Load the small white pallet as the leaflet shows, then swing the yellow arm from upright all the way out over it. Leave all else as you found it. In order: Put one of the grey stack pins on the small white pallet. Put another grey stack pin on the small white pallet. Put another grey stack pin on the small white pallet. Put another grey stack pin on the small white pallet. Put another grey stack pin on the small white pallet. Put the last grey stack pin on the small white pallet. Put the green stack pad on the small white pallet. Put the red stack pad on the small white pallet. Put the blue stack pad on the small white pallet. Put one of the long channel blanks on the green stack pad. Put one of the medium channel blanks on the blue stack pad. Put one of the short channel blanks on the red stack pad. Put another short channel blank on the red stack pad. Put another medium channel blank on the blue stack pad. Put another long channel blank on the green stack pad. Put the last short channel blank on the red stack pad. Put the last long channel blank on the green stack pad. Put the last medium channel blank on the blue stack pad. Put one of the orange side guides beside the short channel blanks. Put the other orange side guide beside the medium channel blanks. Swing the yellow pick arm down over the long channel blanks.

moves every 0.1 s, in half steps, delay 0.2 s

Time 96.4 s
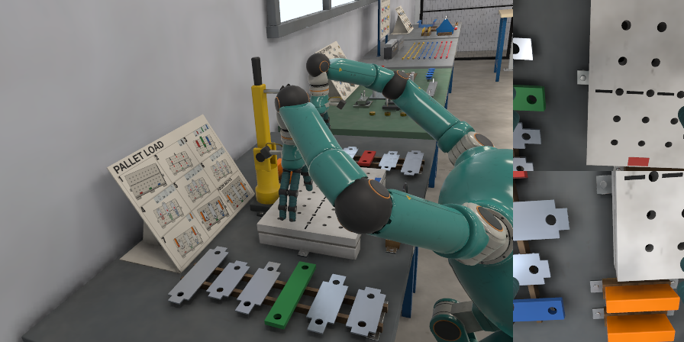C523 R543613571500600500458500409126t500425646i512574647m488574647e609581596 L517612470500600500542500591126t500575645i512426647m488426647e540584406

hold
R500496500 L500496500
R500488500e498496501 L500490500e494502502
R502478499e498488501 L502480499e490498503
R502470499e499478498 L502470499e493488504
R502464499e499472496 L502462499e495478506
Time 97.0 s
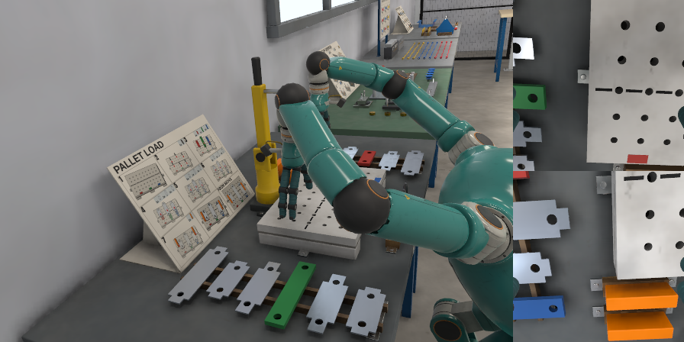C523 R543611571500600500458500409126t500425646i512574647m488574647e609580596 L517610470500600501542500591126t500575645i512426647m488426647e540585406

R500456500501500502500e500466494 L500456500e499468504
R500448500e499462490 L500450500501500502500e504460505
R500452500e497464490 L500454500e506460505
R500460500e498466492 L500460500e505462503
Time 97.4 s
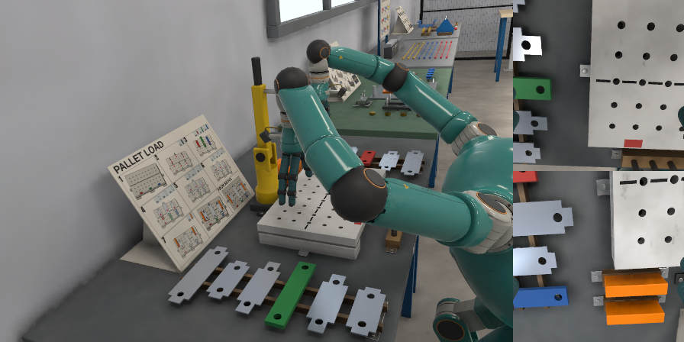C523 R544602571500600500457500409126t500425646i512574647m488574647e609574595 L517601469500600501542500591126t500575645i512426647m488426647e539580408

R500466500e501466496 L500464500e504464501
R500462500e500464494 L500462500e504460501
R499458498e500462494 L500458500e505458503
R499458498e502460493 L500458500e505456503
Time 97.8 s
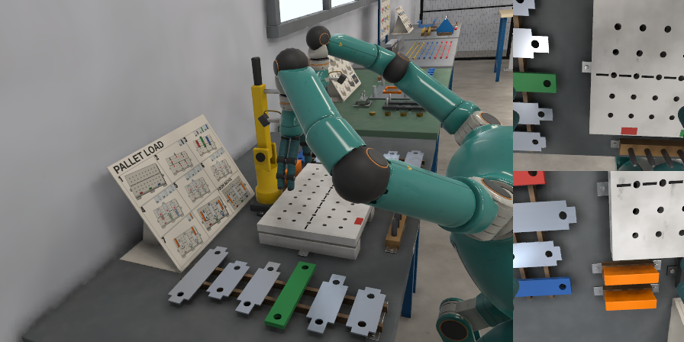C523 R544594571500600500458500409126t500425646i512574647m488574647e609566593 L517593469499600501542500591126t500575645i512426647m488426647e540571408

R500458500e502458493 L500458500e507456502
R501454502e501458491 L500456500e507456502
R502456499e502460493 L500458500e505458503
R502456499e502458493 L502456499e504458501
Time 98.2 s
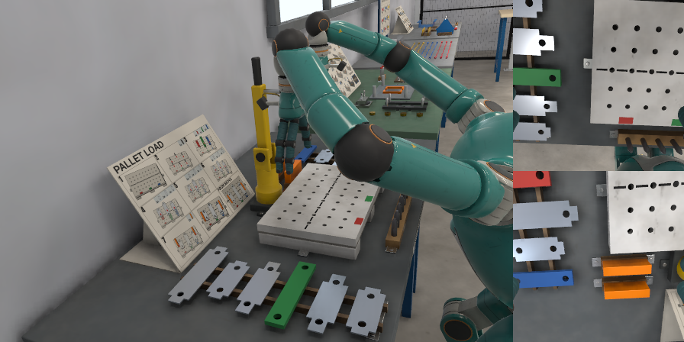C523 R544583571499600500458500409126t500425646i512574647m488574647e609557591 L517582469499600501542500591126t500575645i512426647m488426647e541561409

R500454500e504456493 L502454499e506456500
R500454500501500502500e505454490 L500454500e507454502
R500458500e506456492 L500458500501500502500e506460500
R502460499e505458490 L502460499e506462500
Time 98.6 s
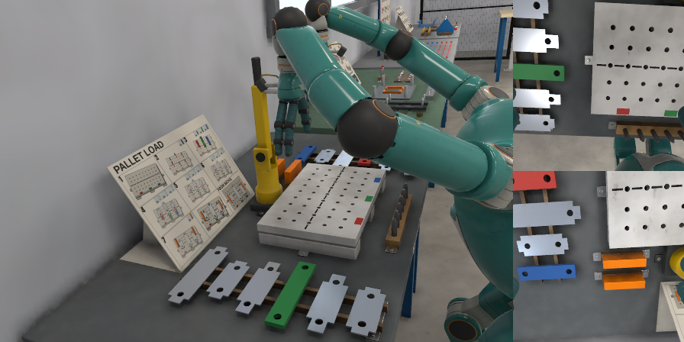C523 R544573571499600500458500409126t500425646i512574647m488574647e609548589 L518572469499600501542500591126t500575645i512426647m488426647e542552409

R501462498e505460490 L502462499e506462500
R502462499e505460488 L500462500e507462502
R500460500e506458486 L500462500e509460501
R500464500e506460486 L502464499e509464501
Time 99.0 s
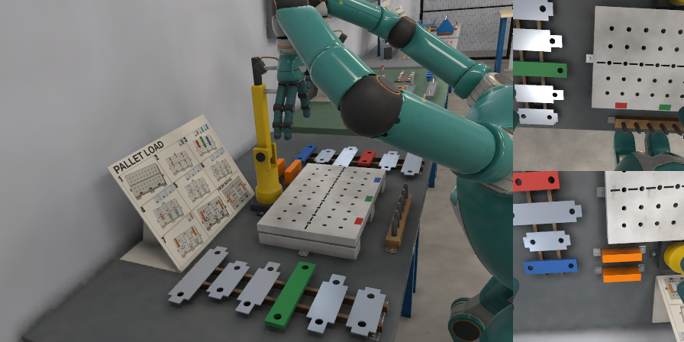C523 R544564571499600500458500409126t500425646i512574647m488574647e611538587 L518563469498600501542500591126t500575645i512426647m488426647e544543409

R500464500e506460486 L502464499e509464501
R500462500e506458479 L500462500e512460505
R499464498e506460477 L498466501e512464505
R498476501e503468476 L498474501e510470505
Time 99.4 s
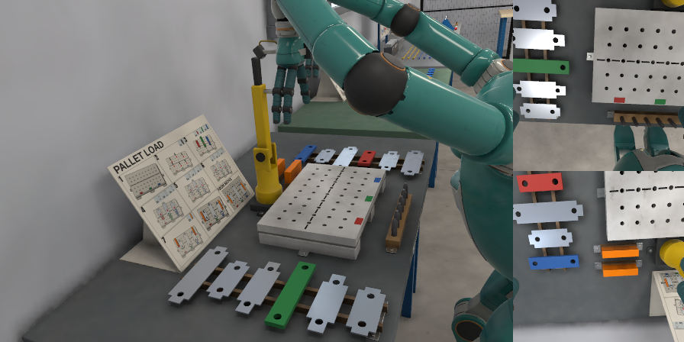C523 R544555571499600500457500409126t500425646i512574647m488574647e612529584 L518554469498600501542500591126t500575645i512426647m488426647e546534410

R496480501500500500500e507466469 L497480503499500498500e518464505
R494492502499500498500e502480472 L495492504e514474506
R495508504e492500488 L494506502499500498500
R495516504e490510501 L494512502
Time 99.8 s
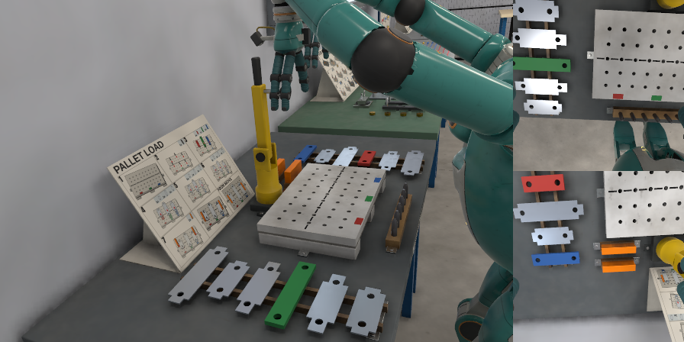C523 R544549571499600500457500409126t500425646i512574647m488574647e613521578 L518548470499600501542500591126t500575645i512426647m488426647e549526411

R498492501500500500500e501496498
hold
hold
E500652
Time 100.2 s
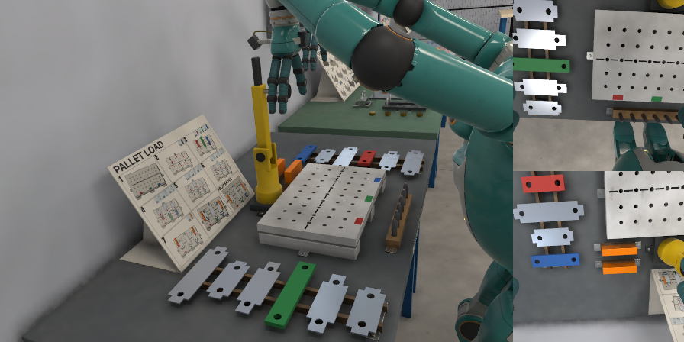C523 R543552571501600500457500410126t500425646i512574647m488574647e612521576 L516551470500600500542500591126t500575645i512426647m488426647e549525412

hold
hold
hold
L501496498500500500500
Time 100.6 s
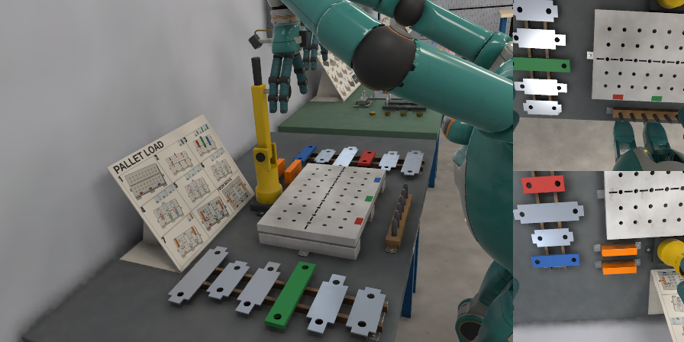C523 R543551571501600500457500409126t500425646i512574647m488574647e612521576 L517550470500600501542500591126t500575645i512426647m488426647e549525412

hold
hold
E496512
E487538
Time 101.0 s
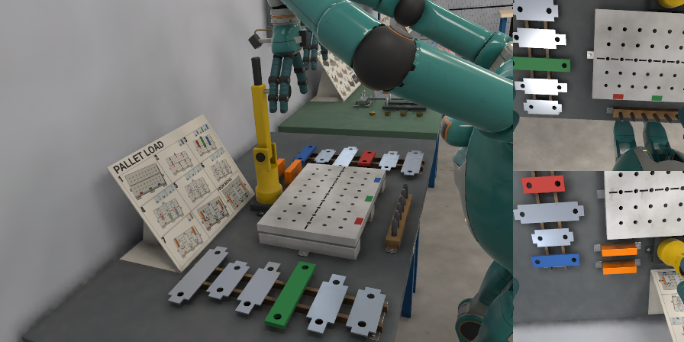C523 R543551571501600500457500409126t500425646i512574647m488574647e612521576 L517550470500600500542500591126t500575645i512426647m488426647e549525412

E478567
E472584
E474579
E482554
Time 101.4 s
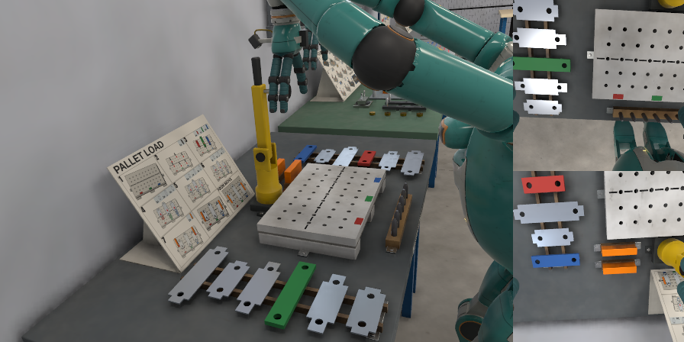C523 R543551571501600500457500409126t500425646i512574647m488574647e612521576 L517550470500600500542500591126t500575645i512426647m488426647e549525412

hold
hold
hold
hold
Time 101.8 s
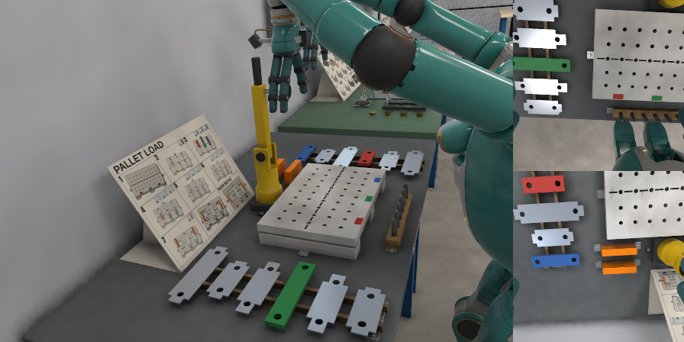C523 R543551571501600500457500409126t500425646i512574647m488574647e612521576 L517550470500600500542500591126t500575645i512426647m488426647e549525412

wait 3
B496504500
B490512500
B483520500
B478525500
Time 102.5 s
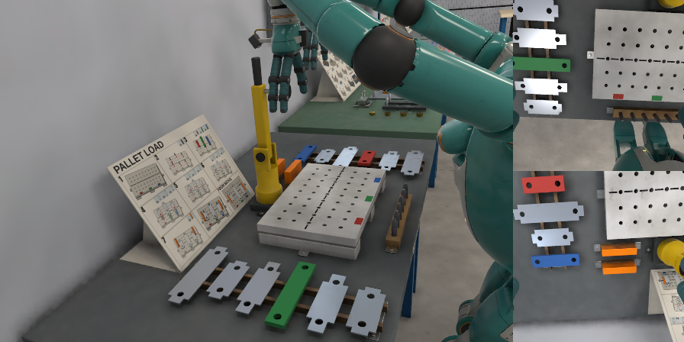C523 R543551571501600500457500409126t500425646i512574647m488574647e612521575 L517550470500600500542500591126t500575645i512426647m488426647e550525411

B475528500
B476528500
B479525500
B484519500
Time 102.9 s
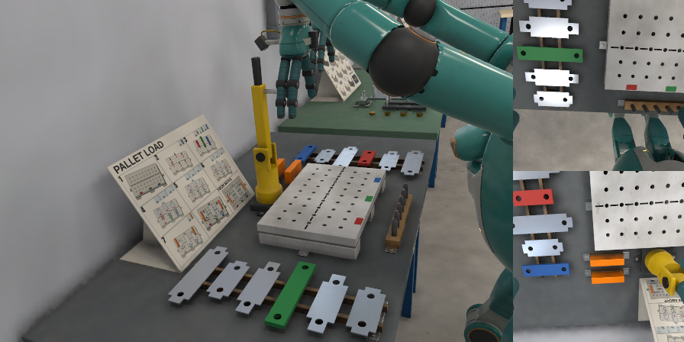C523 R547551557501600500458500409126t500425646i512574647m488574647e616521562 L521550456500600501542500591126t500575645i512426647m488426647e554525398

B491511500
hold
hold
hold
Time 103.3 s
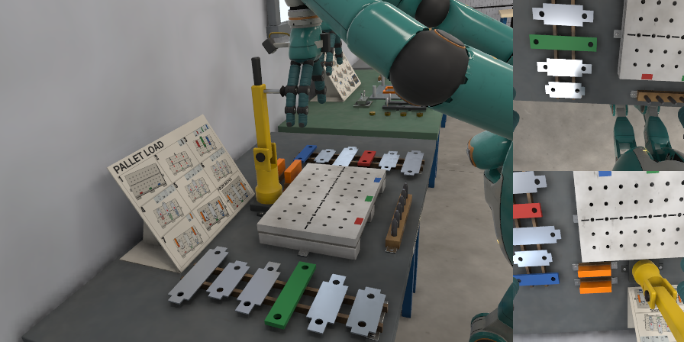C523 R550551546501600500458500409126t500425646i512574647m488574647e619521551 L524550444500600501542499591126t500575645i512426647m488426647e556525387

L500500500
hold
hold
hold
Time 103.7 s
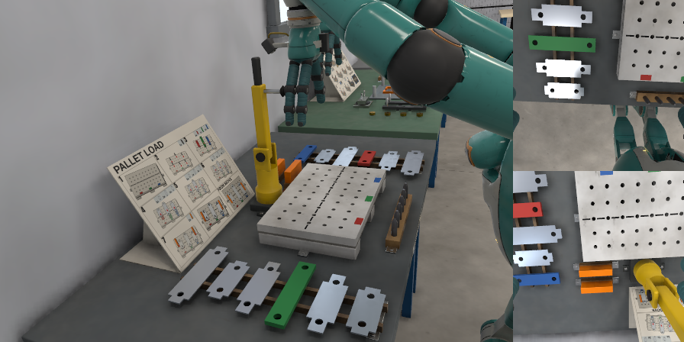C523 R550551547501600500457500410126t500425646i512574647m488574647e619521551 L523550446500600500542500591126t500575645i512426647m488426647e556525388

hold
R506512495500498500500t500507500i500493500m500493500 L509512505500502500500t500492500i500508500m500508500e502498495
R515524489500494500500t500512500i500488500m500488500e523496527 L519524507500506500500t500488500i500512500m500512500e507492486
R519534489498488501500t500511500i500489500m500489500e527498534 L526532508498514501500t500489500i500512500m500512500e509490482
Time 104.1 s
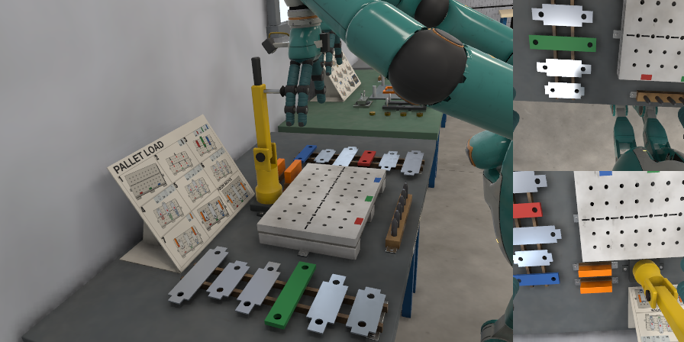C523 R550551547501600500457500409126t500425646i512574647m488574647e619521551 L524550445500600501542500591126t500575645i512426647m488426647e556525387

R522542485498480501500t500509499i500490499m500490499 L530538513496520502500t500491500i500511500m500511500e507496486
R525548482498472501500t500507500i500489500m500489500 L534542515496528502500t500493500i500511500m500511500e505500487
R526554481496466502500t500506500i500489500m500489500 L536550516496534502500t500494500i500511500m500511500e499508489
R528556480496464500500t500506500i500488500m500488500 L538554515496536502500t500494500i500511500m500511500e496514491
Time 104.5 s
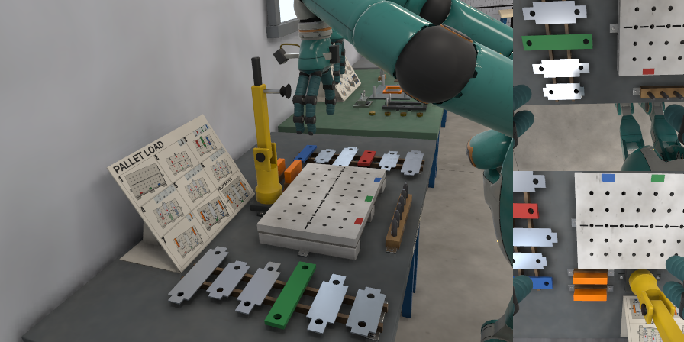C523 R553557544500600499464500407108t500436646i512562647m488562647e624522558 L528556447499600499549501587108t500564646i512438647m488438647e558524384

R530556479496462500500t500506500i500489500m500489500 L539554517497536503500t500494500i500511500m500511500e491520495
R530556479496462500500t500507500i500489500m500489500 L539552517499536503500t500493500i500511500m500511500e492518497
R530560479497464499500t500508500i500488500m500488500 L539554517497536503500t500492500i500511500m500511500
R528556480497464499500t500509500i500488500m500488500 L539552517497538503500t500491500i500512500m500512500
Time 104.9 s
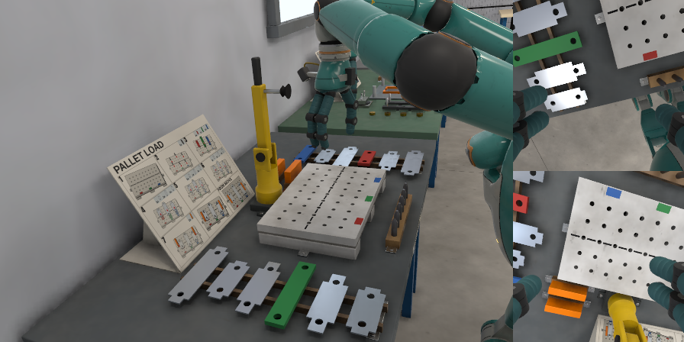C523 R560570539500600497493497400085t500445646i512547647m488547647e629526567 L537568451496600497572505570086t500555646i512453647m488453647e557527383

R528558480496464500500t500509500i500488500m500488500 L539552517497538503500t500491500i500512500m500512500
R528558480496464500500t500509500i500488500m500488500 L541552516499536503500t500491500i500512500m500512500
R528558480497462497500t500509500i500488500m500488500 L541554516499536503500t500491500i500513500m500513500
R528558480497462497500t500511500i500487500m500487500 L541554516500538504500t500489500i500513500m500513500
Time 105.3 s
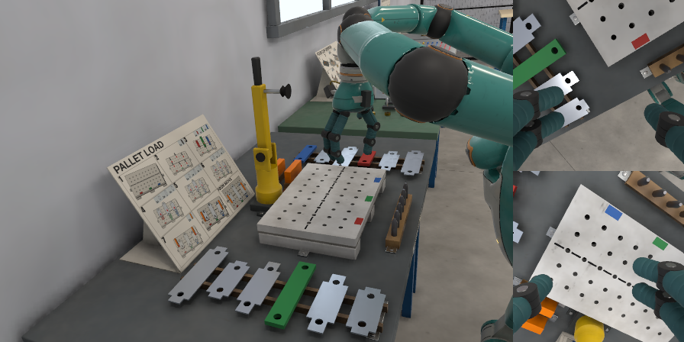C523 R567583535501600495521495402062t500455646i512534647m488534647e632532572 L545580455492600496588509546063t500545646i512466647m488466647e555530384

R529558478497464499500t500512500i500494500m500494500 L539554517500536504500t500488500i500506500m500506500
R529558478497464499500t500512500i500494500m500494500e500538513 L539552517500536504500t500487499i500506499m500506499
R528556480497464497500t500513500i500496500m500496500 L541552516500536504500t500487499
R529556478497462497500t500504499i500498499m500498499 L541554516500536504500t500496499i500504499m500504499
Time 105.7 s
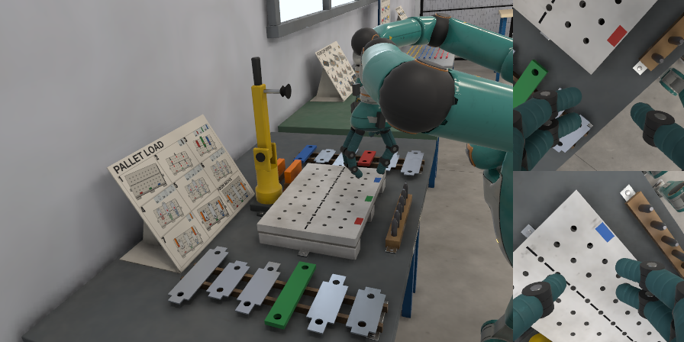C523 R573596530504600493548492412037t500467646i512521647m488521647e633539576 L554592459487599498597513520037t500533646i512479647m488479647e553535386

R531554477497462497500t500509497i500491497m500491497 L539554517500538504500t500487496i500512497m500512497
R537552474498464496500t500504500i500499500m500499500 L540554515500538504500t500495500i500501500m500501500
R539548471498464496500t500509498i500494499m500494499 L540552515500536504500t500497501i500499501m500499501
R540538468497464499500t500519493i500487495m500487495 L538552515502534504500t500500501i500499501m500499501
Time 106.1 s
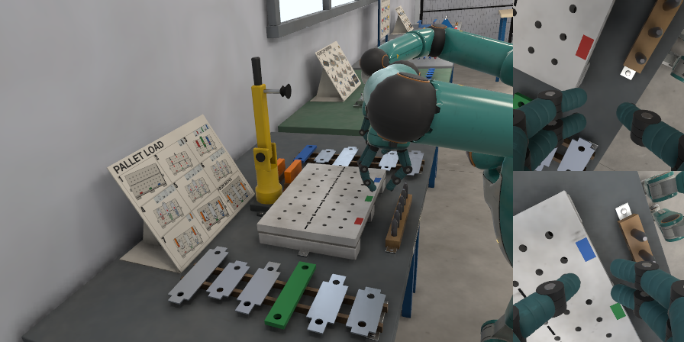C523 R580609525508599492570489430023t500477645i512517646m488517646e633546578 L563604463484599502598517491021t500522645i512484646m488484646e550540391

R542534467497468499500t500501501i500502501m500502501 L534552515502532504500t500500501i500497501m500497501
R541534470499476498500 L530552513502526504500
R537536474499484498500 L527552512503518501500
R523534483499492498500i500505501m500505501 L519544507i500499500m500499500
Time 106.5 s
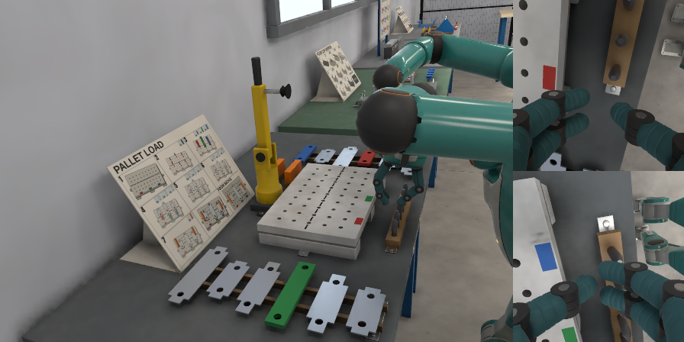C523 R588617519511599493585487449001t500490641i512508644m488508644e632551578 L570614466481598506593520469017t500518645i512485646m488485646e547546398

R510528493 L508530503500502500500
R503516497t500499500 L503516501
hold
R498500501
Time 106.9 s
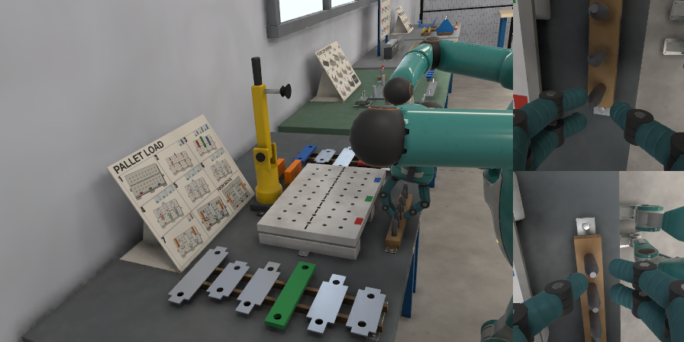C523 R595625514513599494590486458017t500483646i512517647m488517647e630555578 L575625468481598509589521458018t500518646i512483647m488483647e546553402

hold
L497500499
L494502501
L489506501
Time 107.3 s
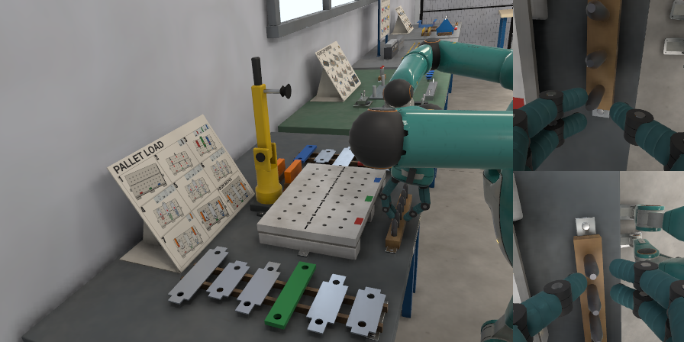C523 R595626514513599494590486458018t500482646i512517647m488517647e630555578 L575626468481598509589521459018t500518646i512483646m488483647e546553402

L489508501
L493510499
L497516499
L500520500
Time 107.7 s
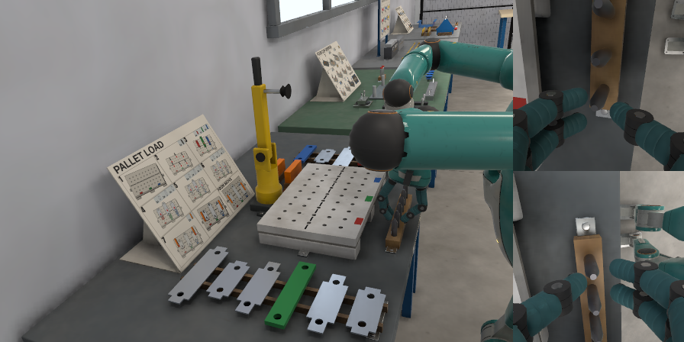C523 R595626514513599494590486458018t500482646i512517647m488517647e630555578 L574627468481598509589521459018t500518646i512483646m488483647e546554401

L500520500502500499500
L500518500
L500514500
L500508500
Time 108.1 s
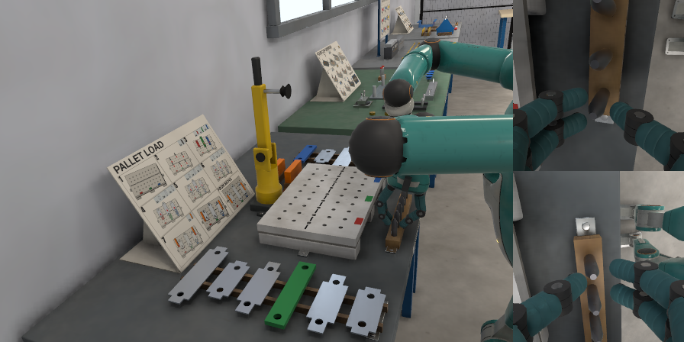C523 R595626514513599494590486458018t500482646i512517647m488517647e630555578 L573631468481598509589521459018t500518646i512483646m488483646e546557401

L500504500
hold
hold
hold
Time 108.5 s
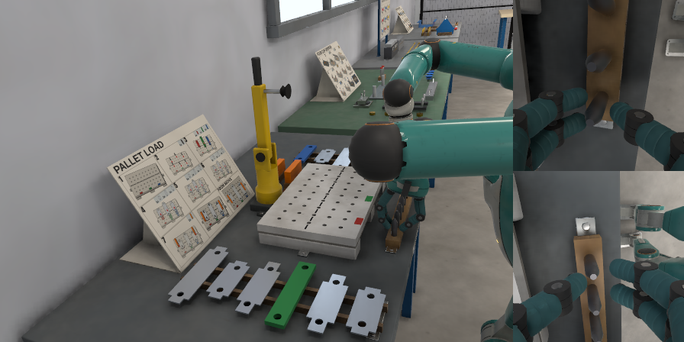C523 R595626514513599494590486458018t500482646i512517647m488517647e630555578 L573633468481598510589521459018t500518646i512483646m488483647e545558401

Lt500495500i500505500m500505500
hold
Lt500495500
Lt500495500i500505500m500505500
Lt500495500i500505500m500505500
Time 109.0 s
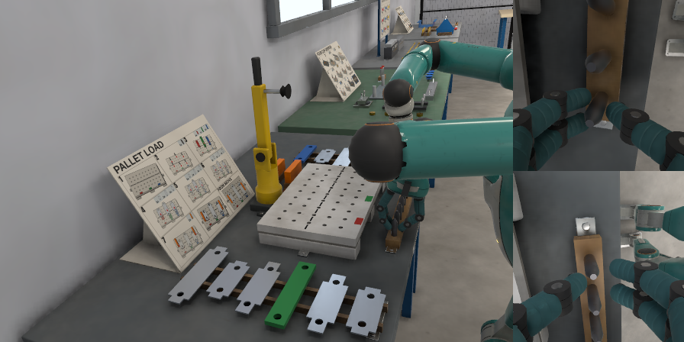C523 R595626514513599494590486458018t500482646i512517647m488517647e630555578 L573633468481598510589521459012t500515646i512486647m488486647e545559401

Lt500499500i500505500m500505500
Lt500498499i500501499m500501499
Lt500494497i500503498m500503498
Lt500491496i500505497m500505497
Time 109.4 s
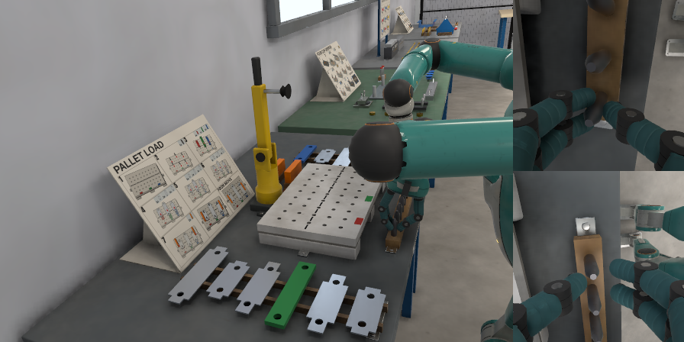C523 R595626514513599494590486458018t500482646i512517647m488517647e630555578 L573633468481598510589521459005t500512646i512490647m488490647e545558401

Lt500490496i500506497m500506497
L500494500
L500484500i500506498
L500468500e504470498
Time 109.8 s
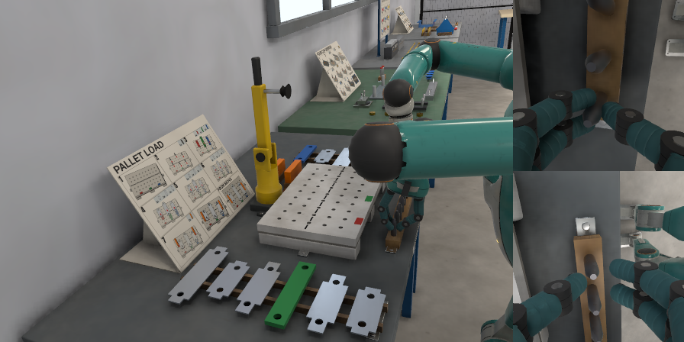C523 R595626514513599494590486458018t500482646i512517647m488517647e630555578 L573633468481598510589521459003t500511645i512490646m488490646e545559401

L500454500
L491442509
L478436524
L460446543
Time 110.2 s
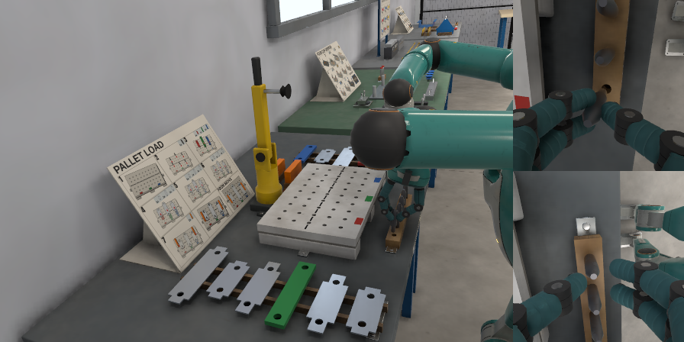C523 R595625514513599494590486458018t500482646i512517647m488517647e630555578 L573626468481598510589521459003t500510645i512490646m488490646e546553400

L445470561
L433490573
R500500500 L430496577
L430498577
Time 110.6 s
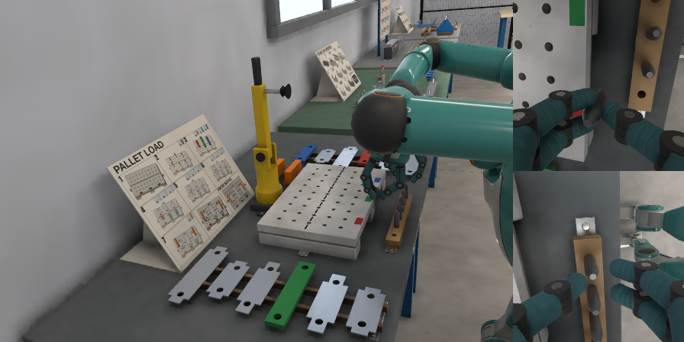C523 R595626514513599494590486458018t500482646i512517647m488517647e630555577 L565616477482598510589521459003t500510645i512490646m488491646e547548403

L430500577
L430500577e508506565
L430500577
L431498574501500502500
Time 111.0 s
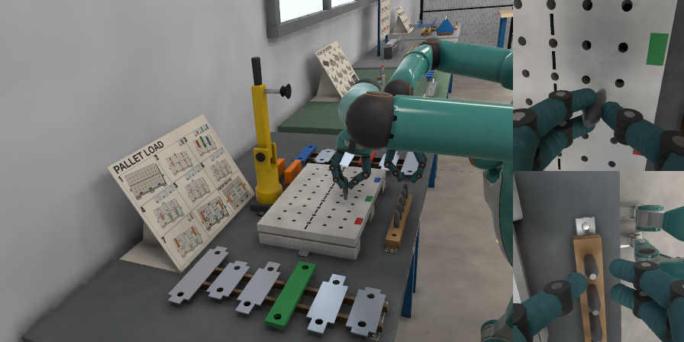C523 R595626514513599494590486458018t500482646i512517647m488517647e630555577 L547615496482598509589520459003t500510645i512490646m488490646e547550415

L434500571
L440502561
L448504549
L457504535
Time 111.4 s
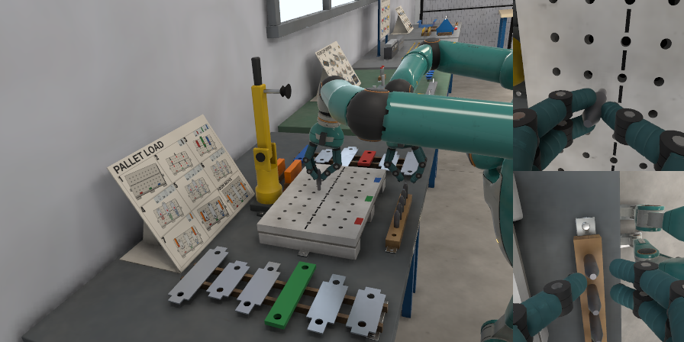C523 R595626514513599494590486458018t500482646i512517647m488517647e630555577 L532615511482598509589520459003t500510645i512490646m488490646e550553431

L469504523
L482504513
L491502504
hold
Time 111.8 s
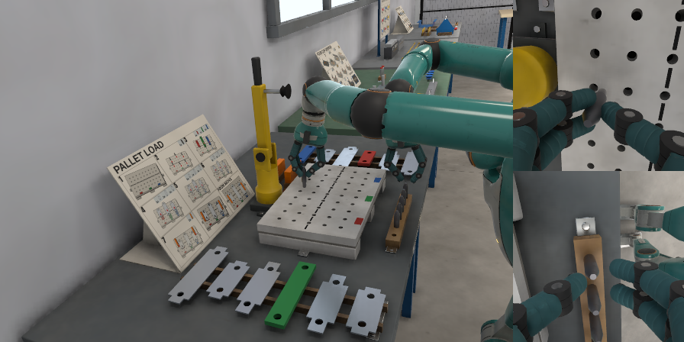C523 R595626514513599494590486458018t500482646i512517647m488517647e630555578 L524616518482598509589520459003t500510645i512490646m488490646e554555441

hold
hold
R494512501 L494506501
R489524501 L486512502499500498500
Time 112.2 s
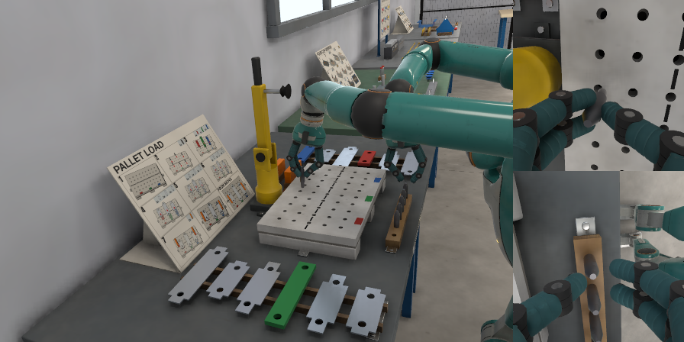C523 R595626514513599494590486458018t500482646i512517647m488517647e630555578 L523616518482598509589521459003t500510645i512490646m488490646e555556442

R491528500 L490512502
R496524502 L496508502
R500522500 L500508500
R502518499 L500510500
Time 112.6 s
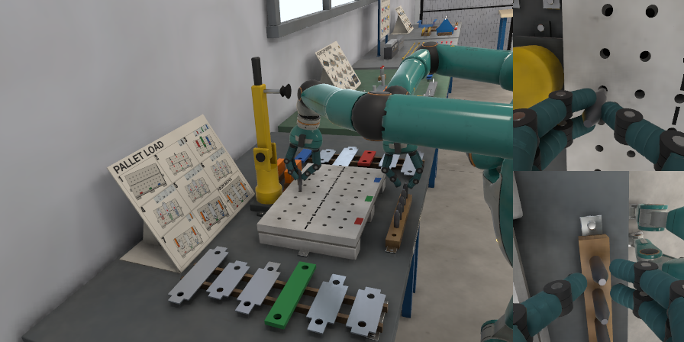C523 R593630514513599494590486458018t500482646i512517647m488517647e629558577 L522618519483598509589520459003t500510645i512490646m488490646e555557443

R500512500 L500512500
R500508500 L500514500
L500514500
R500502500 L500514500
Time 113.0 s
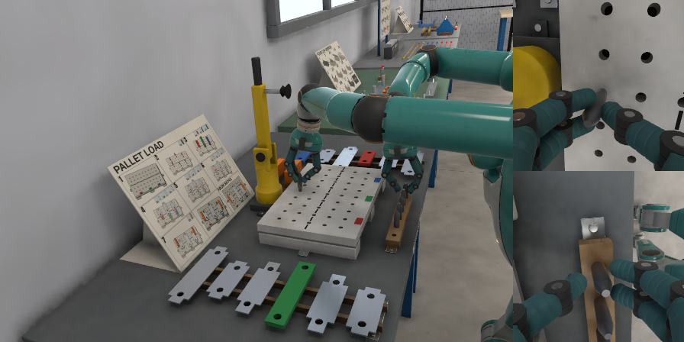C523 R593634514513599494590486458018t500482646i512517647m488517647e629560577 L521620519482598509589520459003t500510645i512490646m488490646e555558443

L500512500
L500508500
hold
hold
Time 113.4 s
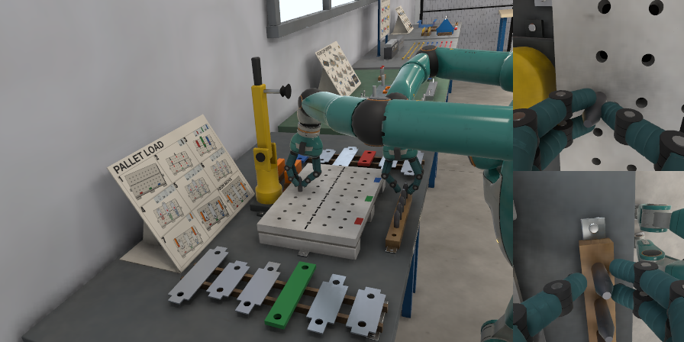C523 R593634514513599494590486458018t500482646i512517647m488517647e629560577 L521624519482598509589520459003t500510645i512490646m488490646e555560443

Rt500505500i500495500m500495500 L500502500t500494497i500505498m500504498
Lt500499499i500500499m500500499
Rt500505500i500495500m500495500 Lt500506500i500495500m500495500
Rt500505500i500495500m500495500 Lt500508501i500493501m500493501
Rt500505500i500495500m500495500 Lt500508501i500493501m500493502
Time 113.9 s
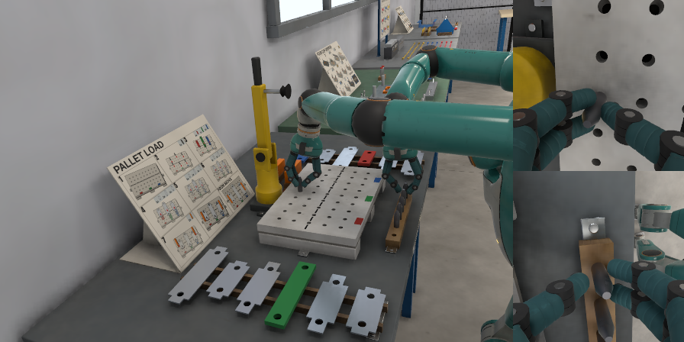C523 R593634514513599494590486458014t500484646i512515647m488515647e629560577 L521624519482598509589520459003t500510645i512490646m488490646e555560443

Rt500505500i500495500m500495500 Lm500495501
Rt500502499i500498499m500498499 Lt500502500i500498500m500498500
Rt500505497i500496498m500497498
Rt500508496i500494497m500494497 Li500501500
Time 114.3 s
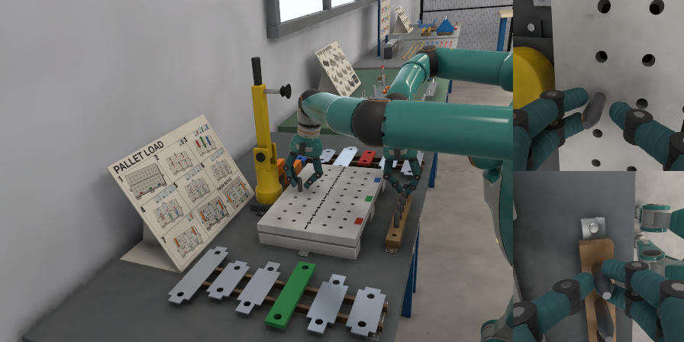C523 R593634514513599494590486458005t500489646i512511647m488510647e629560577 L521624519482598509589520459018t500518646i512483647m488483647e555560443

Rt500509496i500494497m500494497
R500494500t500509496i500493497m500493497 L500492500
R500482500 L500478500
R500466500e501474497 L500462491
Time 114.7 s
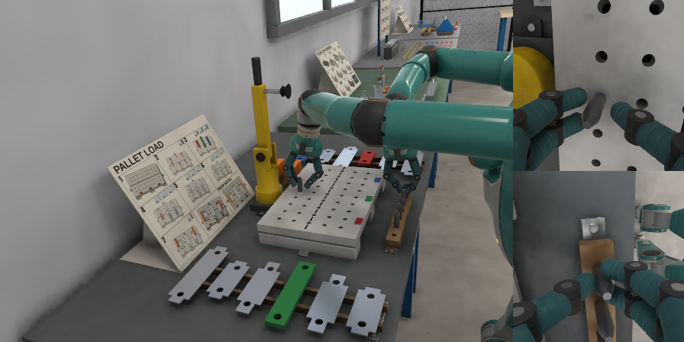C523 R593634514513599494590486458003t500489645i512510647m488510646e629560577 L521624519482598509589520459019t500519646i512483647m488483647e555560443

R499452498 L501454478
R491438504 L500460453499500498500
R475428514502500499500 L502478424
R451440527 L518492410
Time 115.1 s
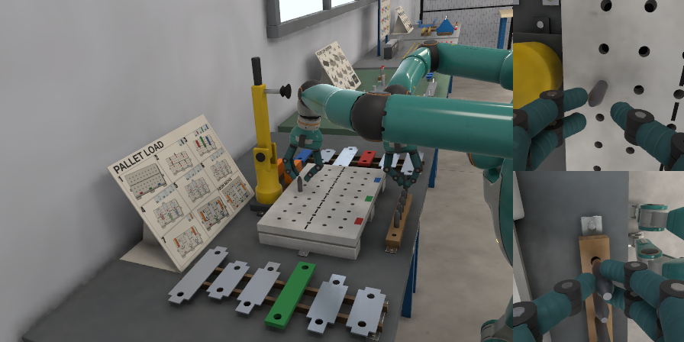C523 R593627514513599494590486458002t500490645i512509646m488509646e629556577 L522616517482598509589520459019t500519646i512483647m488483646e554556440

R425468539 L545500411498500496500
R413490549 L570502423
R408498554 L586502438498500496500
R408500554 L593502448498500496500
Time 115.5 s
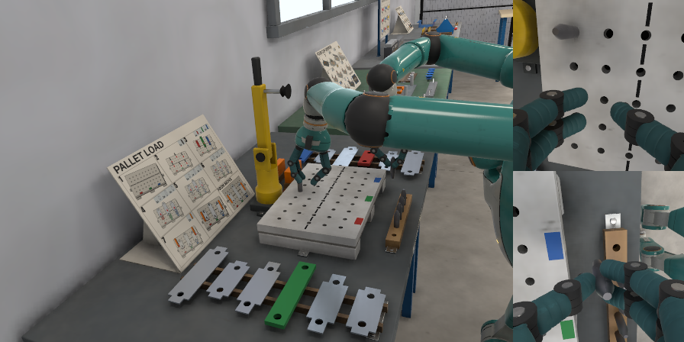C523 R585616518513599495590486458002t500490645i512509646m488509646e628551575 L525613501483598509589519459019t500519646i512483647m488483646e548552421

R407502552 L595502449497500495500
R409502551 L596504451e501486469
R413502549 L597506453498498496500
R421502543 L598512463498500496500
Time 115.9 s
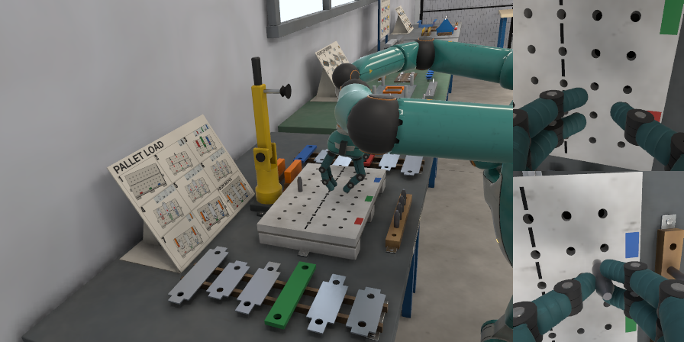C523 R563616531513599494589485458002t500490645i512509646m488509646e621553570 L546614486485599508589517458019t500519646i512483647m488483646e546550408

R433504536 L595520476497500495500
R448506526 L584528487
R463506519 L565534494
R477504513 L544534499
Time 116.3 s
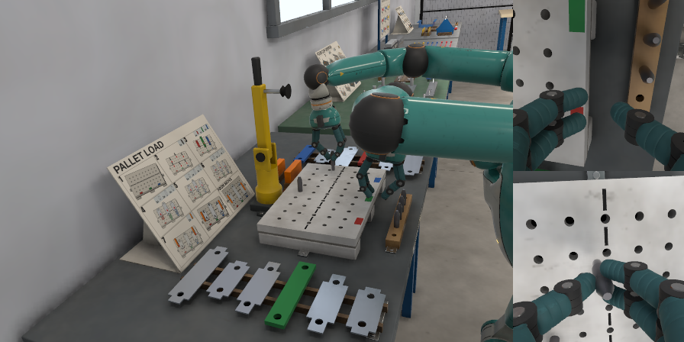C523 R547616540514599494589485458002t500490645i512509646m488509646e611556559 L565616478486599508590516458019t500519646i512483647m488483646e547549406

R491502504 L522532501
L508524498
hold
hold
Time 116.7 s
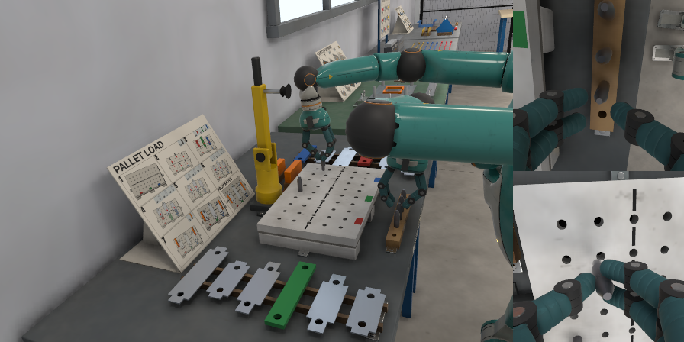C523 R540617544513599495590486458002t500490645i512509646m488509646e607557553 L577623477487599507590514459019t500519646i512483647m488483646e546553411

hold
R506510499 L498508501
R513518499 L496518502498500501500
R509518500 L498524501
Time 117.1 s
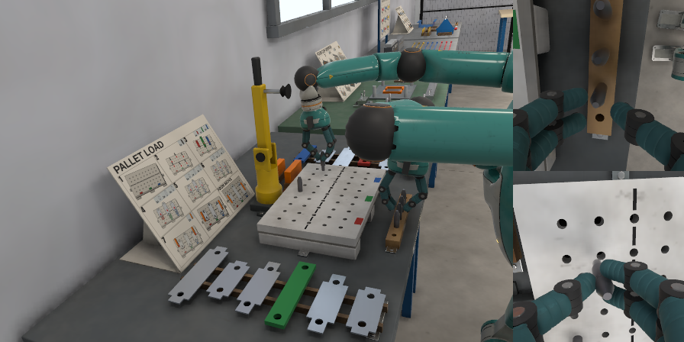C523 R540617544513599495590487458002t500490645i512509646m488509646e607557553 L578625477488599507590514459019t500519646i512483647m488483646e546554411

R503512501 L500524500
R499510498 L499522498
R499510498 L499518498e501504502
R500512500 L502512499
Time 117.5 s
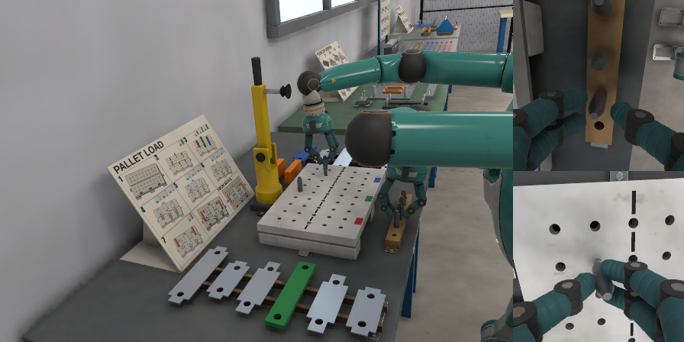C523 R542621544513599495590487458002t500490645i512509646m488509646e609558556 L577630477487599506590514458019t500519646i512483647m488483646e546557412

R500514500 L501508502
R500514500
R500512500
R500510500
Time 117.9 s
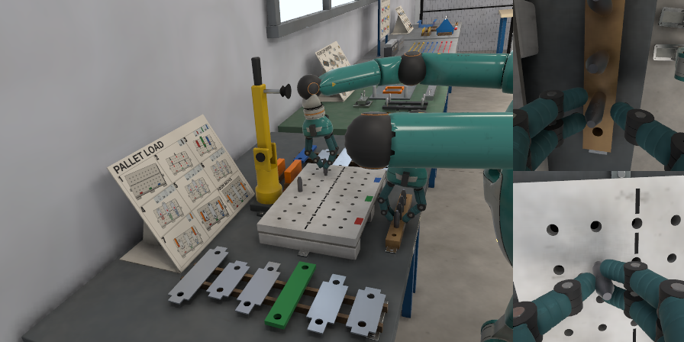C523 R542624543513599495590486458002t500490645i512509646m488509646e608560555 L577633477487599506590514458019t500519646i512483647m488483646e546558413

R500508500
R500504500
hold
hold
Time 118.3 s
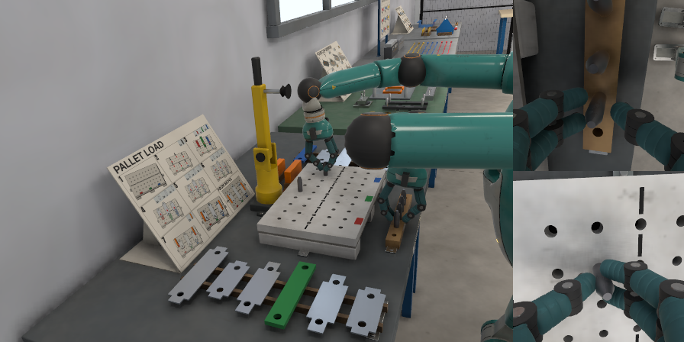C523 R542626543513599495590486458002t500490645i512509646m488509646e608561555 L577633477487599506590514458019t500519646i512483647m488483646e546558413

Rt500507497i500495498m500495498 Lt500495500i500506500m500505500
Rt500501499i500500499m500500499
Rt500494500i500506500m500506500 Lt500495500i500506500
Rt500492500i500507500m500507500 Lt500495500i500506500m500505500
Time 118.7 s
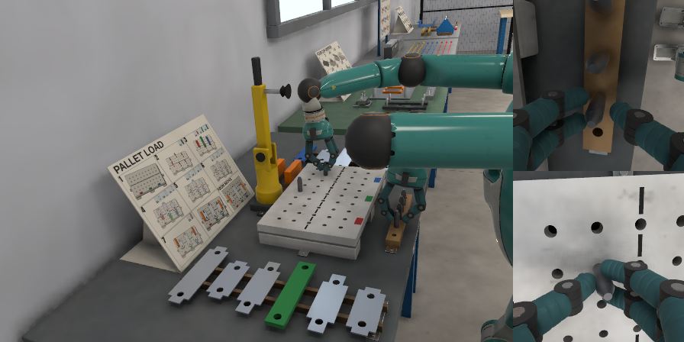C523 R542626543513599495590486458002t500490645i512509646m488509646e608561555 L577633477487599506590514458017t500518646i512484647m488483647e546558413

Rt500492501i500507501m500507501 Lt500495500i500506500m500505500
Lt500495500i500506500m500505500
Rt500498500i500502500 Lt500498499i500502499m500501499
Rm500501500 Lt500495497i500504497m500503498
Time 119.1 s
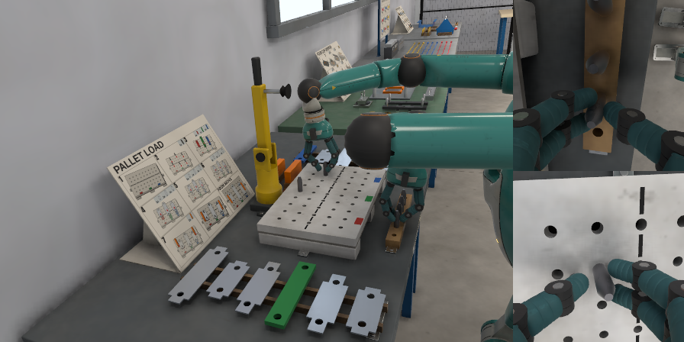C523 R542626543513599495590486458017t500483645i512516646m488516646e608561555 L577633477487599506590514458005t500512646i512491648m488489647e546558413

Rm500499500 Lt500491495i500506496m500506497
Lm500507497
R500492500 L500494500
R500480500 L500484500m500507497
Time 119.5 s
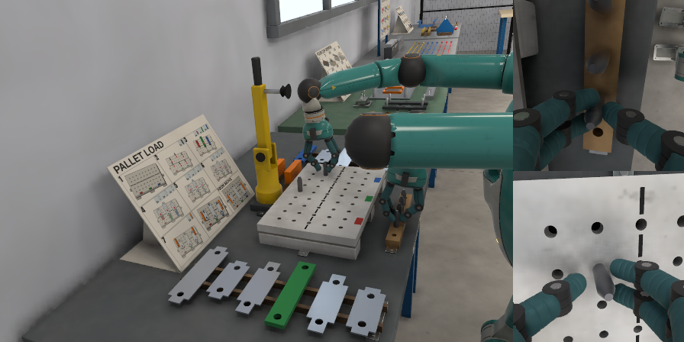C523 R542626543513599495590486458019t500481645i512517646m488517647e608561555 L577633477487599506590514458003t500511645i512493646m488489646e546558413

R504464498 L500470500
R510450493m500501500 L500456500
R527452478 L489442501
R552466460 L471434505
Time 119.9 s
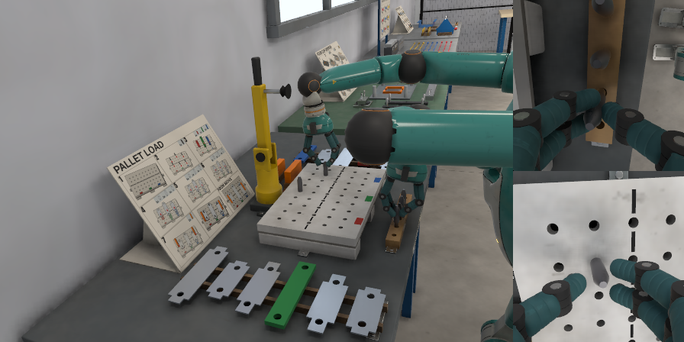C523 R542620543513599495590487458018t500481645i512517646m488516647e609559556 L577628477487599506590514458002t500510645i512493646m488489646e546556412

R572484447 L444446508
R580496439e540482543 L419470511
R581504436 L403488514
R581504436 L397496515500502500500
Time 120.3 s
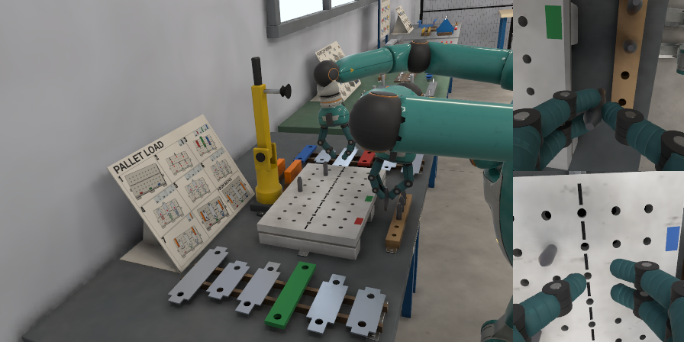C523 R554614534512599496590487458019t500481645i512517646m488517647e616553564 L568616478487599506590514458002t500510645i512493646m488489646e547549408

R581506438497500499500 L397498515
R582510435 L399500516e500504500
R577518438 L404500516e500502509
R570528441 L406498515
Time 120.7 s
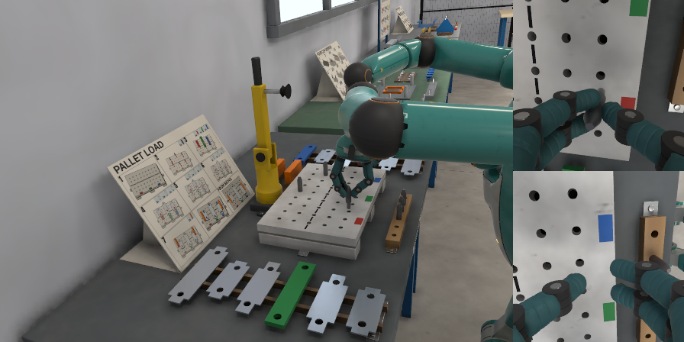C523 R572615520512599495590487458019t500481645i512517646m488517647e622551570 L546615482488599506590513458002t500510645i512493646m488489646e546550404

R558536449 L417502512
R541538461 L432502514
R526538475 L449504513i500504499m500508497
R512532488 L466504512
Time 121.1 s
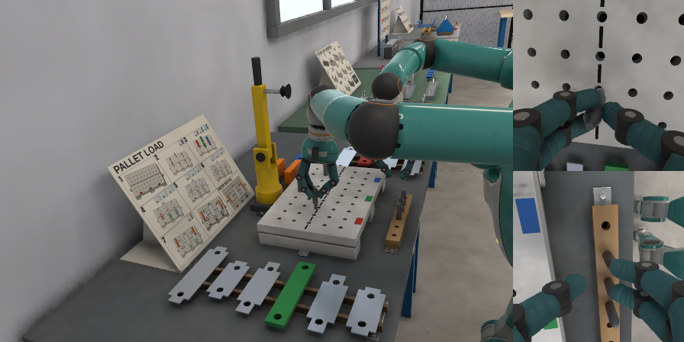C523 R587621507512599495590487458019t500481645i512517646m488517647e623552571 L526615484488599506590513458002t500510645i512493646m488489646e546552408

R505520496 L480504509
R502510499
L498500501
R500500500
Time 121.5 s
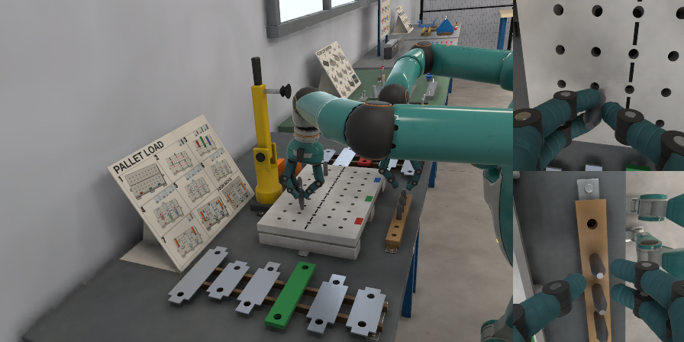C523 R589626505513599494590486458019t500481645i512517646m488517647e622556571 L520616487488599506590513458002t500510645i512493646m488489646e546553412

hold
R498504501 L498500501
R497512499 L495504503
R499518498 L492506506
R500522500 L494506505
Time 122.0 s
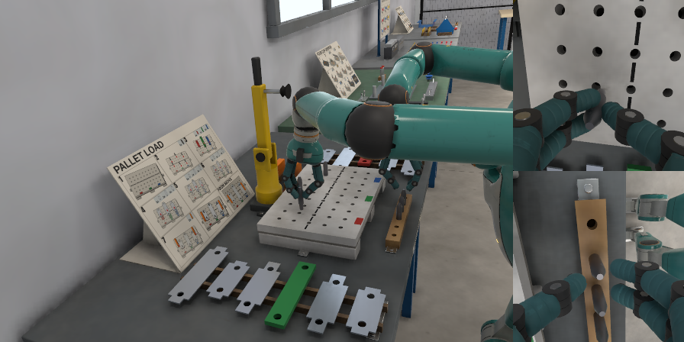C523 R589627505513599494590486458019t500481645i512517646m488517647e622557571 L519616487488599506590514458002t500510645i512493646m488489646e546553412

R498522501 L495506503
R500520500 L498510501
R500516500 L500510500
R500510500 L500510500
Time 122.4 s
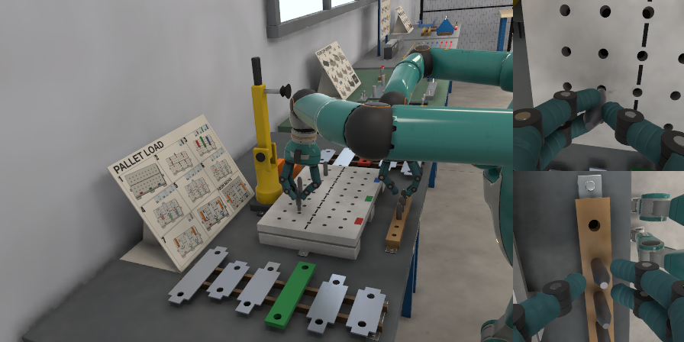C523 R589631505513599494590486458019t500481645i512517646m488517647e621559570 L518617488488599506590514458002t500510645i512493646m488489646e546554413

R500506500 L500510500
L500514500t500494497i500502499m500507497
L500514500t500495498i500501499m500506497
L500514500
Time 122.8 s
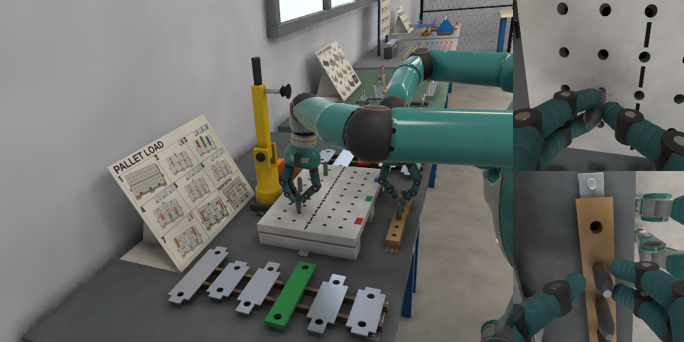C523 R589634505513599494590486458019t500481645i512517646m488517647e621561570 L518619488488599506590514458002t500510645i512493646m488489646e546556413

L500512500i500501500m500506498
L500510500i500502500
L500506500
hold
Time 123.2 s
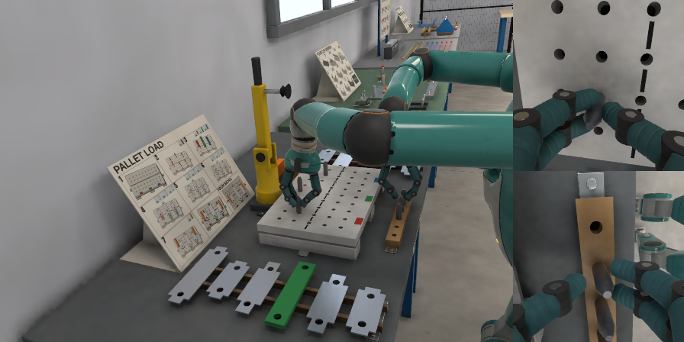C523 R589634505513599494590486458019t500481645i512517646m488517647e621561570 L518623488488599506590514458003t500511645i512493646m488489646e546557414

hold
Rt500504500i500496500m500495500 Lt500497499i500501500m500503499
Lt500499500i500499500m500500501
Rt500504500i500496500m500495500 Lt500502500i500498500m500498500
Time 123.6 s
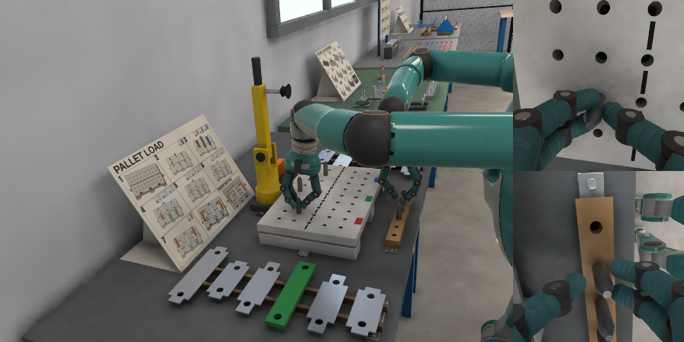C523 R589634505513599494590486458019t500481645i512517646m488517647e621561570 L518624488488599506590514458003t500511645i512493647m488489646e546558414

Rt500504500i500496500m500495500 Lt500503500i500497500m500497500
Rt500504500i500496500m500495500 Lt500504500i500496500m500496499
Rt500504500i500496500m500495500 Lt500505500i500491500m500494500
Rt500504500i500495500m500494500 Li500491500
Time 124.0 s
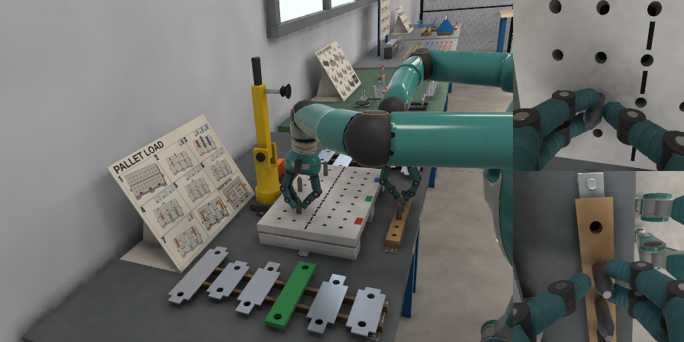C523 R589634505513599494590486458010t500486645i512513646m488512647e621561570 L518624488488599506590514458006t500513645i512492647m488487647e546558414

Rt500501499i500499499m500498499 Li500494500m500498500
Rt500504498i500497498m500496498
Rt500508496i500495497m500495497 Lt500501500m500501500
R500494500
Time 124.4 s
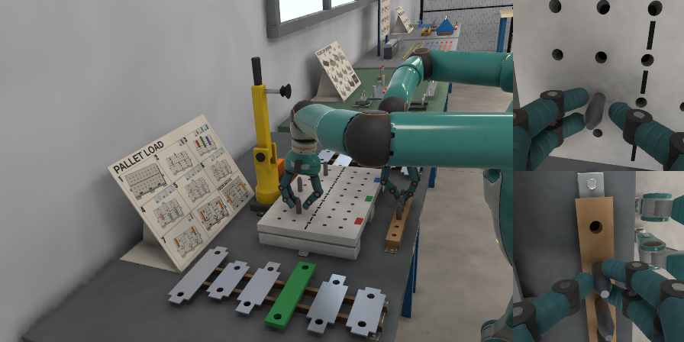C523 R589634505513599494590486458005t500488646i512511647m488509648e621561570 L518624488488599506590514458018t500517645i512483647m488482647e546558414

R500484500t500508497i500494498m500495498
R500470500 L500492500
R500456500e502468499 L500480500
R496440506m500494497 L508466498
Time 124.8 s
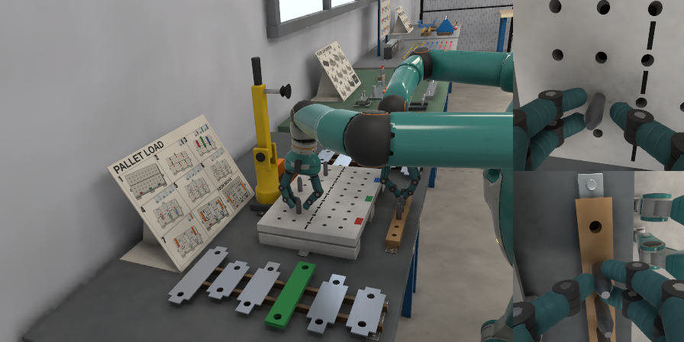C523 R589633505513599494590486458003t500489645i512511646m488508646e621560570 L518624488488599506590514458018t500518645i512483647m488483647e546558414

R487430519 L522456499
R472440539 L546458499
R456466562 L573476497
R446488574 L591492495
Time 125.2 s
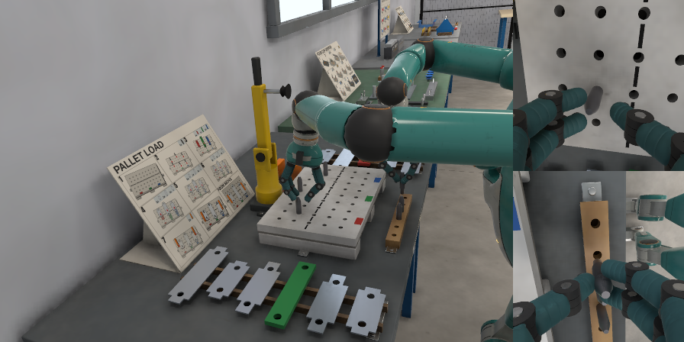C523 R588622506512599494590486458002t500489645i512510646m488508646e623552571 L519618488488599506590514458018t500518645i512483647m488483647e546554412

R443498577 L599498494
R447502566 L601500495e503484497
R456504552 L603502494e504484505
R464506537 L603506494e503490512
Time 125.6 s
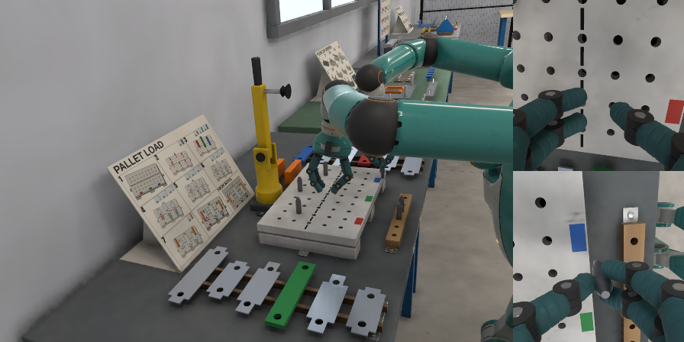C523 R577616522513599494590486458002t500489645i512510646m488508646e626551574 L539614487487599506589514458018t500518645i512483647m488483647e546551409

R471506522 L604510496
R481504511 L601516499
L591520502500498500500
R498500501 L580528501
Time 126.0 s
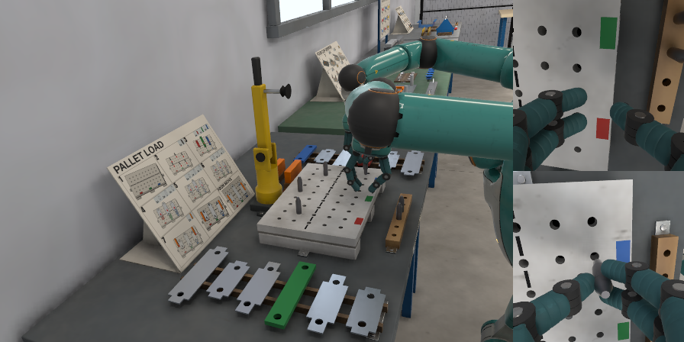C523 R569617530513599494590486458002t500489645i512510646m488508646e625553573 L559615486487599506589515458018t500518645i512483647m488483647e547548412

L563532502
L538534502
L518530501
L507520501
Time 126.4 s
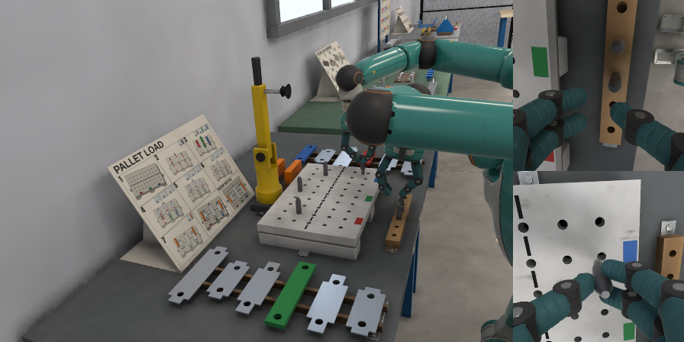C523 R567617531513599494590486458002t500489645i512510646m488508646e624553572 L579621486486599506590515459018t500518645i512483647m488483647e548551420

L503510501
L500502500
hold
hold
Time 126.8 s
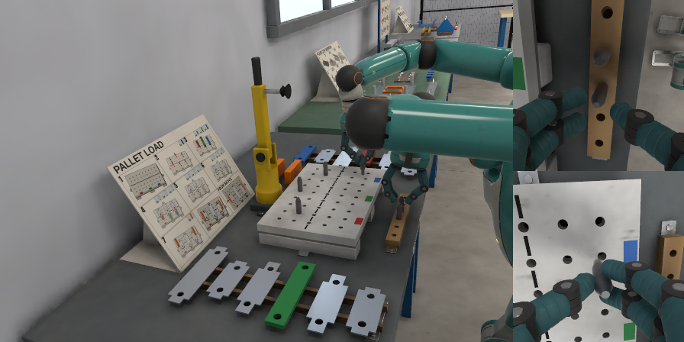C523 R567617531512599494590486458002t500489645i512510646m488508646e624553572 L582625486487599506590514459018t500518645i512483647m488483647e548554423

R505504497503498501500 L497508499502502499500
R511508495506498504500 L497516499
R511510495506500504500 L499522498499500498500
R507508497 L500524500
R504510498 L500522500
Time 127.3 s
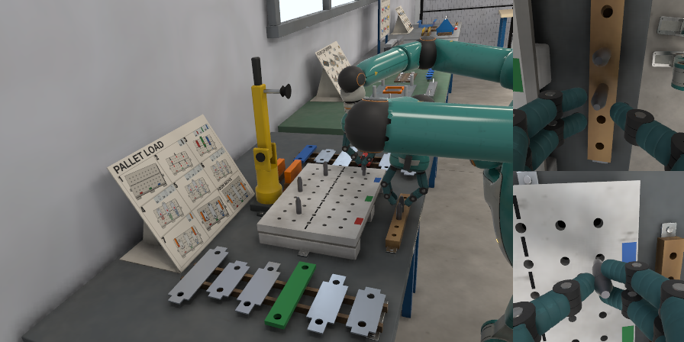C523 R568618531512599496590488459002t500489645i512510646m488508646e625553573 L581626486487599507590514458018t500518645i512483647m488483647e548555422

R502510499 L500518500
R500510500 L500512500
R500510500 L500508500
R500512500
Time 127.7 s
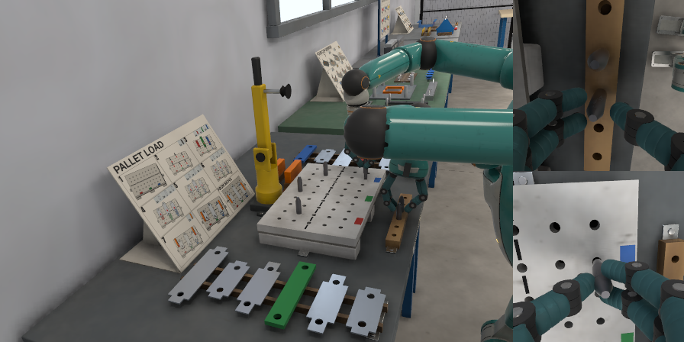C523 R569620530511599498590490458002t500489645i512510646m488508646e625554573 L581632486488599506590514458018t500518645i512483647m488483647e548558422

R500514500 L500502500
R500514500
R500512500501500502500
R500510500
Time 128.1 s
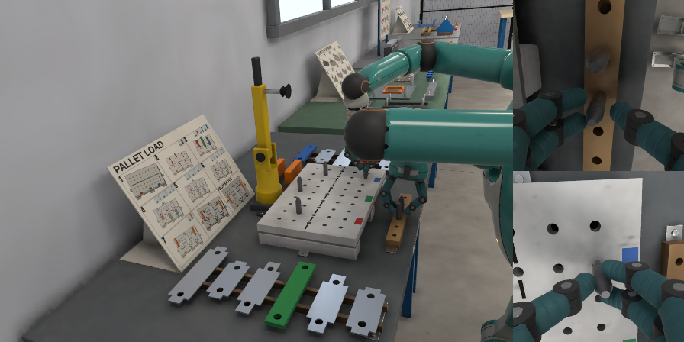C523 R569623530511599498590490458002t500489645i512510646m488508646e625555573 L581633486488599506590514458018t500518645i512483647m488483647e548559422

R500508500
hold
hold
Rt500506497i500496498m500496498 Lt500495500i500505500m500505500
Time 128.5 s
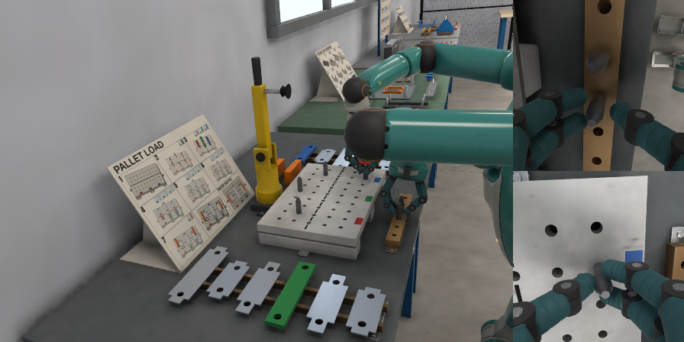C523 R569625530510600498590490458002t500489645i512510646m488507646e625556573 L581633486488599506590514458018t500518645i512483647m488483647e548559422

Rt500500499i500500499m500501499
Rt500494500i500505500m500507500 Li500505500m500505500
Rt500493501i500506501m500509501 Lt500495500i500505500m500505500
Rt500493501i500507501m500509501 Lt500495500i500505500m500505500
Rt500496501i500504501 Li500505500m500505500
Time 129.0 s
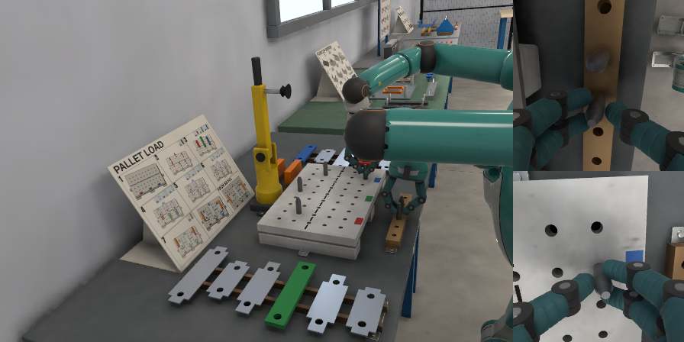C523 R569625530510599498590490458005t500488644i512511646m488509645e625556573 L581633486488599506590514458010t500514645i512487647m488487647e548559422

Rm500502500 Lt500499499i500502499m500501499
Lt500496498i500504498m500502499
Lt500493496i500506497m500504497
Lt500490496i500507497m500506498
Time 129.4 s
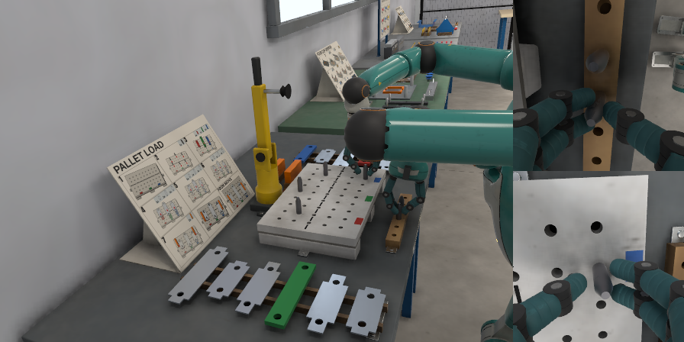C523 R569625530510599498590490458018t500482645i512517647m488517646e625556573 L581633486488599506590514458005t500512646i512489648m488491647e548559422

R500500500 L500494500t500491496
L502486499m500506498
L500472500
L500458500
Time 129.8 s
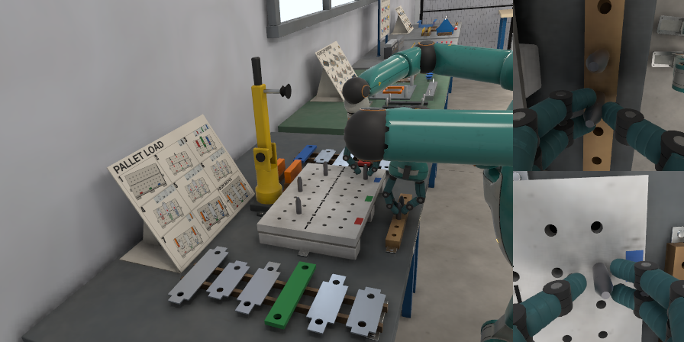C523 R569626530510599498590490458019t500482646i512517647m488517646e625556573 L581632486488599506590514458003t500510645i512490647m488491646e548559422

R500492500 L492444497
R500478500 L475434494e501452473
R505460497 L452444487
R515446495 L427468481
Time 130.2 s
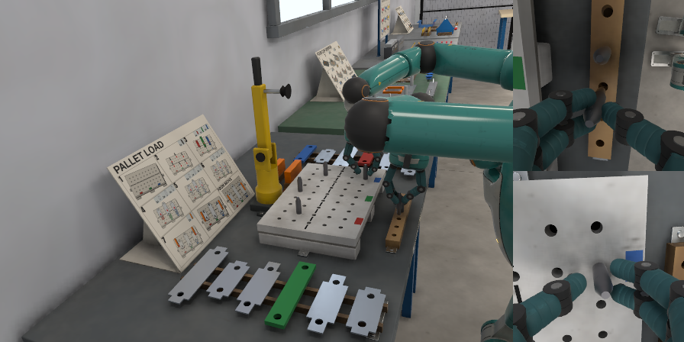C523 R569625530510599498590490458019t500482646i512517647m488517646e625556573 L581624486488599506590514458003t500510645i512490647m488491646e548553421

R536454488499500498500 L409486476500500500500
R567480473 L403494477
R571504449497500497500e516490510 L406498478
R547516421 L413498479
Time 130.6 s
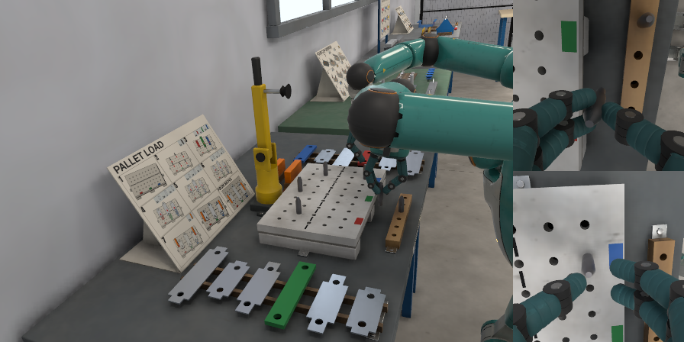C523 R572616529510600498590491458019t500482646i512517647m488517646e628551575 L569615483488599506590514458003t500510645i512490647m488491646e547548409

R523522403497502497500 L422500483
R508526399497502497500 L432504492
R503528411497500497500 L449504499
R502528428 L467504504
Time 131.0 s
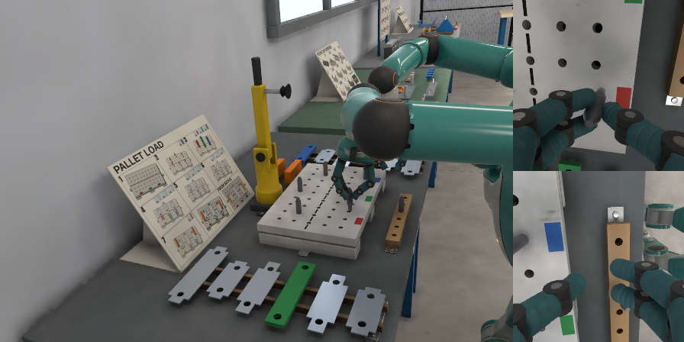C523 R584617513511599496590488458019t500482646i512517647m488517646e625551573 L547615477488599507590513458003t500510645i512490647m488491646e547550400

R501530451 L481504507
R499530474
R500522491499500498500 L498500501501500502500
hold
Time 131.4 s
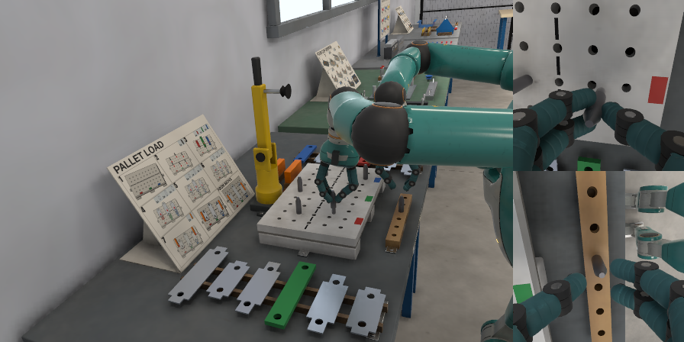C523 R585624497513599495590486458019t500482646i512517647m488517646e615555564 L538616478488599506590514458003t500510645i512490647m488491646e546551400

R500502500
hold
hold
R500508500 L495502504
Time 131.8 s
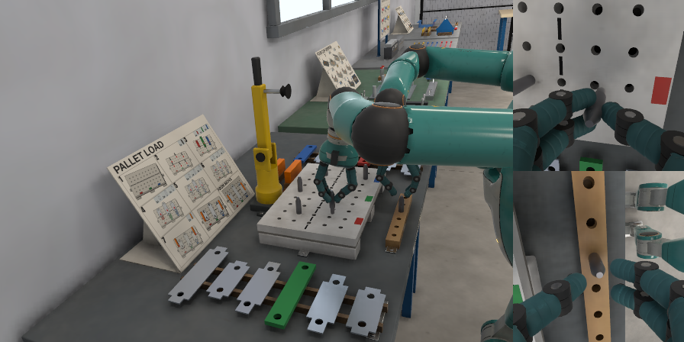C523 R585627495513599495590486458019t500482646i512517647m488517646e614557563 L538616478487599507590514458003t500510645i512490647m488491646e546551400

R501518502499500503500 L492506506
R499522503 L492508506
R498522501 L494506505
R500520500 L497506503
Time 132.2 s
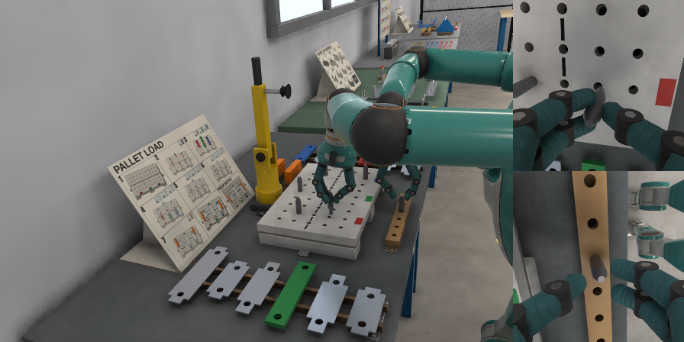C523 R585629495513599494590486458019t500482646i512517647m488517646e614558563 L537617478487599507590514458003t500510645i512490647m488491646e546551401

R500518500 L499508503
R500514500 L498510501
R500510500 L500510500
L500512500
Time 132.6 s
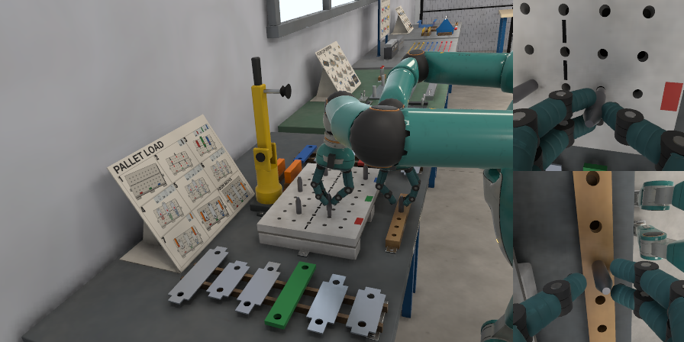C523 R585633496512599494590486458019t500482646i512517647m488517646e614560563 L536619479487599507590514458003t500510645i512490647m488491646e546552402

L500514500
L500514500
L500512500
L500510500
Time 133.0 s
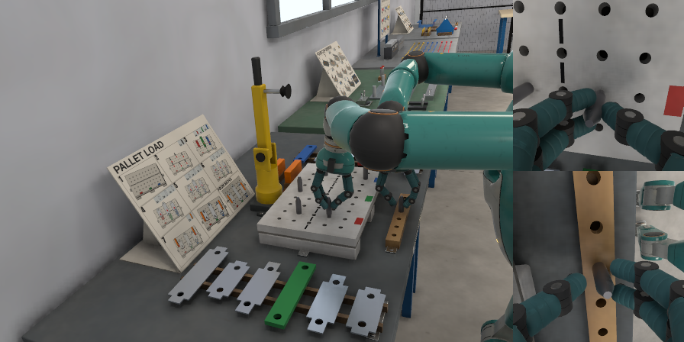C523 R585634496512599494590486458019t500482646i512517647m488517646e614561563 L536621479487599507590514458003t500510645i512490647m488491646e546554402

L500508500
hold
hold
hold
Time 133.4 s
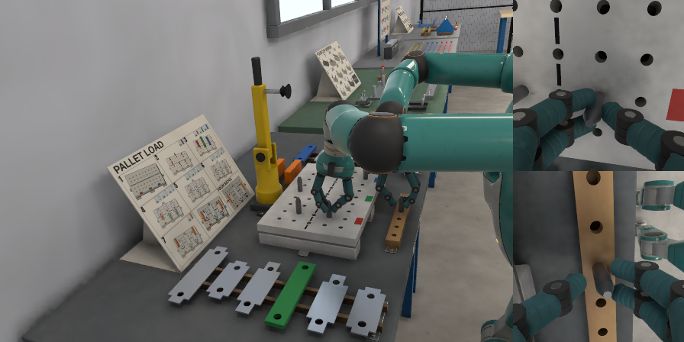C523 R585634496512599494590486458019t500482646i512517647m488517646e614561563 L536623479487599507590514458003t500510645i512490647m488491646e546555402

Rt500505500i500495500m500496500 L500500500t500495498i500504498m500503498
Lt500506500i500494500m500493500
Rt500505500i500494500m500496500 Lt500518500i500483500m500482500
Rt500505500i500494500m500496500 Lt500521501i500480501m500479501
Rt500505500i500494500m500496500 Li500483500m500482500
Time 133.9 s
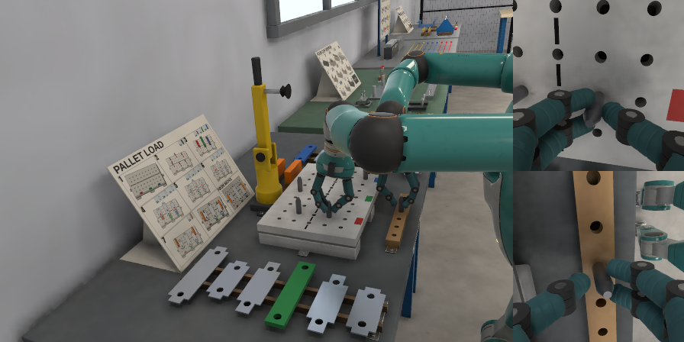C523 R585634496512599494590486458013t500485646i512515647m488515646e614561563 L536624479487599507590514458004t500511645i512489646m488490646e546555402

Rt500505500i500494500m500496500 Li500491500m500490500
Rt500501499i500498499m500499500 Lt500503500m500496500
Rt500504498i500497498m500498499
Rt500507497i500494497m500495498
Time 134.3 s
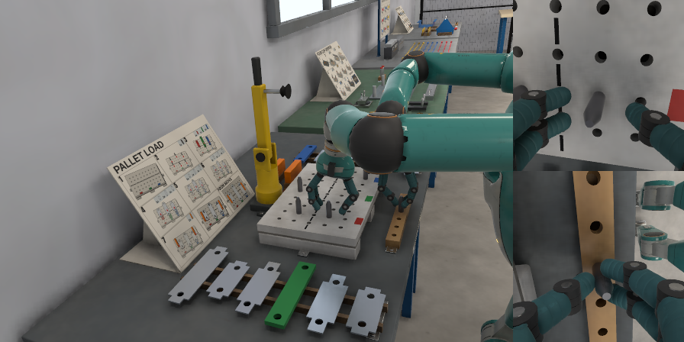C523 R585634496512599494590486458005t500489646i512510648m488512647e614561563 L536623479487599507590514458045t500531646i512469647m488469646e546555402

Rt500509496i500493497m500494497
R500496500 L500490500e501488502
R500486500t500509496m500493497 L500474500
R500470500i500493497m500494498 L497462493500494500500
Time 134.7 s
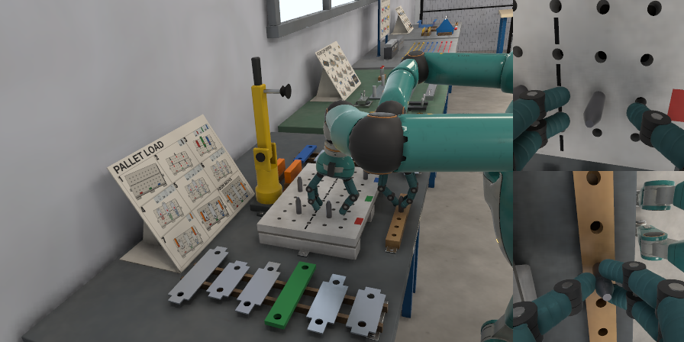C523 R585634496512599494590486458003t500490645i512509647m488511646e614561563 L536624479487599507590514458046t500532646i512469647m488469647e546555402

R502458499 L490458478500484500500
R496444500 L483466468499470498500
R484432503 L480482467498456496500
R460440510 L481494469499446498500
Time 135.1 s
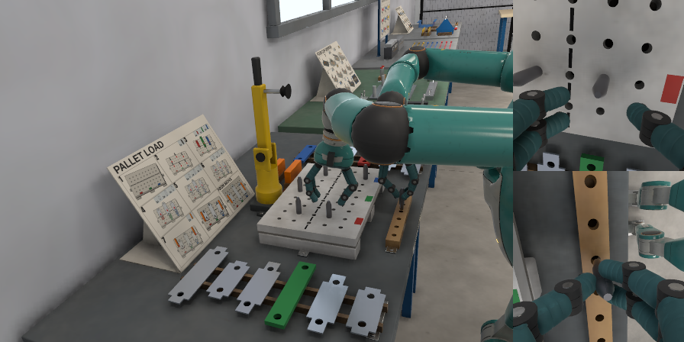C523 R585627496512599494590487458002t500490645i512508646m488511646e615558563 L534615476487599506593515466046t500532646i512469647m488469647e546551400

R431462517 L481500469499442498500
R416482519499500498500 L481504469498442496500
R415496522 L480504467498442496500
R426502521 L480504467499442498500
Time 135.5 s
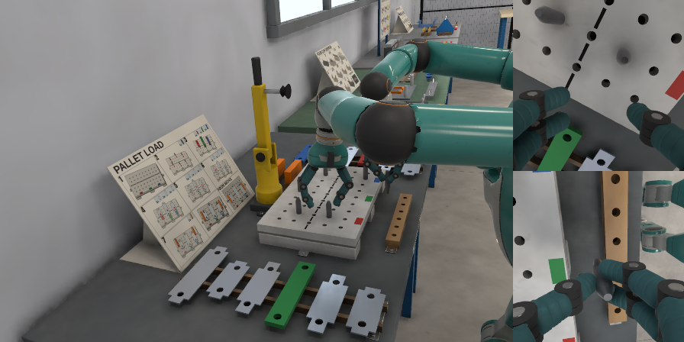C523 R573616498512599494590486458002t500490645i512508646m488511646e613552561 L530614469488599500599512506046t500532646i512469647m488469647e547549396

R439506520 L482504466501440497500e504492485
R454506515 L483504468501440497500
R468506513 L481504469502442499500
R482504508 L483508468502442499500
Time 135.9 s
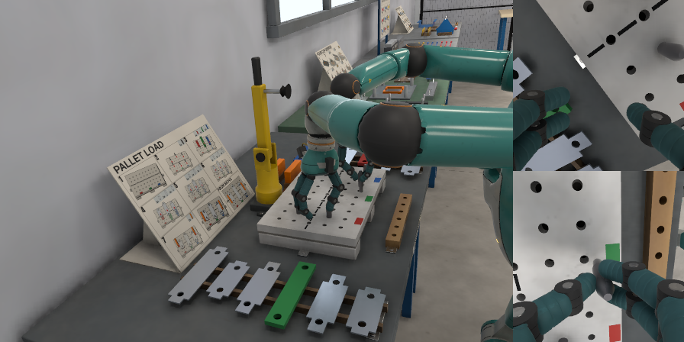C523 R558617503513599494590485458002t500490645i512508646m488511646e609554555 L526615462491600496586510549046t500532646i512469647m488469647e547549393

R493502503 L483506468501442497500
L483506468501442497500
L483508468502442499500
L481510469502442499500
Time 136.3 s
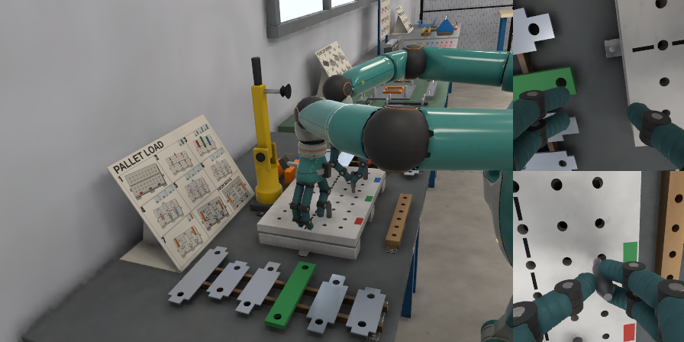C523 R555618504513599494590486458002t500490645i512508646m488511646e607555553 L522616454496600494556508582046t500532646i512469647m488469647e548549389

L481510469502442499500
L483510468502440499500
L483510468502440499500
L483510468503442501500
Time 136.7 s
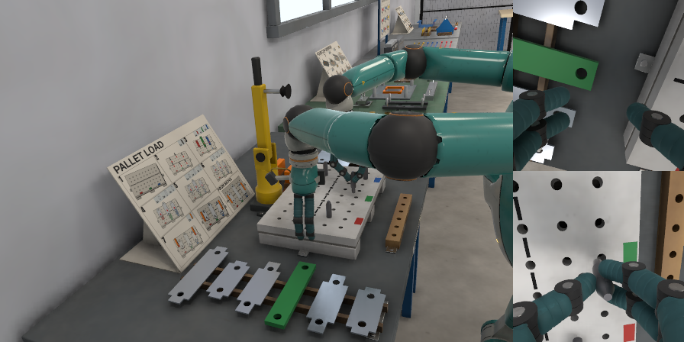C523 R555618504513599494590486458002t500490645i512508646m488511646e607555553 L519618447499600494515506599046t500532646i512469647m488469647e549550384

L483512468503442501500e508496479
L484512470503442501500
L484510470501442502500
L485512467501442502500
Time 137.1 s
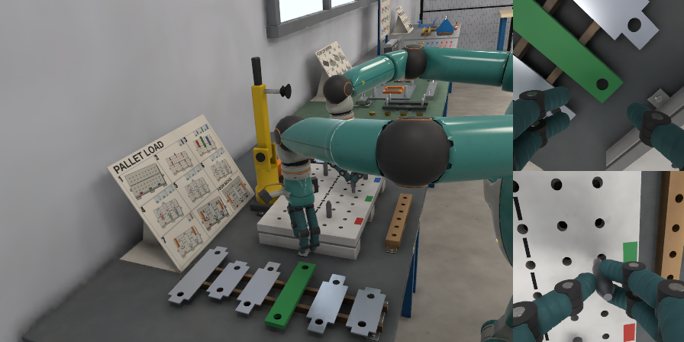C523 R555617504513599494590486458002t500490645i512508646m488511646e607555553 L515621440501600496470504595046t500532646i512469647m488469647e550551379

L483510468503440501500
L483512468503442501500
L485514472501444502500
L487516471501450502500
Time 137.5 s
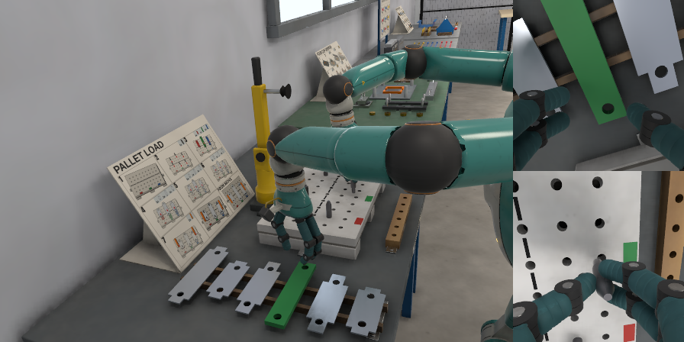C523 R555618504513599494590486458002t500490645i512508646m488511646e607555553 L511623434502600499431502572046t500532646i512469647m488469647e552551375

L486520469501460502500
L486524474501474502500
L490528483500488500500
L496524491
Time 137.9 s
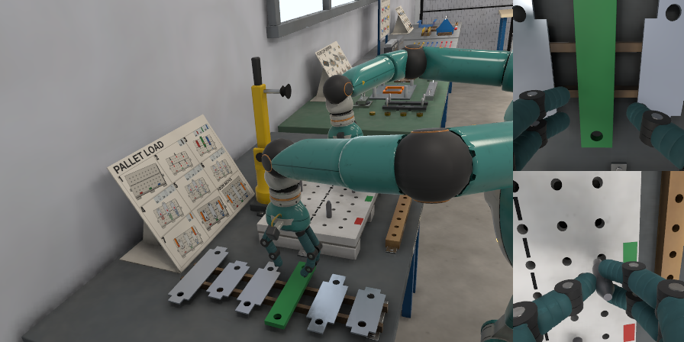C523 R555618504513599494590486458002t500490645i512508646m488511646e607555553 L508627427501600500411501545046t500532646i512469647m488469647e553552371

L498512496
hold
hold
R505506497499500503500 L504514494
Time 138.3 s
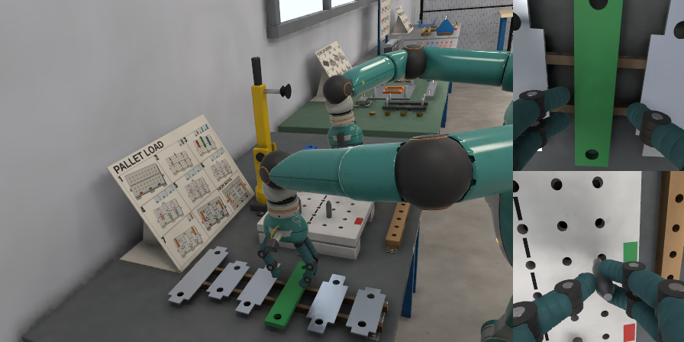C523 R555618504513599494590486458002t500490645i512508646m488511646e607555553 L507631425501600500409501542046t500532646i512469647m488469647e553554371

R511512495 L504526489
R509514496 L502526490
R504510498 L501520497
R500510500 L500518500
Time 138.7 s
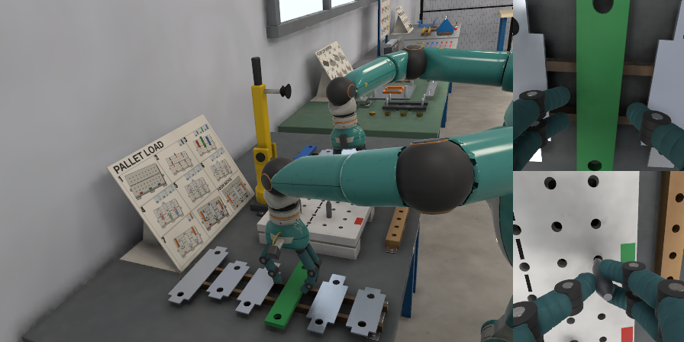C523 R556619504511599494590487458002t500490645i512508646m488511646e608555554 L508635424501600500409501542046t500532646i512469647m488469647e554555370

R500510500 L500516500
R500512500 L500512500e499498503
R500514500 L500508500
R500514500
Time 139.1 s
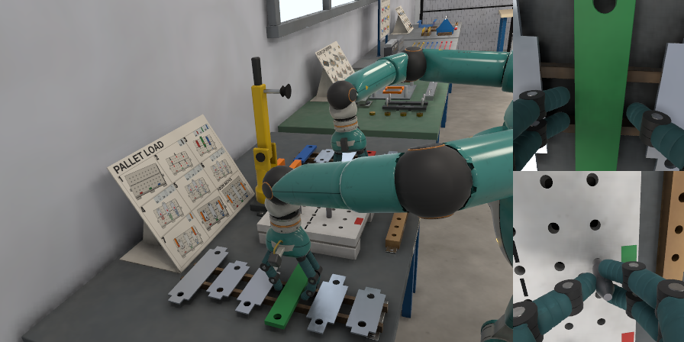C523 R556622503511599494590487458002t500490645i512508646m488511646e608557554 L508638423501600500409501542046t500532646i512469647m488469647e553557370

R498512501 L500502500
R500510500
R500508500
R500504500
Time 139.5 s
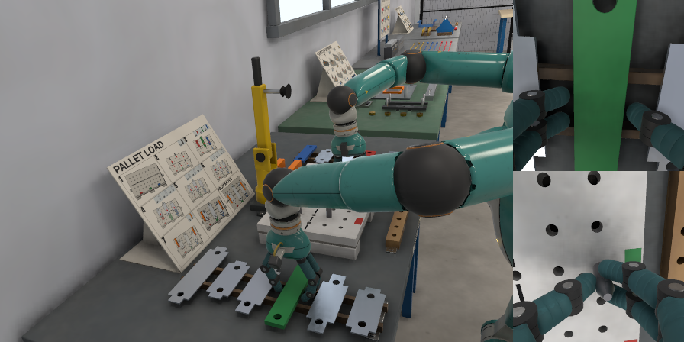C523 R556624504512599494590487458002t500490645i512508646m488511646e608558554 L508639424501600500409501542046t500532646i512469647m488469647e553557370

hold
hold
Rt500505497i500496498m500496498 Lt500495500i500505500m500505500
Rt500494500i500507500m500506500
Rt500482501i500518501m500516501 Lt500495500i500505500m500505500
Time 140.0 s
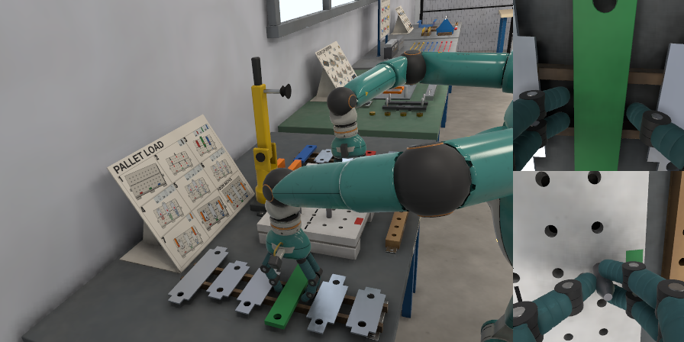C523 R556625503511599494590487458002t500491645i512508646m488511646e608559554 L508639424501600500409501542046t500532646i512469647m488469647e553557370

Rt500478501i500522501m500519501 Lt500495500i500505500m500505500
Ri500518500m500516500 Lt500499500i500501500m500502500
Lt500496499i500503499m500502499
Rm500503500 Lt500493498i500505499m500505499
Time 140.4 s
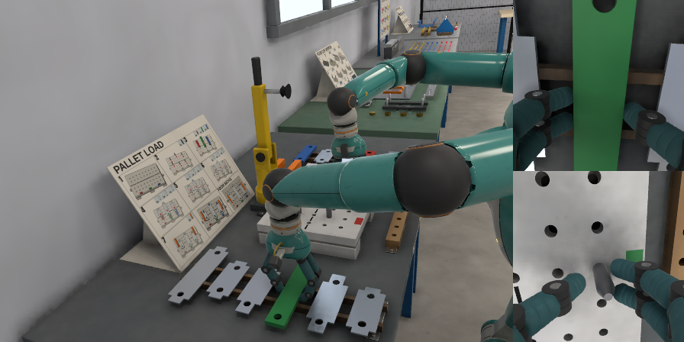C523 R556625503512599494590487458028t500477646i512522647m488523647e608559554 L508639424501600500409501542038t500528646i512473647m488473647e553557370

Ri500501500m500501500 Lt500492497i500506498
R500492500 L500492500t500492498m500506499
R500474500 L500480500i500507499
R506456508 L501462502
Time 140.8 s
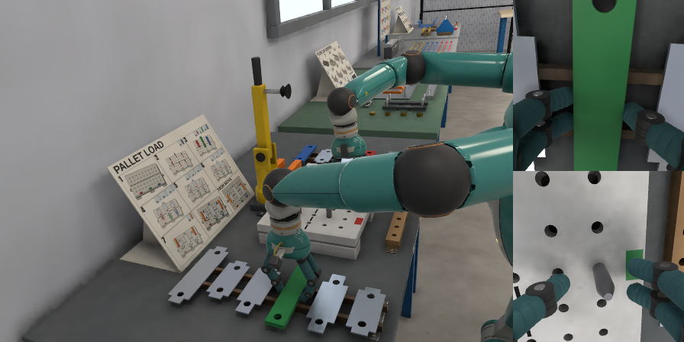C523 R556625503512599494590487458046t500468646i512531647m488531647e608559554 L508639424501600500409501542037t500527646i512473647m488474647e553557370

R516446526 L501442502501502502500
R531454552501500502500 L512430512500514500500
R547474582502500504500 L530424532500530500500
R562496601502500504500e579484585 L549432554498544501500
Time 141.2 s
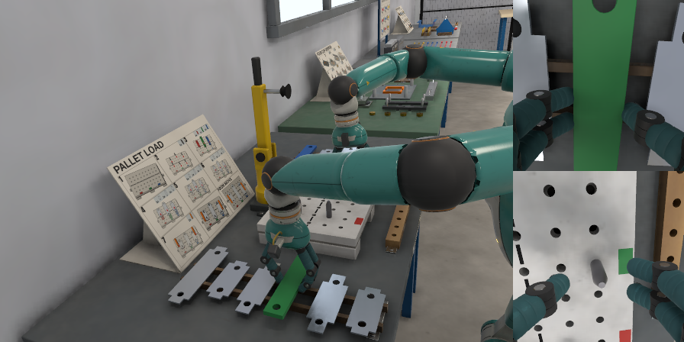C523 R558617506511599494590487458046t500468646i512531647m488531647e610554556 L508631424500600500410500543036t500527646i512474647m488474647e554553369

R570502609502500504500 L565450573497554499500
R575504604502500504500 L574468583499558498500
R580506597502500504500 L579478585500558500500e484486543
R585508593503500503500 L580484586500556500500e483486550
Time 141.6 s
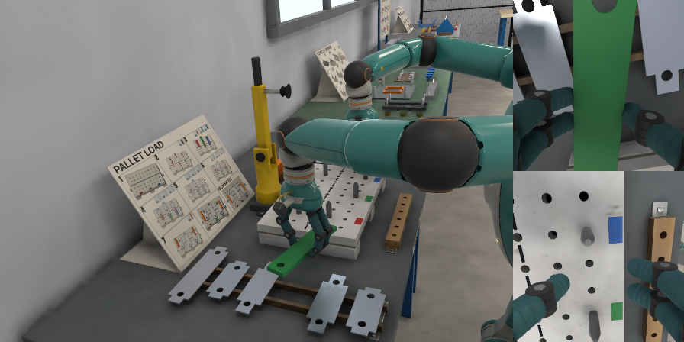C523 R568614523508600495590490458046t500468646i512531647m488531647e626550574 L516618432500600499423500564036t500527646i512474647m488474647e554548371

R587512592503500503500 L582490587499556498500e481494559
R584520591503500503500 L580496586499556498500e482500566
R582532592503500503500 L581500588502556499500e484502574
R579538589502500504500 L579502589502556499500e485504582
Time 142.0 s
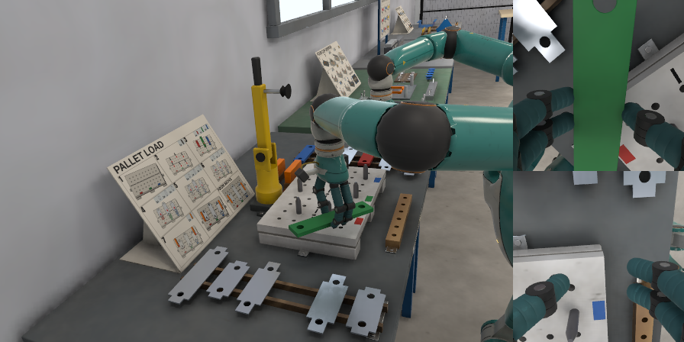C523 R589616548504600497590495458046t500468646i512531647m488531647e651549587 L535614454499600499463501593036t500527646i512474647m488474647e550546382

R575538586502500504500 L575500591500556500500e488504589
R567540577503500503500 L570500593500556500500e495506599
R553540561 L561500593499552498500e502506598
R535538543 L550502585501544497500e507506591
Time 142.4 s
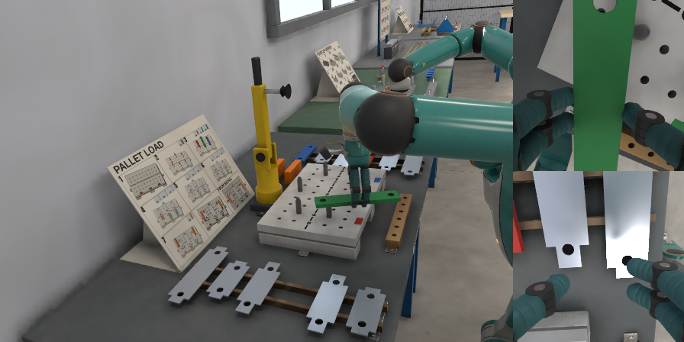C523 R607623568501600499591498458046t500468646i512531647m488531647e676548591 L553614474499600499506501600036t500527646i512474647m488474647e547546401

R517534523 L542504571502532499500
R506522508 L532500556503518501500
R503510501 L523500540
L513500523500502500500
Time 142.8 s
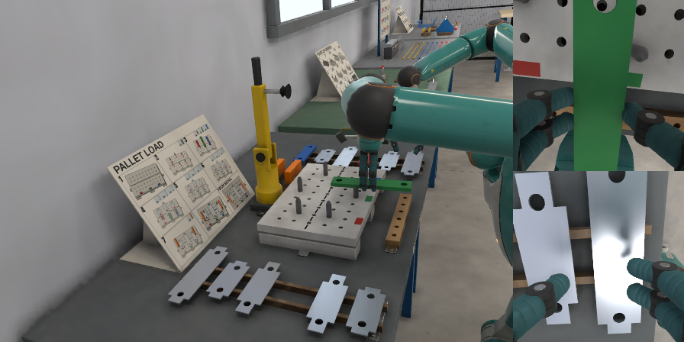C523 R615632578501600499591499458046t500468646i512531647m488531647e685548591 L564614493499600499539501592036t500527646i512474647m488474647e548548421

R499500498 L504500509
L501500502
hold
hold
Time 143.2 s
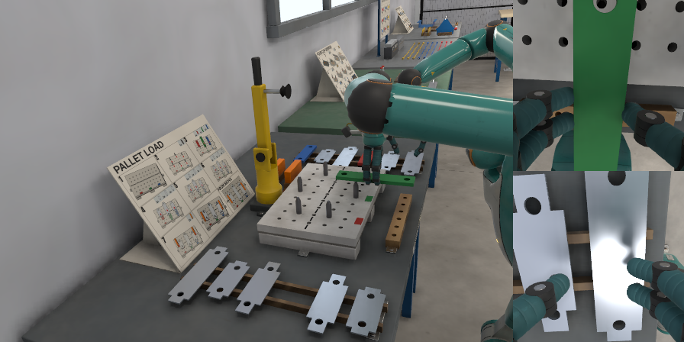C523 R616633578501600500591499458046t500468646i512531647m488531647e685549591 L568614498499600499542501591036t500527646i512474647m488474647e550548427

B504500500
B516500500
B532500500
R491504504500500500500 B545500501
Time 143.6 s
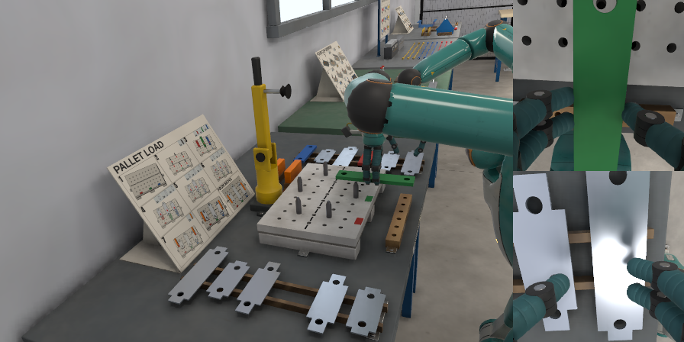C523 R615633578501600500591499458046t500468646i512531647m488531647e684549591 L568614499499600499542501591036t500527646i512474647m488474647e549548428

B551500501
B550500501
B543500500
B530500500
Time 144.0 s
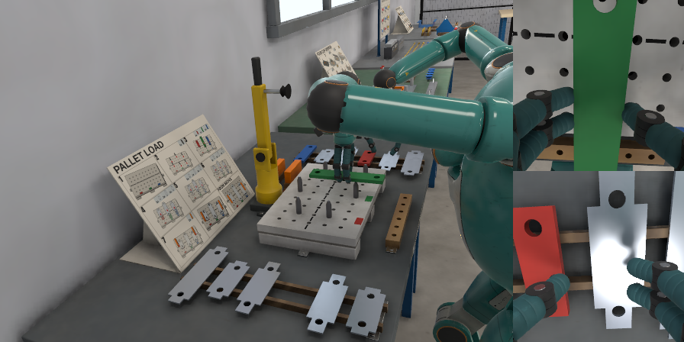C523 R596633587500600500591500458046t500468646i512531647m488531647e668549598 L548615507499600499542501591036t500527646i512474647m488474647e534548435

B514500500
hold
hold
L504498498
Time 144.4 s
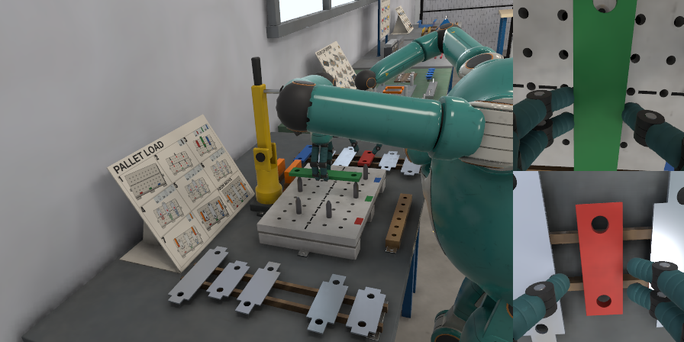C523 R585633592501600500591499458046t500468646i512531647m488531647e655549604 L537615512500600499542501591036t500527646i512474647m488474647e521548441

hold
hold
R500500500
hold
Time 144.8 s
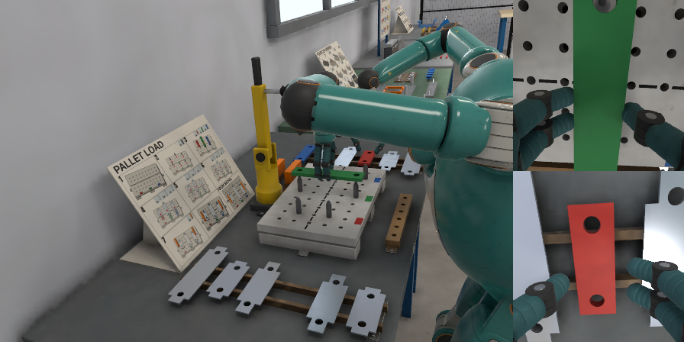C523 R586633591500600500591500458046t500468646i512531647m488531647e656549604 L539614512499600499542501591036t500527646i512474647m488474647e521548441

hold
hold
R497512503 L497504499
R495522504 L496508500498500501500
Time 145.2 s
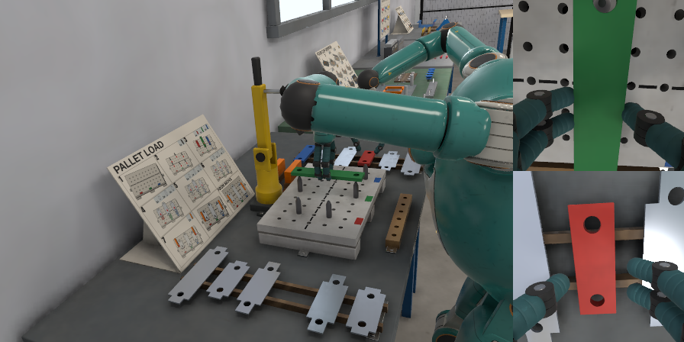C523 R586633591500600500591500458046t500468646i512531647m488531647e656549604 L539614512499600499542501591036t500527646i512474647m488474647e521548441

R497524503 L497512499
R499522503 L500514500
R500518500 L500516500
R500514500 L500518500
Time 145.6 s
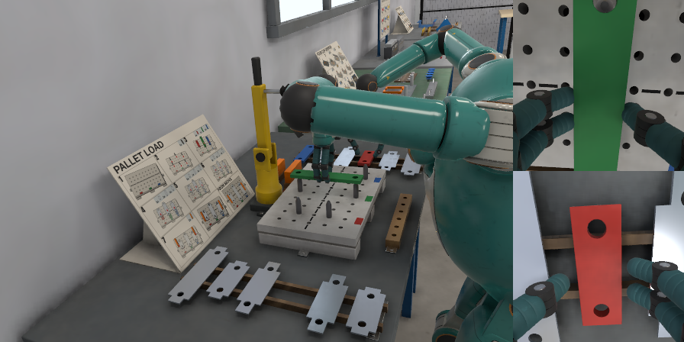C523 R586637592500600500591500458046t500468646i512531647m488531647e654550605 L538616512499600498542502591036t500527646i512474647m488474647e521549441

R500512500 L500522500
R500510500 L500524500
L500524500
L500522500
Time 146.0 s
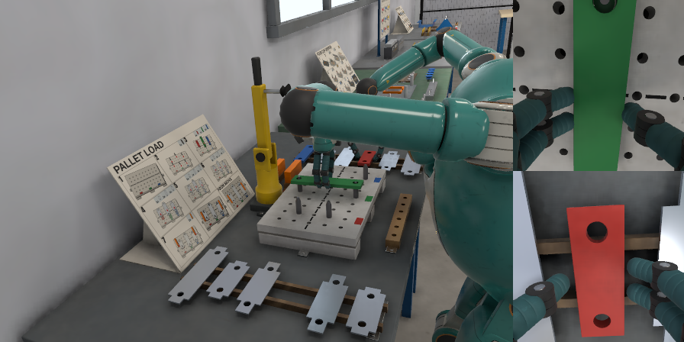C523 R586640592500600500591500458046t500468646i512531647m488531647e653552605 L538621512499600498542502591036t500527646i512474647m488474647e521551441

L500520500
L500518500
L500514500
L500508500
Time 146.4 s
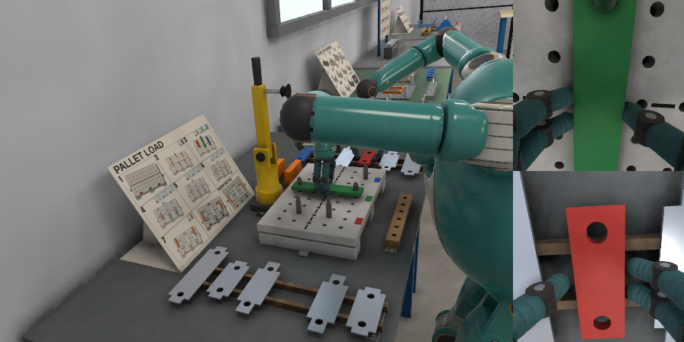C523 R586641592500600500591500458046t500468646i512531647m488531647e653552605 L538625512499600498542502591036t500527646i512474647m488474647e521554442

hold
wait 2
Rt500505500i500495500m500495500 Lt500496499i500503499m500503499
L500500500t500501500i500501500m500501500
Rt500506500i500495500m500495500 Lt500502500i500498500m500498500
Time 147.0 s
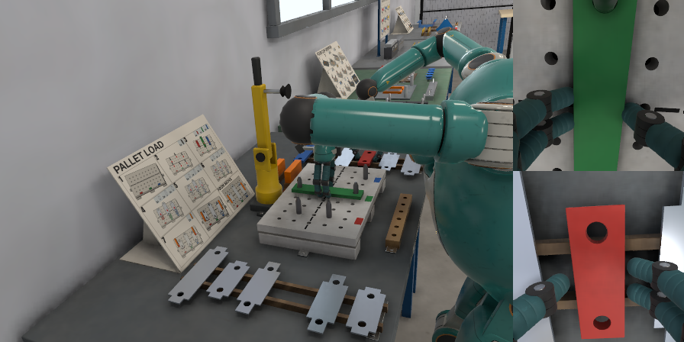C523 R586641592500600500591500458046t500468646i512531647m488531647e653552605 L538627512499600498542502591036t500527646i512474647m488474647e521555442

Rt500506500i500495500m500495500 Lt500503500i500497500m500497500
Rt500501500i500499500m500499500 Lt500503500i500496500m500496500
Rt500504498i500497499m500497499 Lt500507500i500492500m500492500
Rt500508497i500494498m500495498 Lt500508500i500491500m500492500
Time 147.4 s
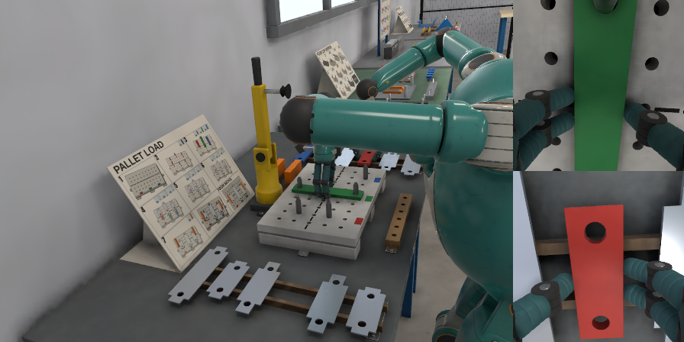C523 R586641592500600500591500458038t500472646i512527647m488527647e653552605 L538627512499600498542502591039t500529646i512473647m488473647e521555442

hold
Rm500494499
hold
R500492500 L500492500i500500499
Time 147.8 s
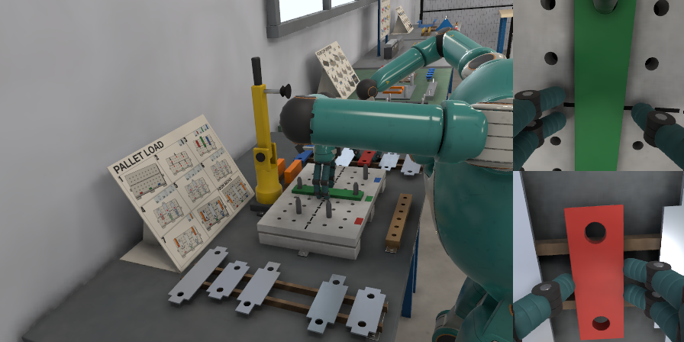C523 R586641592500600500591500458036t500473645i512526647m488526646e653552605 L538627512499600498542502591054t500536646i512465647m488465647e521555442

R500482500 L500474500
R500464500 L496454495
R502446499499498498500 L489440485
R494428487499490498500 L473444460500488500500
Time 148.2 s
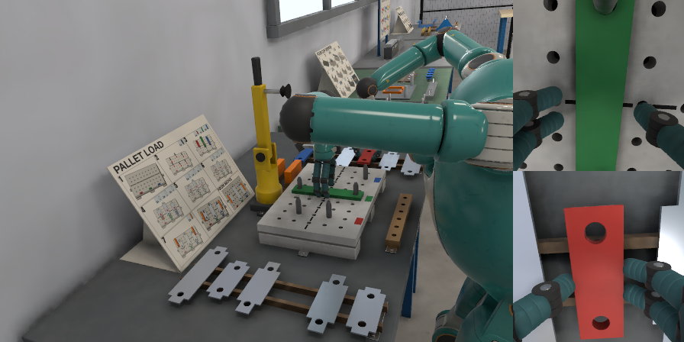C523 R586639592500600500591500458036t500473645i512526646m488526647e654551605 L538625512499600498542502591058t500538646i512463647m488464647e521554442

R481418469500478500500 L451466428500470500500
R466424445502466499500 L431486408500456500500
R452446419501460497500 L421498404499448498500
R442464403499456498500e411500499 L413504412499444498500e500494410
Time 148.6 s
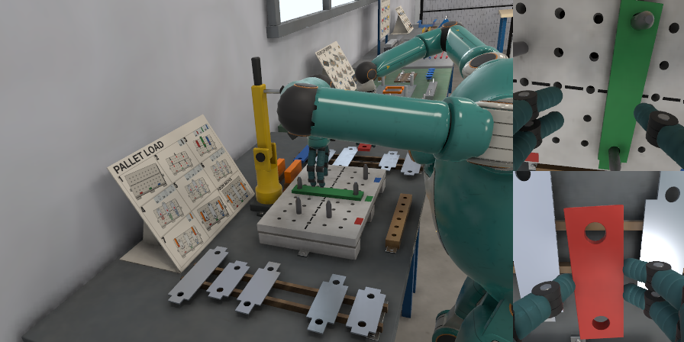C523 R585626590501600500593499463036t500473645i512526646m488526647e655547604 L534614505498600499535502594058t500538646i512463646m488464647e519548431

R439476401500454500500e402500492 L402504426500442500500
R438484399500454500500e395506487 L395504434500442500500
R437494397499454498500e389512479 L390506438498442501500
R437498397499456498500e388512468 L391512440498442501500
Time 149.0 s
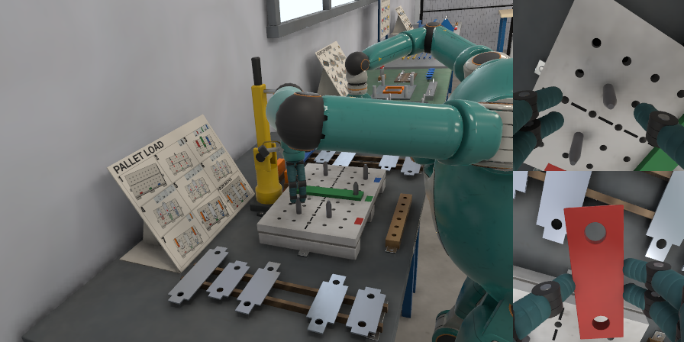C523 R572615569501600501600499498036t500473645i512526646m488526647e637547604 L513614484500600499490501599058t500538646i512463646m488464647e519547411

R436498395498456501500e390510456 L391514440501442502500
R439502396498454501500e394510447 L396526438500442500500
R442504394500454500500 L399532434500442500500
R444502394501456502500 L402532435499444503500
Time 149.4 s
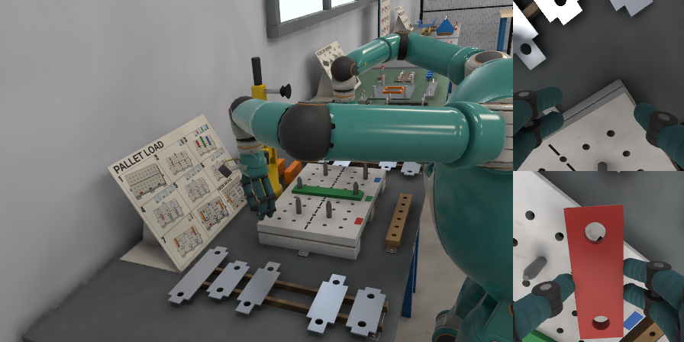C523 R558614546502600500595498532036t500473645i512526646m488526647e612549596 L489616470501600499448501585058t500538646i512463646m488464647e519549403

R445504391498454501500 L404538436499446503500
R447506390498454501500 L417536444501456502500
R447506390500456500500 L433536454501470502500
R449504394500456500500 L453536471499484503500
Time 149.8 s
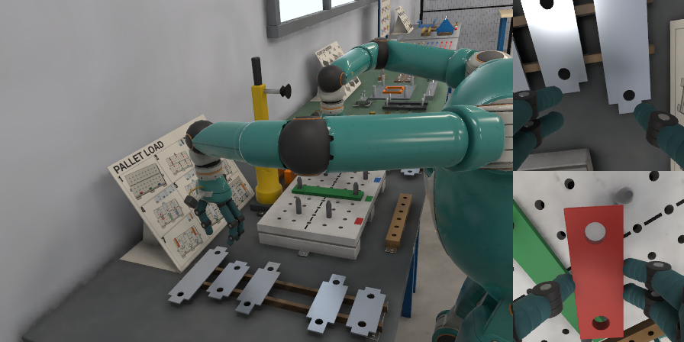C523 R545615522502600501577498563036t500473645i512526646m488526647e590552581 L467624455502600499417502555058t500538646i512463646m488464647e518555404

R451504399498458501500 L474534488
R456504410499466503500 L491524495
R463502425499478503500 L497510499
R473502442498488501500
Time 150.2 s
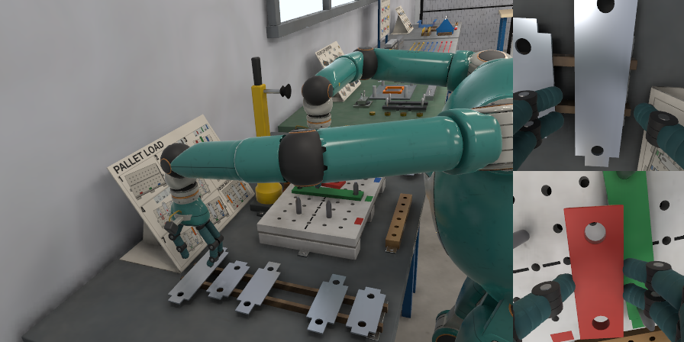C523 R534616498502600501552498585036t500473645i512526646m488526647e575554560 L456632448502600500409502542058t500538646i512463646m488464647e517561408

R482502460
R489502476
hold
hold
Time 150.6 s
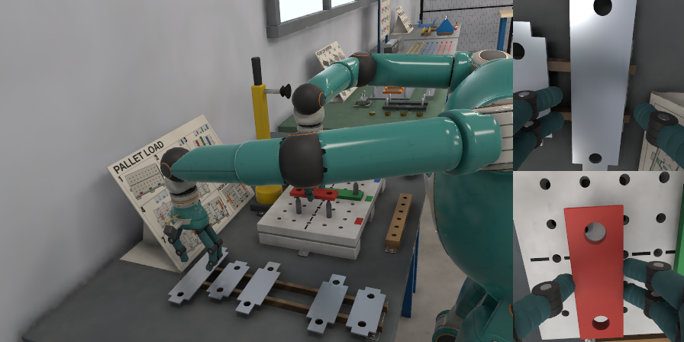C523 R528616485502600501542498591036t500473645i512526646m488526647e570555546 L456633448501600499409501542058t500538646i512463646m488464647e517562409

hold
R499500503499500503500
hold
R501506502498500501500
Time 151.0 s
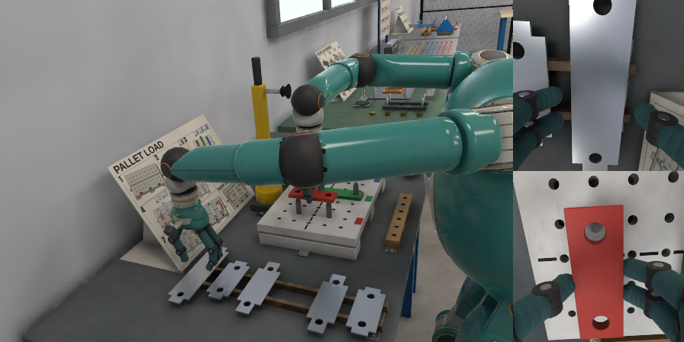C523 R527617484501600501542499591036t500473645i512526646m488526647e569555545 L456633448501600499409501542058t500538646i512463646m488464647e517562409

R500514500
R500518500
R500518500
R500522500
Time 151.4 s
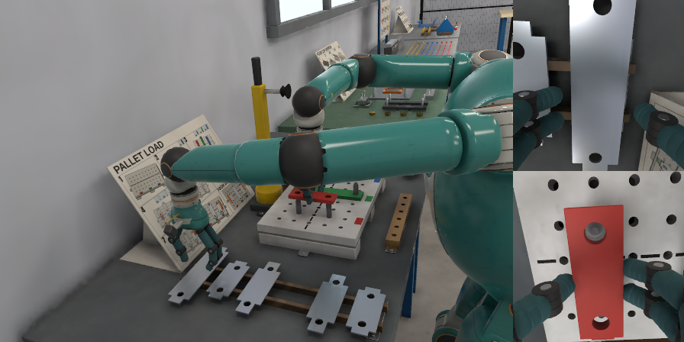C523 R527618484500600500542500591036t500473645i512526646m488526647e570556546 L456633448501600499409501542058t500538646i512463646m488464647e517562409

R500524500
R500524500
R500522500
R500522500
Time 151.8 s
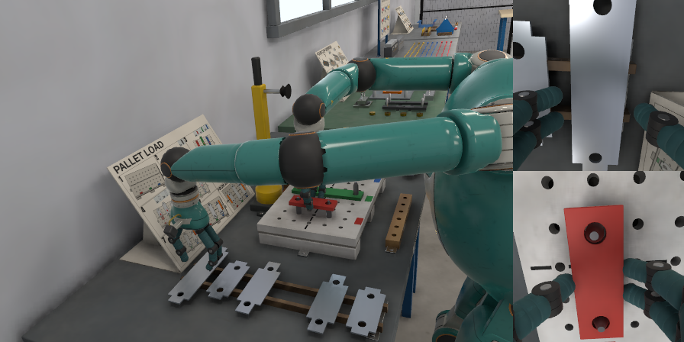C523 R527623484500600500542500591036t500473645i512526646m488526647e569559546 L456633448501600499409501542058t500538646i512463646m488464647e517562409

R500518500
R500514500
R500508500
R498504501
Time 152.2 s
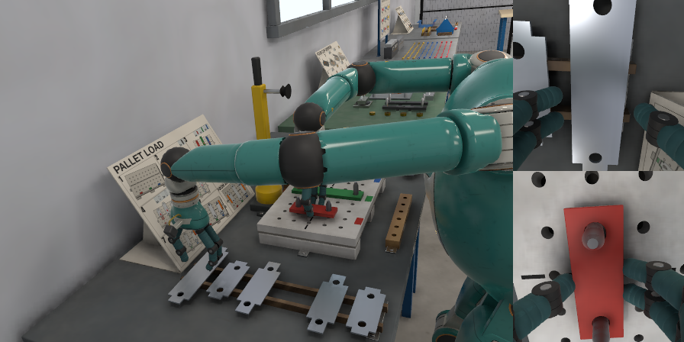C523 R527628484500600500542500591036t500473645i512526646m488526647e569561546 L456633448501600499409501542058t500538646i512463646m488464647e517562409

hold
R500500500
hold
Rt500505499i500496499m500495499
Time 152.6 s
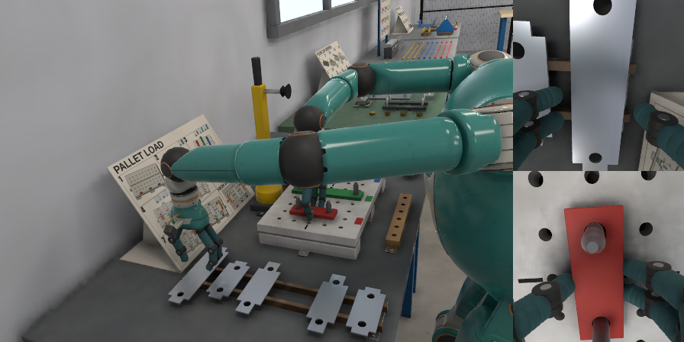C523 R527629484500600500542500591036t500473645i512526646m488526647e569562546 L456633448501600499409501542058t500538646i512463646m488464647e517562409

Rt500502500i500499500m500498500
Rt500499500i500501500m500501500
Rt500498500i500502500m500502500
Rt500497500i500503500m500504500
Rt500497500i500503500
hold
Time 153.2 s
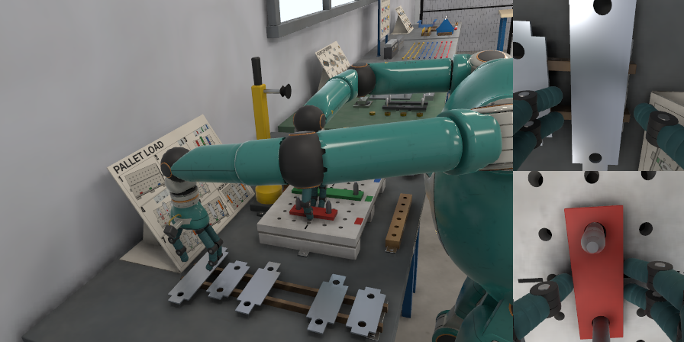C523 R527629484500600500542500591040t500471646i512528647m488528647e569562546 L456633448501600499409501542058t500538646i512463646m488464647e517562409

Ri500502500
R500498500t500499500
R500482500
R501464502
R504444509
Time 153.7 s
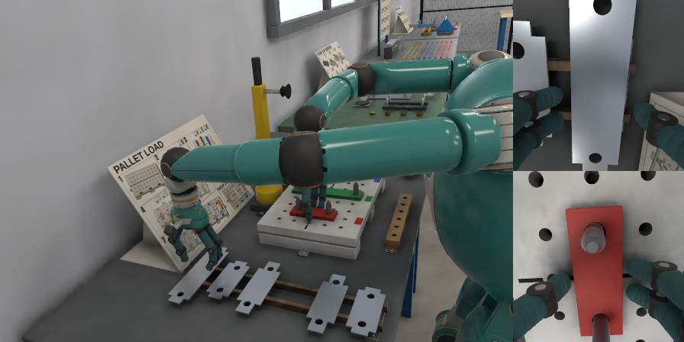C523 R527629484500600500542500591045t500469646i512530647m488530647e569562546 L456633448501600499409501542058t500538646i512463646m488464647e517562409

R510432522500502500500
R524446557500514500500
R539472594500526500500
R546490613499536498500 L501500502
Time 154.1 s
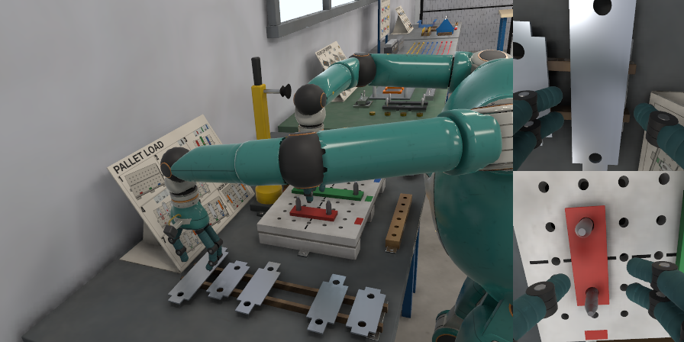C523 R528617486500600500543500590045t500468646i512531647m488530647e570556549 L456633448501600500409501542058t500538646i512463646m488464647e517562409

R546498620499542498500
R545500620502546499500e569488598
R540500620502546499500e575488586
R535500623501546497500e579494580
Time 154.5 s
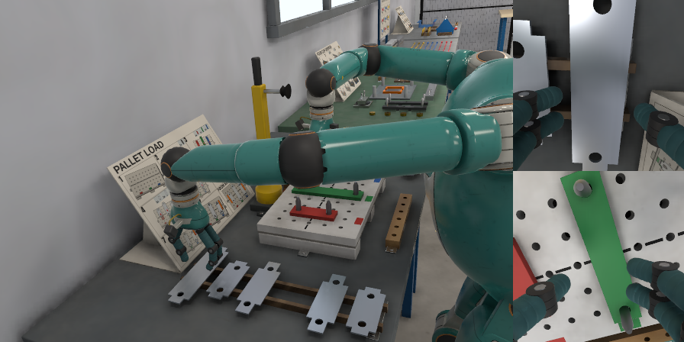C523 R537613510500600499565501576045t500468646i512531647m488530647e582553571 L456633448501600499409501542058t500538646i512463646m488464647e517562409

R527500624499546498500e580496569
R511504625499546498500e572498555
R493500624500546500500
R484504627502546499500
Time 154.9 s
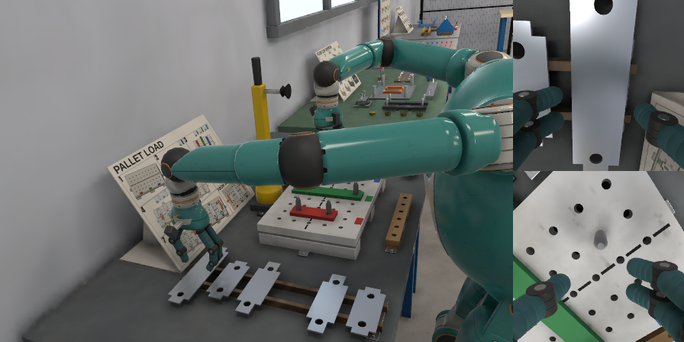C523 R545614537500600500587500549045t500468646i512531647m488530647e599551589 L456633448501600499409501542058t500538646i512463646m488464647e517562408

R476506625502546499500
R474512624502546499500
R476518624500546500500
R478526625501546502500
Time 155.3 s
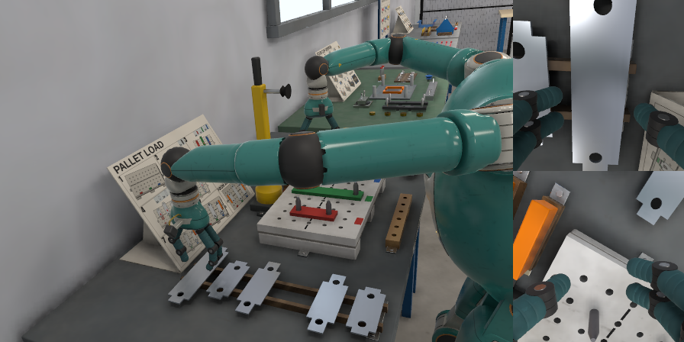C523 R541615568501600500599500511045t500468646i512531647m488530647e610552596 L456633448501600499409501542058t500538646i512463646m488464647e517562408

R481532621503546501500
R483536616502544499500
R484534609500540500500
R485536593501528502500
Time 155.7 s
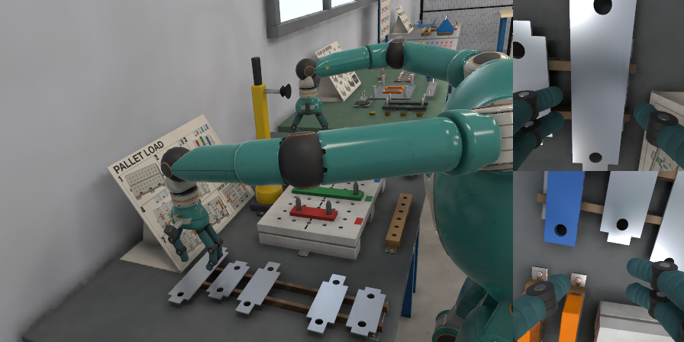C523 R537621596501600500597499476045t500468646i512531647m488530647e612556597 L456633448501600499409501542058t500538646i512463646m488464647e517562408

R489536571503516501500
R492536541503508501500
R495530518
R498518505
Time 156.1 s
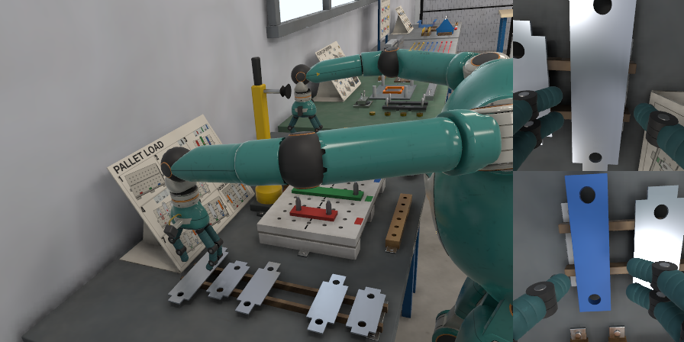C523 R535629615501600500591499458045t500468646i512531647m488530647e606562595 L456633448501600499409501542058t500538646i512463646m488464647e517562408

R498506501
hold
hold
R499516498500498500500
R497530499
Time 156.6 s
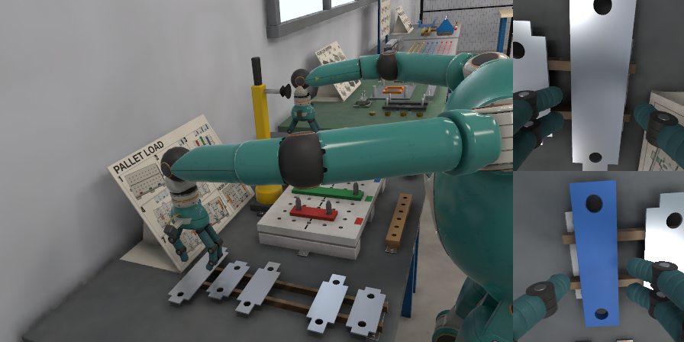C523 R534632616501600500590500457045t500468646i512531647m488530647e605564594 L456633448501600499409501542058t500538646i512463646m488464647e517562408

R500532500499498498500
R500524500
R500518500
R500514500
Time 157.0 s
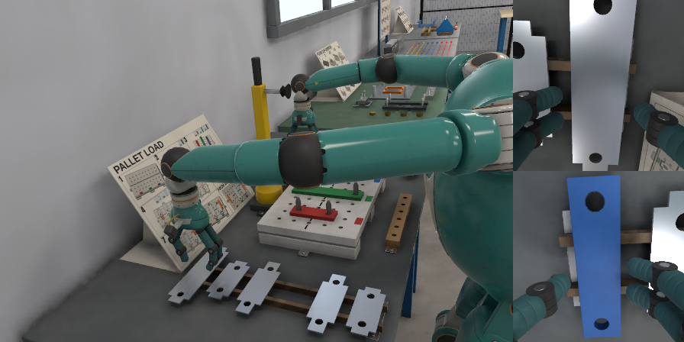C523 R534636616501600500591499458045t500468646i512531647m488530647e604567593 L456633448501600499409501542058t500538646i512463646m488464647e517562408

R500510500
R500508500
hold
R500502500
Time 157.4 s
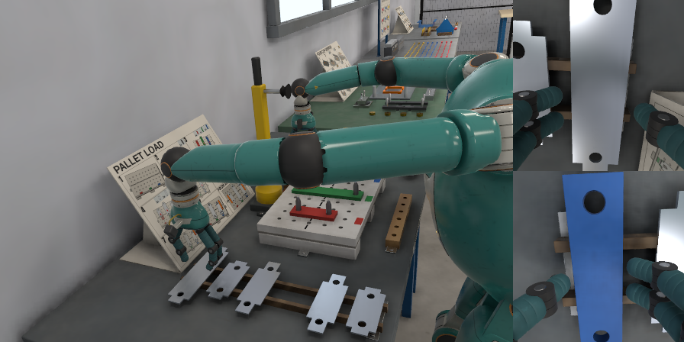C523 R534640616501600500591499459045t500468646i512531647m488530647e604568593 L456633448501600499409501542058t500538646i512463646m488464647e517562408

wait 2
Rt500505500i500495500m500495500
hold
Rt500505500i500495500m500495500
Rt500505500i500495500m500495500
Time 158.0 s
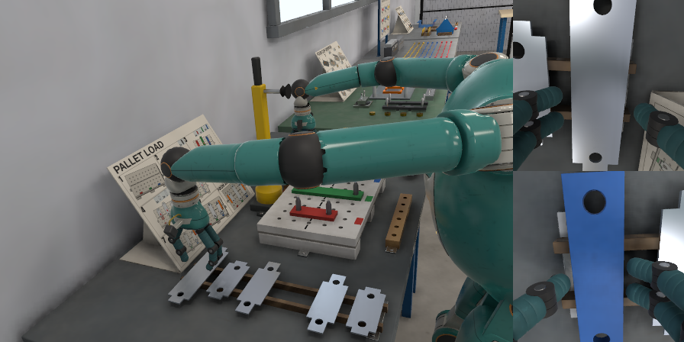C523 R534641616501600500591499459044t500469646i512530647m488530647e603569593 L456633448501600499409501542058t500538646i512463646m488464647e517562408

Rt500502499i500499499m500498499
Rt500505499i500496499m500496499
Rt500508497i500495498m500494498
Rt500508498i500495499
R500494500i500494499
R500482500
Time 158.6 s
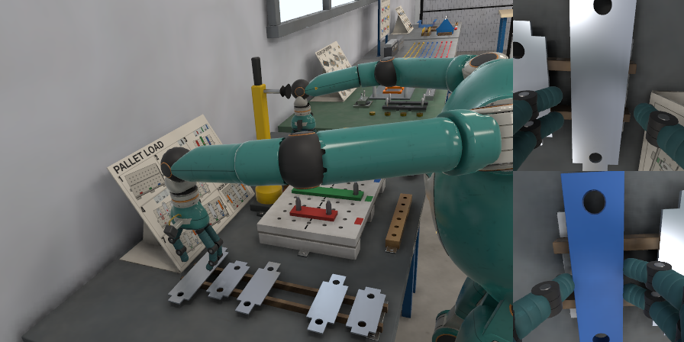C523 R534641616501600500591499459037t500472646i512527646m488526647e604569593 L456633448501600499409501542058t500538646i512463646m488464647e517562408

R500462500
R502444499500498500500
R503430488500486500500
R507424472500468500500
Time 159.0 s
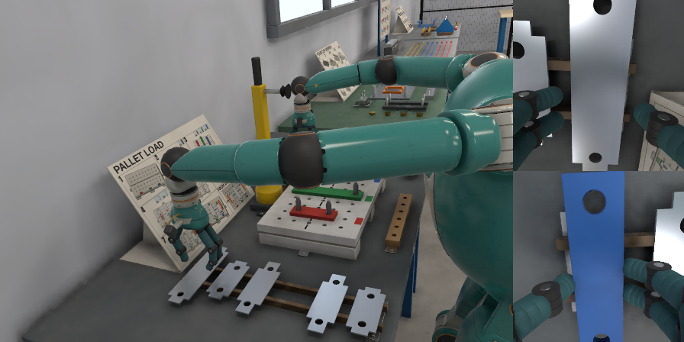C523 R534637616501600500591499458036t500473645i512526647m488526647e604567593 L456633448501600499409501542058t500538646i512463646m488464647e517562408

R511430448500454500500
R517448426500446500500e533462514
R520466409500444500500
R523476401499444498500
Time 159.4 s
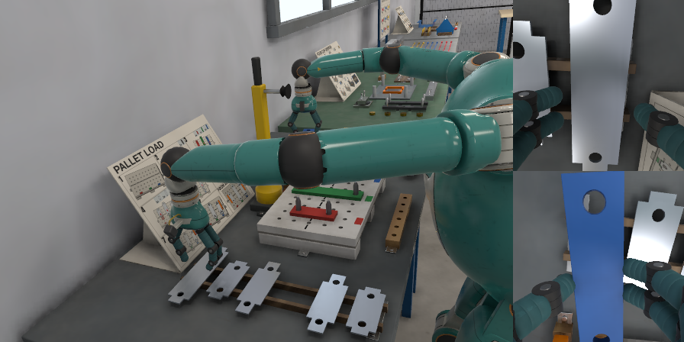C523 R535623612501600500597499474036t500473645i512526647m488526647e609558596 L456633448501600499409501542058t500538646i512463646m488464647e517562408

R525484401499444498500
R525486401500446500500
R527492402500446500500
R530498403499444498500
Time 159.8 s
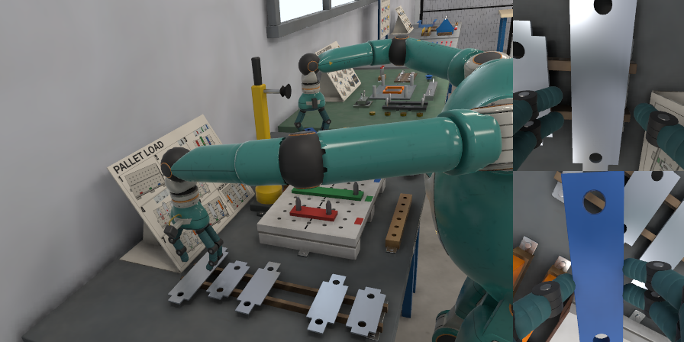C523 R540616591501600501599499517036t500473645i512526647m488526647e614553598 L456633448501600499409501542058t500538646i512463646m488464647e517562409

R530502403499444498500
R530504403499444498500
R531506404499446498500
R531506409499450498500e477496489
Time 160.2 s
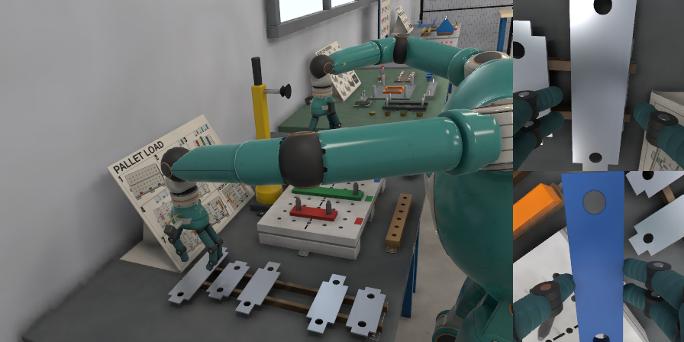C523 R547614567500600502580499561036t500473645i512526647m488526647e614552598 L456633448501600499409501542058t500538646i512463646m488464647e517562409

R528506417497456499500
R524504427497466499500
R519502441500480500500
R512502459500492500500
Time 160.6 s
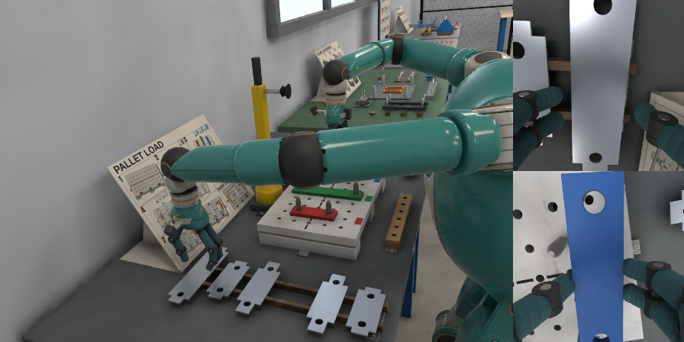C523 R553615549500600502554499584036t500473645i512526647m488526647e609552595 L456633448501600499409501542058t500538646i512463646m488464647e517562408

R508502474
hold
hold
hold
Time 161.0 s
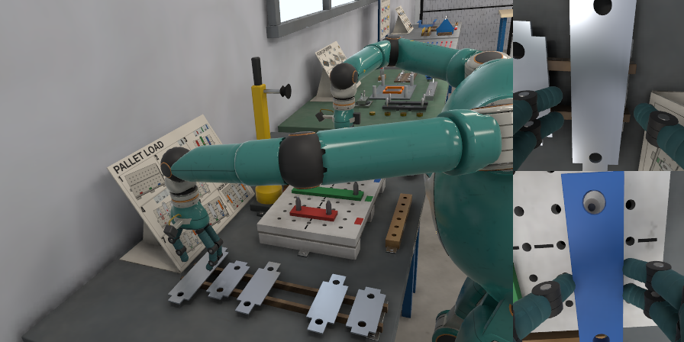C523 R556616537500600501542499591036t500473645i512526647m488526647e605552593 L456633448501600499409501542058t500538646i512463646m488464647e517562408

R502502499 L499512498499498498500
R503504501500498500500 L500524496
R503510501 L500528496
R500514500 L499522498
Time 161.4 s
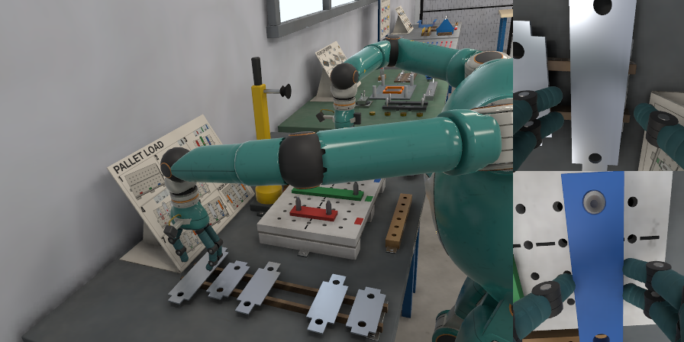C523 R557616536500600501543499590036t500473645i512526647m488526647e605552593 L456634448501600499409502542058t500538646i512463646m488464647e517563409

R500516500 L500518500
R500518500 L500514500
R500522500 L500512500
R500524500 L500510500
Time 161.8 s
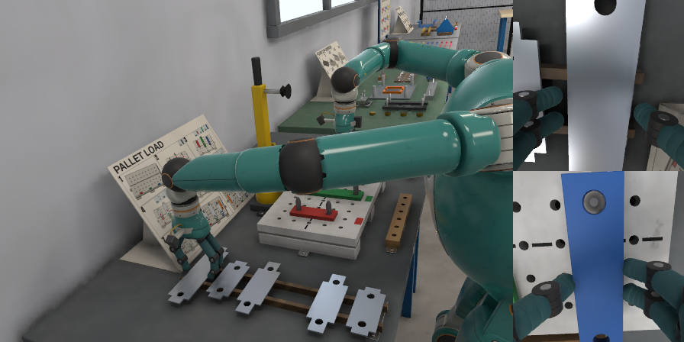C523 R557619536500600501542499591036t500473645i512526647m488526647e605554593 L456639447502600499409502542058t500538646i512463646m488464647e517565410

R500524500
R500524500
R500522500
R500518500
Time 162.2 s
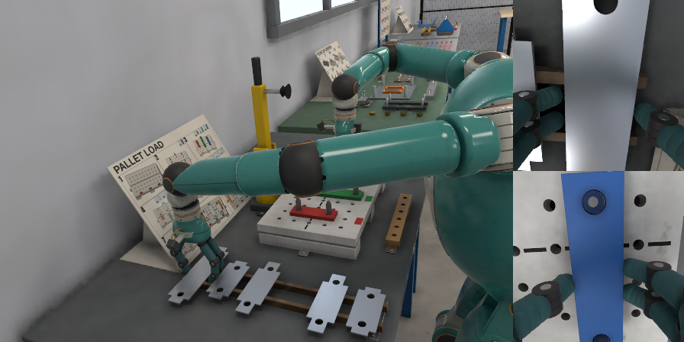C523 R557624536500600501542499591036t500473645i512526647m488526647e604557593 L456641447502600499409502542058t500538646i512463646m488464647e517567410

R500512500
R500508500
hold
hold
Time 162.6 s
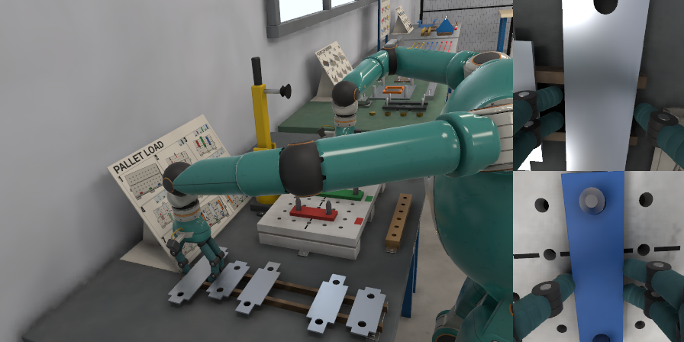C523 R557628536500600501542499591036t500473645i512526647m488526647e604559593 L456641447502600499409502542058t500538646i512463646m488464647e517567410

hold
R500500500t500504499i500497499m500497499 Lt500495500i500505500m500505500
Rt500499500i500499500m500499500
Rt500498500i500502500m500502500 Lt500495500m500505500
Rt500497500i500503500m500503500 Lt500500499i500505501m500501500
Rt500497500i500504500m500504500 Lt500496499i500502500m500503499
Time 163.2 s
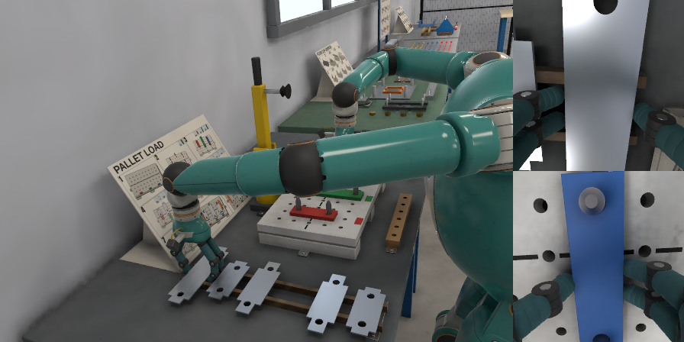C523 R557629536500600501542499591037t500472645i512526647m488526647e604560593 L456641447502600499409502542052t500535646i512466646m488466647e517566410

Rt500493500i500508500m500508500 Lt500493499i500504500m500505499
Rt500492500i500508500m500508500 Lt500491499i500504499m500506499
Li500505499
Lm500506499
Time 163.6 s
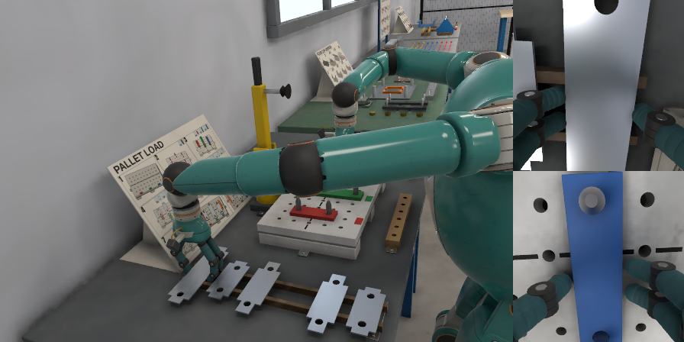C523 R557629536500600501542499591045t500468645i512530647m488530647e604560593 L456641447502600499409502542051t500535645i512467647m488467647e517567410

hold
R500492500 L500494500
R500476500 L500482500
R503454503 L500464500
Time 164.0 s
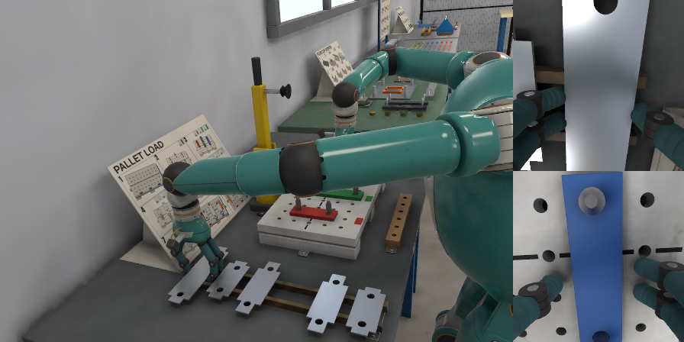C523 R557629536500600501542499591057t500462645i512536647m488536647e604560593 L456641447502600499409502542050t500534646i512467647m488467647e517567410

R509438509e516458506 L500444500
R517440527500510500500 L510428507500510500500
R531460547500530500500 L525416517500526500500
R539480561500546500500 L548422533500538500500
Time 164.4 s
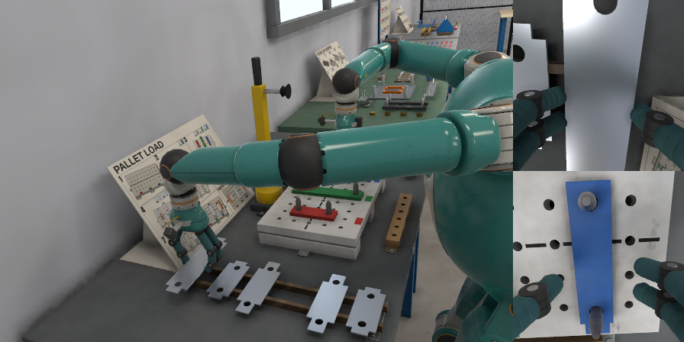C523 R558620537500600501542499591057t500462645i512536647m488536647e606554594 L456634447502600499409502542050t500534646i512467647m488467647e517563409

R541496565500554500500 L575444549499546498500
R540506563499556498500 L593464558501550497500e509466481
R537512562499556498500 L597472563502552499500
R537514560500556500500 L599476562500552500500
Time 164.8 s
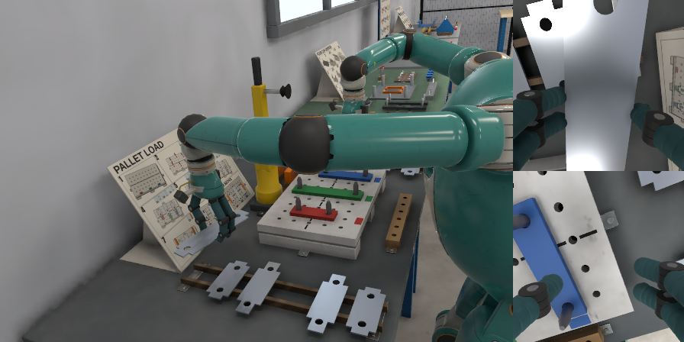C523 R566614551500600501571500570057t500462645i512536647m488536647e620550600 L469618456501600498427502568050t500534646i512467647m488467647e518553403

R537518560500558500500 L601486561499552498500
R537520560500558500500 L601490561501550497500
R534524559500556500500 L604496562501552497500
R534526559500556500500 L603498560501552497500
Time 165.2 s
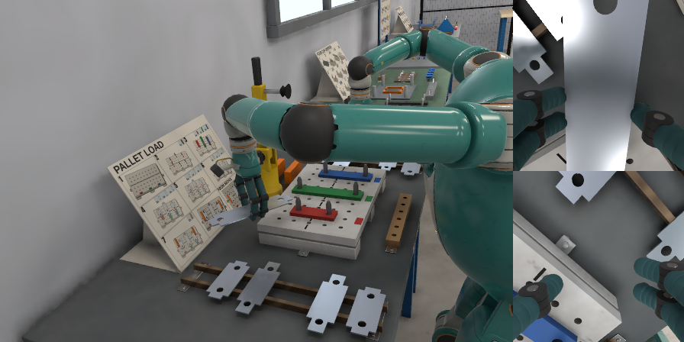C523 R574618565500600500595500533057t500462645i512536647m488536647e635549604 L491613469500600498459502591050t500534646i512467647m488467647e520548402

R532528560500556500500 L603498561499550498500e495492542
R531528558500554500500 L599498567500550500500e496492557
R531528554499552498500 L592500574502552499500e495498571
R527528549500546500500 L581502579502550499500e500502581
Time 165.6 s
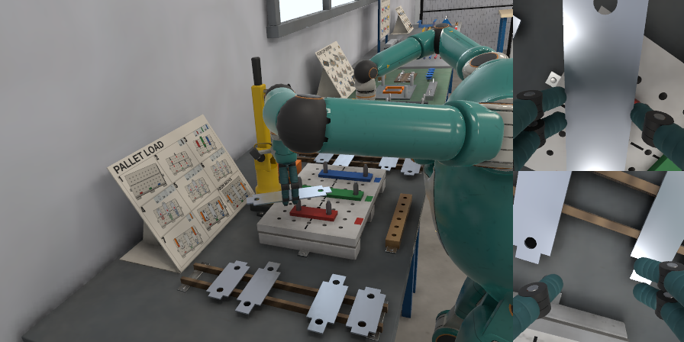C523 R582624578501600500599499490057t500462645i512536647m488536647e648549605 L514613483500600498497502600050t500534646i512467647m488467647e519547409

R525532544500536500500 L572506584499548498500e503508589
R519532535500522500500 L558500579502538499500e508504584
R512534521 L548506566501526497500
R503522507 L536502549500514500500
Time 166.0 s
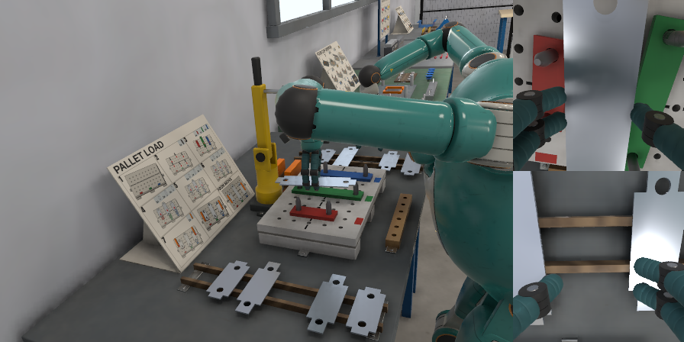C523 R587629587501600499592499461057t500462645i512536647m488536647e656548604 L529614499499600498530502595050t500534646i512467647m488467647e519547427

L525500535
R500502500 L514500520
hold
L500498500502500499500
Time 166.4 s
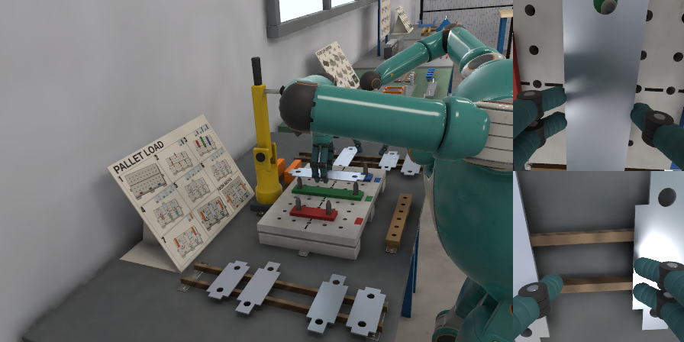C523 R589634590501600499591499458057t500462645i512536647m488536647e657550604 L538615511499600498542502591050t500534646i512467647m488467647e521548440

hold
L502500499
B495500500
B483500500
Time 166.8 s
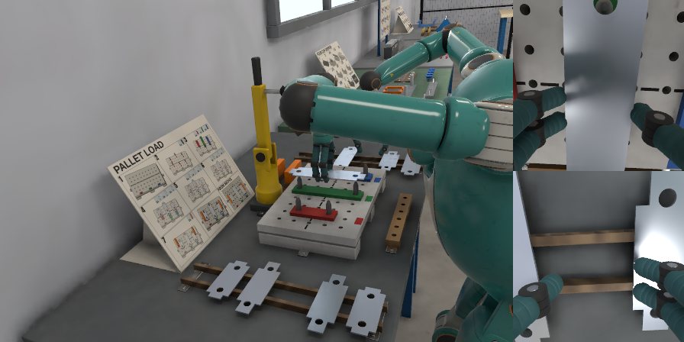C523 R589634590501600499591499458057t500462645i512536647m488536647e657550604 L538615512500600499542501591050t500534646i512467647m488467647e521549441

B470500500
R509496496 B464500500
L507494497 B468500500
B482500500
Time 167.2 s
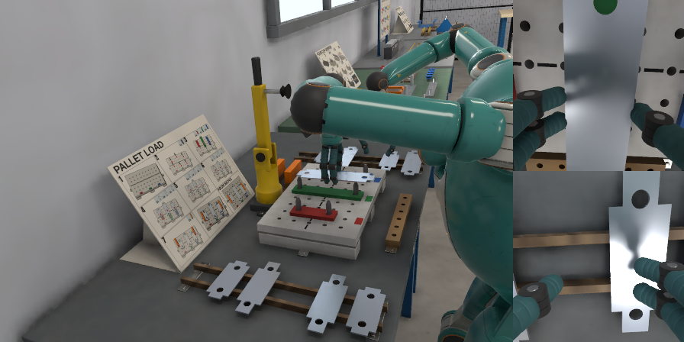C523 R594635588502600499591498458057t500462645i512536647m488536647e663550601 L543615509500600498542501591050t500534646i512467647m488467647e527549438

hold
hold
hold
hold
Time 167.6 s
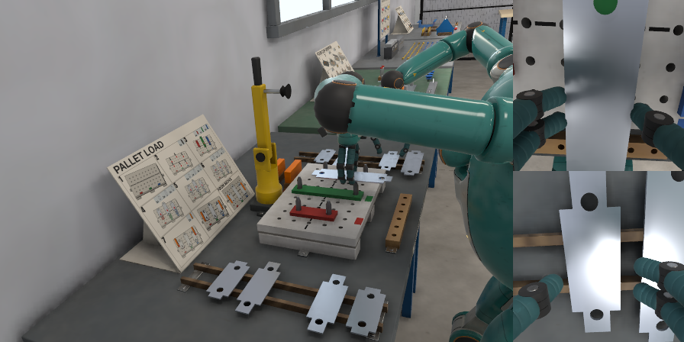C523 R603634583501600499591499458057t500462645i512536647m488536647e672549597 L553615505499600499542501591050t500534646i512467647m488467647e536549434

hold
hold
hold
hold
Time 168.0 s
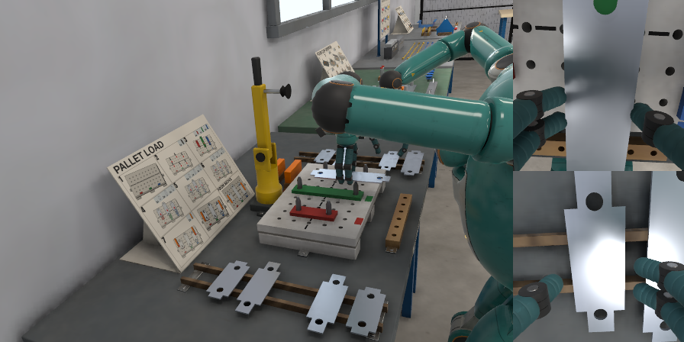C523 R603634584501600499591499458057t500462645i512536647m488536647e671549598 L552615505499600499542501591050t500534646i512467647m488467647e535549434

Li500506498
hold
R503508501 L491500504
R503520501 L480502509
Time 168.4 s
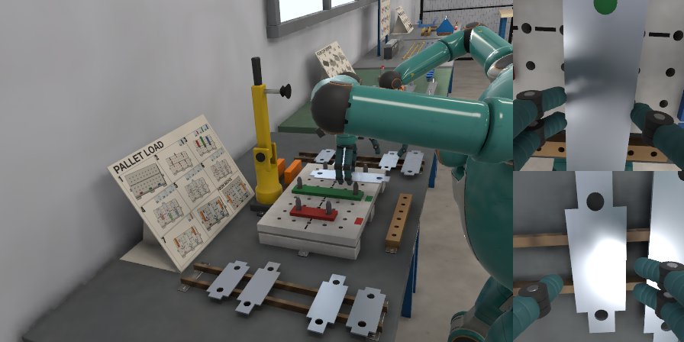C523 R603634584501600499591499458057t500462645i512536647m488536647e671550598 L552615505500600499542501591050t500534646i512467646m488467647e535549434

R503526501 L475502512
R501522502 L473502513501500502500
R500518500 L473502513
R500516500 L473502513
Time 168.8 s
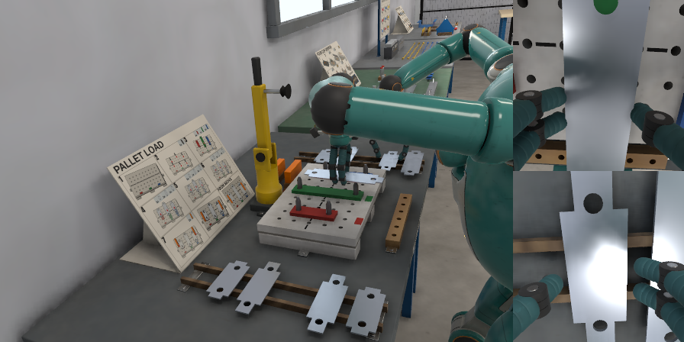C523 R603638584501600499591498458057t500462645i512536647m488536647e671551598 L548615507500600499542501591050t500534646i512467646m488467647e535549435

R500512500 L473502513499500503500
R500510500 L475502512
L479502512
L484502508501498502500
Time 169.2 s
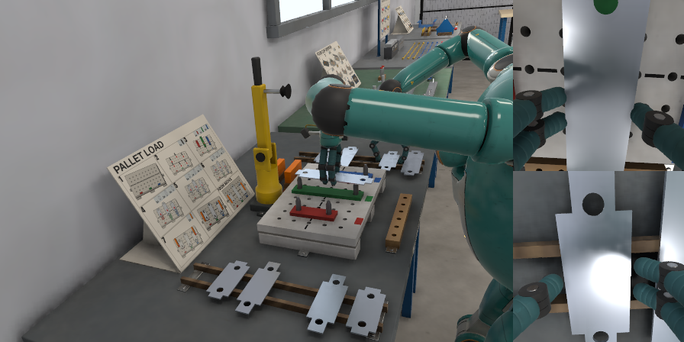C523 R603642584501600499591498458057t500462645i512536647m488536647e670552598 L542616510498600498542502591050t500534646i512467646m488467647e535551437

L489506505
L496510502
L500514500
R500500500 L500516500
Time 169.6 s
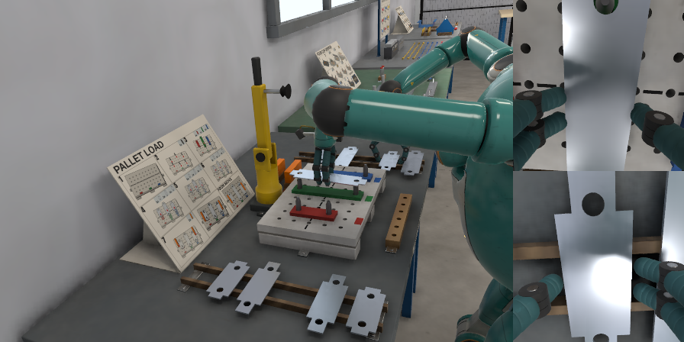C523 R603642584501600499591499458057t500462645i512536647m488536647e670553598 L539618511498600499541502591050t500534646i512467646m488467647e536552438

L500522500
L500528500
L500528500
L502520499
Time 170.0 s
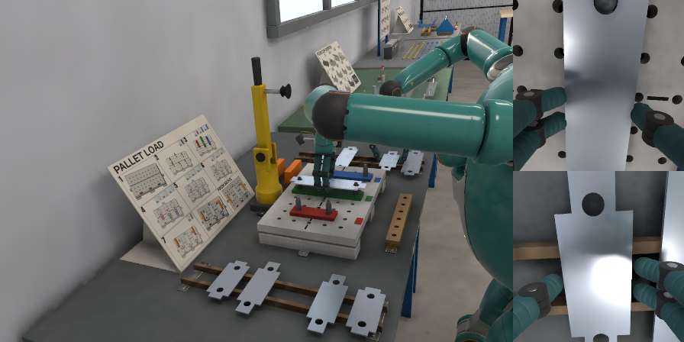C523 R603642584501600499591499458057t500462645i512536647m488536647e670553598 L538622511497600499541502591050t500534646i512467646m488467647e536554439

L502514499
L500508500
L500504500
hold
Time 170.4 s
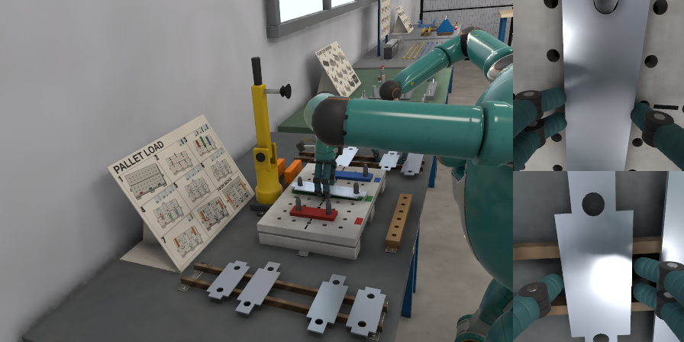C523 R603642584501600499591499458057t500462645i512536647m488536647e670553598 L539627511497600499541502591050t500534646i512467646m488467647e535557439

hold
Rt500502500i500498500m500498500 L500500500t500493499i500505500m500505500
Rt500505500i500495500m500495500 Lt500497500i500502500m500502500
Lt500501500i500499500m500499500
Rt500505500i500495500m500495500 Lt500502500i500499500m500498500
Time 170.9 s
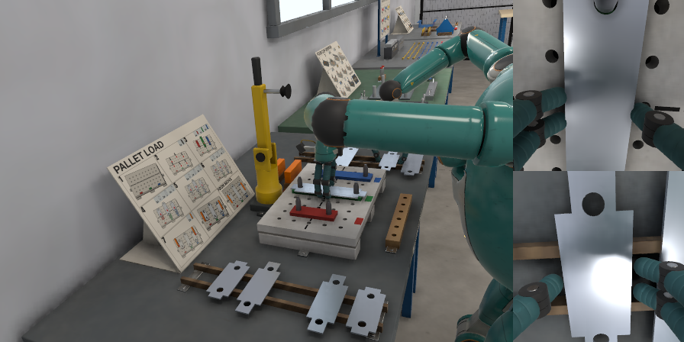C523 R603642584501600499591499458057t500462645i512536647m488536647e670553598 L539627511497600499541502591050t500534646i512467646m488467647e535557439

Rt500501500i500499500m500499500 Lt500503500i500497500m500497500
Rt500505499i500497499m500497499
Rt500508498i500495499m500495499 Lt500502500
hold
Ri500494499m500494499 L500498500
R500492500t500507499 L500486500
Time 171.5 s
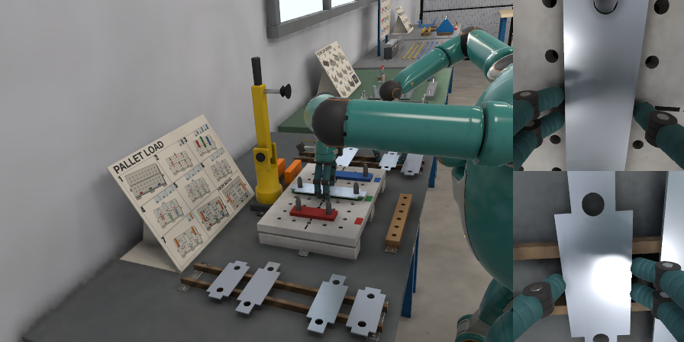C523 R603642584501600499591498458051t500465646i512533647m488533647e670553598 L539627511497600499541502591056t500537646i512464646m488464647e535557439

R500478500 L500470500
R499458498500498500500 L498452492i500499500
R501442497500496500500 L496440478
R495430494502482499500 L486448447499486498500
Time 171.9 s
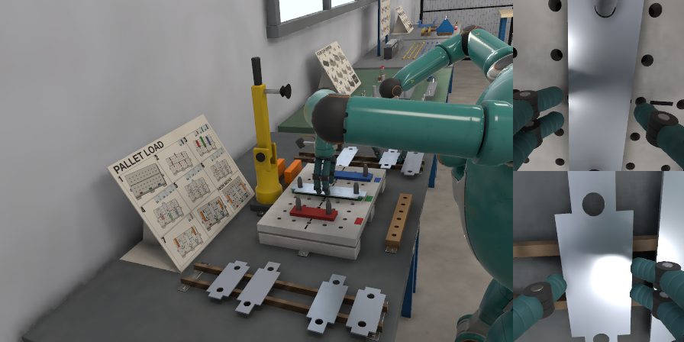C523 R603639584501600499591498458050t500466645i512533646m488533646e670552598 L538623511497600499541502591057t500538646i512464646m488464647e535555439

R487426486501464497500 L476470410499466498500
R475434470499452498500 L474490386499454498500
R462446456499446498500 L479500378499446498500e492484383
R451460446500446500500 L491504376499442498500e502484380
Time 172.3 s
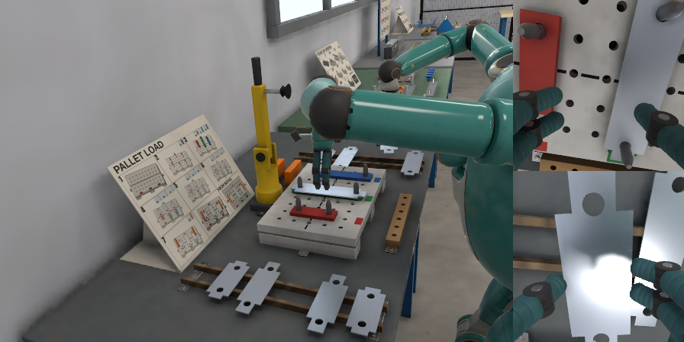C523 R601624582502600500597498476050t500466645i512533646m488533646e672548597 L535613496498600498525502597058t500538646i512463646m488464647e533549427

R445472442500446500500 L505504377499442498500e511486380
R446482439499444498500e420508499 L514506377499444498500
R443486438500444500500e418506494 L518506377499444498500
R441488439500446500500e418508489 L519510379499442498500
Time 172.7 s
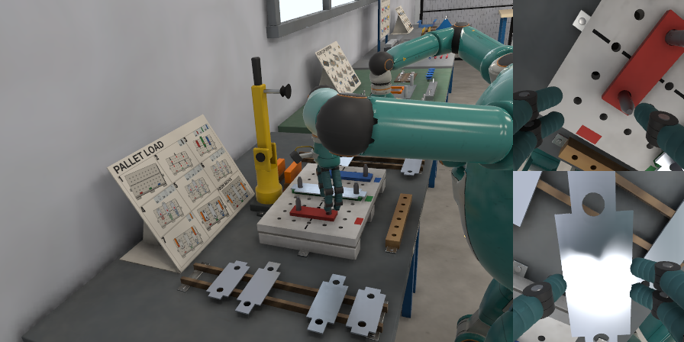C523 R590616570502600500598498519050t500466645i512533646m488533646e660549598 L534614469500600498482501598058t500538646i512463646m488464647e533546400

R441496439500446500500e415512484 L519520379499442498500
R439502440500446500500 L515528381499442498500
R438504443500446500500 L514534381499442498500
R441506444500448500500 L511536385499444498500
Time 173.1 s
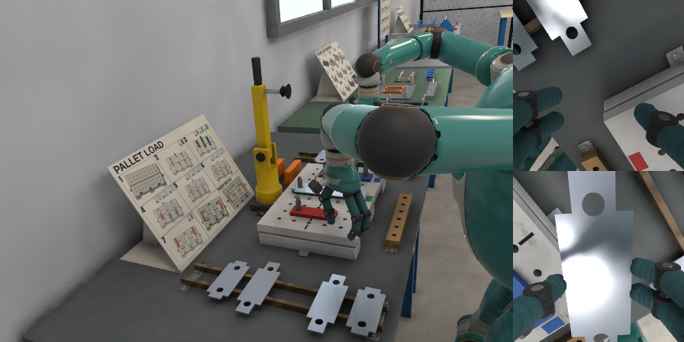C523 R577615556502600501582497558050t500466645i512533646m488533646e642550596 L538618442501600499441501581058t500538646i512463646m488464647e543544373

R444506445500450500500 L511534389499448498500
R449506451500458500500 L509534405498460501500
R454504457500468500500 L507536424498474501500
R464504466500480500500 L504536452500486500500
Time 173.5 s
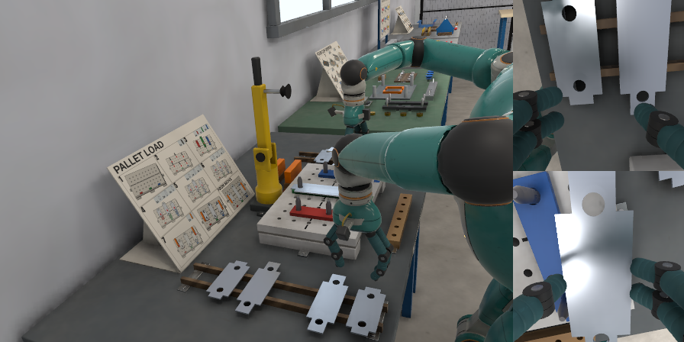C523 R566616545502600502557497582050t500466645i512533646m488533646e624554590 L541625420502600500416502554058t500538646i512463646m488464647e560543352

R472502473 L500532476
R484500483 L500520491
R493500494499500503500
L501500502
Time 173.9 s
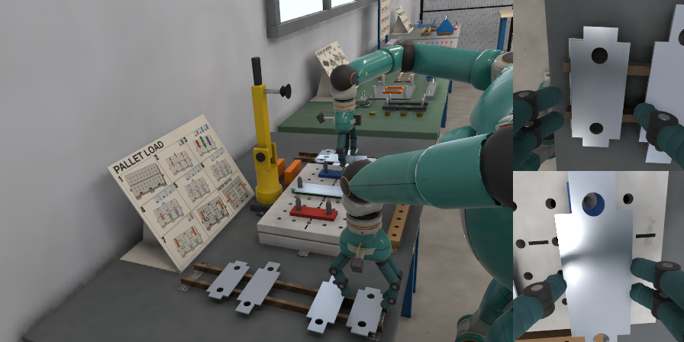C523 R557617537502600502543497590050t500466645i512533646m488533646e614556584 L542633407502600500410502543058t500538646i512463646m488464647e568543346

hold
hold
R501502502 L500510500
R503506501497498499500 L501522502499498498500
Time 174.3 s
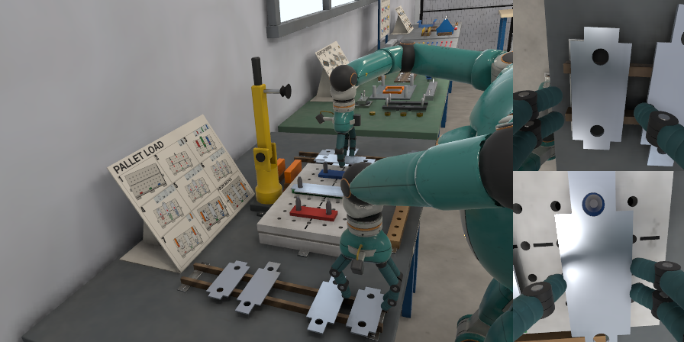C523 R556617536501600502542498591050t500466645i512533646m488533646e613556583 L542633408502600500410502543058t500538646i512463646m488464647e568543346

R503510501496498500500 L501526502
R501512502 L503522501
R500516500 L502518499
R500518500 L500516500
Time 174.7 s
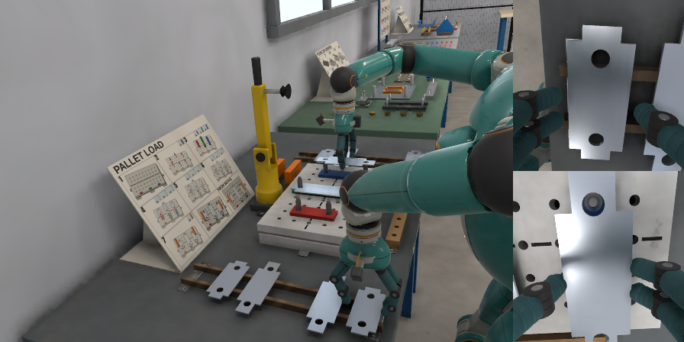C523 R557619536501600500542499591050t500466645i512533646m488533646e614557584 L542637408503600499409503542058t500538646i512463646m488464647e566545347

R500522500 L500514500
R500526500 L500510500
R500526500
R500522500
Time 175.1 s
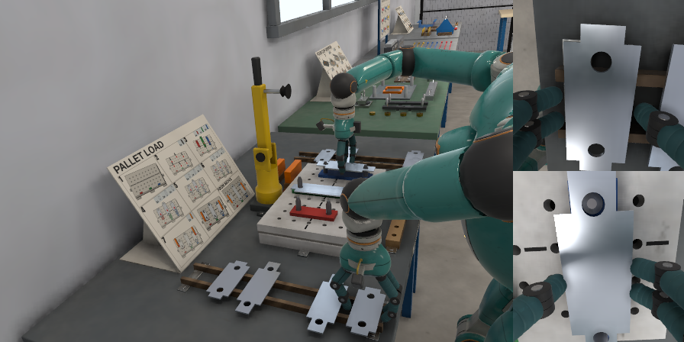C523 R557624537501600500542499591050t500466645i512533646m488533646e614559584 L542641408503600499409503542058t500538646i512463646m488464647e564546348

R500516500 L500500500
R500510500e497498499
R500504500
hold
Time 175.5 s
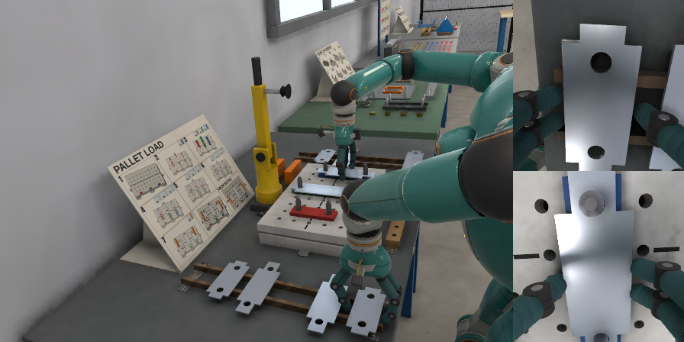C523 R557628537501600500542499591050t500466645i512533646m488533646e614562584 L542641408502600499409503542058t500538646i512463646m488464647e564546348

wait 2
R500500500t500505499i500496499m500496499 Lt500495500i500505501m500505500
Rt500501500i500499500m500499500
Rt500499500i500501500m500501500 Lt500495500i500505500m500505500
Rt500498500i500503500m500503500 Lt500499500i500501500m500501500
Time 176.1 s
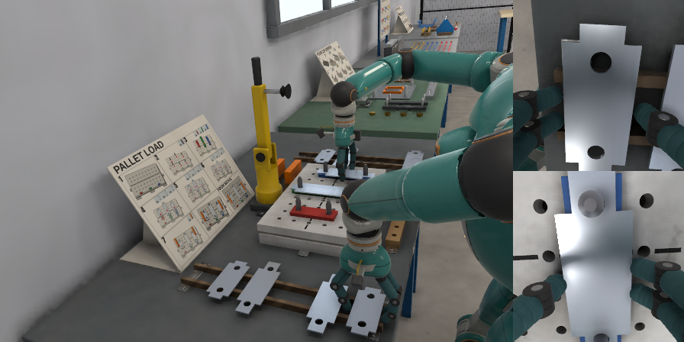C523 R557629537501600500542499591050t500466645i512533646m488533646e614562584 L542641408502600499409503542057t500537646i512464646m488464647e564546348

Rt500497500i500503500m500503500 Lt500496499i500503499m500503499
Lt500492498i500505499m500506499
Li500506499
Ri500501500m500501500 Li500506499m500506499
R500494500 L500496500t500493499m500507499
R500480500 L500484500
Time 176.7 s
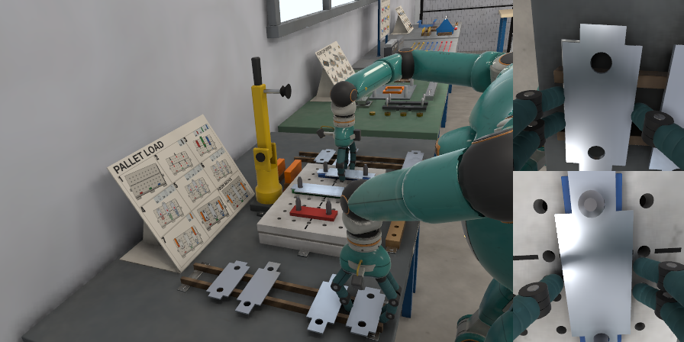C523 R557629537501600500542499591057t500462645i512536646m488536646e614562584 L542641408502600499409503542050t500534645i512467647m488467647e564546348

R501462502 L500468500
R500442509 L500450500499502503500
R496436524500506500500 L501434506498510501500
R491452553500524500500 L498424521500528500500
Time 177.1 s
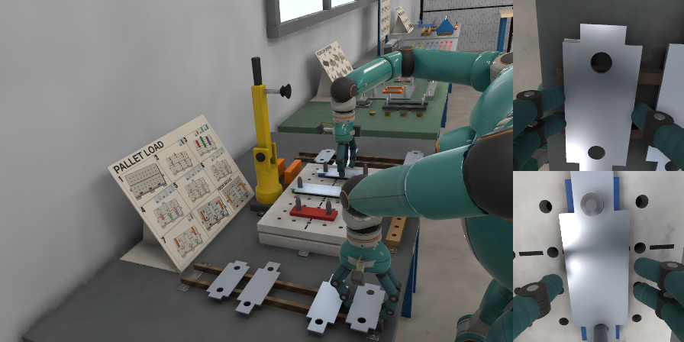C523 R557624537501600500542500591057t500462645i512536646m488536646e614559584 L542638408502600499409502542050t500534646i512467647m488467647e566545347

R487476577500542500500 L494428540500542500500
R485492586500552500500 L490444564500550500500
R484502585502556499500 L488460585499556498500e428500555
R486508584502556499500 L488472594499556498500e422502569
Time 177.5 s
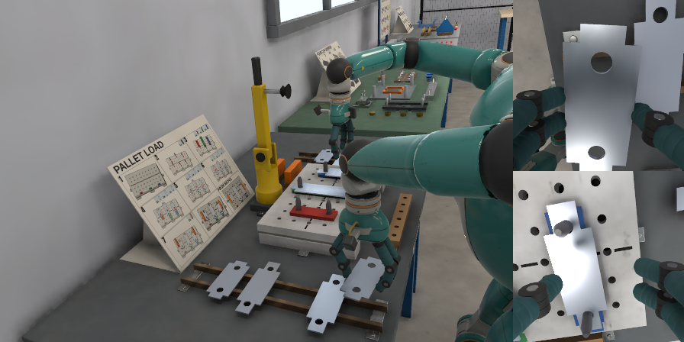C523 R555614547501600500557500582057t500462645i512536646m488536646e618554587 L541622412501600499419502558050t500534646i512467647m488467647e567542347

R488510583500556500500 L487478596500556500500e425504576
R494518582500558500500 L487486596500556500500e430506583
R493514580503558501500 L483484596501556502500e440504585
R496522581503556501500 L481494597501556502500e445506591
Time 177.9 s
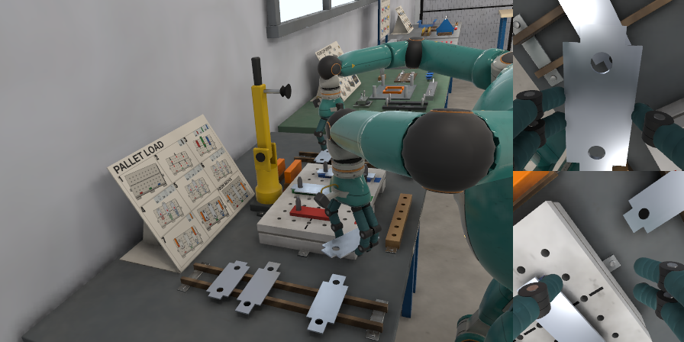C523 R552615564502600500583499556057t500462645i512536646m488536646e622555589 L539616429501600498446503584050t500534646i512467647m488467647e551543362

R498530578500556500500 L478502596500556500500
R499528580501558502500 L476500595502556499500
R500528577501556502500 L476502595502554499500
R500530572500554500500 L477504590501552502500
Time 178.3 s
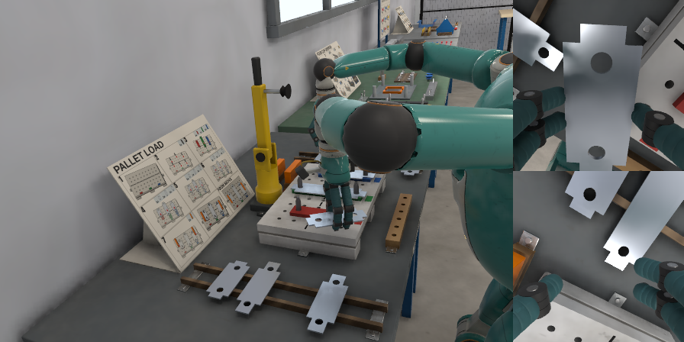C523 R551620584502600500600498509057t500462645i512536646m488536646e625557590 L535614453500600497492503600050t500534646i512467647m488467647e538545382

R499530569502548499500 L479502583501548502500
R499532560502538499500 L482502575503538501500
R500534548500526500500 L485502562502524499500
R500534529 L488502545500512500500
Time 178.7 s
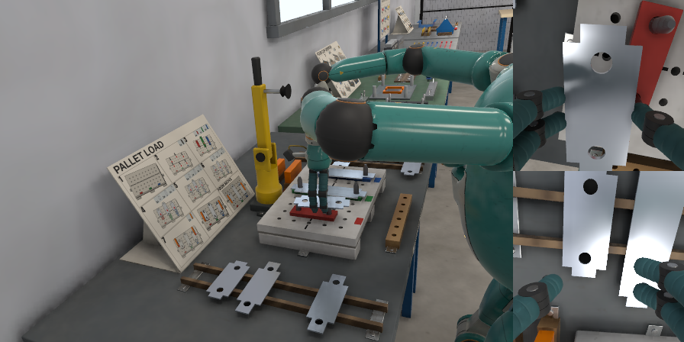C523 R551626598502600499596498473057t500462645i512536646m488536646e624561590 L530615471499600497527503596050t500534646i512467647m488467647e532548401

R500528513 L492500530
R500514504 L496500515
hold
hold
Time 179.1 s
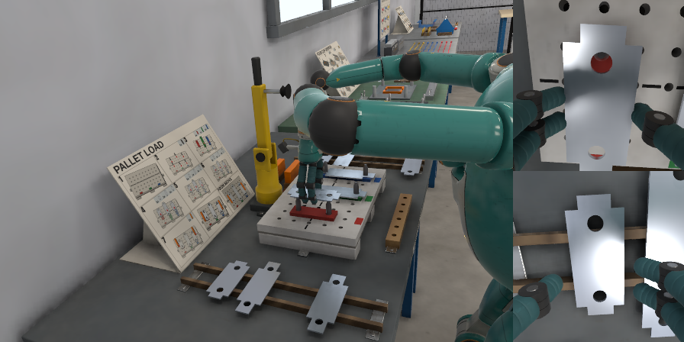C523 R551634608502600499591498458057t500462645i512536646m488536646e622565589 L527615484499600497542503591050t500534646i512467647m488467647e531550412

R500500500
R500504500 L499502498
R503518501 L497508495
R503528501 L497514493
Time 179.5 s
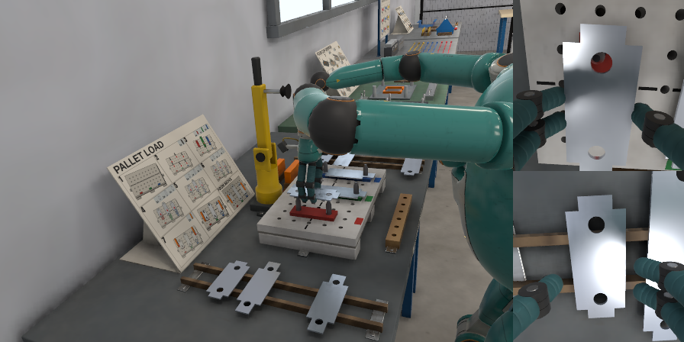C523 R551634608502600499591498458057t500462645i512536646m488536646e622565589 L526615485499600498542503591050t500534646i512467647m488467647e531550412

R501526502 L498516496e500500500
R501520502 L499516498
R500518500503502501500 L500516500
R500516500 L502520499
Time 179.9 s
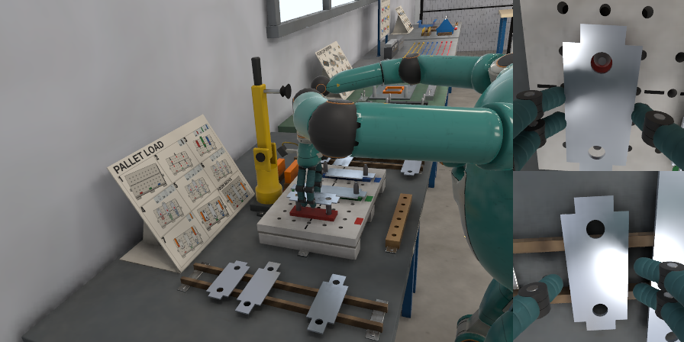C523 R551639608502600499591498458057t500462645i512536646m488536646e622568589 L526618484499600498542503591050t500534646i512467647m488467647e531551412

R500510500500500500500 L500524500
R500506500 L500526500
L501524502
L501518502
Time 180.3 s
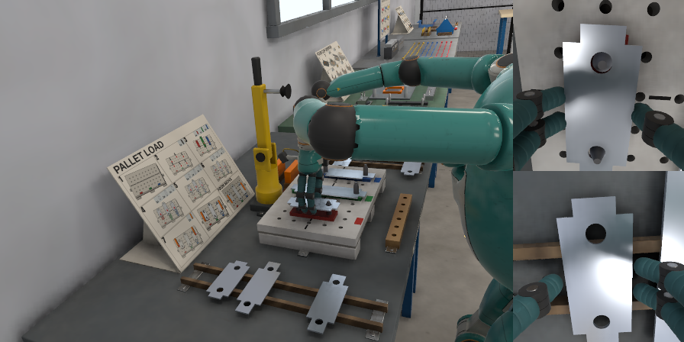C523 R552642608502600500590499457057t500462645i512536646m488536646e622569589 L526622484499600498542503591050t500534646i512467647m488467647e531553412

L500512500
L500506500
L500502500
R500502500
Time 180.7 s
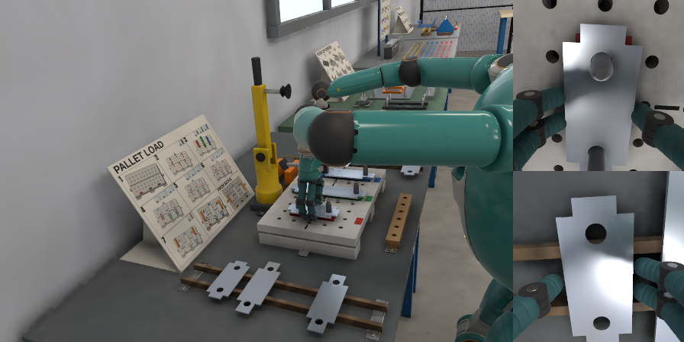C523 R551643608502600500591498458057t500462645i512536646m488536646e621569589 L526627484499600498542503591050t500534646i512467647m488467647e531555412

L500500500
hold
Rt500505500i500495500m500495500 Lt500495499i500504499m500504499
Lt500499500i500501500m500501500
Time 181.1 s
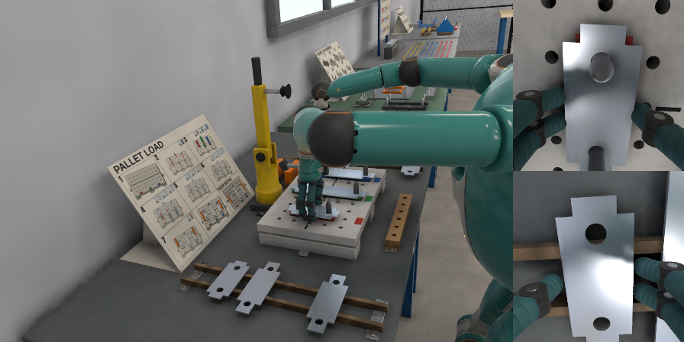C523 R551643608502600500591498458057t500462645i512536646m488536646e621570589 L526627484499600498542503591050t500534646i512467647m488467647e531555412

Rt500505500i500495500m500495500 Lt500501500i500499500m500499500
Rt500501500i500499500m500499500 L500500500t500503500i500497500m500498500
Rt500504499i500498499m500497499 Lt500503500i500496500m500497500
Rt500508498i500495499m500495499 Li500497500m500497500
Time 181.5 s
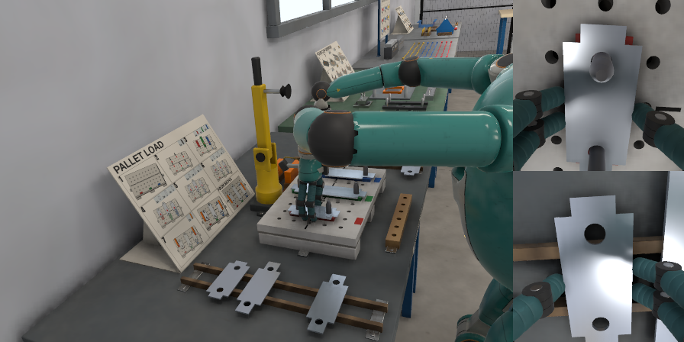C523 R551643608502600500591498458051t500465646i512533647m488534647e621570589 L526627484499600498542502591052t500535646i512466647m488466647e531555412

Lt500502500
Ri500494500m500494500
R500494500m500494499 L500496500
R500482500 L500480500
R500466500i500494499 L501462497
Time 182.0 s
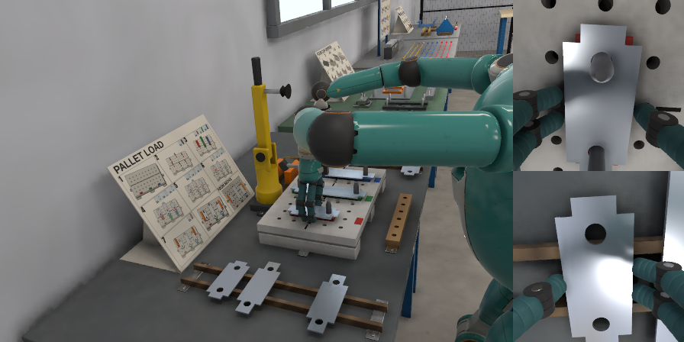C523 R551643608502600500591498458050t500466645i512533646m488533646e621570589 L526627484499600498542502591058t500538646i512463647m488463647e531555412

R502446499500498500500 L501444488
R501426493500492500500 L502442471498494501500
R501412473500480500500 L505458445498474501500
R499412445500470500500 L506480427500456500500
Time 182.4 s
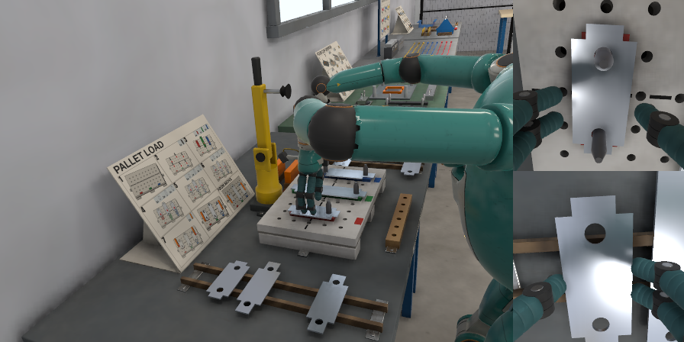C523 R551636608502600500591499458050t500466645i512533647m488533646e622566590 L526620483499600498542502591058t500538646i512463647m488463647e531552411

R497432411500460500500e510458502 L507494420502448499500
R497454389499456498500 L505504421499444498500
R498470380499456498500 L503510421499444498500
R496480376499456498500 L502512424500444500500e525490429
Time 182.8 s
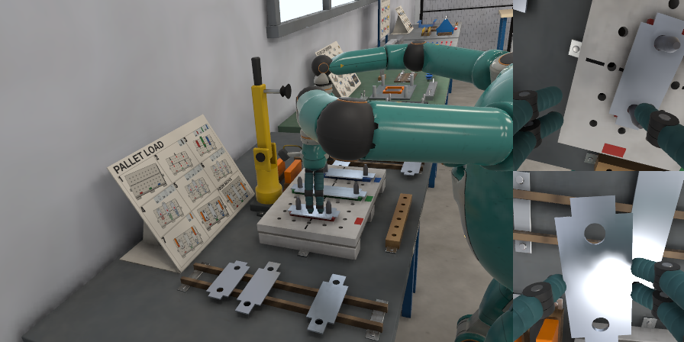C523 R551618596501600501598499479050t500466645i512533647m488533646e625557591 L527614468499600498514502599058t500538646i512463647m488463647e534547396

R497488374499456498500 L500514423500444500500
R499496373500454500500 L498516424500444500500
R497498374500454500500 L495522423500444500500
R492500374499456498500 L493524424500444500500
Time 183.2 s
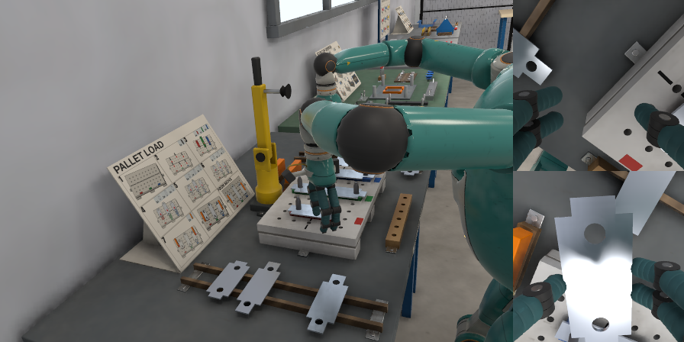C523 R550614573502600501600498509050t500466645i512533647m488533646e621554588 L528616454500600498477502597058t500538646i512463647m488463647e539546380

R484500375499456498500 L492526426500444500500
R474500377498454501500 L491526429500446500500
R464500380497456499500e429498432 L492524431500448500500
R459500382499456498500 L494526434500452500500
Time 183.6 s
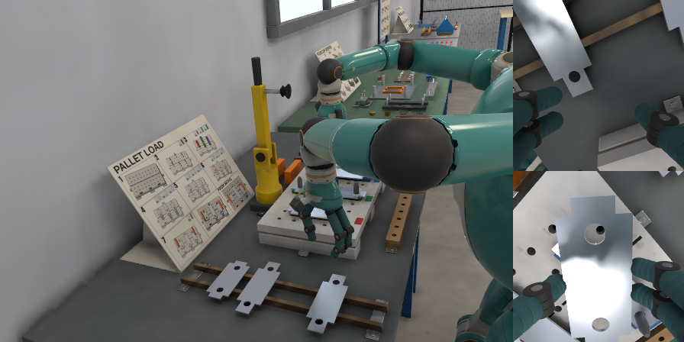C523 R549614544502600502591498542050t500466645i512533647m488533646e610554581 L527621437501600499438501578058t500538646i512463647m488463647e547546366

R454502382500456500500 L495530441500462500500
R454506382500456500500 L495532452500476500500
R455508389500456500500 L496530473500488500500
R459510398498462501500 L499526487
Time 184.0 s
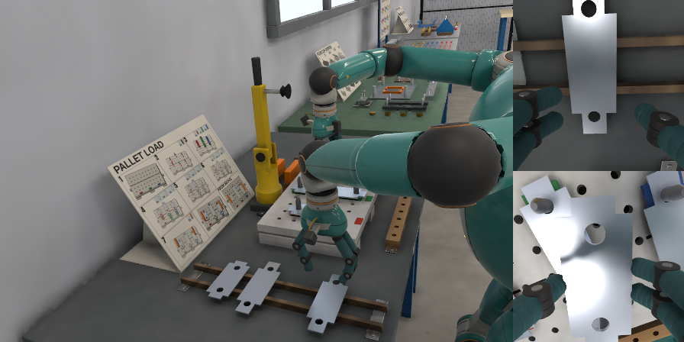C523 R541614518502600502571497571050t500466645i512533647m488533646e594555563 L525627422501600499413501549058t500538646i512463647m488463647e554546356

R464508413498474501500 L500514496
R473508431499486503500
R479506450499494503500
R488502468
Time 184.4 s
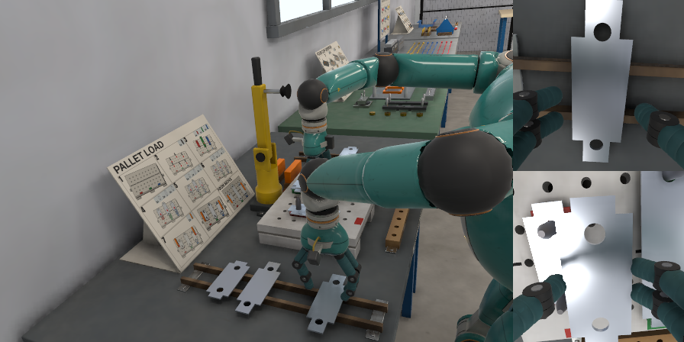C523 R530616492502600502545497589050t500466645i512533647m488533646e584556542 L525633416501600499409502542058t500538646i512463647m488463647e556547355

R493500485
hold
hold
R499506503502498504500 L499514498
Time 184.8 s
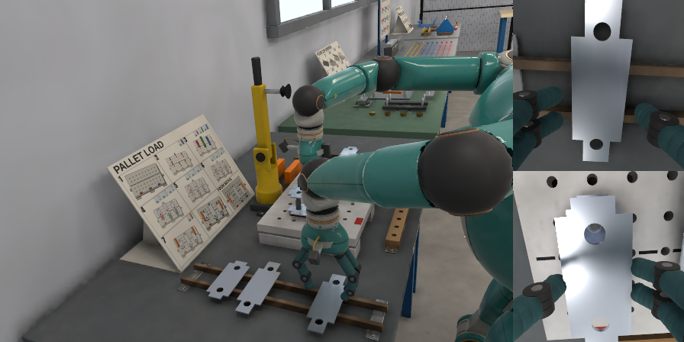C523 R527617484501600502542498591050t500466645i512533647m488533646e582557534 L525633416501600499409501542058t500538646i512463647m488463647e556547355

R499512503 L499526498499500498500
R499516503503500501500 L499528498
R498516501 L499522498
R500518500 L500518500
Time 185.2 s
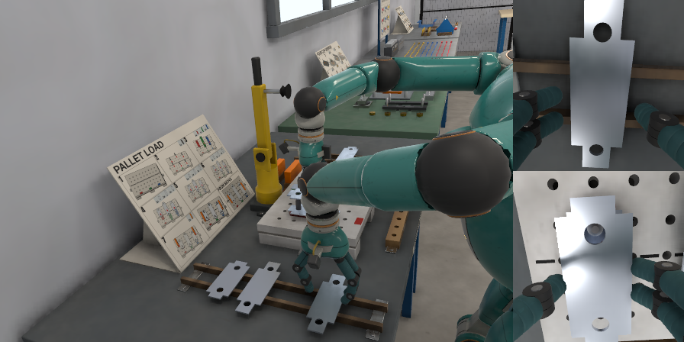C523 R527618484499600502542498591050t500466645i512533647m488533646e582558534 L525635416502600499409502542058t500538646i512463647m488463647e555549355

R500518500 L500514500
R500520500 L500512500e494498507
R500522500 L500508500
R500522500 L500504500
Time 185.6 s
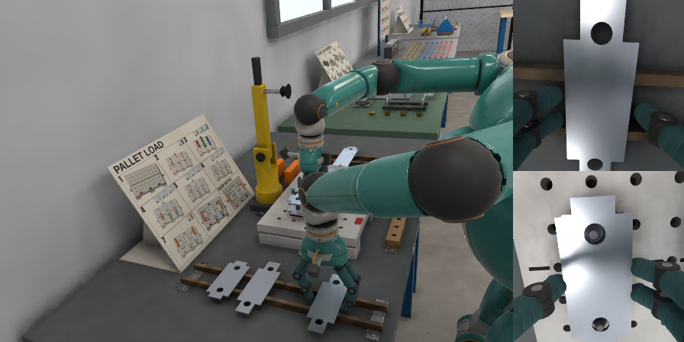C523 R527622484499600503542497591050t500466645i512533647m488533646e582560534 L524640416502600499409502542058t500538646i512463647m488463647e554550356

R500518500
R500514500
R500508500
R500504500
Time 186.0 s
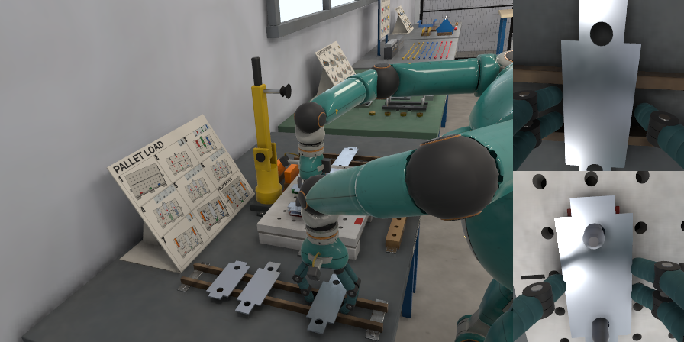C523 R527627484499600503542497591050t500466645i512533647m488533646e582562534 L525641416502600499409502542058t500538646i512463647m488463647e553550357

hold
hold
Rt500503500i500497500m500498500 Lt500495500i500505500m500505500
Rt500501500i500500501m500500501
Rt500498500i500502500m500502500 Lt500495500i500505500m500505500
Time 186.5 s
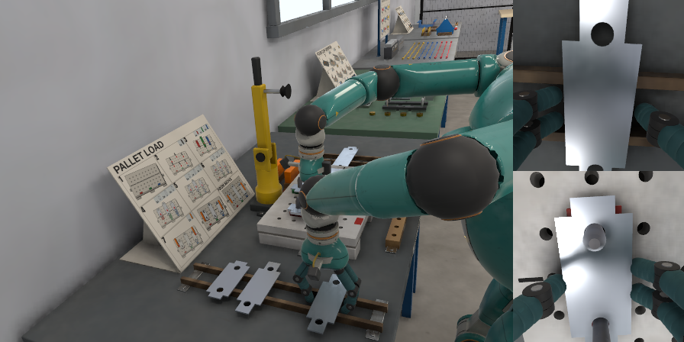C523 R527628484499600503542497591050t500466645i512533647m488533646e582563534 L525641416502600499409502542058t500538646i512463647m488463647e553550357

Rt500497500i500503500m500503500 Lt500499500i500501500m500501500
Lt500497499i500503499m500503499
Lt500493499i500505499m500505499
R500500500i500502500 Li500506499m500506499
Rm500501500 Lt500492499m500506499
R500490500 L500492500i500506499
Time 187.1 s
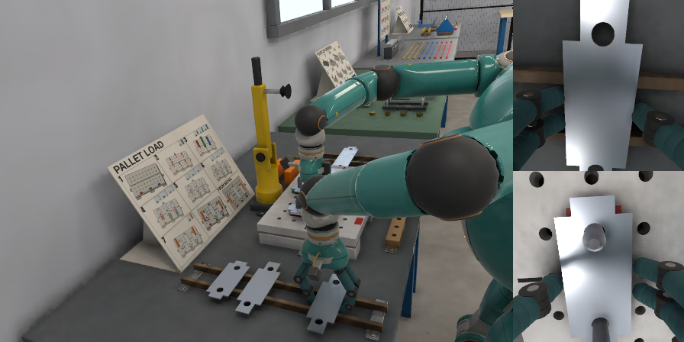C523 R527628484499600503542497591056t500462645i512536647m488536647e582563534 L525641416502600499409502542050t500534645i512467647m488467647e553550357

R500474500 L500480500
R504454505 L500462500
R510438513 L501442502
R523440540500508500500 L502424514500510500500
R542460573500520500500 L504416538500524500500
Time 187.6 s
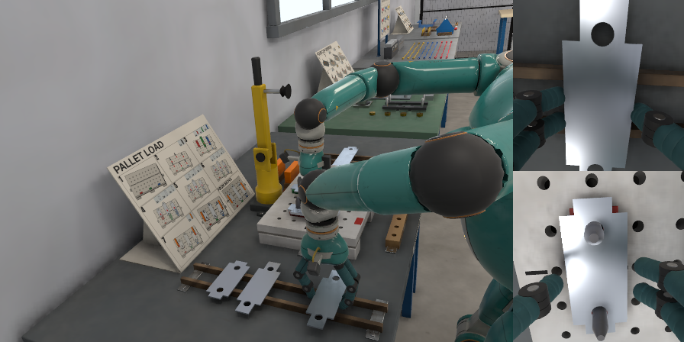C523 R527623485499600503542497591057t500462645i512537647m488536647e582560535 L525637415502600499409502542050t500534646i512467647m488467647e554548356

R557482599499532498500 L509424566498534501500
R562496610497540499500 L513444595498540501500
R565502611499546498500 L515462614499544498500e438496579
R564502609499548498500 L516474620499546498500e436496596
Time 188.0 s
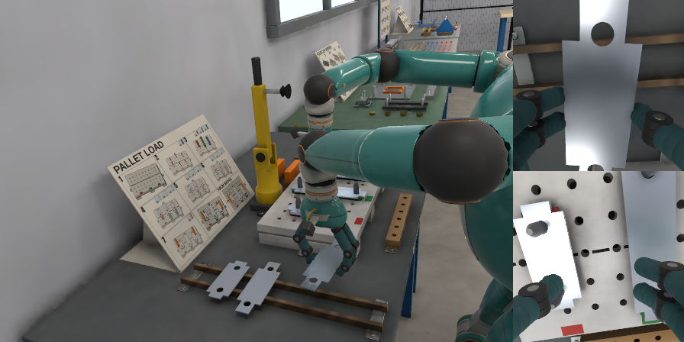C523 R536613499499600503554498584057t500462645i512537647m488536647e588554551 L526620423501600499417502556050t500534646i512467647m488467647e554544358

R566502609499546498500 L516484620500546500500e442500604
R569504607499546498500 L517492622502544499500e449506609
R578504598499546498500 L515496623502544499500e457508612
R591504588500546500500 L515498623501546502500e466510617
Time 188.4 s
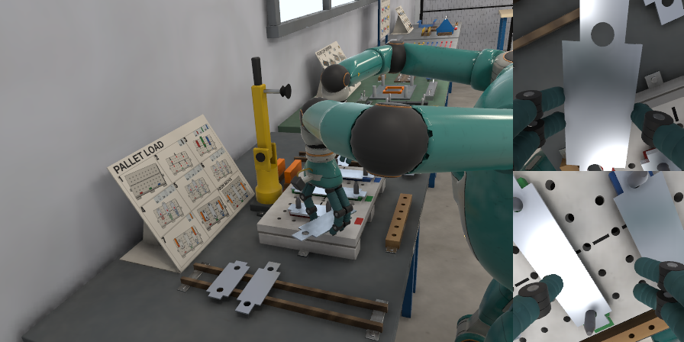C523 R550614523500600502580498560057t500462645i512537647m488536647e603553574 L529614449501600497441503581050t500534646i512467647m488467647e540544378

R600504577500546500500 L520500621501546502500e477510618
R606504568499546498500 L528498619502544499500e490508617
R608510562499546498500 L535502618502544499500
R606518563499546498500 L540504616501546502500
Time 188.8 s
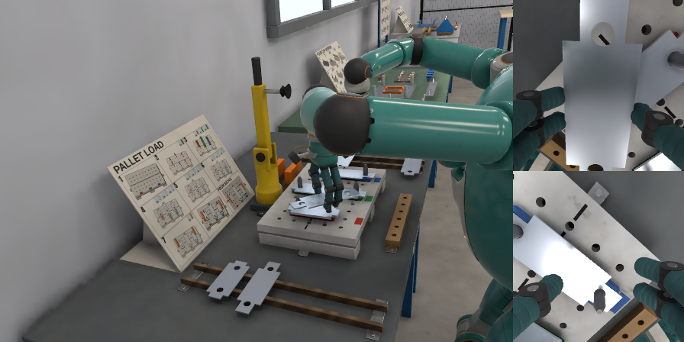C523 R569614543501600502596499528057t500462645i512537647m488536647e626552591 L533614477500600497472503596050t500534646i512467647m488467647e532546405

R605528566499546498500 L546504613501546502500
R602534568499546498500 L546502613502544499500
R596538566500546500500 L545502611502544499500
R594540565500544500500 L545504607503542501500
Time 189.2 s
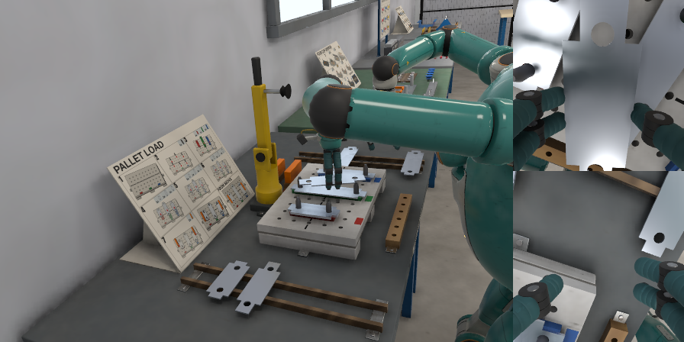C523 R593618557501600500600499493057t500462645i512537647m488536647e655549598 L541614503500600497507503600050t500534646i512467647m488467647e534549431

R583538556500534500500 L540502596503534501500
R567538544500520500500 L532502580501522502500
R545536530500510500500 L525502559501512502500
R524534518499504498500 L517500543
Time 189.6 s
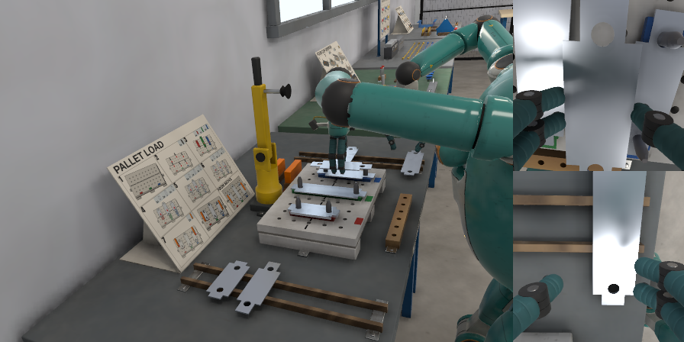C523 R614627571501600500592499462057t500462645i512537647m488536647e680544595 L551615526499600498537502593050t500534646i512467647m488467647e543552454

R508524507 L509498524502500499500
R501510502500500500500 L502500510
R500502500
hold
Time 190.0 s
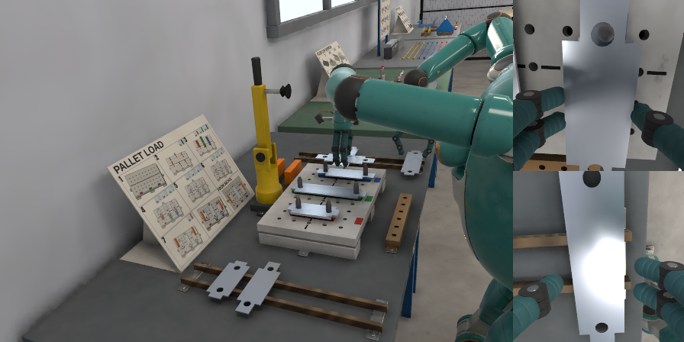C523 R620634576502600499590498457057t500462645i512537647m488536647e685543593 L555615536499600498542503591050t500534646i512467647m488467647e550553464

hold
R500512500 L500506500
R500522500500498500500 L503512501
R500524500 L503516501
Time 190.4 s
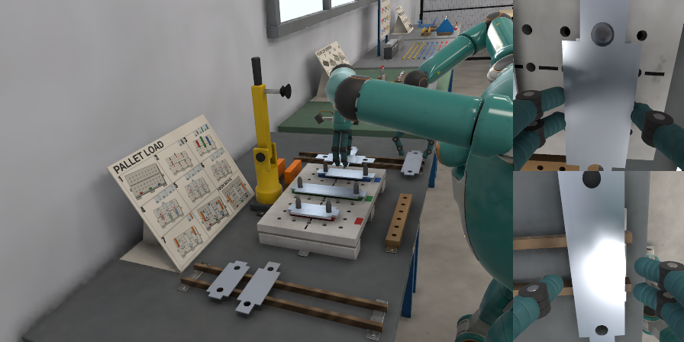C523 R620634576502600499590498457057t500462645i512537647m488536647e685543593 L555615537499600498542502591050t500534646i512467647m488467647e550553464

R500522500 L500516500
R500518500 L500516500
R500514500 L500516500
R500512500 L500520500
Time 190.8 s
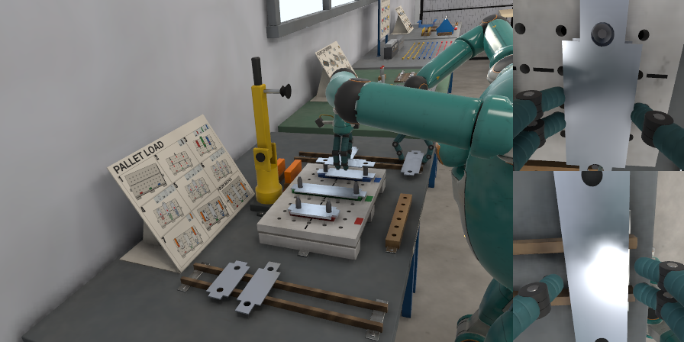C523 R620639576502600499591498458057t500462645i512537647m488536647e683545594 L555619537499600498542502591050t500534646i512467647m488467647e550555464

R500508500 L500524500
R500504500 L500522500
L500518500
L500512500
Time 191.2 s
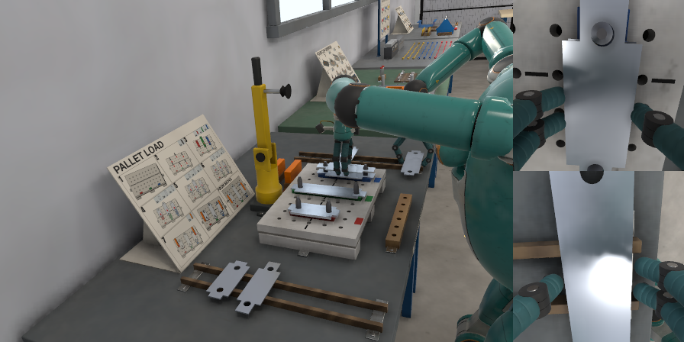C523 R620642576502600499591498458057t500462645i512537647m488536647e682547595 L556623537499600498542502591050t500534646i512467647m488467647e550558464

L500508500
hold
hold
L500502500
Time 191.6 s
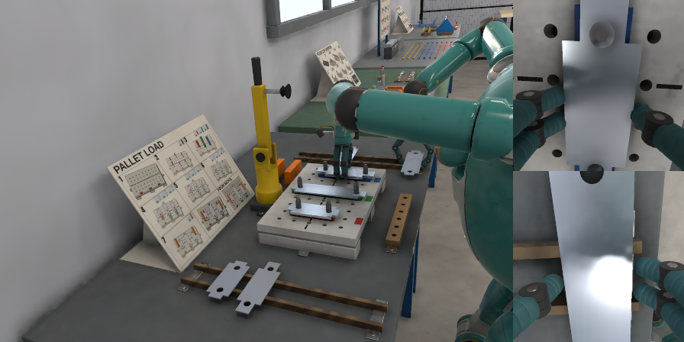C523 R620642576502600499591498458057t500462645i512537647m488536647e682547595 L555626537499600498542502591050t500534646i512467647m488467647e550559464

hold
Rt500504500i500496500m500496500 Lt500494499i500504500m500505500
Rt500505500i500495500m500495500 L500502500t500498500i500501500m500502500
Rt500505500i500495500m500495500 Lt500501500i500499500m500499500
Rt500499500i500495500m500495500 Lt500502500i500498500m500498500
Rt500503499i500498499m500498499 Lt500503500i500497500m500497500
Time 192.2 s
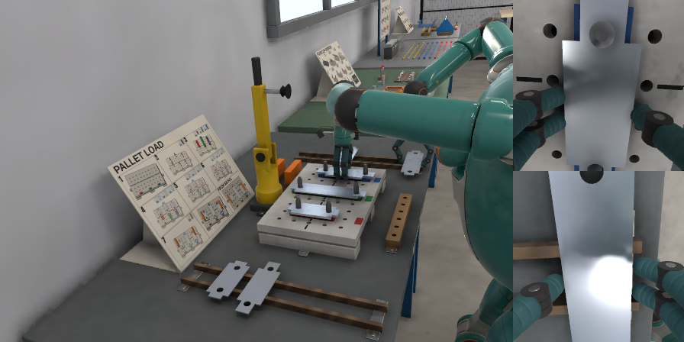C523 R620642576502600499591498458053t500465645i512535647m488534647e682547595 L555627537499600498542502591051t500534646i512466647m488467647e550559464

Rt500507499i500495499m500496499 Lm500497500
Rt500509499m500496499 Lt500502500
Ri500495499
R500498500m500495499 L500496500
R500488500 L500482500
R500474500 L499466498
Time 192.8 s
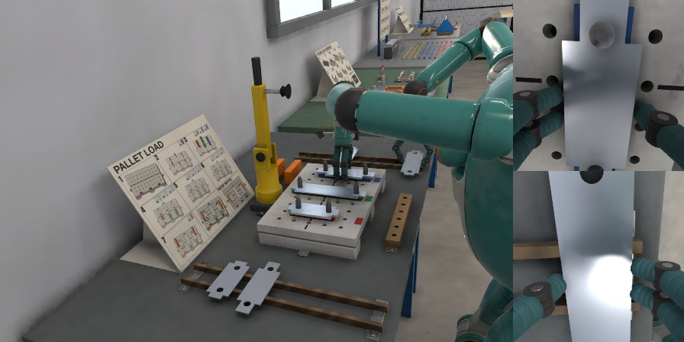C523 R620642576502600499591498458050t500466645i512533647m488533646e682547595 L555627537499600498542502591057t500538646i512464647m488463647e550560464

R502454499 L492450488
R498438496500496500500 L486442474500498500500
R486422489502482499500 L470456444500486500500
R468416478501468497500 L452476414499472498500
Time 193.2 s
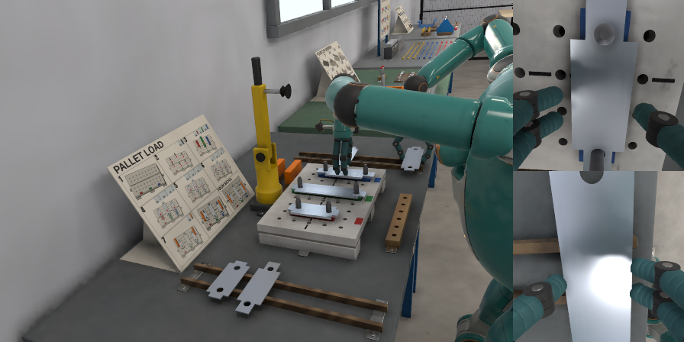C523 R620638576502600499591498458050t500466646i512533647m488533646e685544594 L555622536499600498542502591058t500538646i512463647m488463647e549556463

R440430461499458498500 L441492397499462498500
R417452448499452498500e405520528 L440500393499458498500
R404466441500450500500e378522523 L440502393499454498500
R401474438500450500500e370522514 L438500394500454500500e471486394
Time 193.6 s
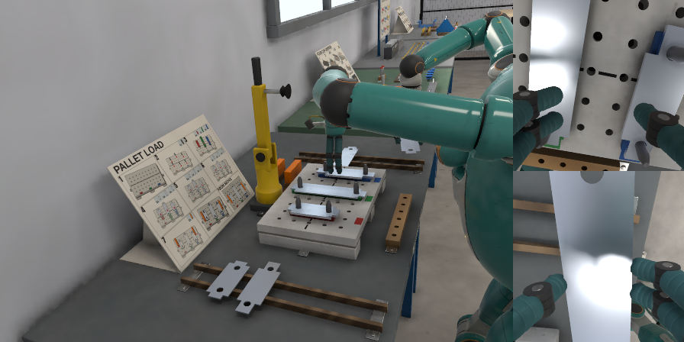C523 R613620571502600500598498479050t500466646i512533647m488533646e681543594 L546613519499600498524502597058t500538646i512463647m488463647e539551446

R401484438499450498500e367524502 L438504394497454499500
R399486439500450500500e369520488 L433500399498454501500
R398494437501448502500e375520476 L425504405500454500500
R398500437501448502500e378518466 L417506411499454498500
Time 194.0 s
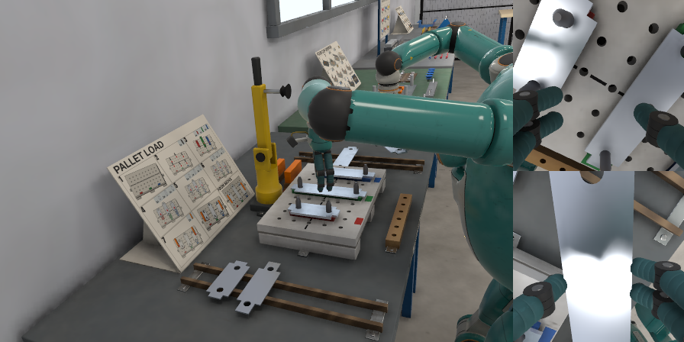C523 R594615559503600500599497513050t500466646i512533647m488533646e653548598 L534614498500600499493501600058t500538646i512463647m488463647e532549422

R400500436500450500500 L409504418499456498500
R404502434500450500500 L406510425498456501500
R407500426501450502500 L404512425499454503500
R414506419500450500500 L408522424500454500500
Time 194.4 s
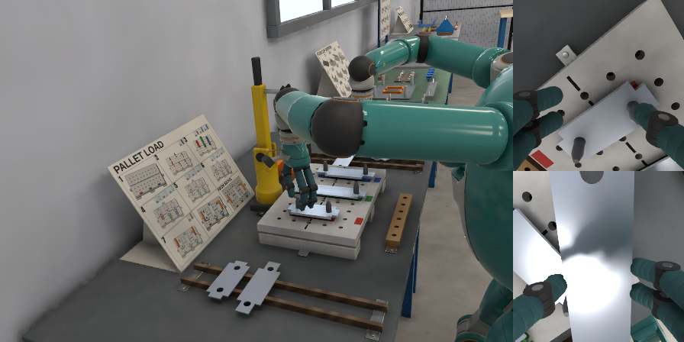C523 R569614544503600502584497554050t500466646i512533647m488533646e625553590 L514615475502600499455502590058t500538646i512463647m488463647e532549405

R426508415500452500500 L409528423500454500500
R438510418499456503500 L411534422498454501500
R449508429499468503500 L417536426498456501500
R458508442500480500500 L424536431499460503500
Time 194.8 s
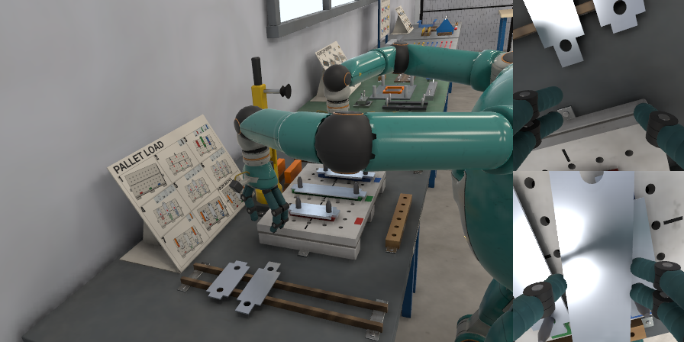C523 R550615526503600503558496582050t500466646i512533647m488533646e604556575 L493619458502600499427502568058t500538646i512463647m488463647e532553397

R470504459 L438536443499474503500
R480502472499498503500 L453536456501486502500
R491500486 L471532476501494502500
R498500496 L486528489
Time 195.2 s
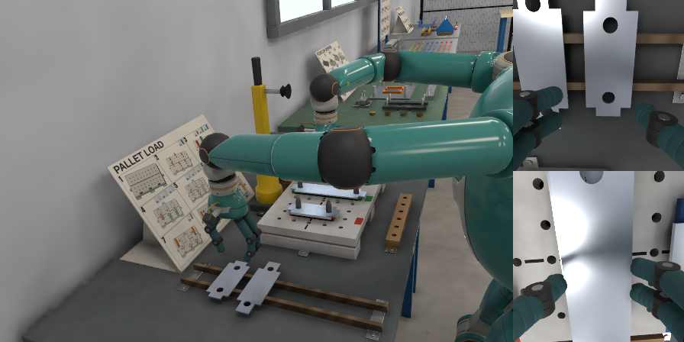C523 R540617513502600503543497590050t500466646i512533647m488533646e594558563 L477627443502600499411503545058t500538646i512463647m488463647e532558396

L497518497
hold
hold
hold
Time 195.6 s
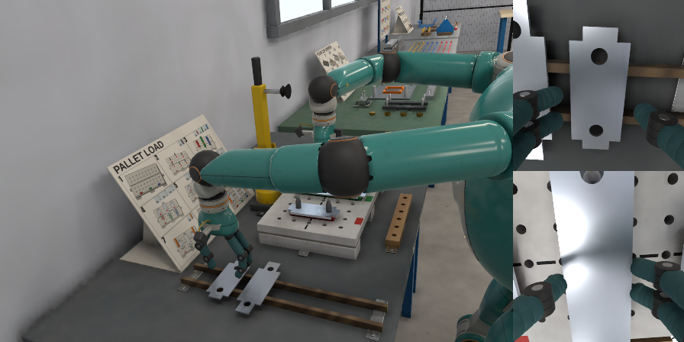C523 R539618511501600502543497590050t500466646i512533647m488533646e593558562 L473633439502600500410502543058t500538646i512463647m488463647e531562397

R503502501497498499500 L500510500500498500500
R503506501496498500500 L502520499
R502510499 L503524501
R500512500 L503520501498500501500
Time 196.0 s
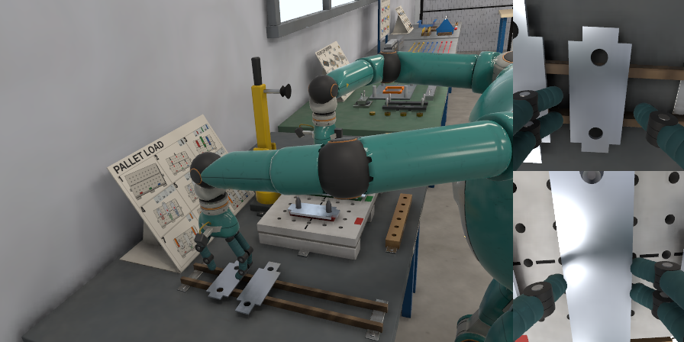C523 R540618511501600501542498591050t500466646i512533647m488533646e593558562 L473635439502600500409502542058t500538646i512463647m488463647e531562397

R500516500 L502518499
R500518500 L500516500
R500520500 L500512500
R500522500 L500508500
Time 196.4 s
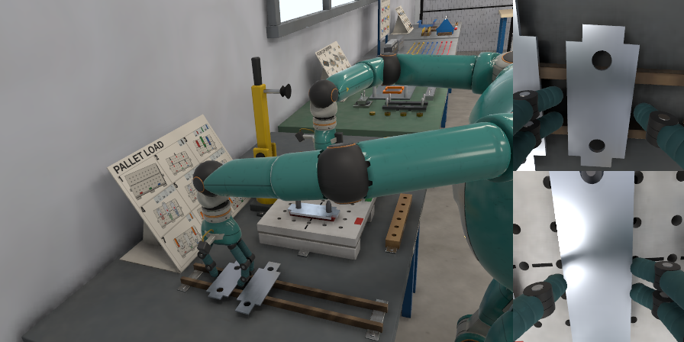C523 R540621511501600500542499591050t500466646i512533647m488533646e593560563 L473639439502600499409502542058t500538646i512463647m488463647e531565398

R500522500 L500504500
R500518500
R500512500
R500508500
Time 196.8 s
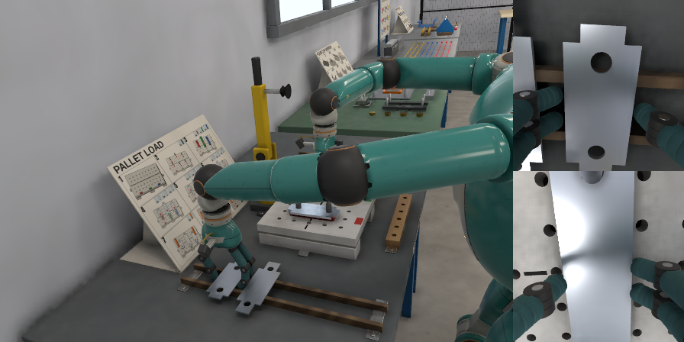C523 R540626511501600500542499591050t500466646i512533647m488533646e593563563 L473641439502600499409502542058t500538646i512463647m488463647e531566398

hold
hold
R500502500t500506499i500496500m500496500 Lt500496500i500504500m500504500
Rt500502500i500499500m500499500 Lt500495500i500505500m500505500
R500500500t500499500i500501500m500501500 Lt500495500i500505500m500505500
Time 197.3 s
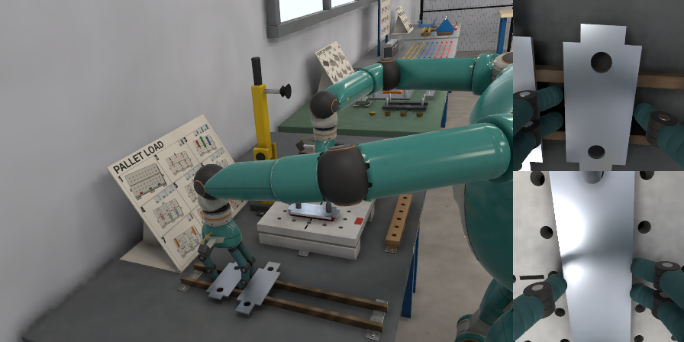C523 R540628511501600500542499591050t500466646i512533647m488533646e593564563 L473641439501600499409502542058t500538646i512463647m488463647e531566398

Rt500498500i500502500m500502500 Lt500499500i500505500m500505500
Rt500497500i500503500m500503500 Lt500497499i500502499m500502499
Rt500497500 Lt500494499i500504499m500504499
Lt500491498i500505499m500505499
hold
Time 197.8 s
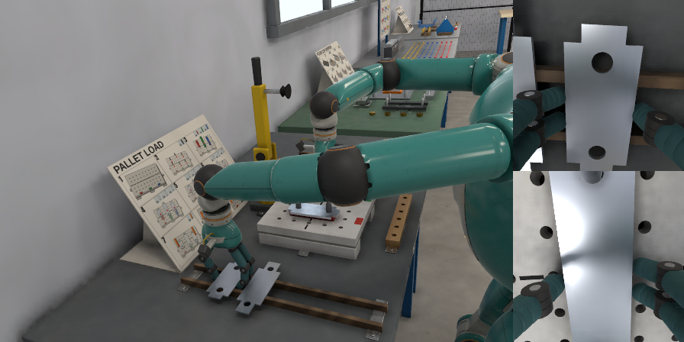C523 R540628511501600500542499591056t500463646i512536647m488536647e593564563 L473641439502600499409502542051t500535646i512467646m488467647e531566398

R500496500 L500498500
R500482500 L500486500i500506499e501486502
R501466502 L500472500
R505446511 L500452500500502500500
R513438523499502498500 L503440501500508500500
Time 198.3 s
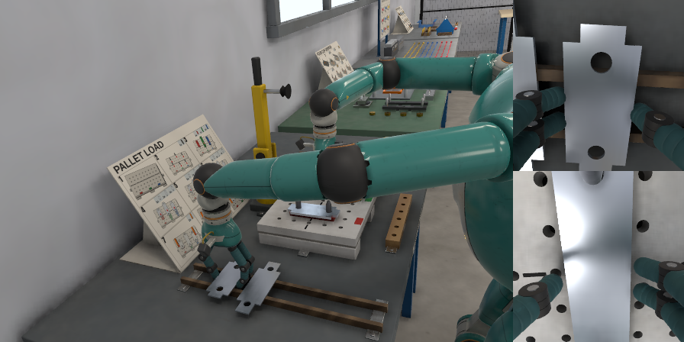C523 R539625511501600500542499591057t500462646i512536647m488536647e593563563 L473639439501600499409502542050t500534645i512467646m488467647e531565398

R523448555500520500500 L509428509500524500500
R536474587500538500500 L520430519499540498500
R542492602500550500500 L536442536500550500500
R541500602500556500500e568490566 L549454550502554499500
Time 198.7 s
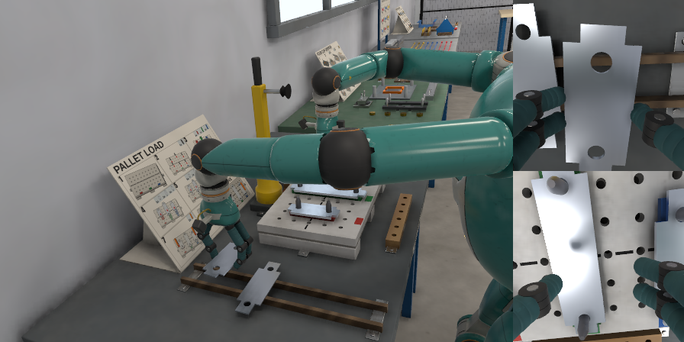C523 R542615518501600500548499588058t500462646i512536647m488536647e597556568 L474627440501600499413502550050t500534645i512467646m488467647e532558397

R537504604499558498500e568490557 L558468555502556499500
R535504605499558498500 L561476556500556500500
R532504607502558499500 L562480557500554500500
R530508607502558499500 L564486558499556498500
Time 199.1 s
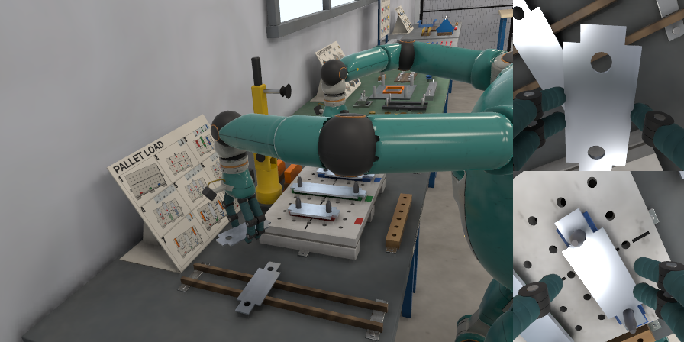C523 R551614540501600500579499562058t500462646i512536647m488536647e613555583 L484617450501600499440501580050t500534645i512467646m488467647e533552395

R529514606500558500500 L566492558499556498500
R527522602500556500500 L567494555502554499500
R529530601502556499500 L569498554502554499500
R528536599502556499500 L568500552501554497500
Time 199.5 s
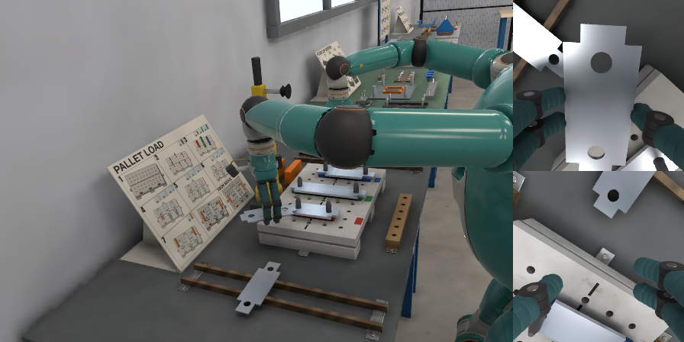C523 R559617567501600499599499516058t500462646i512536647m488536647e627555591 L500614464500600498484502599050t500534645i512467646m488467647e533550398

R527540596500556500500 L567502550499554498500e496494530
R525540588500552500500 L561504547500550500500
R524540575500538500500 L555504543500540500500
R519538560502524499500 L550500536502528499500
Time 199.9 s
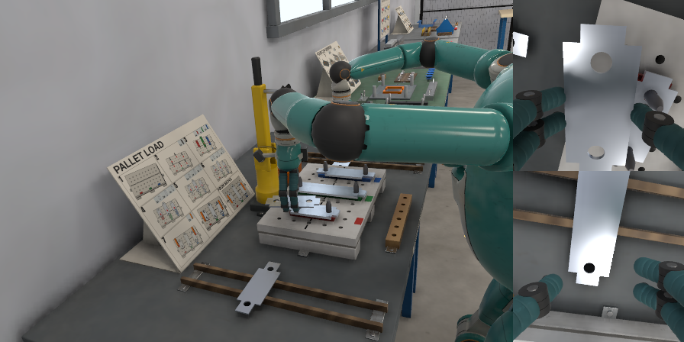C523 R565625588502600499596498473058t500462646i512536647m488536647e637557596 L515614476499600498525502597050t500534645i512467646m488467647e532550404

R510538537502512499500e504508500 L539500528501514497500
R503532516500504500500 L527502521
R500516504 L514500511500500500500
L505502502
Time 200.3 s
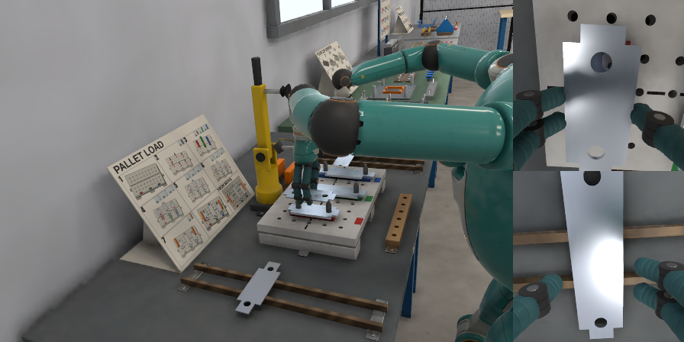C523 R568632599502600499591498458058t500462646i512536647m488536647e641560597 L524615483499600499542502591050t500534645i512467646m488467647e532550410

hold
hold
R500512500 L500508500
R503524501503500501500 L502516499
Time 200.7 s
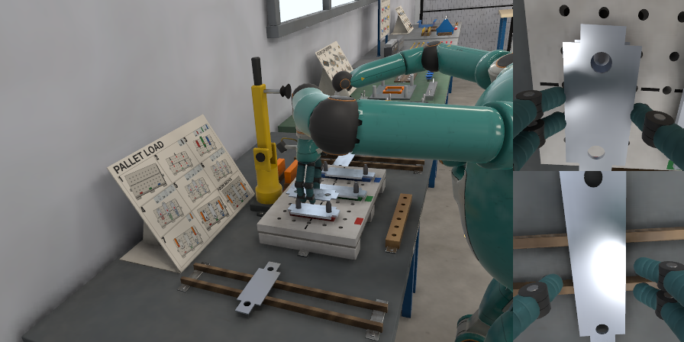C523 R568635600502600499591498458058t500462646i512536647m488536647e641561597 L526615484499600499542502591050t500534645i512467646m488467647e532550411

R503526501 L502518499498500501500
R500520500 L501516502
R498518501 L501516502
R500516500 L500516500
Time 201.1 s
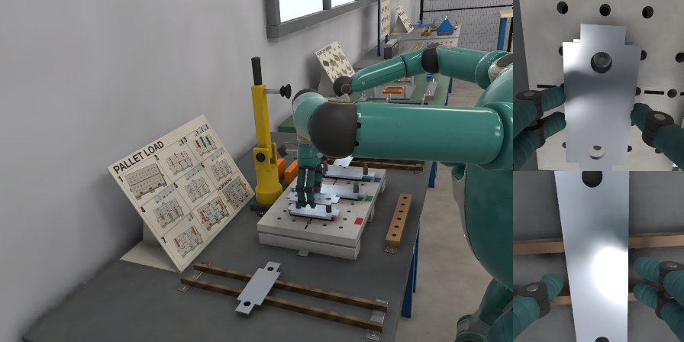C523 R569638600502600500591499458058t500462646i512536647m488536647e641562597 L526618484499600498542502591050t500534645i512467646m488467647e531551411

R500512500 L500516500
R500508500 L500518500
R500504500 L500520500
L500518500
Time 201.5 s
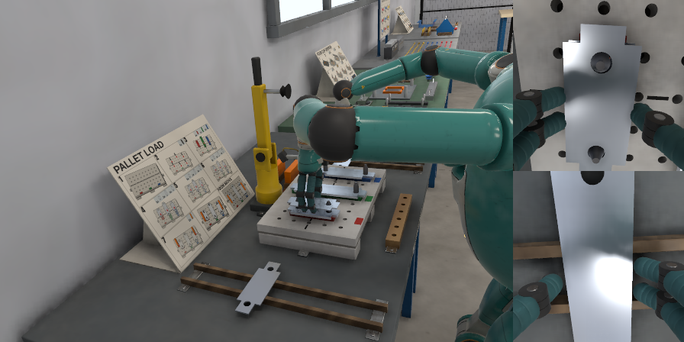C523 R569642600502600500591499458058t500462646i512536647m488536647e640564597 L526622484499600498542502591050t500534645i512467646m488467647e531553412

L500512500
L500508500
hold
hold
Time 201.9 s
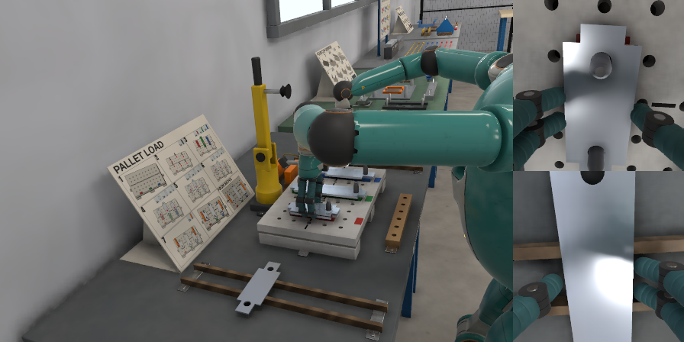C523 R569642600501600500591499458058t500462646i512536647m488536647e640564597 L526626484499600498542502591050t500534645i512467646m488467647e531555412

hold
Rt500505500i500495500m500495500 L500502500t500497500i500503500m500503500
Lt500499500i500500501m500501500
Rt500505500i500495500m500495500 Lt500502500i500498500m500498500
Rt500501500i500499500m500499500 Lt500503500i500497500m500497500
Rt500504499i500497499m500497499 Lm500497500
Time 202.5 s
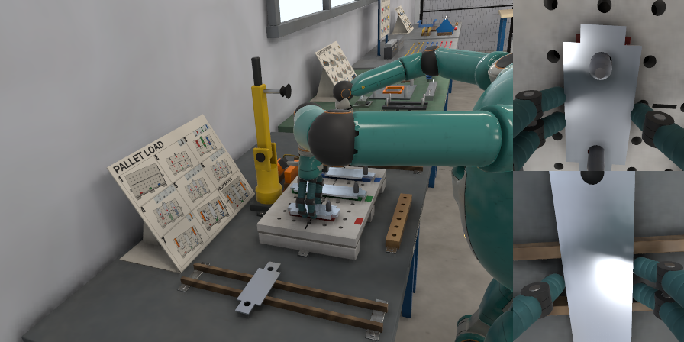C523 R569642600502600500591499458054t500464646i512535647m488535647e640564597 L526626484499600498542502591051t500534645i512467647m488467647e531555412

Rt500507498i500494499m500495499
Rt500508498 Lt500501500
Ri500494499m500494499 Lt500501500
R500492500t500507499 L500490500
R500480500 L499476498
R500460500500498500500 L495460494
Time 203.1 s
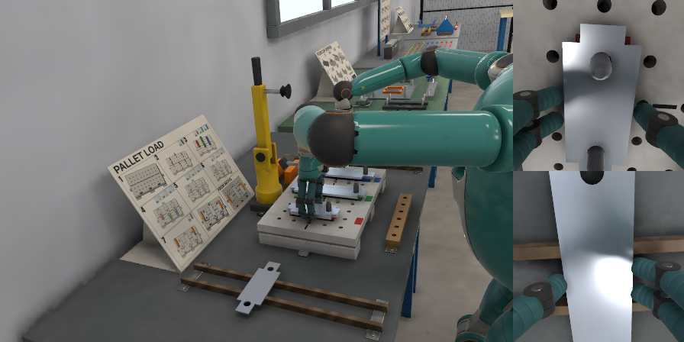C523 R569642600502600500591499458050t500466645i512533647m488533646e640564597 L526626484499600498542502591057t500537645i512464647m488463647e531555412

R502442499 L488446484500498500500
R497424488500486500500 L477452469500484500500
R493412470499468498500 L466474454500466500500
R486420445499456498500 L458492442500452500500
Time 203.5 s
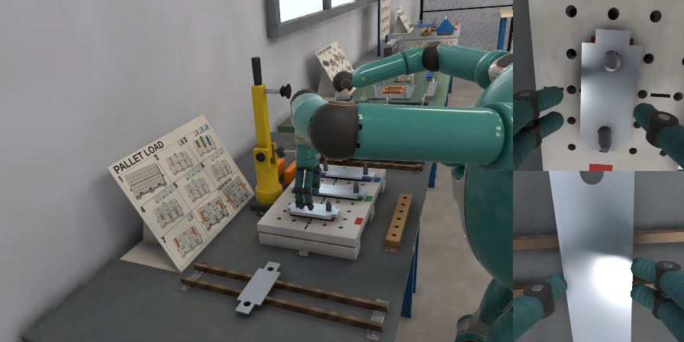C523 R569635600501600500591499459050t500466645i512533647m488533646e641561597 L525618482499600498541502591057t500538645i512464647m488463647e531551410

R475438417500448500500 L454502440500446500500
R470458397500444500500 L455508441500444500500
R469472389499442498500e450488483 L458512442500444500500e509496456
R468482387499442498500e443492478 L460514441500446500500
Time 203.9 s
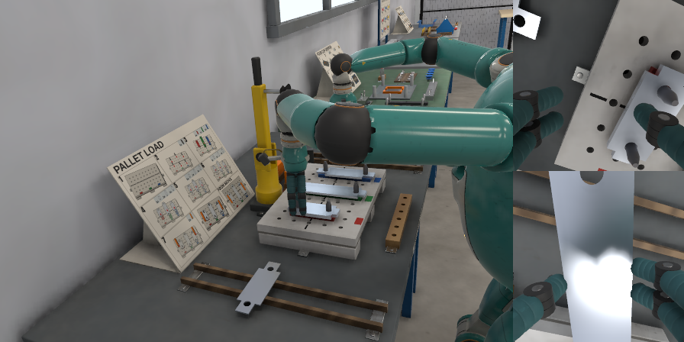C523 R564617585501600500600499494050t500466645i512533647m488533646e639555596 L515615469500600498504502600057t500538645i512464647m488463647e533549400

R467488385500444500500e437498474 L460514441500446500500
R469494384500444500500e435502468 L460518441500444500500
R470500386499444498500e430506462 L462524442500444500500
R465498386500444500500e428504454 L462522442501446502500
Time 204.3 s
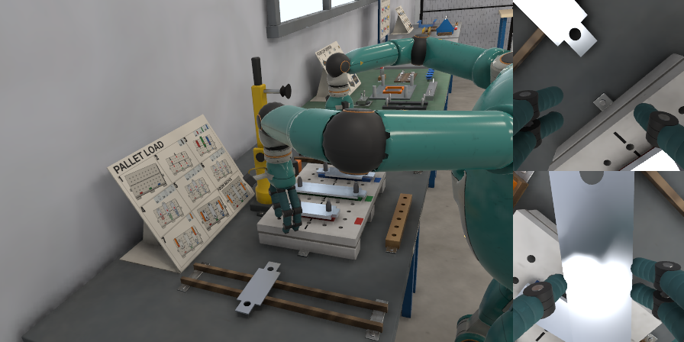C523 R557614560502600501593498538050t500466645i512533647m488533646e627553591 L506618456501600498462502592057t500538645i512464647m488463647e534549390

R463504387500444500500e425508447 L464524442500446500500
R461506392498446501500e428508440 L465524443500446500500
R459510398497448499500 L467526447500450500500
R462508408500456500500 L468526451500458500500
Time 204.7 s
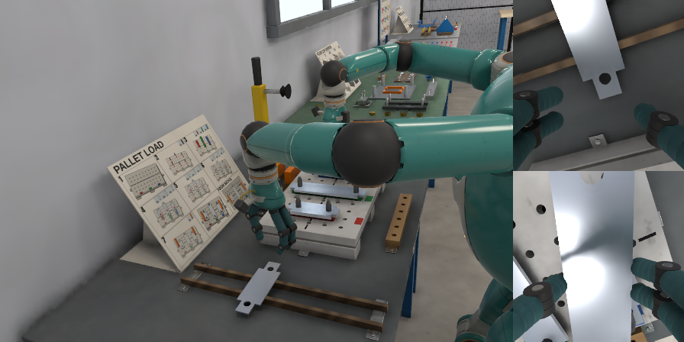C523 R550614538502600502572497569050t500466645i512533647m488533646e610555581 L499622445501600499431501572057t500538645i512464647m488463647e536551383

R468510422500468500500 L473530455500466500500
R477506440500482500500 L480530467500480500500
R483504457 L490530483500492500500
R489502476499498503500 L495524494
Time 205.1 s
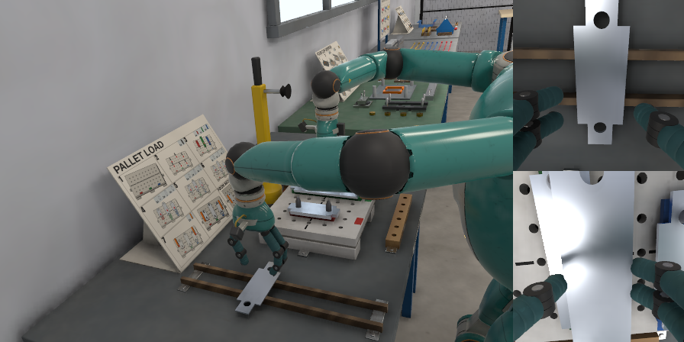C523 R542616517502600502545498589050t500466645i512533647m488533646e597557567 L492629434502600500411502545057t500538645i512464647m488463647e538553379

R496500491
hold
hold
hold
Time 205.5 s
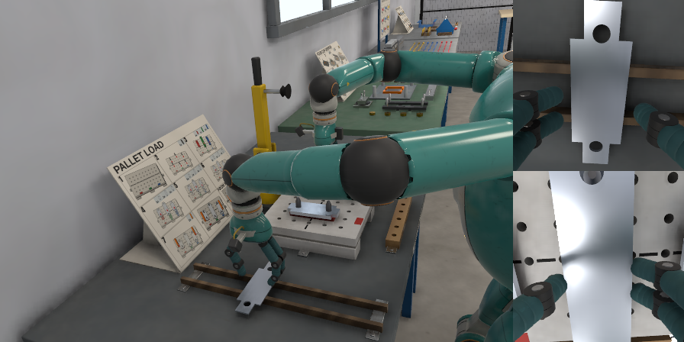C523 R540617511501600502542498591050t500466645i512533647m488533646e593557562 L490633431502600500409502542057t500538645i512464647m488463647e538556379

R500504500497500499500 L502512499498500501500
R500510500 L502522499
R501514502 L501524502
R500514500 L500520500
R500516500 L500518500
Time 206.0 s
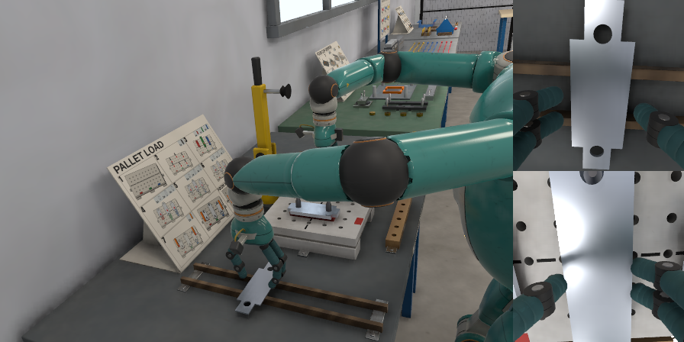C523 R540618511501600501542499591050t500466645i512533647m488533646e593558562 L490635431502600499409502542057t500538645i512464647m488463647e537557379

R500516500 L500516500
R500516500 L500512500
R500518500 L500508500
R500518500
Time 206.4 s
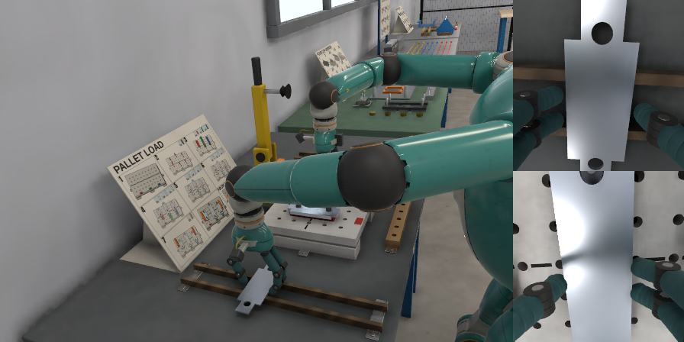C523 R540622511501600501542499591050t500466645i512533647m488533646e593560562 L490640431502600499409502542057t500538645i512464647m488463647e537559380

R500516500
R500512500
R500508500
hold
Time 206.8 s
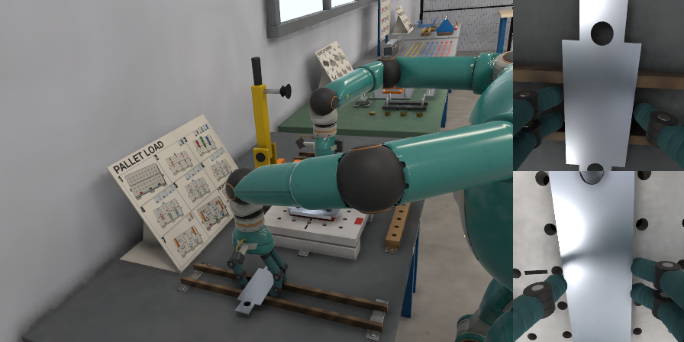C523 R540626511501600501542499591050t500466645i512533647m488533646e593562562 L490641431502600499409502542057t500538645i512464647m488463647e537559380

R500500500
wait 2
R500502500t500503500i500497500m500497500 Lt500495500i500505500m500505500
Rt500501500i500500501m500500501
Rt500498500i500502500m500502500 Lt500495500i500505500m500505500
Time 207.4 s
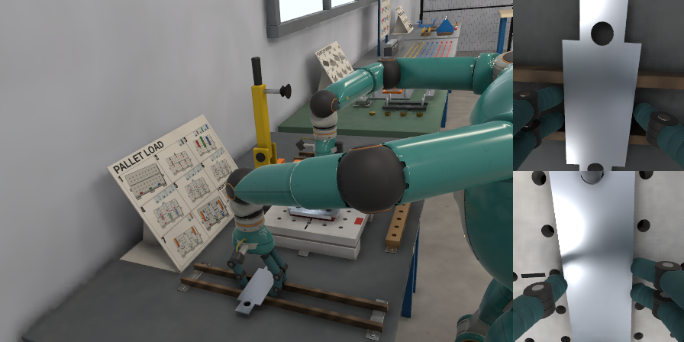C523 R540627511501600501542499591050t500466645i512533647m488533646e593563562 L490641431502600499409502542057t500538645i512464647m488463647e537559380

Rt500497500i500503500m500503500 Lt500499500i500501500m500501500
Rt500496500i500504500m500504500 Lt500496499i500503499m500503499
Ri500503500m500503500 L500500500t500493499i500506499m500505499
Lm500506499
Lt500493499i500506499
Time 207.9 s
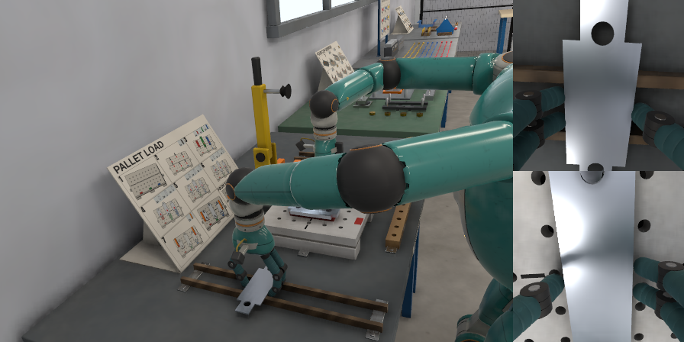C523 R540628511501600501542499591057t500463646i512537647m488537647e593563562 L490641431502600499409502542051t500535645i512466647m488466647e537559380

R500490500 L500494500t500493499
R500474500 L500480500
R507454501 L500460500
R519440507500502500500 L500442500
R543444513500512500500 L511424510500510500500
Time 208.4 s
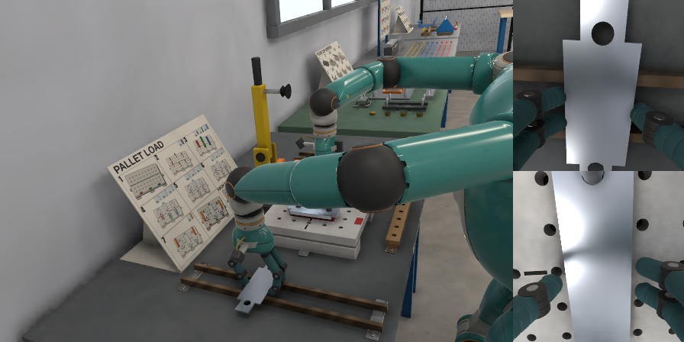C523 R540626511501600500542499591059t500462646i512538647m488538647e593562562 L490640431502600499409502542050t500534645i512467647m488467647e537558379

R578466521500532500500 L530416528500524500500
R598486527500546500500 L552424551500534500500
R607498532501554497500 L572444570500540500500e499468516
R606504535501558497500 L585466580500544500500
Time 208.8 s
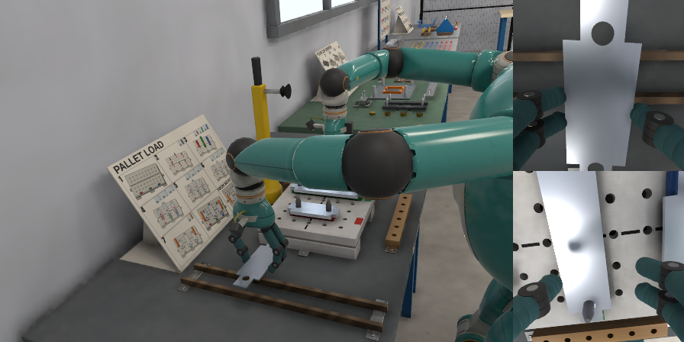C523 R549614514501600501552499585059t500462646i512538647m488538647e599556570 L493624434501600499413501550050t500534646i512467647m488467647e539552378

R601506542499558498500 L591476583499546498500
R560506554499558498500 L591484583499546498500
R492506568501558497500e539494526 L591490583500544500500
R440506574501558497500e512498508 L591496583500544500500
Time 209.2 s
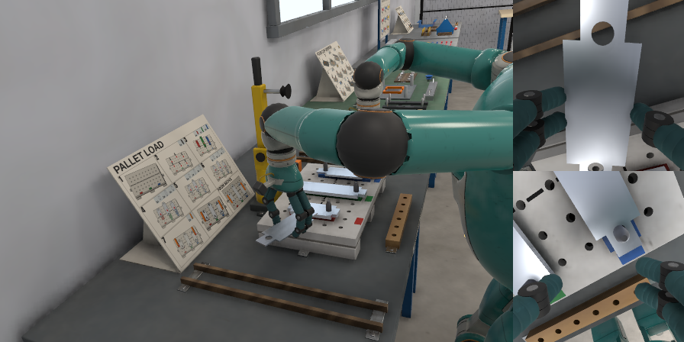C523 R572614522501600500583499556059t500462646i512538647m488538647e614554583 L511615451501600499434501575050t500534646i512467647m488467647e537547383

R416506572499558498500e492504497 L591500583499546498500
R412506567499556498500e479506488 L587498588499546498500e485496586
R411504565501556497500 L582502592501544497500e490498597
R411502565502556499500 L575500600502544499500
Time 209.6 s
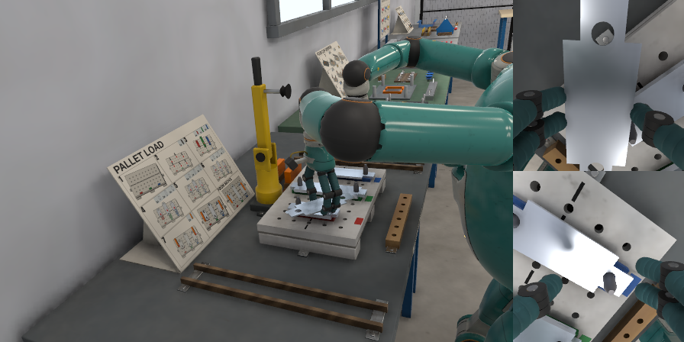C523 R563615537503600500599497515059t500462646i512538647m488538647e618553586 L531614470500600498464502593050t500534646i512467647m488467647e533546397

R417506563501554502500 L566504606500544500500
R423508558501546502500 L561502608500544500500
R434512548501532502500 L559502609502546499500
R452520533503518501500 L558504607502544499500
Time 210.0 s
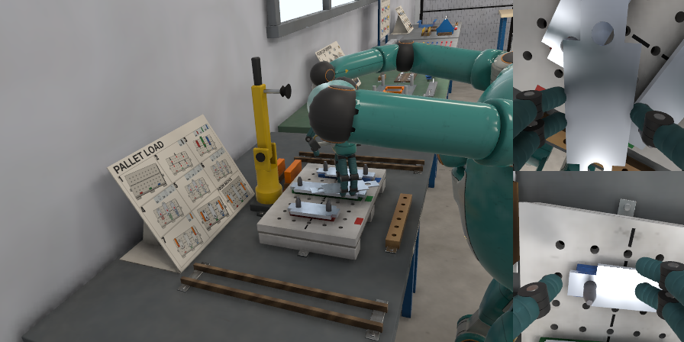C523 R545617551504600498596495472059t500462646i512538647m488538647e611556582 L548614491499600497497503600050t500534646i512467647m488467647e533547421

R473526519 L556502602502542499500
R488522508 L551502591502534499500
L542502577502522499500
L532502560500512500500
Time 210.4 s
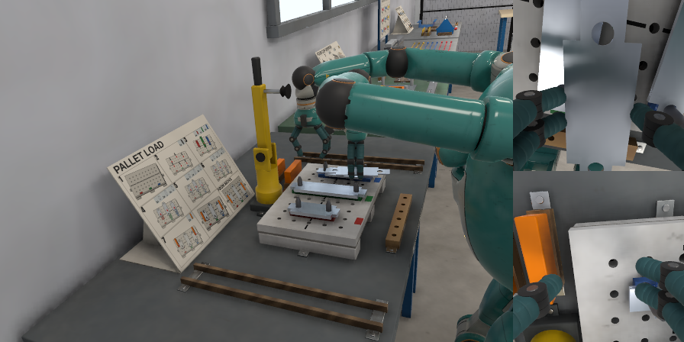C523 R534621559504600498590495457059t500462646i512538647m488538647e605559576 L561615515499600498531503595050t500534646i512467647m488467647e539550446

L523500540501506502500
L513500523
L504500509
hold
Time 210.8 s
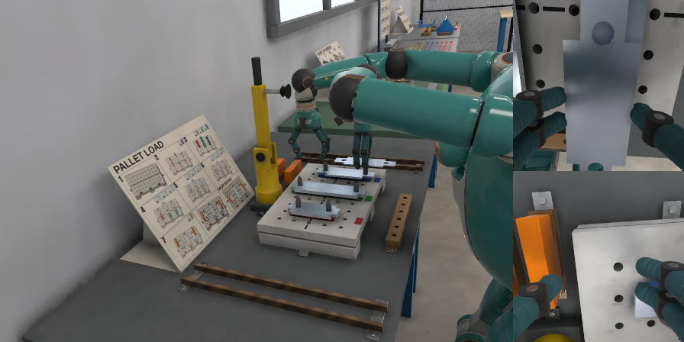C523 R534622560504600498590496457059t500462646i512538647m488538647e604559576 L568616529499600497542503591050t500534646i512467647m488467647e547551460

L500498500
hold
B505500500
B517500500
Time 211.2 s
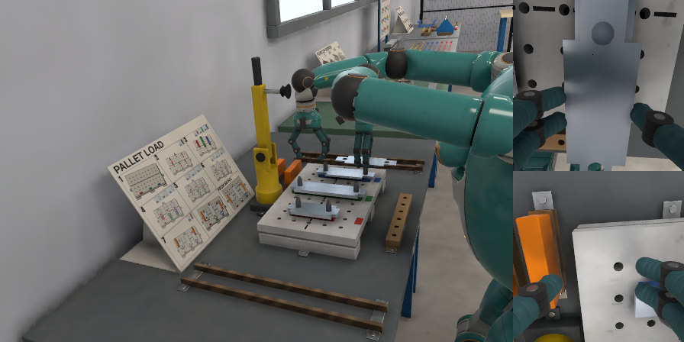C523 R533622560504600499590496457059t500462646i512538647m488538647e605559576 L569616530499600498542503591050t500534646i512467647m488467647e548552461

B531500500
R491508504 B537500500
B532500500
B517500500
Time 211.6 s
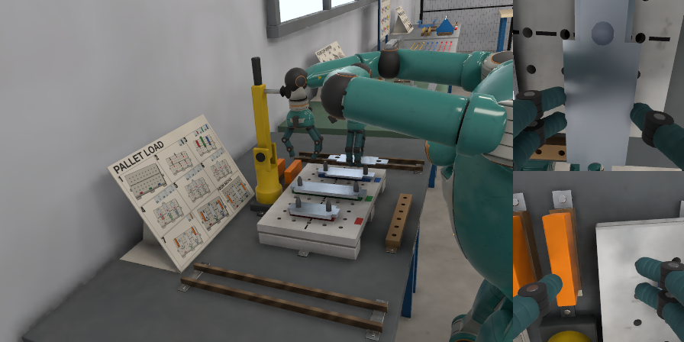C523 R526622563503600499590496457059t500462646i512538647m488538647e598559579 L561615534498600498542502591050t500534646i512467647m488467647e542551464

hold
hold
hold
hold
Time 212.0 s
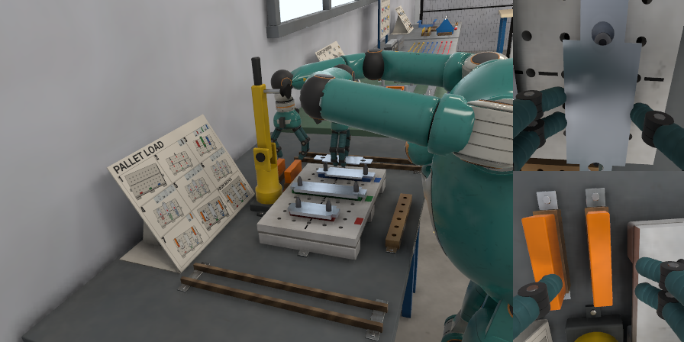C523 R519622566504600498590496457059t500462646i512538647m488538647e590559583 L555615537499600498542502591050t500534646i512467647m488467647e533552467

hold
hold
hold
hold
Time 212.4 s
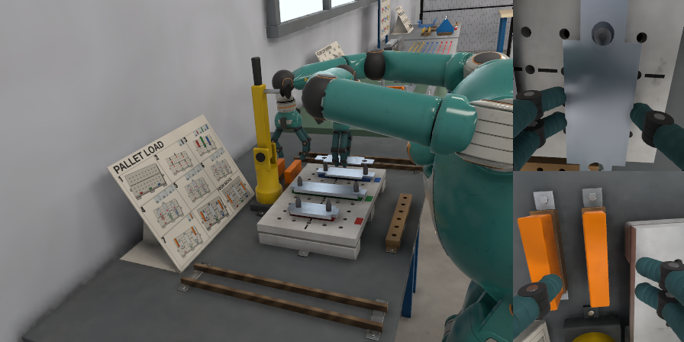C523 R519622566504600498590496457059t500462646i512538647m488538647e591559583 L555616537499600498542503591050t500534646i512467647m488467647e534552467

hold
Rt500503500i500497500m500497500 L500504500501500497500
Rt500511500i500489500m500489500 L500508500
Rt500512500i500488500m500488500 L500512500
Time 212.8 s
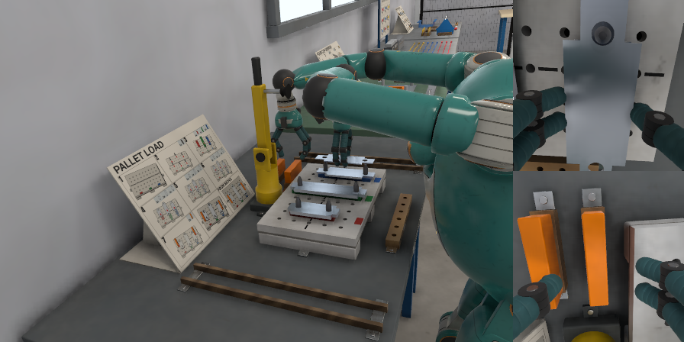C523 R519622566504600499590496457059t500462646i512538647m488538647e591559583 L555616537499600498542502591050t500534646i512467647m488467647e534552467

R500500500t500512500i500487500m500488500 L500516500
R498512501t500503499i500497499m500497499 L500518500
R498524501t500506499i500494499m500495499 L500516500
R500530500500498500500t500501500i500498500m500499500 L500516500
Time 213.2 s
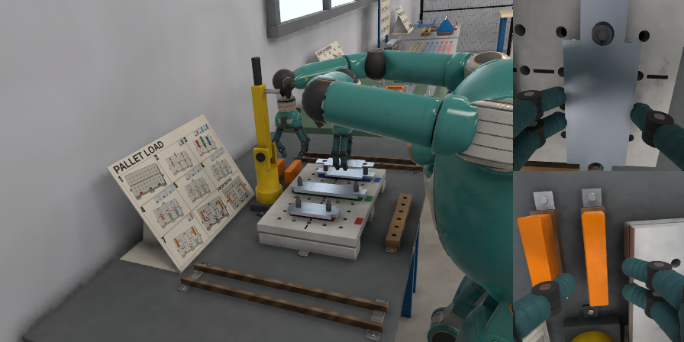C523 R519622566504600499590496457035t500474646i512526647m488526647e591559583 L555619537500600498542502591050t500534646i512467647m488467647e534553467

R500528500t500505499i500495499m500496499 L500518500
R500526500t500501500i500498500m500498500 L502518499
R498522501t500502500 L500518500
R500518500t500504499i500496499m500497499 L501514502
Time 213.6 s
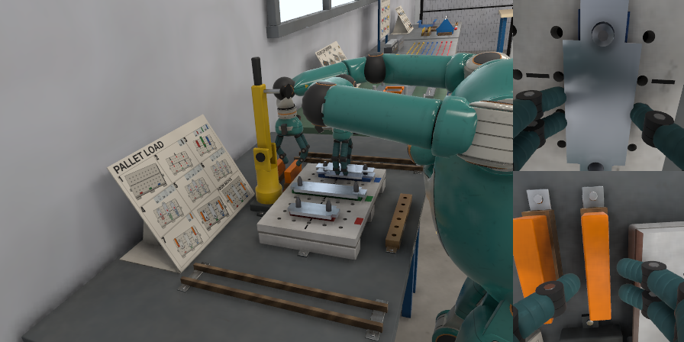C523 R519629566504600499591496458029t500477645i512522646m488523646e590562582 L555623537500600498542502591050t500534646i512467647m488467647e533556467

R500514500t500500501i500499500m500500501 L500508500
R500512500t500498501i500501501m500500501 L500502500
R500510500t500497501i500502501
hold
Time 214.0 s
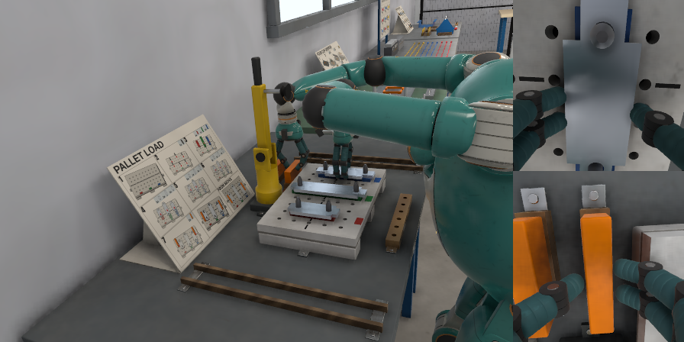C523 R519632566504600499591496458025t500479645i512520646m488522646e590564582 L555626537500600498542502591050t500534646i512467647m488467647e534557468

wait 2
Rt500505500i500494500m500494500 L500502500t500496500i500503500m500503500
Lt500499500i500501500m500501500
Rt500505500m500494500 Lt500502500i500498500m500498500
Rt500505500i500499500m500494500 Lt500503500i500497500m500497500
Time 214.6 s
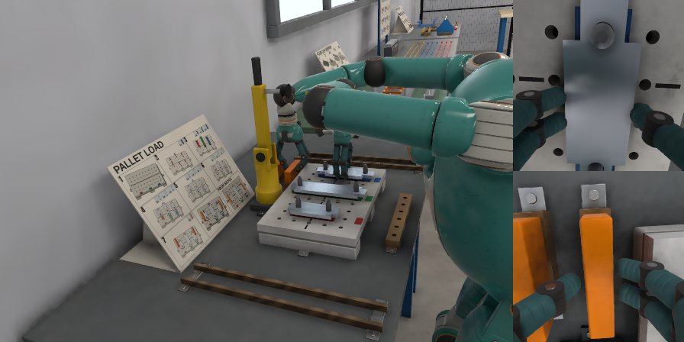C523 R519633566504600499591496458028t500477646i512521647m488522647e590565582 L555626537500600498542502591050t500534646i512467647m488467647e534557468

Rt500502499i500497499m500498499 L500500500t500504500i500496500m500496500
Rt500505498i500494498m500495498
Rt500509496i500491497m500493497
Rt500510496i500491497m500492497
Rm500492497 L500490500
L500474500
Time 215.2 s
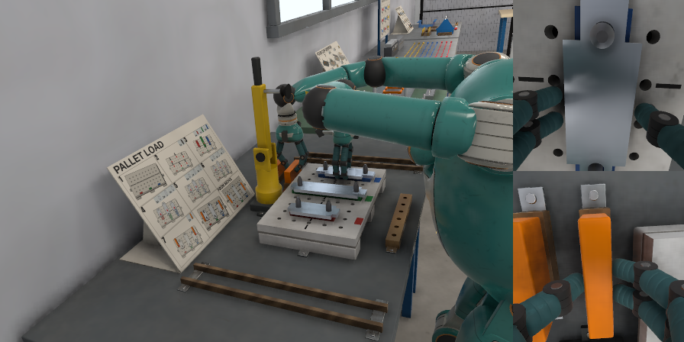C523 R519633566504600499591496458018t500482645i512517647m488517647e590565582 L555626537500600498542502591059t500539646i512463647m488463647e534558468

L496458491
L488446475502500499500
R500492500 L474450448503494492500
R499482498 L458464418507486481500
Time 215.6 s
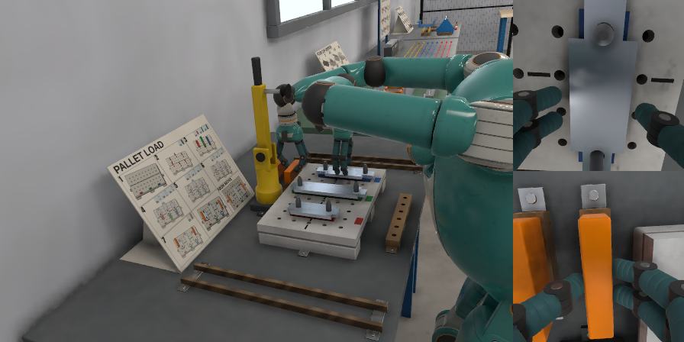C523 R519633566504600499591496458017t500482645i512517647m488517647e590565582 L555621536499600499542502591059t500539646i512463647m488463647e533554467

R499464498 L448478396509480472500
R499444498 L445486385510474465500
R506426495500496500500 L444490383513472461500
R518412487499490498500 L444494383515472460500
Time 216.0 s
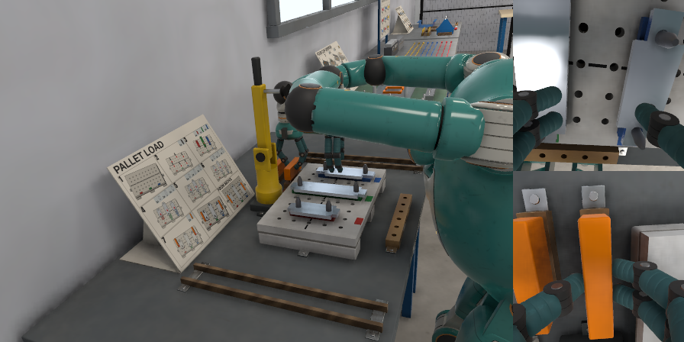C523 R519630566504600498591496458017t500482645i512517647m488517647e590563582 L547612520512599504533492594059t500539646i512463647m488463647e522553445

R539414475499478498500 L445494385513472461500
R567434460500464500500 L445494385513472461500e519522350
R588454446500456500500 L443492385513472461500e531514362
R593464435501452497500 L440488389513470461500
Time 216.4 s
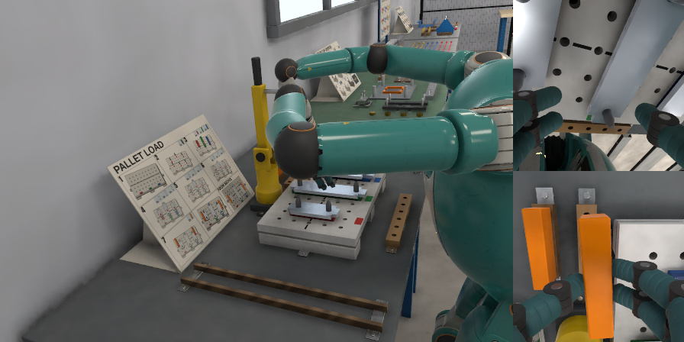C523 R522614564504600499593496464017t500482645i512516647m488517647e593554585 L537610497534592518511477597059t500539646i512463647m488463647e517560408

R572476418501452497500 L435476402513472461500
R535484400499452498500 L424450427513472461500
R501492387499452498500 L421430462513472461500
R478496385499450498500 L423414500514472463500
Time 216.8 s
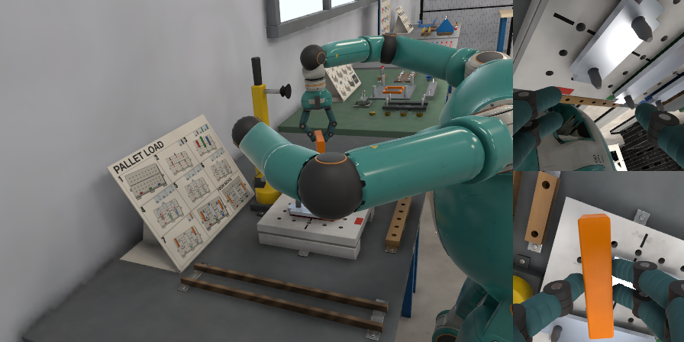C523 R541604549504600501600496501017t500482645i512516647m488517647e601549590 L522606471555574540478467592059t500539646i512463647m488463647e525563382

R467498385499452498500 L431408527514472463500
R465498386499452498500 L436404538513472461500
R465500386499452498500e437496410 L437406540513472461500
R465500386498454501500e444494407 L437404540514472463500
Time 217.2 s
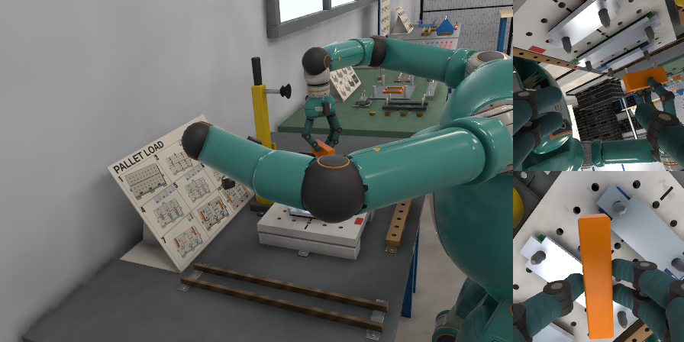C523 R538603524504600502593495537017t500482645i512516647m488517647e587549577 L506587469562551559449469580059t500539646i512462647m488463647e524563383

R465498386498454501500 L439404544514470463500
R465498386500452500500 L440408547516470462500
R466504392500454500500 L452412558516470462500
R466516399498456501500 L467420577514470463500
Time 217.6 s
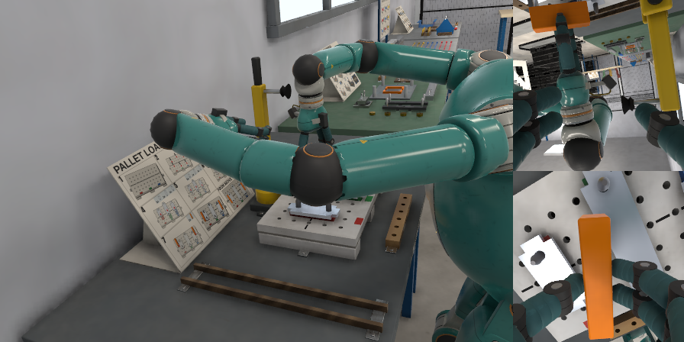C523 R532603502504600503576495565017t500482645i512516647m488517647e574549556 L493568477560529575428478566059t500539646i512462647m488463647e520562394

R473534422499464503500 L491438595512476468500e494494525
R484550457499476503500 L513458604509484481500
R491552484498488501500 L525476601504492489500
R497542497 L529488586501496497500
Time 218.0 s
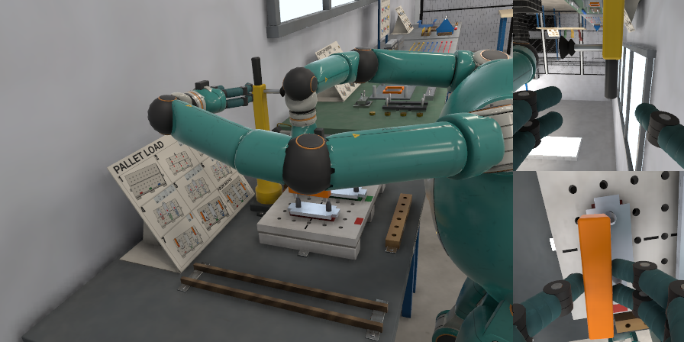C523 R524605479504600504550495587017t500482645i512516647m488517647e567551534 L484549492547505588412495547059t500539646i512462647m488463647e518561402

R500524500 L526496565
R500510500 L520498544
R500500500 L512498525
L505500511
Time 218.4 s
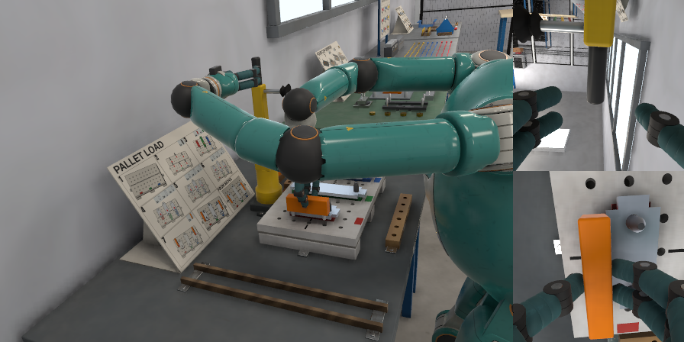C523 R523616475503600504543495590017t500482645i512516647m488517647e567556532 L489544514542499591409500542059t500539646i512462647m488463647e517560410

hold
hold
hold
R500506500501498502500
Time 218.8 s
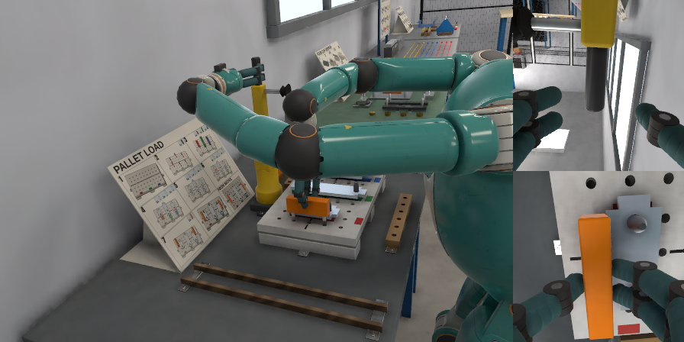C523 R523616475503600504543495590017t500482645i512516647m488517647e567556532 L491543517542499591409500542059t500539646i512462647m488463647e517560412

R502512499502498504500
R502512499
R500510500
R500510500
R500510500
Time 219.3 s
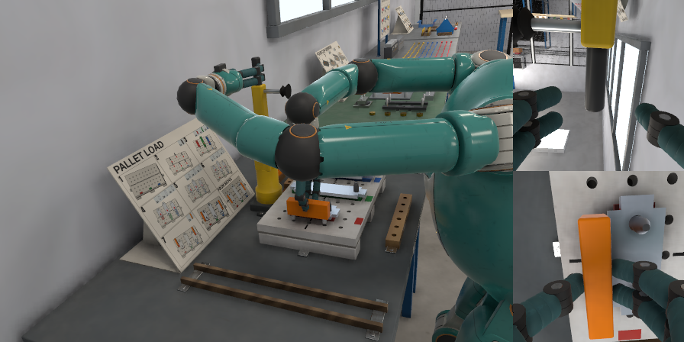C523 R523618475501600505542495591017t500482645i512516647m488517647e567557532 L491543517542499591409500542059t500539646i512462647m488463647e517560412

R500510500
R500512500
R500510500
R500510500
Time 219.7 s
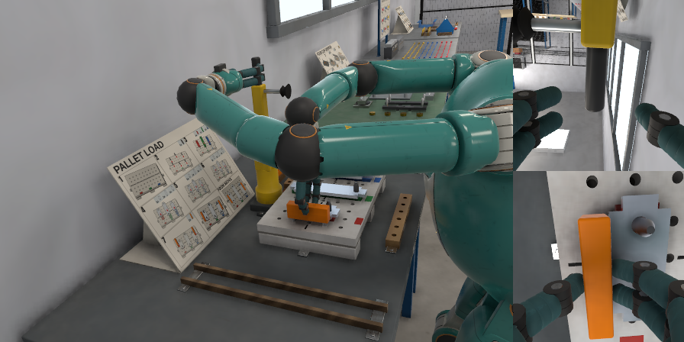C523 R523621475501600505542495591017t500482645i512516647m488517647e567558532 L491543517542499591409500542059t500539646i512462647m488463647e517560412

R500508500
R500506500
hold
hold
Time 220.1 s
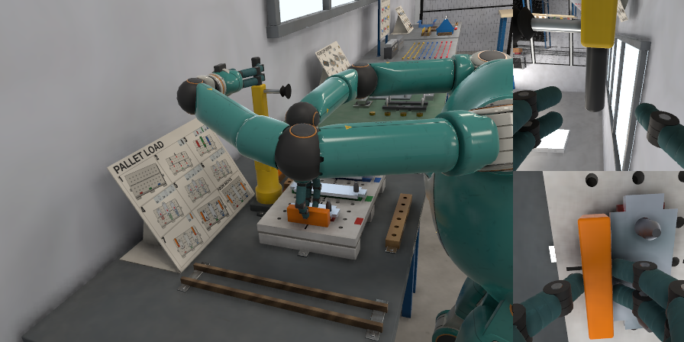C523 R523624475501600505542495591017t500482645i512516647m488517647e567560532 L491543517542499591409500542059t500539646i512462647m488463647e517560412

hold
R500502500t500505499i500496499m500496499
Rt500499500i500499500m500499500
Rt500498500i500502500m500502500
Rt500497500i500503500m500503500
Rt500497500i500504500m500504500
hold
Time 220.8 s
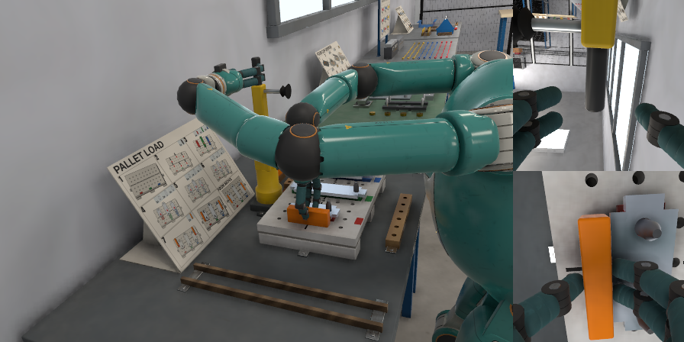C523 R523624475501600505542495591021t500480645i512518647m488518647e567560532 L491543517542499591409500542059t500539646i512462647m488463647e517560412

Ri500503500
hold
R500490500m500501500
R500474500t500499500
R505460511500502500500
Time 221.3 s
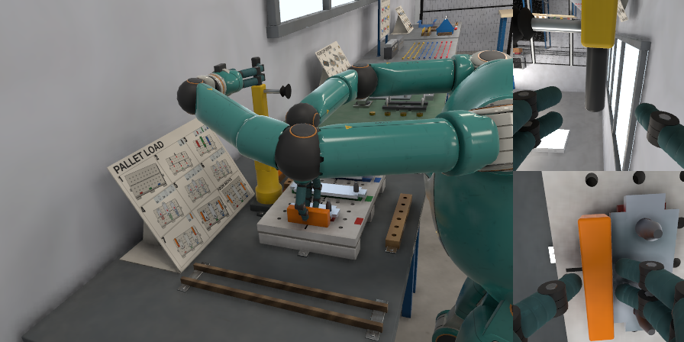C523 R523624475501600505542495591027t500478645i512522647m488521647e567560532 L491543517542499591409500542059t500539646i512462647m488463647e517560412

R513452534500504500500
R522460562500514500500
R534478592500530500500
R542492610499542498500
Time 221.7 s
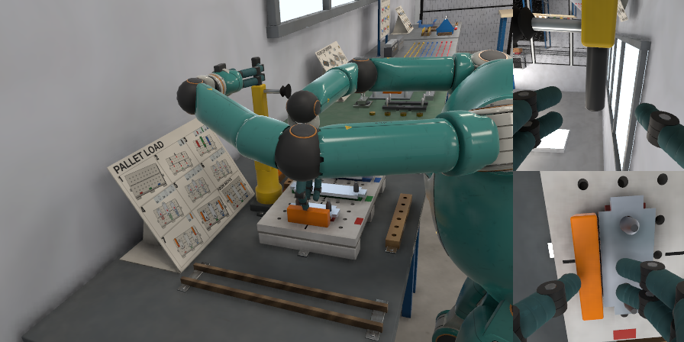C523 R524616478501600505543496590028t500477645i512522647m488522647e567556536 L491543517542499591409500542059t500539646i512462647m488463647e517560412

R545498616499548498500
R546500620499552498500
R546500618500550500500
R546500620502550499500
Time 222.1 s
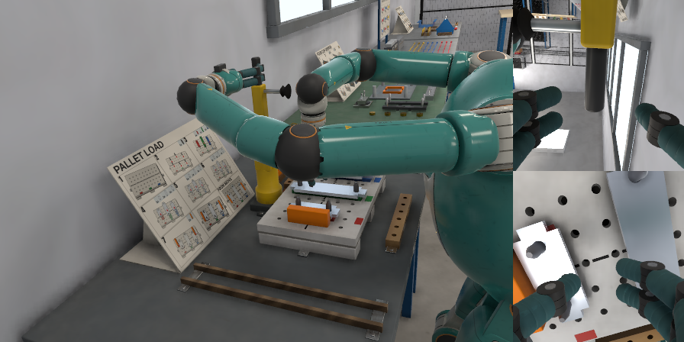C523 R531613497502600504564496577028t500477645i512522647m488522647e575554560 L491543517542499591409500542059t500539646i512462647m488463647e517560412

R546500618501550497500
R532500617499550498500
R509500619499550498500
R472500612499550498500
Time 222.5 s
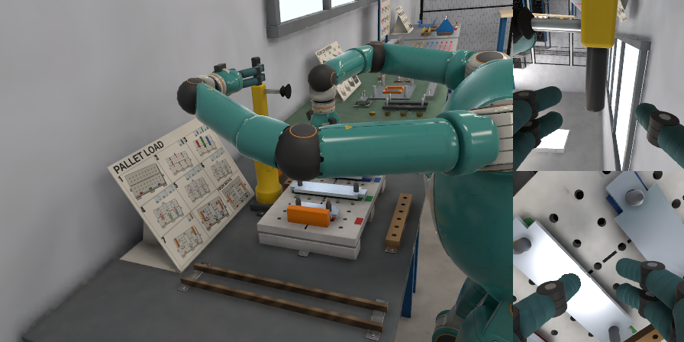C523 R543613527503600503590496543028t500477645i512522647m488522647e590553582 L491543517542499591409500542059t500539646i512462647m488463647e517560412

R431500594500550500500
R405502581500550500500
R397500572500548500500
R400502566503546501500 L500500500
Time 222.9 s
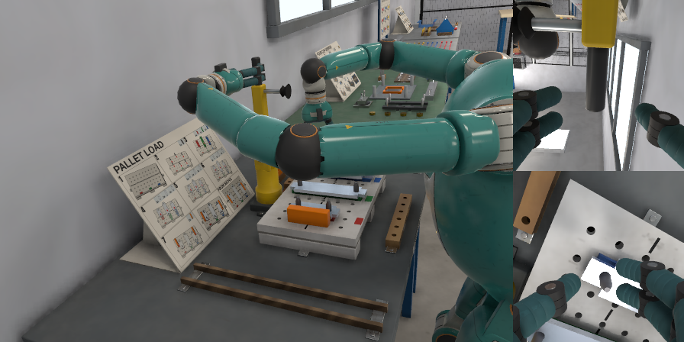C523 R537613551504600500600496505028t500477645i512522647m488522647e599554589 L491543517542500591409500542059t500539646i512462647m488463647e517560412

R413506555503540501500
R423510549501534502500
R438526537501526502500
R452544524501516502500
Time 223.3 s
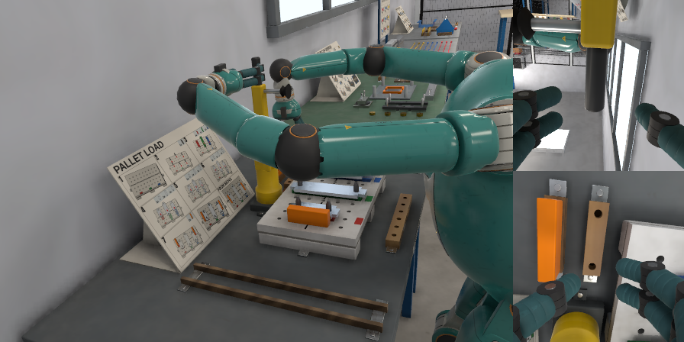C523 R517614566505600498595495471028t500477645i512522647m488522647e588556579 L491543517542499591409500542059t500539646i512462647m488463647e517560412

R470548512503508501500
R486538504
R496522500
hold
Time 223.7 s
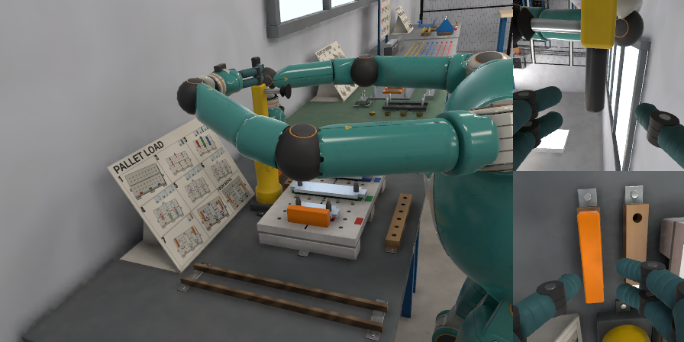C523 R506622572505600498590494457028t500477645i512522647m488522647e578561567 L491544517542499591409500542059t500539646i512462647m488463647e517560412

hold
hold
R498514501501498502500
R499528503
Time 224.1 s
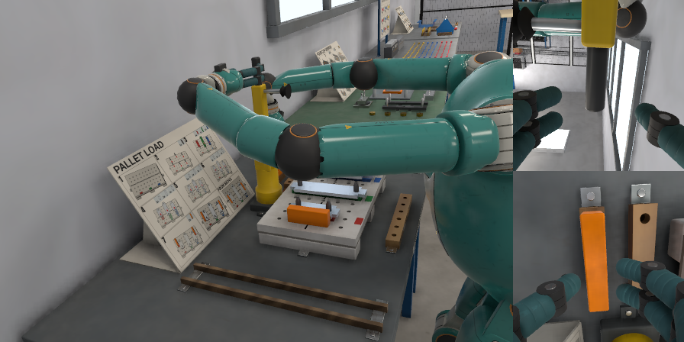C523 R506625572505600498590495457028t500477645i512522647m488522647e578563567 L491543517542499591409500542059t500539646i512462647m488463647e517560412

R499530503
R498522501
R499516498
R499514498
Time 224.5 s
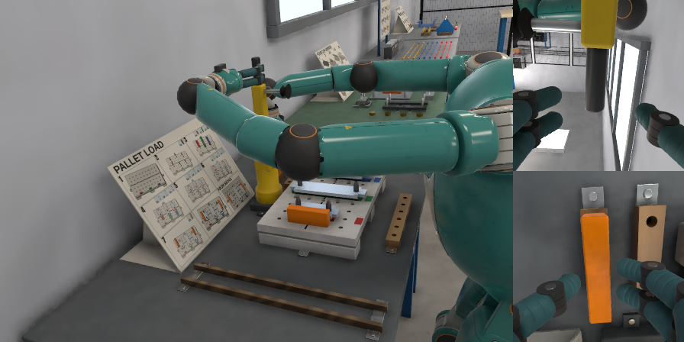C523 R506629573504600499591496458028t500477645i512522647m488522647e578565567 L491544517542499591409500542059t500539646i512462647m488463647e517560412

R500512500
R500510500
R500506500
hold
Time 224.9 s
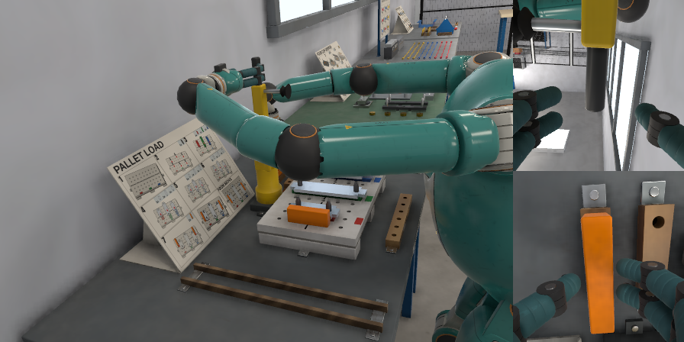C523 R506632573504600499591496458028t500477645i512522647m488522647e578567566 L491543517542499591409500542059t500539646i512462647m488463647e517560412

hold
Rt500504500i500495500m500495500
Rt500505500i500494500m500494500
Rt500505500i500494500
Rt500505500i500494499
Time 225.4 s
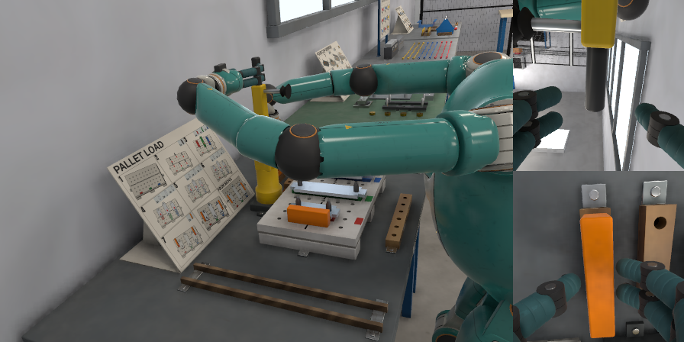C523 R506633573504600499591496458027t500477645i512522647m488521647e578567566 L491543517542499591409500542059t500539646i512462647m488463647e517560412

Rt500501500i500498499m500498499
Rt500504498i500496498m500495498
Rt500507497i500493497m500492497
Rt500510496i500491497m500492497
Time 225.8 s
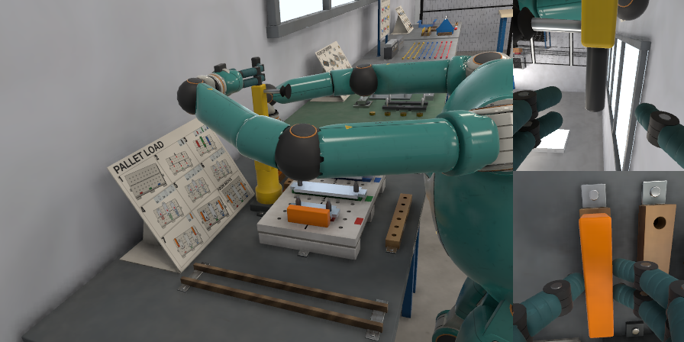C523 R506633573504600499591496458019t500481646i512518647m488518647e578567566 L491543517542499591409500542059t500539646i512462647m488463647e517560412

R500496500
R500486500
R500470500i500493498
R502450499
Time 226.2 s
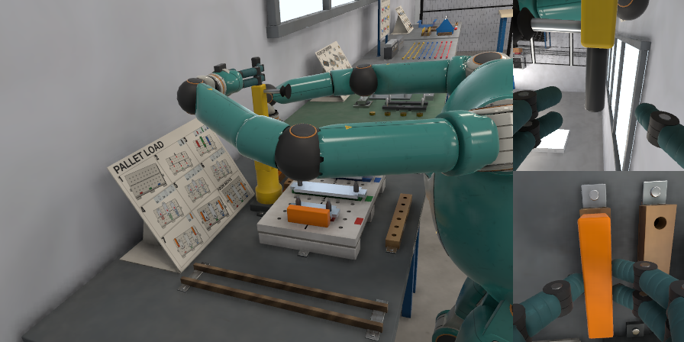C523 R506633573504600499591496458018t500482645i512517646m488517646e578567566 L491543517542499591409500542059t500539646i512462647m488463647e517560412

R504434498500496500500
R513422494500482500500
R527422487500468500500
R544438482500456500500
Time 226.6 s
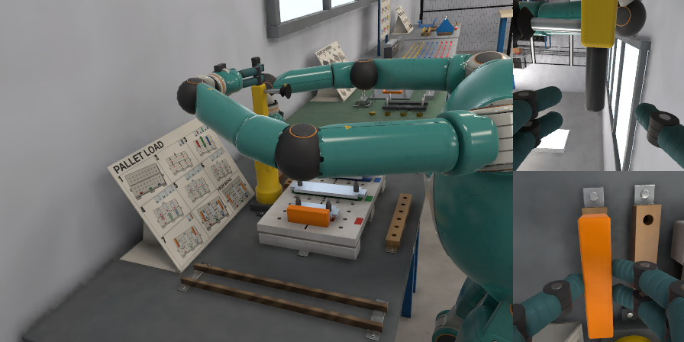C523 R506625573504600499591496458018t500482645i512516647m488516646e578562568 L491543517542499591409500542059t500539646i512462647m488463647e517560412

R559458475499446498500
R569476473499444498500
R572484469499442498500
R573490468499442498500
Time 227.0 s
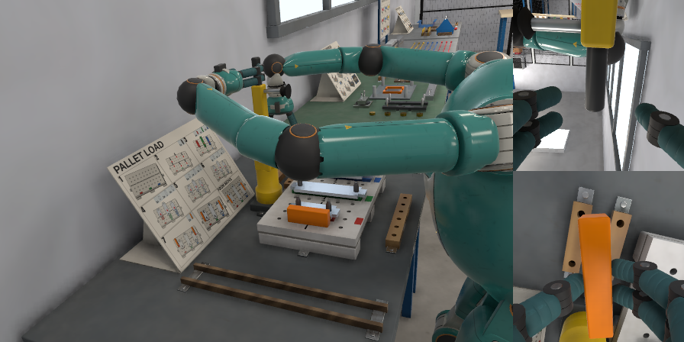C523 R515610569504600500599496490018t500482645i512516647m488516646e587554578 L491543517542499591409500542059t500539646i512462647m488463647e517560412

R573490468499442498500
R573490468499444498500
R573492468499444498500e544486528
R572492469499444498500
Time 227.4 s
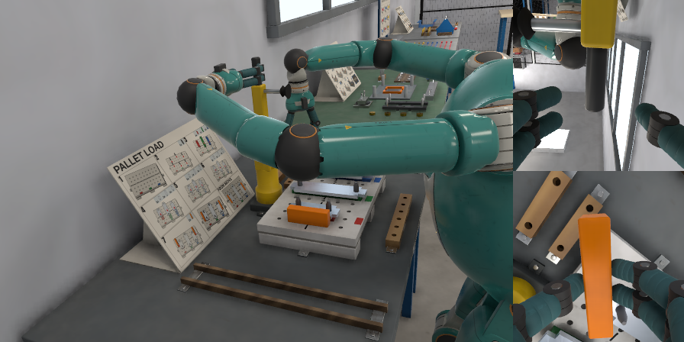C523 R531607562503600502594496534018t500482645i512516647m488516646e598552589 L491543517542499591409500542059t500539646i512462647m488463647e517560412

R571494467499444498500
R565504464499446498500
R556514463499448498500
R541528470499456498500
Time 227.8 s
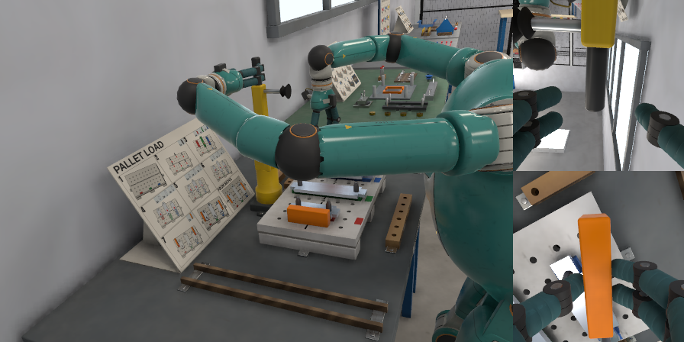C523 R547605555503600503571496570018t500482645i512516647m488516646e608550594 L491543517542499591409500542059t500539646i512462647m488463647e517560412

R524540480500468500500
R511540491500482500500
R503532497
R500518500
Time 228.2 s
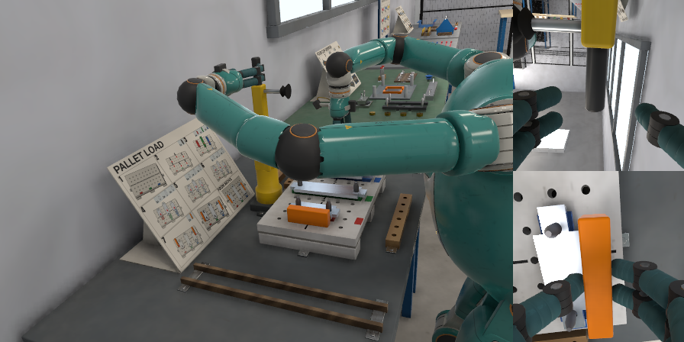C523 R556611548501600504544496590018t500482645i512516647m488516646e611552596 L491543517542499591409500542059t500539646i512462647m488463647e517560412

hold
hold
R499506498 L506500508t500496500i500504500m500504500
R497512497498500501500 L511500519t500488500i500512500m500512500
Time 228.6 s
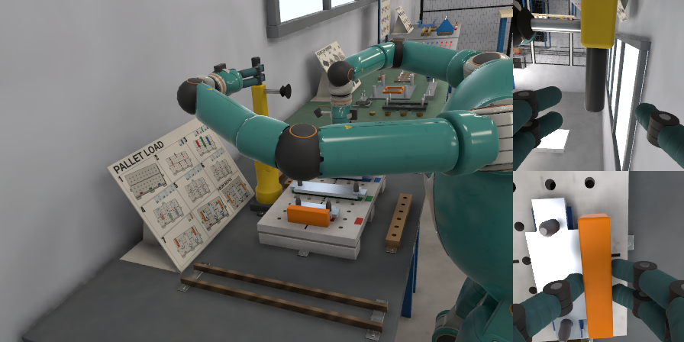C523 R557616548501600504542496591018t500482645i512516647m488516646e611555597 L491543517542499591409500542059t500539646i512462647m488463647e517560412

R497512499 L516500530t500488500i500512500m500512500
R500510500 L519498537t500492500i500508500m500508500
R502508499 L522498538t500495499i500504499m500504499
R500508500 L520498533t500496500i500503500m500503500
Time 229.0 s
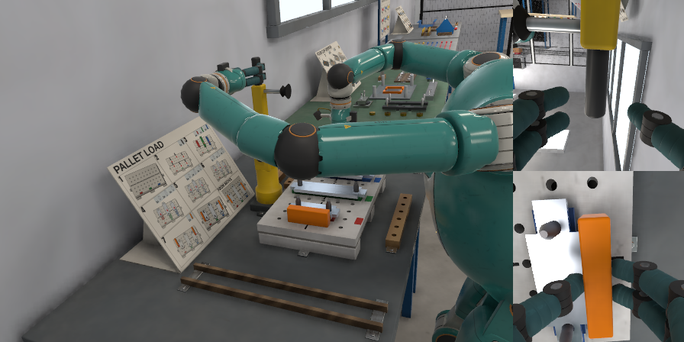C523 R556618548501600503542497591018t500482645i512516647m488516646e611556597 L492543520542499591409500542047t500533646i512468647m488468647e517560413

R499510498 L514498526t500496499i500502499m500503499
R499512498 L511500519497500499500t500494498i500505499m500505499
R500510500 L504500509t500499500i500501500m500501500
R500510500 L501500502500500500500t500496499i500503500m500503500
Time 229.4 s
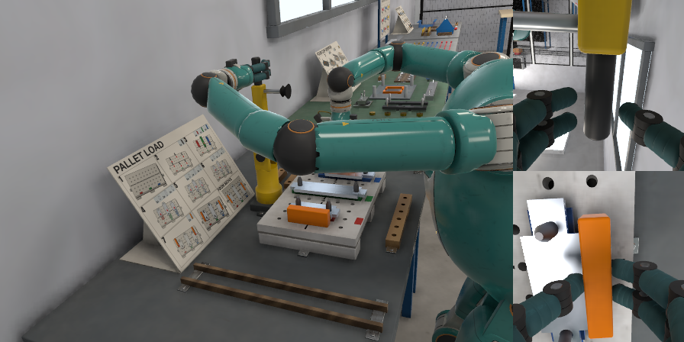C523 R556621547501600503542497591018t500482645i512516647m488516646e610557597 L497543528542499591409500542033t500525645i512475646m488475646e516560418

R500508500 Lt500501501i500499501m500500501
R500506500 Lt500502501i500500501
Lm500499500
hold
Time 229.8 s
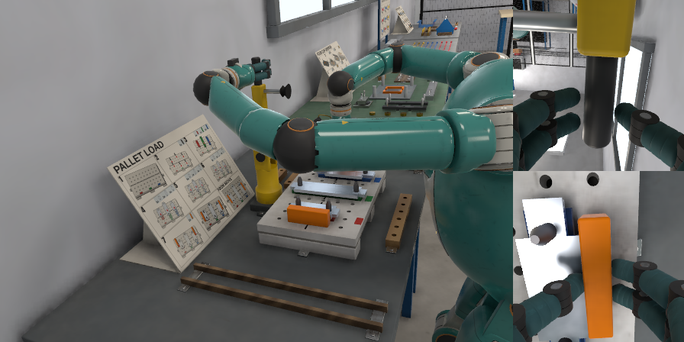C523 R556623547501600503542497591018t500482645i512516647m488516646e610559597 L498543529542500591409500542027t500521645i512478646m488478646e516560418

L500500500
hold
R500502500t500507497i500494498m500495498 Lt500495500i500505500m500504501
Rt500502499i500498499m500498499 Li500506500
Rt500499500i500501500m500501500 L500500500500502500500t500495500i500506500m500505500
Rt500498500i500502500m500502500 Lt500495500i500506500m500506500
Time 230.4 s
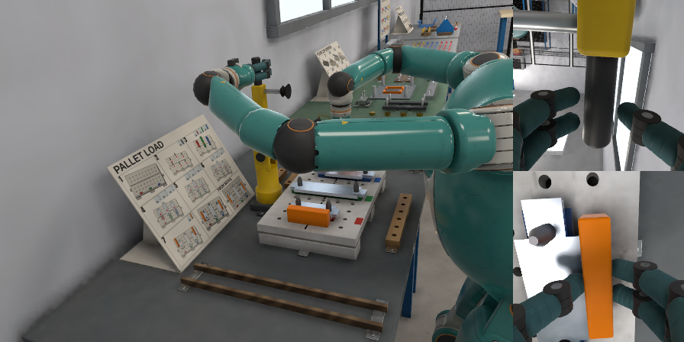C523 R556624547501600503542497591017t500482645i512517647m488517646e610559597 L498543529542500591409500542029t500523646i512477647m488478646e517560418

R500498500t500497500i500503500m500503500 Lt500494500i500506500m500506500
R502484499t500497500i500503500m500503500 Lt500499499i500502499m500501499
R503468503i500503500m500503500 L503500501t500496498i500504498m500504498
R512458516e521470508 L508500498502500504500t500492496i500507497m500506497
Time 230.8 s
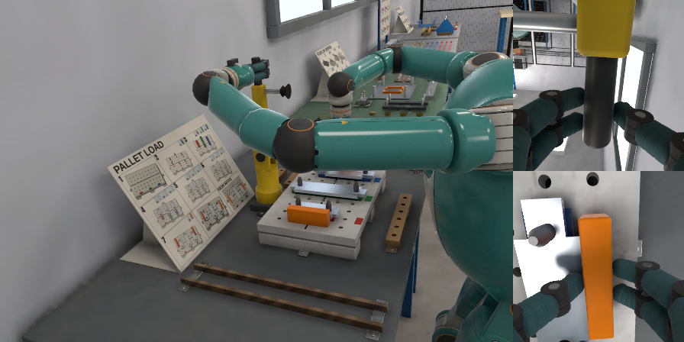C523 R556624547501600503542497591022t500480645i512519647m488519646e610559597 L498543529543500590410500543019t500518646i512483648m488482647e516560419

R524456533 L513500494503500505500t500489496i500508497m500507497
R545470559t500499500 L524500489505500511500m500506498
R560486578 L534502482508500516500
R564484585 L545504477509500520500
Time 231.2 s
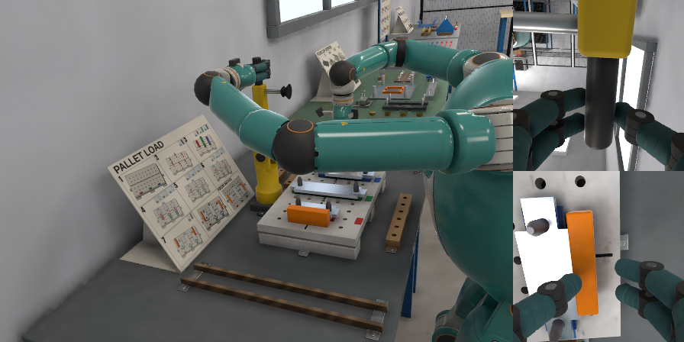C523 R559615551501600503542497591027t500478645i512521647m488521646e615554599 L499543529543500590410498543018t500519645i512484647m488484646e516560417

R557470581 L554508473512500525500
R547466569 L560512468515500528500
R538468553 L566518465517502532500e509518443
R527476538 L566524465515502533500
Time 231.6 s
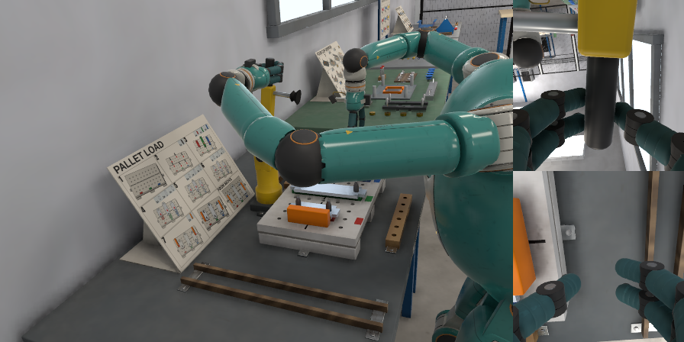C523 R572610569501600503542497591028t500477645i512522647m488522646e637549604 L508544525542500591411481542017t500518645i512485646m488484646e517562408

R516484526 L562528467515500533500
R509492514 L559532466517500532500
L559538466517502532500
L556542468516502535500
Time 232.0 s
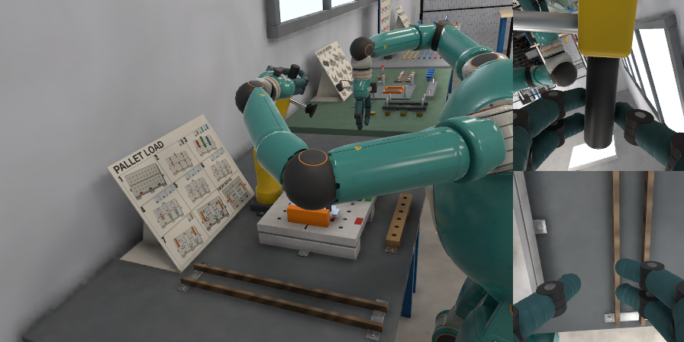C523 R578605579501600503542497591028t500477645i512522647m488522646e648546604 L522550518542500591419456538017t500518645i512485646m488484646e519567396

L552546469516500535500
L550550470517500532500
L547554472517500532500
L543556474515500533500
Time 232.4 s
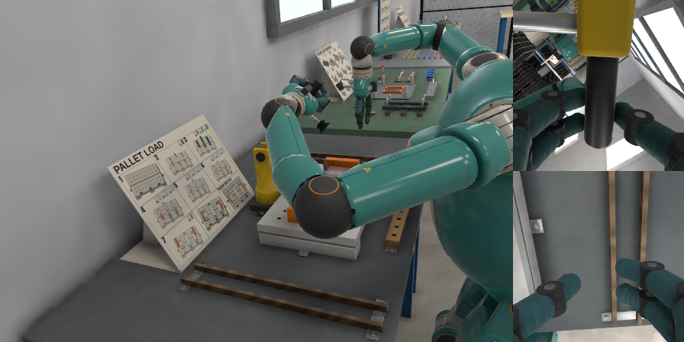C523 R578605579501600503542497591028t500477645i512522647m488522646e648546604 L534558513543500590431435533018t500518646i512484647m488484646e523575388

L539560475516502535500
L536564477516502535500
L532568479517500532500
L527570481517500532500
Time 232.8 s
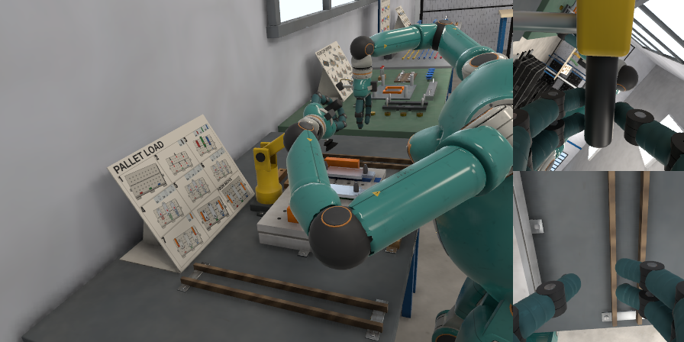C523 R578605579501600503542497591028t500477645i512522647m488522646e648546604 L545572508543500591453415522018t500518646i512484647m488484646e527585382

L523572483515500533500
L516568486514500531500
L512564488513502527500
L507554490511500524500
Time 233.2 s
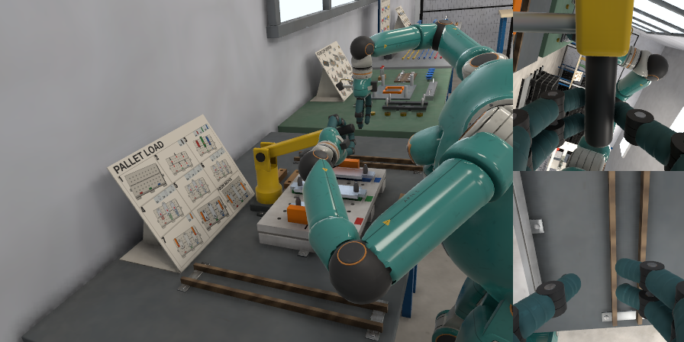C523 R578605579501600503542497591028t500477645i512522647m488522646e648546604 L550585505542500591472405512018t500518646i512484647m488484646e534599379

L503544492508500518500
L501534493507500515500
L499528494505500511500
L497522495502500508500
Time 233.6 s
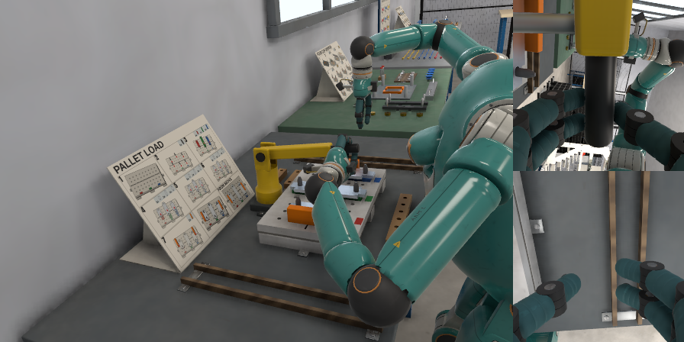C523 R578605579501600503542497591028t500477645i512522647m488522646e648546604 L553597504542499591492400503018t500518646i512484647m488484646e541609378

L497518495501500506500
L497514495502500504500
hold
L497504495501500502500
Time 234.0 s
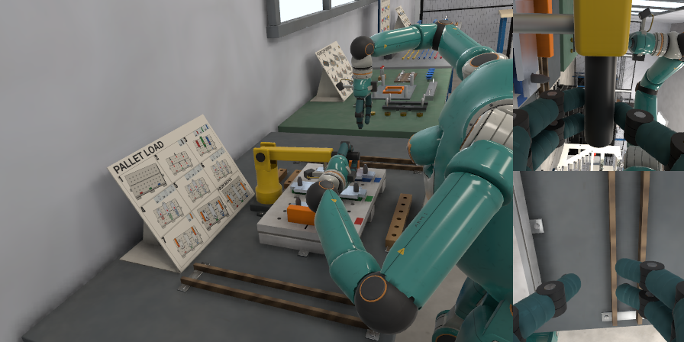C523 R578605579501600503542497591028t500477645i512522647m488522646e648546604 L553603504543500590500400500018t500518646i512484647m488484646e543612378

L497504495
hold
hold
hold
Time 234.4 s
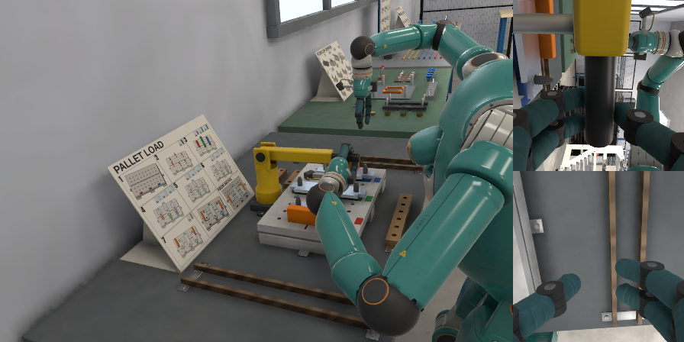C523 R578605579501600503542497591028t500477645i512522647m488522646e648546604 L553604504543500590502400499018t500518646i512484647m488484646e544613378

hold
R501498497
hold
hold
hold
L499500498
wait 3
Lt500494498i500505498m500503499
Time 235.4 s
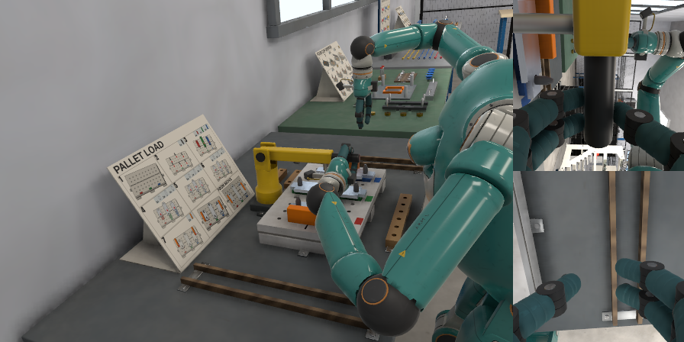C523 R579605579501600503542497591028t500477645i512522647m488522646e648546604 L553604504543500591502400499018t500518646i512483647m488483646e544613379

L497500495t500499500i500501500m500501500
R499500498 L497502495t500501500i500499500m500499500
Lt500503500i500498500m500498500
Lt500504500i500497500m500497500
L497500499t500504500i500494500m500495500
Li500496500m500496500
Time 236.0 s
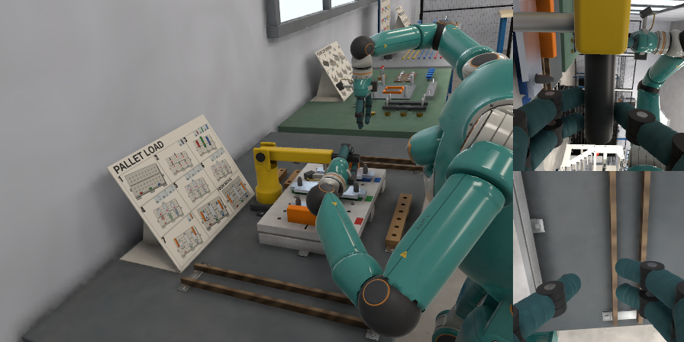C523 R578605579501600503542497591028t500477645i512522647m488522646e648546604 L553604503543500590502400499022t500521646i512481647m488481647e544613378

hold
hold
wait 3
L498500496
L494500487
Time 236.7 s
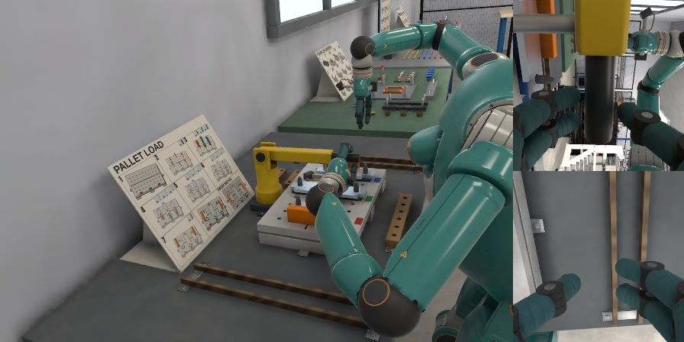C523 R578605579501600503542497591028t500477645i512522647m488522646e648546604 L553604503543500590501400499030t500524646i512477647m488477647e544613378

L488496475
L482492462
L481476458
L485444467
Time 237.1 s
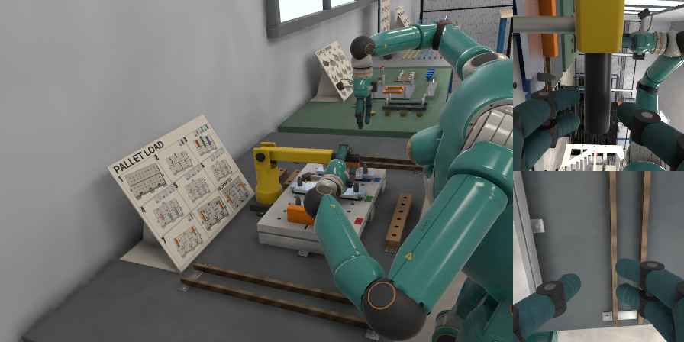C523 R578605579501600503542497591028t500477645i512522647m488522646e648546604 L551603499543500591501400499030t500524646i512477647m488477647e545613376

L490422469
L485424449
L480436428
L478444420
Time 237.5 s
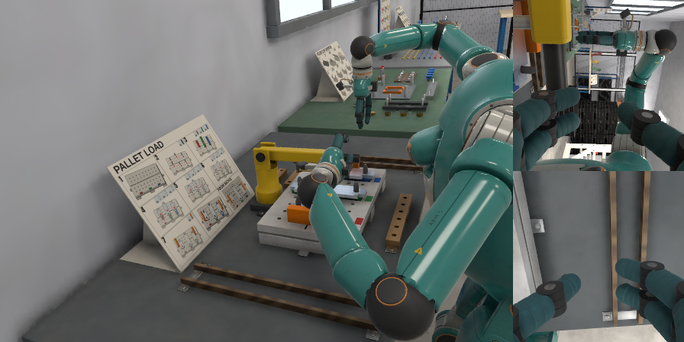C523 R578605579501600503542497591028t500477645i512522647m488522646e648546604 L548590491543500590502400499030t500524646i512477647m488477647e545606369

L478450424
L481460436
L485470449e522476472
L489478466
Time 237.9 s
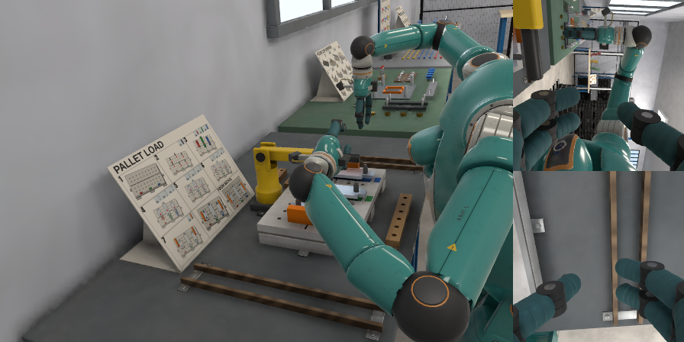C523 R578605579501600503542497591028t500477645i512522647m488522646e648546604 L543578474542501591502400500030t500524646i512477647m488477647e551597358

L493486479
R500500500 L496494491
hold
L500500500
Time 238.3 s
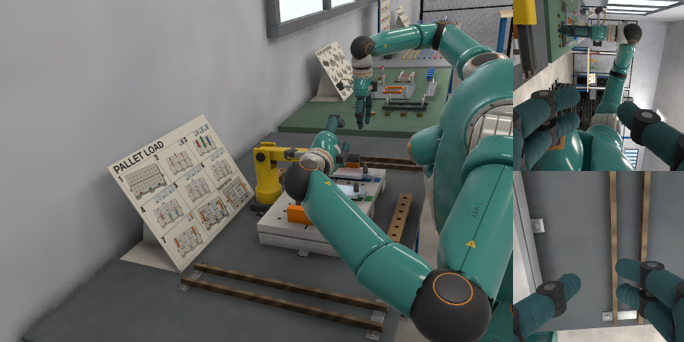C523 R578605579501600503542497591028t500477645i512522647m488522646e648546604 L541574467543500590501400499030t500524646i512477647m488477647e554593353

hold
hold
hold
L500500500
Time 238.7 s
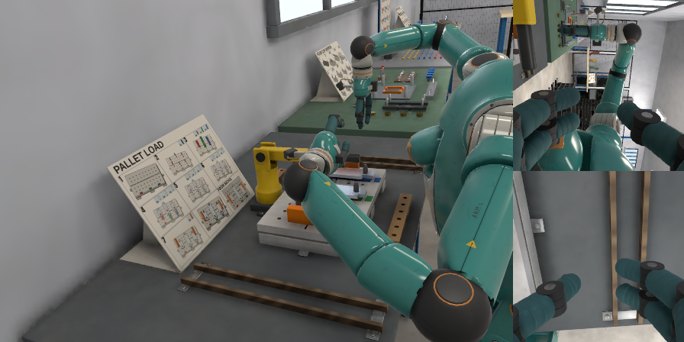C523 R578605579501600503542497591028t500477645i512522647m488522646e648546604 L541574467543500590501400499030t500524646i512477647m488477647e555593353

hold
hold
hold
hold
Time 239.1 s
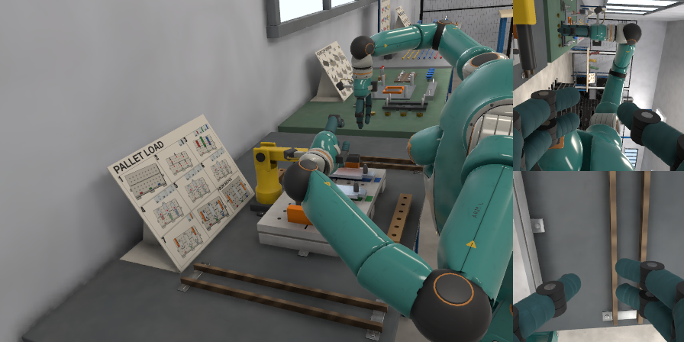C523 R578605579501600503542497591028t500477645i512522647m488522646e648546604 L541574467543500590501400499030t500524646i512477647m488477647e555593353

done
